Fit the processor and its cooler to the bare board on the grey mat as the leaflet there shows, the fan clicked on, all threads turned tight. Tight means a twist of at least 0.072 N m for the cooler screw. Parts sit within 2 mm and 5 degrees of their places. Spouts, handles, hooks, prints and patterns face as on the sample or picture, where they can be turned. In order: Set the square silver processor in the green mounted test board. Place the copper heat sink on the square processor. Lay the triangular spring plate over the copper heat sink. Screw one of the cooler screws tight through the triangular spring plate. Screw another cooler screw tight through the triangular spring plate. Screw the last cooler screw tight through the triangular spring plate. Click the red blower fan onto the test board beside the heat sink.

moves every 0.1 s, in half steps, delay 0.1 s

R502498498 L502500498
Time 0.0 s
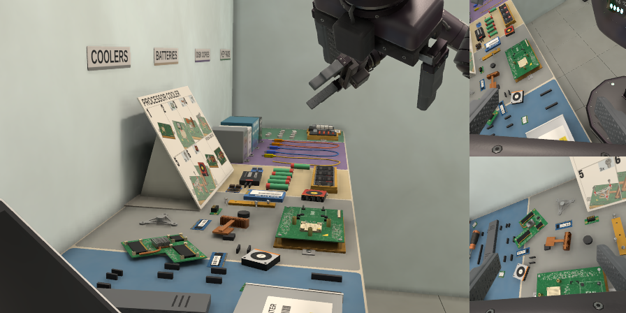C512 R544526523422559481510542590110e660518512 L543509395526562574573538443110e569494285

B501497496
B502488486
B503477472
B504466459
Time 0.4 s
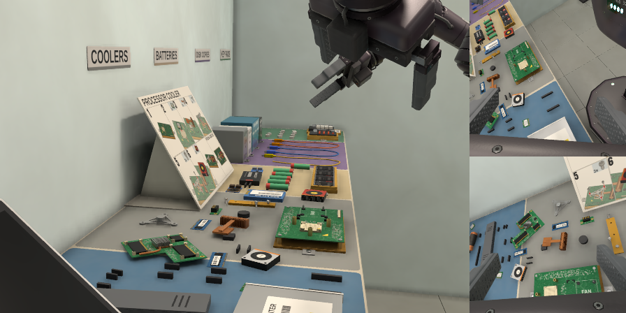C512 R547525527421559484513542590110e662518514 L542509399528562574571538441110e566495288

B505456448
B506449440
B506445435
B506443432
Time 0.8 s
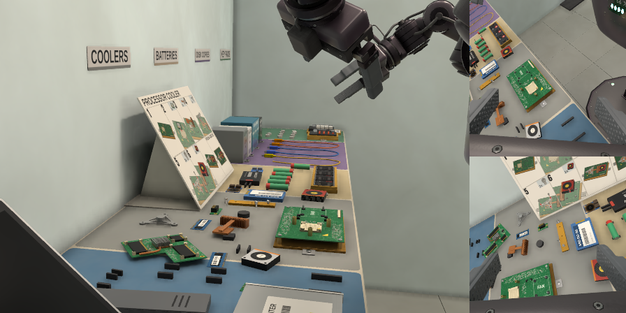C512 R567526561420559497528542586110e676518525 L541509436540562568560538430110e547494318

B506444432
B506446435
B505451441
B505458450
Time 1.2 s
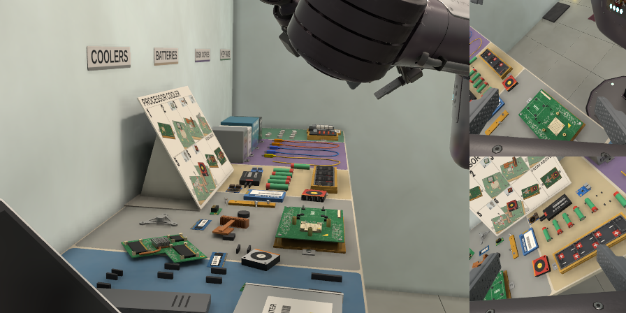C512 R598526595420559513545542579110e698518537 L547509478553562558544538419110e529495361

B504468460
B503478473
B502489486
L498498491
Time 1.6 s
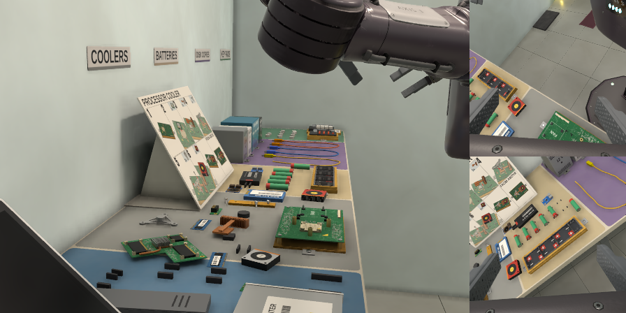C512 R618526610422559522553543573110e713518542 L554509499559562552535538414110e523495389

hold
hold
hold
hold
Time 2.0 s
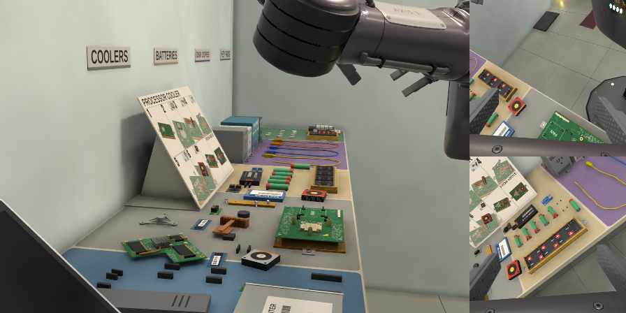C512 R617525609423559522553542573110e714518543 L553509498559562552535538415110e522495390

hold
hold
hold
L495502493500498500460
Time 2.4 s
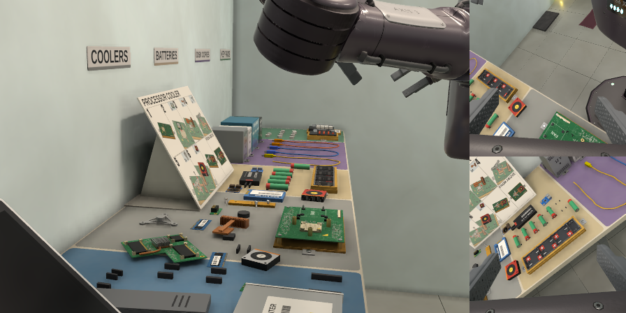C512 R618526610422559522553542573110e714518543 L554509499559562552535538414110e522494391

L487504492500494500460
L476508489498486500460
L464512483498480500500
L453516477498474500500
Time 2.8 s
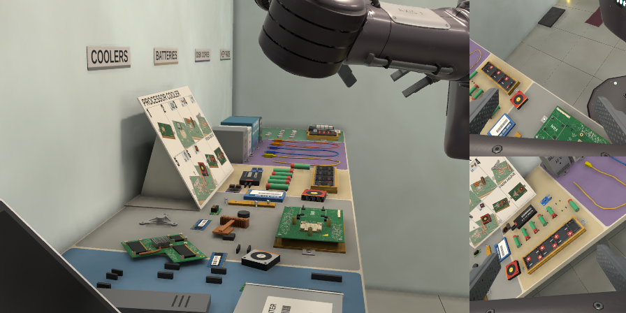C512 R618526610422559522553542573110e714518543 L550511498555562555542537417103e524495388

L442518473496470499460
L434522469496466499468
L430524471496464499500
L431524469496462499500
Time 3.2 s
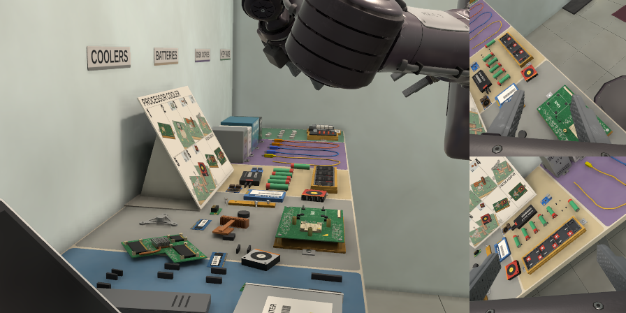C512 R618526610422559522553542573110e714518543 L536516492541564566561535429049e530497378

L433524467494462499500
L435524468494464499500
L435524468496464497500
L435524468496462497500
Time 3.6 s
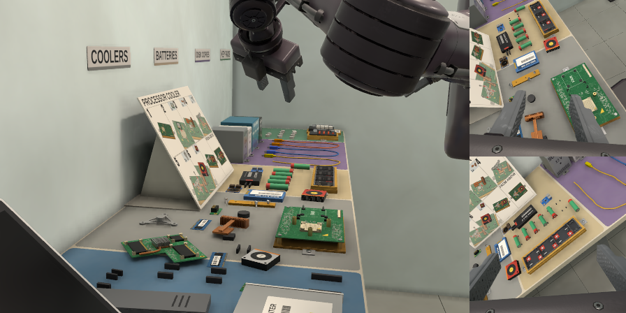C512 R618525610422559522553542573110e714518543 L521521485522566572579531448049e537498370

L435524466496462499500
L437524466496462497500
L440522464496462497500
L440524464496464497500
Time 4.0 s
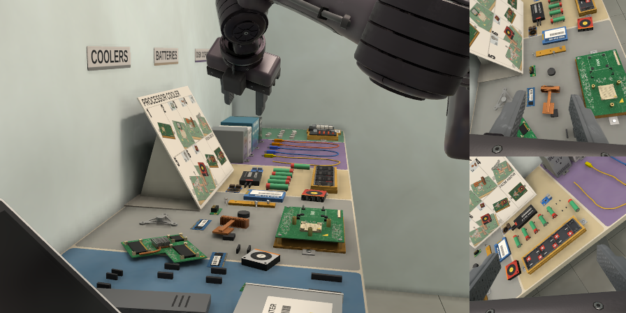C512 R618525610422559522553542573110e714518543 L504527476499568573593527475049e545499364

L440524464498464498500
L442524463498462498500
L442522461499462496500
L444522463499464496500
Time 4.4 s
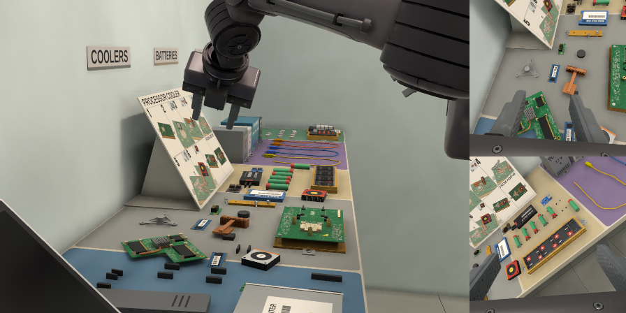C512 R618525610422559522553542573110e714518543 L493532469483569570597525499049e549499362

L446524461499464496500
L446524461499462496500
L447524460499462496500
L448524460499464496500
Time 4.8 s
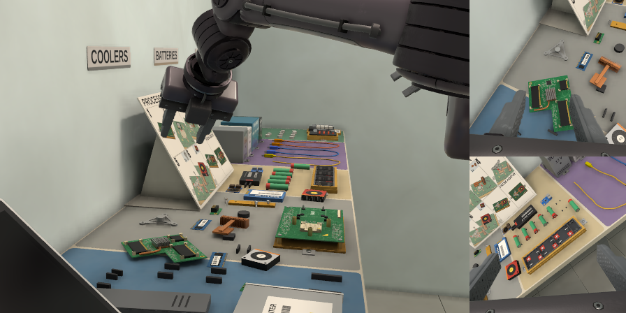C512 R618525609422559522553542573110e714518543 L480538461467570563594521526049e551498360

L450524460499464496500
L452522461501462496500
L453522459501462496500
L453524459501464496500
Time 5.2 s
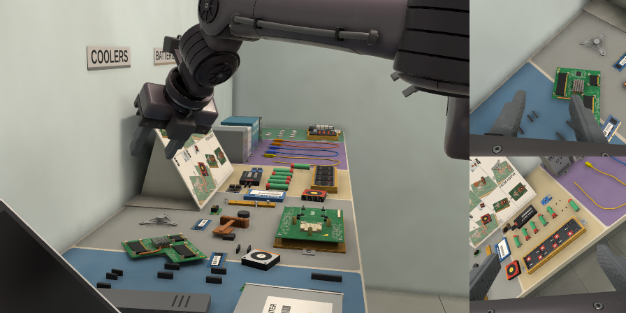C512 R618525609422559522553542573110e714518543 L467544450451572549582517555049e550499361

L455524459501464496500
L457524457501464496500
L457522457501462496500
L459522458501462496500
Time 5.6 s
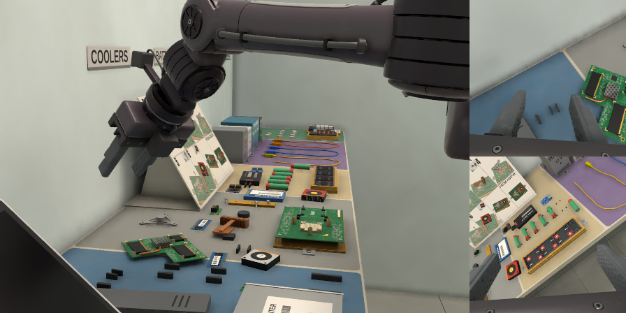C512 R618525609422559522553542573110e714518543 L457550441442574535563514576049e548500362

L461524458501464496500
L461524456502464498500
L463522457502464498500
L463522457503462496500
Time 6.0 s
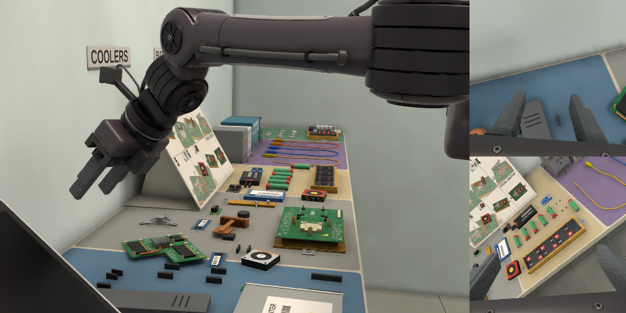C512 R618525609423559522553542573110e714518543 L449555433437575520543512590049e545501364

L465522457503462496500
L468524455502464498500e477500516
L468522455504464499500e480500519
L468518455504464499500
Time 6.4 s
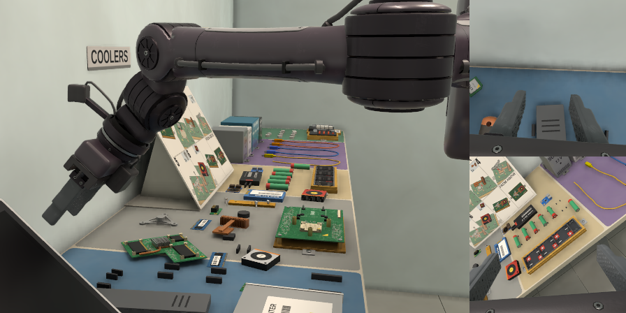C512 R618525609423559522553542573110e714518543 L439561422435576502513508599049e539503369

L472526456503464496500
L472524456504462499500
L474522456504464499500
L476522455504464499500
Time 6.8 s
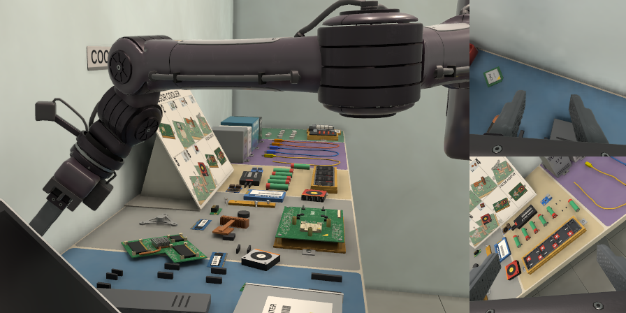C512 R618525609423559522553542573110e714518543 L434566413438577488488505599049e535504373

L476522457504464501500
L476524455504464501500
L476528453504464501500
L478532453504470501500
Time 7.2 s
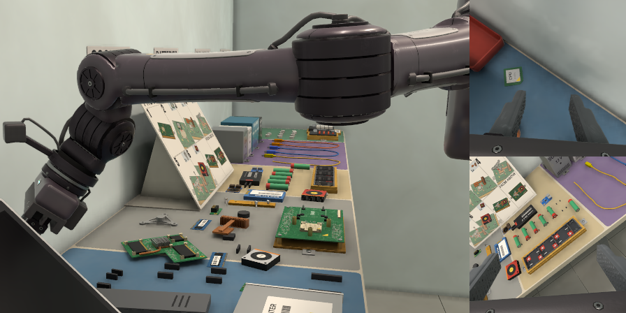C512 R618525609423559522553542573110e714518543 L428572403443578474461502592049e530507379

L482532454502476500500
L486532457502482500500
L486530465502488500500
L491524472500492500500
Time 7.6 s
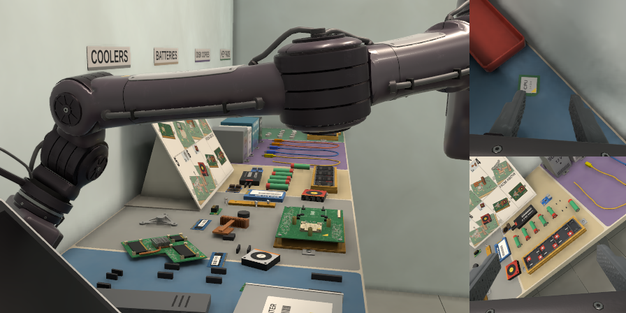C512 R618525609423559522553542573110e714518543 L423580393449579466445500584049e527510384

L493518480
L496512487
L499506494
L502502498
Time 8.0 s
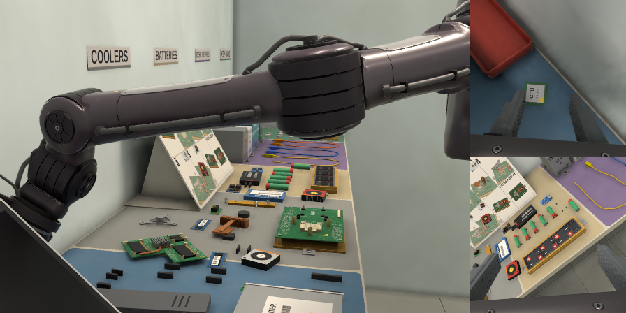C512 R618525609423559522553542573110e714518543 L422584389450579465443500582049e526512386

hold
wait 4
L502496498
hold
L504496501
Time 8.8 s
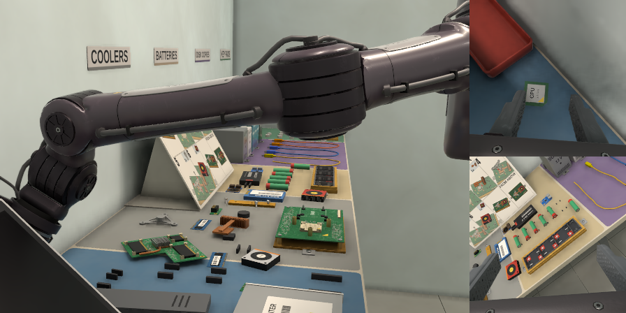C512 R618525609423559522553542573110e714518543 L422584389450579465443500582049e526512386

hold
hold
L499500494
L498504489
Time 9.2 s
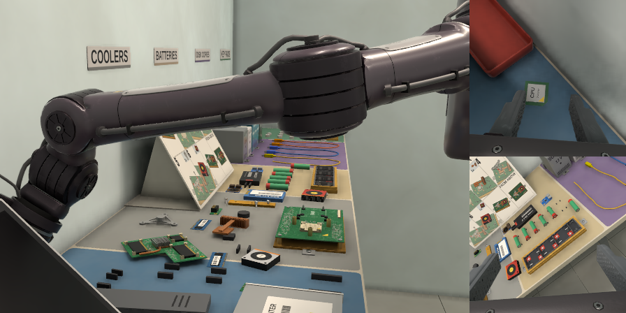C512 R618525609423559522553542573110e714518543 L422584389450579465443500582049e526512386

L497510483
L494514477
L492516476
L494516479
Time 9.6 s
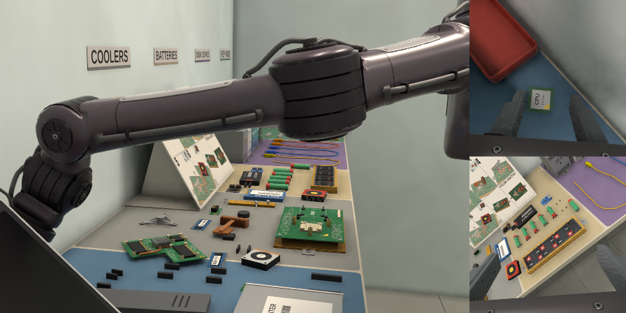C512 R618525609423559522553542573110e714518543 L421586385450579465443500582049e526512386

L498516487
L501518494
L502516498
L502514500
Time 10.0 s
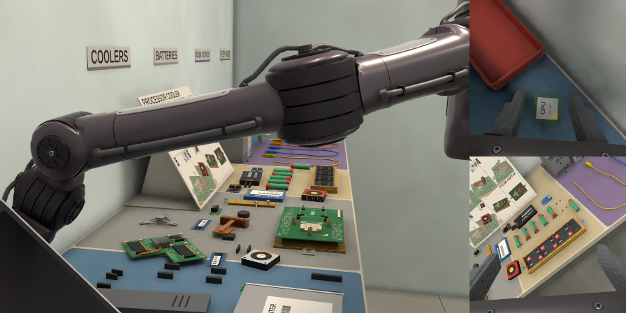C512 R618525609423559522553542573110e714518543 L420591382450579465443500582049e525514388

L502508500
L502504500
hold
hold
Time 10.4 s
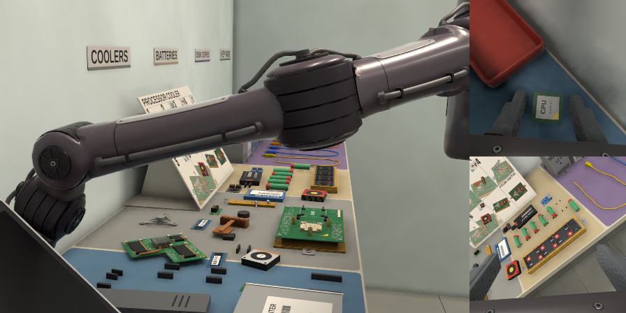C512 R618525609422559522553542573110e714518543 L419593382449579465443500582049e525515388

hold
L502500498500500500481
hold
hold
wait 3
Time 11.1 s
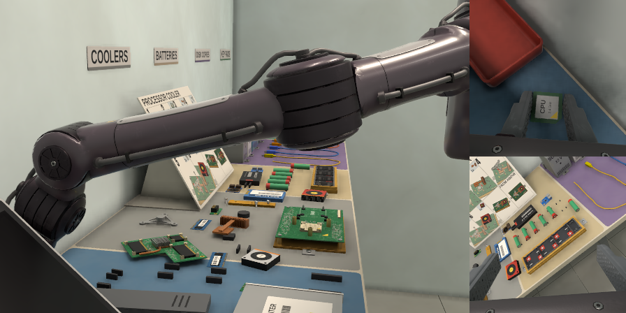C512 R618525610422559522553542573110e714518543 L419593382449579465443500582034e525515389

hold
hold
L503494505
L508484512
L512468525
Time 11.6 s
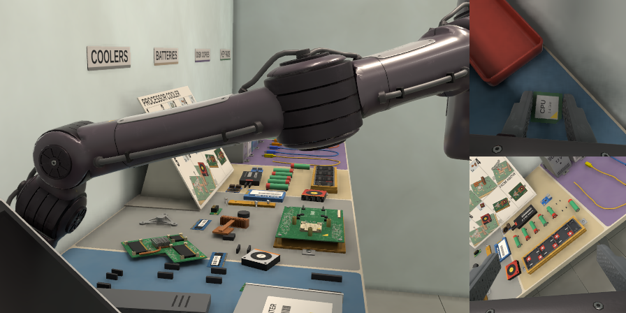C512 R618525609423559522553542573110e714518543 L420592383450579465444500583034e525515388

L515454537
L520442546
L523440553500502500500
L525448553500508500500
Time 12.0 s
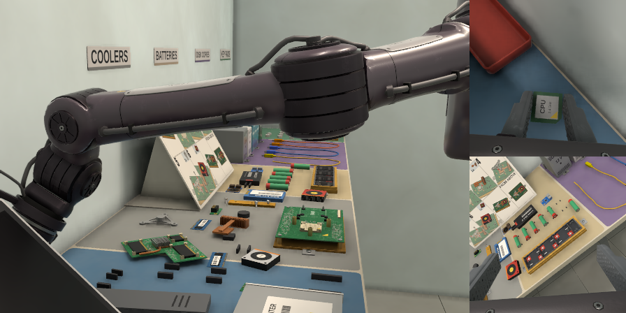C512 R618525609423559522553542573110e714518543 L423582392449579465444500583034e526512385

L523458551500514500500
L525474551500520500500
L527486550500526500500
L531494553502532500500
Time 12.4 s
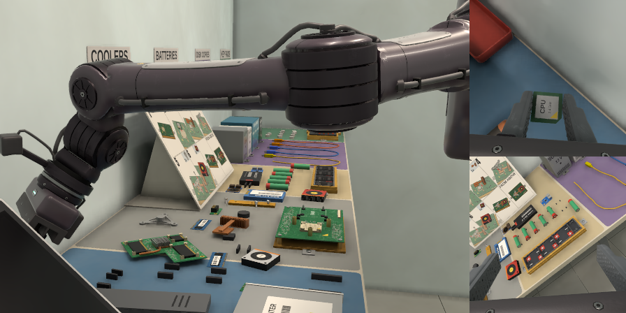C512 R618525609423559522553542573110e714518543 L429574404445579472455500589034e528509382

L534498555502536500500
L538500558500536500500
L540500556500536500500
L542498557500538500500
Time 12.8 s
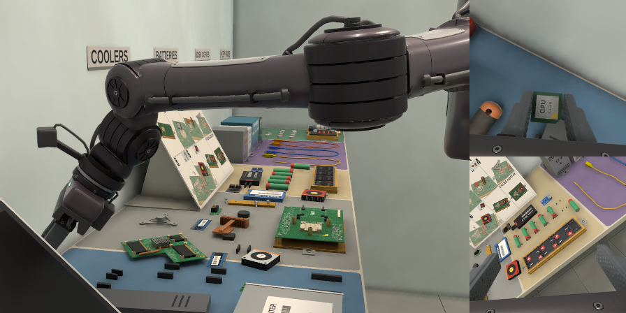C512 R618525609423559522553542573110e714518543 L437574418439579490484500599034e534507374

L545498555500538500500
L547498555500536500500
L551498556502536498500
L553500555500538498500
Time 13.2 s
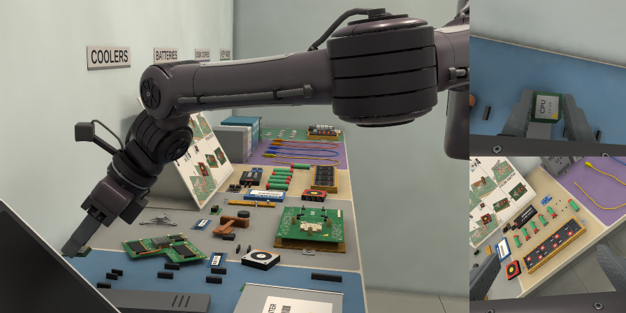C512 R618525609423559522553542573110e714518543 L446574429438579505509500600034e538506370

L553500555500538500500
L555498555502536500500
L559498554500536500500
L563498554500538500500
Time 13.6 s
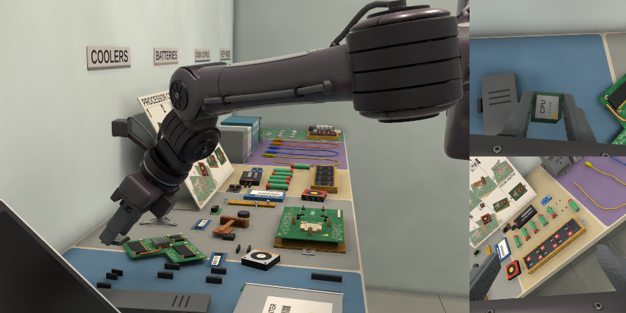C512 R618525609423559522553542573110e714518543 L460574443444579525540500592034e542504366

L563498553500538500500
L566498551500536500500
L567498553502536500500
L572500552502538500500
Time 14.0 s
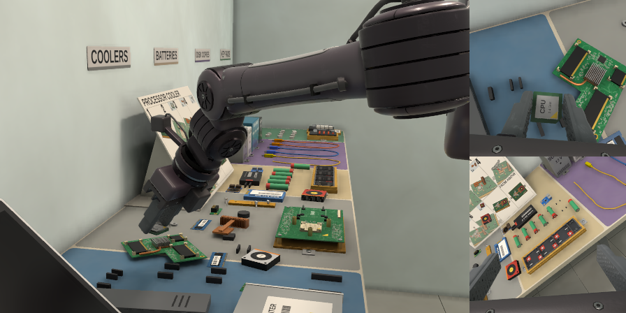C512 R618525609423559522553542573110e714518543 L474574456453579540564500576034e544503365

L574500550500538500500
L576498551500538498500
L576498551500536498500
L578500549500536500500
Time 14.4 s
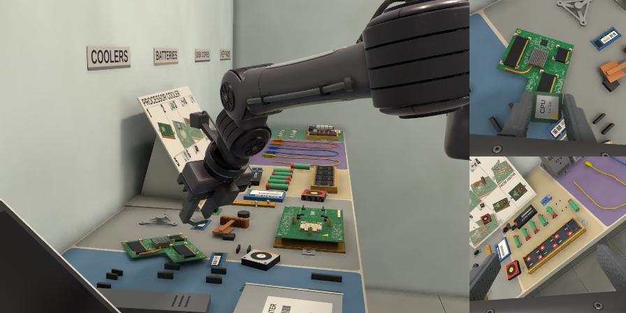C512 R618525609422559522553542573110e714518543 L488574466464579550582500558034e545503364

L583500548500538500500
L585498546500538500500e484500509
L585498546500536500500
L587496547500536500500
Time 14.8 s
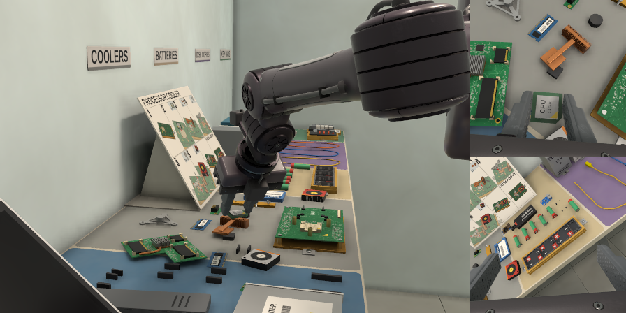C512 R618525610422559522553542573110e714518543 L509574478482579559596501529034e542504367

L591500545500538500500
L591500545500538500500
L592502544500536498500
L582506538500532498500
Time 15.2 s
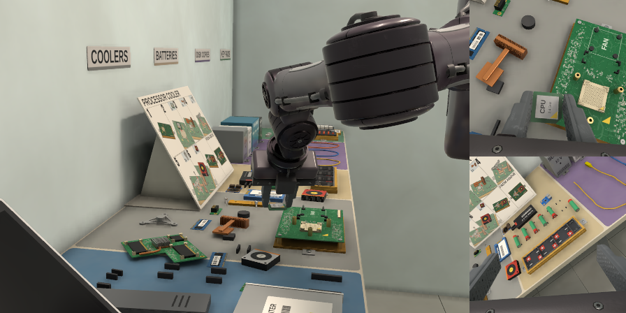C512 R618526610423559522553542573110e714518543 L527574488497579561600500504034e537507371

L574514530500528500500
L557520523502522500500
L542522516502514500500
L523522508500508500500
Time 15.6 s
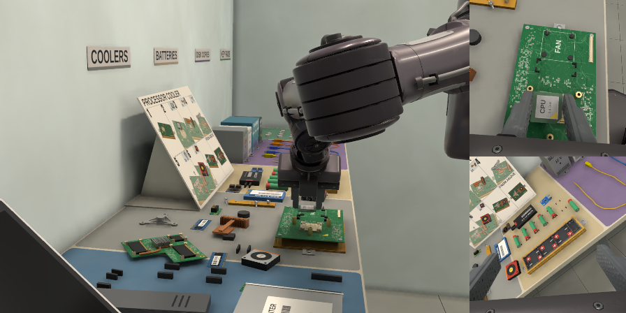C512 R618526610422559522553542573110e714518543 L542578495510579561599500483034e531512379

L510524502
L502518498
L502508498
hold
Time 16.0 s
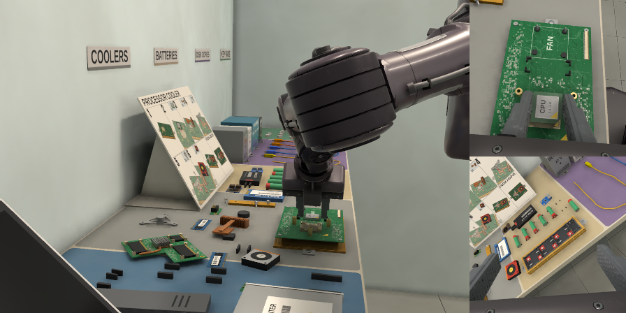C512 R618526610422559522553542573110e714518543 L543582496511579560598500482034e530514380

L500502498
L500500498
hold
hold
hold
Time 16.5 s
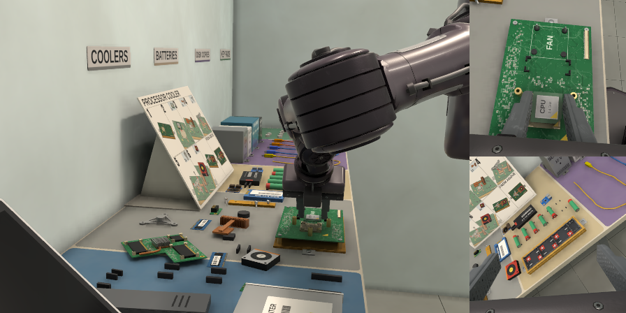C512 R618526610422559522553542573110e714518543 L543582496511579560598500482034e530514380

L501500496
L499500496
hold
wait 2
L500502498
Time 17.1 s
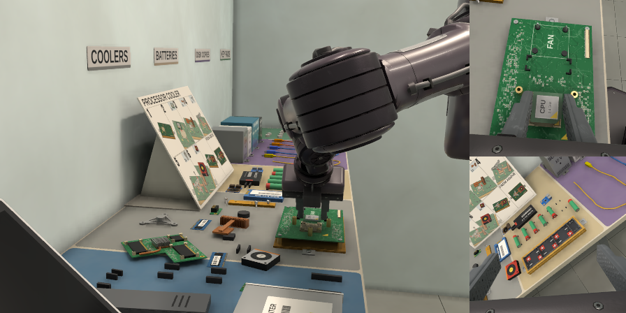C512 R618526610422559522553542573110e714518543 L543582495511579560598500482034e531514380

L500506498
L500512498
L498514498
L498512498
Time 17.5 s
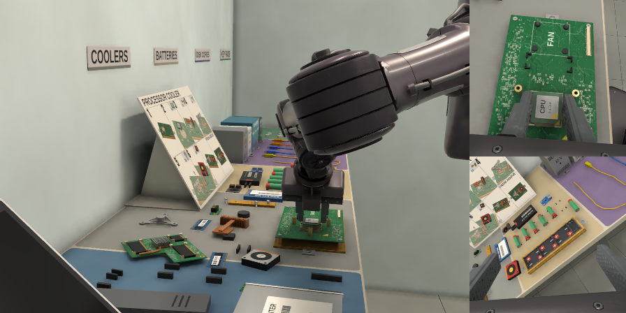C512 R618526610422559522553542573110e714518543 L543585495511579560598500482034e531515380

L500508498
L500506498
L500504498
hold
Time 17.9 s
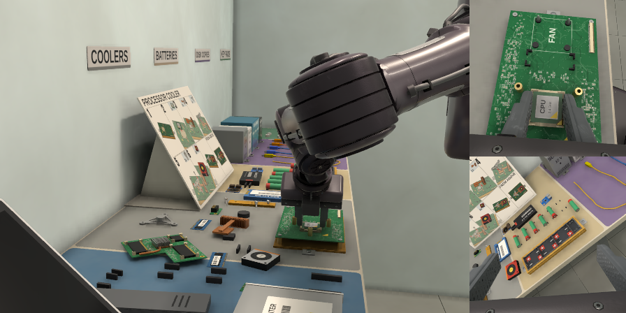C512 R618526610422559522553542573110e714518543 L543586495511579561598500482034e531516380

hold
L500502498500500500510
L500502498500500500506
hold
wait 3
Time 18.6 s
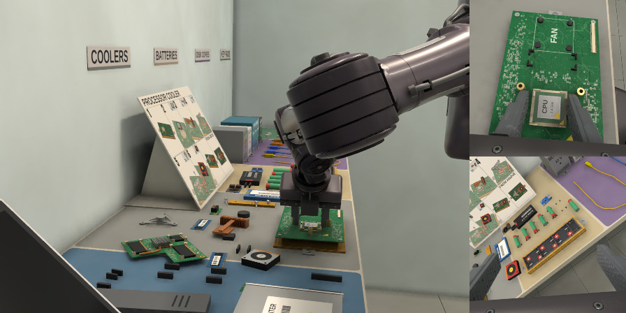C512 R618526610422559522553542573110e714518543 L542586495511579561598500482044e531516380

hold
hold
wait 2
L503492496
L502480498
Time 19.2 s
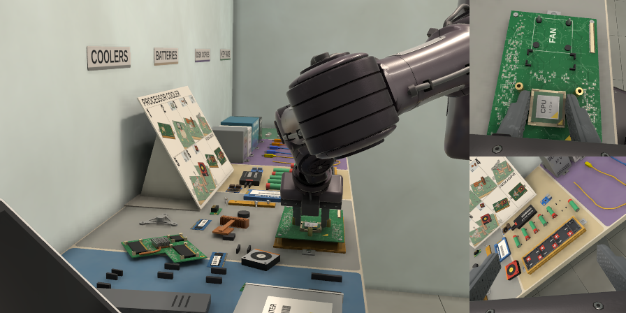C512 R618526610422559522553542573110e714518543 L543586495511579560598500482040e531516380

L496460501502502500500
L489448502
L474448507504504499500
L459458513507506497536
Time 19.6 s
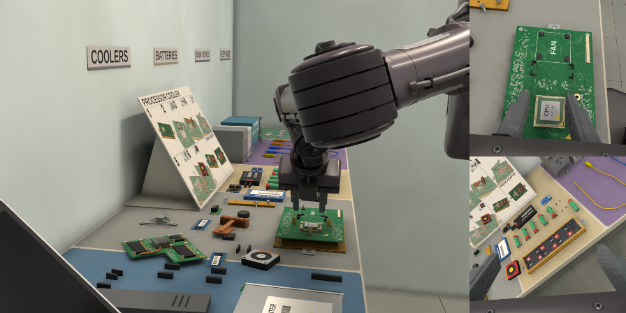C512 R618525610422559522553542573110e714518543 L541577496512578561598500481040e531513379

L437474521509510498500
L422488526513512498500e484494521
L411496530515512497500e480500529
L405498531515512497500
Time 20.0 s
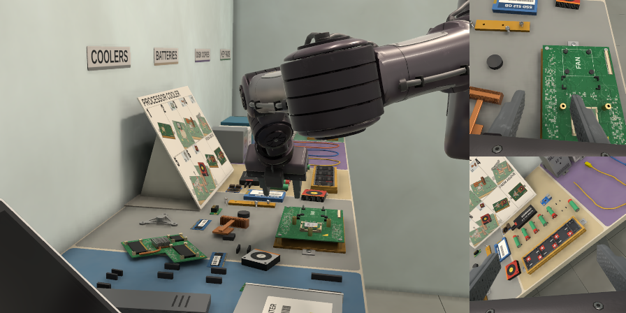C512 R618526610422559522553542573110e714518543 L523572502519572567596500472066e527511383

L416504527513512496500
L429510523511512496500
L446518516509508498500
L461522511506504499500
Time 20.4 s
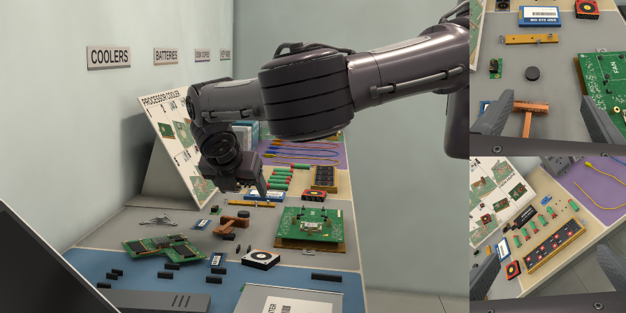C512 R618526610423559522553542573110e714518543 L506575508528565571593500464076e523514393

L479524504
L492522500
L500518500500500500500
L500510498
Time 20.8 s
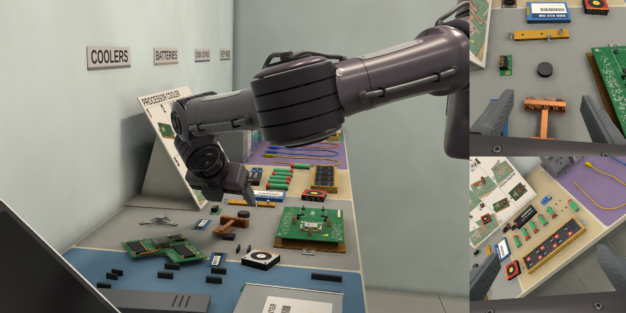C512 R618525610422559522553542573110e714518542 L503580509529564571593500463076e522516396

L500504498
hold
hold
hold
L504504503
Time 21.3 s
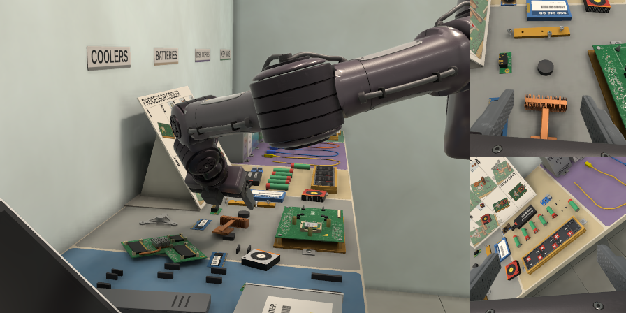C512 R618526610422559522553542573110e714518542 L503581509529564571593500463076e522516396

L505510507
L508518514
L507524518
L506526513
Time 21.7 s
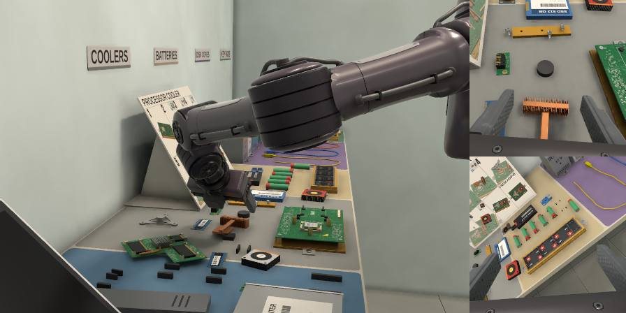C512 R618526610422559522553542573110e714518543 L504584511529564571593500463076e521518397

L506524509
L504522503
L502518498
L500510498
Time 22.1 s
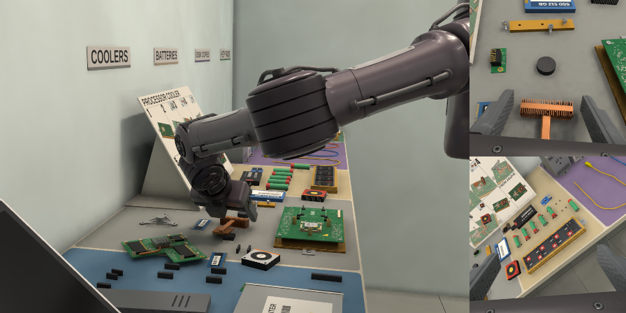C512 R618526610422559522553542573110e714518542 L505589513529564571593500463076e521520400

L500506498
hold
hold
L500498498500500500479
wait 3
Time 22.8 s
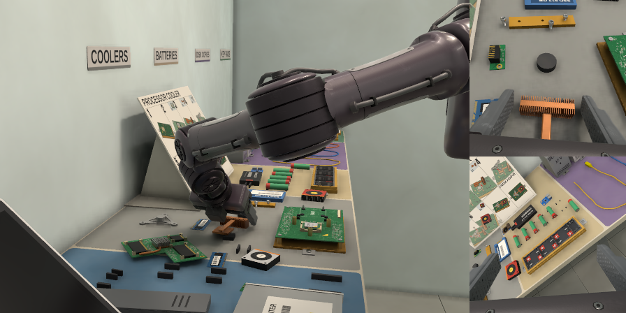C512 R618526610422559522553542573110e714518542 L505591513529564571593500463076e521521401

hold
hold
hold
hold
L502490498
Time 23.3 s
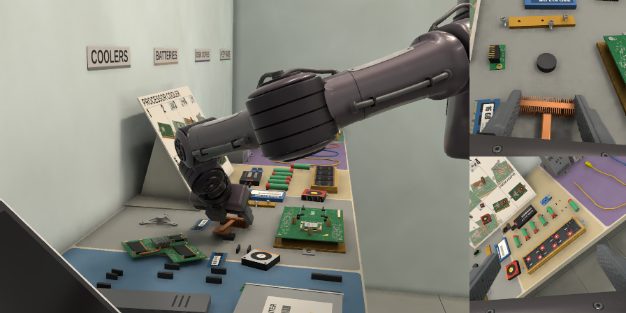C512 R618526610422559522553542573110e714518542 L505591513529564571593500463059e521521401

L502476498
L505456497502498500500
L513442496
L529438495500496500500
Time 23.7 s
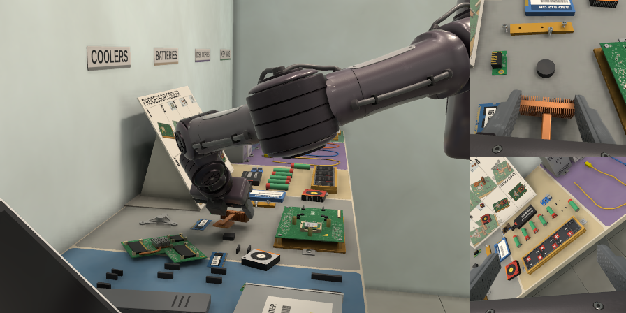C512 R618526610422559522553542573110e714518542 L505586513528564571593500463059e521519399

L548446495500494500500
L566462494500492500500
L583480493500490500500
L593492491500488500500
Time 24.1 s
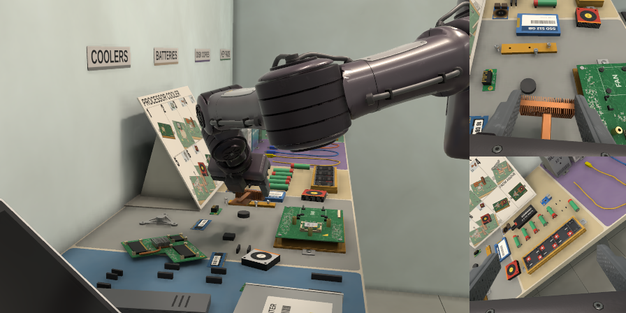C512 R618526610422559522553542573110e714518542 L515575513525564572595500468059e523516392

L598500490500488498500
L591508491500490498500
L579514492500490500500e508506487
L558520495500492500500
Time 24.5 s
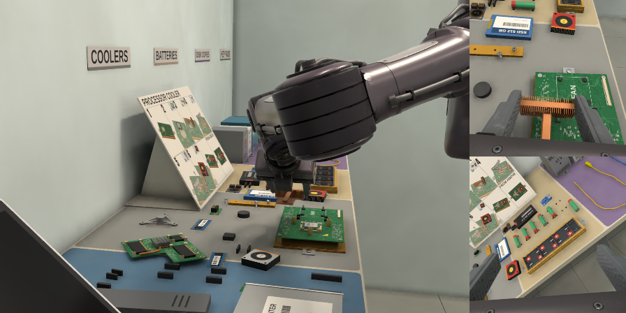C512 R618525610422559522553542573110e714518543 L536574511518564574597500476059e528518385

L540522495
L523524496500498500500
L511524498
L505518497
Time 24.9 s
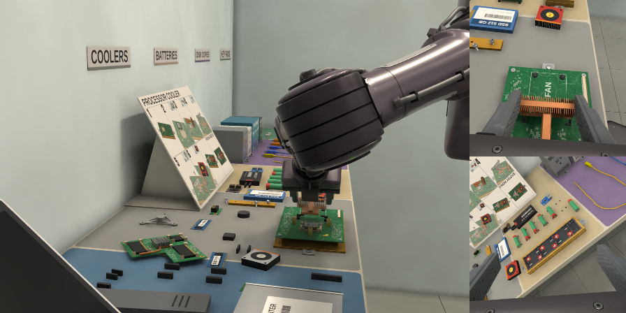C512 R618526610422559522553542573110e714518543 L545579511515565575598500481059e529520385

L501510496
L498504498
hold
hold
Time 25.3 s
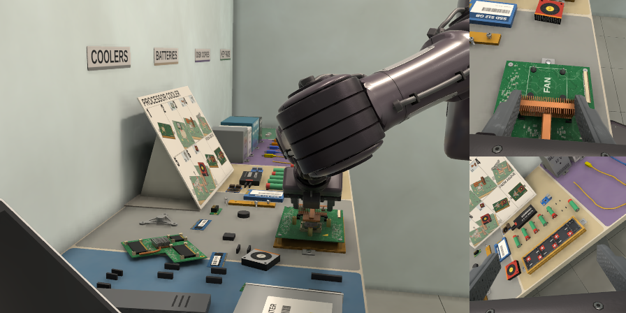C512 R618526610422559522553542573110e714518543 L546582511515565575598500481059e529521385

L500502498
L500504498
L500508498
L500510498
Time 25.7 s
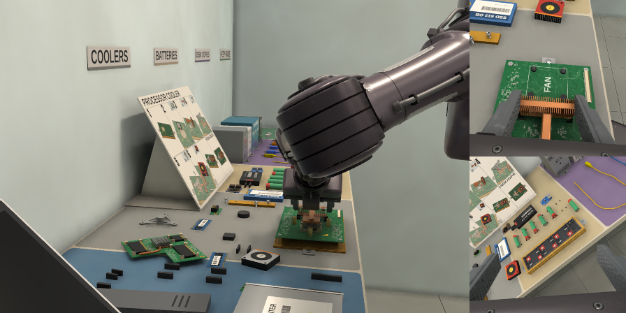C512 R618526610422559522553542573110e714518543 L546583511515565575598500481059e529522385

L500510498
L500508498502500500500
hold
L502502498
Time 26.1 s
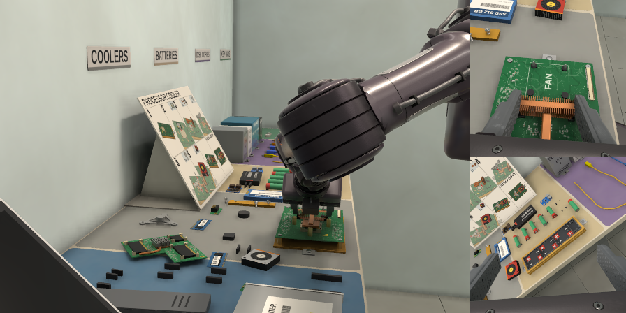C512 R618526610422559522553542573110e714518543 L546585511515564575598500481059e529523385

hold
hold
L500504498500500500510
hold
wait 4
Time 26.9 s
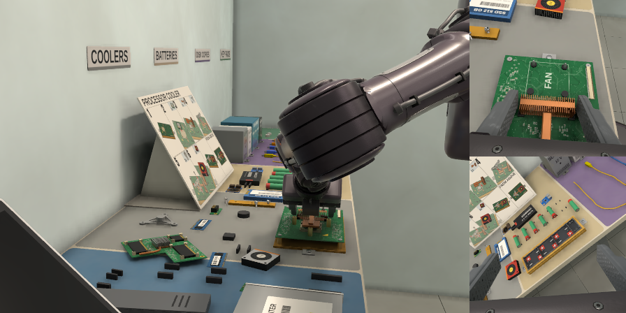C512 R618526610422559522553542573110e714518543 L545586511515564575598500481069e529523385

hold
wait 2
L500488498
L500476498
L496462497500498500500
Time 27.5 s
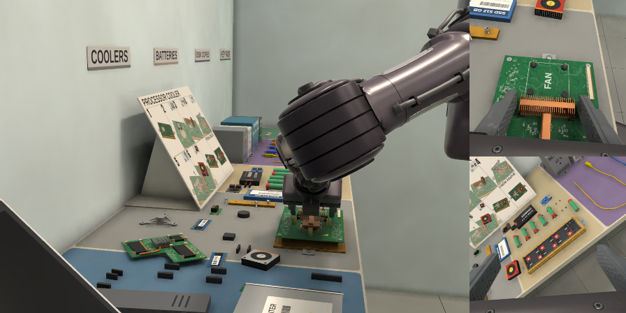C512 R618526610422559522553542573110e714518543 L546585511515564575598500481069e529523385

L488450498500496500500
L473450501500492500500
L455460502500486500465
L432476504500480500500
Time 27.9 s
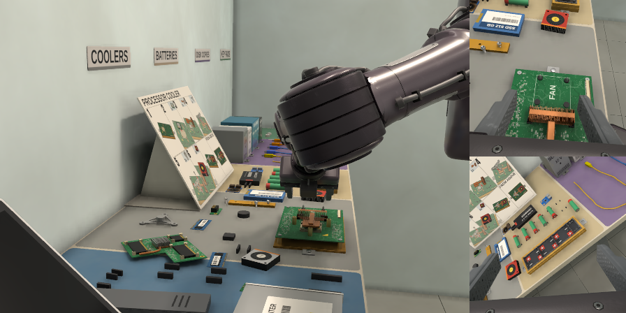C512 R618526610422559522553542573110e714518543 L542575511512564576599500484069e529519384

L414490504500476500500
L402496504500472500500
L393498505500470500500
L389498506502468502500e491498515
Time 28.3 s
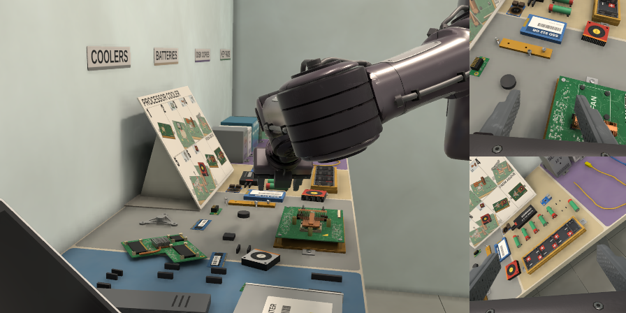C512 R618526610422559522553542573110e714518543 L521572512496564576600499505048e528518385

L389498504502468502500e488496518
L389500504500468500500
L389500504500468500500
L392500502500468500500
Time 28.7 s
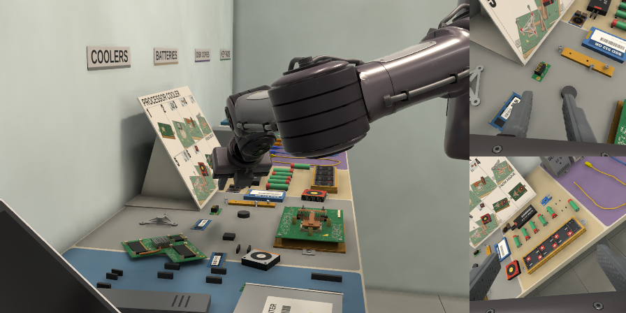C512 R618526610422559522553542573110e714518543 L499572513480564574596500526034e526517388

L394500503500468500500
L406506501500472502500
L423512500500476502500
L441518499500482500500
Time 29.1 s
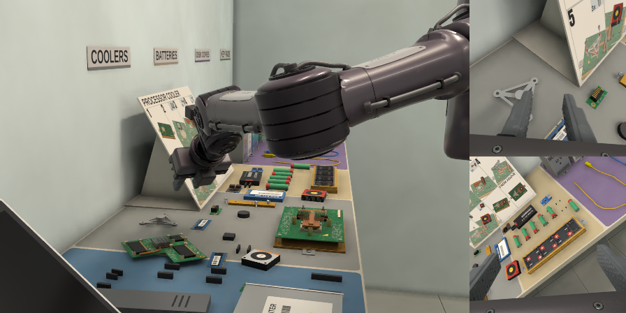C512 R618526610423559522553542573110e714518543 L475573514464564567588500548034e523519395

L461522501500488500500
L480524498
L493522497500496502500
L498516498
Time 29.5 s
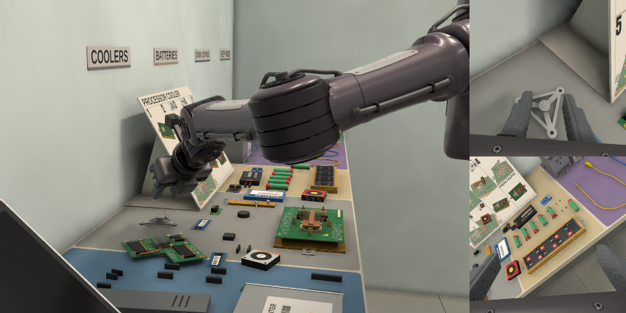C512 R618526610423559522553542573110e714518543 L466578514457565563583500556034e521522400

L502510498502500500500
L502504498
hold
hold
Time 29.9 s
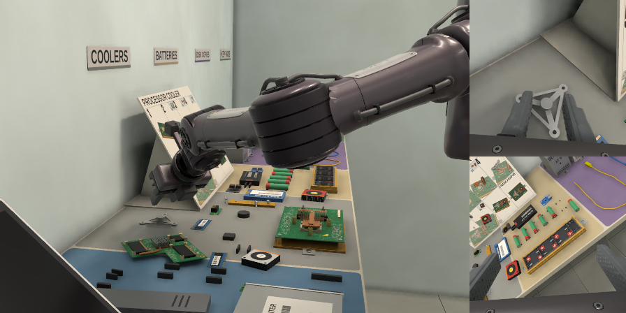C512 R618526610422559522553542573110e714518543 L465581514456564563582500557034e522523400

L500504500
L497508506
L494516511
L492524513
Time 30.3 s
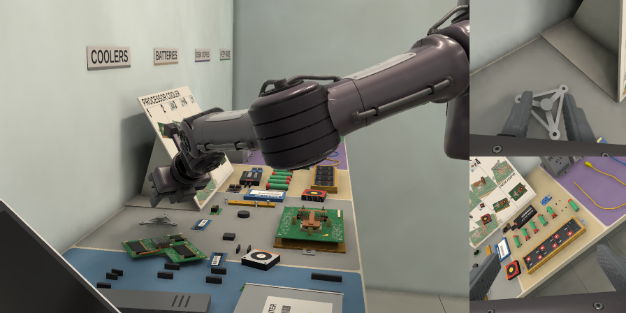C512 R618526610422559522553542573110e714518543 L465583516456564563582500557034e522523401

L492528513
L492526509
L497520504
L500516500500500500500
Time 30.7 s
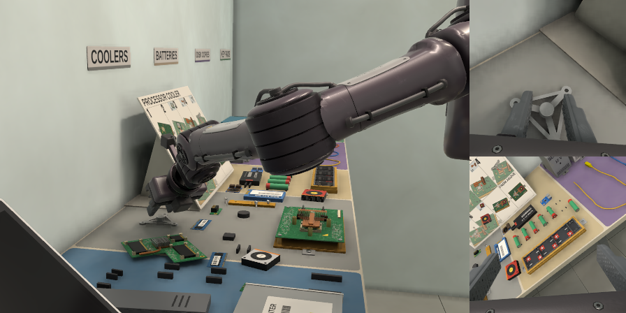C512 R618526610423559522553542573110e714518543 L463589518456564563582500557034e521526405

L500510498
L502504498
hold
hold
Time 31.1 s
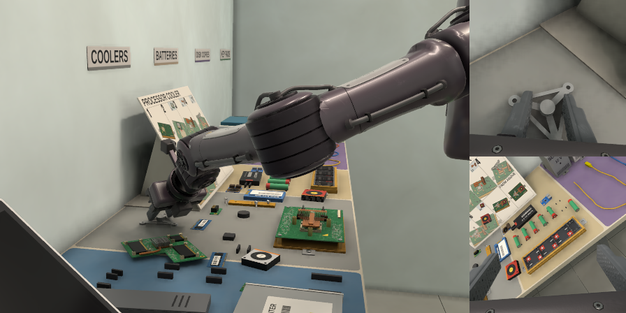C512 R618526610422559522553542573110e714518543 L463591518456564563582500557034e521527406

L500498498500500500479
hold
hold
hold
hold
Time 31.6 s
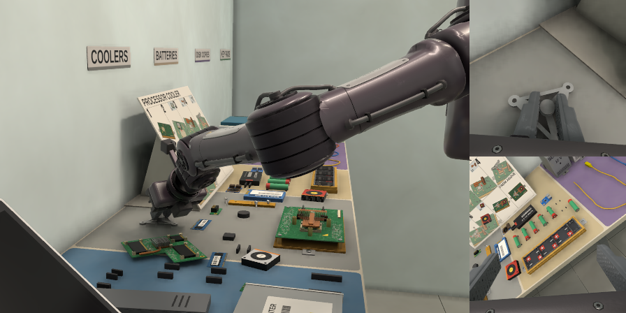C512 R618526610422559522553542573110e714518543 L463591518456564563582500557017e521527406

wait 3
L500490498
L500478498
L505460497500502500500
L509448496500504500500
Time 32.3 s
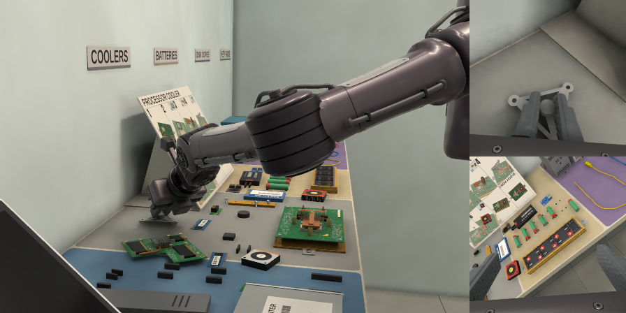C512 R618526610422559522553542573110e714518543 L463589519456564563582500557017e521526406

L520440492500508500500
L535442488500514500500
L550456485500520500500
L563472481500526500500
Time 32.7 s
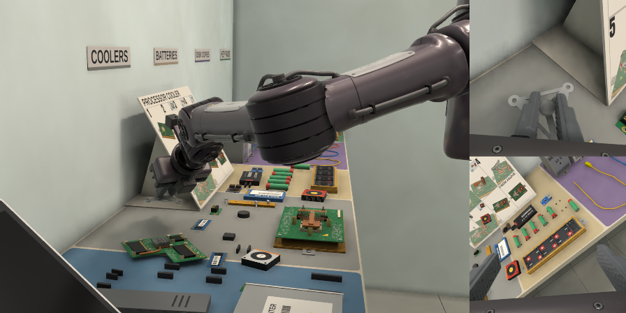C512 R618526610422559522553542573110e714518543 L467577517460564566586500552017e521521401

L575486477500530500500
L584494475500534500500
L588496476500536498500
L588496476500536498500e515482464
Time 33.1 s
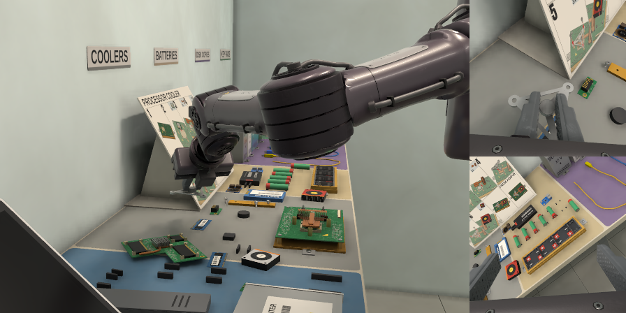C512 R618526610422559522553542573110e714518543 L486573512478564573596500528017e525518389

L588496474500536500500e514480468
L588496474500536500500
L589496472500536498500
L587498471500536498500
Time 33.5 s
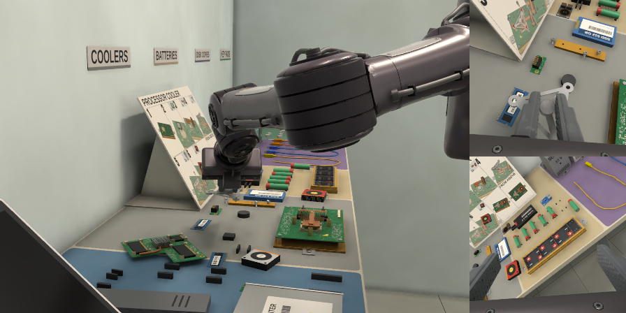C512 R618526610422559522553542573110e714518543 L505572507499565576600500501017e529514382

L587496471500536500500
L589496472500536500500
L587498471500536500500
L583500471500534500500
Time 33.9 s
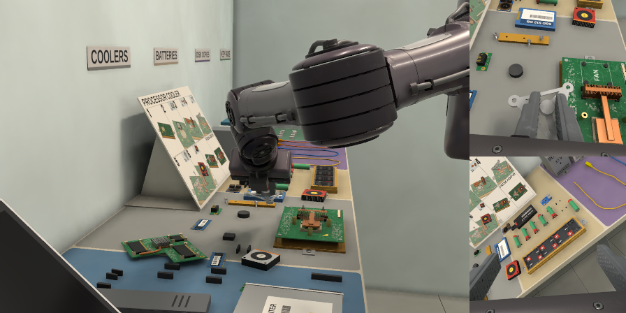C512 R618526610422559522553542573110e714518543 L523572502518564574597500477017e531513379

L574506473500530500500
L561514477500526498500
L546520484500518498500
L530522489500512500500
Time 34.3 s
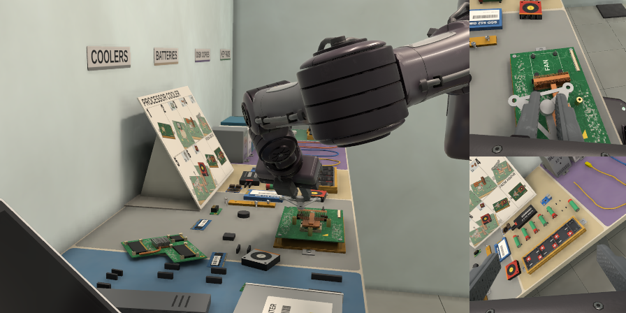C512 R618526610422559522553542573110e714518543 L539573496535564568589500455017e532512377

L518522493500508500500
L507520495
L503516496
L500510498
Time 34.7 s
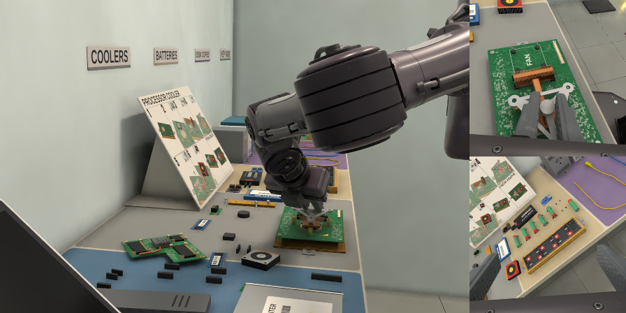C512 R618526610422559522553542573110e714518543 L543579495539564566586499449017e532514378

hold
hold
hold
L500502500
L500506500
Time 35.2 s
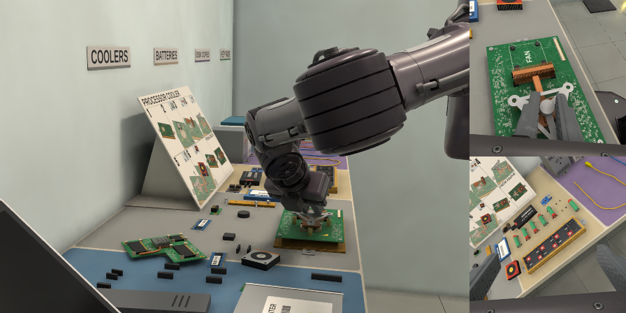C512 R618526610422559522553542573110e714518543 L543580495539564566586499449017e532514378

L500510498
L500510498502500502500
L502508498
L502504498500500500500
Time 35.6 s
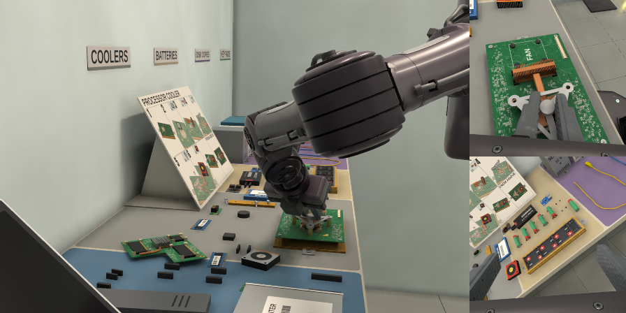C512 R618526610422559522553542573110e714518543 L543582495539564566586500449017e532515378

L500502498
hold
hold
L500502498500500500510
hold
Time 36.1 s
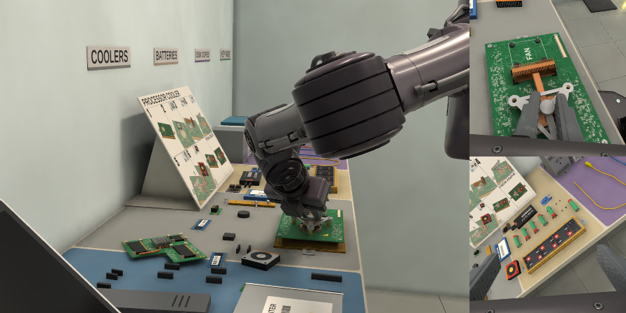C512 R618526610422559522553542573110e714518543 L543582495539564566586500449017e532515378

hold
hold
hold
hold
R493502497500496498460 L500490498
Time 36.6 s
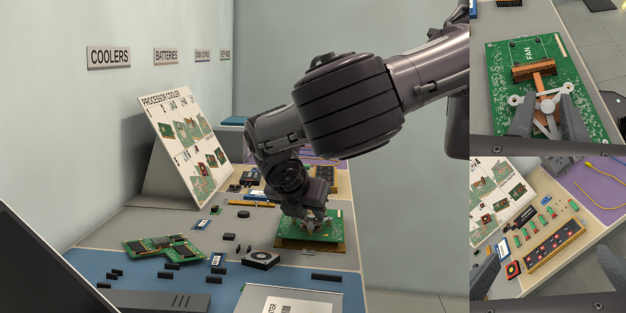C512 R618526610422559522553542573110e714518543 L543582495539564566586500449027e532515378

R481506492501492496460 L500478498
R463512489499486494460 L496464497500498500500
R446518484500480490460 L491456496500496500500
R429526479500474488460 L475456491502490500500
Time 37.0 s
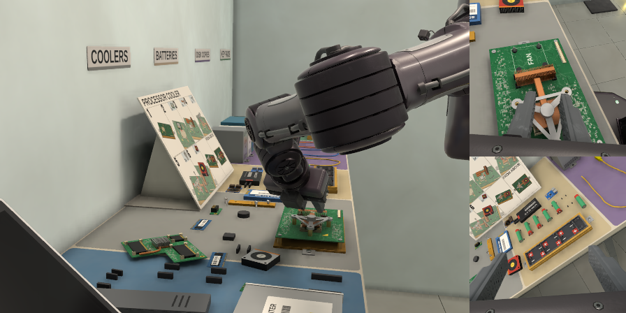C512 R612528608423562515548540578084e713516547 L543577495538564566587500450027e532514377

R418532472499470484460 L460460486502484498500
R412534467501468482460e449464598 L440464483502478498500
R411534467503468482460e437466598 L423470477504472499500
R411536465504470480471e423466596 L409470473506468499500
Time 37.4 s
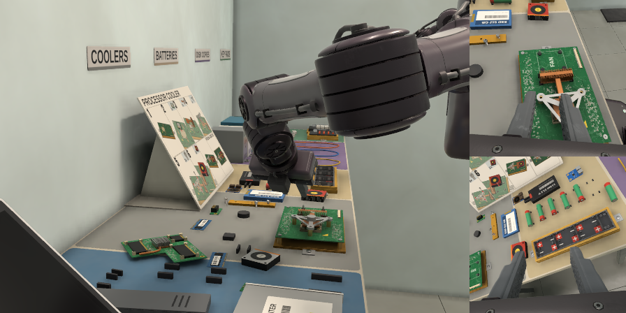C512 R593535602430572498534535588043e705508566 L531568492529563572593500463027e536509372

R416536460504470480500 L404470470504464499500
R418534458506470481500 L398468471504462499500
R420536459506470481500 L402468471506464499500
R423536457508470481500 L411470473506468501500
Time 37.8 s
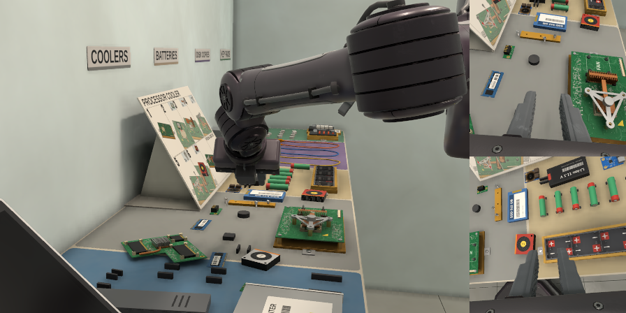C512 R573544594445582486517528595021e686501585 L509562486508560580599500490027e542504367

R425538454510470481500 L425474476504472501500
R430536452509470483500 L444480482502480500500
R432536451509470483500 L462484487502486500500
R435536447512470482500 L481490492502492500500
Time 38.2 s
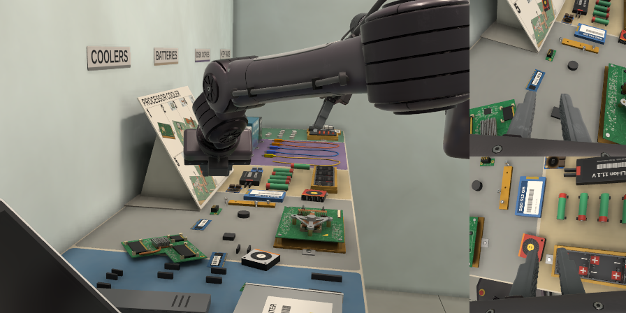C512 R557553584461590480497521598021e661497597 L494557481493558581600500508027e545503364

R437536446512470482500e373482505 L493496497502496500500
R440538442513472482500e376466491 L498500498
R442536442515472485500e377448475
R446534441515472485500e379452463
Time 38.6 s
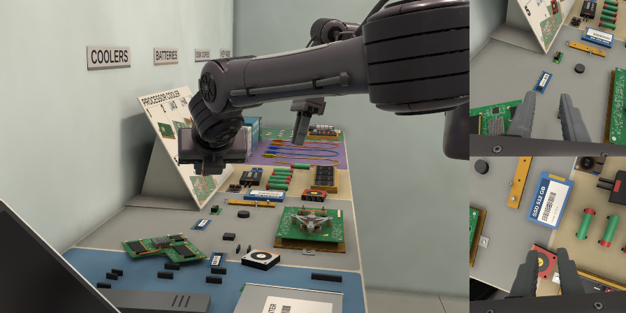C512 R542562571479596482478513597021e633492598 L492556480491557582599500511027e545503364

R450534440515472486500e381472453
R455536437515472486500e388478445
R458538439516472489500e394482435
R464538444516472491500
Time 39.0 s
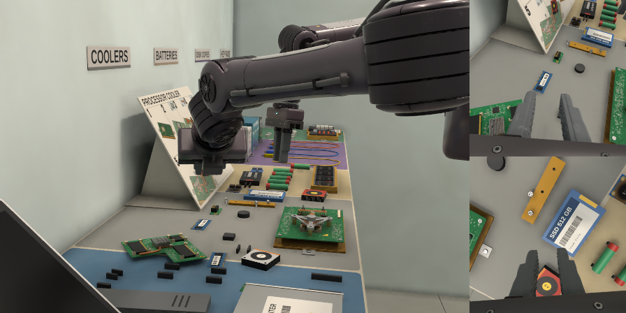C512 R531570558493599491458506591021e607484588 L492556480491557582599500511027e545503364

R474540452512474492500
R482538464509474496500
R490536478507474497500
R496530489504478499500
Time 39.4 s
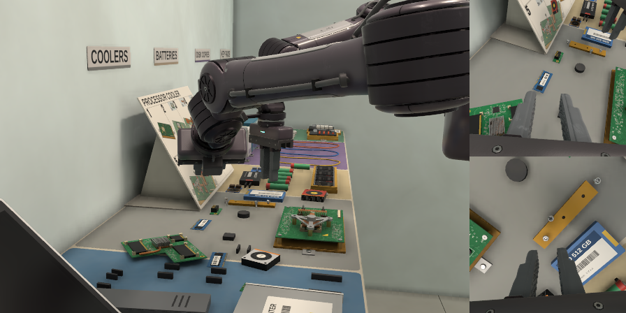C512 R525580548500600500438500579021e590485574 L492556480491557582599500511027e545503364

R501524496502482500500
R502516498500486502500
R502508498500490502500
R504502501500496500500
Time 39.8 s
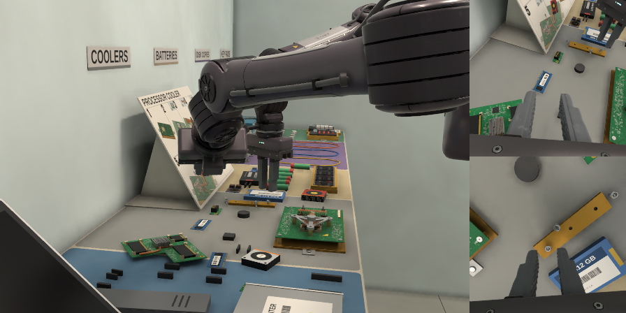C512 R524584547500600500430500572021e588486573 L492556480491557582599500511027e545503364

R504500501
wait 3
L504498501
R504498501 L506498503
hold
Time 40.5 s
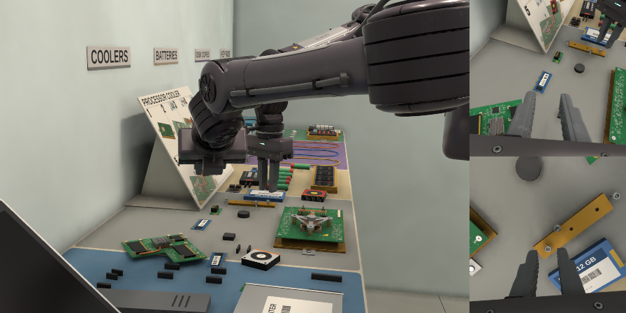C512 R524584547500600500430500571021e588487573 L492556480491557582599500511027e545503364

R504498501
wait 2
R504504501
R504510503
R504518503
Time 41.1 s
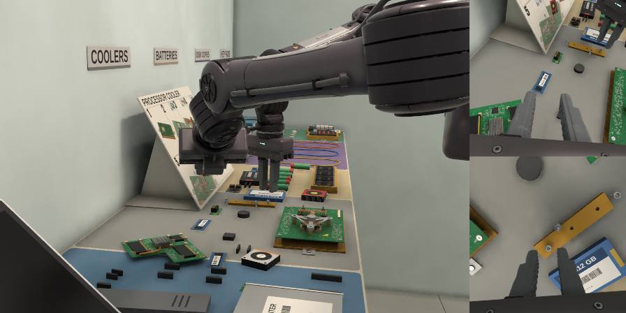C512 R525585547500600501430500571021e588487573 L492556480491557582599500511027e545503364

R504524501
R504524501
R504520501
R504512501
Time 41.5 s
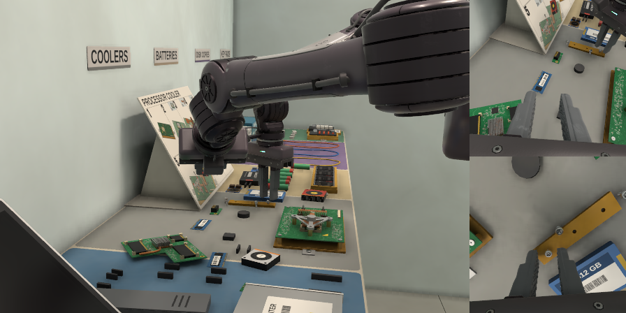C512 R525590547500600500430500571021e588489573 L492556480491557582599500511027e545503364

R502506500
hold
hold
R504498501498500500479
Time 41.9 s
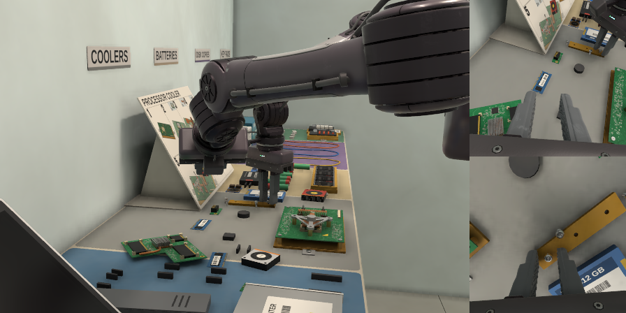C512 R525592547500600501430500571021e587491573 L492556480491557582599500511027e545503364

hold
hold
hold
hold
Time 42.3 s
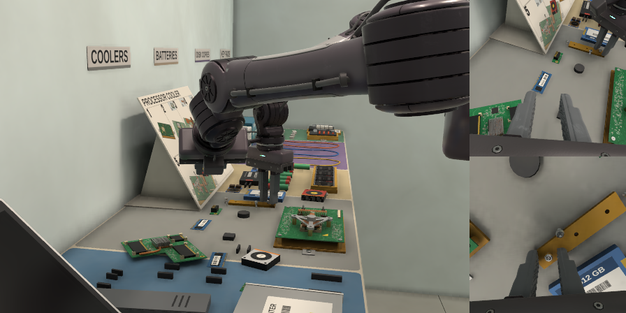C512 R525592547500600500430501571018e588491573 L492556480491557582599500511027e545503364

hold
hold
hold
R502490500502496502500
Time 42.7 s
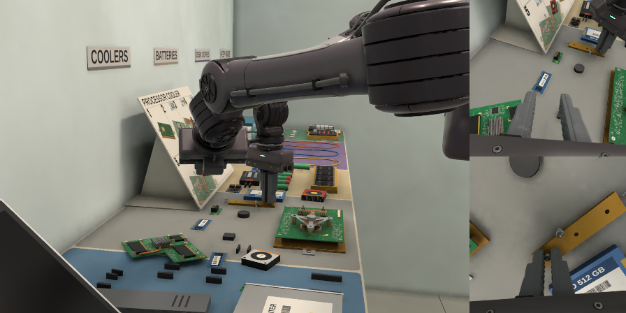C512 R525592547501600500430501571007e588491573 L492556480491557582599500511027e545503364

R502478500502492502500
R504460499500484500500 L504496501
R507446495498476498500
R508442489500470500500
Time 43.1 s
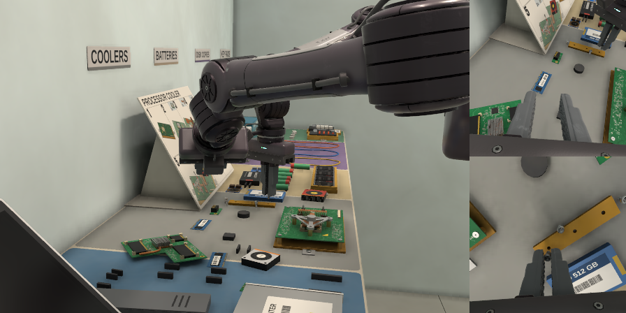C512 R525584547500600500422500562007e589485573 L492556481491557582599500511027e545503364

R513446482500468500500
R519462473500466500500
R521480465500466500500
R524490460500466500500
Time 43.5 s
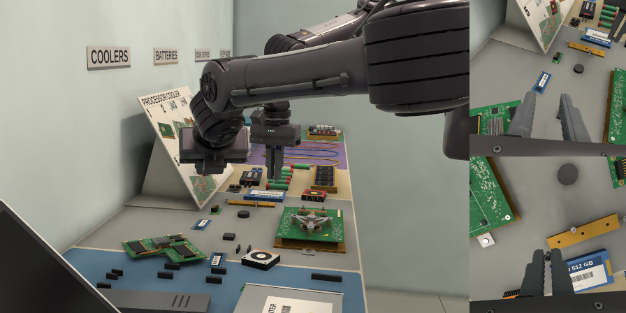C512 R528575541500600500408500540007e591479573 L492556480491557582599500511027e545503364

R527494454500464500500
R527494452500464500500
R527494454498466500500
R527496454498466500500
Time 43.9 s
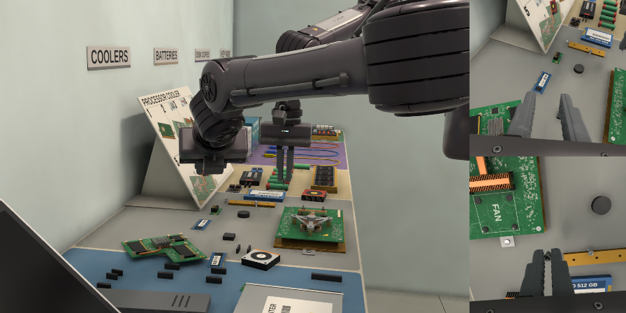C512 R533574532500600500401500516007e590477572 L492556480491557582599500511027e545503364

R527496454500466500500
R527494454500466500500
R527494452500466500500e488486477
R527494452500466500500
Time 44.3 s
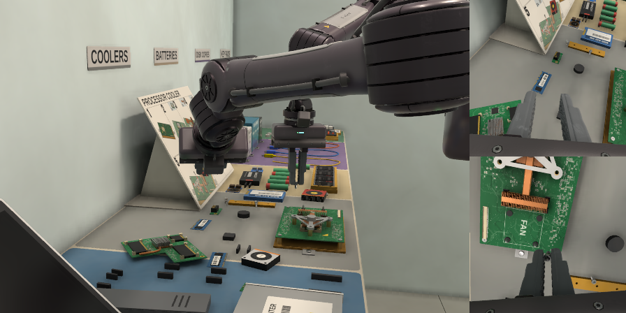C512 R539573521500600500401500490007e589475569 L492556481491557582599500511027e545503364

R529494455500466500500
R529494455500466500500
R527496454498466500500
R527496454498466500500
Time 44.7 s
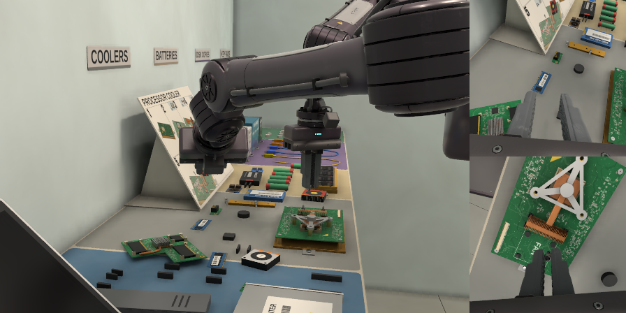C512 R545572511500600500407500464007e587472565 L492556480491557582599500511027e545503364

R527498454500464500500
R524504458500464500500
R521510463500466500500
R518516471500466500500
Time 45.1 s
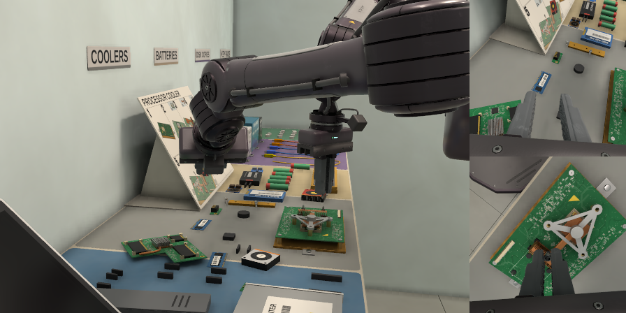C512 R550573501500600500420500440007e584471559 L492556480491557582599500511027e545503364

R514522480500466500500
R510524490500470500500
R507522495500474500500
R505516497500482500500
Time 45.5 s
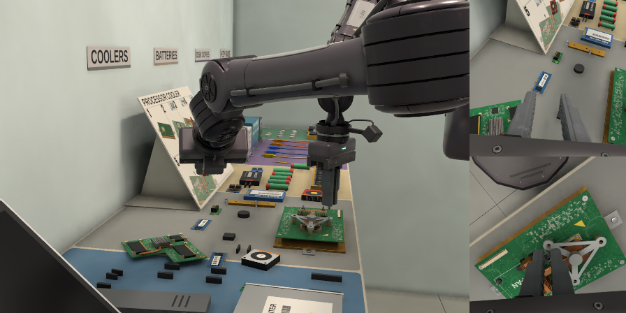C512 R552578497500600500437500422007e581472555 L492556480491557582599500511027e545503364

R502510500500490500500
hold
hold
hold
R502502500
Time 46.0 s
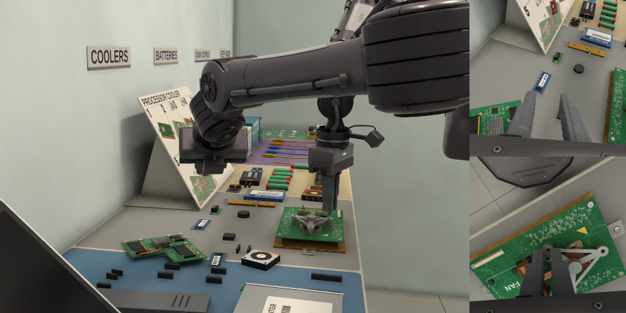C512 R552580497500600500443500418007e581472554 L492556481491557582599500511027e545503364

R502506500500498502500
R502510500
R504510501
R504510501
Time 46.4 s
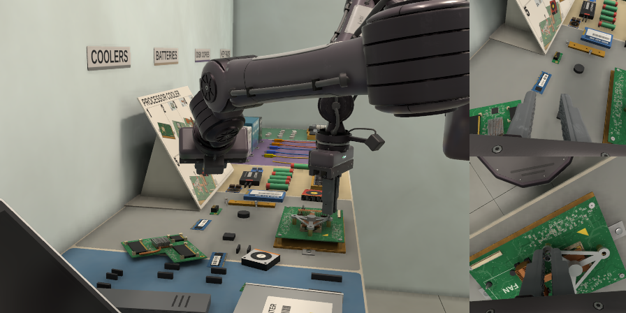C512 R552582497500600500444500417007e580473554 L492556480491557582599500511027e545503364

R502512500
R502514500
hold
hold
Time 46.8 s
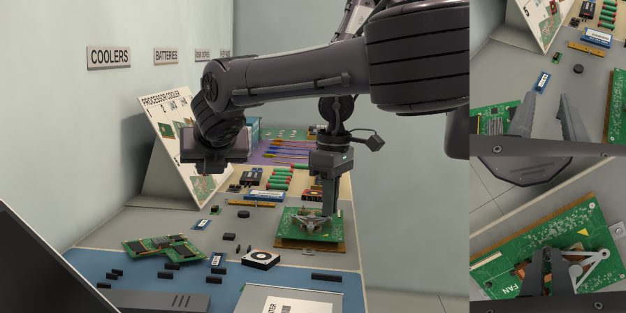C512 R552582497499600500444500417007e580473554 L492556481491557582599500511027e545503364

R502506500
R502498500
R502496498
hold
R504500501
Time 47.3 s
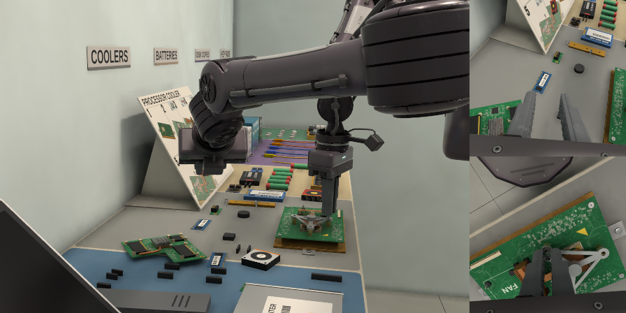C512 R552581497500600500444500417007e580473554 L492556481491557582599500511027e545503364

R504504501 L504498501
R502506500
R502510500
R502514500
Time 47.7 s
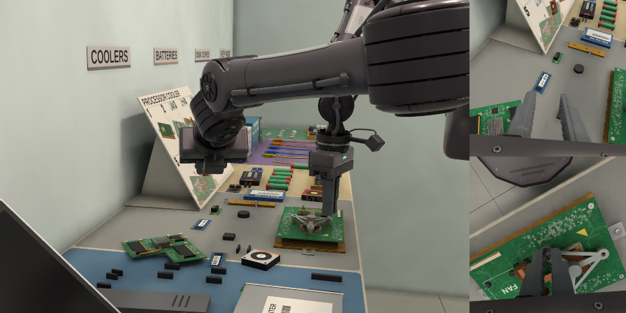C512 R552582496499600500444500417007e580473554 L492556481491557582599500511027e545503364

hold
R502516500
hold
hold
R504506501
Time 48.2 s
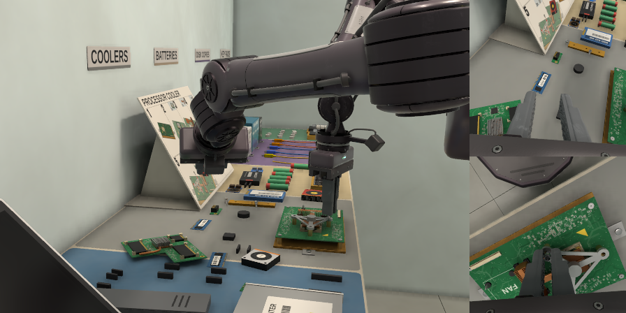C512 R552582496500600500444500417007e580474554 L492556481491557582599500511027e545503364

R504498501
R504496501
R504498501
R504500501
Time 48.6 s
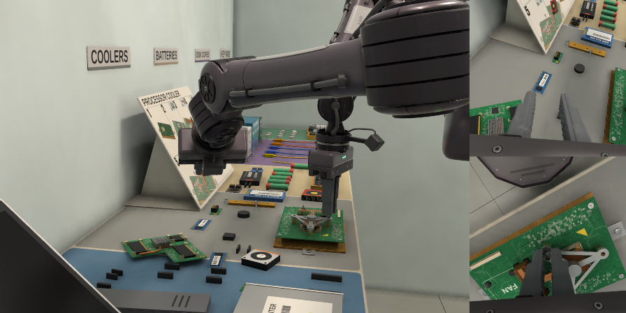C512 R552581496500600500444500417007e580473554 L492556481491557582599500511027e545503364

R502504500
R502506500
R502512500
R502514500
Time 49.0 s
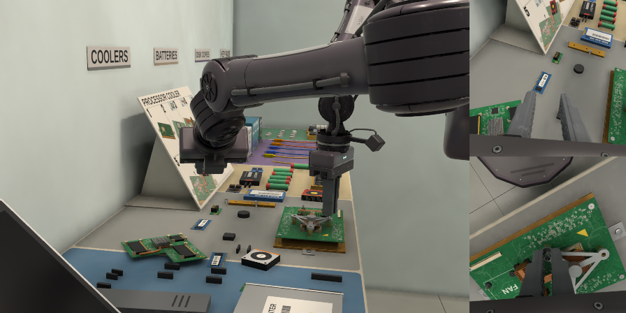C512 R552582496499600500444500417007e580473554 L492556480491557582599500511027e545503364

R502516500
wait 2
R502512500
R502508500
R502502500
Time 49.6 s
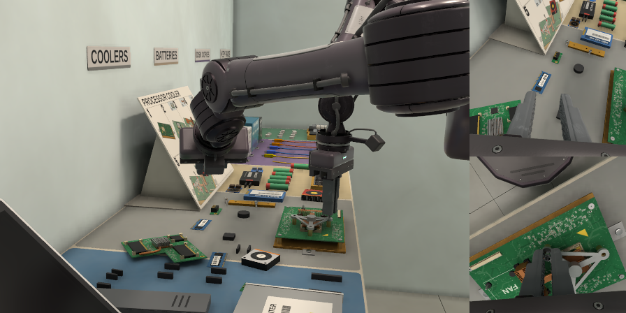C512 R552582496500600500444500417007e580474554 L492556481491557582599500511027e545503364

R502494500
R502490500
R504490501
R504494501
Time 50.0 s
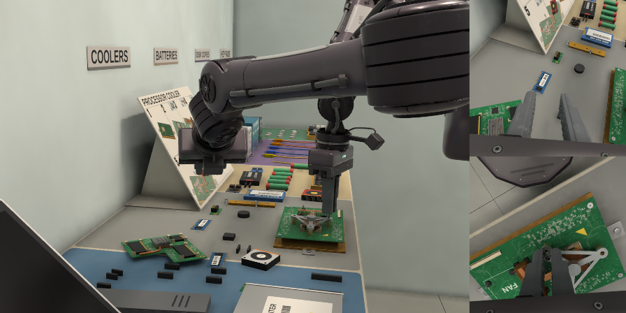C512 R552581496500600500444500417007e580473554 L492556480491557582599500511027e545503364

hold
hold
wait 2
R502502500
R502506500
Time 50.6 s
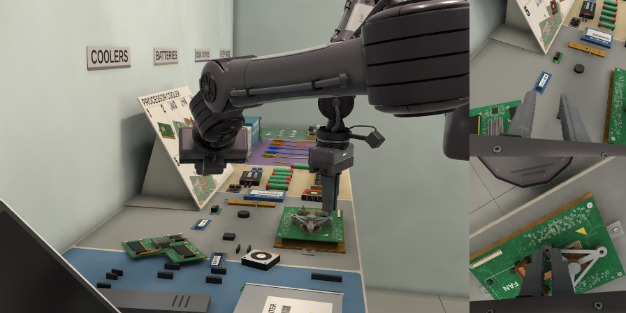C512 R552580496500600500444500417007e580473554 L492556480491557582599500511027e545503364

R502510500500502498500
R502510500
R502510502
R504512503
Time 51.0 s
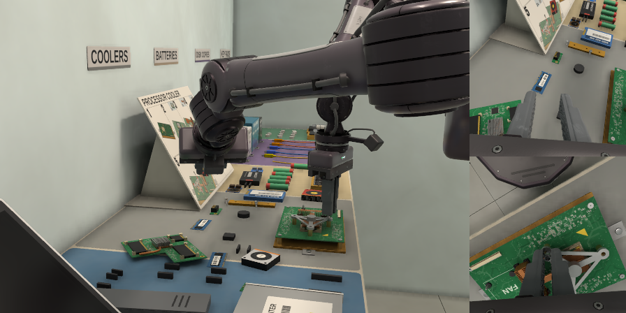C512 R552582496501600500443501418007e580474553 L492556481491557582599500511027e545503364

R504514503
R504516503
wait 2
R504506503
R504498503
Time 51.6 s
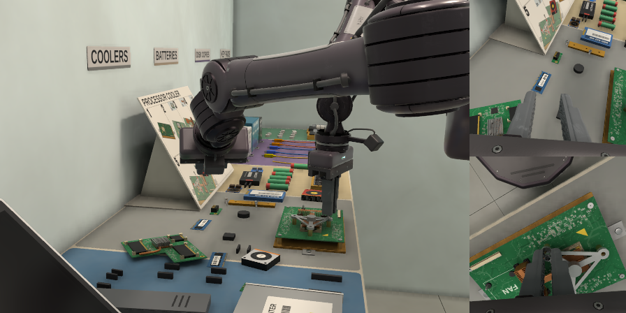C512 R552582496500600500443500418007e580474554 L492556480491557582599500511027e545503364

R504496503
hold
R504500501
R504504501
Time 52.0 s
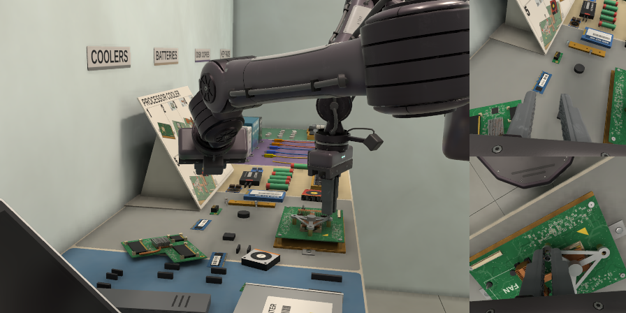C512 R552581497501600500443501418007e580473554 L492556481491557582599500511027e545503364

R504508501
R502510500
R502508500
R502504500
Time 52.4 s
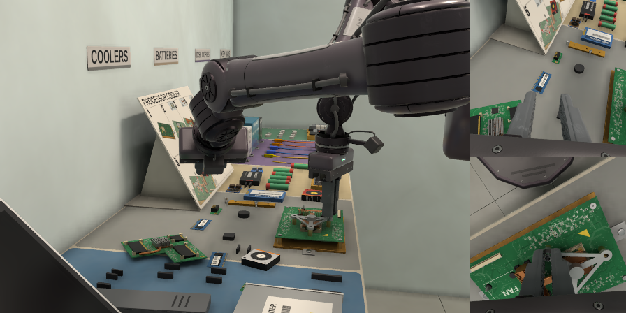C512 R552583497501600500443501418007e579474554 L492556480491557582599500511027e545503364

hold
hold
R504500501500546502500
R504500501500592502500
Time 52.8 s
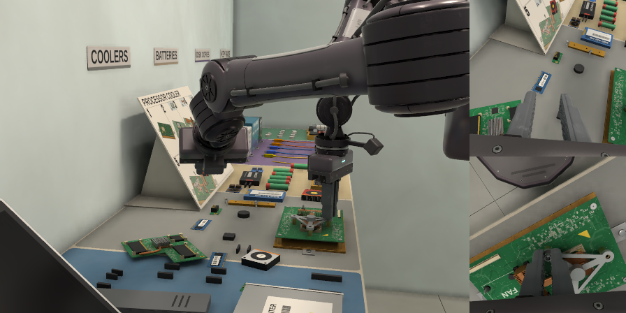C512 R552583497501600500443501418007e579475553 L492556480491557582599500511027e545503364

R504500501500606500500
R504502501500608500500
R502502500500608502500e498528512
R502502500500608502500
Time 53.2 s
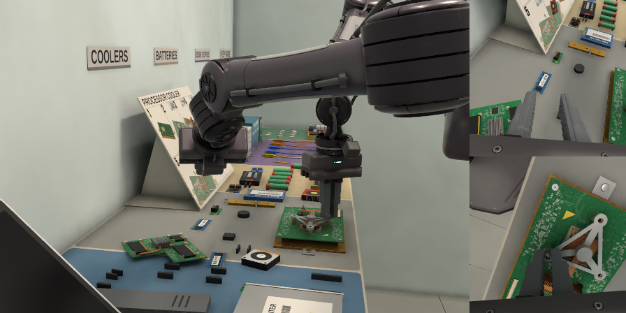C512 R552584497501600500402501480007e579481557 L492556481491557582599500511027e545503364

R502502500500608502500
R502502500500608500500e499510504
R502502500500608500500e498502498
R502502500502608500500e498498498
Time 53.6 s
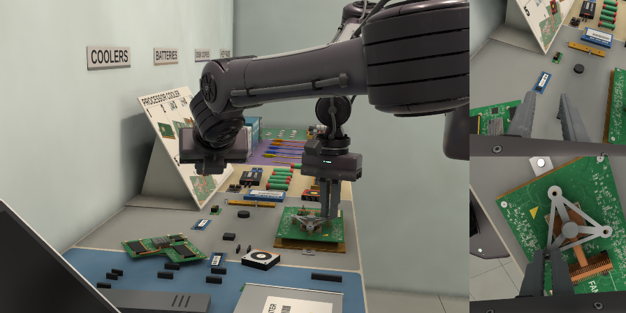C512 R552584497501600500426501567007e579485559 L492556481491557582599500511027e545503364

R502502500500608500500e498502498
R502502500502608502500e498498498
R502502500502608500500e498498498
R502502500500608500500e498504498
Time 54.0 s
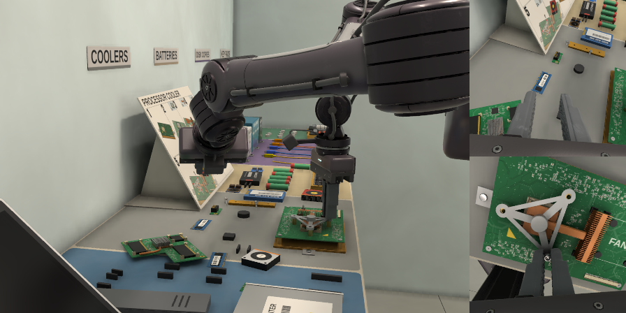C512 R552584497500600500489500599007e579485559 L492556481491557582599500511027e545503364

R502502500500608500500e498502498
R502502500500608500500
R502502500502608500500e497502495
R502502500502608500500e497500495
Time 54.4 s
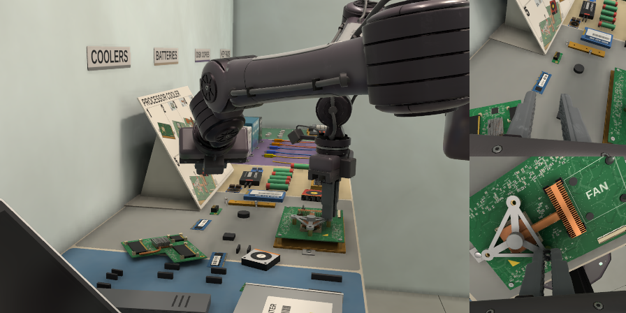C512 R552584497500600499574500568007e579486559 L492556481491557582599500511027e545503364

R502502500500608500500e497502493
R502502500500608500500e498500498
R502502500500608500500e497498493
R502502500500608500500e497500493
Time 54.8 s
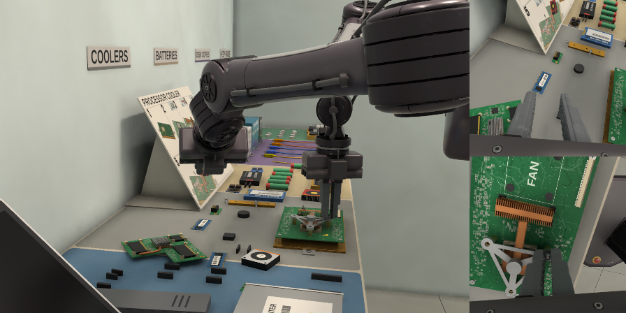C512 R552584497500600500600500501007e579486559 L492556480491557582599500511027e545503364

R502502500500608500500e498504498
R502502500500608500500e498502498
R502502500500608500500
R502502500500604500510e497522504
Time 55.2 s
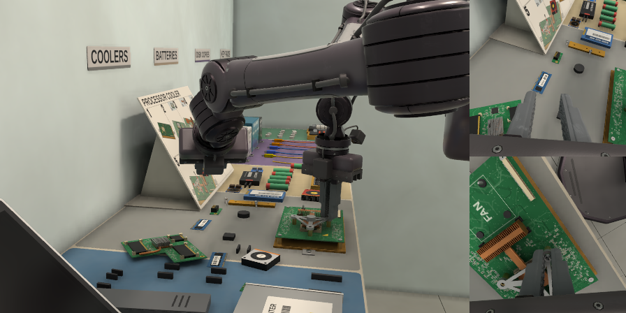C512 R552584497500600500568500427007e579485559 L492556481491557582599500511027e545503364

R502502500500582500508
R502502500500556500500e498502498
R502502498500528500500
R502498498
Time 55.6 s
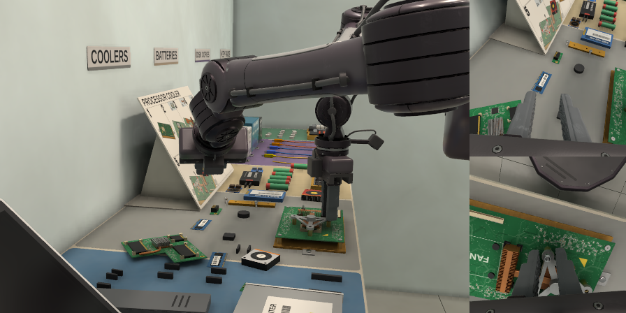C512 R552584497501600500512500401017e578488560 L492556481491557582599500511027e545503364

hold
hold
hold
hold
R504498501500454500500
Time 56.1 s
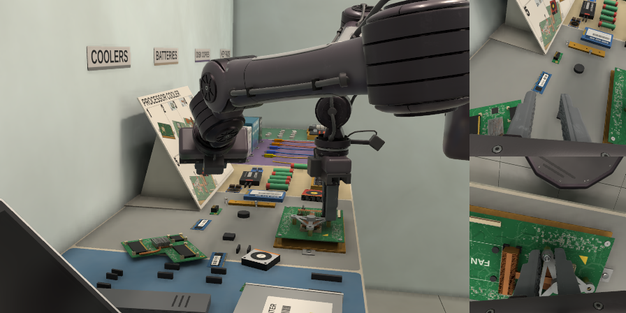C512 R552584496501600500509500400015e578488559 L492556481491557582599500511027e545503364

R504498501500408500500e500474490
R502500500500394500500
R502500500500392500500e500470488
R502498500498392500500
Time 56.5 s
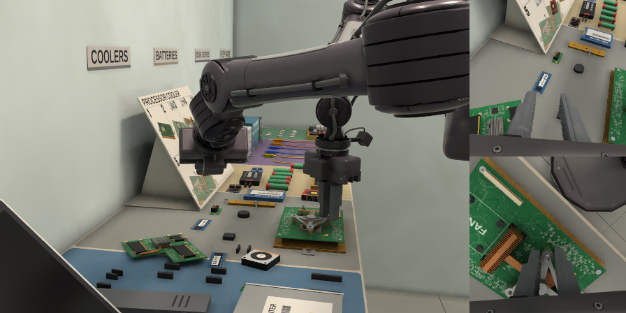C512 R552584496501600500575500434015e578482557 L492556480491557582599500511027e545503364

R502498500498392500500e503468486
R504498501500392502500
R502498500500392502500
R502498500500392500500e502468478
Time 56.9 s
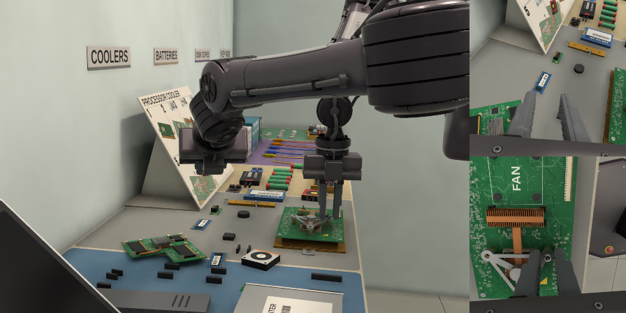C512 R552584496500600500600500501015e579477555 L492556481491557582599500511027e545503364

R502498502500392500500
R504498501500392500500
R504500501500392500500e503470474
R502500500498392500500
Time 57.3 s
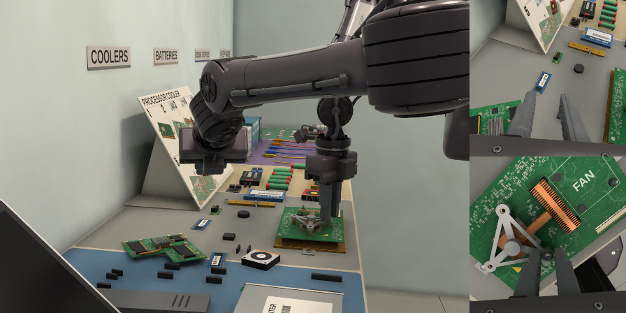C512 R552584497501600500558499581015e580468548 L492556481491557582599500511027e545503364

R502498500498392500500
R502498500500392502500e506470469
R502498500500392502500
R504498501500392500500e504482478
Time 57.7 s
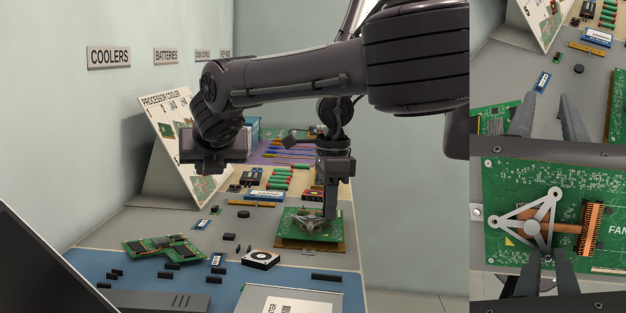C512 R552584496500600500479500598015e582461542 L492556481491557582599500511027e545503364

R504498503500392500500e502492488
R502500502500392500500e500500498
R502498500498392500500e500500500
R502498500498392500500e498500498
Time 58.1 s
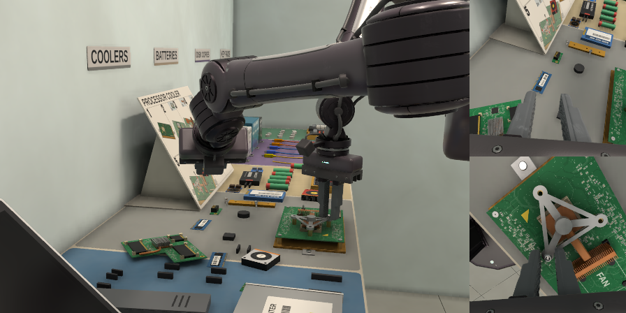C512 R552584497500600500419500559015e582460541 L492556481491557582599500511027e545503364

R502498500500392500500e498502498
R502498500500392500500e498504500
R502498500500392500500e498504502
R502498500500392500500e498504502
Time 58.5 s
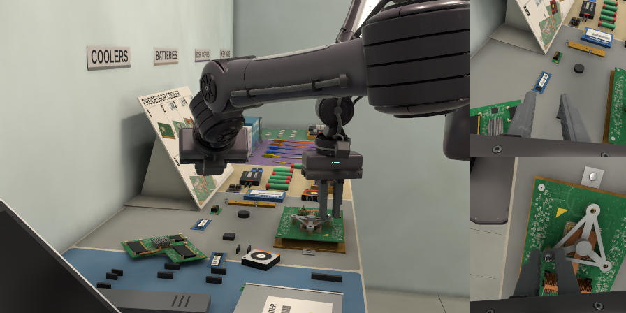C512 R552584497501600500405501469015e582460541 L492556480491557582599500511027e545503364

R502500500500396500485e499500496
R502500500500420500500
R502498500500446500500
R504498501500472500500
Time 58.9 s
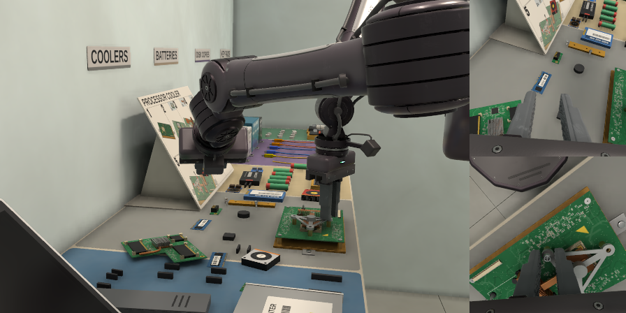C512 R552584497500600500437501422013e582459540 L492556481491557582599500511027e545503364

hold
R502500500498498500500
hold
hold
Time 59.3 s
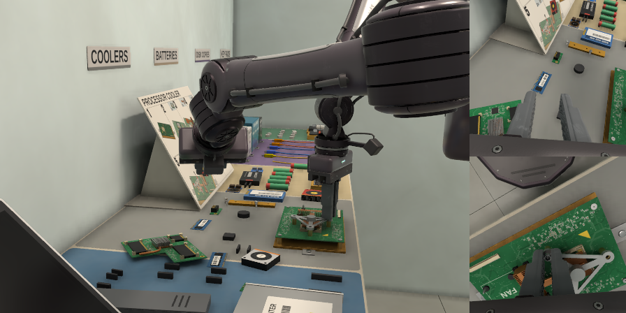C512 R552584497501600500444500417008e583458539 L492556481491557582599500511027e545503364

hold
R502500500500546502500
R502500500500594502500
R502500498500608500500
R502500498500608500500
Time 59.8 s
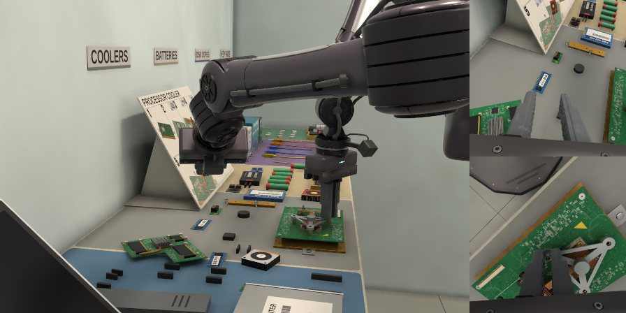C512 R552584497500600500419500441008e582461542 L492556480491557582599500511027e545503364

R502500498500608502500
R502500498500608500500e494528523
R502500498500608500500
R502500498500608502500
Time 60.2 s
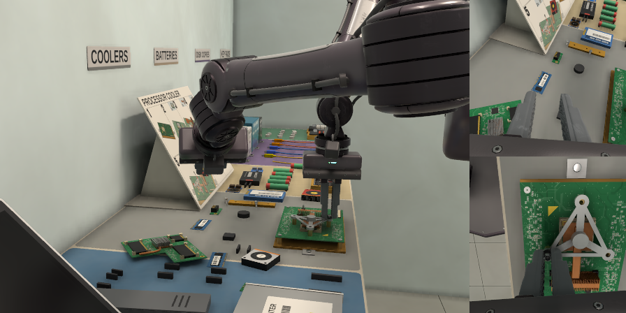C512 R552584497501600500405501531008e580469550 L492556481491557582599500511027e545503364

R502500498500606502500
R502500498500606500500
R502500498500608500500
R502500500500608502500e496528511
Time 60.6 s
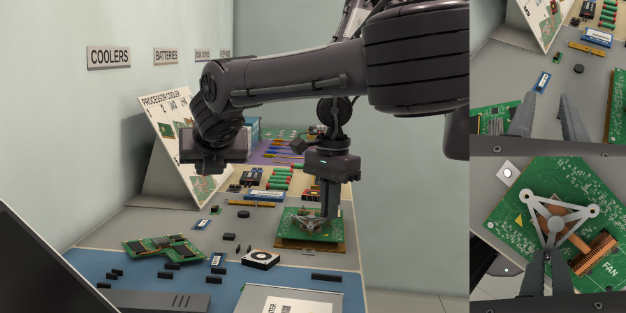C512 R552584497501600500449500586008e579475554 L492556481491557582599500511027e545503364

R502500500500608500500
R502500500500608500500
R502500500500608500500
R502500500500608500500
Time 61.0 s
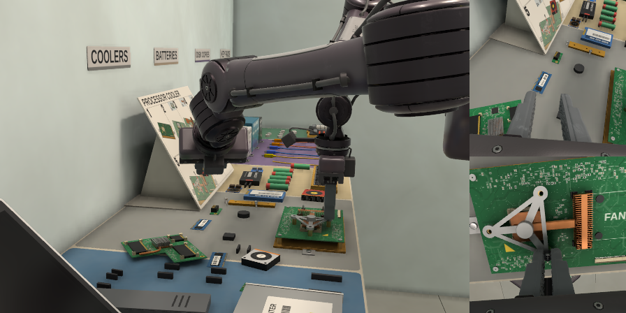C512 R552584497501600500539500592008e579484558 L492556480491557582599500511027e545503364

R502500500502608500500e497520504
R502500500502608500500e497500495
R502500500500608500500e499498496
R502500500500608500500e499496496
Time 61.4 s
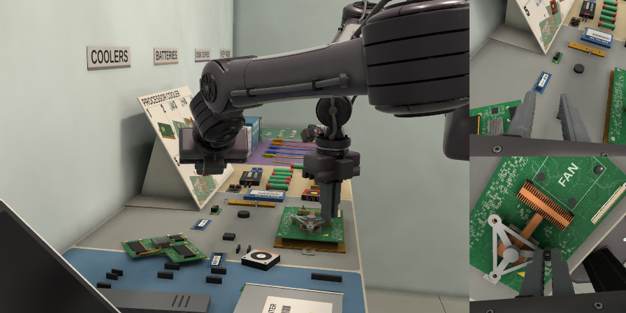C512 R552584497500600500591500542008e579486559 L492556481491557582599500511027e545503364

R502500500500606500500
R502500500500608500500e498500498
R502500500500608500500e499496496
R502500500500608500500e499498496
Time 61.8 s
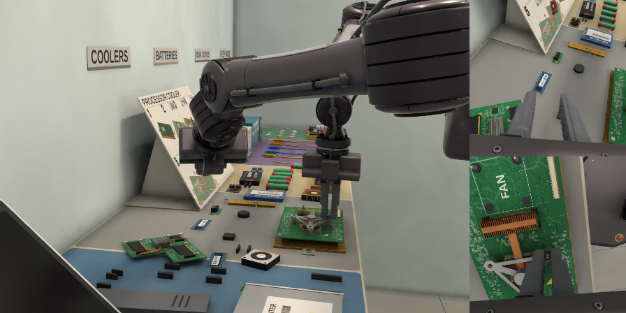C512 R552584497500600500592500462008e579486559 L492556481491557582599500511027e545503364

R502500500500608500500e498502498
R502500500500604500510
R502500500500582500508
R502500500500554500500
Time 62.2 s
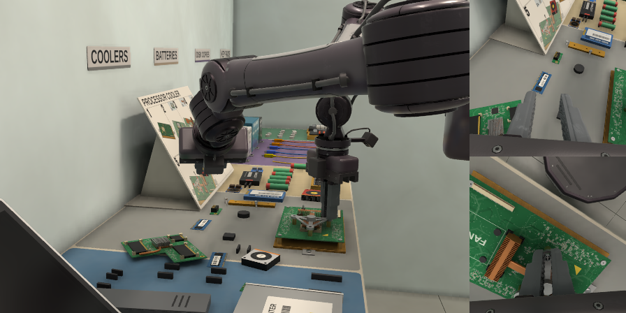C512 R552584497500600500535500406008e579487559 L492556481491557582599500511027e545503364

R502500500500528500500
Re499496496
hold
hold
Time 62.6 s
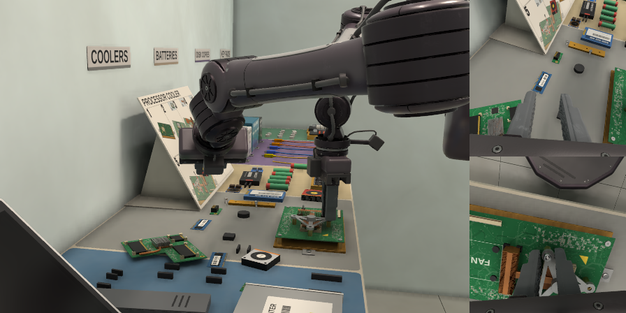C512 R552584497501600500510500400016e578488559 L492556481491557582599500511027e545503364

hold
R504498501
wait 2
R502500500500454500500
R502500500500408500500
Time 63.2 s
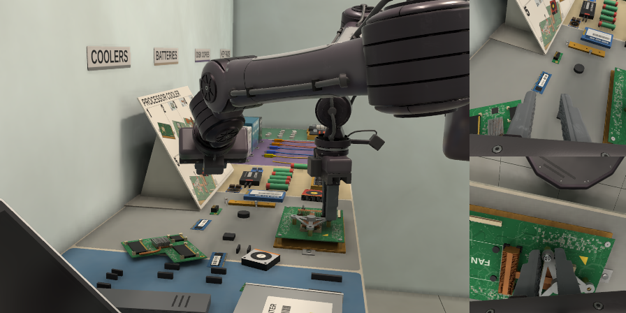C512 R552584497501600500510500401016e578488560 L492556481491557582599500511027e545503364

R502498500500394500500e500472490
R504498501498392500500
R504498501500392500500e501468486
R502500500500392502500
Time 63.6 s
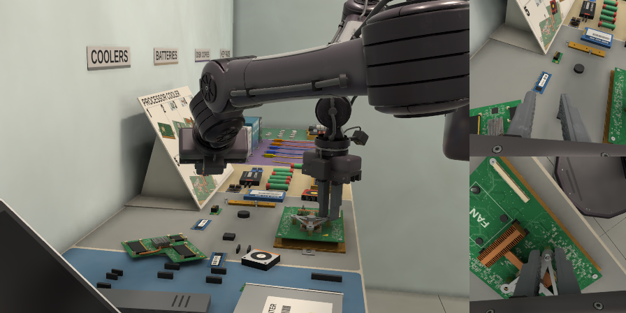C512 R552584497501600500582499443016e579481557 L492556480491557582599500511027e545503364

R502500500500392502500
R504498503500392500500e502468480
R502498502500392500500
R502500500500392500500
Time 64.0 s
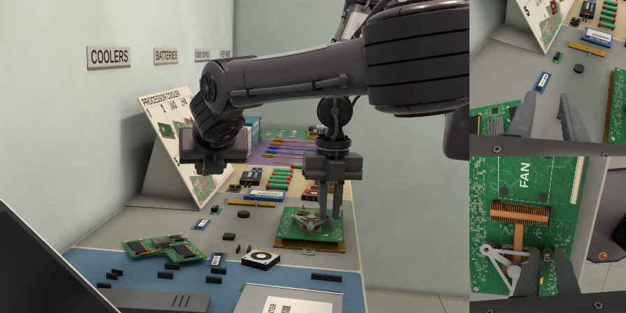C512 R552584497500600500597500523016e579474553 L492556481491557582599500511027e545503364

R502500500500392500500e502470476
R502498500500392500500
R504498501500392500500
R504498501498392500500e505470472
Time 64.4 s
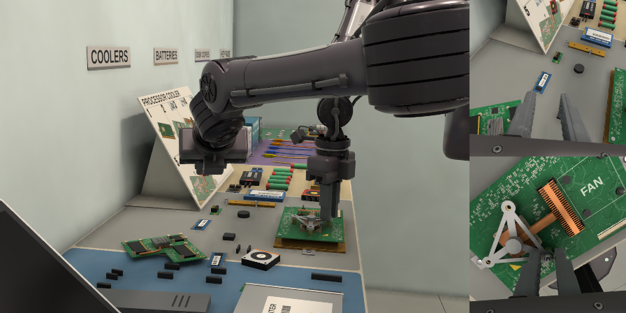C512 R552584497500600500557500582016e580469549 L492556481491557582599500511027e545503364

R502500500498392500500
R502498500500392500500
R504498501500392500500
R502498500500392500500e503486482
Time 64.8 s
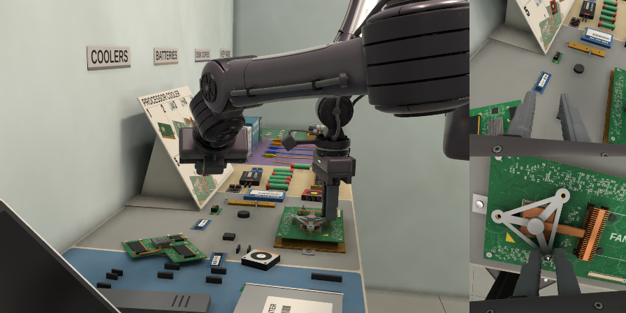C512 R552584497501600500478500598016e581463543 L492556481491557582599500511027e545503364

R502500500498392500500e502494490
R502500502498392500500e500498498
R502498500500392502500e497506506
R502498500500392502500e498504502
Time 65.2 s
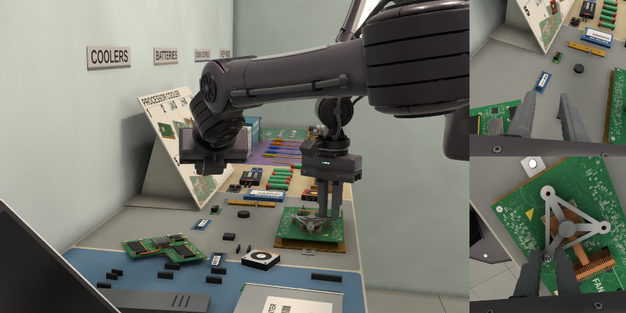C512 R552584497501600500413501549016e582460540 L492556480491557582599500511027e545503364

R502500500500392500500e498500498
R504500501500392500500e498502498
R504498499500392500500e499498496
R502498500500396500484e498502500
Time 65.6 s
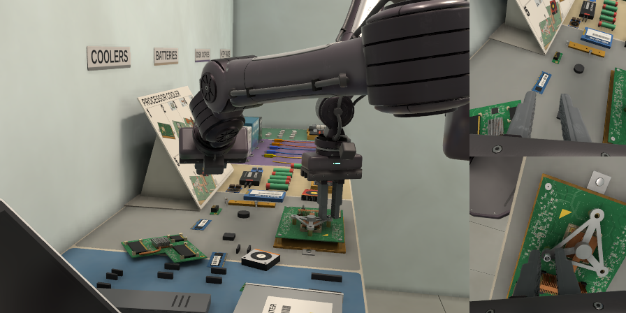C512 R552584497500600500409500459016e582460541 L492556481491557582599500511027e545503364

R502498500500418500500
R502500500500446500500
R502500502500472500500
R502500500
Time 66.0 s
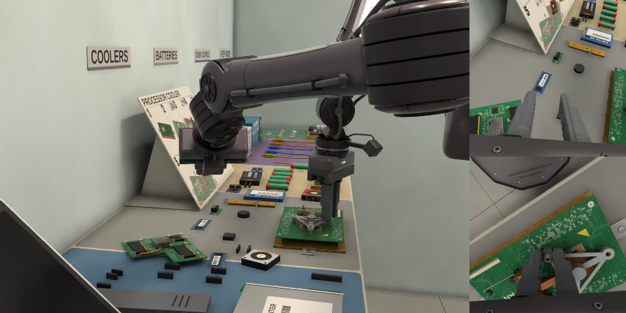C512 R552584497500600500442500419008e582459539 L492556481491557582599500511027e545503364

hold
hold
R502500500500500500500
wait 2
R502500500500546500500
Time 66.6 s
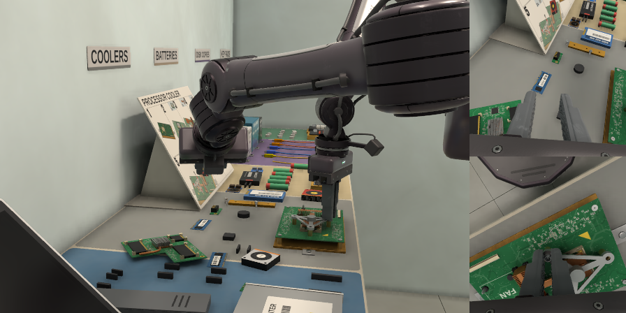C512 R552584497500600500445500416007e582459539 L492556481491557582599500511027e545503364

R502500500500592500500
R502500500500608500500
R502500500500608500500
R502500500500608500500
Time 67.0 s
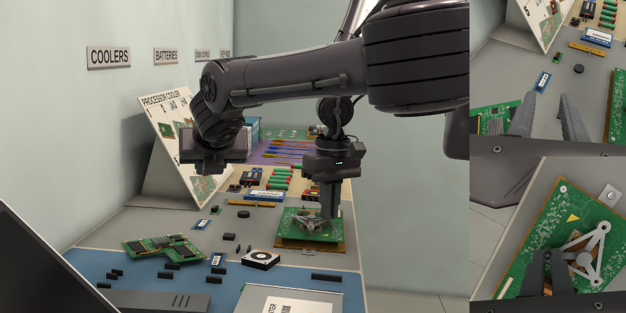C512 R552584497500600500403500478007e581465546 L492556481491557582599500511027e545503364

R502500500500608500500
R502500500500608500500
R502500500500608500500
R502500500500608500500
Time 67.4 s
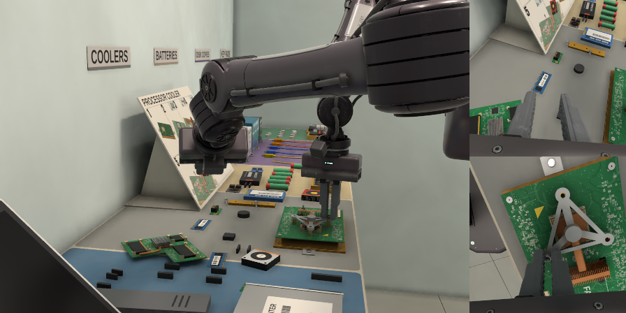C512 R552584497500600500413500549007e580471551 L492556481491557582599500511027e545503364

R502500500500608500500e495530515
R502500500500608500500
R502500500500608500500
R502500500500608500500
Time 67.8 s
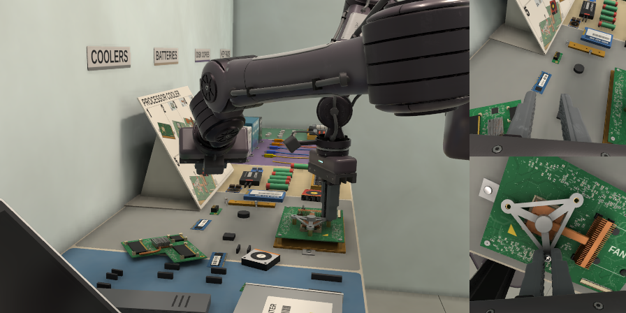C512 R552584497500600500477500597007e579478555 L492556480491557582599500511027e545503364

R502500500500608500500
R502500498500608500500e498526510
R502500498500610500500
R502500498500608500500e498508500
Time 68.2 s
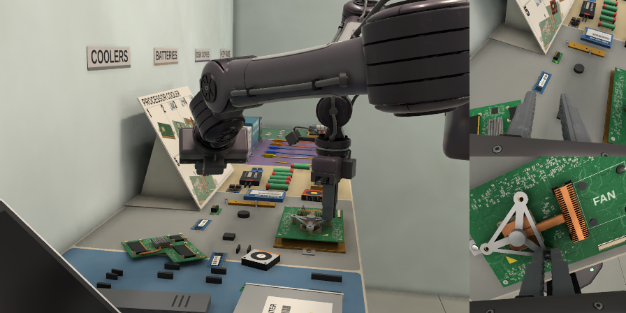C512 R552584497500600500556500583007e579485558 L492556481491557582599500511027e545503364

R502500498500608500500e498502498
R502500498500608500500e498500498
R502500498500610500500e498500498
R502500498500610500500e498498498
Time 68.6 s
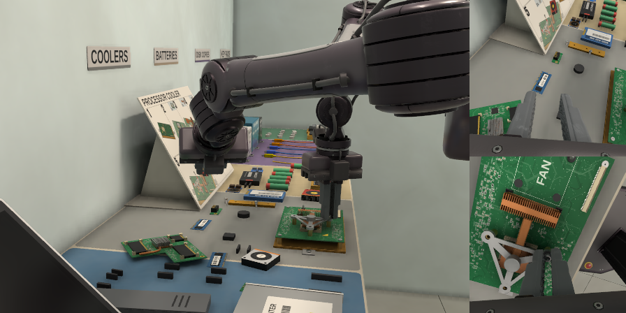C512 R552584497500600500599500514007e579486559 L492556481491557582599500511027e545503364

R502500500500608500500e498500498
R502500500500608500500e498504498
R502500500500610500500e499498496
R502500500500610500500
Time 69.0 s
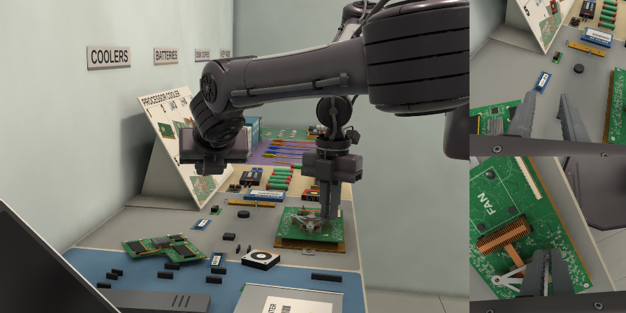C512 R552584497500600500577500436007e579486559 L492556480491557582599500511027e545503364

R502500498500606500510
R502500498500584500508e498518502
R502500498500556500500e498498498
R502500500500528500500
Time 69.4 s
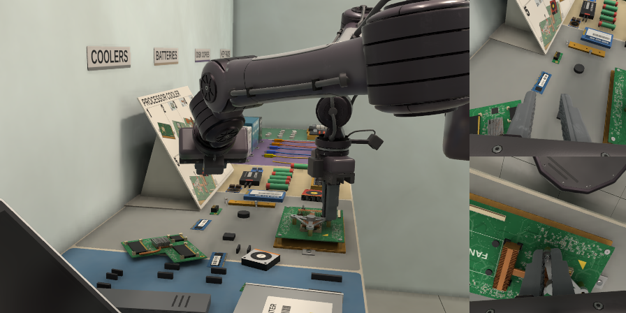C512 R552584497500600500518500402007e579489560 L492556481491557582599500511027e545503364

hold
R502500500500502500500
hold
hold
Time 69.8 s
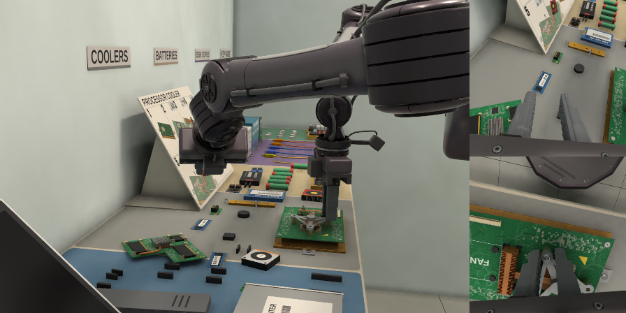C512 R552584496500600500510500401015e578488560 L492556480491557582599500511027e545503364

hold
hold
R504500501500454500500
R504500501500406500500e499470486
R502500502500392500500
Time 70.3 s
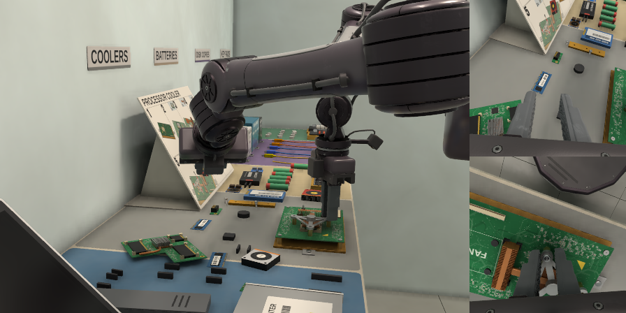C512 R552584497500600500534500406016e578488559 L492556481491557582599500511027e545503364

R502500500500392500500
R502500500500392500500
R502500498498392500500e501470484
R502500498498392500500
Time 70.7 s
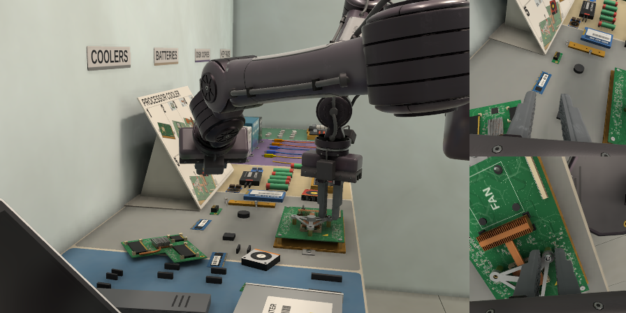C512 R552584497500600500592500462016e579481557 L492556481491557582599500511027e545503364

R502500498500392500500
R502500498500392500500e502468478
R504500501500392500500
R504500501500392500500
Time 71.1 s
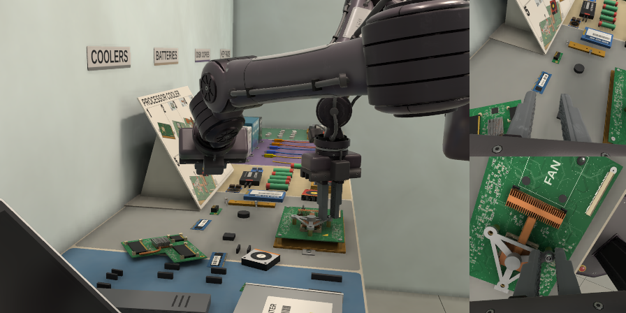C512 R552584497500600500585500552015e580472551 L492556480491557582599500511027e545503364

R504500499498390500500e503470474
R504500501498392500500
R502500500500392500500
R502500500500392500500e506472469
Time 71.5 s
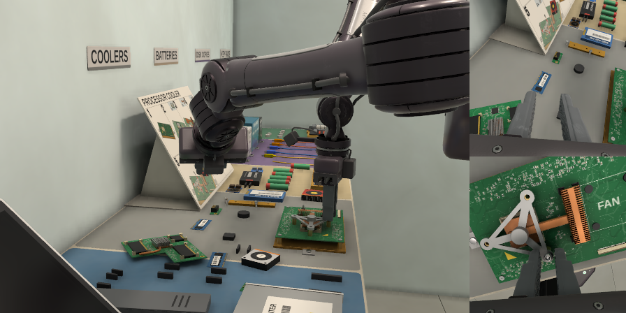C512 R552584497500600500529500596015e580466547 L492556480491557582599500511027e545503364

R502500500500392500500
R504500501498392500500e504484480
R504500501498392500500e500492488
R504498503500392500500e498500498
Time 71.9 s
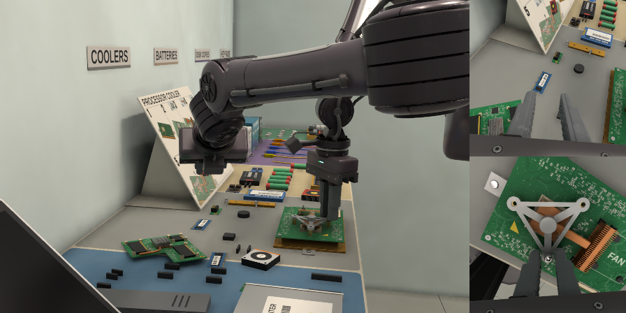C512 R552584497501600500449500586016e582461541 L492556480491557582599500511027e545503364

R502498500500392500500e498502498
R500500500498392500500e498502498
R502498500498392500500e497506504
R502498498500392502500e498504502
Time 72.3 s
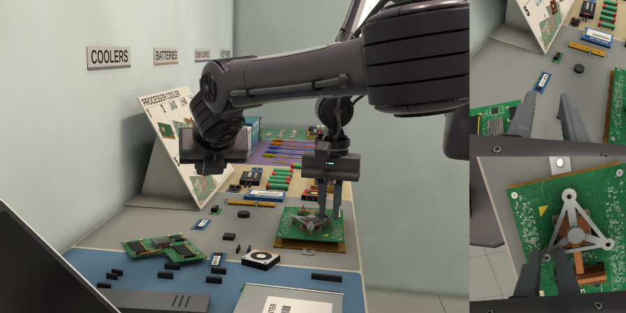C512 R552584497501600500402501519015e582460541 L492556481491557582599500511027e545503364

R502500500500392502500e498502498
R502500500500392500500e498502498
R502498500500396500484e499500496
R502498500500418500500
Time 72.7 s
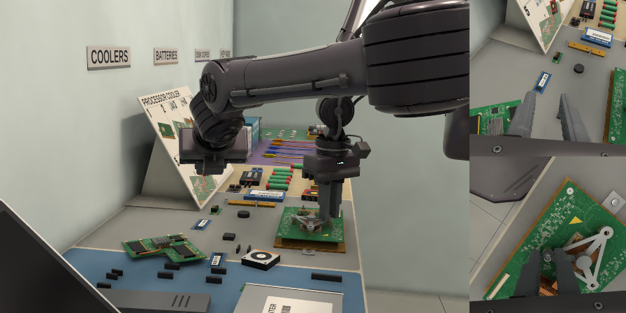C512 R552584496500600500419500441015e582460541 L492556480491557582599500511027e545503364

R504498501500444500500
R504500501500472500500
R502500500500492500500
hold
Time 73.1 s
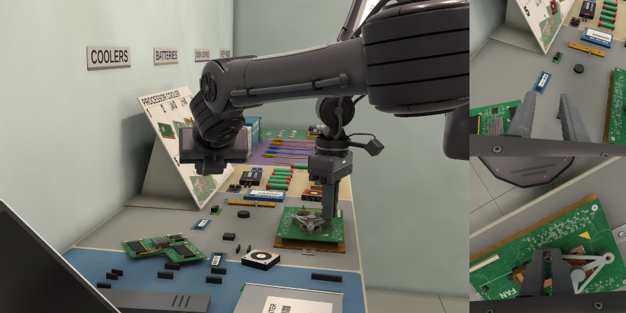C512 R552584497500600500445500416007e583458539 L492556480491557582599500511027e545503364

hold
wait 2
R502500500500546500500
R502500500500592500500
R502500500500606500500
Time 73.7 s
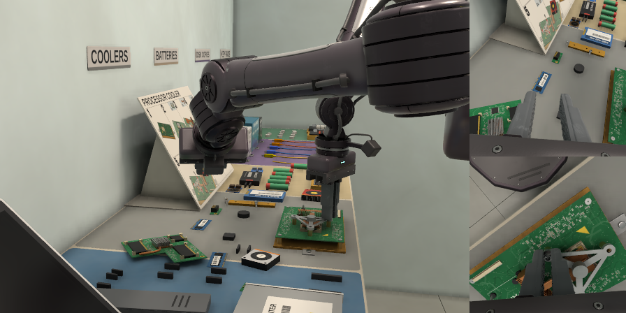C512 R552584497500600500420500440007e582461542 L492556480491557582599500511027e545503364

R502500500500608500500
R502500500500608500500
R502500500500608500500
R502500500500608500500e494530521
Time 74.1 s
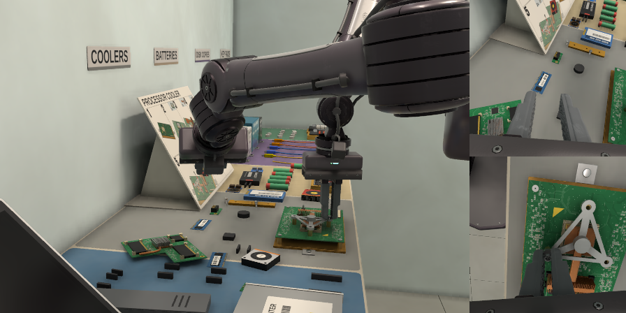C512 R552584497500600500400500508007e580466547 L492556481491557582599500511027e545503364

R502500500500608500500
R502500500500608500500
R502500500500608500500
R502500500500608500500e495530515
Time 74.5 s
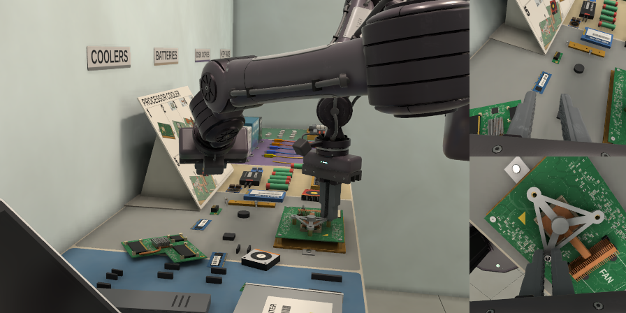C512 R552584497500600500439500579007e579473552 L492556480491557582599500511027e545503364

R502500500500608500500
R502500500500608500500
R502500500500608502500
R502500498500608502500e498528510
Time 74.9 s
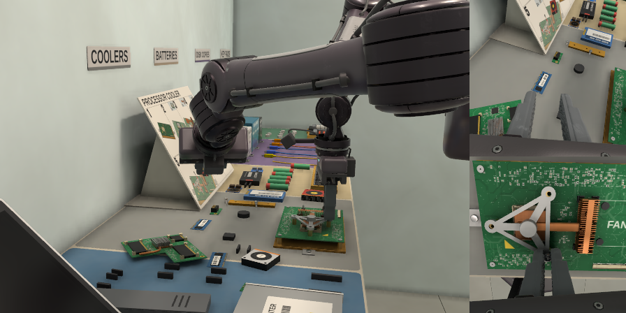C512 R552584497500600500528500596007e579482558 L492556481491557582599500511027e545503364

R502500498500608500500
R502500498500608500500e497520504
R502500498500608500500e498506500
R502500498500606500500e498502498
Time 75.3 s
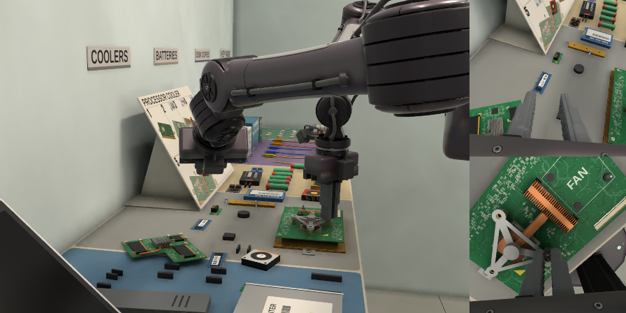C512 R552584497500600500585500552007e579486559 L492556481491557582599500511027e545503364

R502500498500606500500e499496496
R502500498500608500500
R502500498500608500500e498500498
R502500498500608500500e498498498
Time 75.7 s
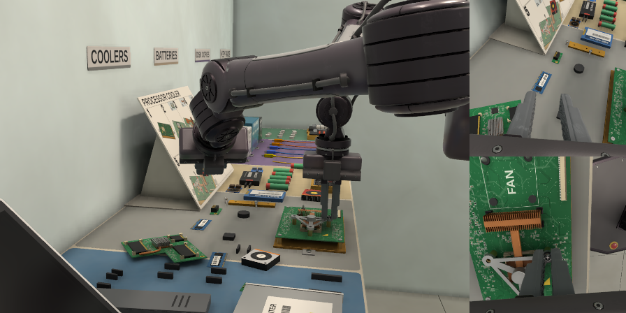C512 R552584497500600500596500473007e579487559 L492556481491557582599500511027e545503364

R502500498500608500500e498498498
R502500498500608500500e498500498
R502500498500604500510
R502500500500582500508
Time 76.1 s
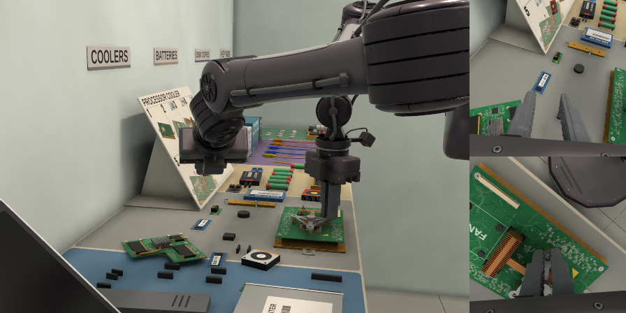C512 R552584497500600500536500407007e578487559 L492556481491557582599500511027e545503364

R502500500500556500500e499514504
R502500500500528500500
R502502500500508500500
hold
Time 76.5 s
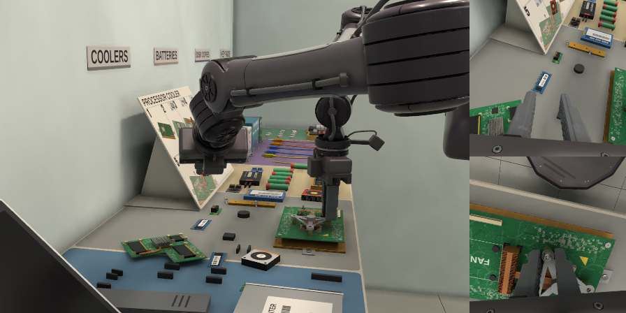C512 R552584497500600500511500401015e578489560 L492556480491557582599500511027e545503364

hold
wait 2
R504500501500454500500
R504500501500406500500e498474487
R504500499500392500500
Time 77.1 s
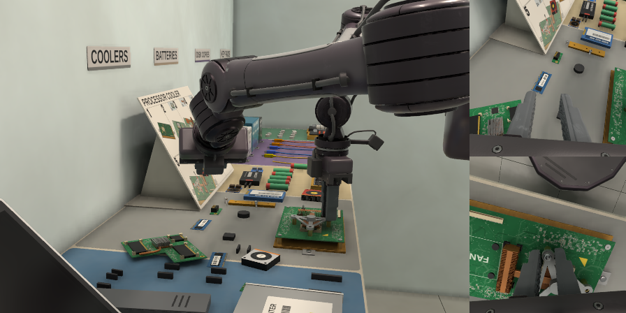C512 R552584497500600500524500403015e578489560 L492556481491557582599500511027e545503364

R504500499500392500500
R502500500500392500500e501468486
R502500498498390500500
R502500498498390500500
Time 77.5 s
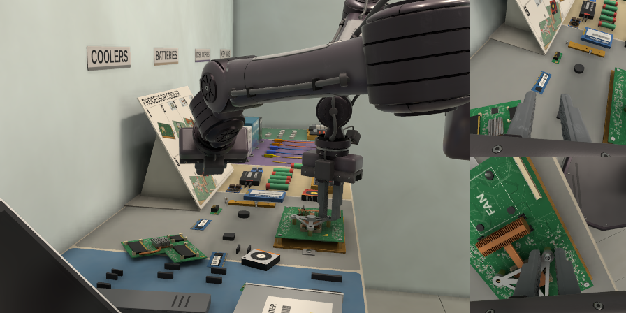C512 R552584497500600500593500462015e579480556 L492556481491557582599500511027e545503364

R504500499500392500500e501468482
R502500500500392500500
R502500500500392500500
R504500501500392500500e502468476
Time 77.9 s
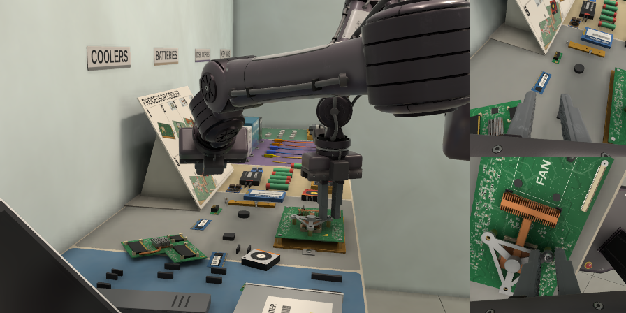C512 R552584497500600500590499544015e579473552 L492556480491557582599500511027e545503364

R504500501500392500500
R504500499498392500500
R504500499498392500500e505470472
R502500500500392500500
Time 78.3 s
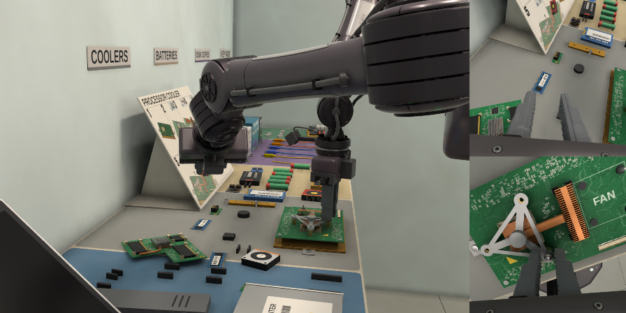C512 R552584496500600500538500592015e580468548 L492556480491557582599500511027e545503364

R502500500500392500500
R504500501498392500500
R504500503500392500500e503486482
R502498500500392500500e500494488
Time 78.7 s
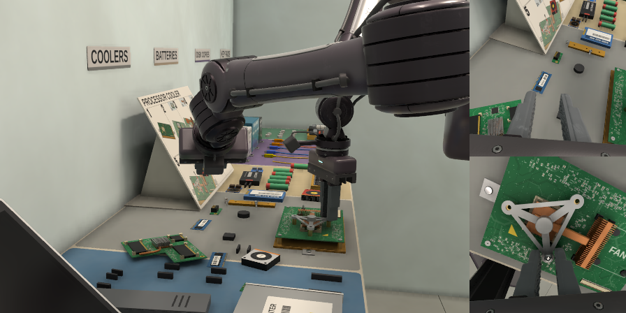C512 R552584496500600500457500590016e582461542 L492556480491557582599500511027e545503364

R502498500498392500500e499500496
R502500500498392500500e497506506
R502500500500392500500e498504502
R502498498500390500500e498502498
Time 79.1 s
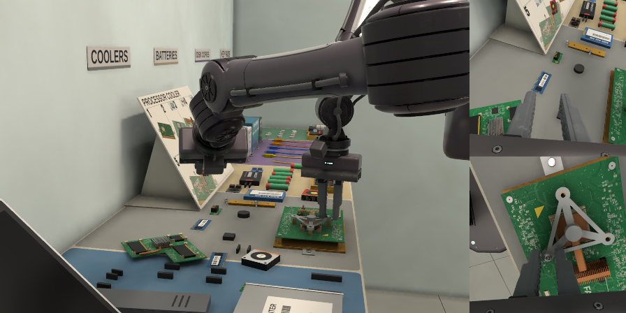C512 R552584497501600500402501519015e582460541 L492556481491557582599500511027e545503364

R502498498500390500500e498502500
R502498500498392500500e501498496
R502500502498396500485e500502500
R502500502500418502500
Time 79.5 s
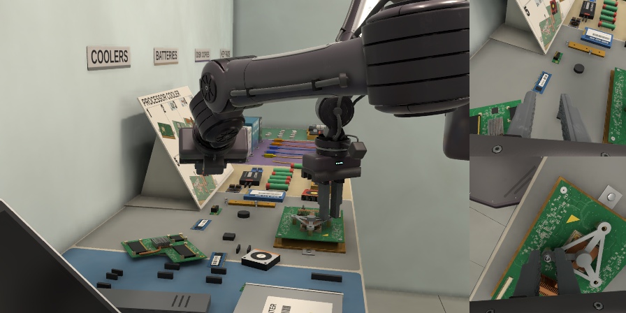C512 R552584496501600500420500440015e582460541 L492556480491557582599500511027e545503364

R502498500500446502500
R502498500500472500500
hold
R502500500
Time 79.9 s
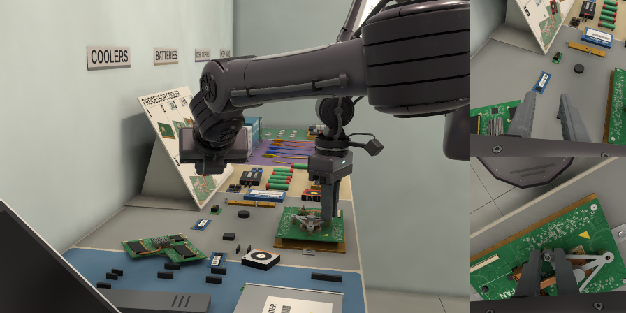C512 R552584497500600500445500416009e583459539 L492556481491557582599500511027e545503364

hold
hold
hold
R502500500500544500500
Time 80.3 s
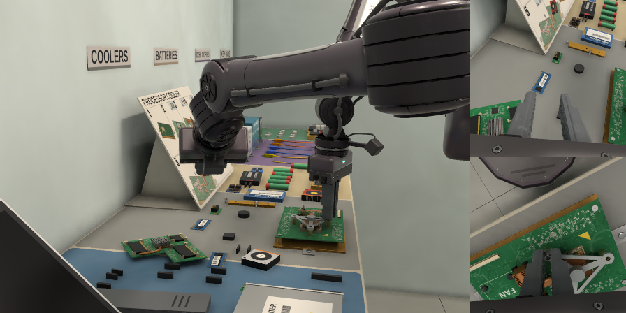C512 R552584497501600500446500416007e583459539 L492556481491557582599500511027e545503364

R502500500500588500500
R502500500500602500500
R502500500500604500500
R502500500500604500500
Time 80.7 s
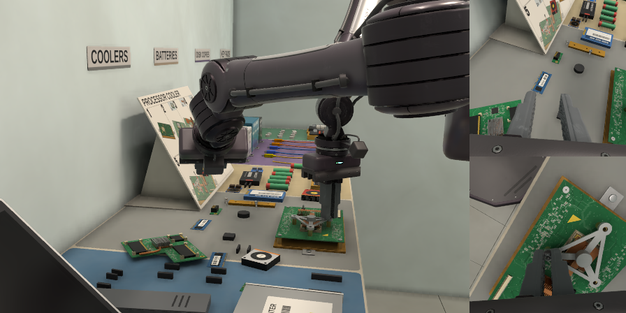C512 R552584497501600500407500464007e581463544 L492556481491557582599500511027e545503364

R502500500500604500500
R502500500500602500500
R502500500500602500500
R502500500502604500500
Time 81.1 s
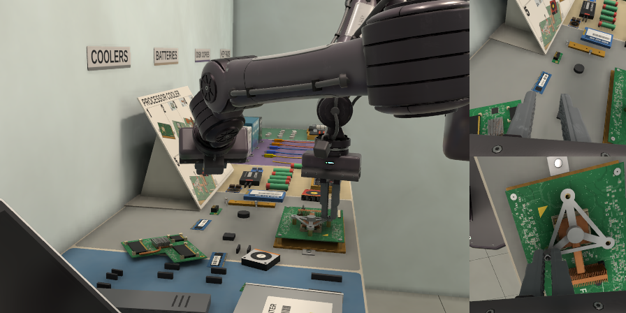C512 R552584497500600500409501542007e580470551 L492556481491557582599500511027e545503364

R502500500502604500500
R502500500500602500500
R502500500500602500500e496526511
R502500500500602500500
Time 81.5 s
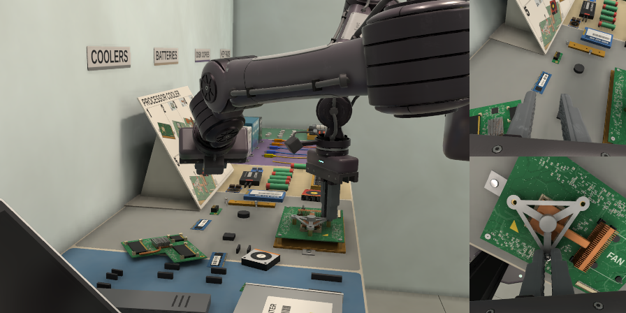C512 R552584497501600500466500594007e579478555 L492556481491557582599500511027e545503364

R502500500500602500500
R502500500500604500500
R502500500500604500500
R502500498500602500500e498516502
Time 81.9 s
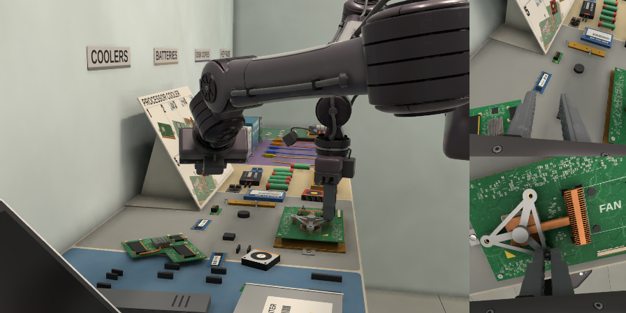C512 R552584497500600500552500585007e579486559 L492556481491557582599500511027e545503364

R502500500500602500500e499498496
R502500498500604500500
R502500500502606500500e498496498
R502500500500604500500
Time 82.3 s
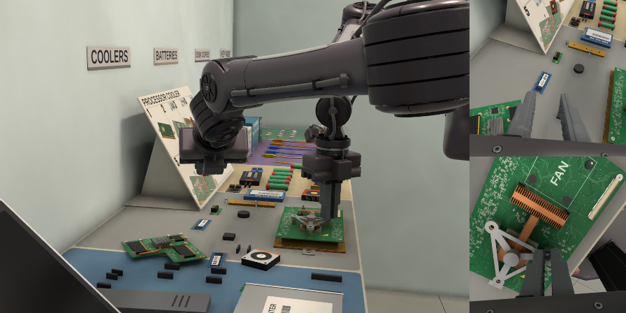C512 R552584497500600500594500533007e579486559 L492556481491557582599500511027e545503364

R502500498500604500500e498500498
R502500500500606500500e499498496
R502500500500604500500e500506502
R504500503500606500500e500500500
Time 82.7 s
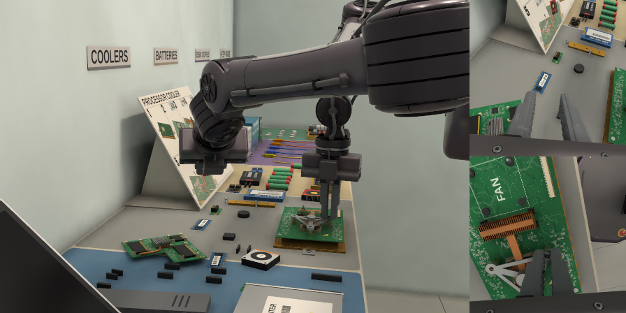C512 R552584496500600500585500447007e579486559 L492556480491557582599500511027e545503364

R504500503500606500500
R504500501500606500500e498522502
R504500501500598500500e498504498
R504500501500566500500e499490494
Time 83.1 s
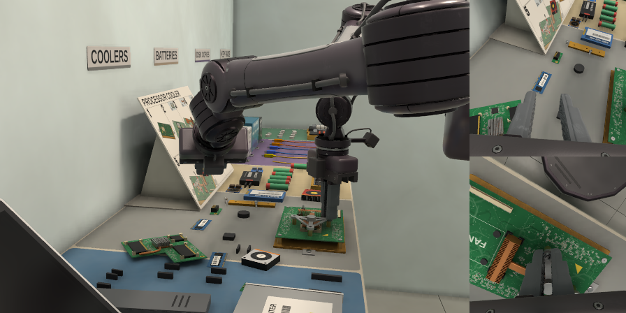C512 R552584497500600500532500405007e579487559 L492556481491557582599500511027e545503364

R502500500500532500500
R502500498500514500500
R502500498500508500500
hold
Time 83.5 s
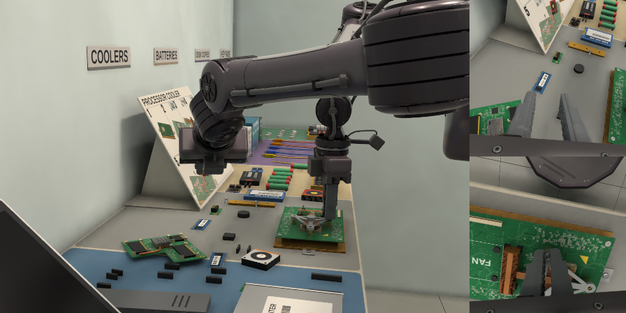C512 R552584497500600500508500400006e579486559 L492556481491557582599500511027e545503364

hold
R502500500500500500512
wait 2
R502500498
hold
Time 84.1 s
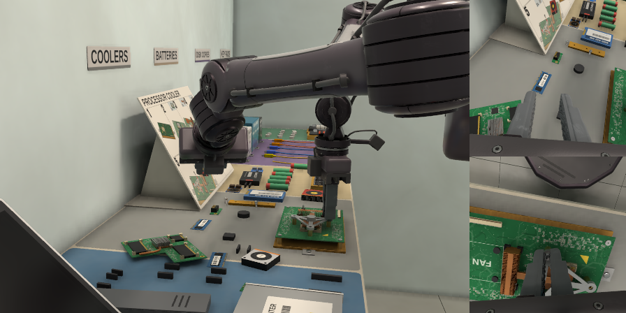C512 R552584497501600500508500400007e579486559 L492556481491557582599500511027e545503364

hold
hold
hold
R504498503500458500500
R504496501500414500500e501474494
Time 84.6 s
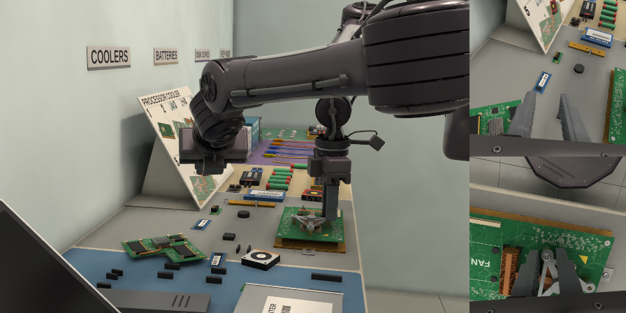C512 R552584496501600500508500400019e578487559 L492556480491557582599500511027e545503364

R502494500500400502500
R502494500498398500500e502468488
R502496500500398500500
R502496500500400500500
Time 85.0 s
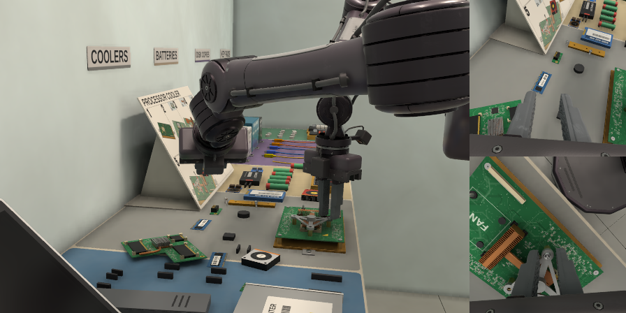C512 R552583497501600500571499430019e579480557 L492556480491557582599500511027e545503364

R504496501500400500500e503470484
R502494500500398500500
R502494500500398500500
R504496501500398500500e506468481
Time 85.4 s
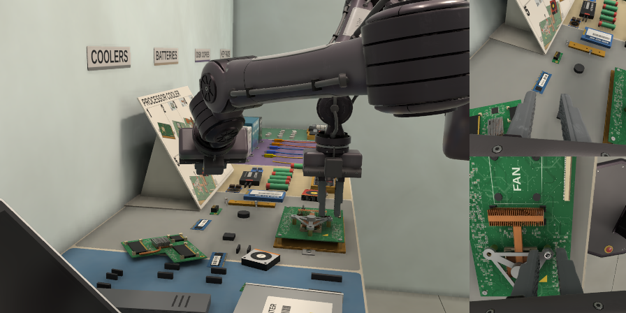C512 R552582496500600500600500500019e580474553 L492556481491557582599500511027e545503364

R502496502498398500500
R502494502498400500500
R502494500500400502500e507468475
R504496501500398502500
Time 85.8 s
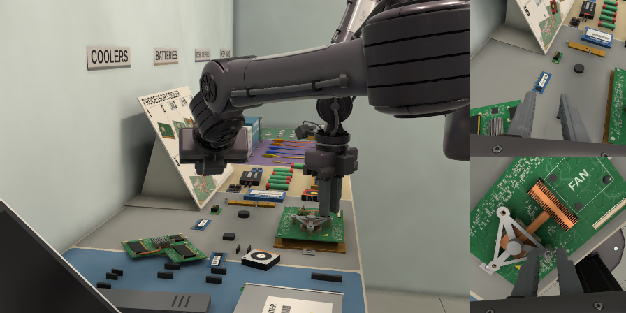C512 R552582497501600500563500577019e582465548 L492556481491557582599500511027e545503364

R504496501500398500500
R502494500500400500500e507472471
R502494500500400500500
R502494500500406500500
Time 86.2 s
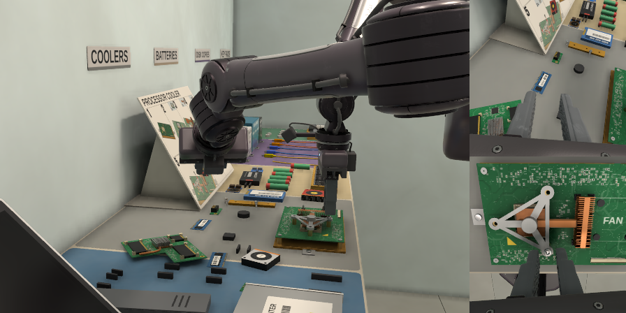C512 R552581497500600500500500600019e583460543 L492556481491557582599500511027e545503364

R502490500498438500500
R502484500498472500500e510484492
R504478503500482500500
R506476503500478500500
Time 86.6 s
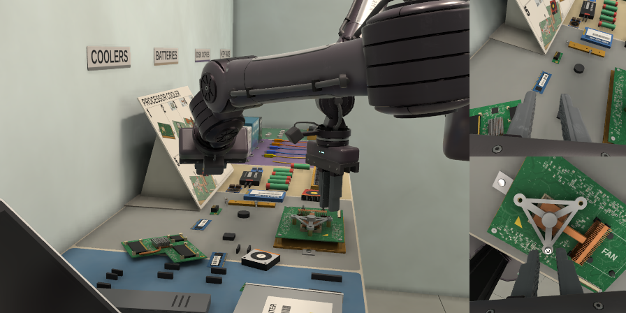C512 R552579496500600500453500588019e585455540 L492556480491557582599500511027e545503364

R508480510500474500500
R513488517500470500503
R516494525500468500500
R518498536500468500500
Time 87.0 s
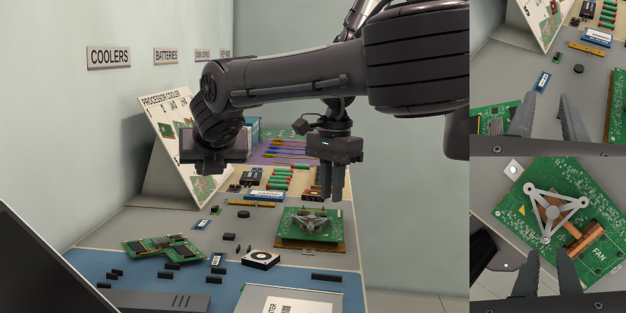C512 R553575498501600500436500577019e589451540 L492556480491557582599500511027e545503364

R518500546500466502500
R513500549500466502500
R504500554500468500500
R496500556500468500500e509506536
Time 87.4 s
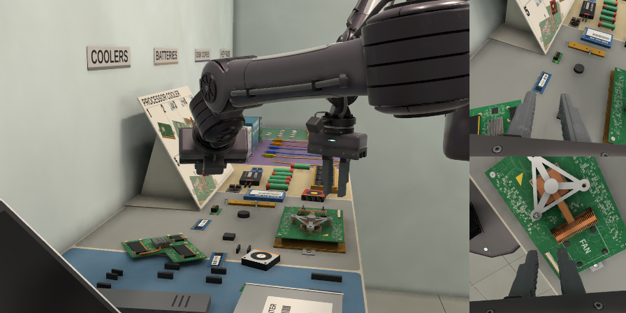C512 R556575508500600500418500558022e593448544 L492556481491557582599500511027e545503364

R485500556500466500500e503520549
R477502557500466500500e501526549
R467502555500466500500e498530544
R460500553502466500500e495534540
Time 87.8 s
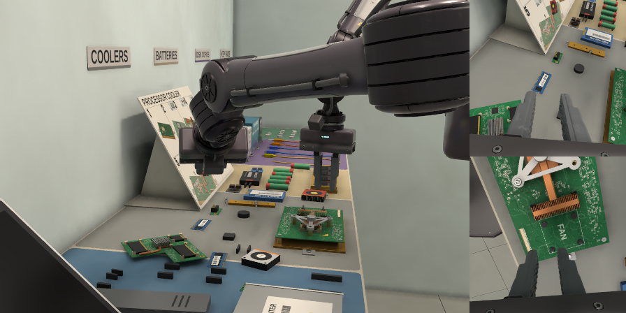C512 R552575520500600500406500535022e595451553 L492556481491557582599500511027e545503364

R447500553502466500500e489540537
R437500553500466500500e484546534
R429502554500468500500e477550524
R423504555500468500500e471554513
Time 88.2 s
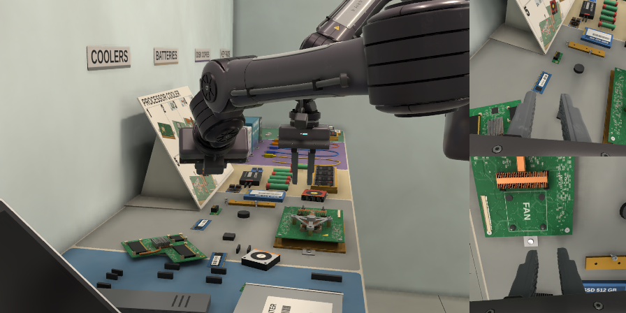C512 R540575532500600500400500510022e593459562 L492556480491557582599500511027e545503364

R424510547500466500500e465554502
R432516538502466502500e464544487
R448520529502466502500
R462522519500466502500
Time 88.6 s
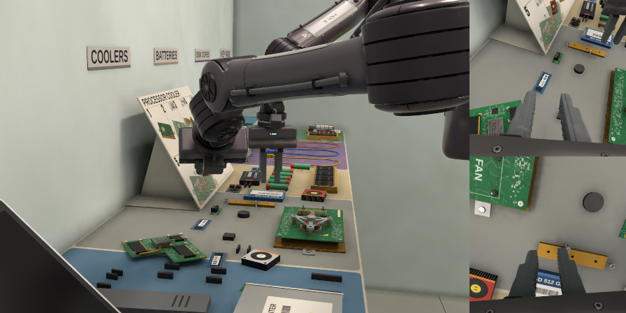C512 R523578543500600500401500485022e587470563 L492556481491557582599500511027e545503364

R480522510500470502500
R493520505500474500500
R500514502502482500500
R504510501502490500500
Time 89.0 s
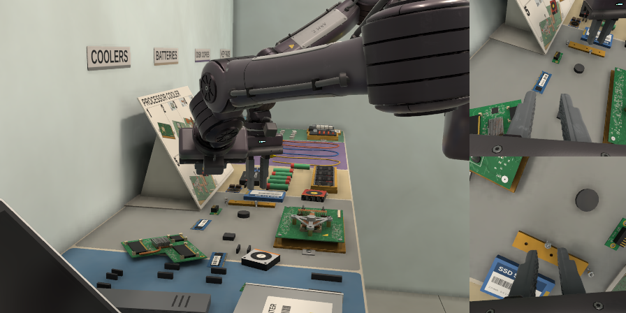C512 R517583545500600500407500462022e583473559 L492556480491557582599500511027e545503364

R504504501500496502500
hold
hold
hold
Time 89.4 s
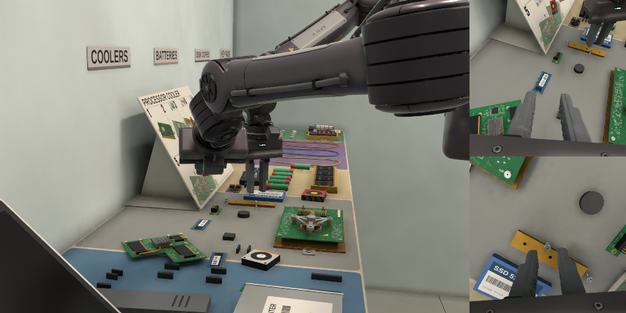C512 R517585545500600500409500458022e582474559 L492556480491557582599500511027e545503364

R502504500
R502512500
R504520501
R504522501
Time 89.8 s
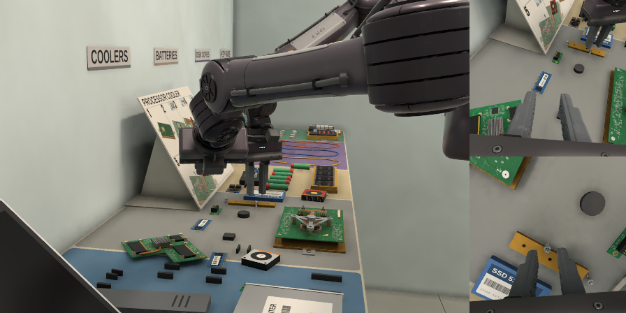C512 R517587545500600500409500458022e582475558 L492556480491557582599500511027e545503364

R504522501
R502518500500500500500
R502512500
R502506500
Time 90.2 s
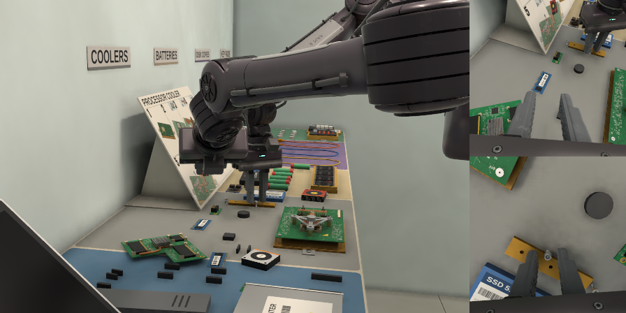C512 R517591545500600500409500458022e581478558 L492556481491557582599500511027e545503364

R502502500
hold
R504498501500500500478
hold
R502498500
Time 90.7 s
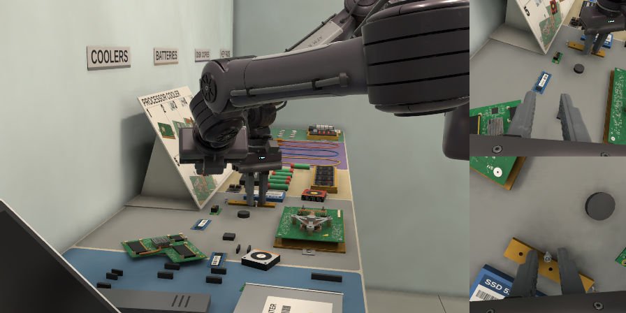C512 R517592545500600500409500458021e580478558 L492556481491557582599500511027e545503364

hold
hold
hold
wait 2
R504488501500498500500
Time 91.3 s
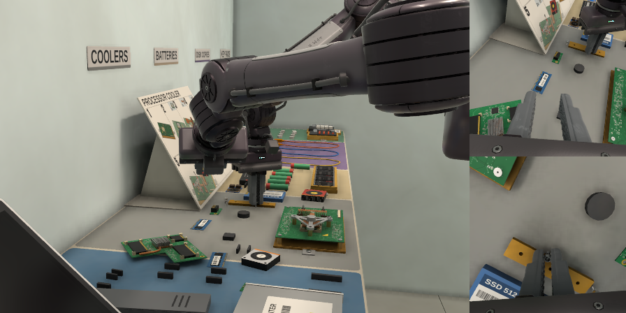C512 R517592545500600500409500458007e580479558 L492556481491557582599500511027e545503364

R504476501500496500500
R505458495500492500500
R506442487500488500500
R513438474500486500500
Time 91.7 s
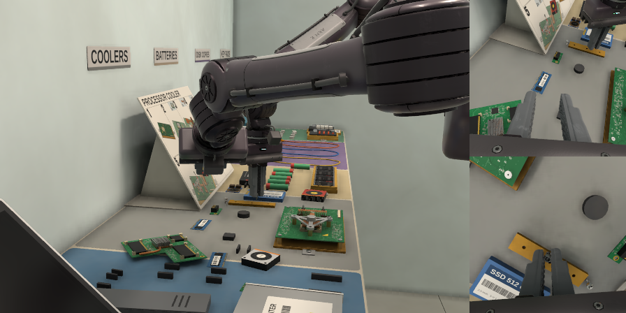C512 R518585544500600500411500454007e581475558 L492556481491557582599500511027e545503364

R520446459500484500500
R526462438500484500500
R531478422500484500500
R535488409500484500500
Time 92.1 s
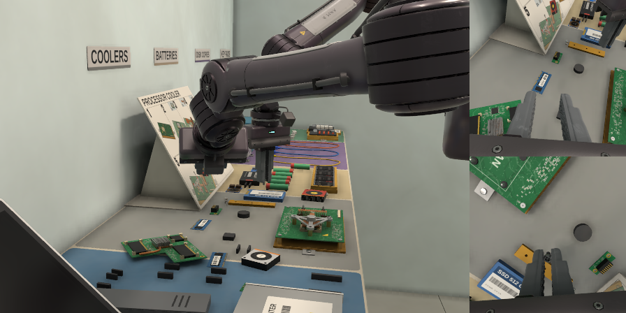C512 R522575533500600500418500443007e585466556 L492556481491557582599500511027e545503364

R539492401498484500500
R541492402498484500500
R539492401500482500500
R539492399500482500500
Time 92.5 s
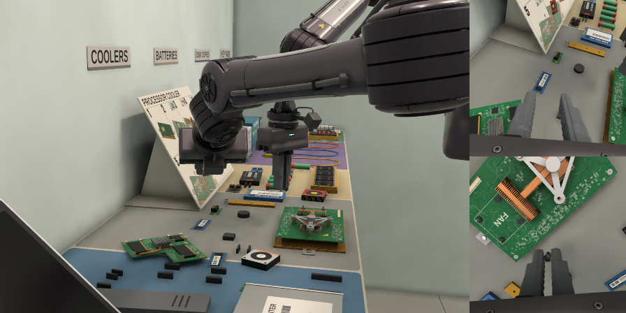C512 R531573509500600500427500432007e583462547 L492556481491557582599500511027e545503364

R538494403500484500500
R534502415498484500500
R530508426498484500500
R522516445500484500500
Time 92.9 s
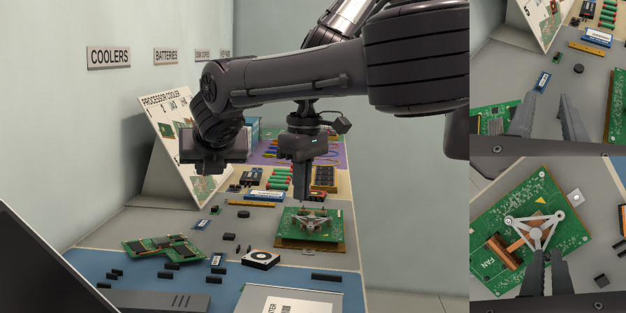C512 R538573489500600500436500423007e580462538 L492556480491557582599500511027e545503364

R518522461500484500500
R510522478498484500500
R505522493500486500500
R504516501500492500500
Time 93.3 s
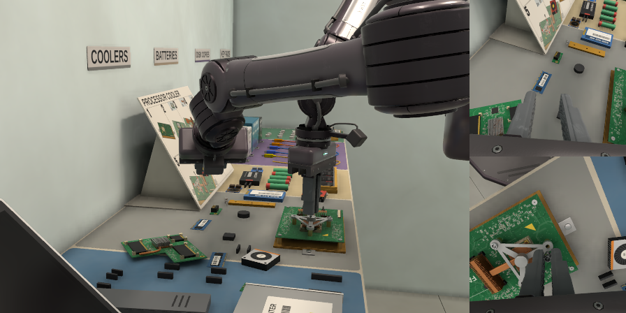C512 R540578483500600500445500417007e578464534 L492556480491557582599500511027e545503364

R504510501500496502500
R502504500500498502500
hold
hold
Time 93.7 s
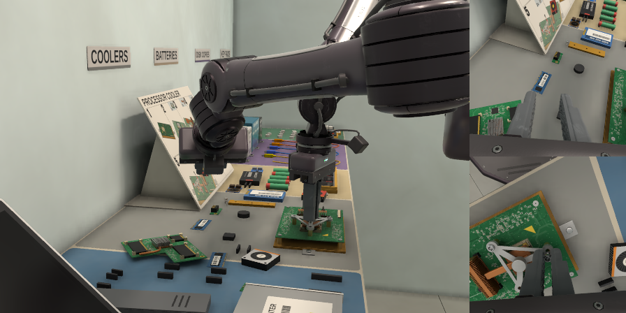C512 R541580483500600500448500415007e577465533 L492556481491557582599500511027e545503364

R504502503
R504506503
R504510503
R502512502
R502510502
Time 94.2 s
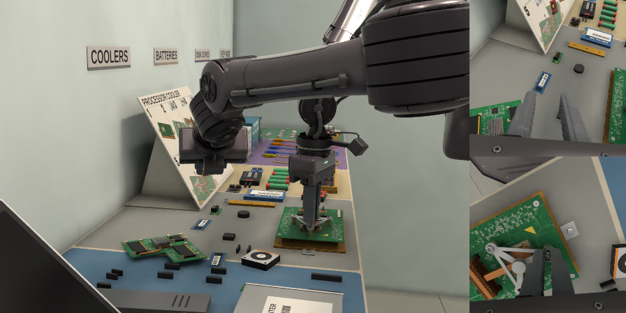C512 R541582484500600500448500415007e577466533 L492556481491557582599500511027e545503364

R502508500500498500500
R504506501
R504504503
hold
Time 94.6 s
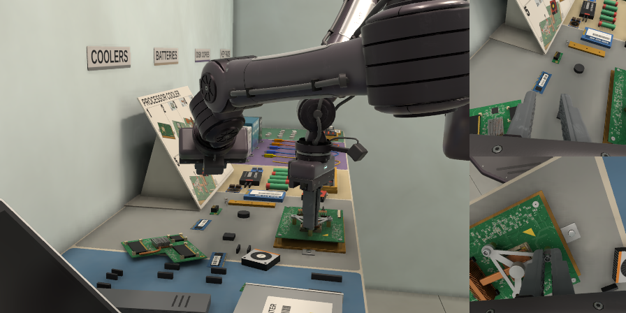C512 R541584483500600500448500414007e576467532 L492556480491557582599500511027e545503364

hold
R504502503500546500500
R504502503500592500500
R504502503500606500500
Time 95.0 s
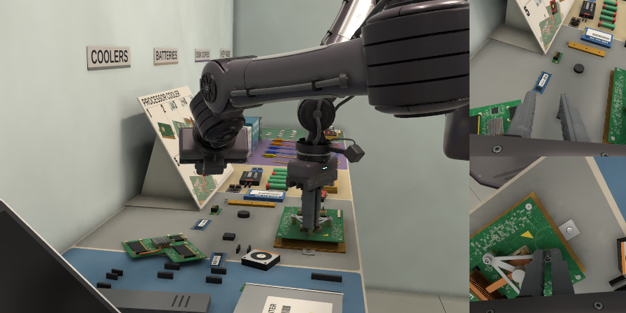C512 R541584484500600500423500437007e575470535 L492556480491557582599500511027e545503364

R504502501500608500500
R502502500500610500500
R502502500500610500500
R502502500500608500500
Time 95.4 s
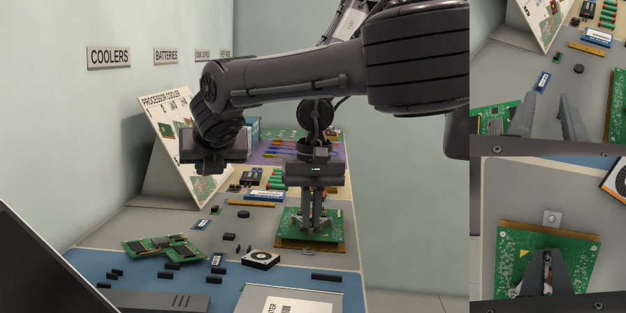C512 R541584484500600500400500504007e574476539 L492556481491557582599500511027e545503364

R502502500500608500500
R502502500500608500500
R502502500500608500500
R502502500500610500500
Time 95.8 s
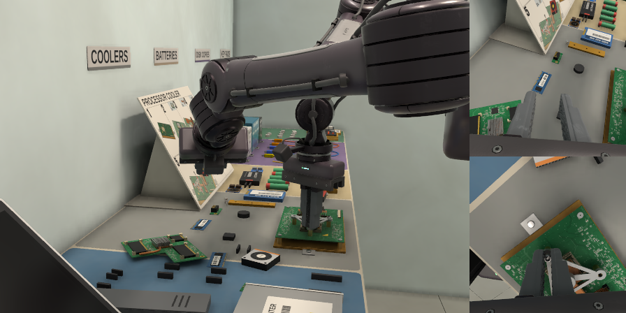C512 R541584484500600500435500576007e573484543 L492556481491557582599500511027e545503364

R502502500500610500500e498510500
R502502500500608500500e499498496
R502502500500608500500e499500496
R502502500500608500500e498506498
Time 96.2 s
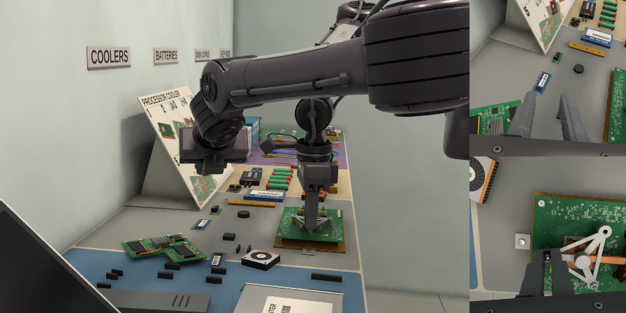C512 R541584484500600500512500599007e572487544 L492556480491557582599500511027e545503364

R502502500500608500500e498506498
R502502500500610500500e499500496
R502502500500608500500e499502496
R502502500500608500500e498506498
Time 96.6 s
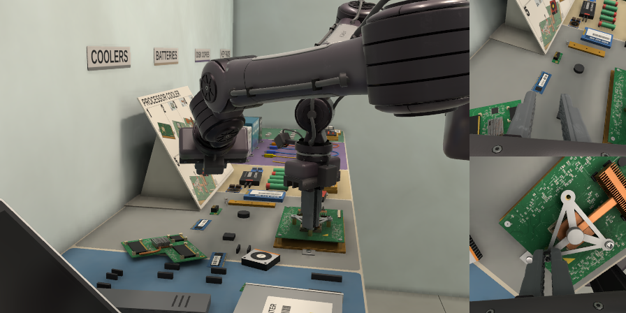C512 R541584484500600500581500559007e572487544 L492556481491557582599500511027e545503364

R502502500500608500500e498506498
R502502500500608500500e499500496
R502502500500610500500e498506498
R502502500500610500500e499500496
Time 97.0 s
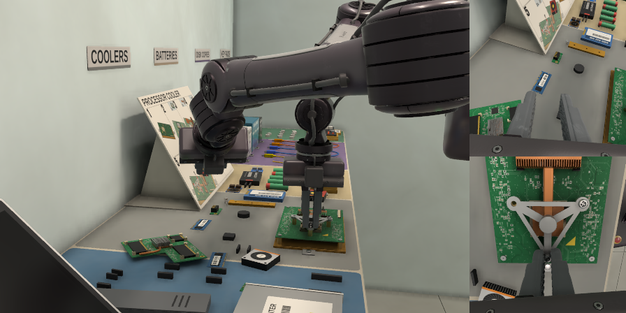C512 R541584484500600500598500481007e572488545 L492556481491557582599500511027e545503364

R502502500500608500500e499502496
R502502500500608500500e499500496
R502502500500606500510
R502502500500584500509
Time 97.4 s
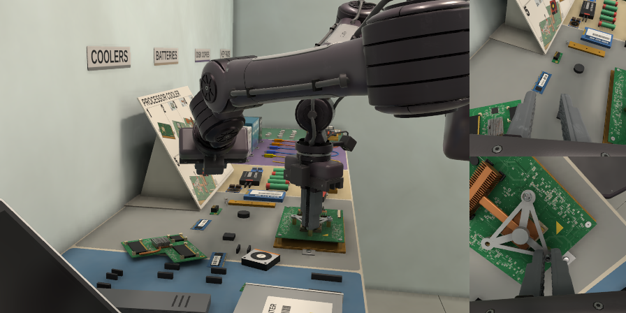C512 R541584484500600500553500415007e572487544 L492556480491557582599500511027e545503364

R502502500500558500500
R502502500500532500500
hold
hold
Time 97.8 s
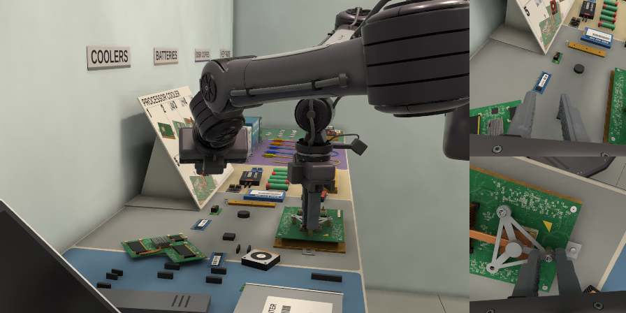C512 R540584484500600500519500402017e572491546 L492556481491557582599500511027e545503364

hold
hold
R502502498498454500500e500484492
R502502498498408500500
R500502498500392500500
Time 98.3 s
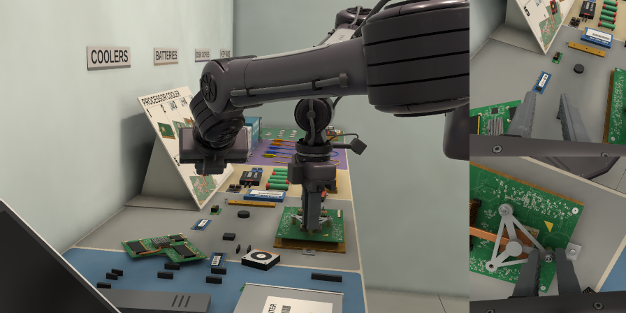C512 R541584484500600500542500409016e572488544 L492556481491557582599500511027e545503364

R500502498500390500500e501468482
R500502498498390500500
R498500498498390502500
R498500500498392502500e506464481
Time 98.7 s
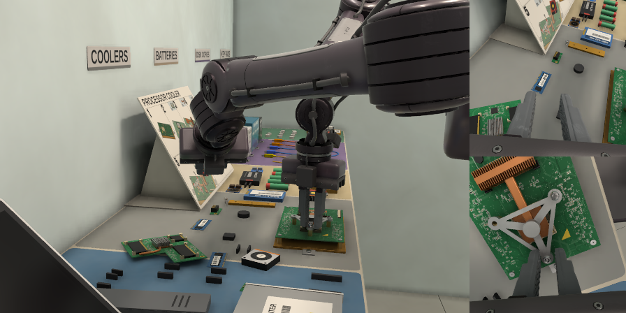C512 R541584484501600501592499460016e573482542 L492556480491557582599500511027e545503364

R502500500500392500500
R502500502500392500500
R502500502500392500500
R502500502500392502500e503484484
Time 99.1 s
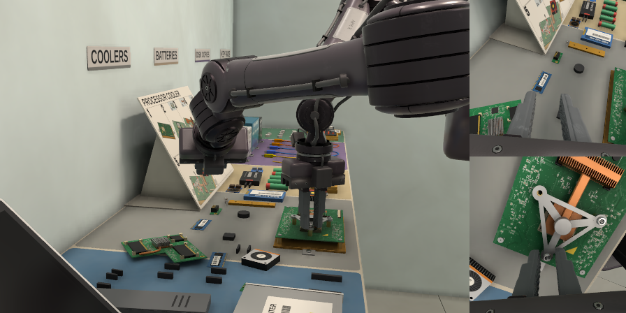C512 R541584483501600500591499541016e574475538 L492556480491557582599500511027e545503364

R500500502498392502500e501494494
R500500502500392500500e500498498
R500500502500392500500e498502498
R502500500500392500500e498502498
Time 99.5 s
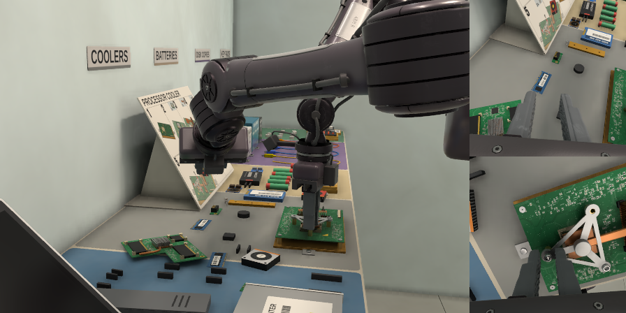C512 R541584483500600500531500595016e575472536 L492556481491557582599500511027e545503364

R502500500500392500500e500500498
R502498500498392500500e498504498
R502498500498392500500e498504502
R502500500500392500500e498500498
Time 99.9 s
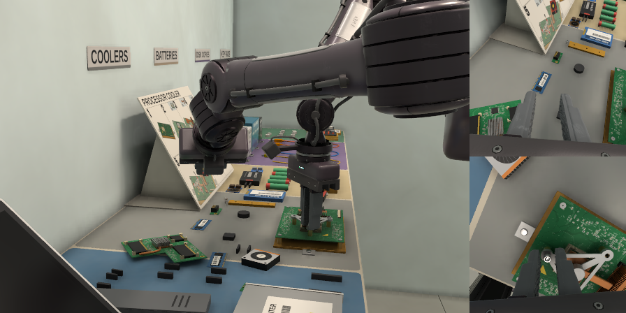C512 R540584484501600500450500587016e575472536 L492556480491557582599500511027e545503364

R502500500500392502500e501496494
R502498500500392500500e500502500
R504498501500392500500e497508504
R504498501498392500500e500498498
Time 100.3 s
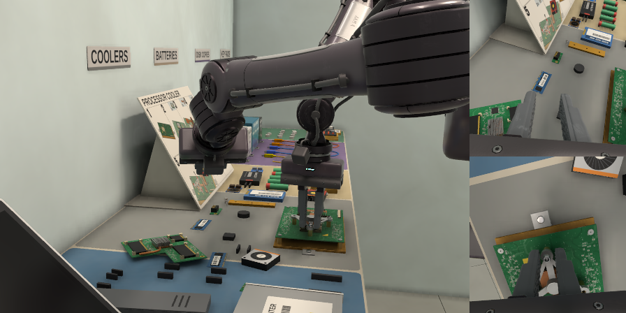C512 R540584484500600500402500522016e575472535 L492556480491557582599500511027e545503364

R504498501500392500500e501498496
R502498500500392500500
R502498500500396500484
R504498501500418500500
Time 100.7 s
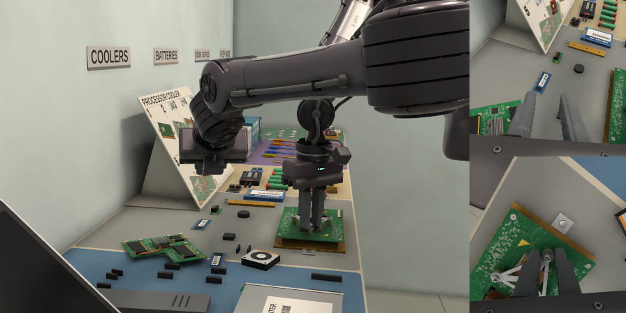C512 R540584484500600500425500434016e576468533 L492556481491557582599500511027e545503364

R504498501500444500500
R502500500500472500500
R502500502500492500500
hold
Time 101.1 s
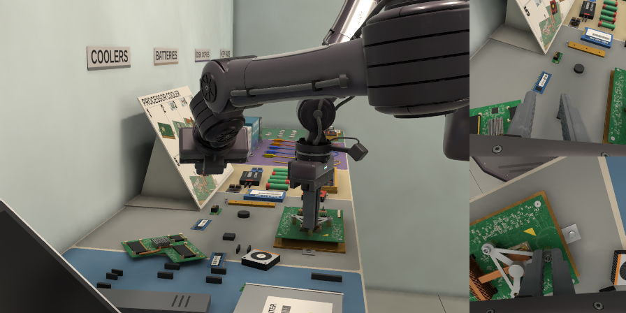C512 R541584483500600500452500412008e577466531 L492556480491557582599500511027e545503364

hold
hold
hold
R502500500500546500500
R502500500500594500500
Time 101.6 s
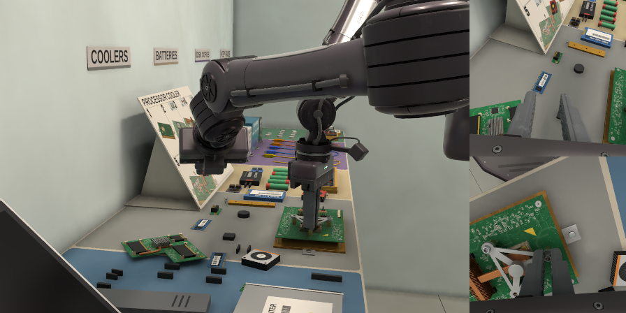C512 R541584483500600500453500412007e577466531 L492556480491557582599500511027e545503364

R502500500500608500500
R502500500500608500500
R502500500500608500500
R502500500500608500500
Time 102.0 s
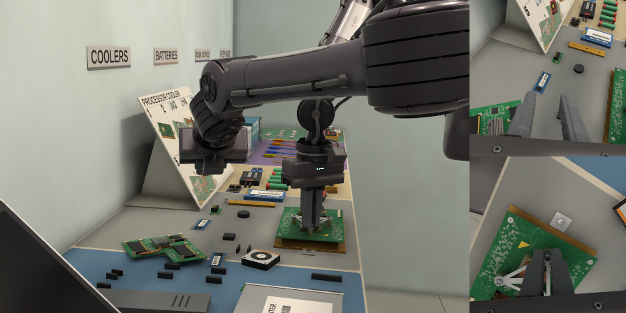C512 R541584483500600500405500469007e575473537 L492556481491557582599500511027e545503364

R502500500500608500500
R502500500500608502500
R502500500500608502500
R502500500500608500500
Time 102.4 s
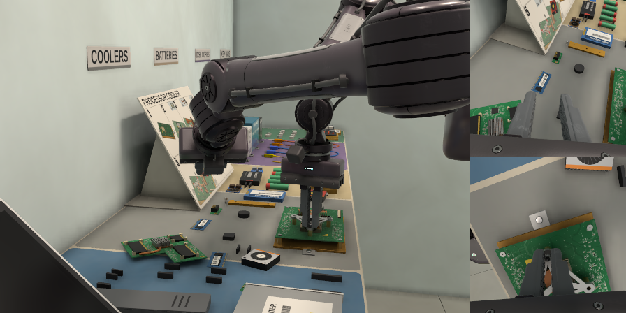C512 R541584484501600500413501550007e573481542 L492556481491557582599500511027e545503364

R502500500502608500500
R502500500500608500500e497518504
R502500500500608500500e498504498
R502500500502608500500e499498496
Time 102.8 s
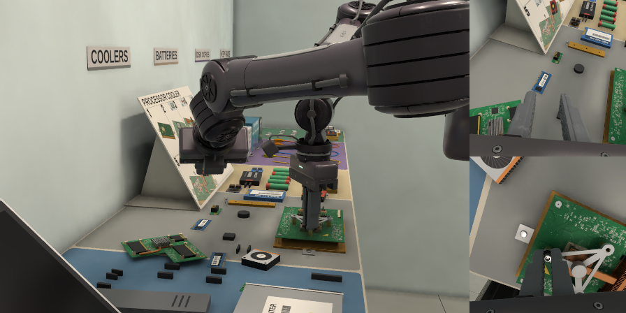C512 R541584484501600500479501598007e572487545 L492556481491557582599500511027e545503364

R502500500500608500500e499502496
R502500500500608500500e499500496
R502500500502608500500e497504493
R502500500502608500500e498502498
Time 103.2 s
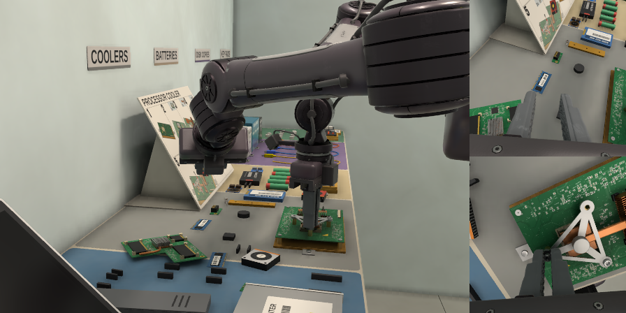C512 R541584484500600500558500581007e572487545 L492556481491557582599500511027e545503364

R502500500500608500500e499500496
R502500500500608500500e499502496
R502500500500608500500e499502496
R502500500500608500500e498506498
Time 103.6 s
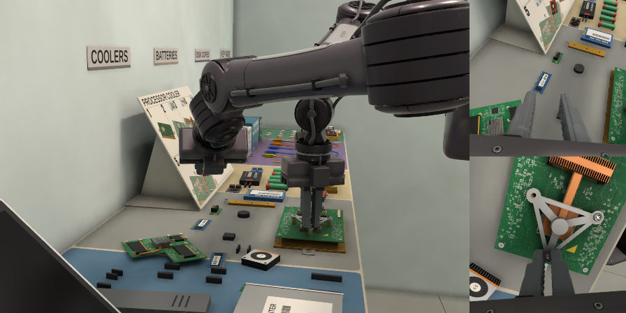C512 R541584484501600500599499512007e572488544 L492556481491557582599500511027e545503364

R502500500502608500500e499498496
R502500500502608500500e498504498
R502500500502608502500e498504498
R502500500500604502510e498504498
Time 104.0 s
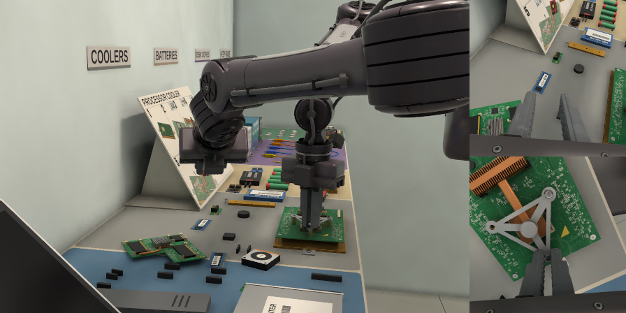C512 R541584484501600500575499434007e572488545 L492556481491557582599500511027e545503364

R502500500500582500508
R502500500500556500500
R502500500500528500500
hold
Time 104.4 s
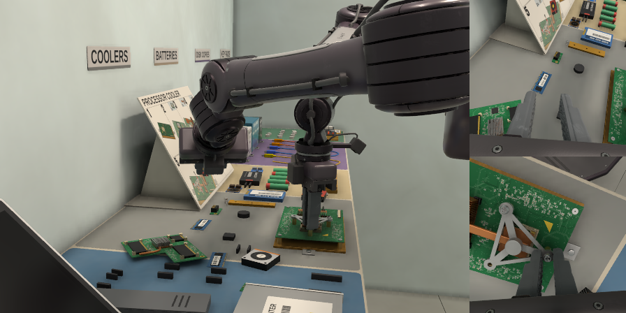C512 R540584483501600500520500402015e572490545 L492556480491557582599500511027e545503364

hold
R502500500500500502500
hold
R502500500500500500500
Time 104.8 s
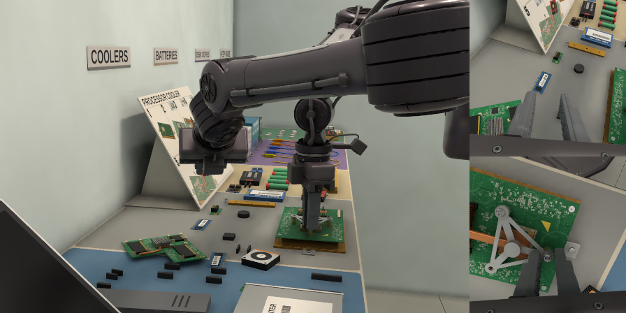C512 R540584483500600500519500402015e572490545 L492556480491557582599500511027e545503364

hold
hold
R502500500500454500500
R502500500500406500500e502470490
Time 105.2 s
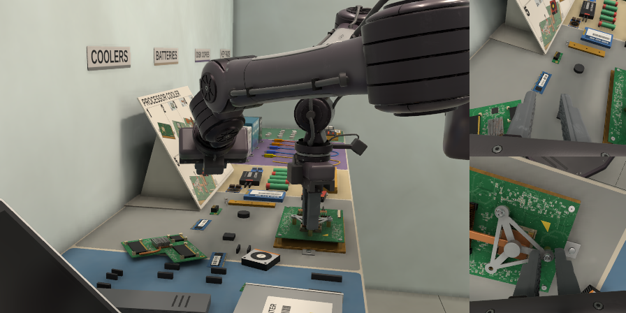C512 R540584483501600500518500402015e572490545 L492556480491557582599500511027e545503364

R502500500500392502500
R502500500500392500500
R502500500500392500500e503466482
R502498500500392500500
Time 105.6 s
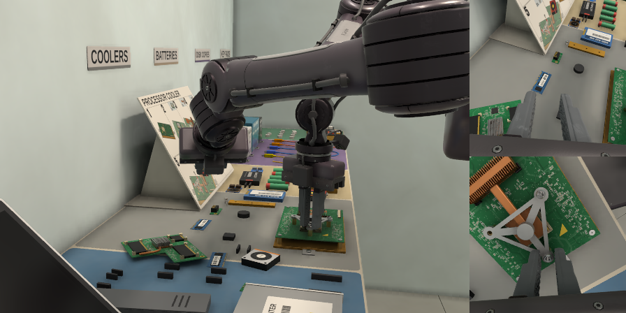C512 R541584483500600500581500442015e572484543 L492556481491557582599500511027e545503364

R502498500500392500500
R502498500498392500500e506466479
R504498503500392500500
R504498503500392500500
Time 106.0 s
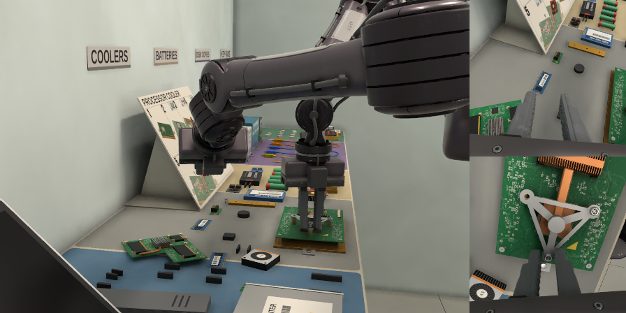C512 R540584484500600500595500531015e574474537 L492556480491557582599500511027e545503364

R502500500500392500500e503486486
R502498500500392500500e499498496
R502498500500392500500e498500498
R502500500498392500500e499502496
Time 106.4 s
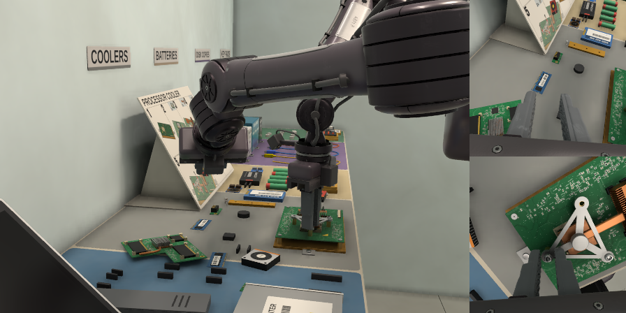C512 R540584483501600500540499592015e575472535 L492556480491557582599500511027e545503364

R504500501498392500500e500504502
R502498500500392502500e500500498
R502498500500392502500e501496496
R502498500500392500500e498504500
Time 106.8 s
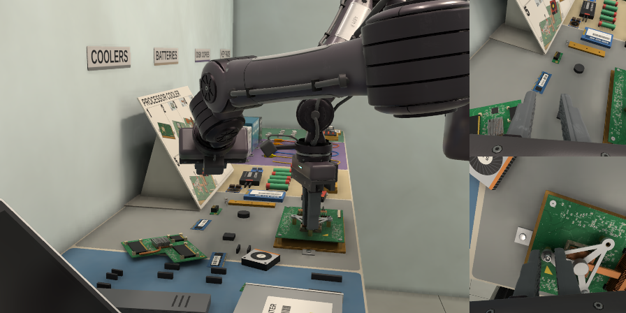C512 R540584483500600500459500591015e575471535 L492556481491557582599500511027e545503364

R504498501500392500500e498506502
R504500501500392500500e498504500
R502498500500392500500e498502498
R502498500500392500500e498502498
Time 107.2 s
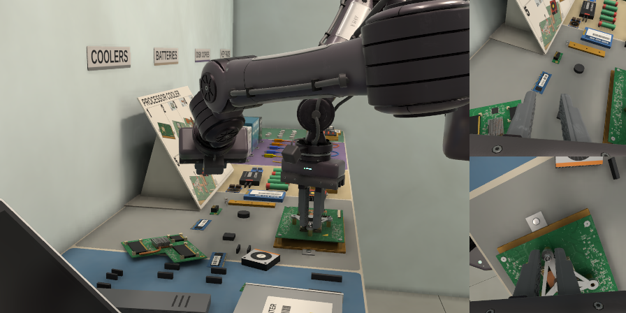C512 R540584483500600500405500532015e575472536 L492556481491557582599500511027e545503364

R502498500500392500500e499500496
R504500501500392500500e499500496
R504500501500392500500
R502498502500396500485
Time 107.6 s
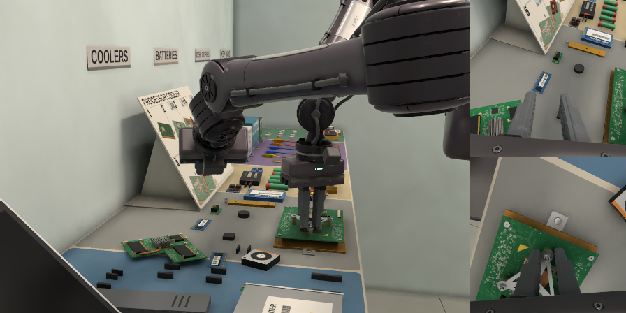C512 R540584483500600500408500460015e575471535 L492556480491557582599500511027e545503364

R502498502500418500500
R504498501500444500500
R502498500500472500500
R502498500500492500500
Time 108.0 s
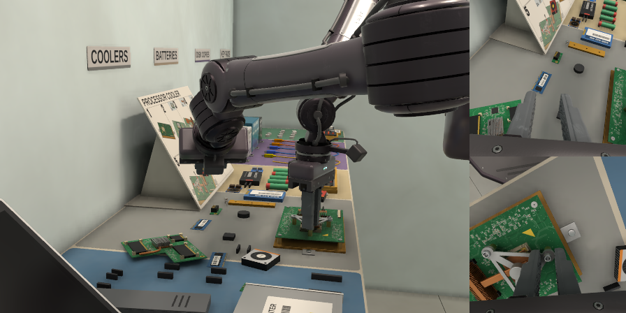C512 R541584483500600500450500414010e577466531 L492556480491557582599500511027e545503364

hold
hold
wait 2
R502498500500546500500
R502498500500594500500
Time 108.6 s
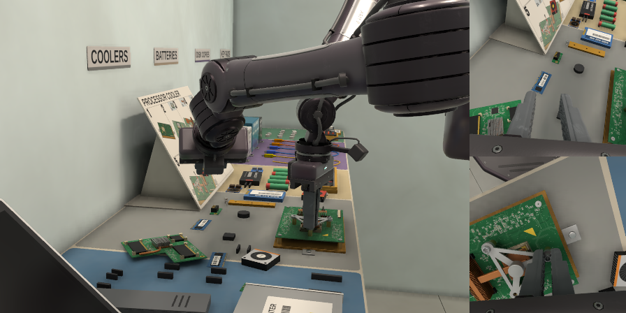C512 R541584483500600500453500412007e577466531 L492556481491557582599500511027e545503364

R502498500500608500500
R502498500500606502500
R502498500500608502500
R502498500500608500500
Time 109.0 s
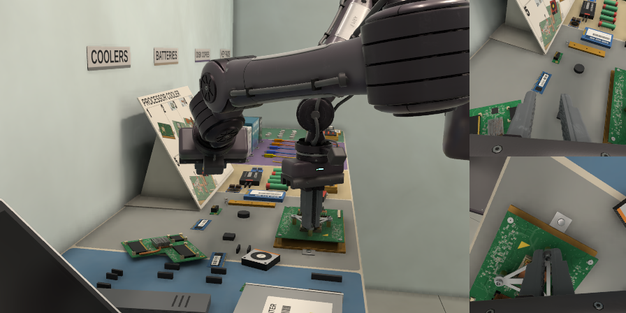C512 R541584483500600500405500469007e574473537 L492556481491557582599500511027e545503364

R502498500500608500500
R502498500500608500500
R502498500500608500500
R502498500500608500500
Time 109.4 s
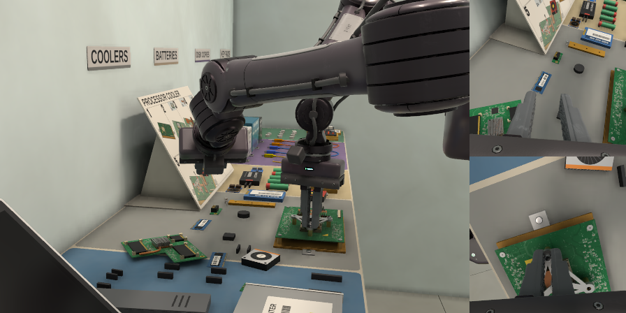C512 R541584484500600500414500550007e573481542 L492556481491557582599500511027e545503364

R502498500500608500500
R502498500500608502500e499516506
R502498500500608500500e498506498
R502498500500608500500e499502496
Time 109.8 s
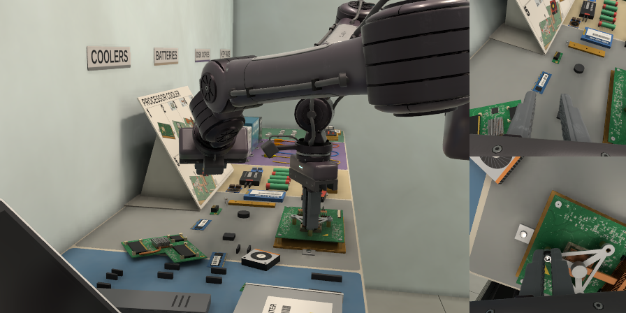C512 R541584484500600500479500598007e572487544 L492556481491557582599500511027e545503364

R502498500500608500500e499502496
R502498500500608500500e499496494
R502498500500608500500e499500496
R502498500500608500500e499500496
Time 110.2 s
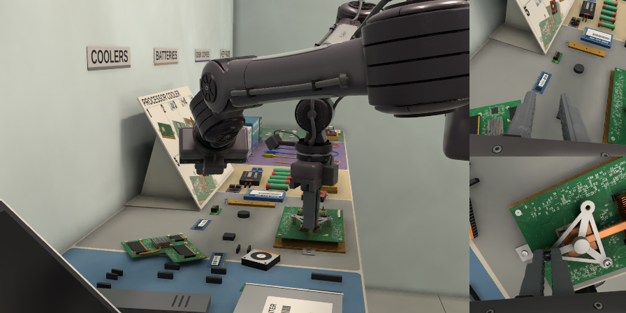C512 R541584484500600500566500575007e572487544 L492556481491557582599500511027e545503364

R502498500500610500500e497506493
R502500500500610500500e498504498
R502500500500610500500e499496494
R502500500500610500500e499502496
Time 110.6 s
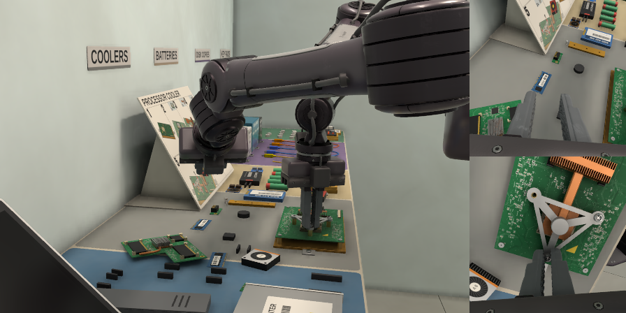C512 R541584484500600500600500502007e572487544 L492556481491557582599500511027e545503364

R502500500500608500500e498506498
R502500500500610500500e498506498
R502500500500610500500e499498496
R502500500500606500510
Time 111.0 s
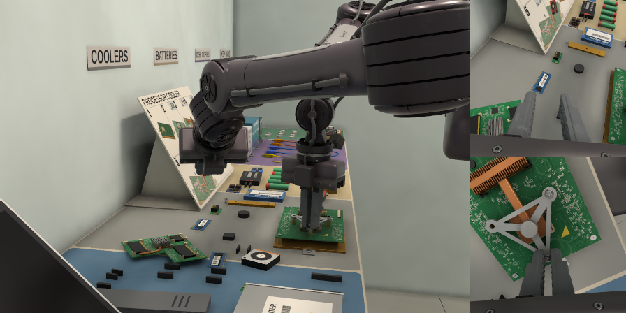C512 R541584484500600500576500435007e572488545 L492556481491557582599500511027e545503364

R502500500500582500509e498512500
R502500500500556500500
R502500500500530500500
hold
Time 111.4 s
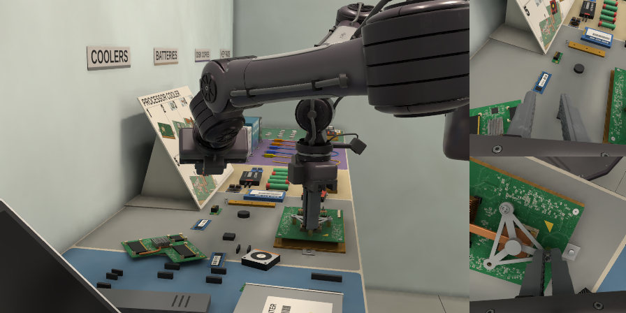C512 R540584484500600500520500402016e572490545 L492556481491557582599500511027e545503364

hold
R502500500500500500500
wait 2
R502500500500454500500
R502500500500406500500
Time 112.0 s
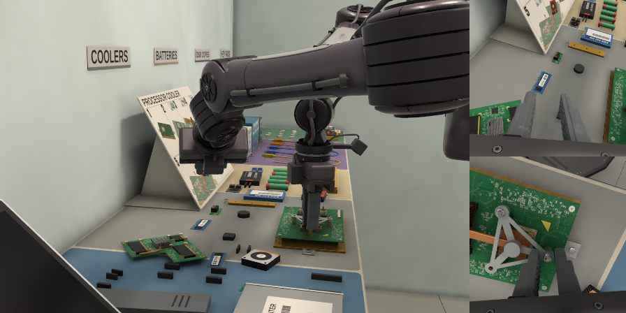C512 R540584483500600500518500402016e572490545 L492556481491557582599500511027e545503364

R502500500500392500500e502468488
R502500500500392500500
R502500500500392500500
R502498500498392500500e505464483
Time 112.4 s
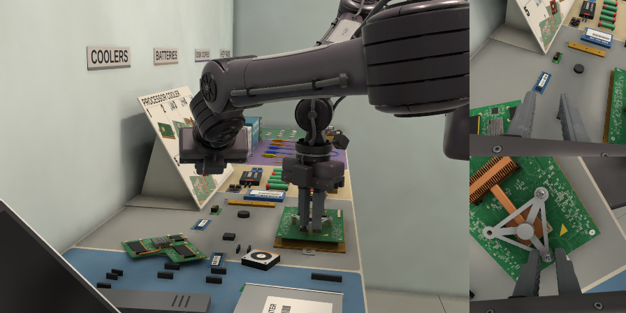C512 R540584483500600500581500442016e573484542 L492556481491557582599500511027e545503364

R502498500498392500500
R502498500500392502500
R504498501500392502500e507466475
R504500503500392500500
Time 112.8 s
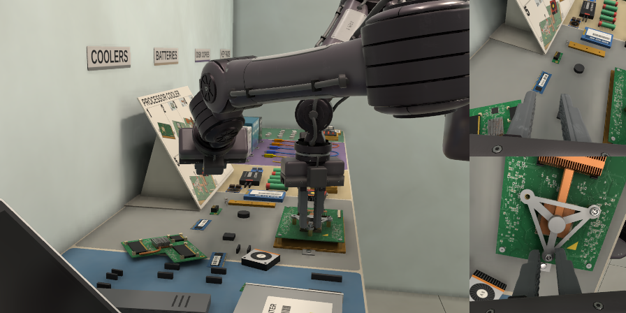C512 R540584483500600500598500521016e574476539 L492556480491557582599500511027e545503364

R502498502500392500500e503486486
R502498502500392500500e498504500
R502500500500392500500e498506502
R502500500500392500500e499500496
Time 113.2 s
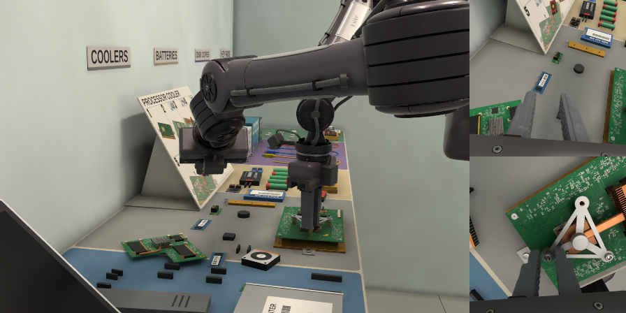C512 R540584484501600500550500587016e575472536 L492556480491557582599500511027e545503364

R502498500500392500500e498500498
R502498500500392500500e498504500
R502498500498392500500e500502500
R502498500498392500500e500500498
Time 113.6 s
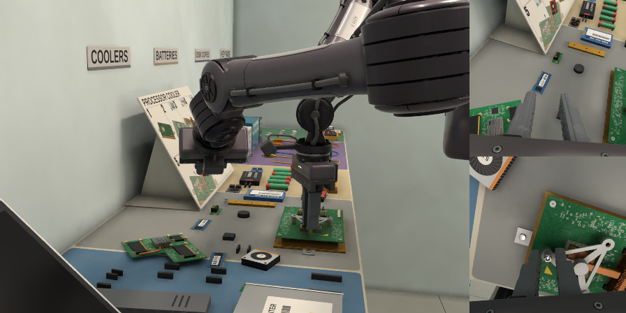C512 R540584483500600501469500595016e575472536 L492556480491557582599500511027e545503364

R504498501500392502500e500498498
R504500501500390502500e499500496
R502500500500392500500e498502498
R502498500500392500500e498506500
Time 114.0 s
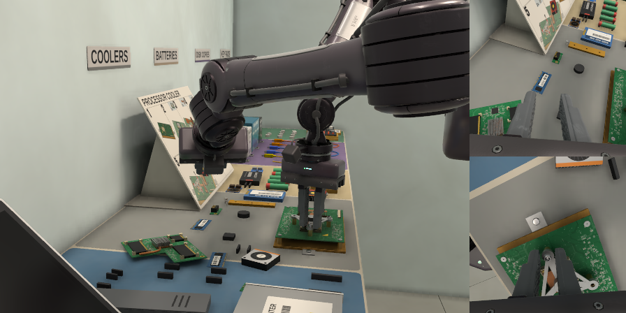C512 R540584483500600500409500541016e575471536 L492556481491557582599500511027e545503364

R504498501500392500500e499500496
R504498501500392500500e499498494
R504498501500392500500e498504498
R502498500500396500484
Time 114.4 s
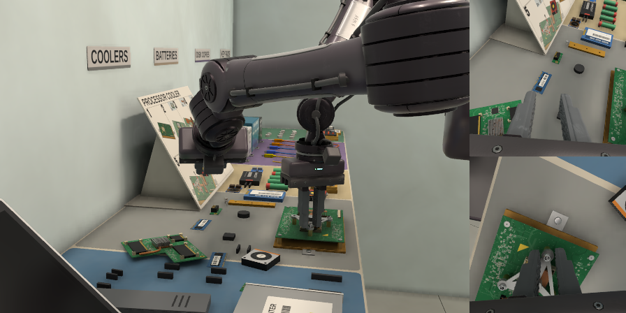C512 R540584483500600500413500451016e575471535 L492556480491557582599500511027e545503364

R502498502500418500500
R502498500500444500500
R504500501500472500500
R502498500500492500500
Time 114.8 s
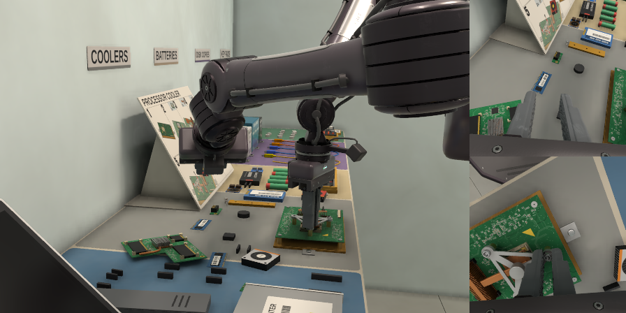C512 R540584484500600500450500414008e576468533 L492556480491557582599500511027e545503364

hold
hold
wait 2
R502498500500546500500
R502500500500594500500
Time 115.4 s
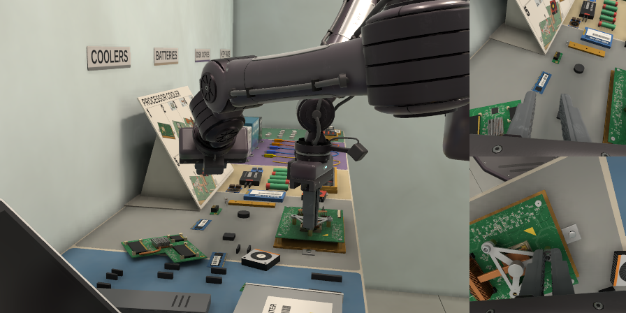C512 R540584484500600500453500412007e576468532 L492556481491557582599500511027e545503364

R502500500500608502500
R502500500500608502500
R502500500500608500500
R502500498500608500500
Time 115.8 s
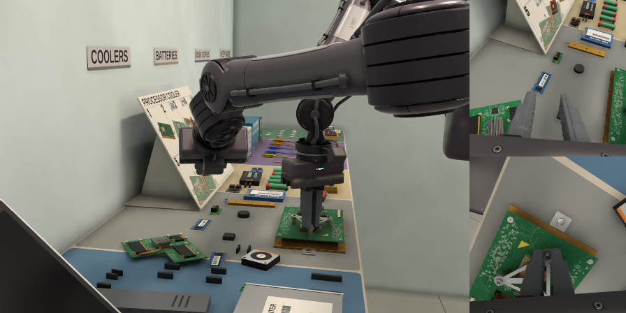C512 R541584484500600500402501479007e574477539 L492556481491557582599500511027e545503364

R502500498500608502500
R502500498500608502500
R502500500500608502500
R500500500500608502500
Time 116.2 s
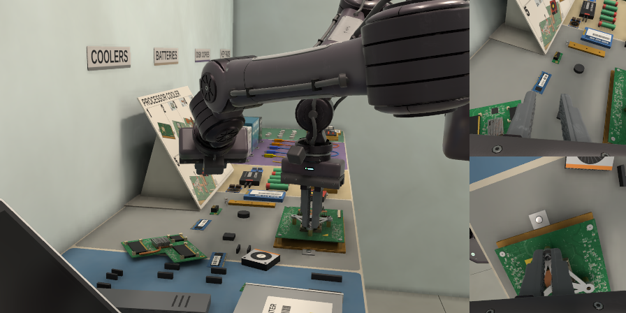C512 R541584484501600500413500550007e573483542 L492556481491557582599500511027e545503364

R500500500500608500500e497522506
R500500500500608502500e498510500
R500500500500608502500e499500496
R500500500500608502500e499496494
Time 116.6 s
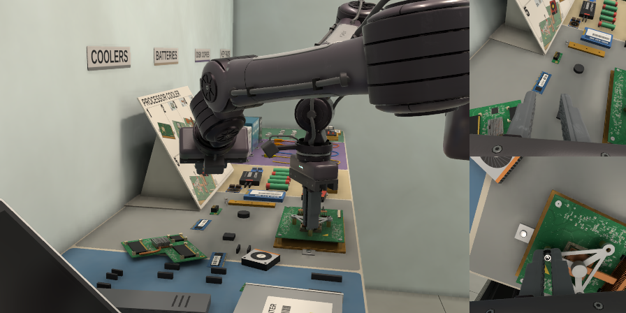C512 R541584484501600500479500598007e572488544 L492556480491557582599500511027e545503364

R500500500500608502500e499496494
R500500500500608502500e500506502
R500500500500608500500e498506498
R500500500500608500500e499500496
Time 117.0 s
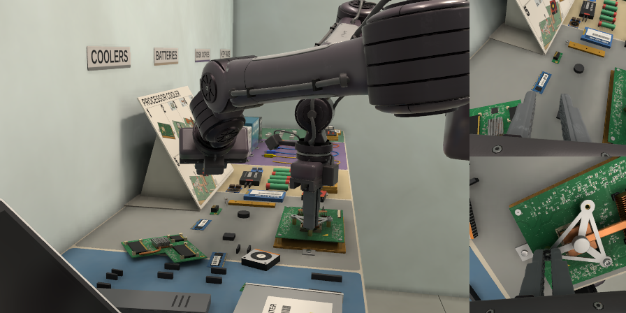C512 R541584483500600500558500581007e572488544 L492556480491557582599500511027e545503364

R502500500502608500500e499500496
R502500500502608500500e499500496
R502500500500608500500e499500496
R502500500500608500500e499498496
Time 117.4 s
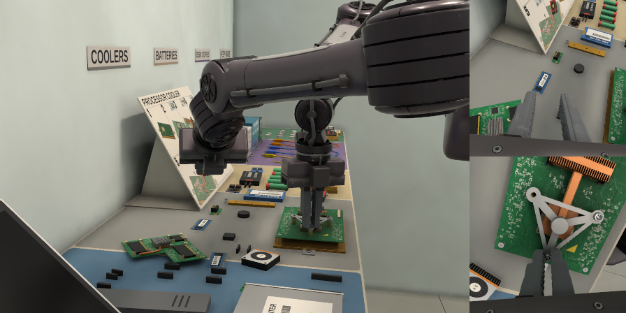C512 R541584483501600500599499512007e572488544 L492556480491557582599500511027e545503364

R502500500500608500500e498506498
R502500500502608500500e498502498
R502500500502608500500e498504498
R502500500500604500510e499496494
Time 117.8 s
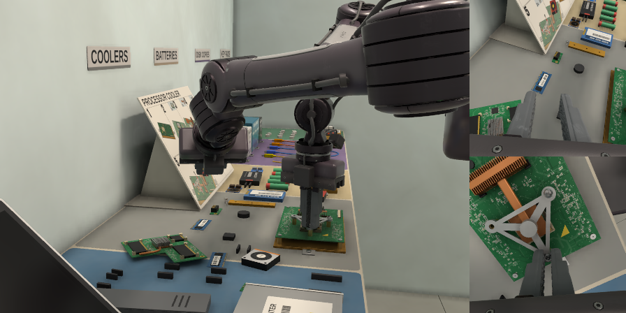C512 R540584483501600500568500427007e572488544 L492556481491557582599500511027e545503364

R502500500500582500509
R502500500500556500500
R502500500500528500500
hold
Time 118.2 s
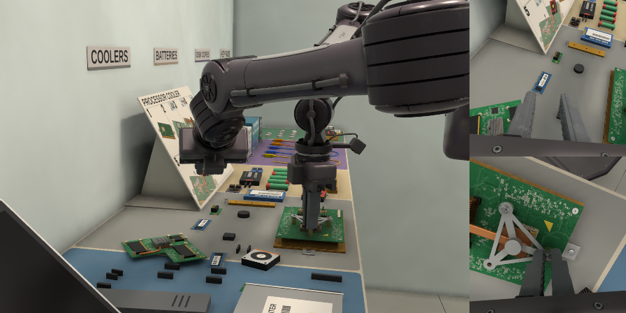C512 R540584483500600500520500402014e572489545 L492556481491557582599500511027e545503364

hold
hold
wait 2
R504500501500454502500
R504500501500408502500e501470484
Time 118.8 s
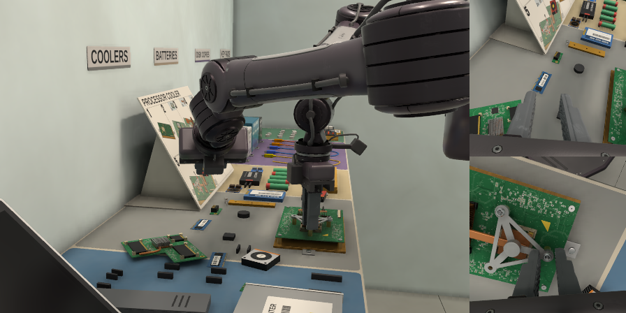C512 R540584483501600500524500403016e572488545 L492556480491557582599500511027e545503364

R502500500500392500500
R500500500500392500500
R500500500500392500500
R500500500500392500500e504464478
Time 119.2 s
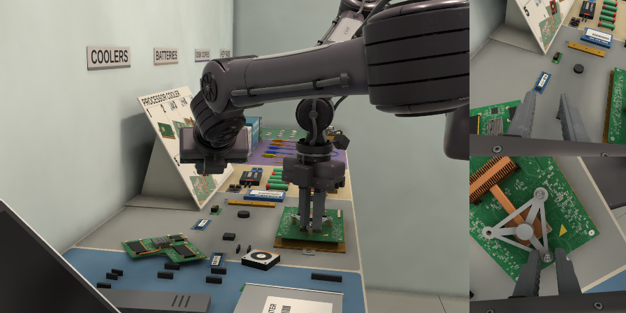C512 R541584483500600500581500442016e573482542 L492556481491557582599500511027e545503364

R502498500500392500500
R504498501500392500500
R504500503500392500500e507468475
R502498502500392500500e505480485
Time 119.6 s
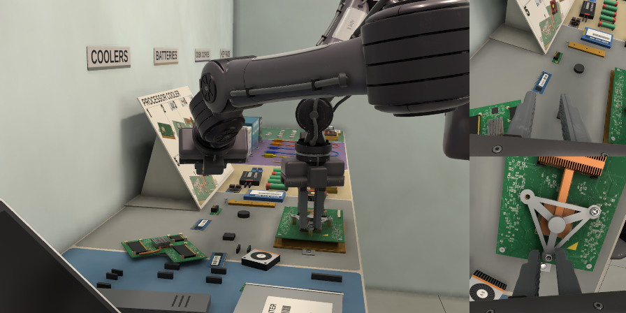C512 R540584483501600500598499521017e574475538 L492556480491557582599500511027e545503364

R500498502500392502500e501498496
R502500500498392500500e501498496
R502498500500392500500e501498496
R502498502500392502500e498504500
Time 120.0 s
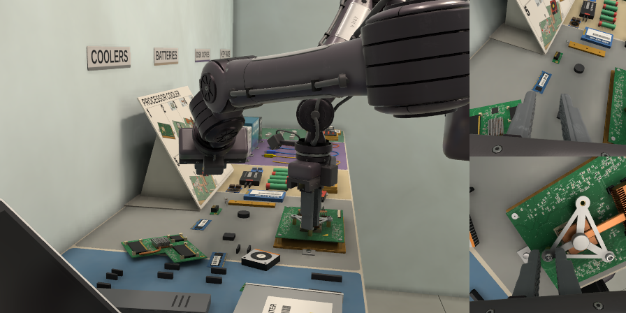C512 R540584483501600500550500587016e575472536 L492556481491557582599500511027e545503364

R504498501500392500500e498504500
R504500501500392500500e498502498
R502500500500392500500e498506500
R502498500500392500500e499500496
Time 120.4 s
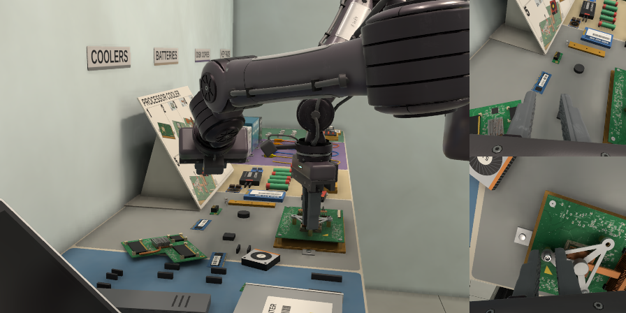C512 R540584484500600500469500595016e575472536 L492556481491557582599500511027e545503364

R502498500498392500500e501496496
R502498500500390500500e498502500
R504498501500390500500e498508502
R504498501500392500500e499502496
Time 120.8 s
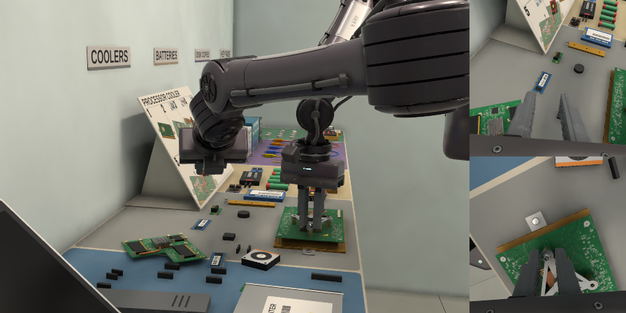C512 R540584484500600500409500541016e575471536 L492556480491557582599500511027e545503364

R502500500500392500500e501496496
R502498500500392500500e498502498
R504498501500394500500e501498496
R502498500500398500484
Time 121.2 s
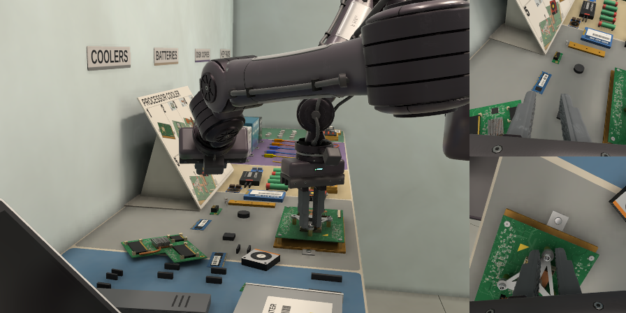C512 R540584483500600500409500460016e575471535 L492556481491557582599500511027e545503364

R502500500500418500500
R504498501500444500500
R504498503500472500500
hold
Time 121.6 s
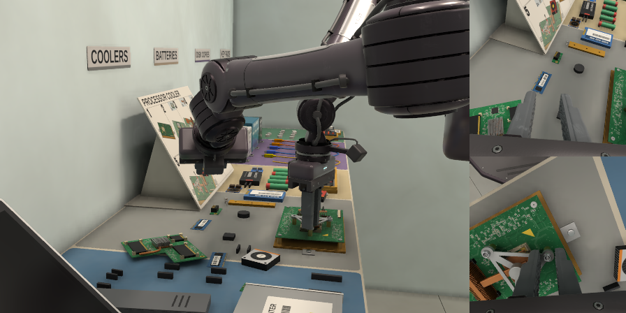C512 R540584483500600500449500414014e576468532 L492556480491557582599500511027e545503364

hold
R502500500500500500500
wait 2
R502500500500546500500
R502500500500590500500
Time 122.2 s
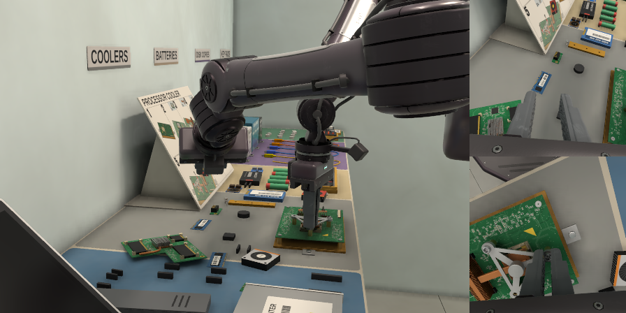C512 R541584483500600500453500412007e576467532 L492556481491557582599500511027e545503364

R502500500500604500500
R502500500500606500500
R502500500500606500500
R502500500500604500500
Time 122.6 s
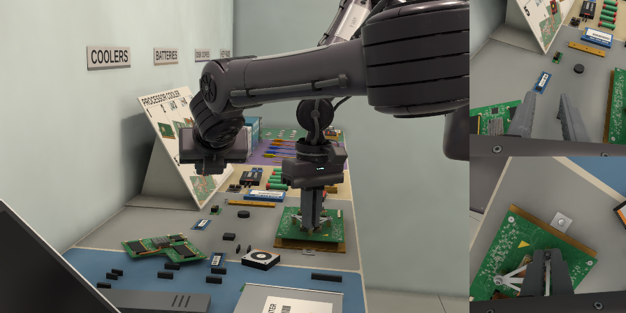C512 R541584483501600500405501468007e574474537 L492556481491557582599500511027e545503364

R502500500500604500500
R502500500500606500500
R502500500502606500500
R502498500502604500500
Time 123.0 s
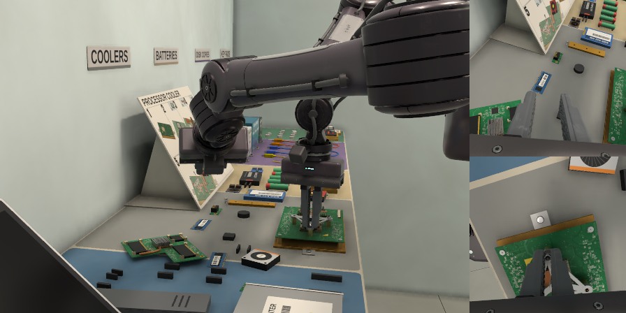C512 R541584484501600500417501555007e573484543 L492556481491557582599500511027e545503364

R502498500500604502500
R502498500500606502500e498510500
R502498500500606500500
R502498500500604500500e499500496
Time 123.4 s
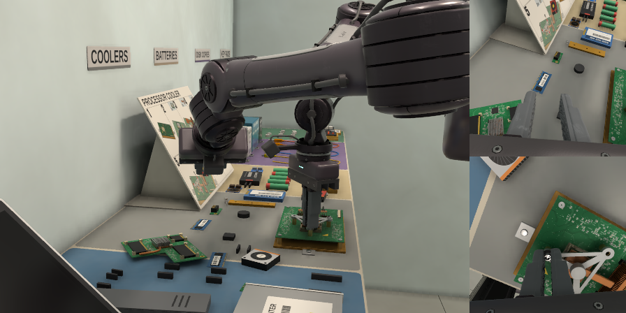C512 R541584484501600500473500596007e572487544 L492556481491557582599500511027e545503364

R502498500500604502500e499494494
R502498500502606502500e499498496
R502498500500606500500e498506498
R502498500500604500500e499500496
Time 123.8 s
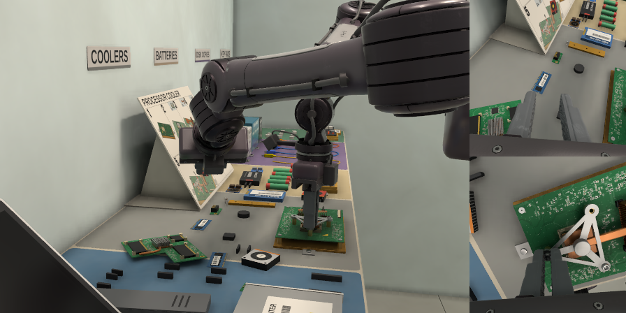C512 R541584484500600500551500586007e572487544 L492556480491557582599500511027e545503364

R502498500500606500500e499494494
R502498500500608500500e499500496
R502498500500608500500e499502496
R502498500500608500500e498506498
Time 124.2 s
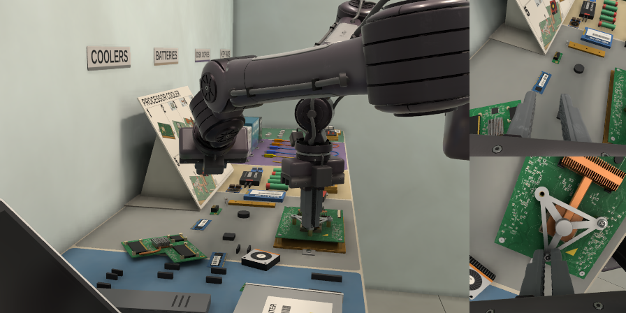C512 R541584484500600500597500524007e572487544 L492556481491557582599500511027e545503364

R502500500500608500500e498504498
R502500500500608500500e498504498
R502500500500606500500e499496494
R502500502500606500500
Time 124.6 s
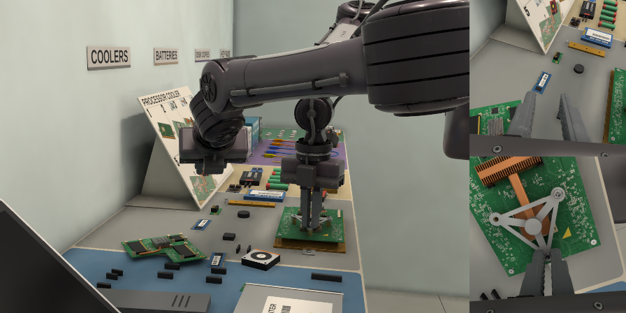C512 R540584483500600500584499445007e572487544 L492556480491557582599500511027e545503364

R504500503502608500500e498518502
R504500501500600500500e498506498
R504500501500566500500
R502500500500532500500
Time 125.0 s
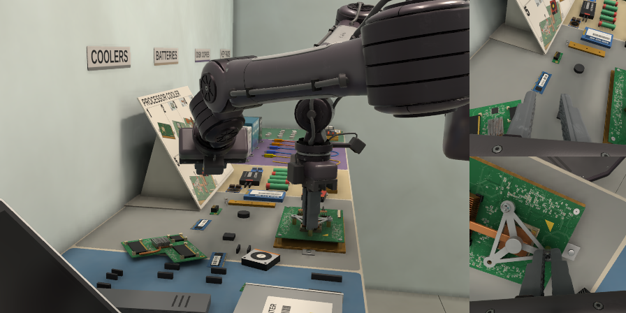C512 R540584484500600500521500402007e572488545 L492556481491557582599500511027e545503364

R502500500500514500500
R502500500500510500500
hold
hold
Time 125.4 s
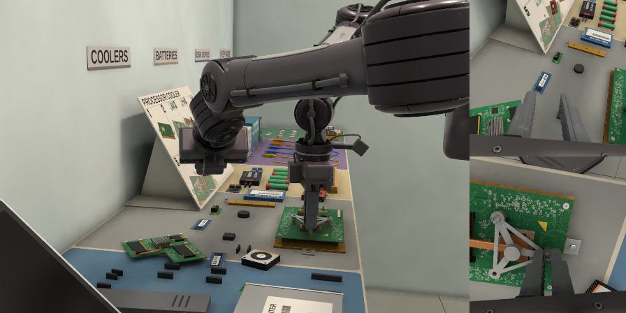C512 R540584484500600501505500400007e572489545 L492556480491557582599500511027e545503364

R502500500498500500512
hold
hold
R502498500500502502500
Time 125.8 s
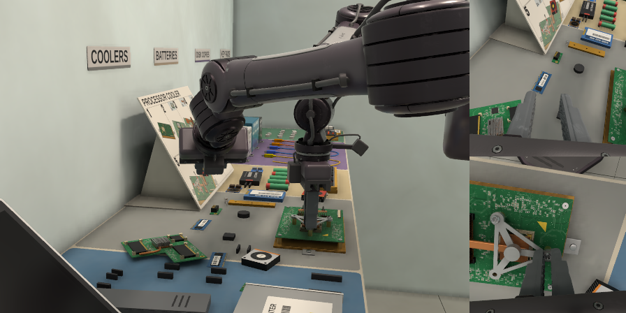C512 R540584484501600500504500400013e572490545 L492556480491557582599500511027e545503364

R504498501
hold
hold
hold
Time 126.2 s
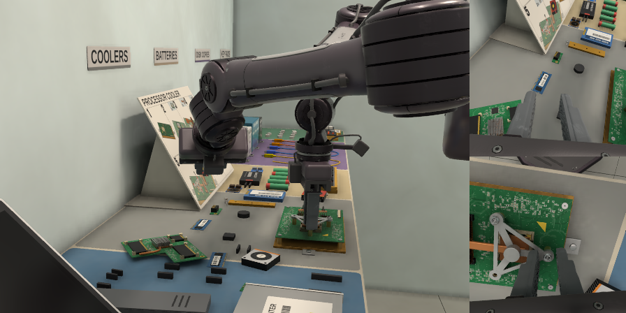C512 R541584483500600500504500400019e572489545 L492556481491557582599500511027e545503364

R502498500500456500500e500482490
R502496500500412500500
R502494500500400500500
R504494501500400500500e503466484
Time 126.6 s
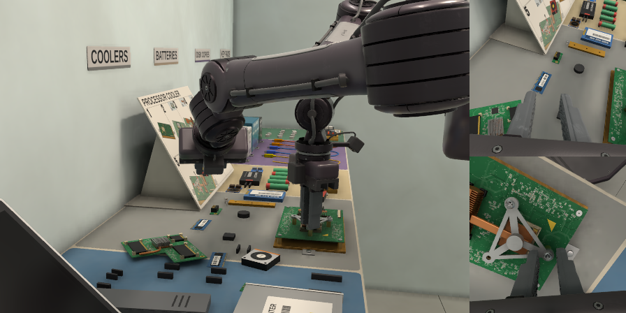C512 R540583483500600500545500411019e572486544 L492556481491557582599500511027e545503364

R504496501500398500500
R502496502500398500500
R502494500500398500500e506466479
R502494500500398500500
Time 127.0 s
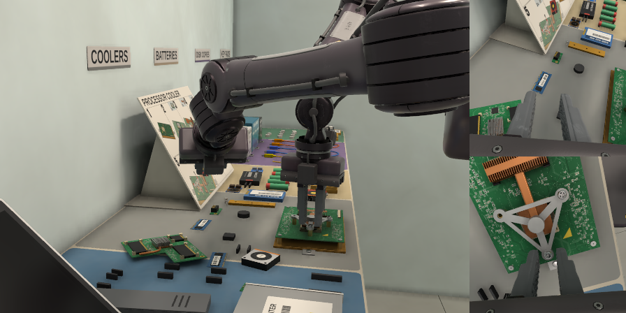C512 R540583483500600500598500478019e574477540 L492556481491557582599500511027e545503364

R504494501500400500500
R504494501500400500500e508466477
R502496502500398500500
R502496502500398500500e504486489
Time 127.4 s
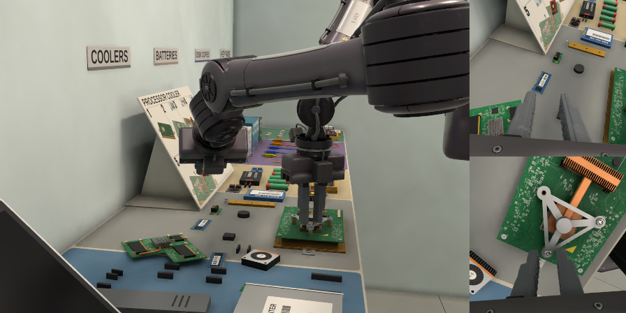C512 R540582483500600500590500544019e575471536 L492556481491557582599500511027e545503364

R504496501500398500500e500498498
R502494500498406500500e502496500
R502488500498438500500
R502480500500472500500
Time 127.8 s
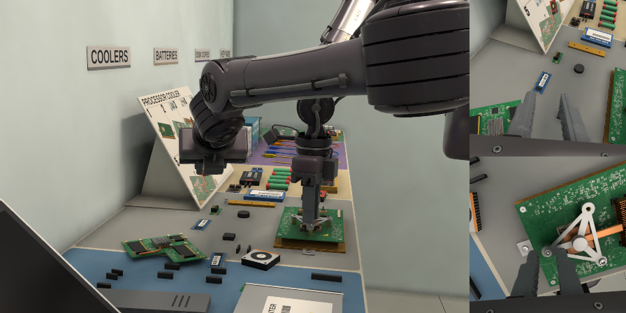C512 R540581484501600500538500592019e576468535 L492556481491557582599500511027e545503364

R504472503500482500500
R505468505500478502500
R508464514500472502500
R510460524500468500503
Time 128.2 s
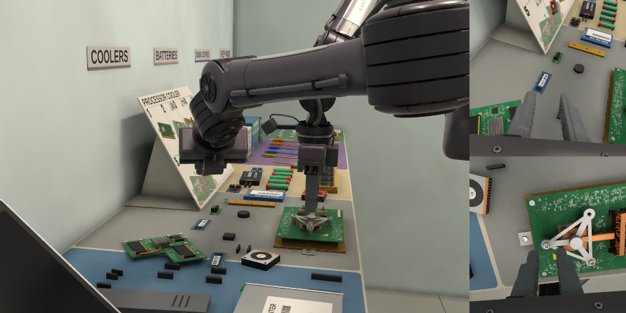C512 R541575484500600500521500598019e579464535 L492556480491557582599500511027e545503364

R511456537500468500500
R513454549500468500500
R511452561500466500500
R508452567500466500500
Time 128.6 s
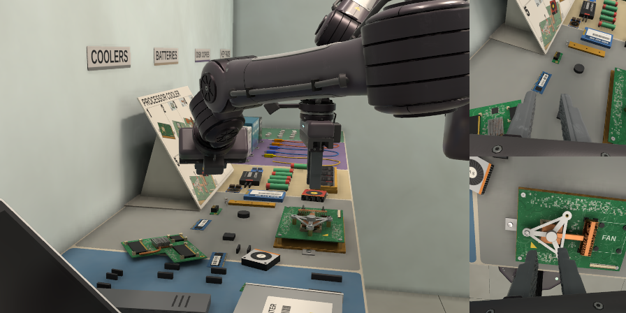C512 R543564495500600500492500600022e588453543 L492556481491557582599500511027e545503364

R499458569500466500500
R491466570500466498500
R483476570500466498500e525480507
R477484569500466500500
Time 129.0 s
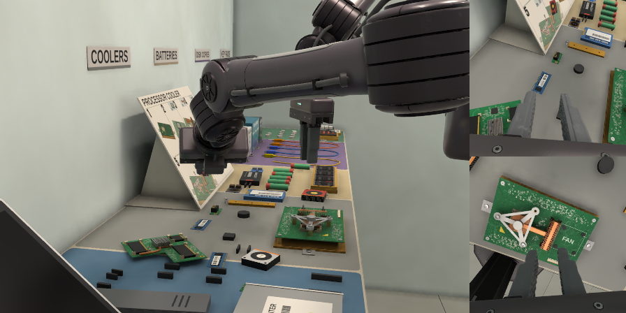C512 R541556511500600500466501594022e597447548 L492556481491557582599500511027e545503364

R469492569502466500500
R461500568502466500500e490512508
R453510567500466500500e478532522
R446518569500466502500e467546526
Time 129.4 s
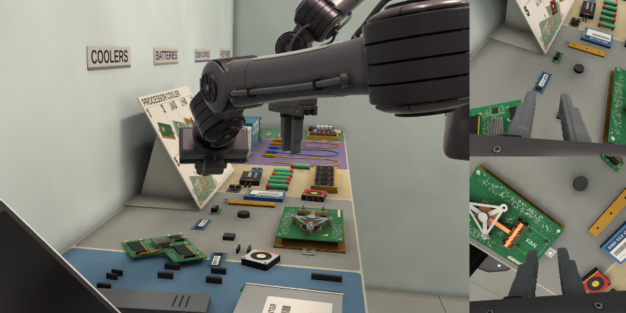C512 R533556524500600500445500584022e597447549 L492556480491557582599500511027e545503364

R439528568500466502500e459558523
R433536567500466500500e451568513
R429542562502468500500e445576502
R429546556502468502500e445580492
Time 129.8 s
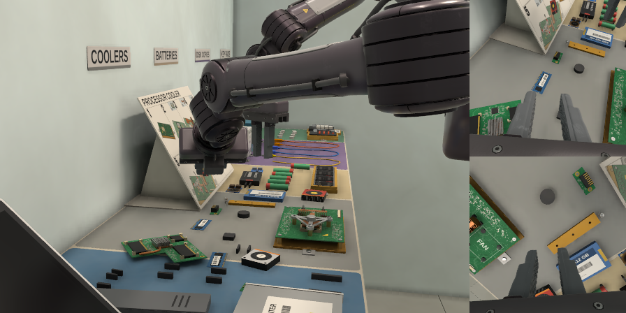C512 R516564541501600500424501565022e586463555 L492556481491557582599500511027e545503364

R432554550500466502500e444588482
R437560545500466500500e447594470
R449556533502466500500e454592465
R463550522502466502500e465582467
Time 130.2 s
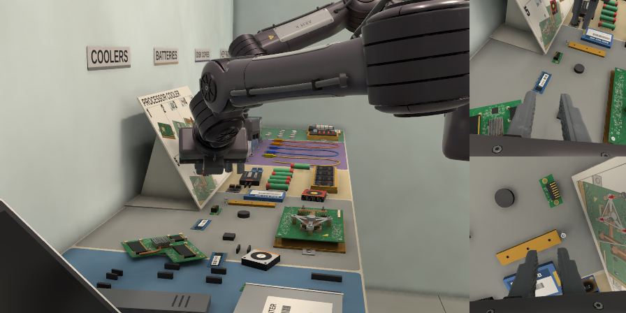C512 R503575550501600500411501546022e577477551 L492556481491557582599500511027e545503364

R482540511500470502500e478560474
R495528503500474502500e489536484
R500516500500482502500e493520493
R504508501500490502500e497518493
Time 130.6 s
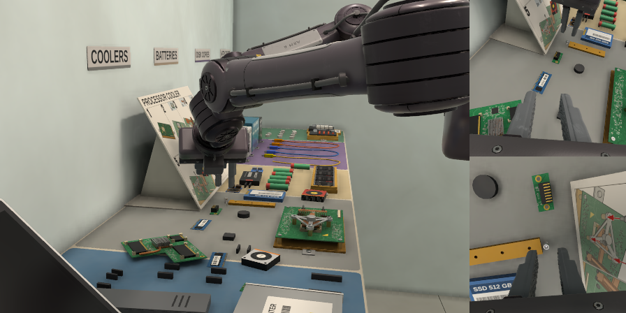C512 R498584552500600500403500526022e573489547 L492556481491557582599500511027e545503364

R504504501502494500500
R504500501
hold
hold
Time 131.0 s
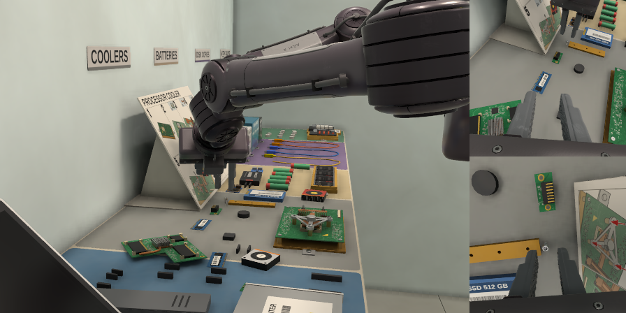C512 R498585552500600500403500522022e572491547 L492556481491557582599500511027e545503364

hold
hold
R506498499
hold
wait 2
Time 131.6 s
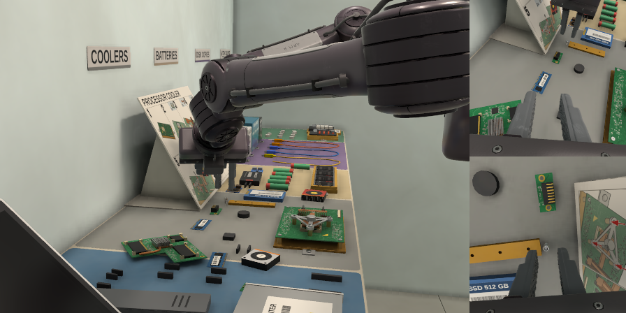C512 R498584552500600500403500523022e573491547 L492556481491557582599500511027e545503364

R506504501
R506512501
R506518501e493528495
R506522501e493532493
R507524503
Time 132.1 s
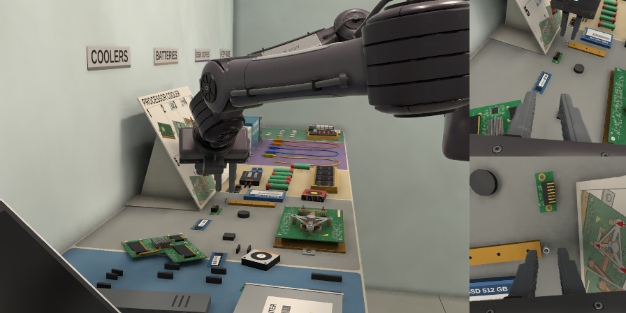C512 R498587552500600500403500523022e572493547 L492556481491557582599500511027e545503364

R506520501
R506512501
R506506499
hold
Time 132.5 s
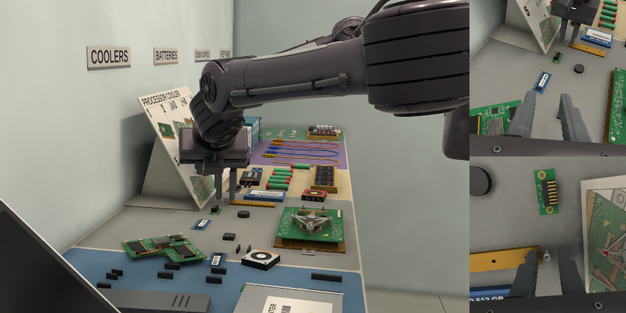C512 R499591552500600500403500523022e572496547 L492556481491557582599500511027e545503364

hold
R504498501498500500478
hold
hold
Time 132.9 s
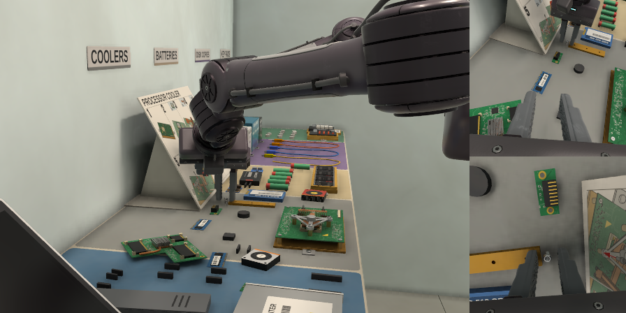C512 R499592552500600500403500523022e572497547 L492556481491557582599500511027e545503364

hold
hold
hold
hold
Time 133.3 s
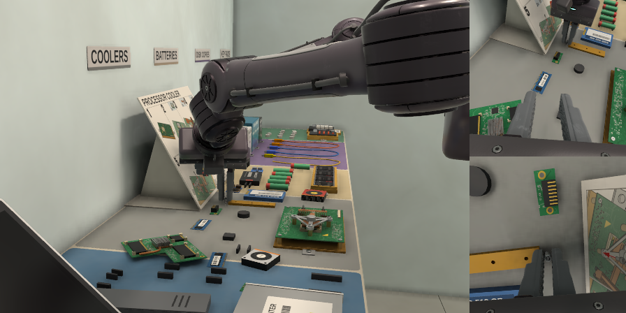C512 R499592552500600500403501523008e572497546 L492556481491557582599500511027e545503364

hold
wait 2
R506490501500498502500
R506478499500492500500
R509458496500486500500
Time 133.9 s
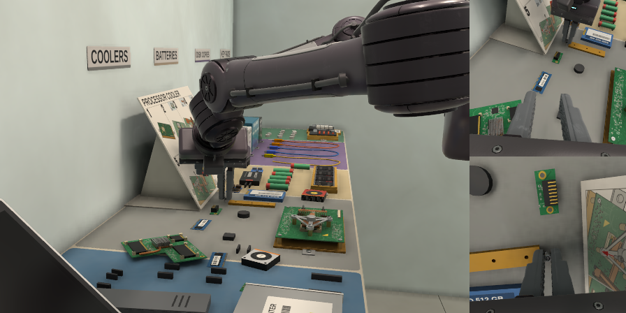C512 R499590552500600500402500521007e572496547 L492556481491557582599500511027e545503364

R510442490500480500500
R520438479500474500500
R531446465500472500500
R540462448500470500500
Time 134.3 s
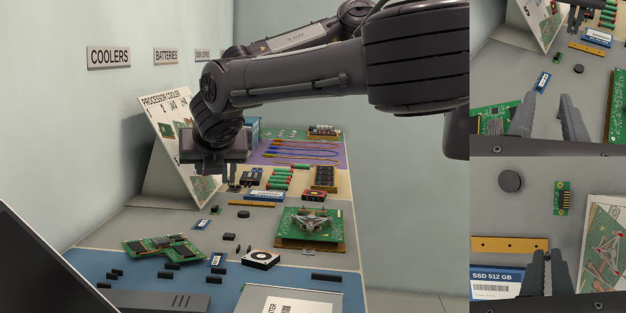C512 R501579549500600500400500504007e574486550 L492556481491557582599500511027e545503364

R549476434500470500500
R555486423500470500500
R559490415500470500500
R561492414498470498500
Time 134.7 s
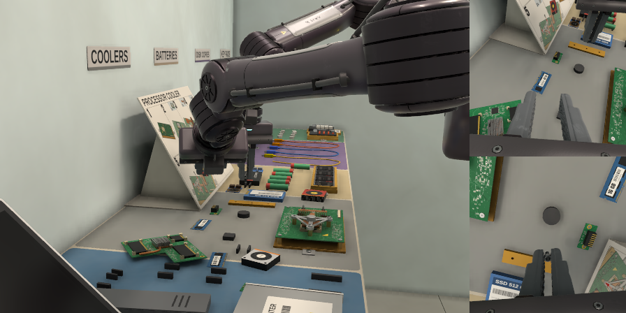C512 R512574533499600500402499481007e579476554 L492556481491557582599500511027e545503364

R563492414498470498500
R560494416500470500500
R558496417500470500500
R552500426498472500500
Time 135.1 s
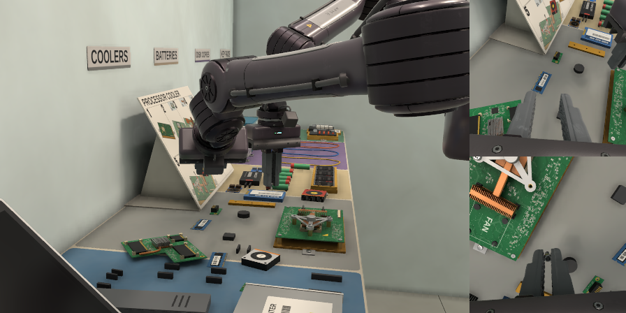C512 R527572512500600500410500456007e581470553 L492556480491557582599500511027e545503364

R546508437498470500500
R533516453500470500500
R524520468500470500500
R513524484500474500500
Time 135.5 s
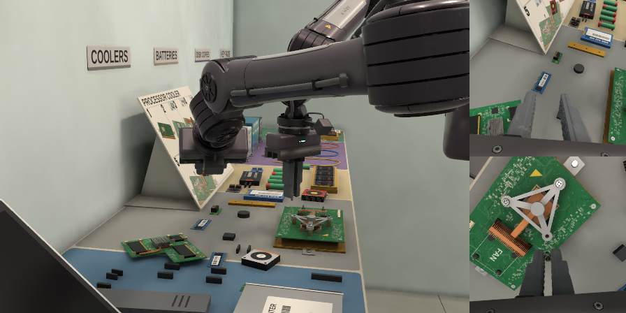C512 R534575501500600500421500438007e580469550 L492556481491557582599500511027e545503364

R507522495500478500500
R504516499500484500500
R502510500500490500500
hold
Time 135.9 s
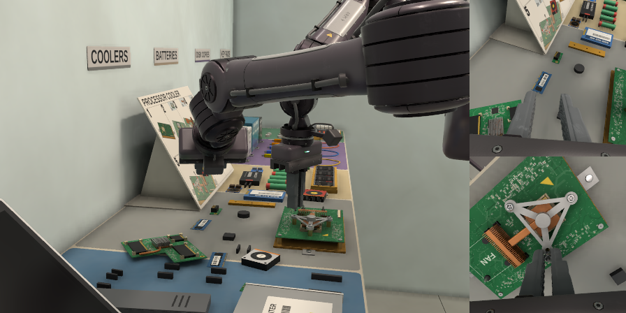C512 R535580500500600500432500427007e579470547 L492556481491557582599500511027e545503364

hold
R504498501
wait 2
R502502502
R502506502
R502510500498500502500
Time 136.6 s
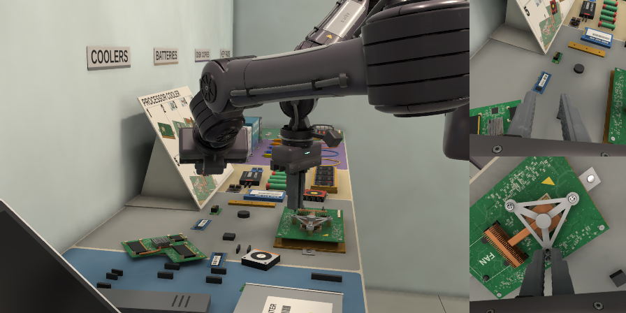C512 R535580500500600500432500426007e578471547 L492556481491557582599500511027e545503364

R502512500
R504512501
R504510501
R504506501
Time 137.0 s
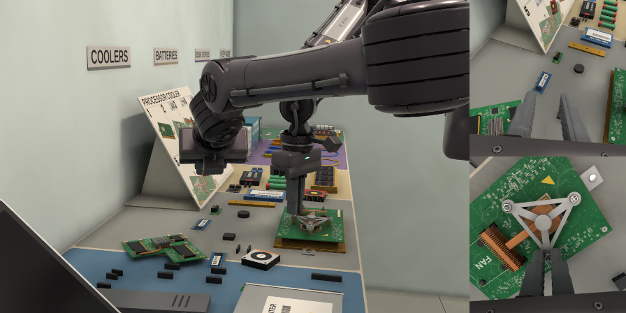C512 R535583500500600499432499426007e578472548 L492556481491557582599500511027e545503364

hold
hold
hold
R504500499500546498500
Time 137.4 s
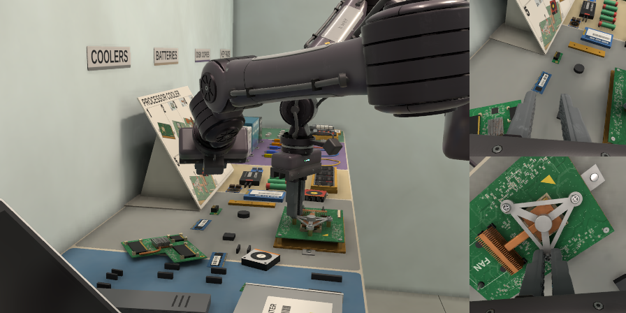C512 R535584500499600500432499427007e578473548 L492556481491557582599500511027e545503364

R502500498500592498500
R502500498498606500500
R502500498498608500500
R502500498498608500500
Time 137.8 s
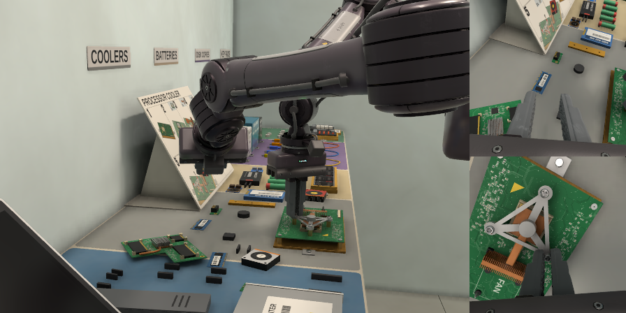C512 R535584500500600500404500473007e577478550 L492556481491557582599500511027e545503364

R502500498498608500500
R502502498498608500500
R502502498498608500500
R502502498498608500500e499514504
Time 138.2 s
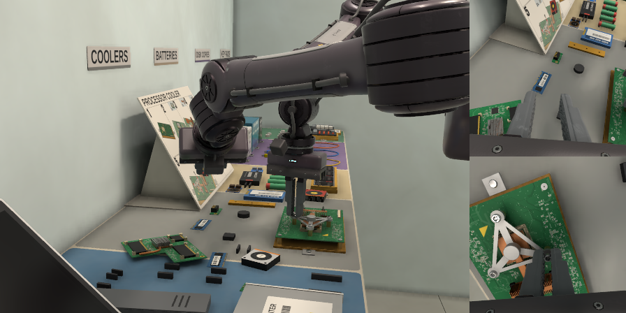C512 R535584500500600500421500561007e576487555 L492556481491557582599500511027e545503364

R502502498500608500500e499496496
R502502500500608500500e498502498
R502502500500608500500e500504502
R502502500500608500500e498508500
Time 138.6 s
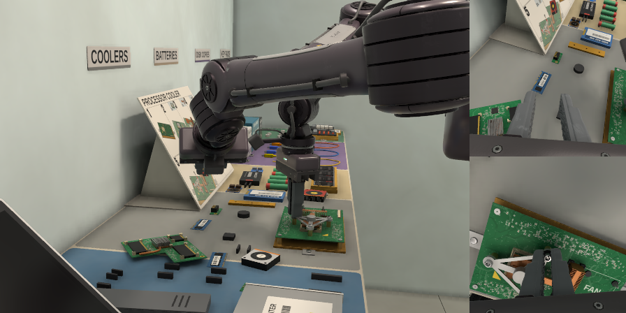C512 R535584500500600500481500598007e576487555 L492556480491557582599500511027e545503364

R502502500500608502500e500498500
R502502500500608502500e498504498
R502502500500610502500e500502500
R502502500500610500500e498502498
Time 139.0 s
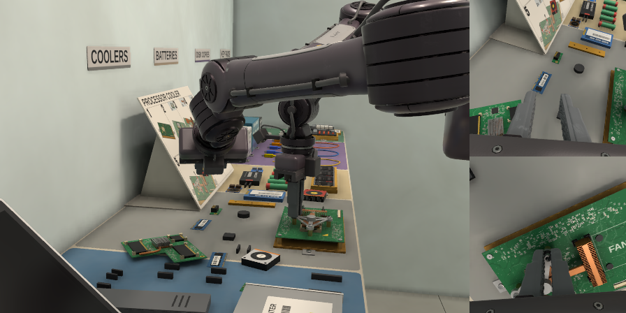C512 R535584500500600500560500580007e576487555 L492556480491557582599500511027e545503364

R502502500500608500500e498500498
R504502501500608502500e500506502
R504502501500608500500e500506502
R504502501498608500500e500508502
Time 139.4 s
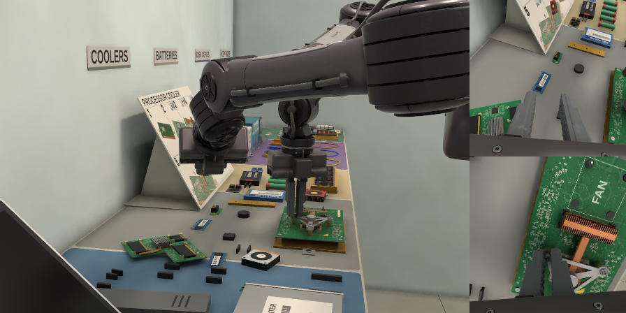C512 R535584500500600500600500509007e576487555 L492556480491557582599500511027e545503364

R504502501500608500500e498502498
R504502501498608500500e499496496
R504502501498608500500e498502498
R504502501500608500500e498504498
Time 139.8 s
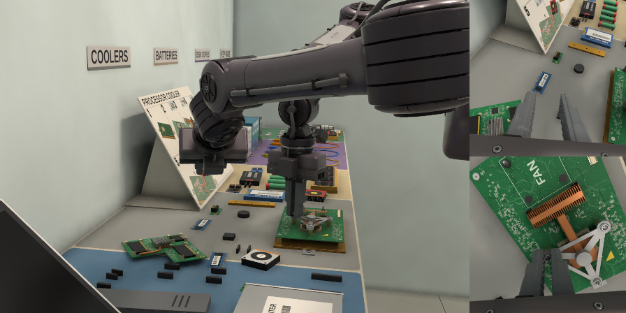C512 R535584500500600500567500426007e576487555 L492556481491557582599500511027e545503364

R504502501498604500510e498506498
R504502501500582500509
R504502501500556498500
R504502501498530498500
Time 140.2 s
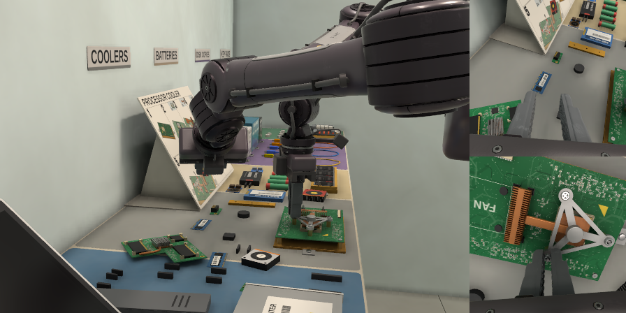C512 R535584500499600500504500400013e576489556 L492556481491557582599500511027e545503364

R504500503500510500500
hold
hold
hold
hold
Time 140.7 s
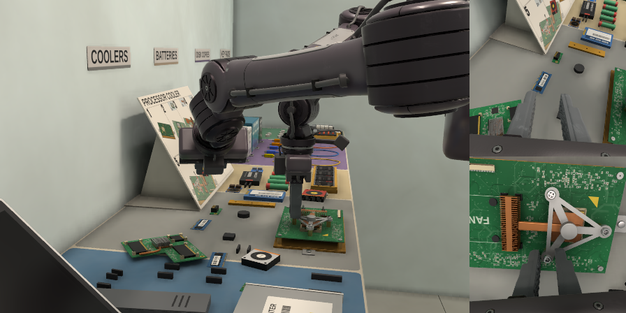C512 R535584500500600500496500400016e576490556 L492556480491557582599500511027e545503364

R502500500500454500500
R502500500500406500500e498474487
R504500501500392502500
R506500501500392502500e501464484
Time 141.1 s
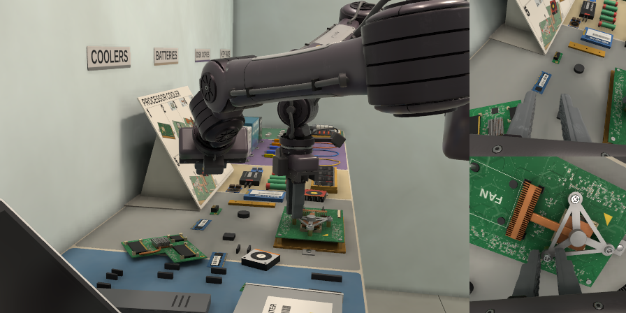C512 R535584500500600499540499408016e576487555 L492556481491557582599500511027e545503364

R506500503502392500500
R504500503502392500500
R504500503500392500500
R503500505500392502500e502468478
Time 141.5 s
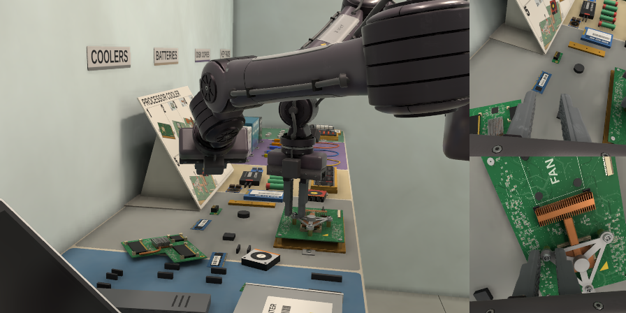C512 R535584499500600500595500468016e577479551 L492556480491557582599500511027e545503364

R504500503500392502500
R504500503500392500500
R502500502500392500500e504468470
R502498502500392502500
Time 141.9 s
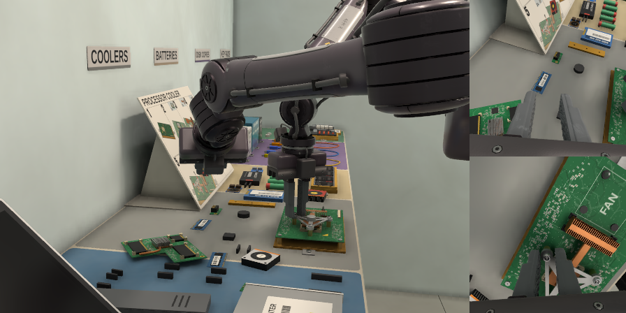C512 R535584500500600499587500549016e577472547 L492556480491557582599500511027e545503364

R502498502500392502500e501486484
R502498500500392500500e496504497
R502498500500392502500e499502496
R502498498500392502500e499498494
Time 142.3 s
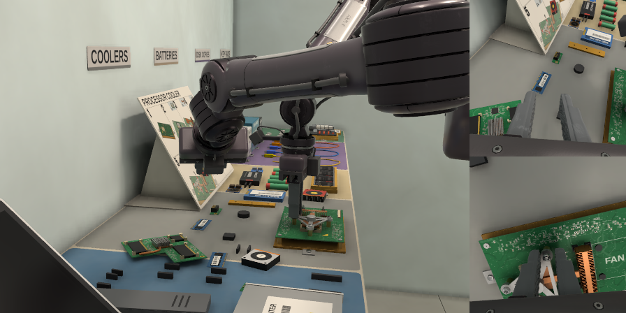C512 R535584500500600500523500597016e578468543 L492556481491557582599500511027e545503364

R504498501500392500500e498502498
R502498500500392500500e496506499
R502498500500392502500e498502498
R502498500500392502500e498500498
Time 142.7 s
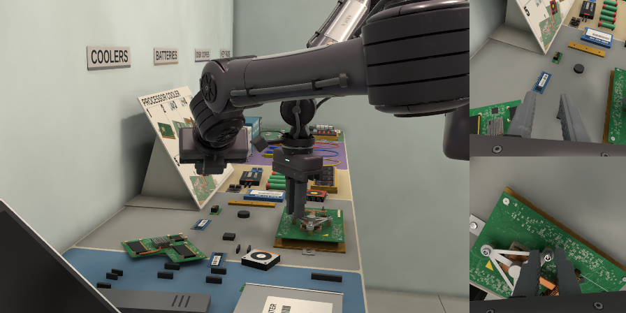C512 R535584500500600499435500576016e578468543 L492556481491557582599500511027e545503364

R502498500500392500500e498506500
R502498500500392500500e498506500
R504498501500392500500e498502498
R502498500500390500500e498500498
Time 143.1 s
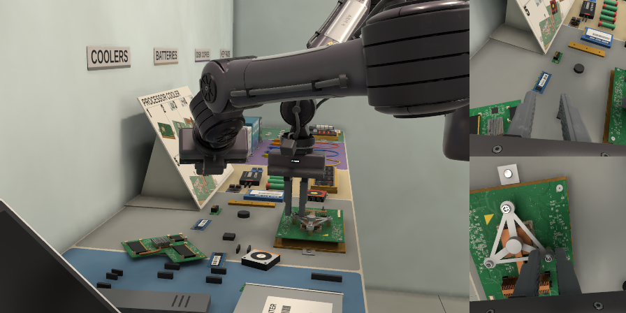C512 R535584500500600499401500513016e578468543 L492556481491557582599500511027e545503364

R502498500500392502500e499500496
R504498501500396502484e500496492
R504498503500418500500
R502500500500446500500
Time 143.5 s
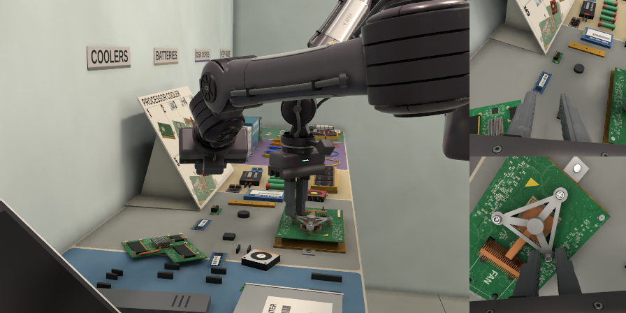C512 R535584500500600499421499438016e579467543 L492556481491557582599500511027e545503364

R502500500500472500500
hold
hold
hold
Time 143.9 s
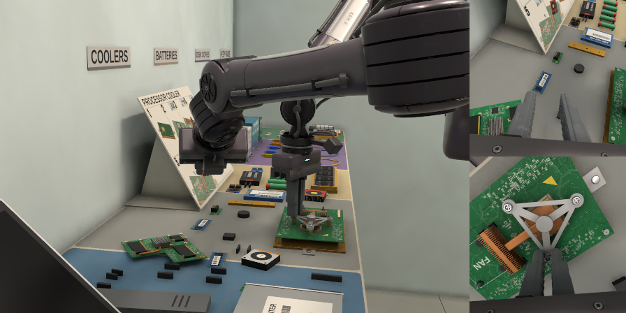C512 R535584500500600499434499425007e579465541 L492556480491557582599500511027e545503364

hold
R504500501500546500500
R504500501500592500500
R504500501500608500500
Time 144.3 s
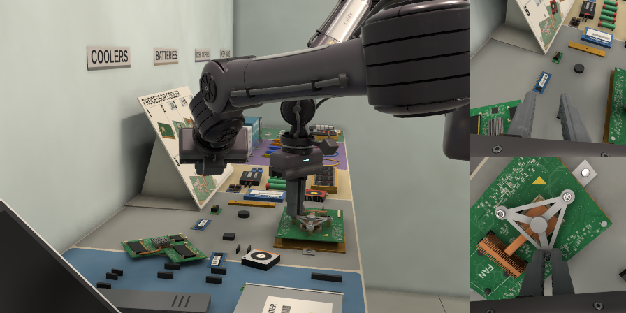C512 R535584500500600499412499452007e578468544 L492556480491557582599500511027e545503364

R504500501500608500500
R504500501500608500500
R504500501498608500500
R504500501498608500500
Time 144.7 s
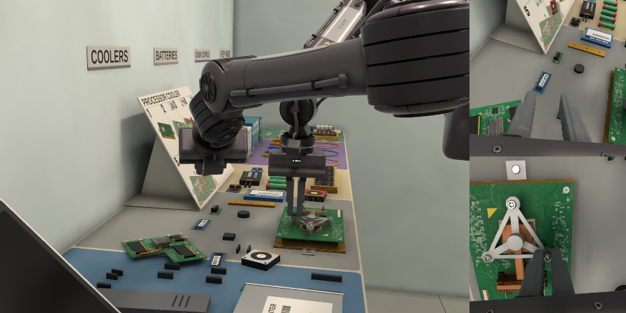C512 R535584500499600500403499523007e577474548 L492556480491557582599500511027e545503364

R504500501498608500500
R504500501498608500500
R504500501500608498500
R504500501500608498500e495530505
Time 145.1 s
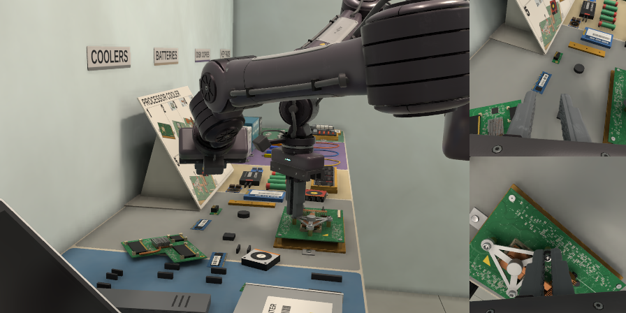C512 R535584500499600500451500587007e577482553 L492556481491557582599500511027e545503364

R504500501500608500500
R504500501498608500500e499518506
R504500501498608500500e498510500
R504500501500608500500e499496496
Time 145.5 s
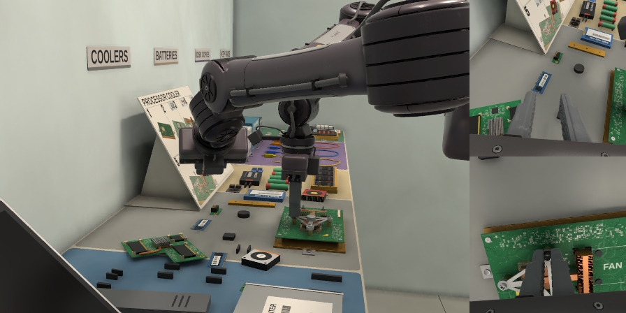C512 R535584500500600500532501595007e576487555 L492556480491557582599500511027e545503364

R504500501500608500500
R504500501500608500500e497504495
R504500501498608500500e497500493
R504500501500608498500e497498493
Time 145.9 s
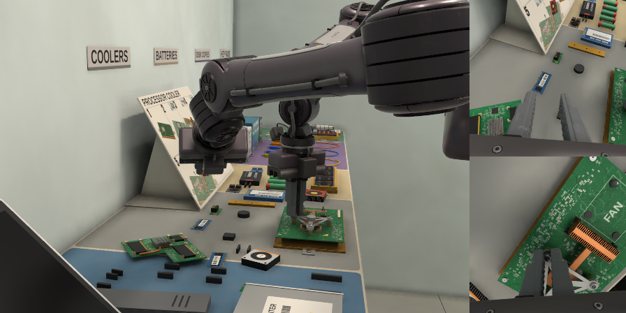C512 R535584500499600500592501540007e577487555 L492556481491557582599500511027e545503364

R504500501500608500500e498504498
R504500501498608500500e498502498
R504500501498608500500e499496496
R504500501500608500500e498502498
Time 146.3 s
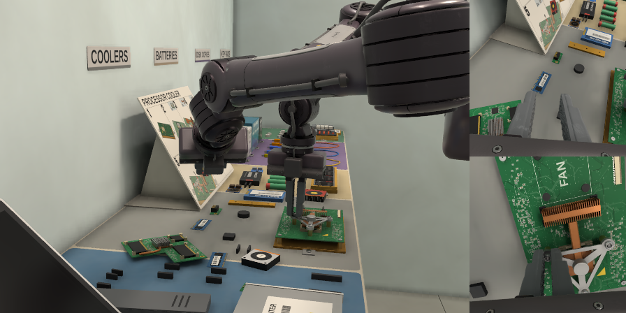C512 R535584500499600500591500459007e577487555 L492556481491557582599500511027e545503364

R504500501500608500500e497506495
R504500501498608498500e497506495
R504500501498604498510
R504500501498582500508
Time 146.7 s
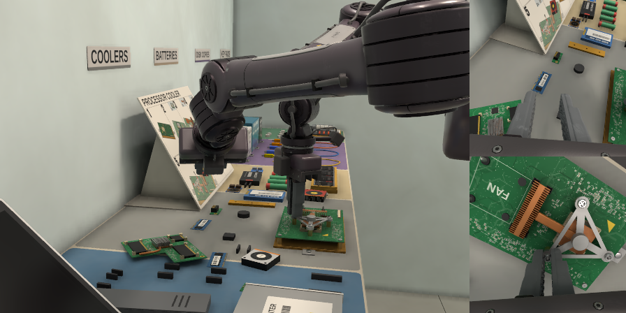C512 R535584500500600500531500405007e576487555 L492556480491557582599500511027e545503364

R504500501498556500500
R504500501500528500500
hold
hold
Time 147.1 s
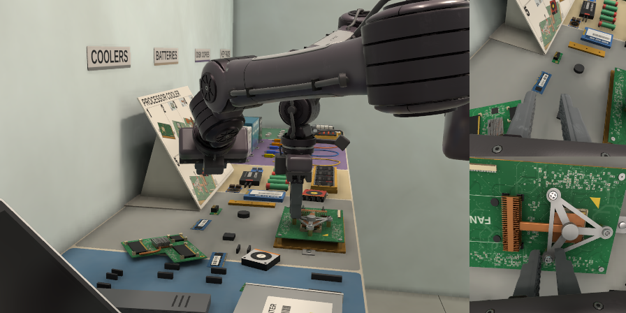C512 R535584500500600500496500400015e576491556 L492556481491557582599500511027e545503364

hold
hold
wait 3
R500498500
hold
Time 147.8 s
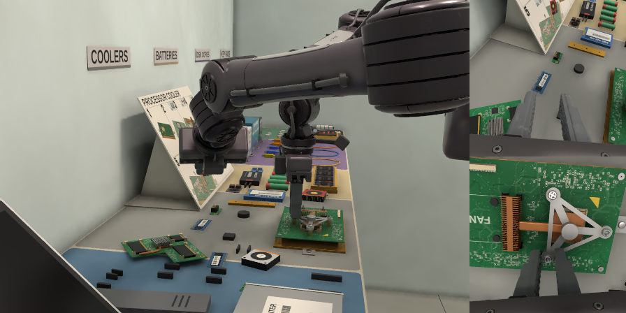C512 R535584500500600500496500400015e576491556 L492556481491557582599500511027e545503364

hold
hold
R504500501500454500500e499484494
R502500500500408500500
R502498500500394500500e499468486
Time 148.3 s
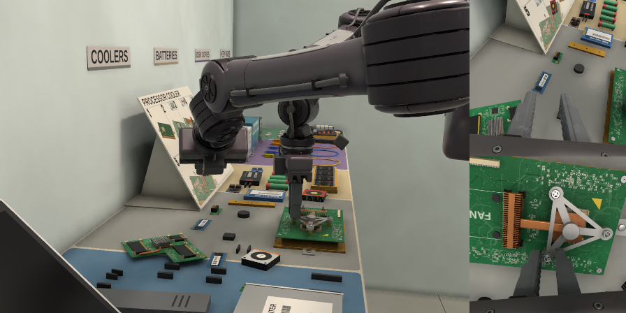C512 R535584500500600500521500402015e576488555 L492556481491557582599500511027e545503364

R504498501500392500500
R504498503500392502500
R502498502500392502500e501466482
R502498500500392500500
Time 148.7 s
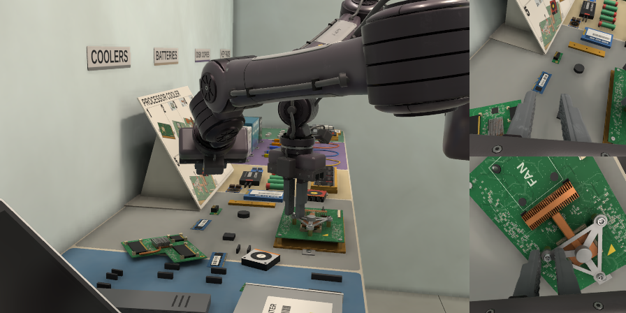C512 R535584500500600499580500441015e576483553 L492556480491557582599500511027e545503364

R502498500500392500500
R502498500500392502500
R504498501500392502500e503466474
R504498501500392500500
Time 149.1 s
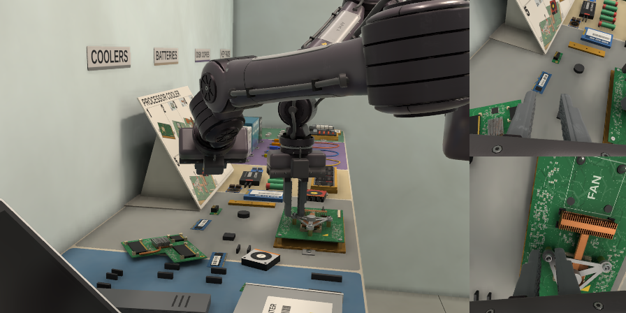C512 R535584500500600499598500520015e577476549 L492556480491557582599500511027e545503364

R502498500500392500500
R502500500500394502500
R502498502500392502500e501486484
R504498501500392502500e499498494
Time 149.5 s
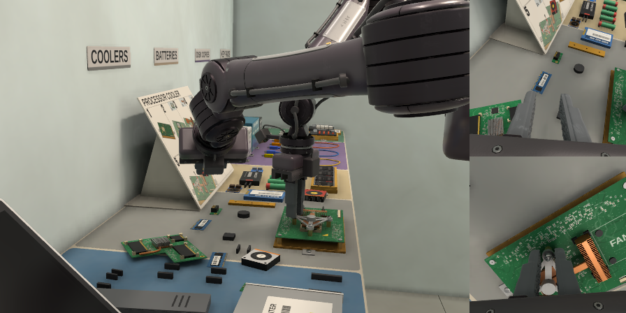C512 R535584500500600499542500591015e578468543 L492556480491557582599500511027e545503364

R504498501500392500500e498504500
R502498500500392500500e498502498
R502498500500392502500e498502498
R502498500500392502500e498504502
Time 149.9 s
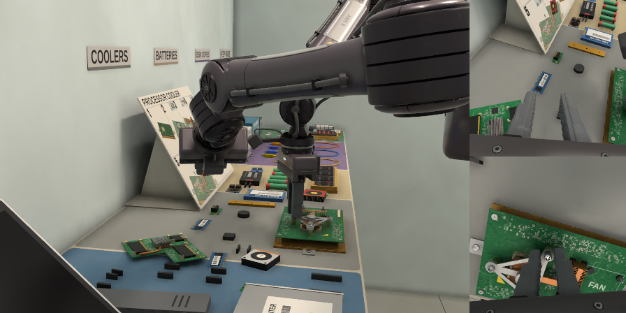C512 R535584500500600499471501596015e578468543 L492556481491557582599500511027e545503364

R502498500500392500500e498506502
R502500502500392500500e499500494
R504500501500392502500e499498494
R504498501500392502500e498502498
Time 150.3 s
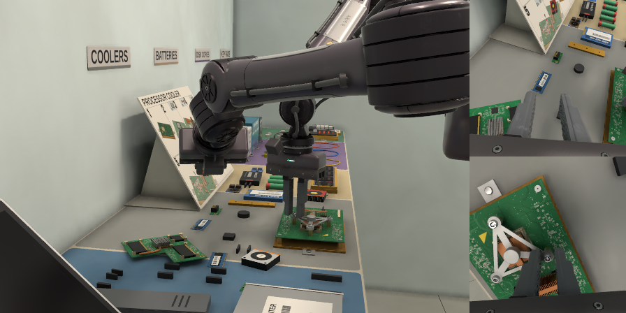C512 R535584500500600499410501543015e578468543 L492556481491557582599500511027e545503364

R502498500500392500500e498502498
R502498500500392500500e497502495
R502498500500396500485
R504498501500418500500
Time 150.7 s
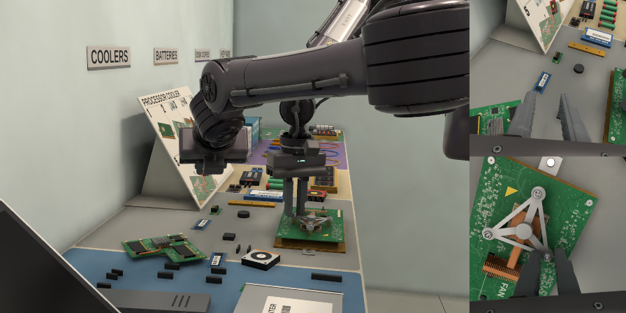C512 R535584500500600499408500462015e578467543 L492556481491557582599500511027e545503364

R504498501502446502500
R502498500500472502500
hold
R502498502500500500500
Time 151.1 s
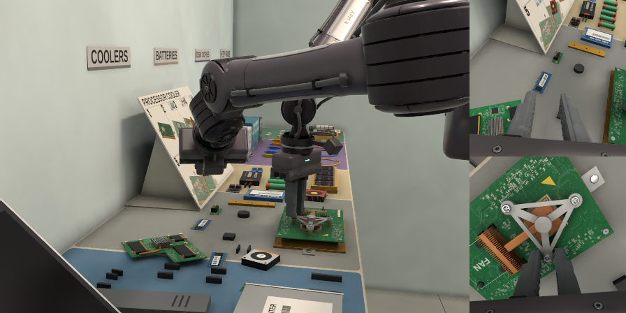C512 R535584500500600500434499425015e579464539 L492556480491557582599500511027e545503364

hold
hold
hold
hold
R502500500500546500500
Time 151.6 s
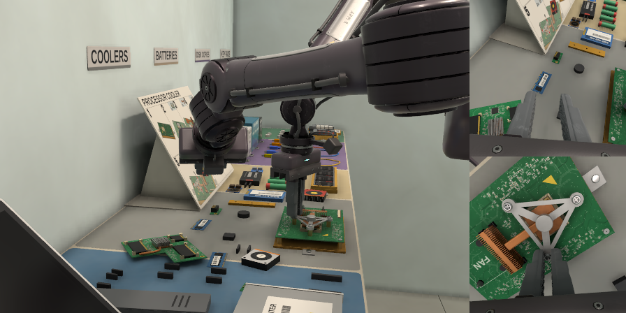C512 R535584500500600500434500425007e579464539 L492556481491557582599500511027e545503364

R502500500500592500500
R502500500500606500500
R502500500498608500500
R502500498498610500500
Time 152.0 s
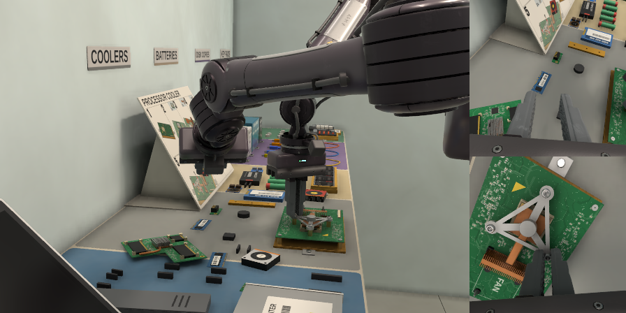C512 R535584500500600500402500481007e578471545 L492556481491557582599500511027e545503364

R502500498500608500500
R502500498500608500500
R502500498500608502500
R502500500498608502500
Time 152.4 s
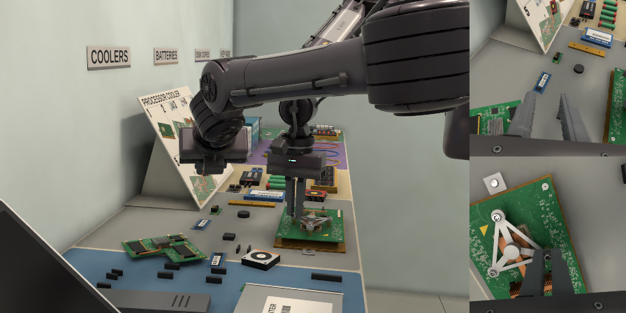C512 R535584500500600500414500552007e577477550 L492556481491557582599500511027e545503364

R502500500498608500500
R500500500498608500500
R500500500500608500500e498528510
R500500500500608500500
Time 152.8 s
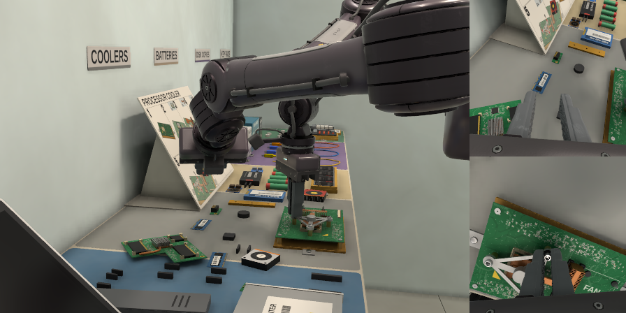C512 R535584500500600500481500598007e576485554 L492556480491557582599500511027e545503364

R500500500500608500500e498510500
R500500500500608500500e498502498
R502500500500608500500e498500498
R502500500500608502500e499496496
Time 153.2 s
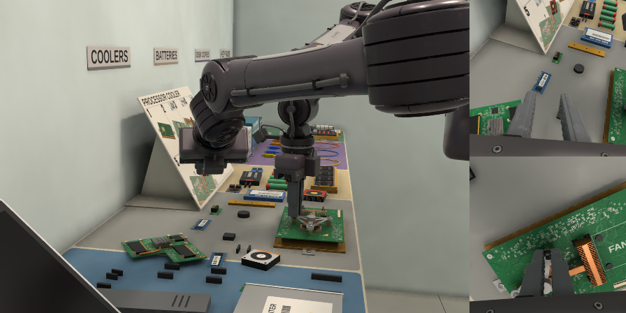C512 R535584500500600500560500580007e576487555 L492556480491557582599500511027e545503364

R502500500500608500500e500500500
R502500500500608500500e498504498
R502500500500608500500e498502498
R502500500500608500500e497498493
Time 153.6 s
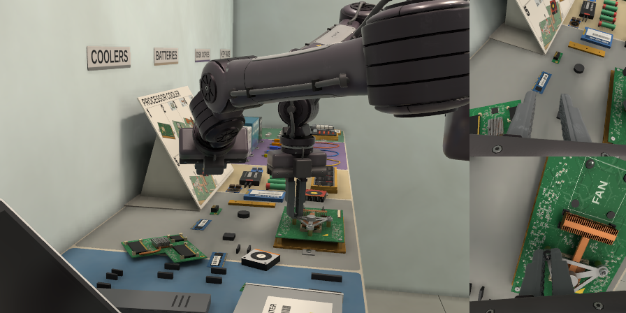C512 R535584500500600499600500510007e576487555 L492556481491557582599500511027e545503364

R502500500500608500500e497506495
R502500500500608500500e498502498
R502500500500610500500e498502498
R502500500500608500500e498500498
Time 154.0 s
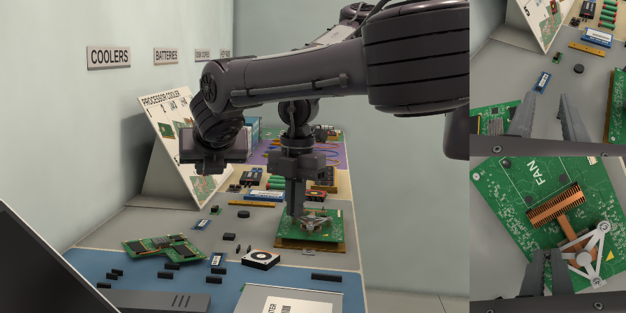C512 R535584500500600500574500433007e576487555 L492556481491557582599500511027e545503364

R502500500500604500510
R502500500500582500509e499516504
R502500500498554500500
R504500501498528500500
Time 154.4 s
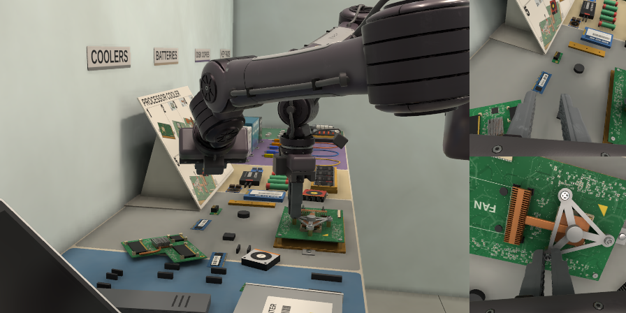C512 R535584500500600500508500400013e576489555 L492556481491557582599500511027e545503364

hold
R504498501
hold
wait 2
R502498500502454502500
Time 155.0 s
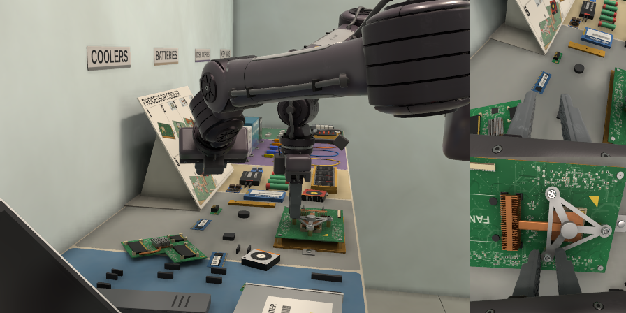C512 R535584500500600499496499400016e576490556 L492556480491557582599500511027e545503364

R502498500502408502500e498474487
R502498500500392500500
R502500500500392500500e499468484
R504500501500392500500
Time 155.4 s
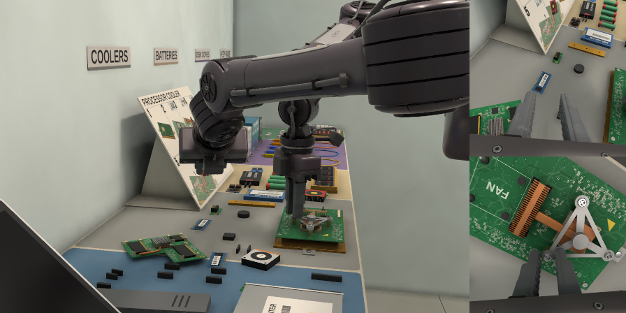C512 R535584500500600500558500419016e576484553 L492556480491557582599500511027e545503364

R504498501500392500500
R502498500500392500500e502468480
R502498500500392502500
R504498503500392502500
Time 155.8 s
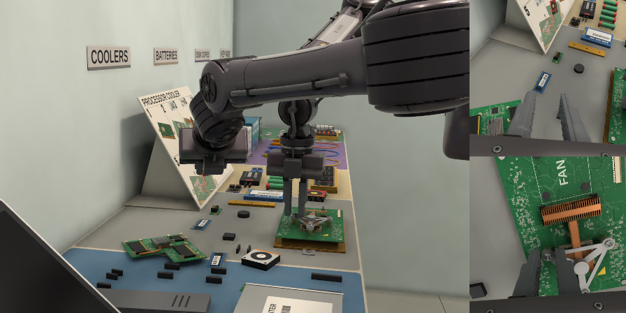C512 R535584500500600499598500478016e577478551 L492556481491557582599500511027e545503364

R504498501500392500500e501468472
R502498500500392500500
R502498500500392502500
R502498500500394502500e501484482
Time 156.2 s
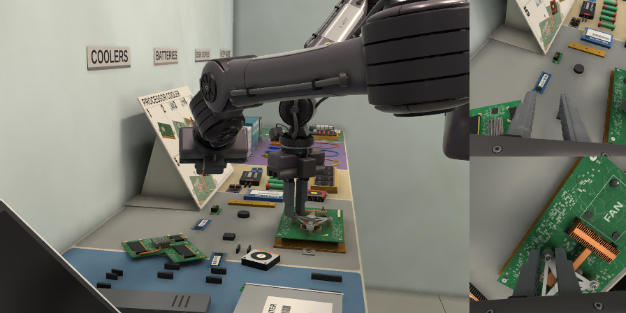C512 R535584500500600499581500558016e578471545 L492556481491557582599500511027e545503364

R502498500500392500500e501490486
R504498501500392500500e500496492
R504498503500392502500e498504500
R502498502500392502500e498506502
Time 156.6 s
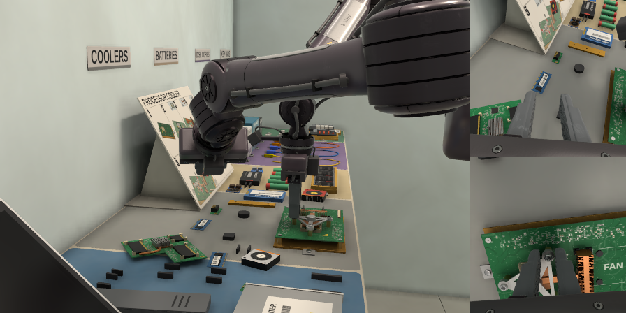C512 R535584500500600500512500599016e578468543 L492556480491557582599500511027e545503364

R502500500500392500500e498502498
R502498500500392500500e497502495
R502498500500392502500e498504500
R504498501500392502500e498506502
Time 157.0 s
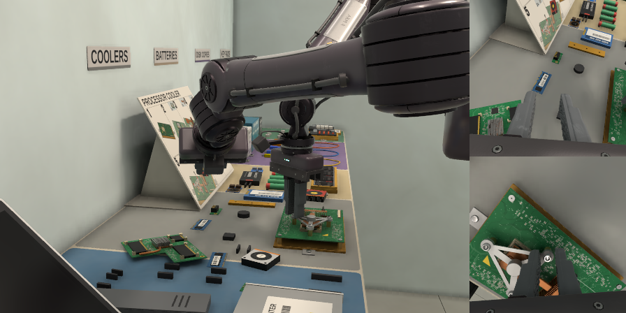C512 R535584500500600500435501576016e578468543 L492556481491557582599500511027e545503364

R504498501500392500500e498504498
R502498500500392500500e499502496
R502500500500392502500e499498494
R502498500500392502500e499498494
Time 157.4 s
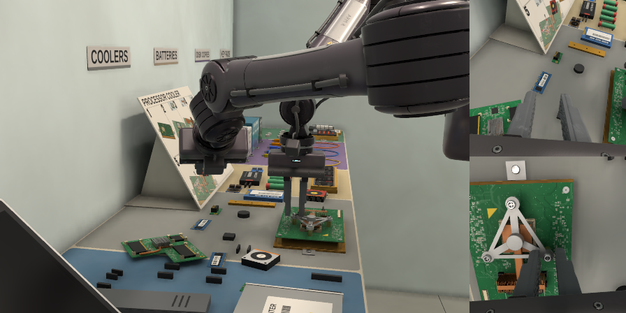C512 R535584500500600499400500502016e578468543 L492556481491557582599500511027e545503364

R504498501502396500484e497502495
R504498501500418500500
R502500500500446500500
R502500500500472500500
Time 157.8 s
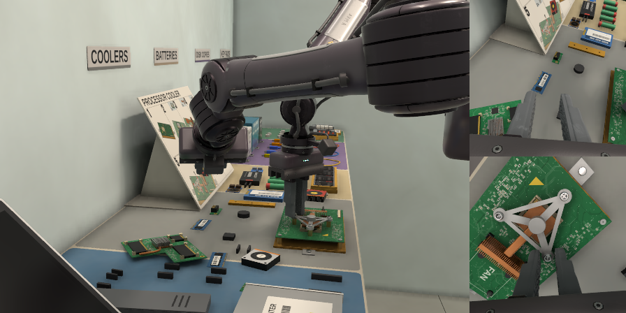C512 R535584500500600499428499431011e579466541 L492556481491557582599500511027e545503364

hold
hold
R502500500500500500500
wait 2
R502500500500546500500
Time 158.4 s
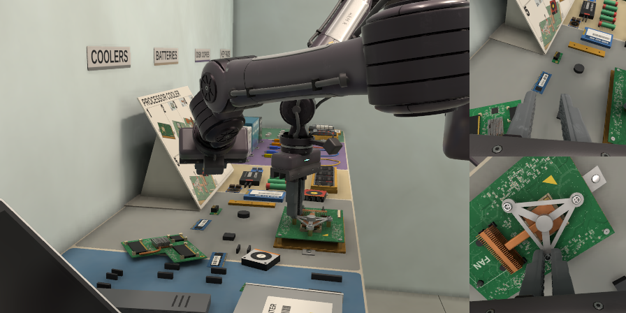C512 R535584500500600500434500425007e579466541 L492556481491557582599500511027e545503364

R502500500500592500500
R502500500500608500500
R502500500500610500500
R502500498500608500500
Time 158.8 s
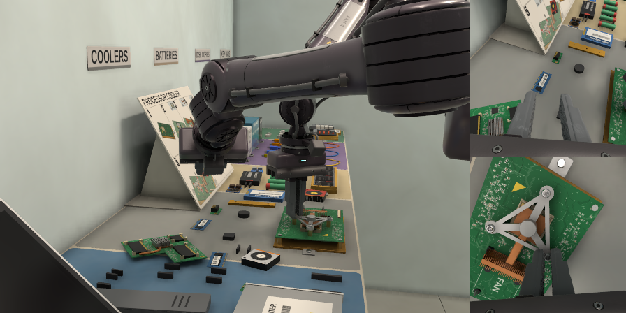C512 R535584500500600500404500471007e578471545 L492556481491557582599500511027e545503364

R502500498500608502500
R502500498500610502500
R502500498498608500500
R502500500498608502500
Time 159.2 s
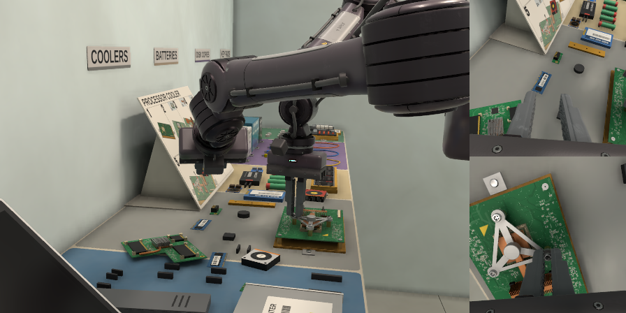C512 R535584500500600500414500552007e577478551 L492556481491557582599500511027e545503364

R502500500498608502500
R500500500498608500500
R500500500500608500500e497522504
R500500500500608500500e498504498
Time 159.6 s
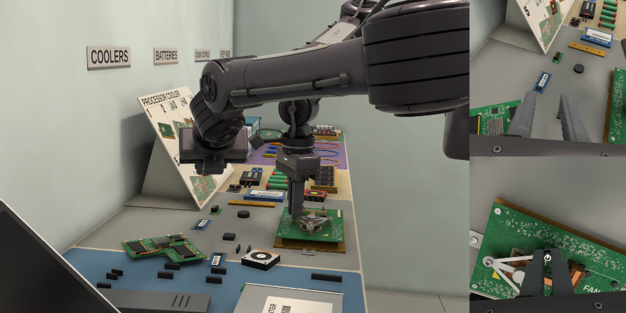C512 R535584500500600500481500598007e576486555 L492556480491557582599500511027e545503364

R500500500500608500500e500504502
R502500500500608500500e498502498
R502500500500608502500e499496496
R502500500500608502500e500500500
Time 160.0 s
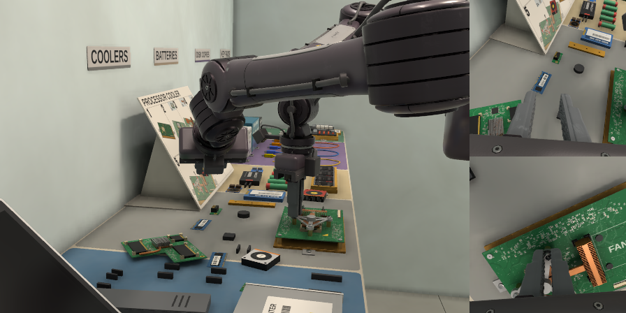C512 R535584500500600500560500580007e576487555 L492556480491557582599500511027e545503364

R502500500500608500500e498502498
R502500500500608500500e498508500
R502500500500608500500e498500498
R502500500500608500500e498504498
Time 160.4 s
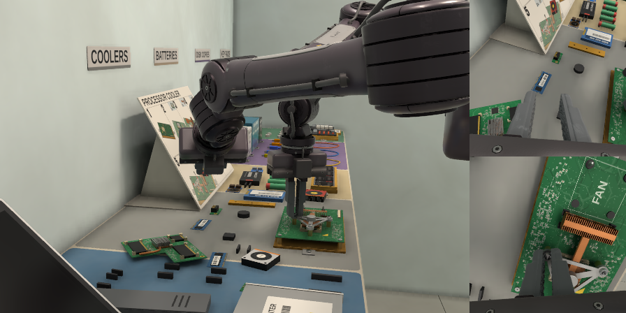C512 R535584500500600500600500510007e576487555 L492556481491557582599500511027e545503364

R502500500500608500500e498502498
R502500500498608500500e498502498
R502500500500608500500e498500498
R502500500500610500500e498504498
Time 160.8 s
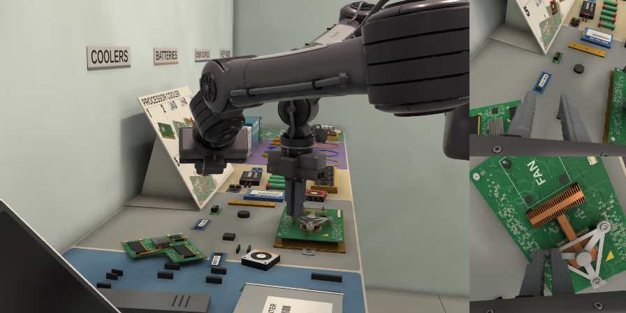C512 R535584500500600500574500433007e576487555 L492556481491557582599500511027e545503364

R502500500500604500510e498502498
R502500500500582500508
R502500500500556500500
R502500500498528502500
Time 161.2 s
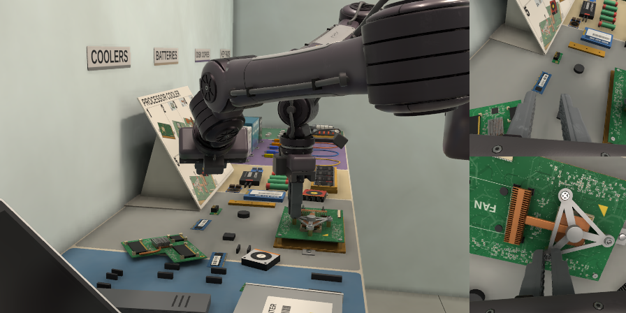C512 R535584500500600500508500400007e576488555 L492556481491557582599500511027e545503364

Re500496498
R504498501500500500500
hold
hold
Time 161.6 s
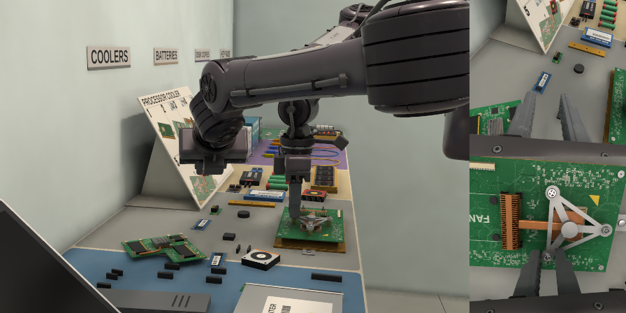C512 R535584500500600500496500400015e576488555 L492556481491557582599500511027e545503364

hold
R502500500500454500500
R502500500500408500500
R504498501500392500500
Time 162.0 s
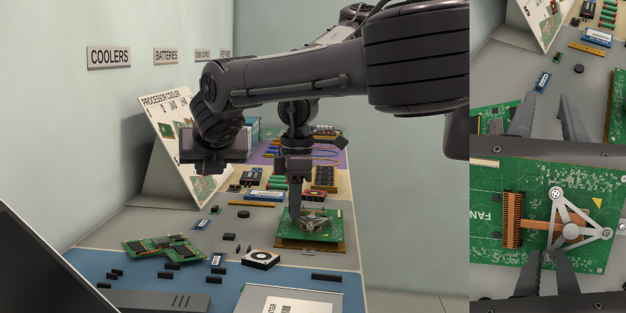C512 R534584500500600500520500402015e576486554 L492556481491557582599500511027e545503364

R504498503500392502500e501466484
R504498501500392502500
R504498501500392500500
R502500500500392500500e500470476
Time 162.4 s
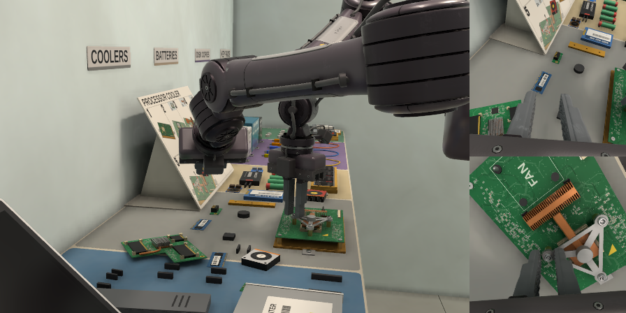C512 R535584500500600500580500440015e577480552 L492556481491557582599500511027e545503364

R500498500500392502500
R504498501500392502500
R504500501500392500500e502468470
R502500502500392500500
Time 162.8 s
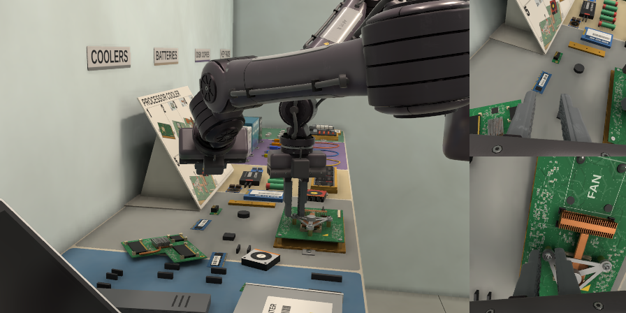C512 R535584500500600499598500520015e577473548 L492556480491557582599500511027e545503364

R502498502502392502500e502482480
R502498500500392502500e500494490
R502500500500392500500e499500496
R502498502500392500500e498504500
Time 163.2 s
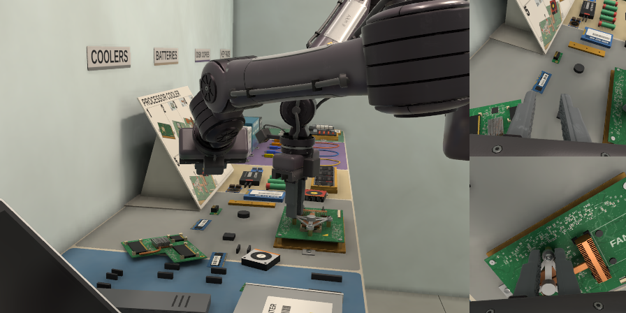C512 R535584500500600500551500586015e578468543 L492556480491557582599500511027e545503364

R504498501500392500500e498504502
R504498501500392502500e498502500
R504500501500392502500e498502498
R502500500500392500500e498506500
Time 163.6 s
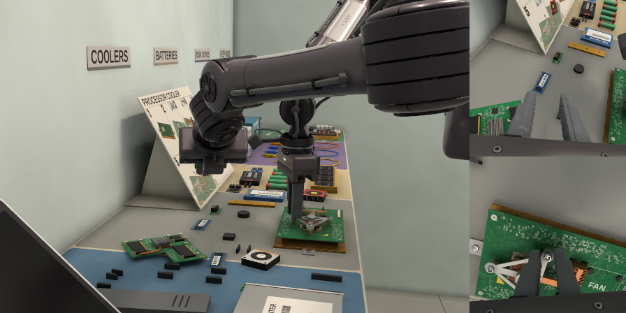C512 R535584500500600500471500596015e578468543 L492556481491557582599500511027e545503364

R502498500500392500500e498506500
R502498500500392500500e498502498
R502498500500392502500e499500496
R502500500500392502500e499500496
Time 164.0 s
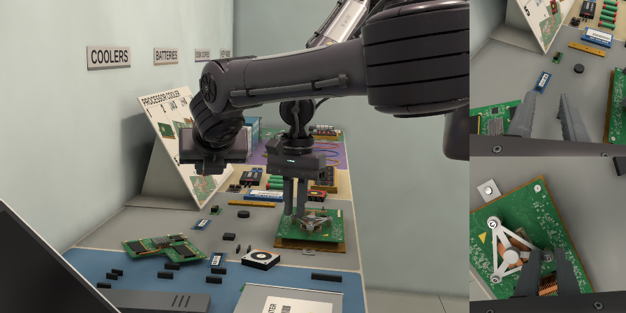C512 R535584500500600500410500543015e578468543 L492556481491557582599500511027e545503364

R504500501500392500500e499498494
R504498501502392500500e497500493
R502498502502396500485
R502500500500418500500
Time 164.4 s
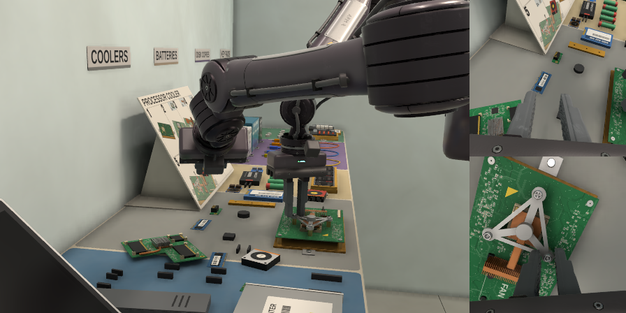C512 R535584500500600500412500453015e578467541 L492556480491557582599500511027e545503364

R504500501500446500500
R504498501500472500500
hold
hold
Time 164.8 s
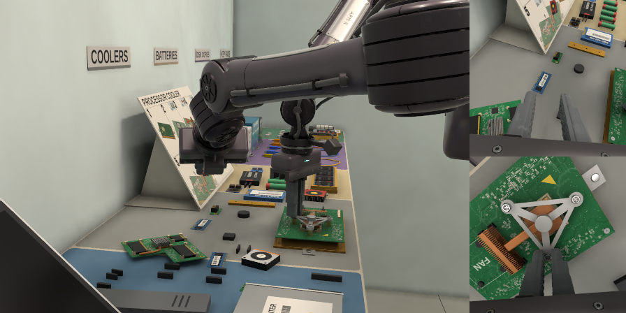C512 R535584500500600500434500425007e579465539 L492556480491557582599500511027e545503364

hold
hold
R502500500500544500500
R502500500498588500500
R502500500498602500500
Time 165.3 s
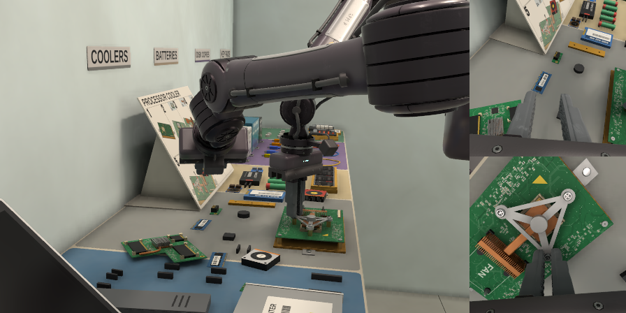C512 R535584500500600500418500442007e579466540 L492556480491557582599500511027e545503364

R502500498500604502500
R502500498500604500500
R502500498500602500500
R502500498498602500500
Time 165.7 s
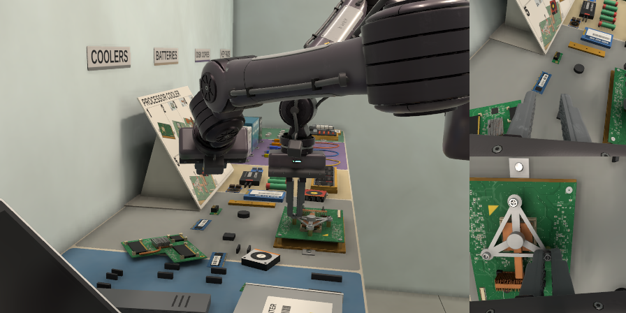C512 R535584500500600500402500518007e577473547 L492556481491557582599500511027e545503364

R502500498498604502500
R502500498498604502500
R500500500498604500500
R500500500498604500500
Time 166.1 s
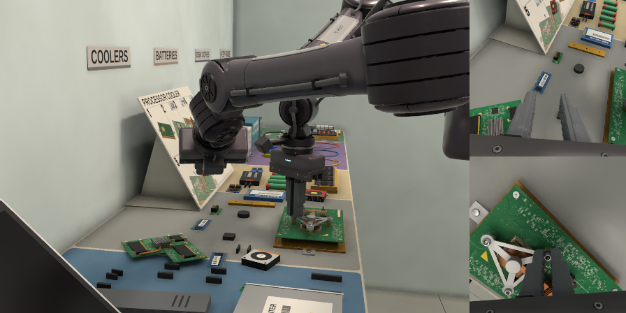C512 R535584500500600500444500583007e577480552 L492556481491557582599500511027e545503364

R500498500500602500500e498528510
R500498500500602500500
R500498500500604500500e498514502
R500498500500604500500e498506500
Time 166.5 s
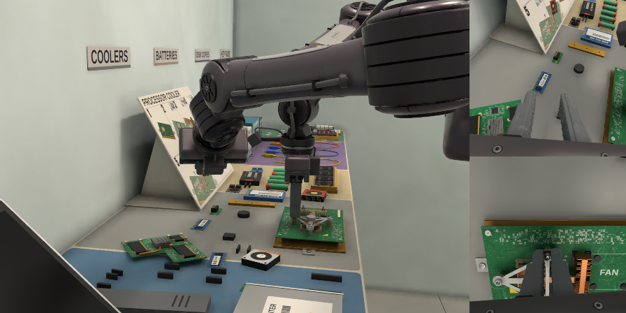C512 R535584500500600500520500598007e576487555 L492556481491557582599500511027e545503364

R500498500500604502500e500500500
R502498500500606500500e498504498
R502498500500604500500e499496496
R502498500500604500500e498500498
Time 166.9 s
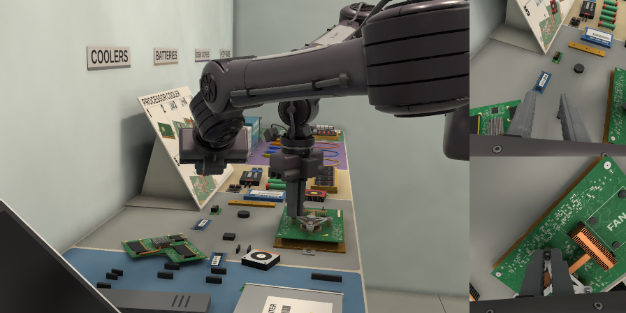C512 R535584500500600500584500554007e576488555 L492556480491557582599500511027e545503364

R502498500500604500500e498500498
R502498500500604500500e500506502
R502498500500606500500e500500500
R502498500500606500500e500500500
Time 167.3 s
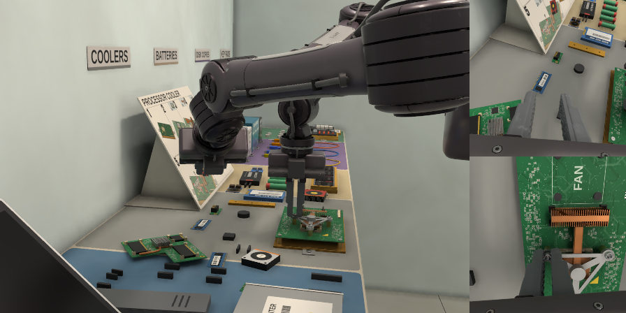C512 R535584500500600500598500478007e576488555 L492556480491557582599500511027e545503364

R502498500500604500500e498500498
R502498500500604500500e500498500
R502498500500606500500e500498500
R504498501500606500500
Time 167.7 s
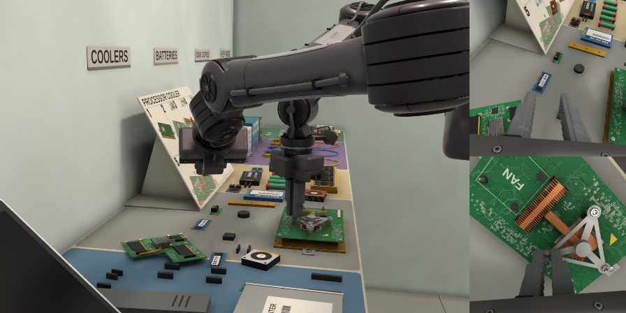C512 R535584500500600500553500415008e576487555 L492556481491557582599500511027e545503364

R504498501500600500500e499520506
R504498501498566500500
R504498501498530500500
R502498500500514500500
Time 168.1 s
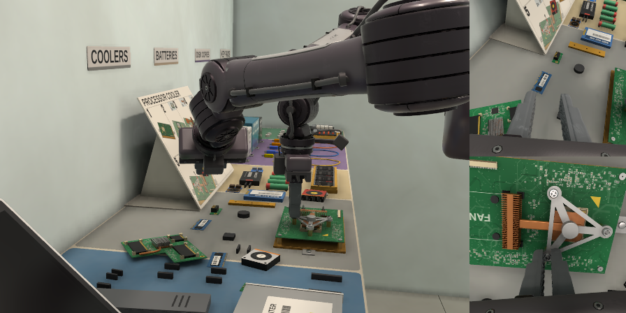C512 R535584500500600499496499400008e576490556 L492556481491557582599500511027e545502364

R502498500500508500500
hold
hold
R502498500500502502512
hold
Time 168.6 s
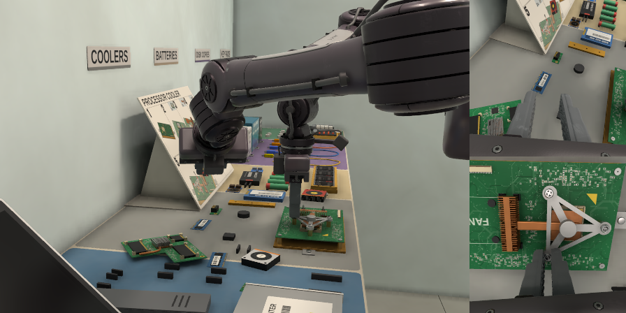C512 R535584500500600500492500400007e576490556 L492556481491557582599500511027e545503364

hold
hold
hold
R504500501
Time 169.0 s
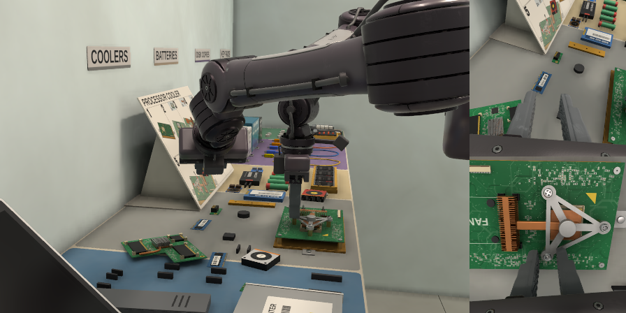C512 R535584500500600499491499400019e576490556 L492556480491557582599500511027e545503364

hold
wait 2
R504490501e499488494
R504478503e501478494
R503466505500500500500e505468497
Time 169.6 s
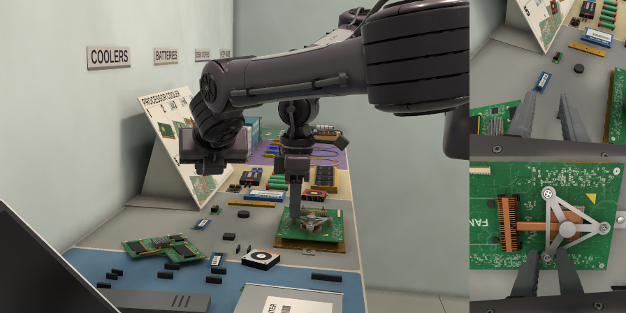C512 R535583500500600500491500400019e577488556 L492556481491557582599500511027e545503364

R506458509e509466504 L504498501500500500540
R512456521e515470515 L507500505500500500540
R518460536500500500540e523476529 L514500515498502502540
R526468556500500500540e533472541 L523504529498504502540
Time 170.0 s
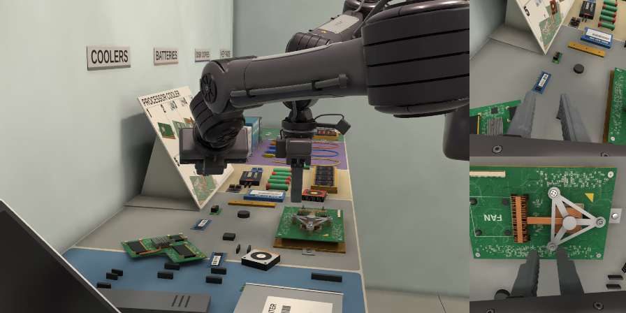C512 R536575502500600500491500400019e579482558 L492556481491557582599500511027e545503364

R532472571500500500540e545460545 L531506540498504500540
R536470580500500500540e556460551 L543508553496506499532
R539468587500500500540 L551510562496510499500e461516535
R542468591500500498540 L558512572496512501500
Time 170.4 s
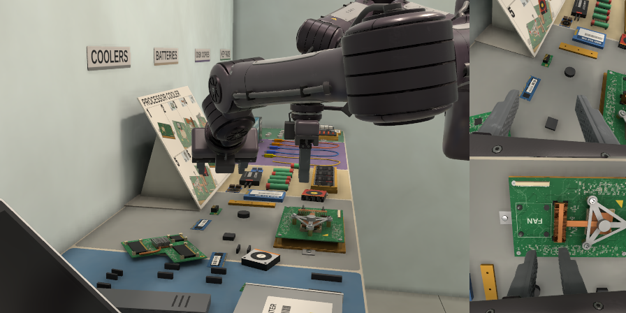C512 R542568517499600500491500400031e589474569 L499558490494559581600500507067e540506368

R542468593500500498540 L561514578496510501500
R542468591500500500540e576468539 L563516579494510499500
R542466589500500500536e580464531 L563514579494512501500
R540464589e576482530 L563512577496512501500
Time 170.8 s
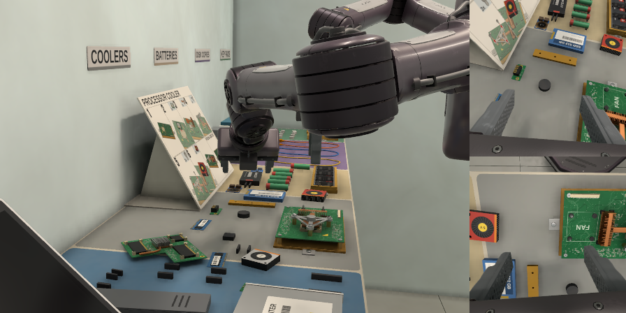C512 R550561538500600499491499400088e607469581 L512561507501562579600500499075e530510379

R542468591e574494528 L563514577496512501500
R540468591e572482516 L561514578496512501500
R540468591e570482509 L561514578496510501500
R540466589e563494510 L561514576496510501500
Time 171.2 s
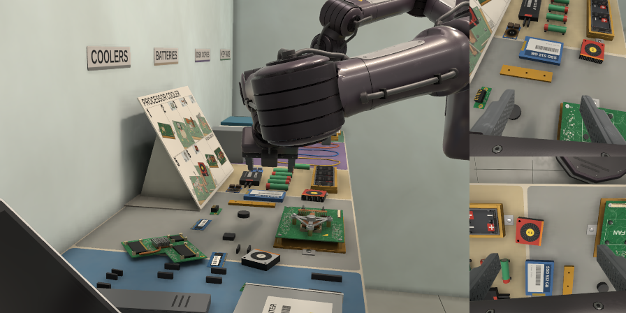C512 R559554558500600499491499400110e625465588 L525565524508565576599500489075e521516396

R539468585 L561514576496512501500
R535472576502500498500 L561514576496512501500
R529478564 L559516574496510501500
R520482546 L557514574496510501500
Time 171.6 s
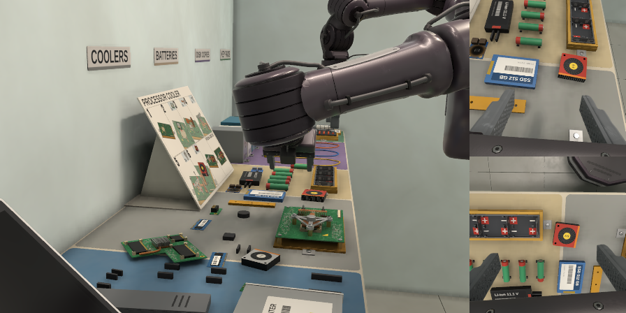C512 R567547577500600499491499400110e639466590 L539569542514568572598500480075e517520418

R515486529 L556516569496510501500
R510492514 L548520558496510499500
R504494503 L540524546498508500500
R500496498 L528526534500506502500
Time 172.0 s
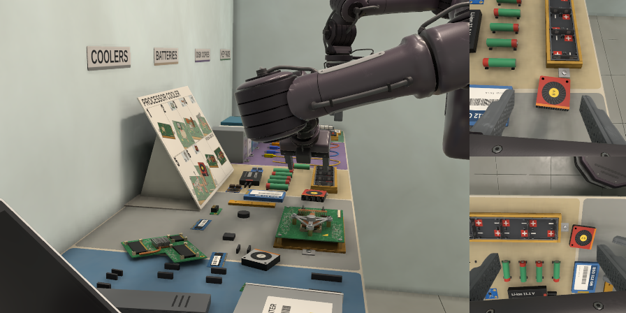C512 R570545585500600499491499400110e644467591 L551573558520570568596500473075e518522438

L518526522
L510524510
L504522501500500500500
L502514498
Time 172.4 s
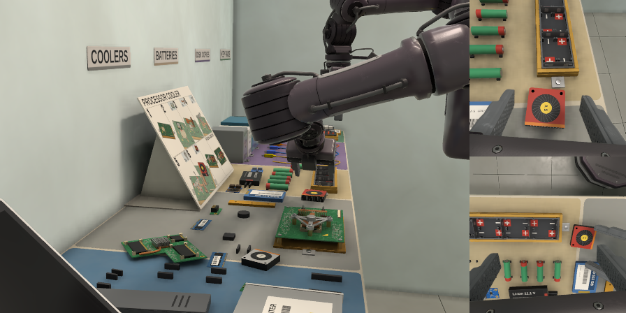C512 R570544585500600500491500400110e643467591 L555579565521571568595500470075e521524445

L500508498
hold
hold
hold
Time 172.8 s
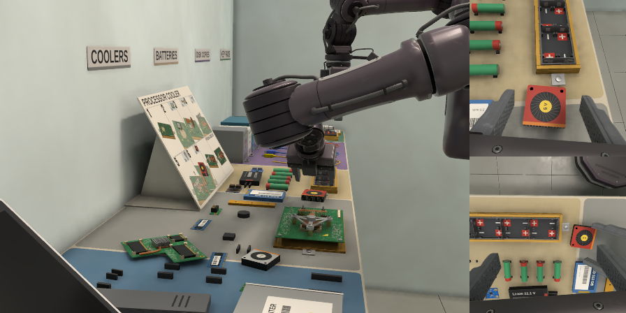C512 R570544585500600500491500400110e643467591 L555582565521571567595500470075e521526445

hold
hold
R501498496 L499498496
R499498494 L497498493
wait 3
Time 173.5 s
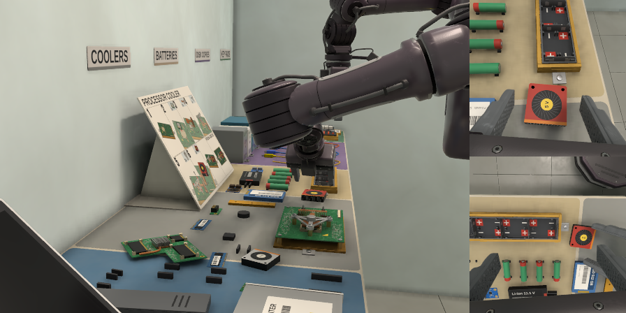C512 R570544585500600500491500400110e643466591 L555582564521571567595500470075e521525444

L504504503
L505510507
L506516511
L506524513
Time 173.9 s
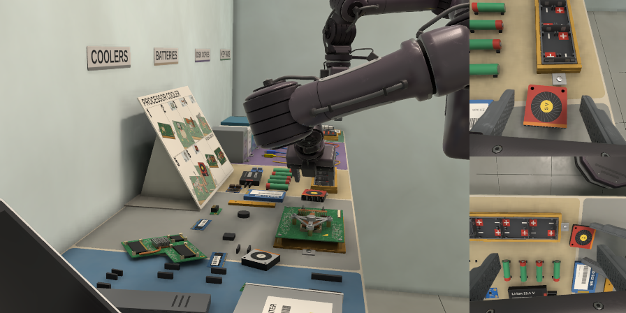C512 R570544585500600500491500400110e643466591 L555583566521571567595500470075e522526446

L506528511
L505524507
L504520503
L502516498
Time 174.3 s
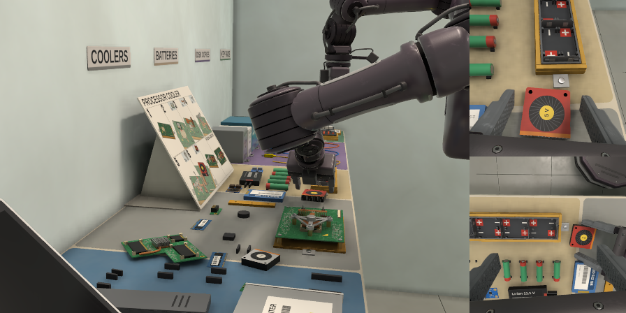C512 R570545585500600500491500400110e643466591 L556589568521571567595500470075e523528449

L501510496
L500506498
hold
hold
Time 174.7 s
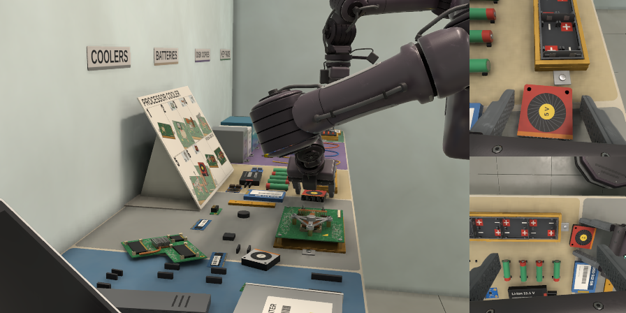C512 R570544585500600500491500400110e643466591 L556592568521571567595500470075e524530449

L499498496500500500473
hold
hold
hold
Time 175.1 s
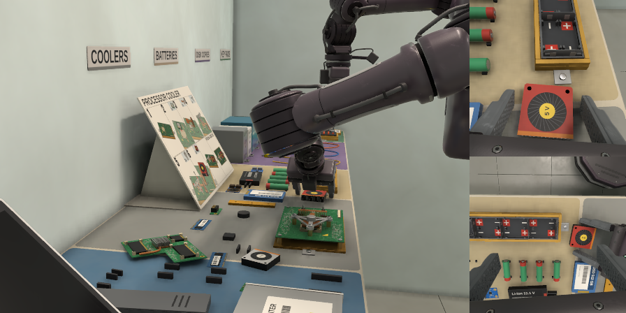C512 R570544585500600500491500400110e643466591 L556592568521571567595500470074e524530449

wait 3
L500498498500500500492
hold
hold
L500490498
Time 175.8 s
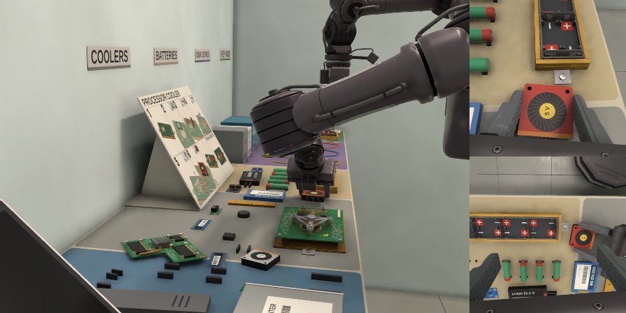C512 R570544585500600500491500400110e643466591 L556592568521571567595500470055e524530449

R502498498 L500478498
L501460494
R504498499 L500444488
R504498501 L497436475
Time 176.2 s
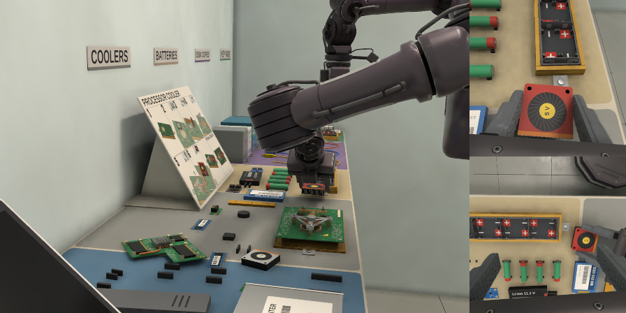C512 R570544585500600500491500400110e643467591 L556586568521571567595500470055e523528448

L496438458500498500500
R502496498 L491452441500496500500
L487470426500494500500
L486484412500494500500
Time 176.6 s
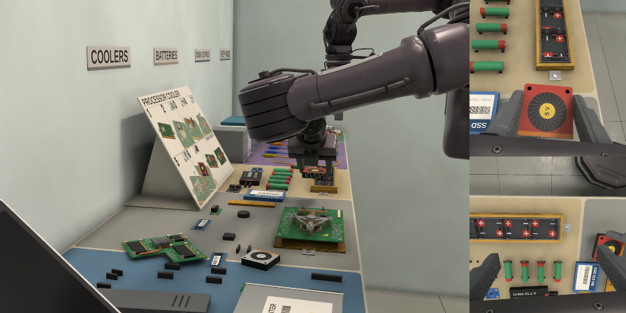C512 R571544586500600500491500400110e644467591 L554573555519571568596500473055e518522436

L485494404500494498500
L484498401500492498500
L483500405500492500500
L487506418
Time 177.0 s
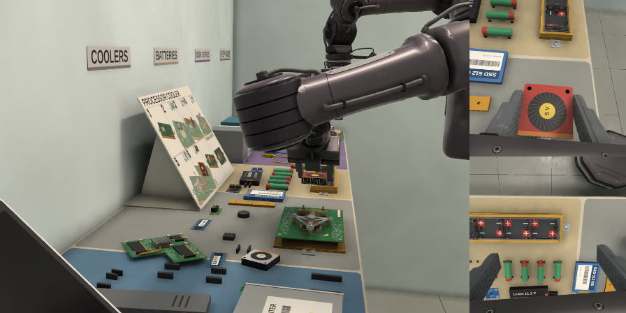C512 R571544586500600500491500400110e644467591 L550573536516571569598500478055e517522419

L490514431500496500500
L491520450500496500500
L494522466
L497522481
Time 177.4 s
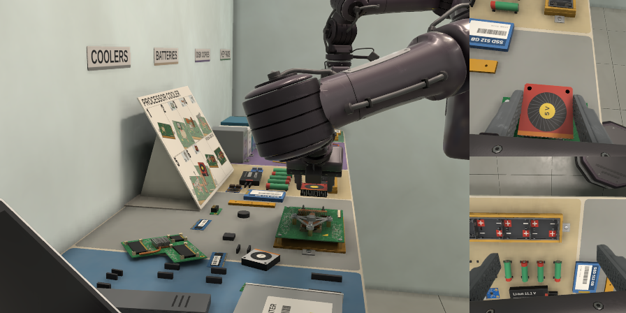C512 R571544586500600500491500400110e644467591 L548576523513571569598500481055e520521403

L501522492
L501516496500498500500
L500508498
hold
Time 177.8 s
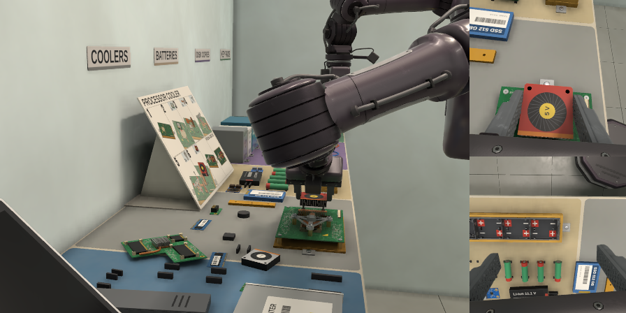C512 R571544586500600500491500400110e644467591 L548581522513571569598500481055e522523400

hold
hold
L500502498
L500508500
L502512500
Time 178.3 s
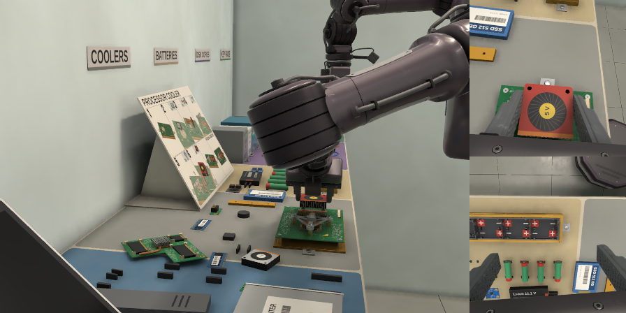C512 R571544586500600500491500400110e644467591 L548582522513571569598500482055e522523400

L500514500
L500512498
L503510496
L502508498
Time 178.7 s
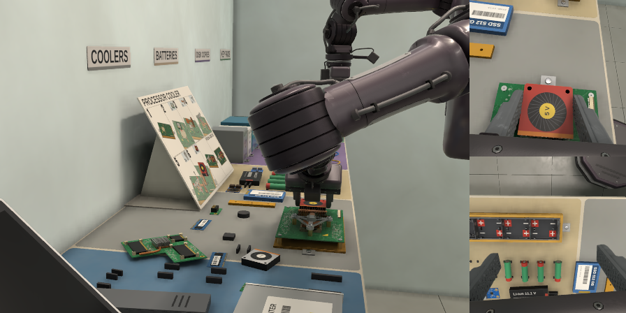C512 R571544586500600500491500400110e644467591 L548585522513571569598500482055e522525400

L500504498
hold
hold
L500506498500500500490
L500512498
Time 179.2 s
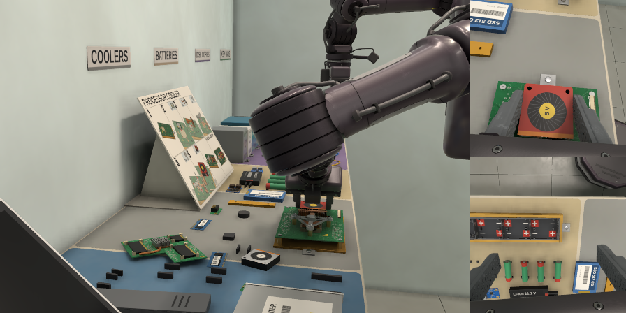C512 R571544586500600500491500400110e644467591 L548585522513571569598500482055e522525400

L500520498
L500526498
L500528498
L500532498
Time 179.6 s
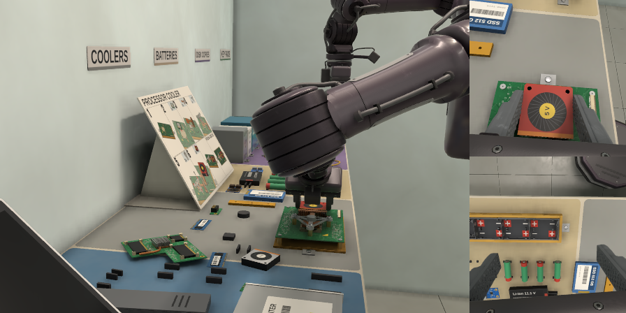C512 R571544585500600500491500400110e643467591 L548586522513570570598500481055e523525400

hold
hold
L500524498
L500514498
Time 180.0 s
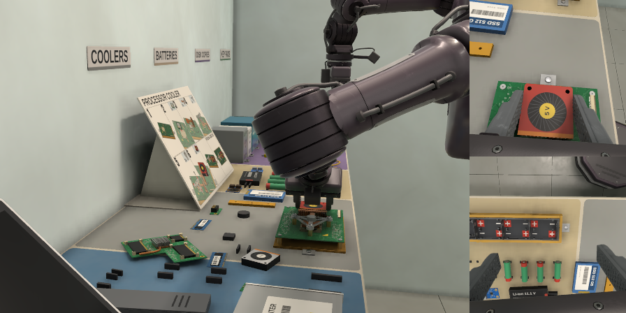C512 R571544585500600500491500400110e643467591 L548586522513570570598500481055e523525400

L500506498
L500500498
L500496498
L502494498
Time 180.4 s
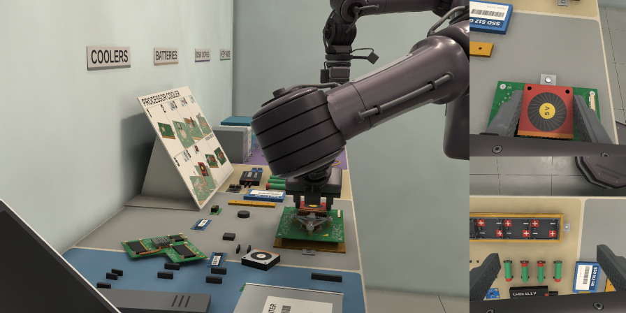C512 R571544586500600500491500400110e644467591 L548586522513570570598500481055e523526400

hold
hold
L500494498498500500510
R502500498
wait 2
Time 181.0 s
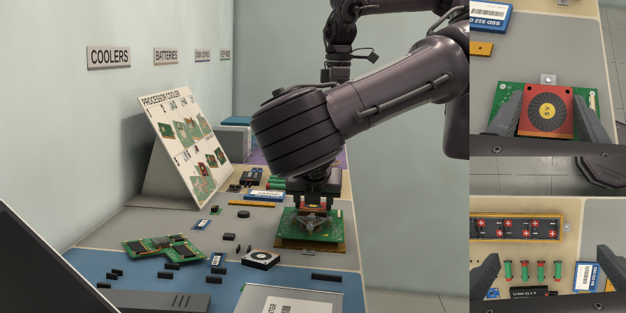C512 R571544586500600500491500400110e644467591 L548586522513570570598500481055e523525400

hold
hold
hold
hold
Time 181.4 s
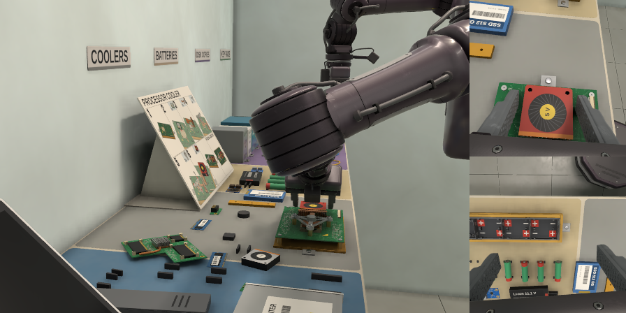C512 R571544586500600500491500400110e644467591 L548585522513570570598500481065e523525400

L502500498
L502498498
L500490498
L500480498
L499466496
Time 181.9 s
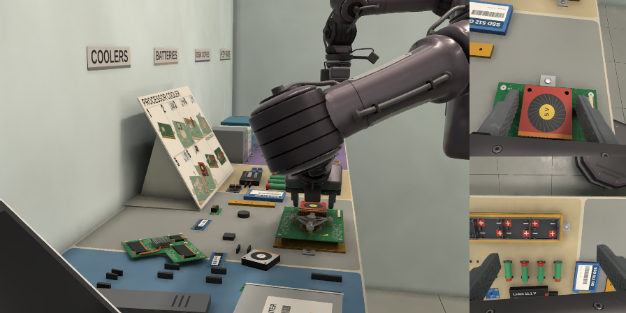C512 R571544586500600500491500400110e644467591 L548584522513571570598500482065e522525400

L494454491500498500500e493472495
L483448485502494500500
L472452476502492500540
L454464465504490499540
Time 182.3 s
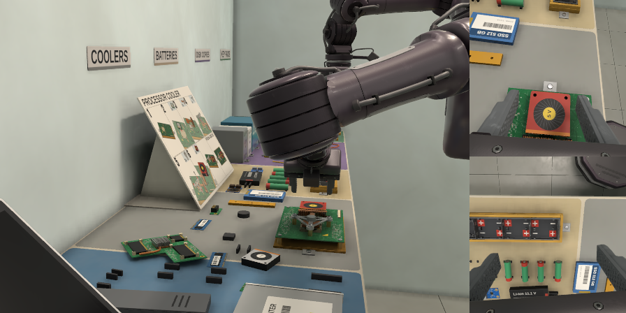C512 R571544586500600500491500400110e644467591 L545574520511570570599500485065e522518396

L439474456506486499540
L430478448506484499540
L423476443508482500540
L420476440508480500527
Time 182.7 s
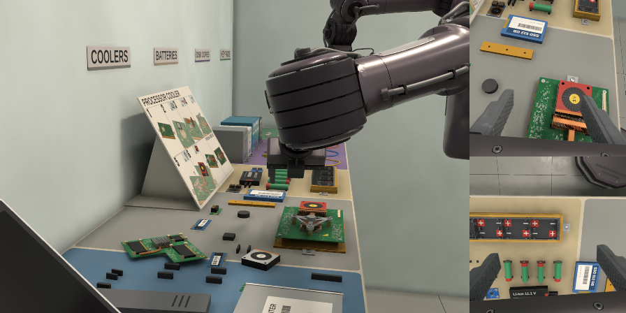C512 R571544586500600500491500400110e644467591 L533568511505568574600500494083e527514385

L420474440508480501500
L418476440506480501500
L417476442506480501500
L421478443508480501500
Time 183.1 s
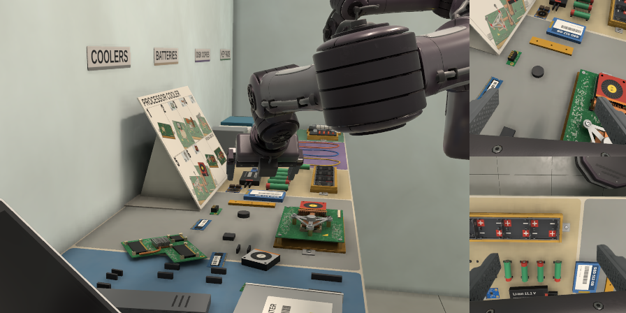C512 R571544585500600500491500400110e644467591 L514563498493563577600500509110e537508371

L425478443508482501500
L432480451506484501500
L445482459504486501500
L461486470504490501500
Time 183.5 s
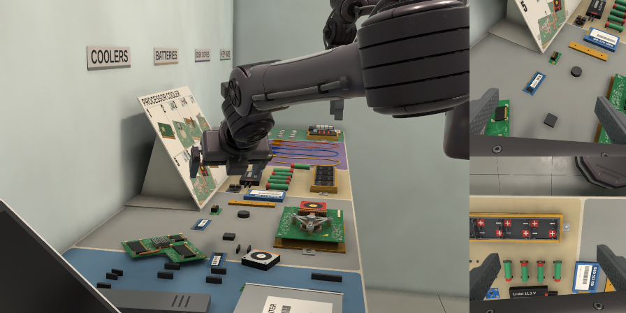C512 R571544585500600500491500400110e644467591 L497558485481559579597500523110e545503364

L473490481502494500500
L488496490502496500500
L497498495
hold
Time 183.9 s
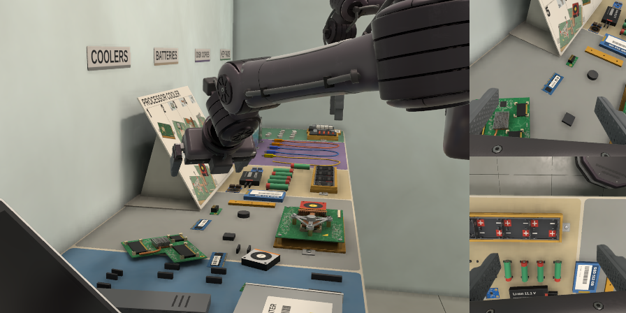C512 R571544585500600500491500400110e644467591 L490556480477557579596499528110e547502363

hold
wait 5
L504498503
hold
hold
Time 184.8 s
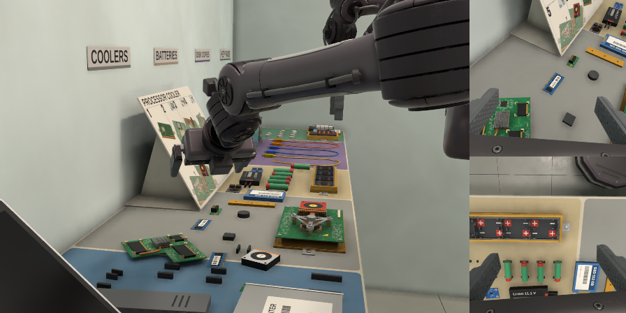C512 R571544585500600500491500400110e644467591 L490556481477557579596500529110e547502363

hold
hold
hold
hold
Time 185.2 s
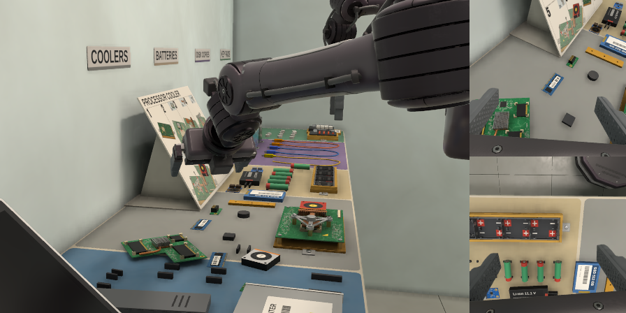C512 R571544585500600500491500400110e644467591 L491556481477557579596500529110e547502363

hold
hold
hold
hold
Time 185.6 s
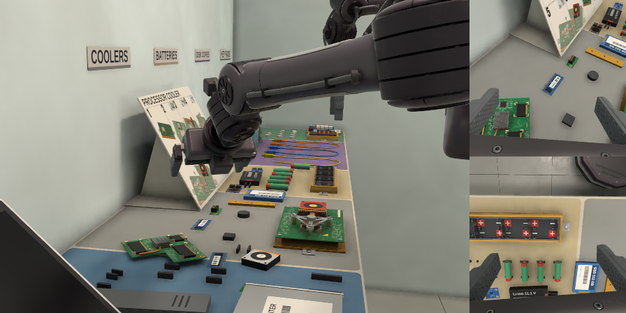C512 R571544585500600500491500400110e644467591 L491556481477557579596500529110e547502363

done
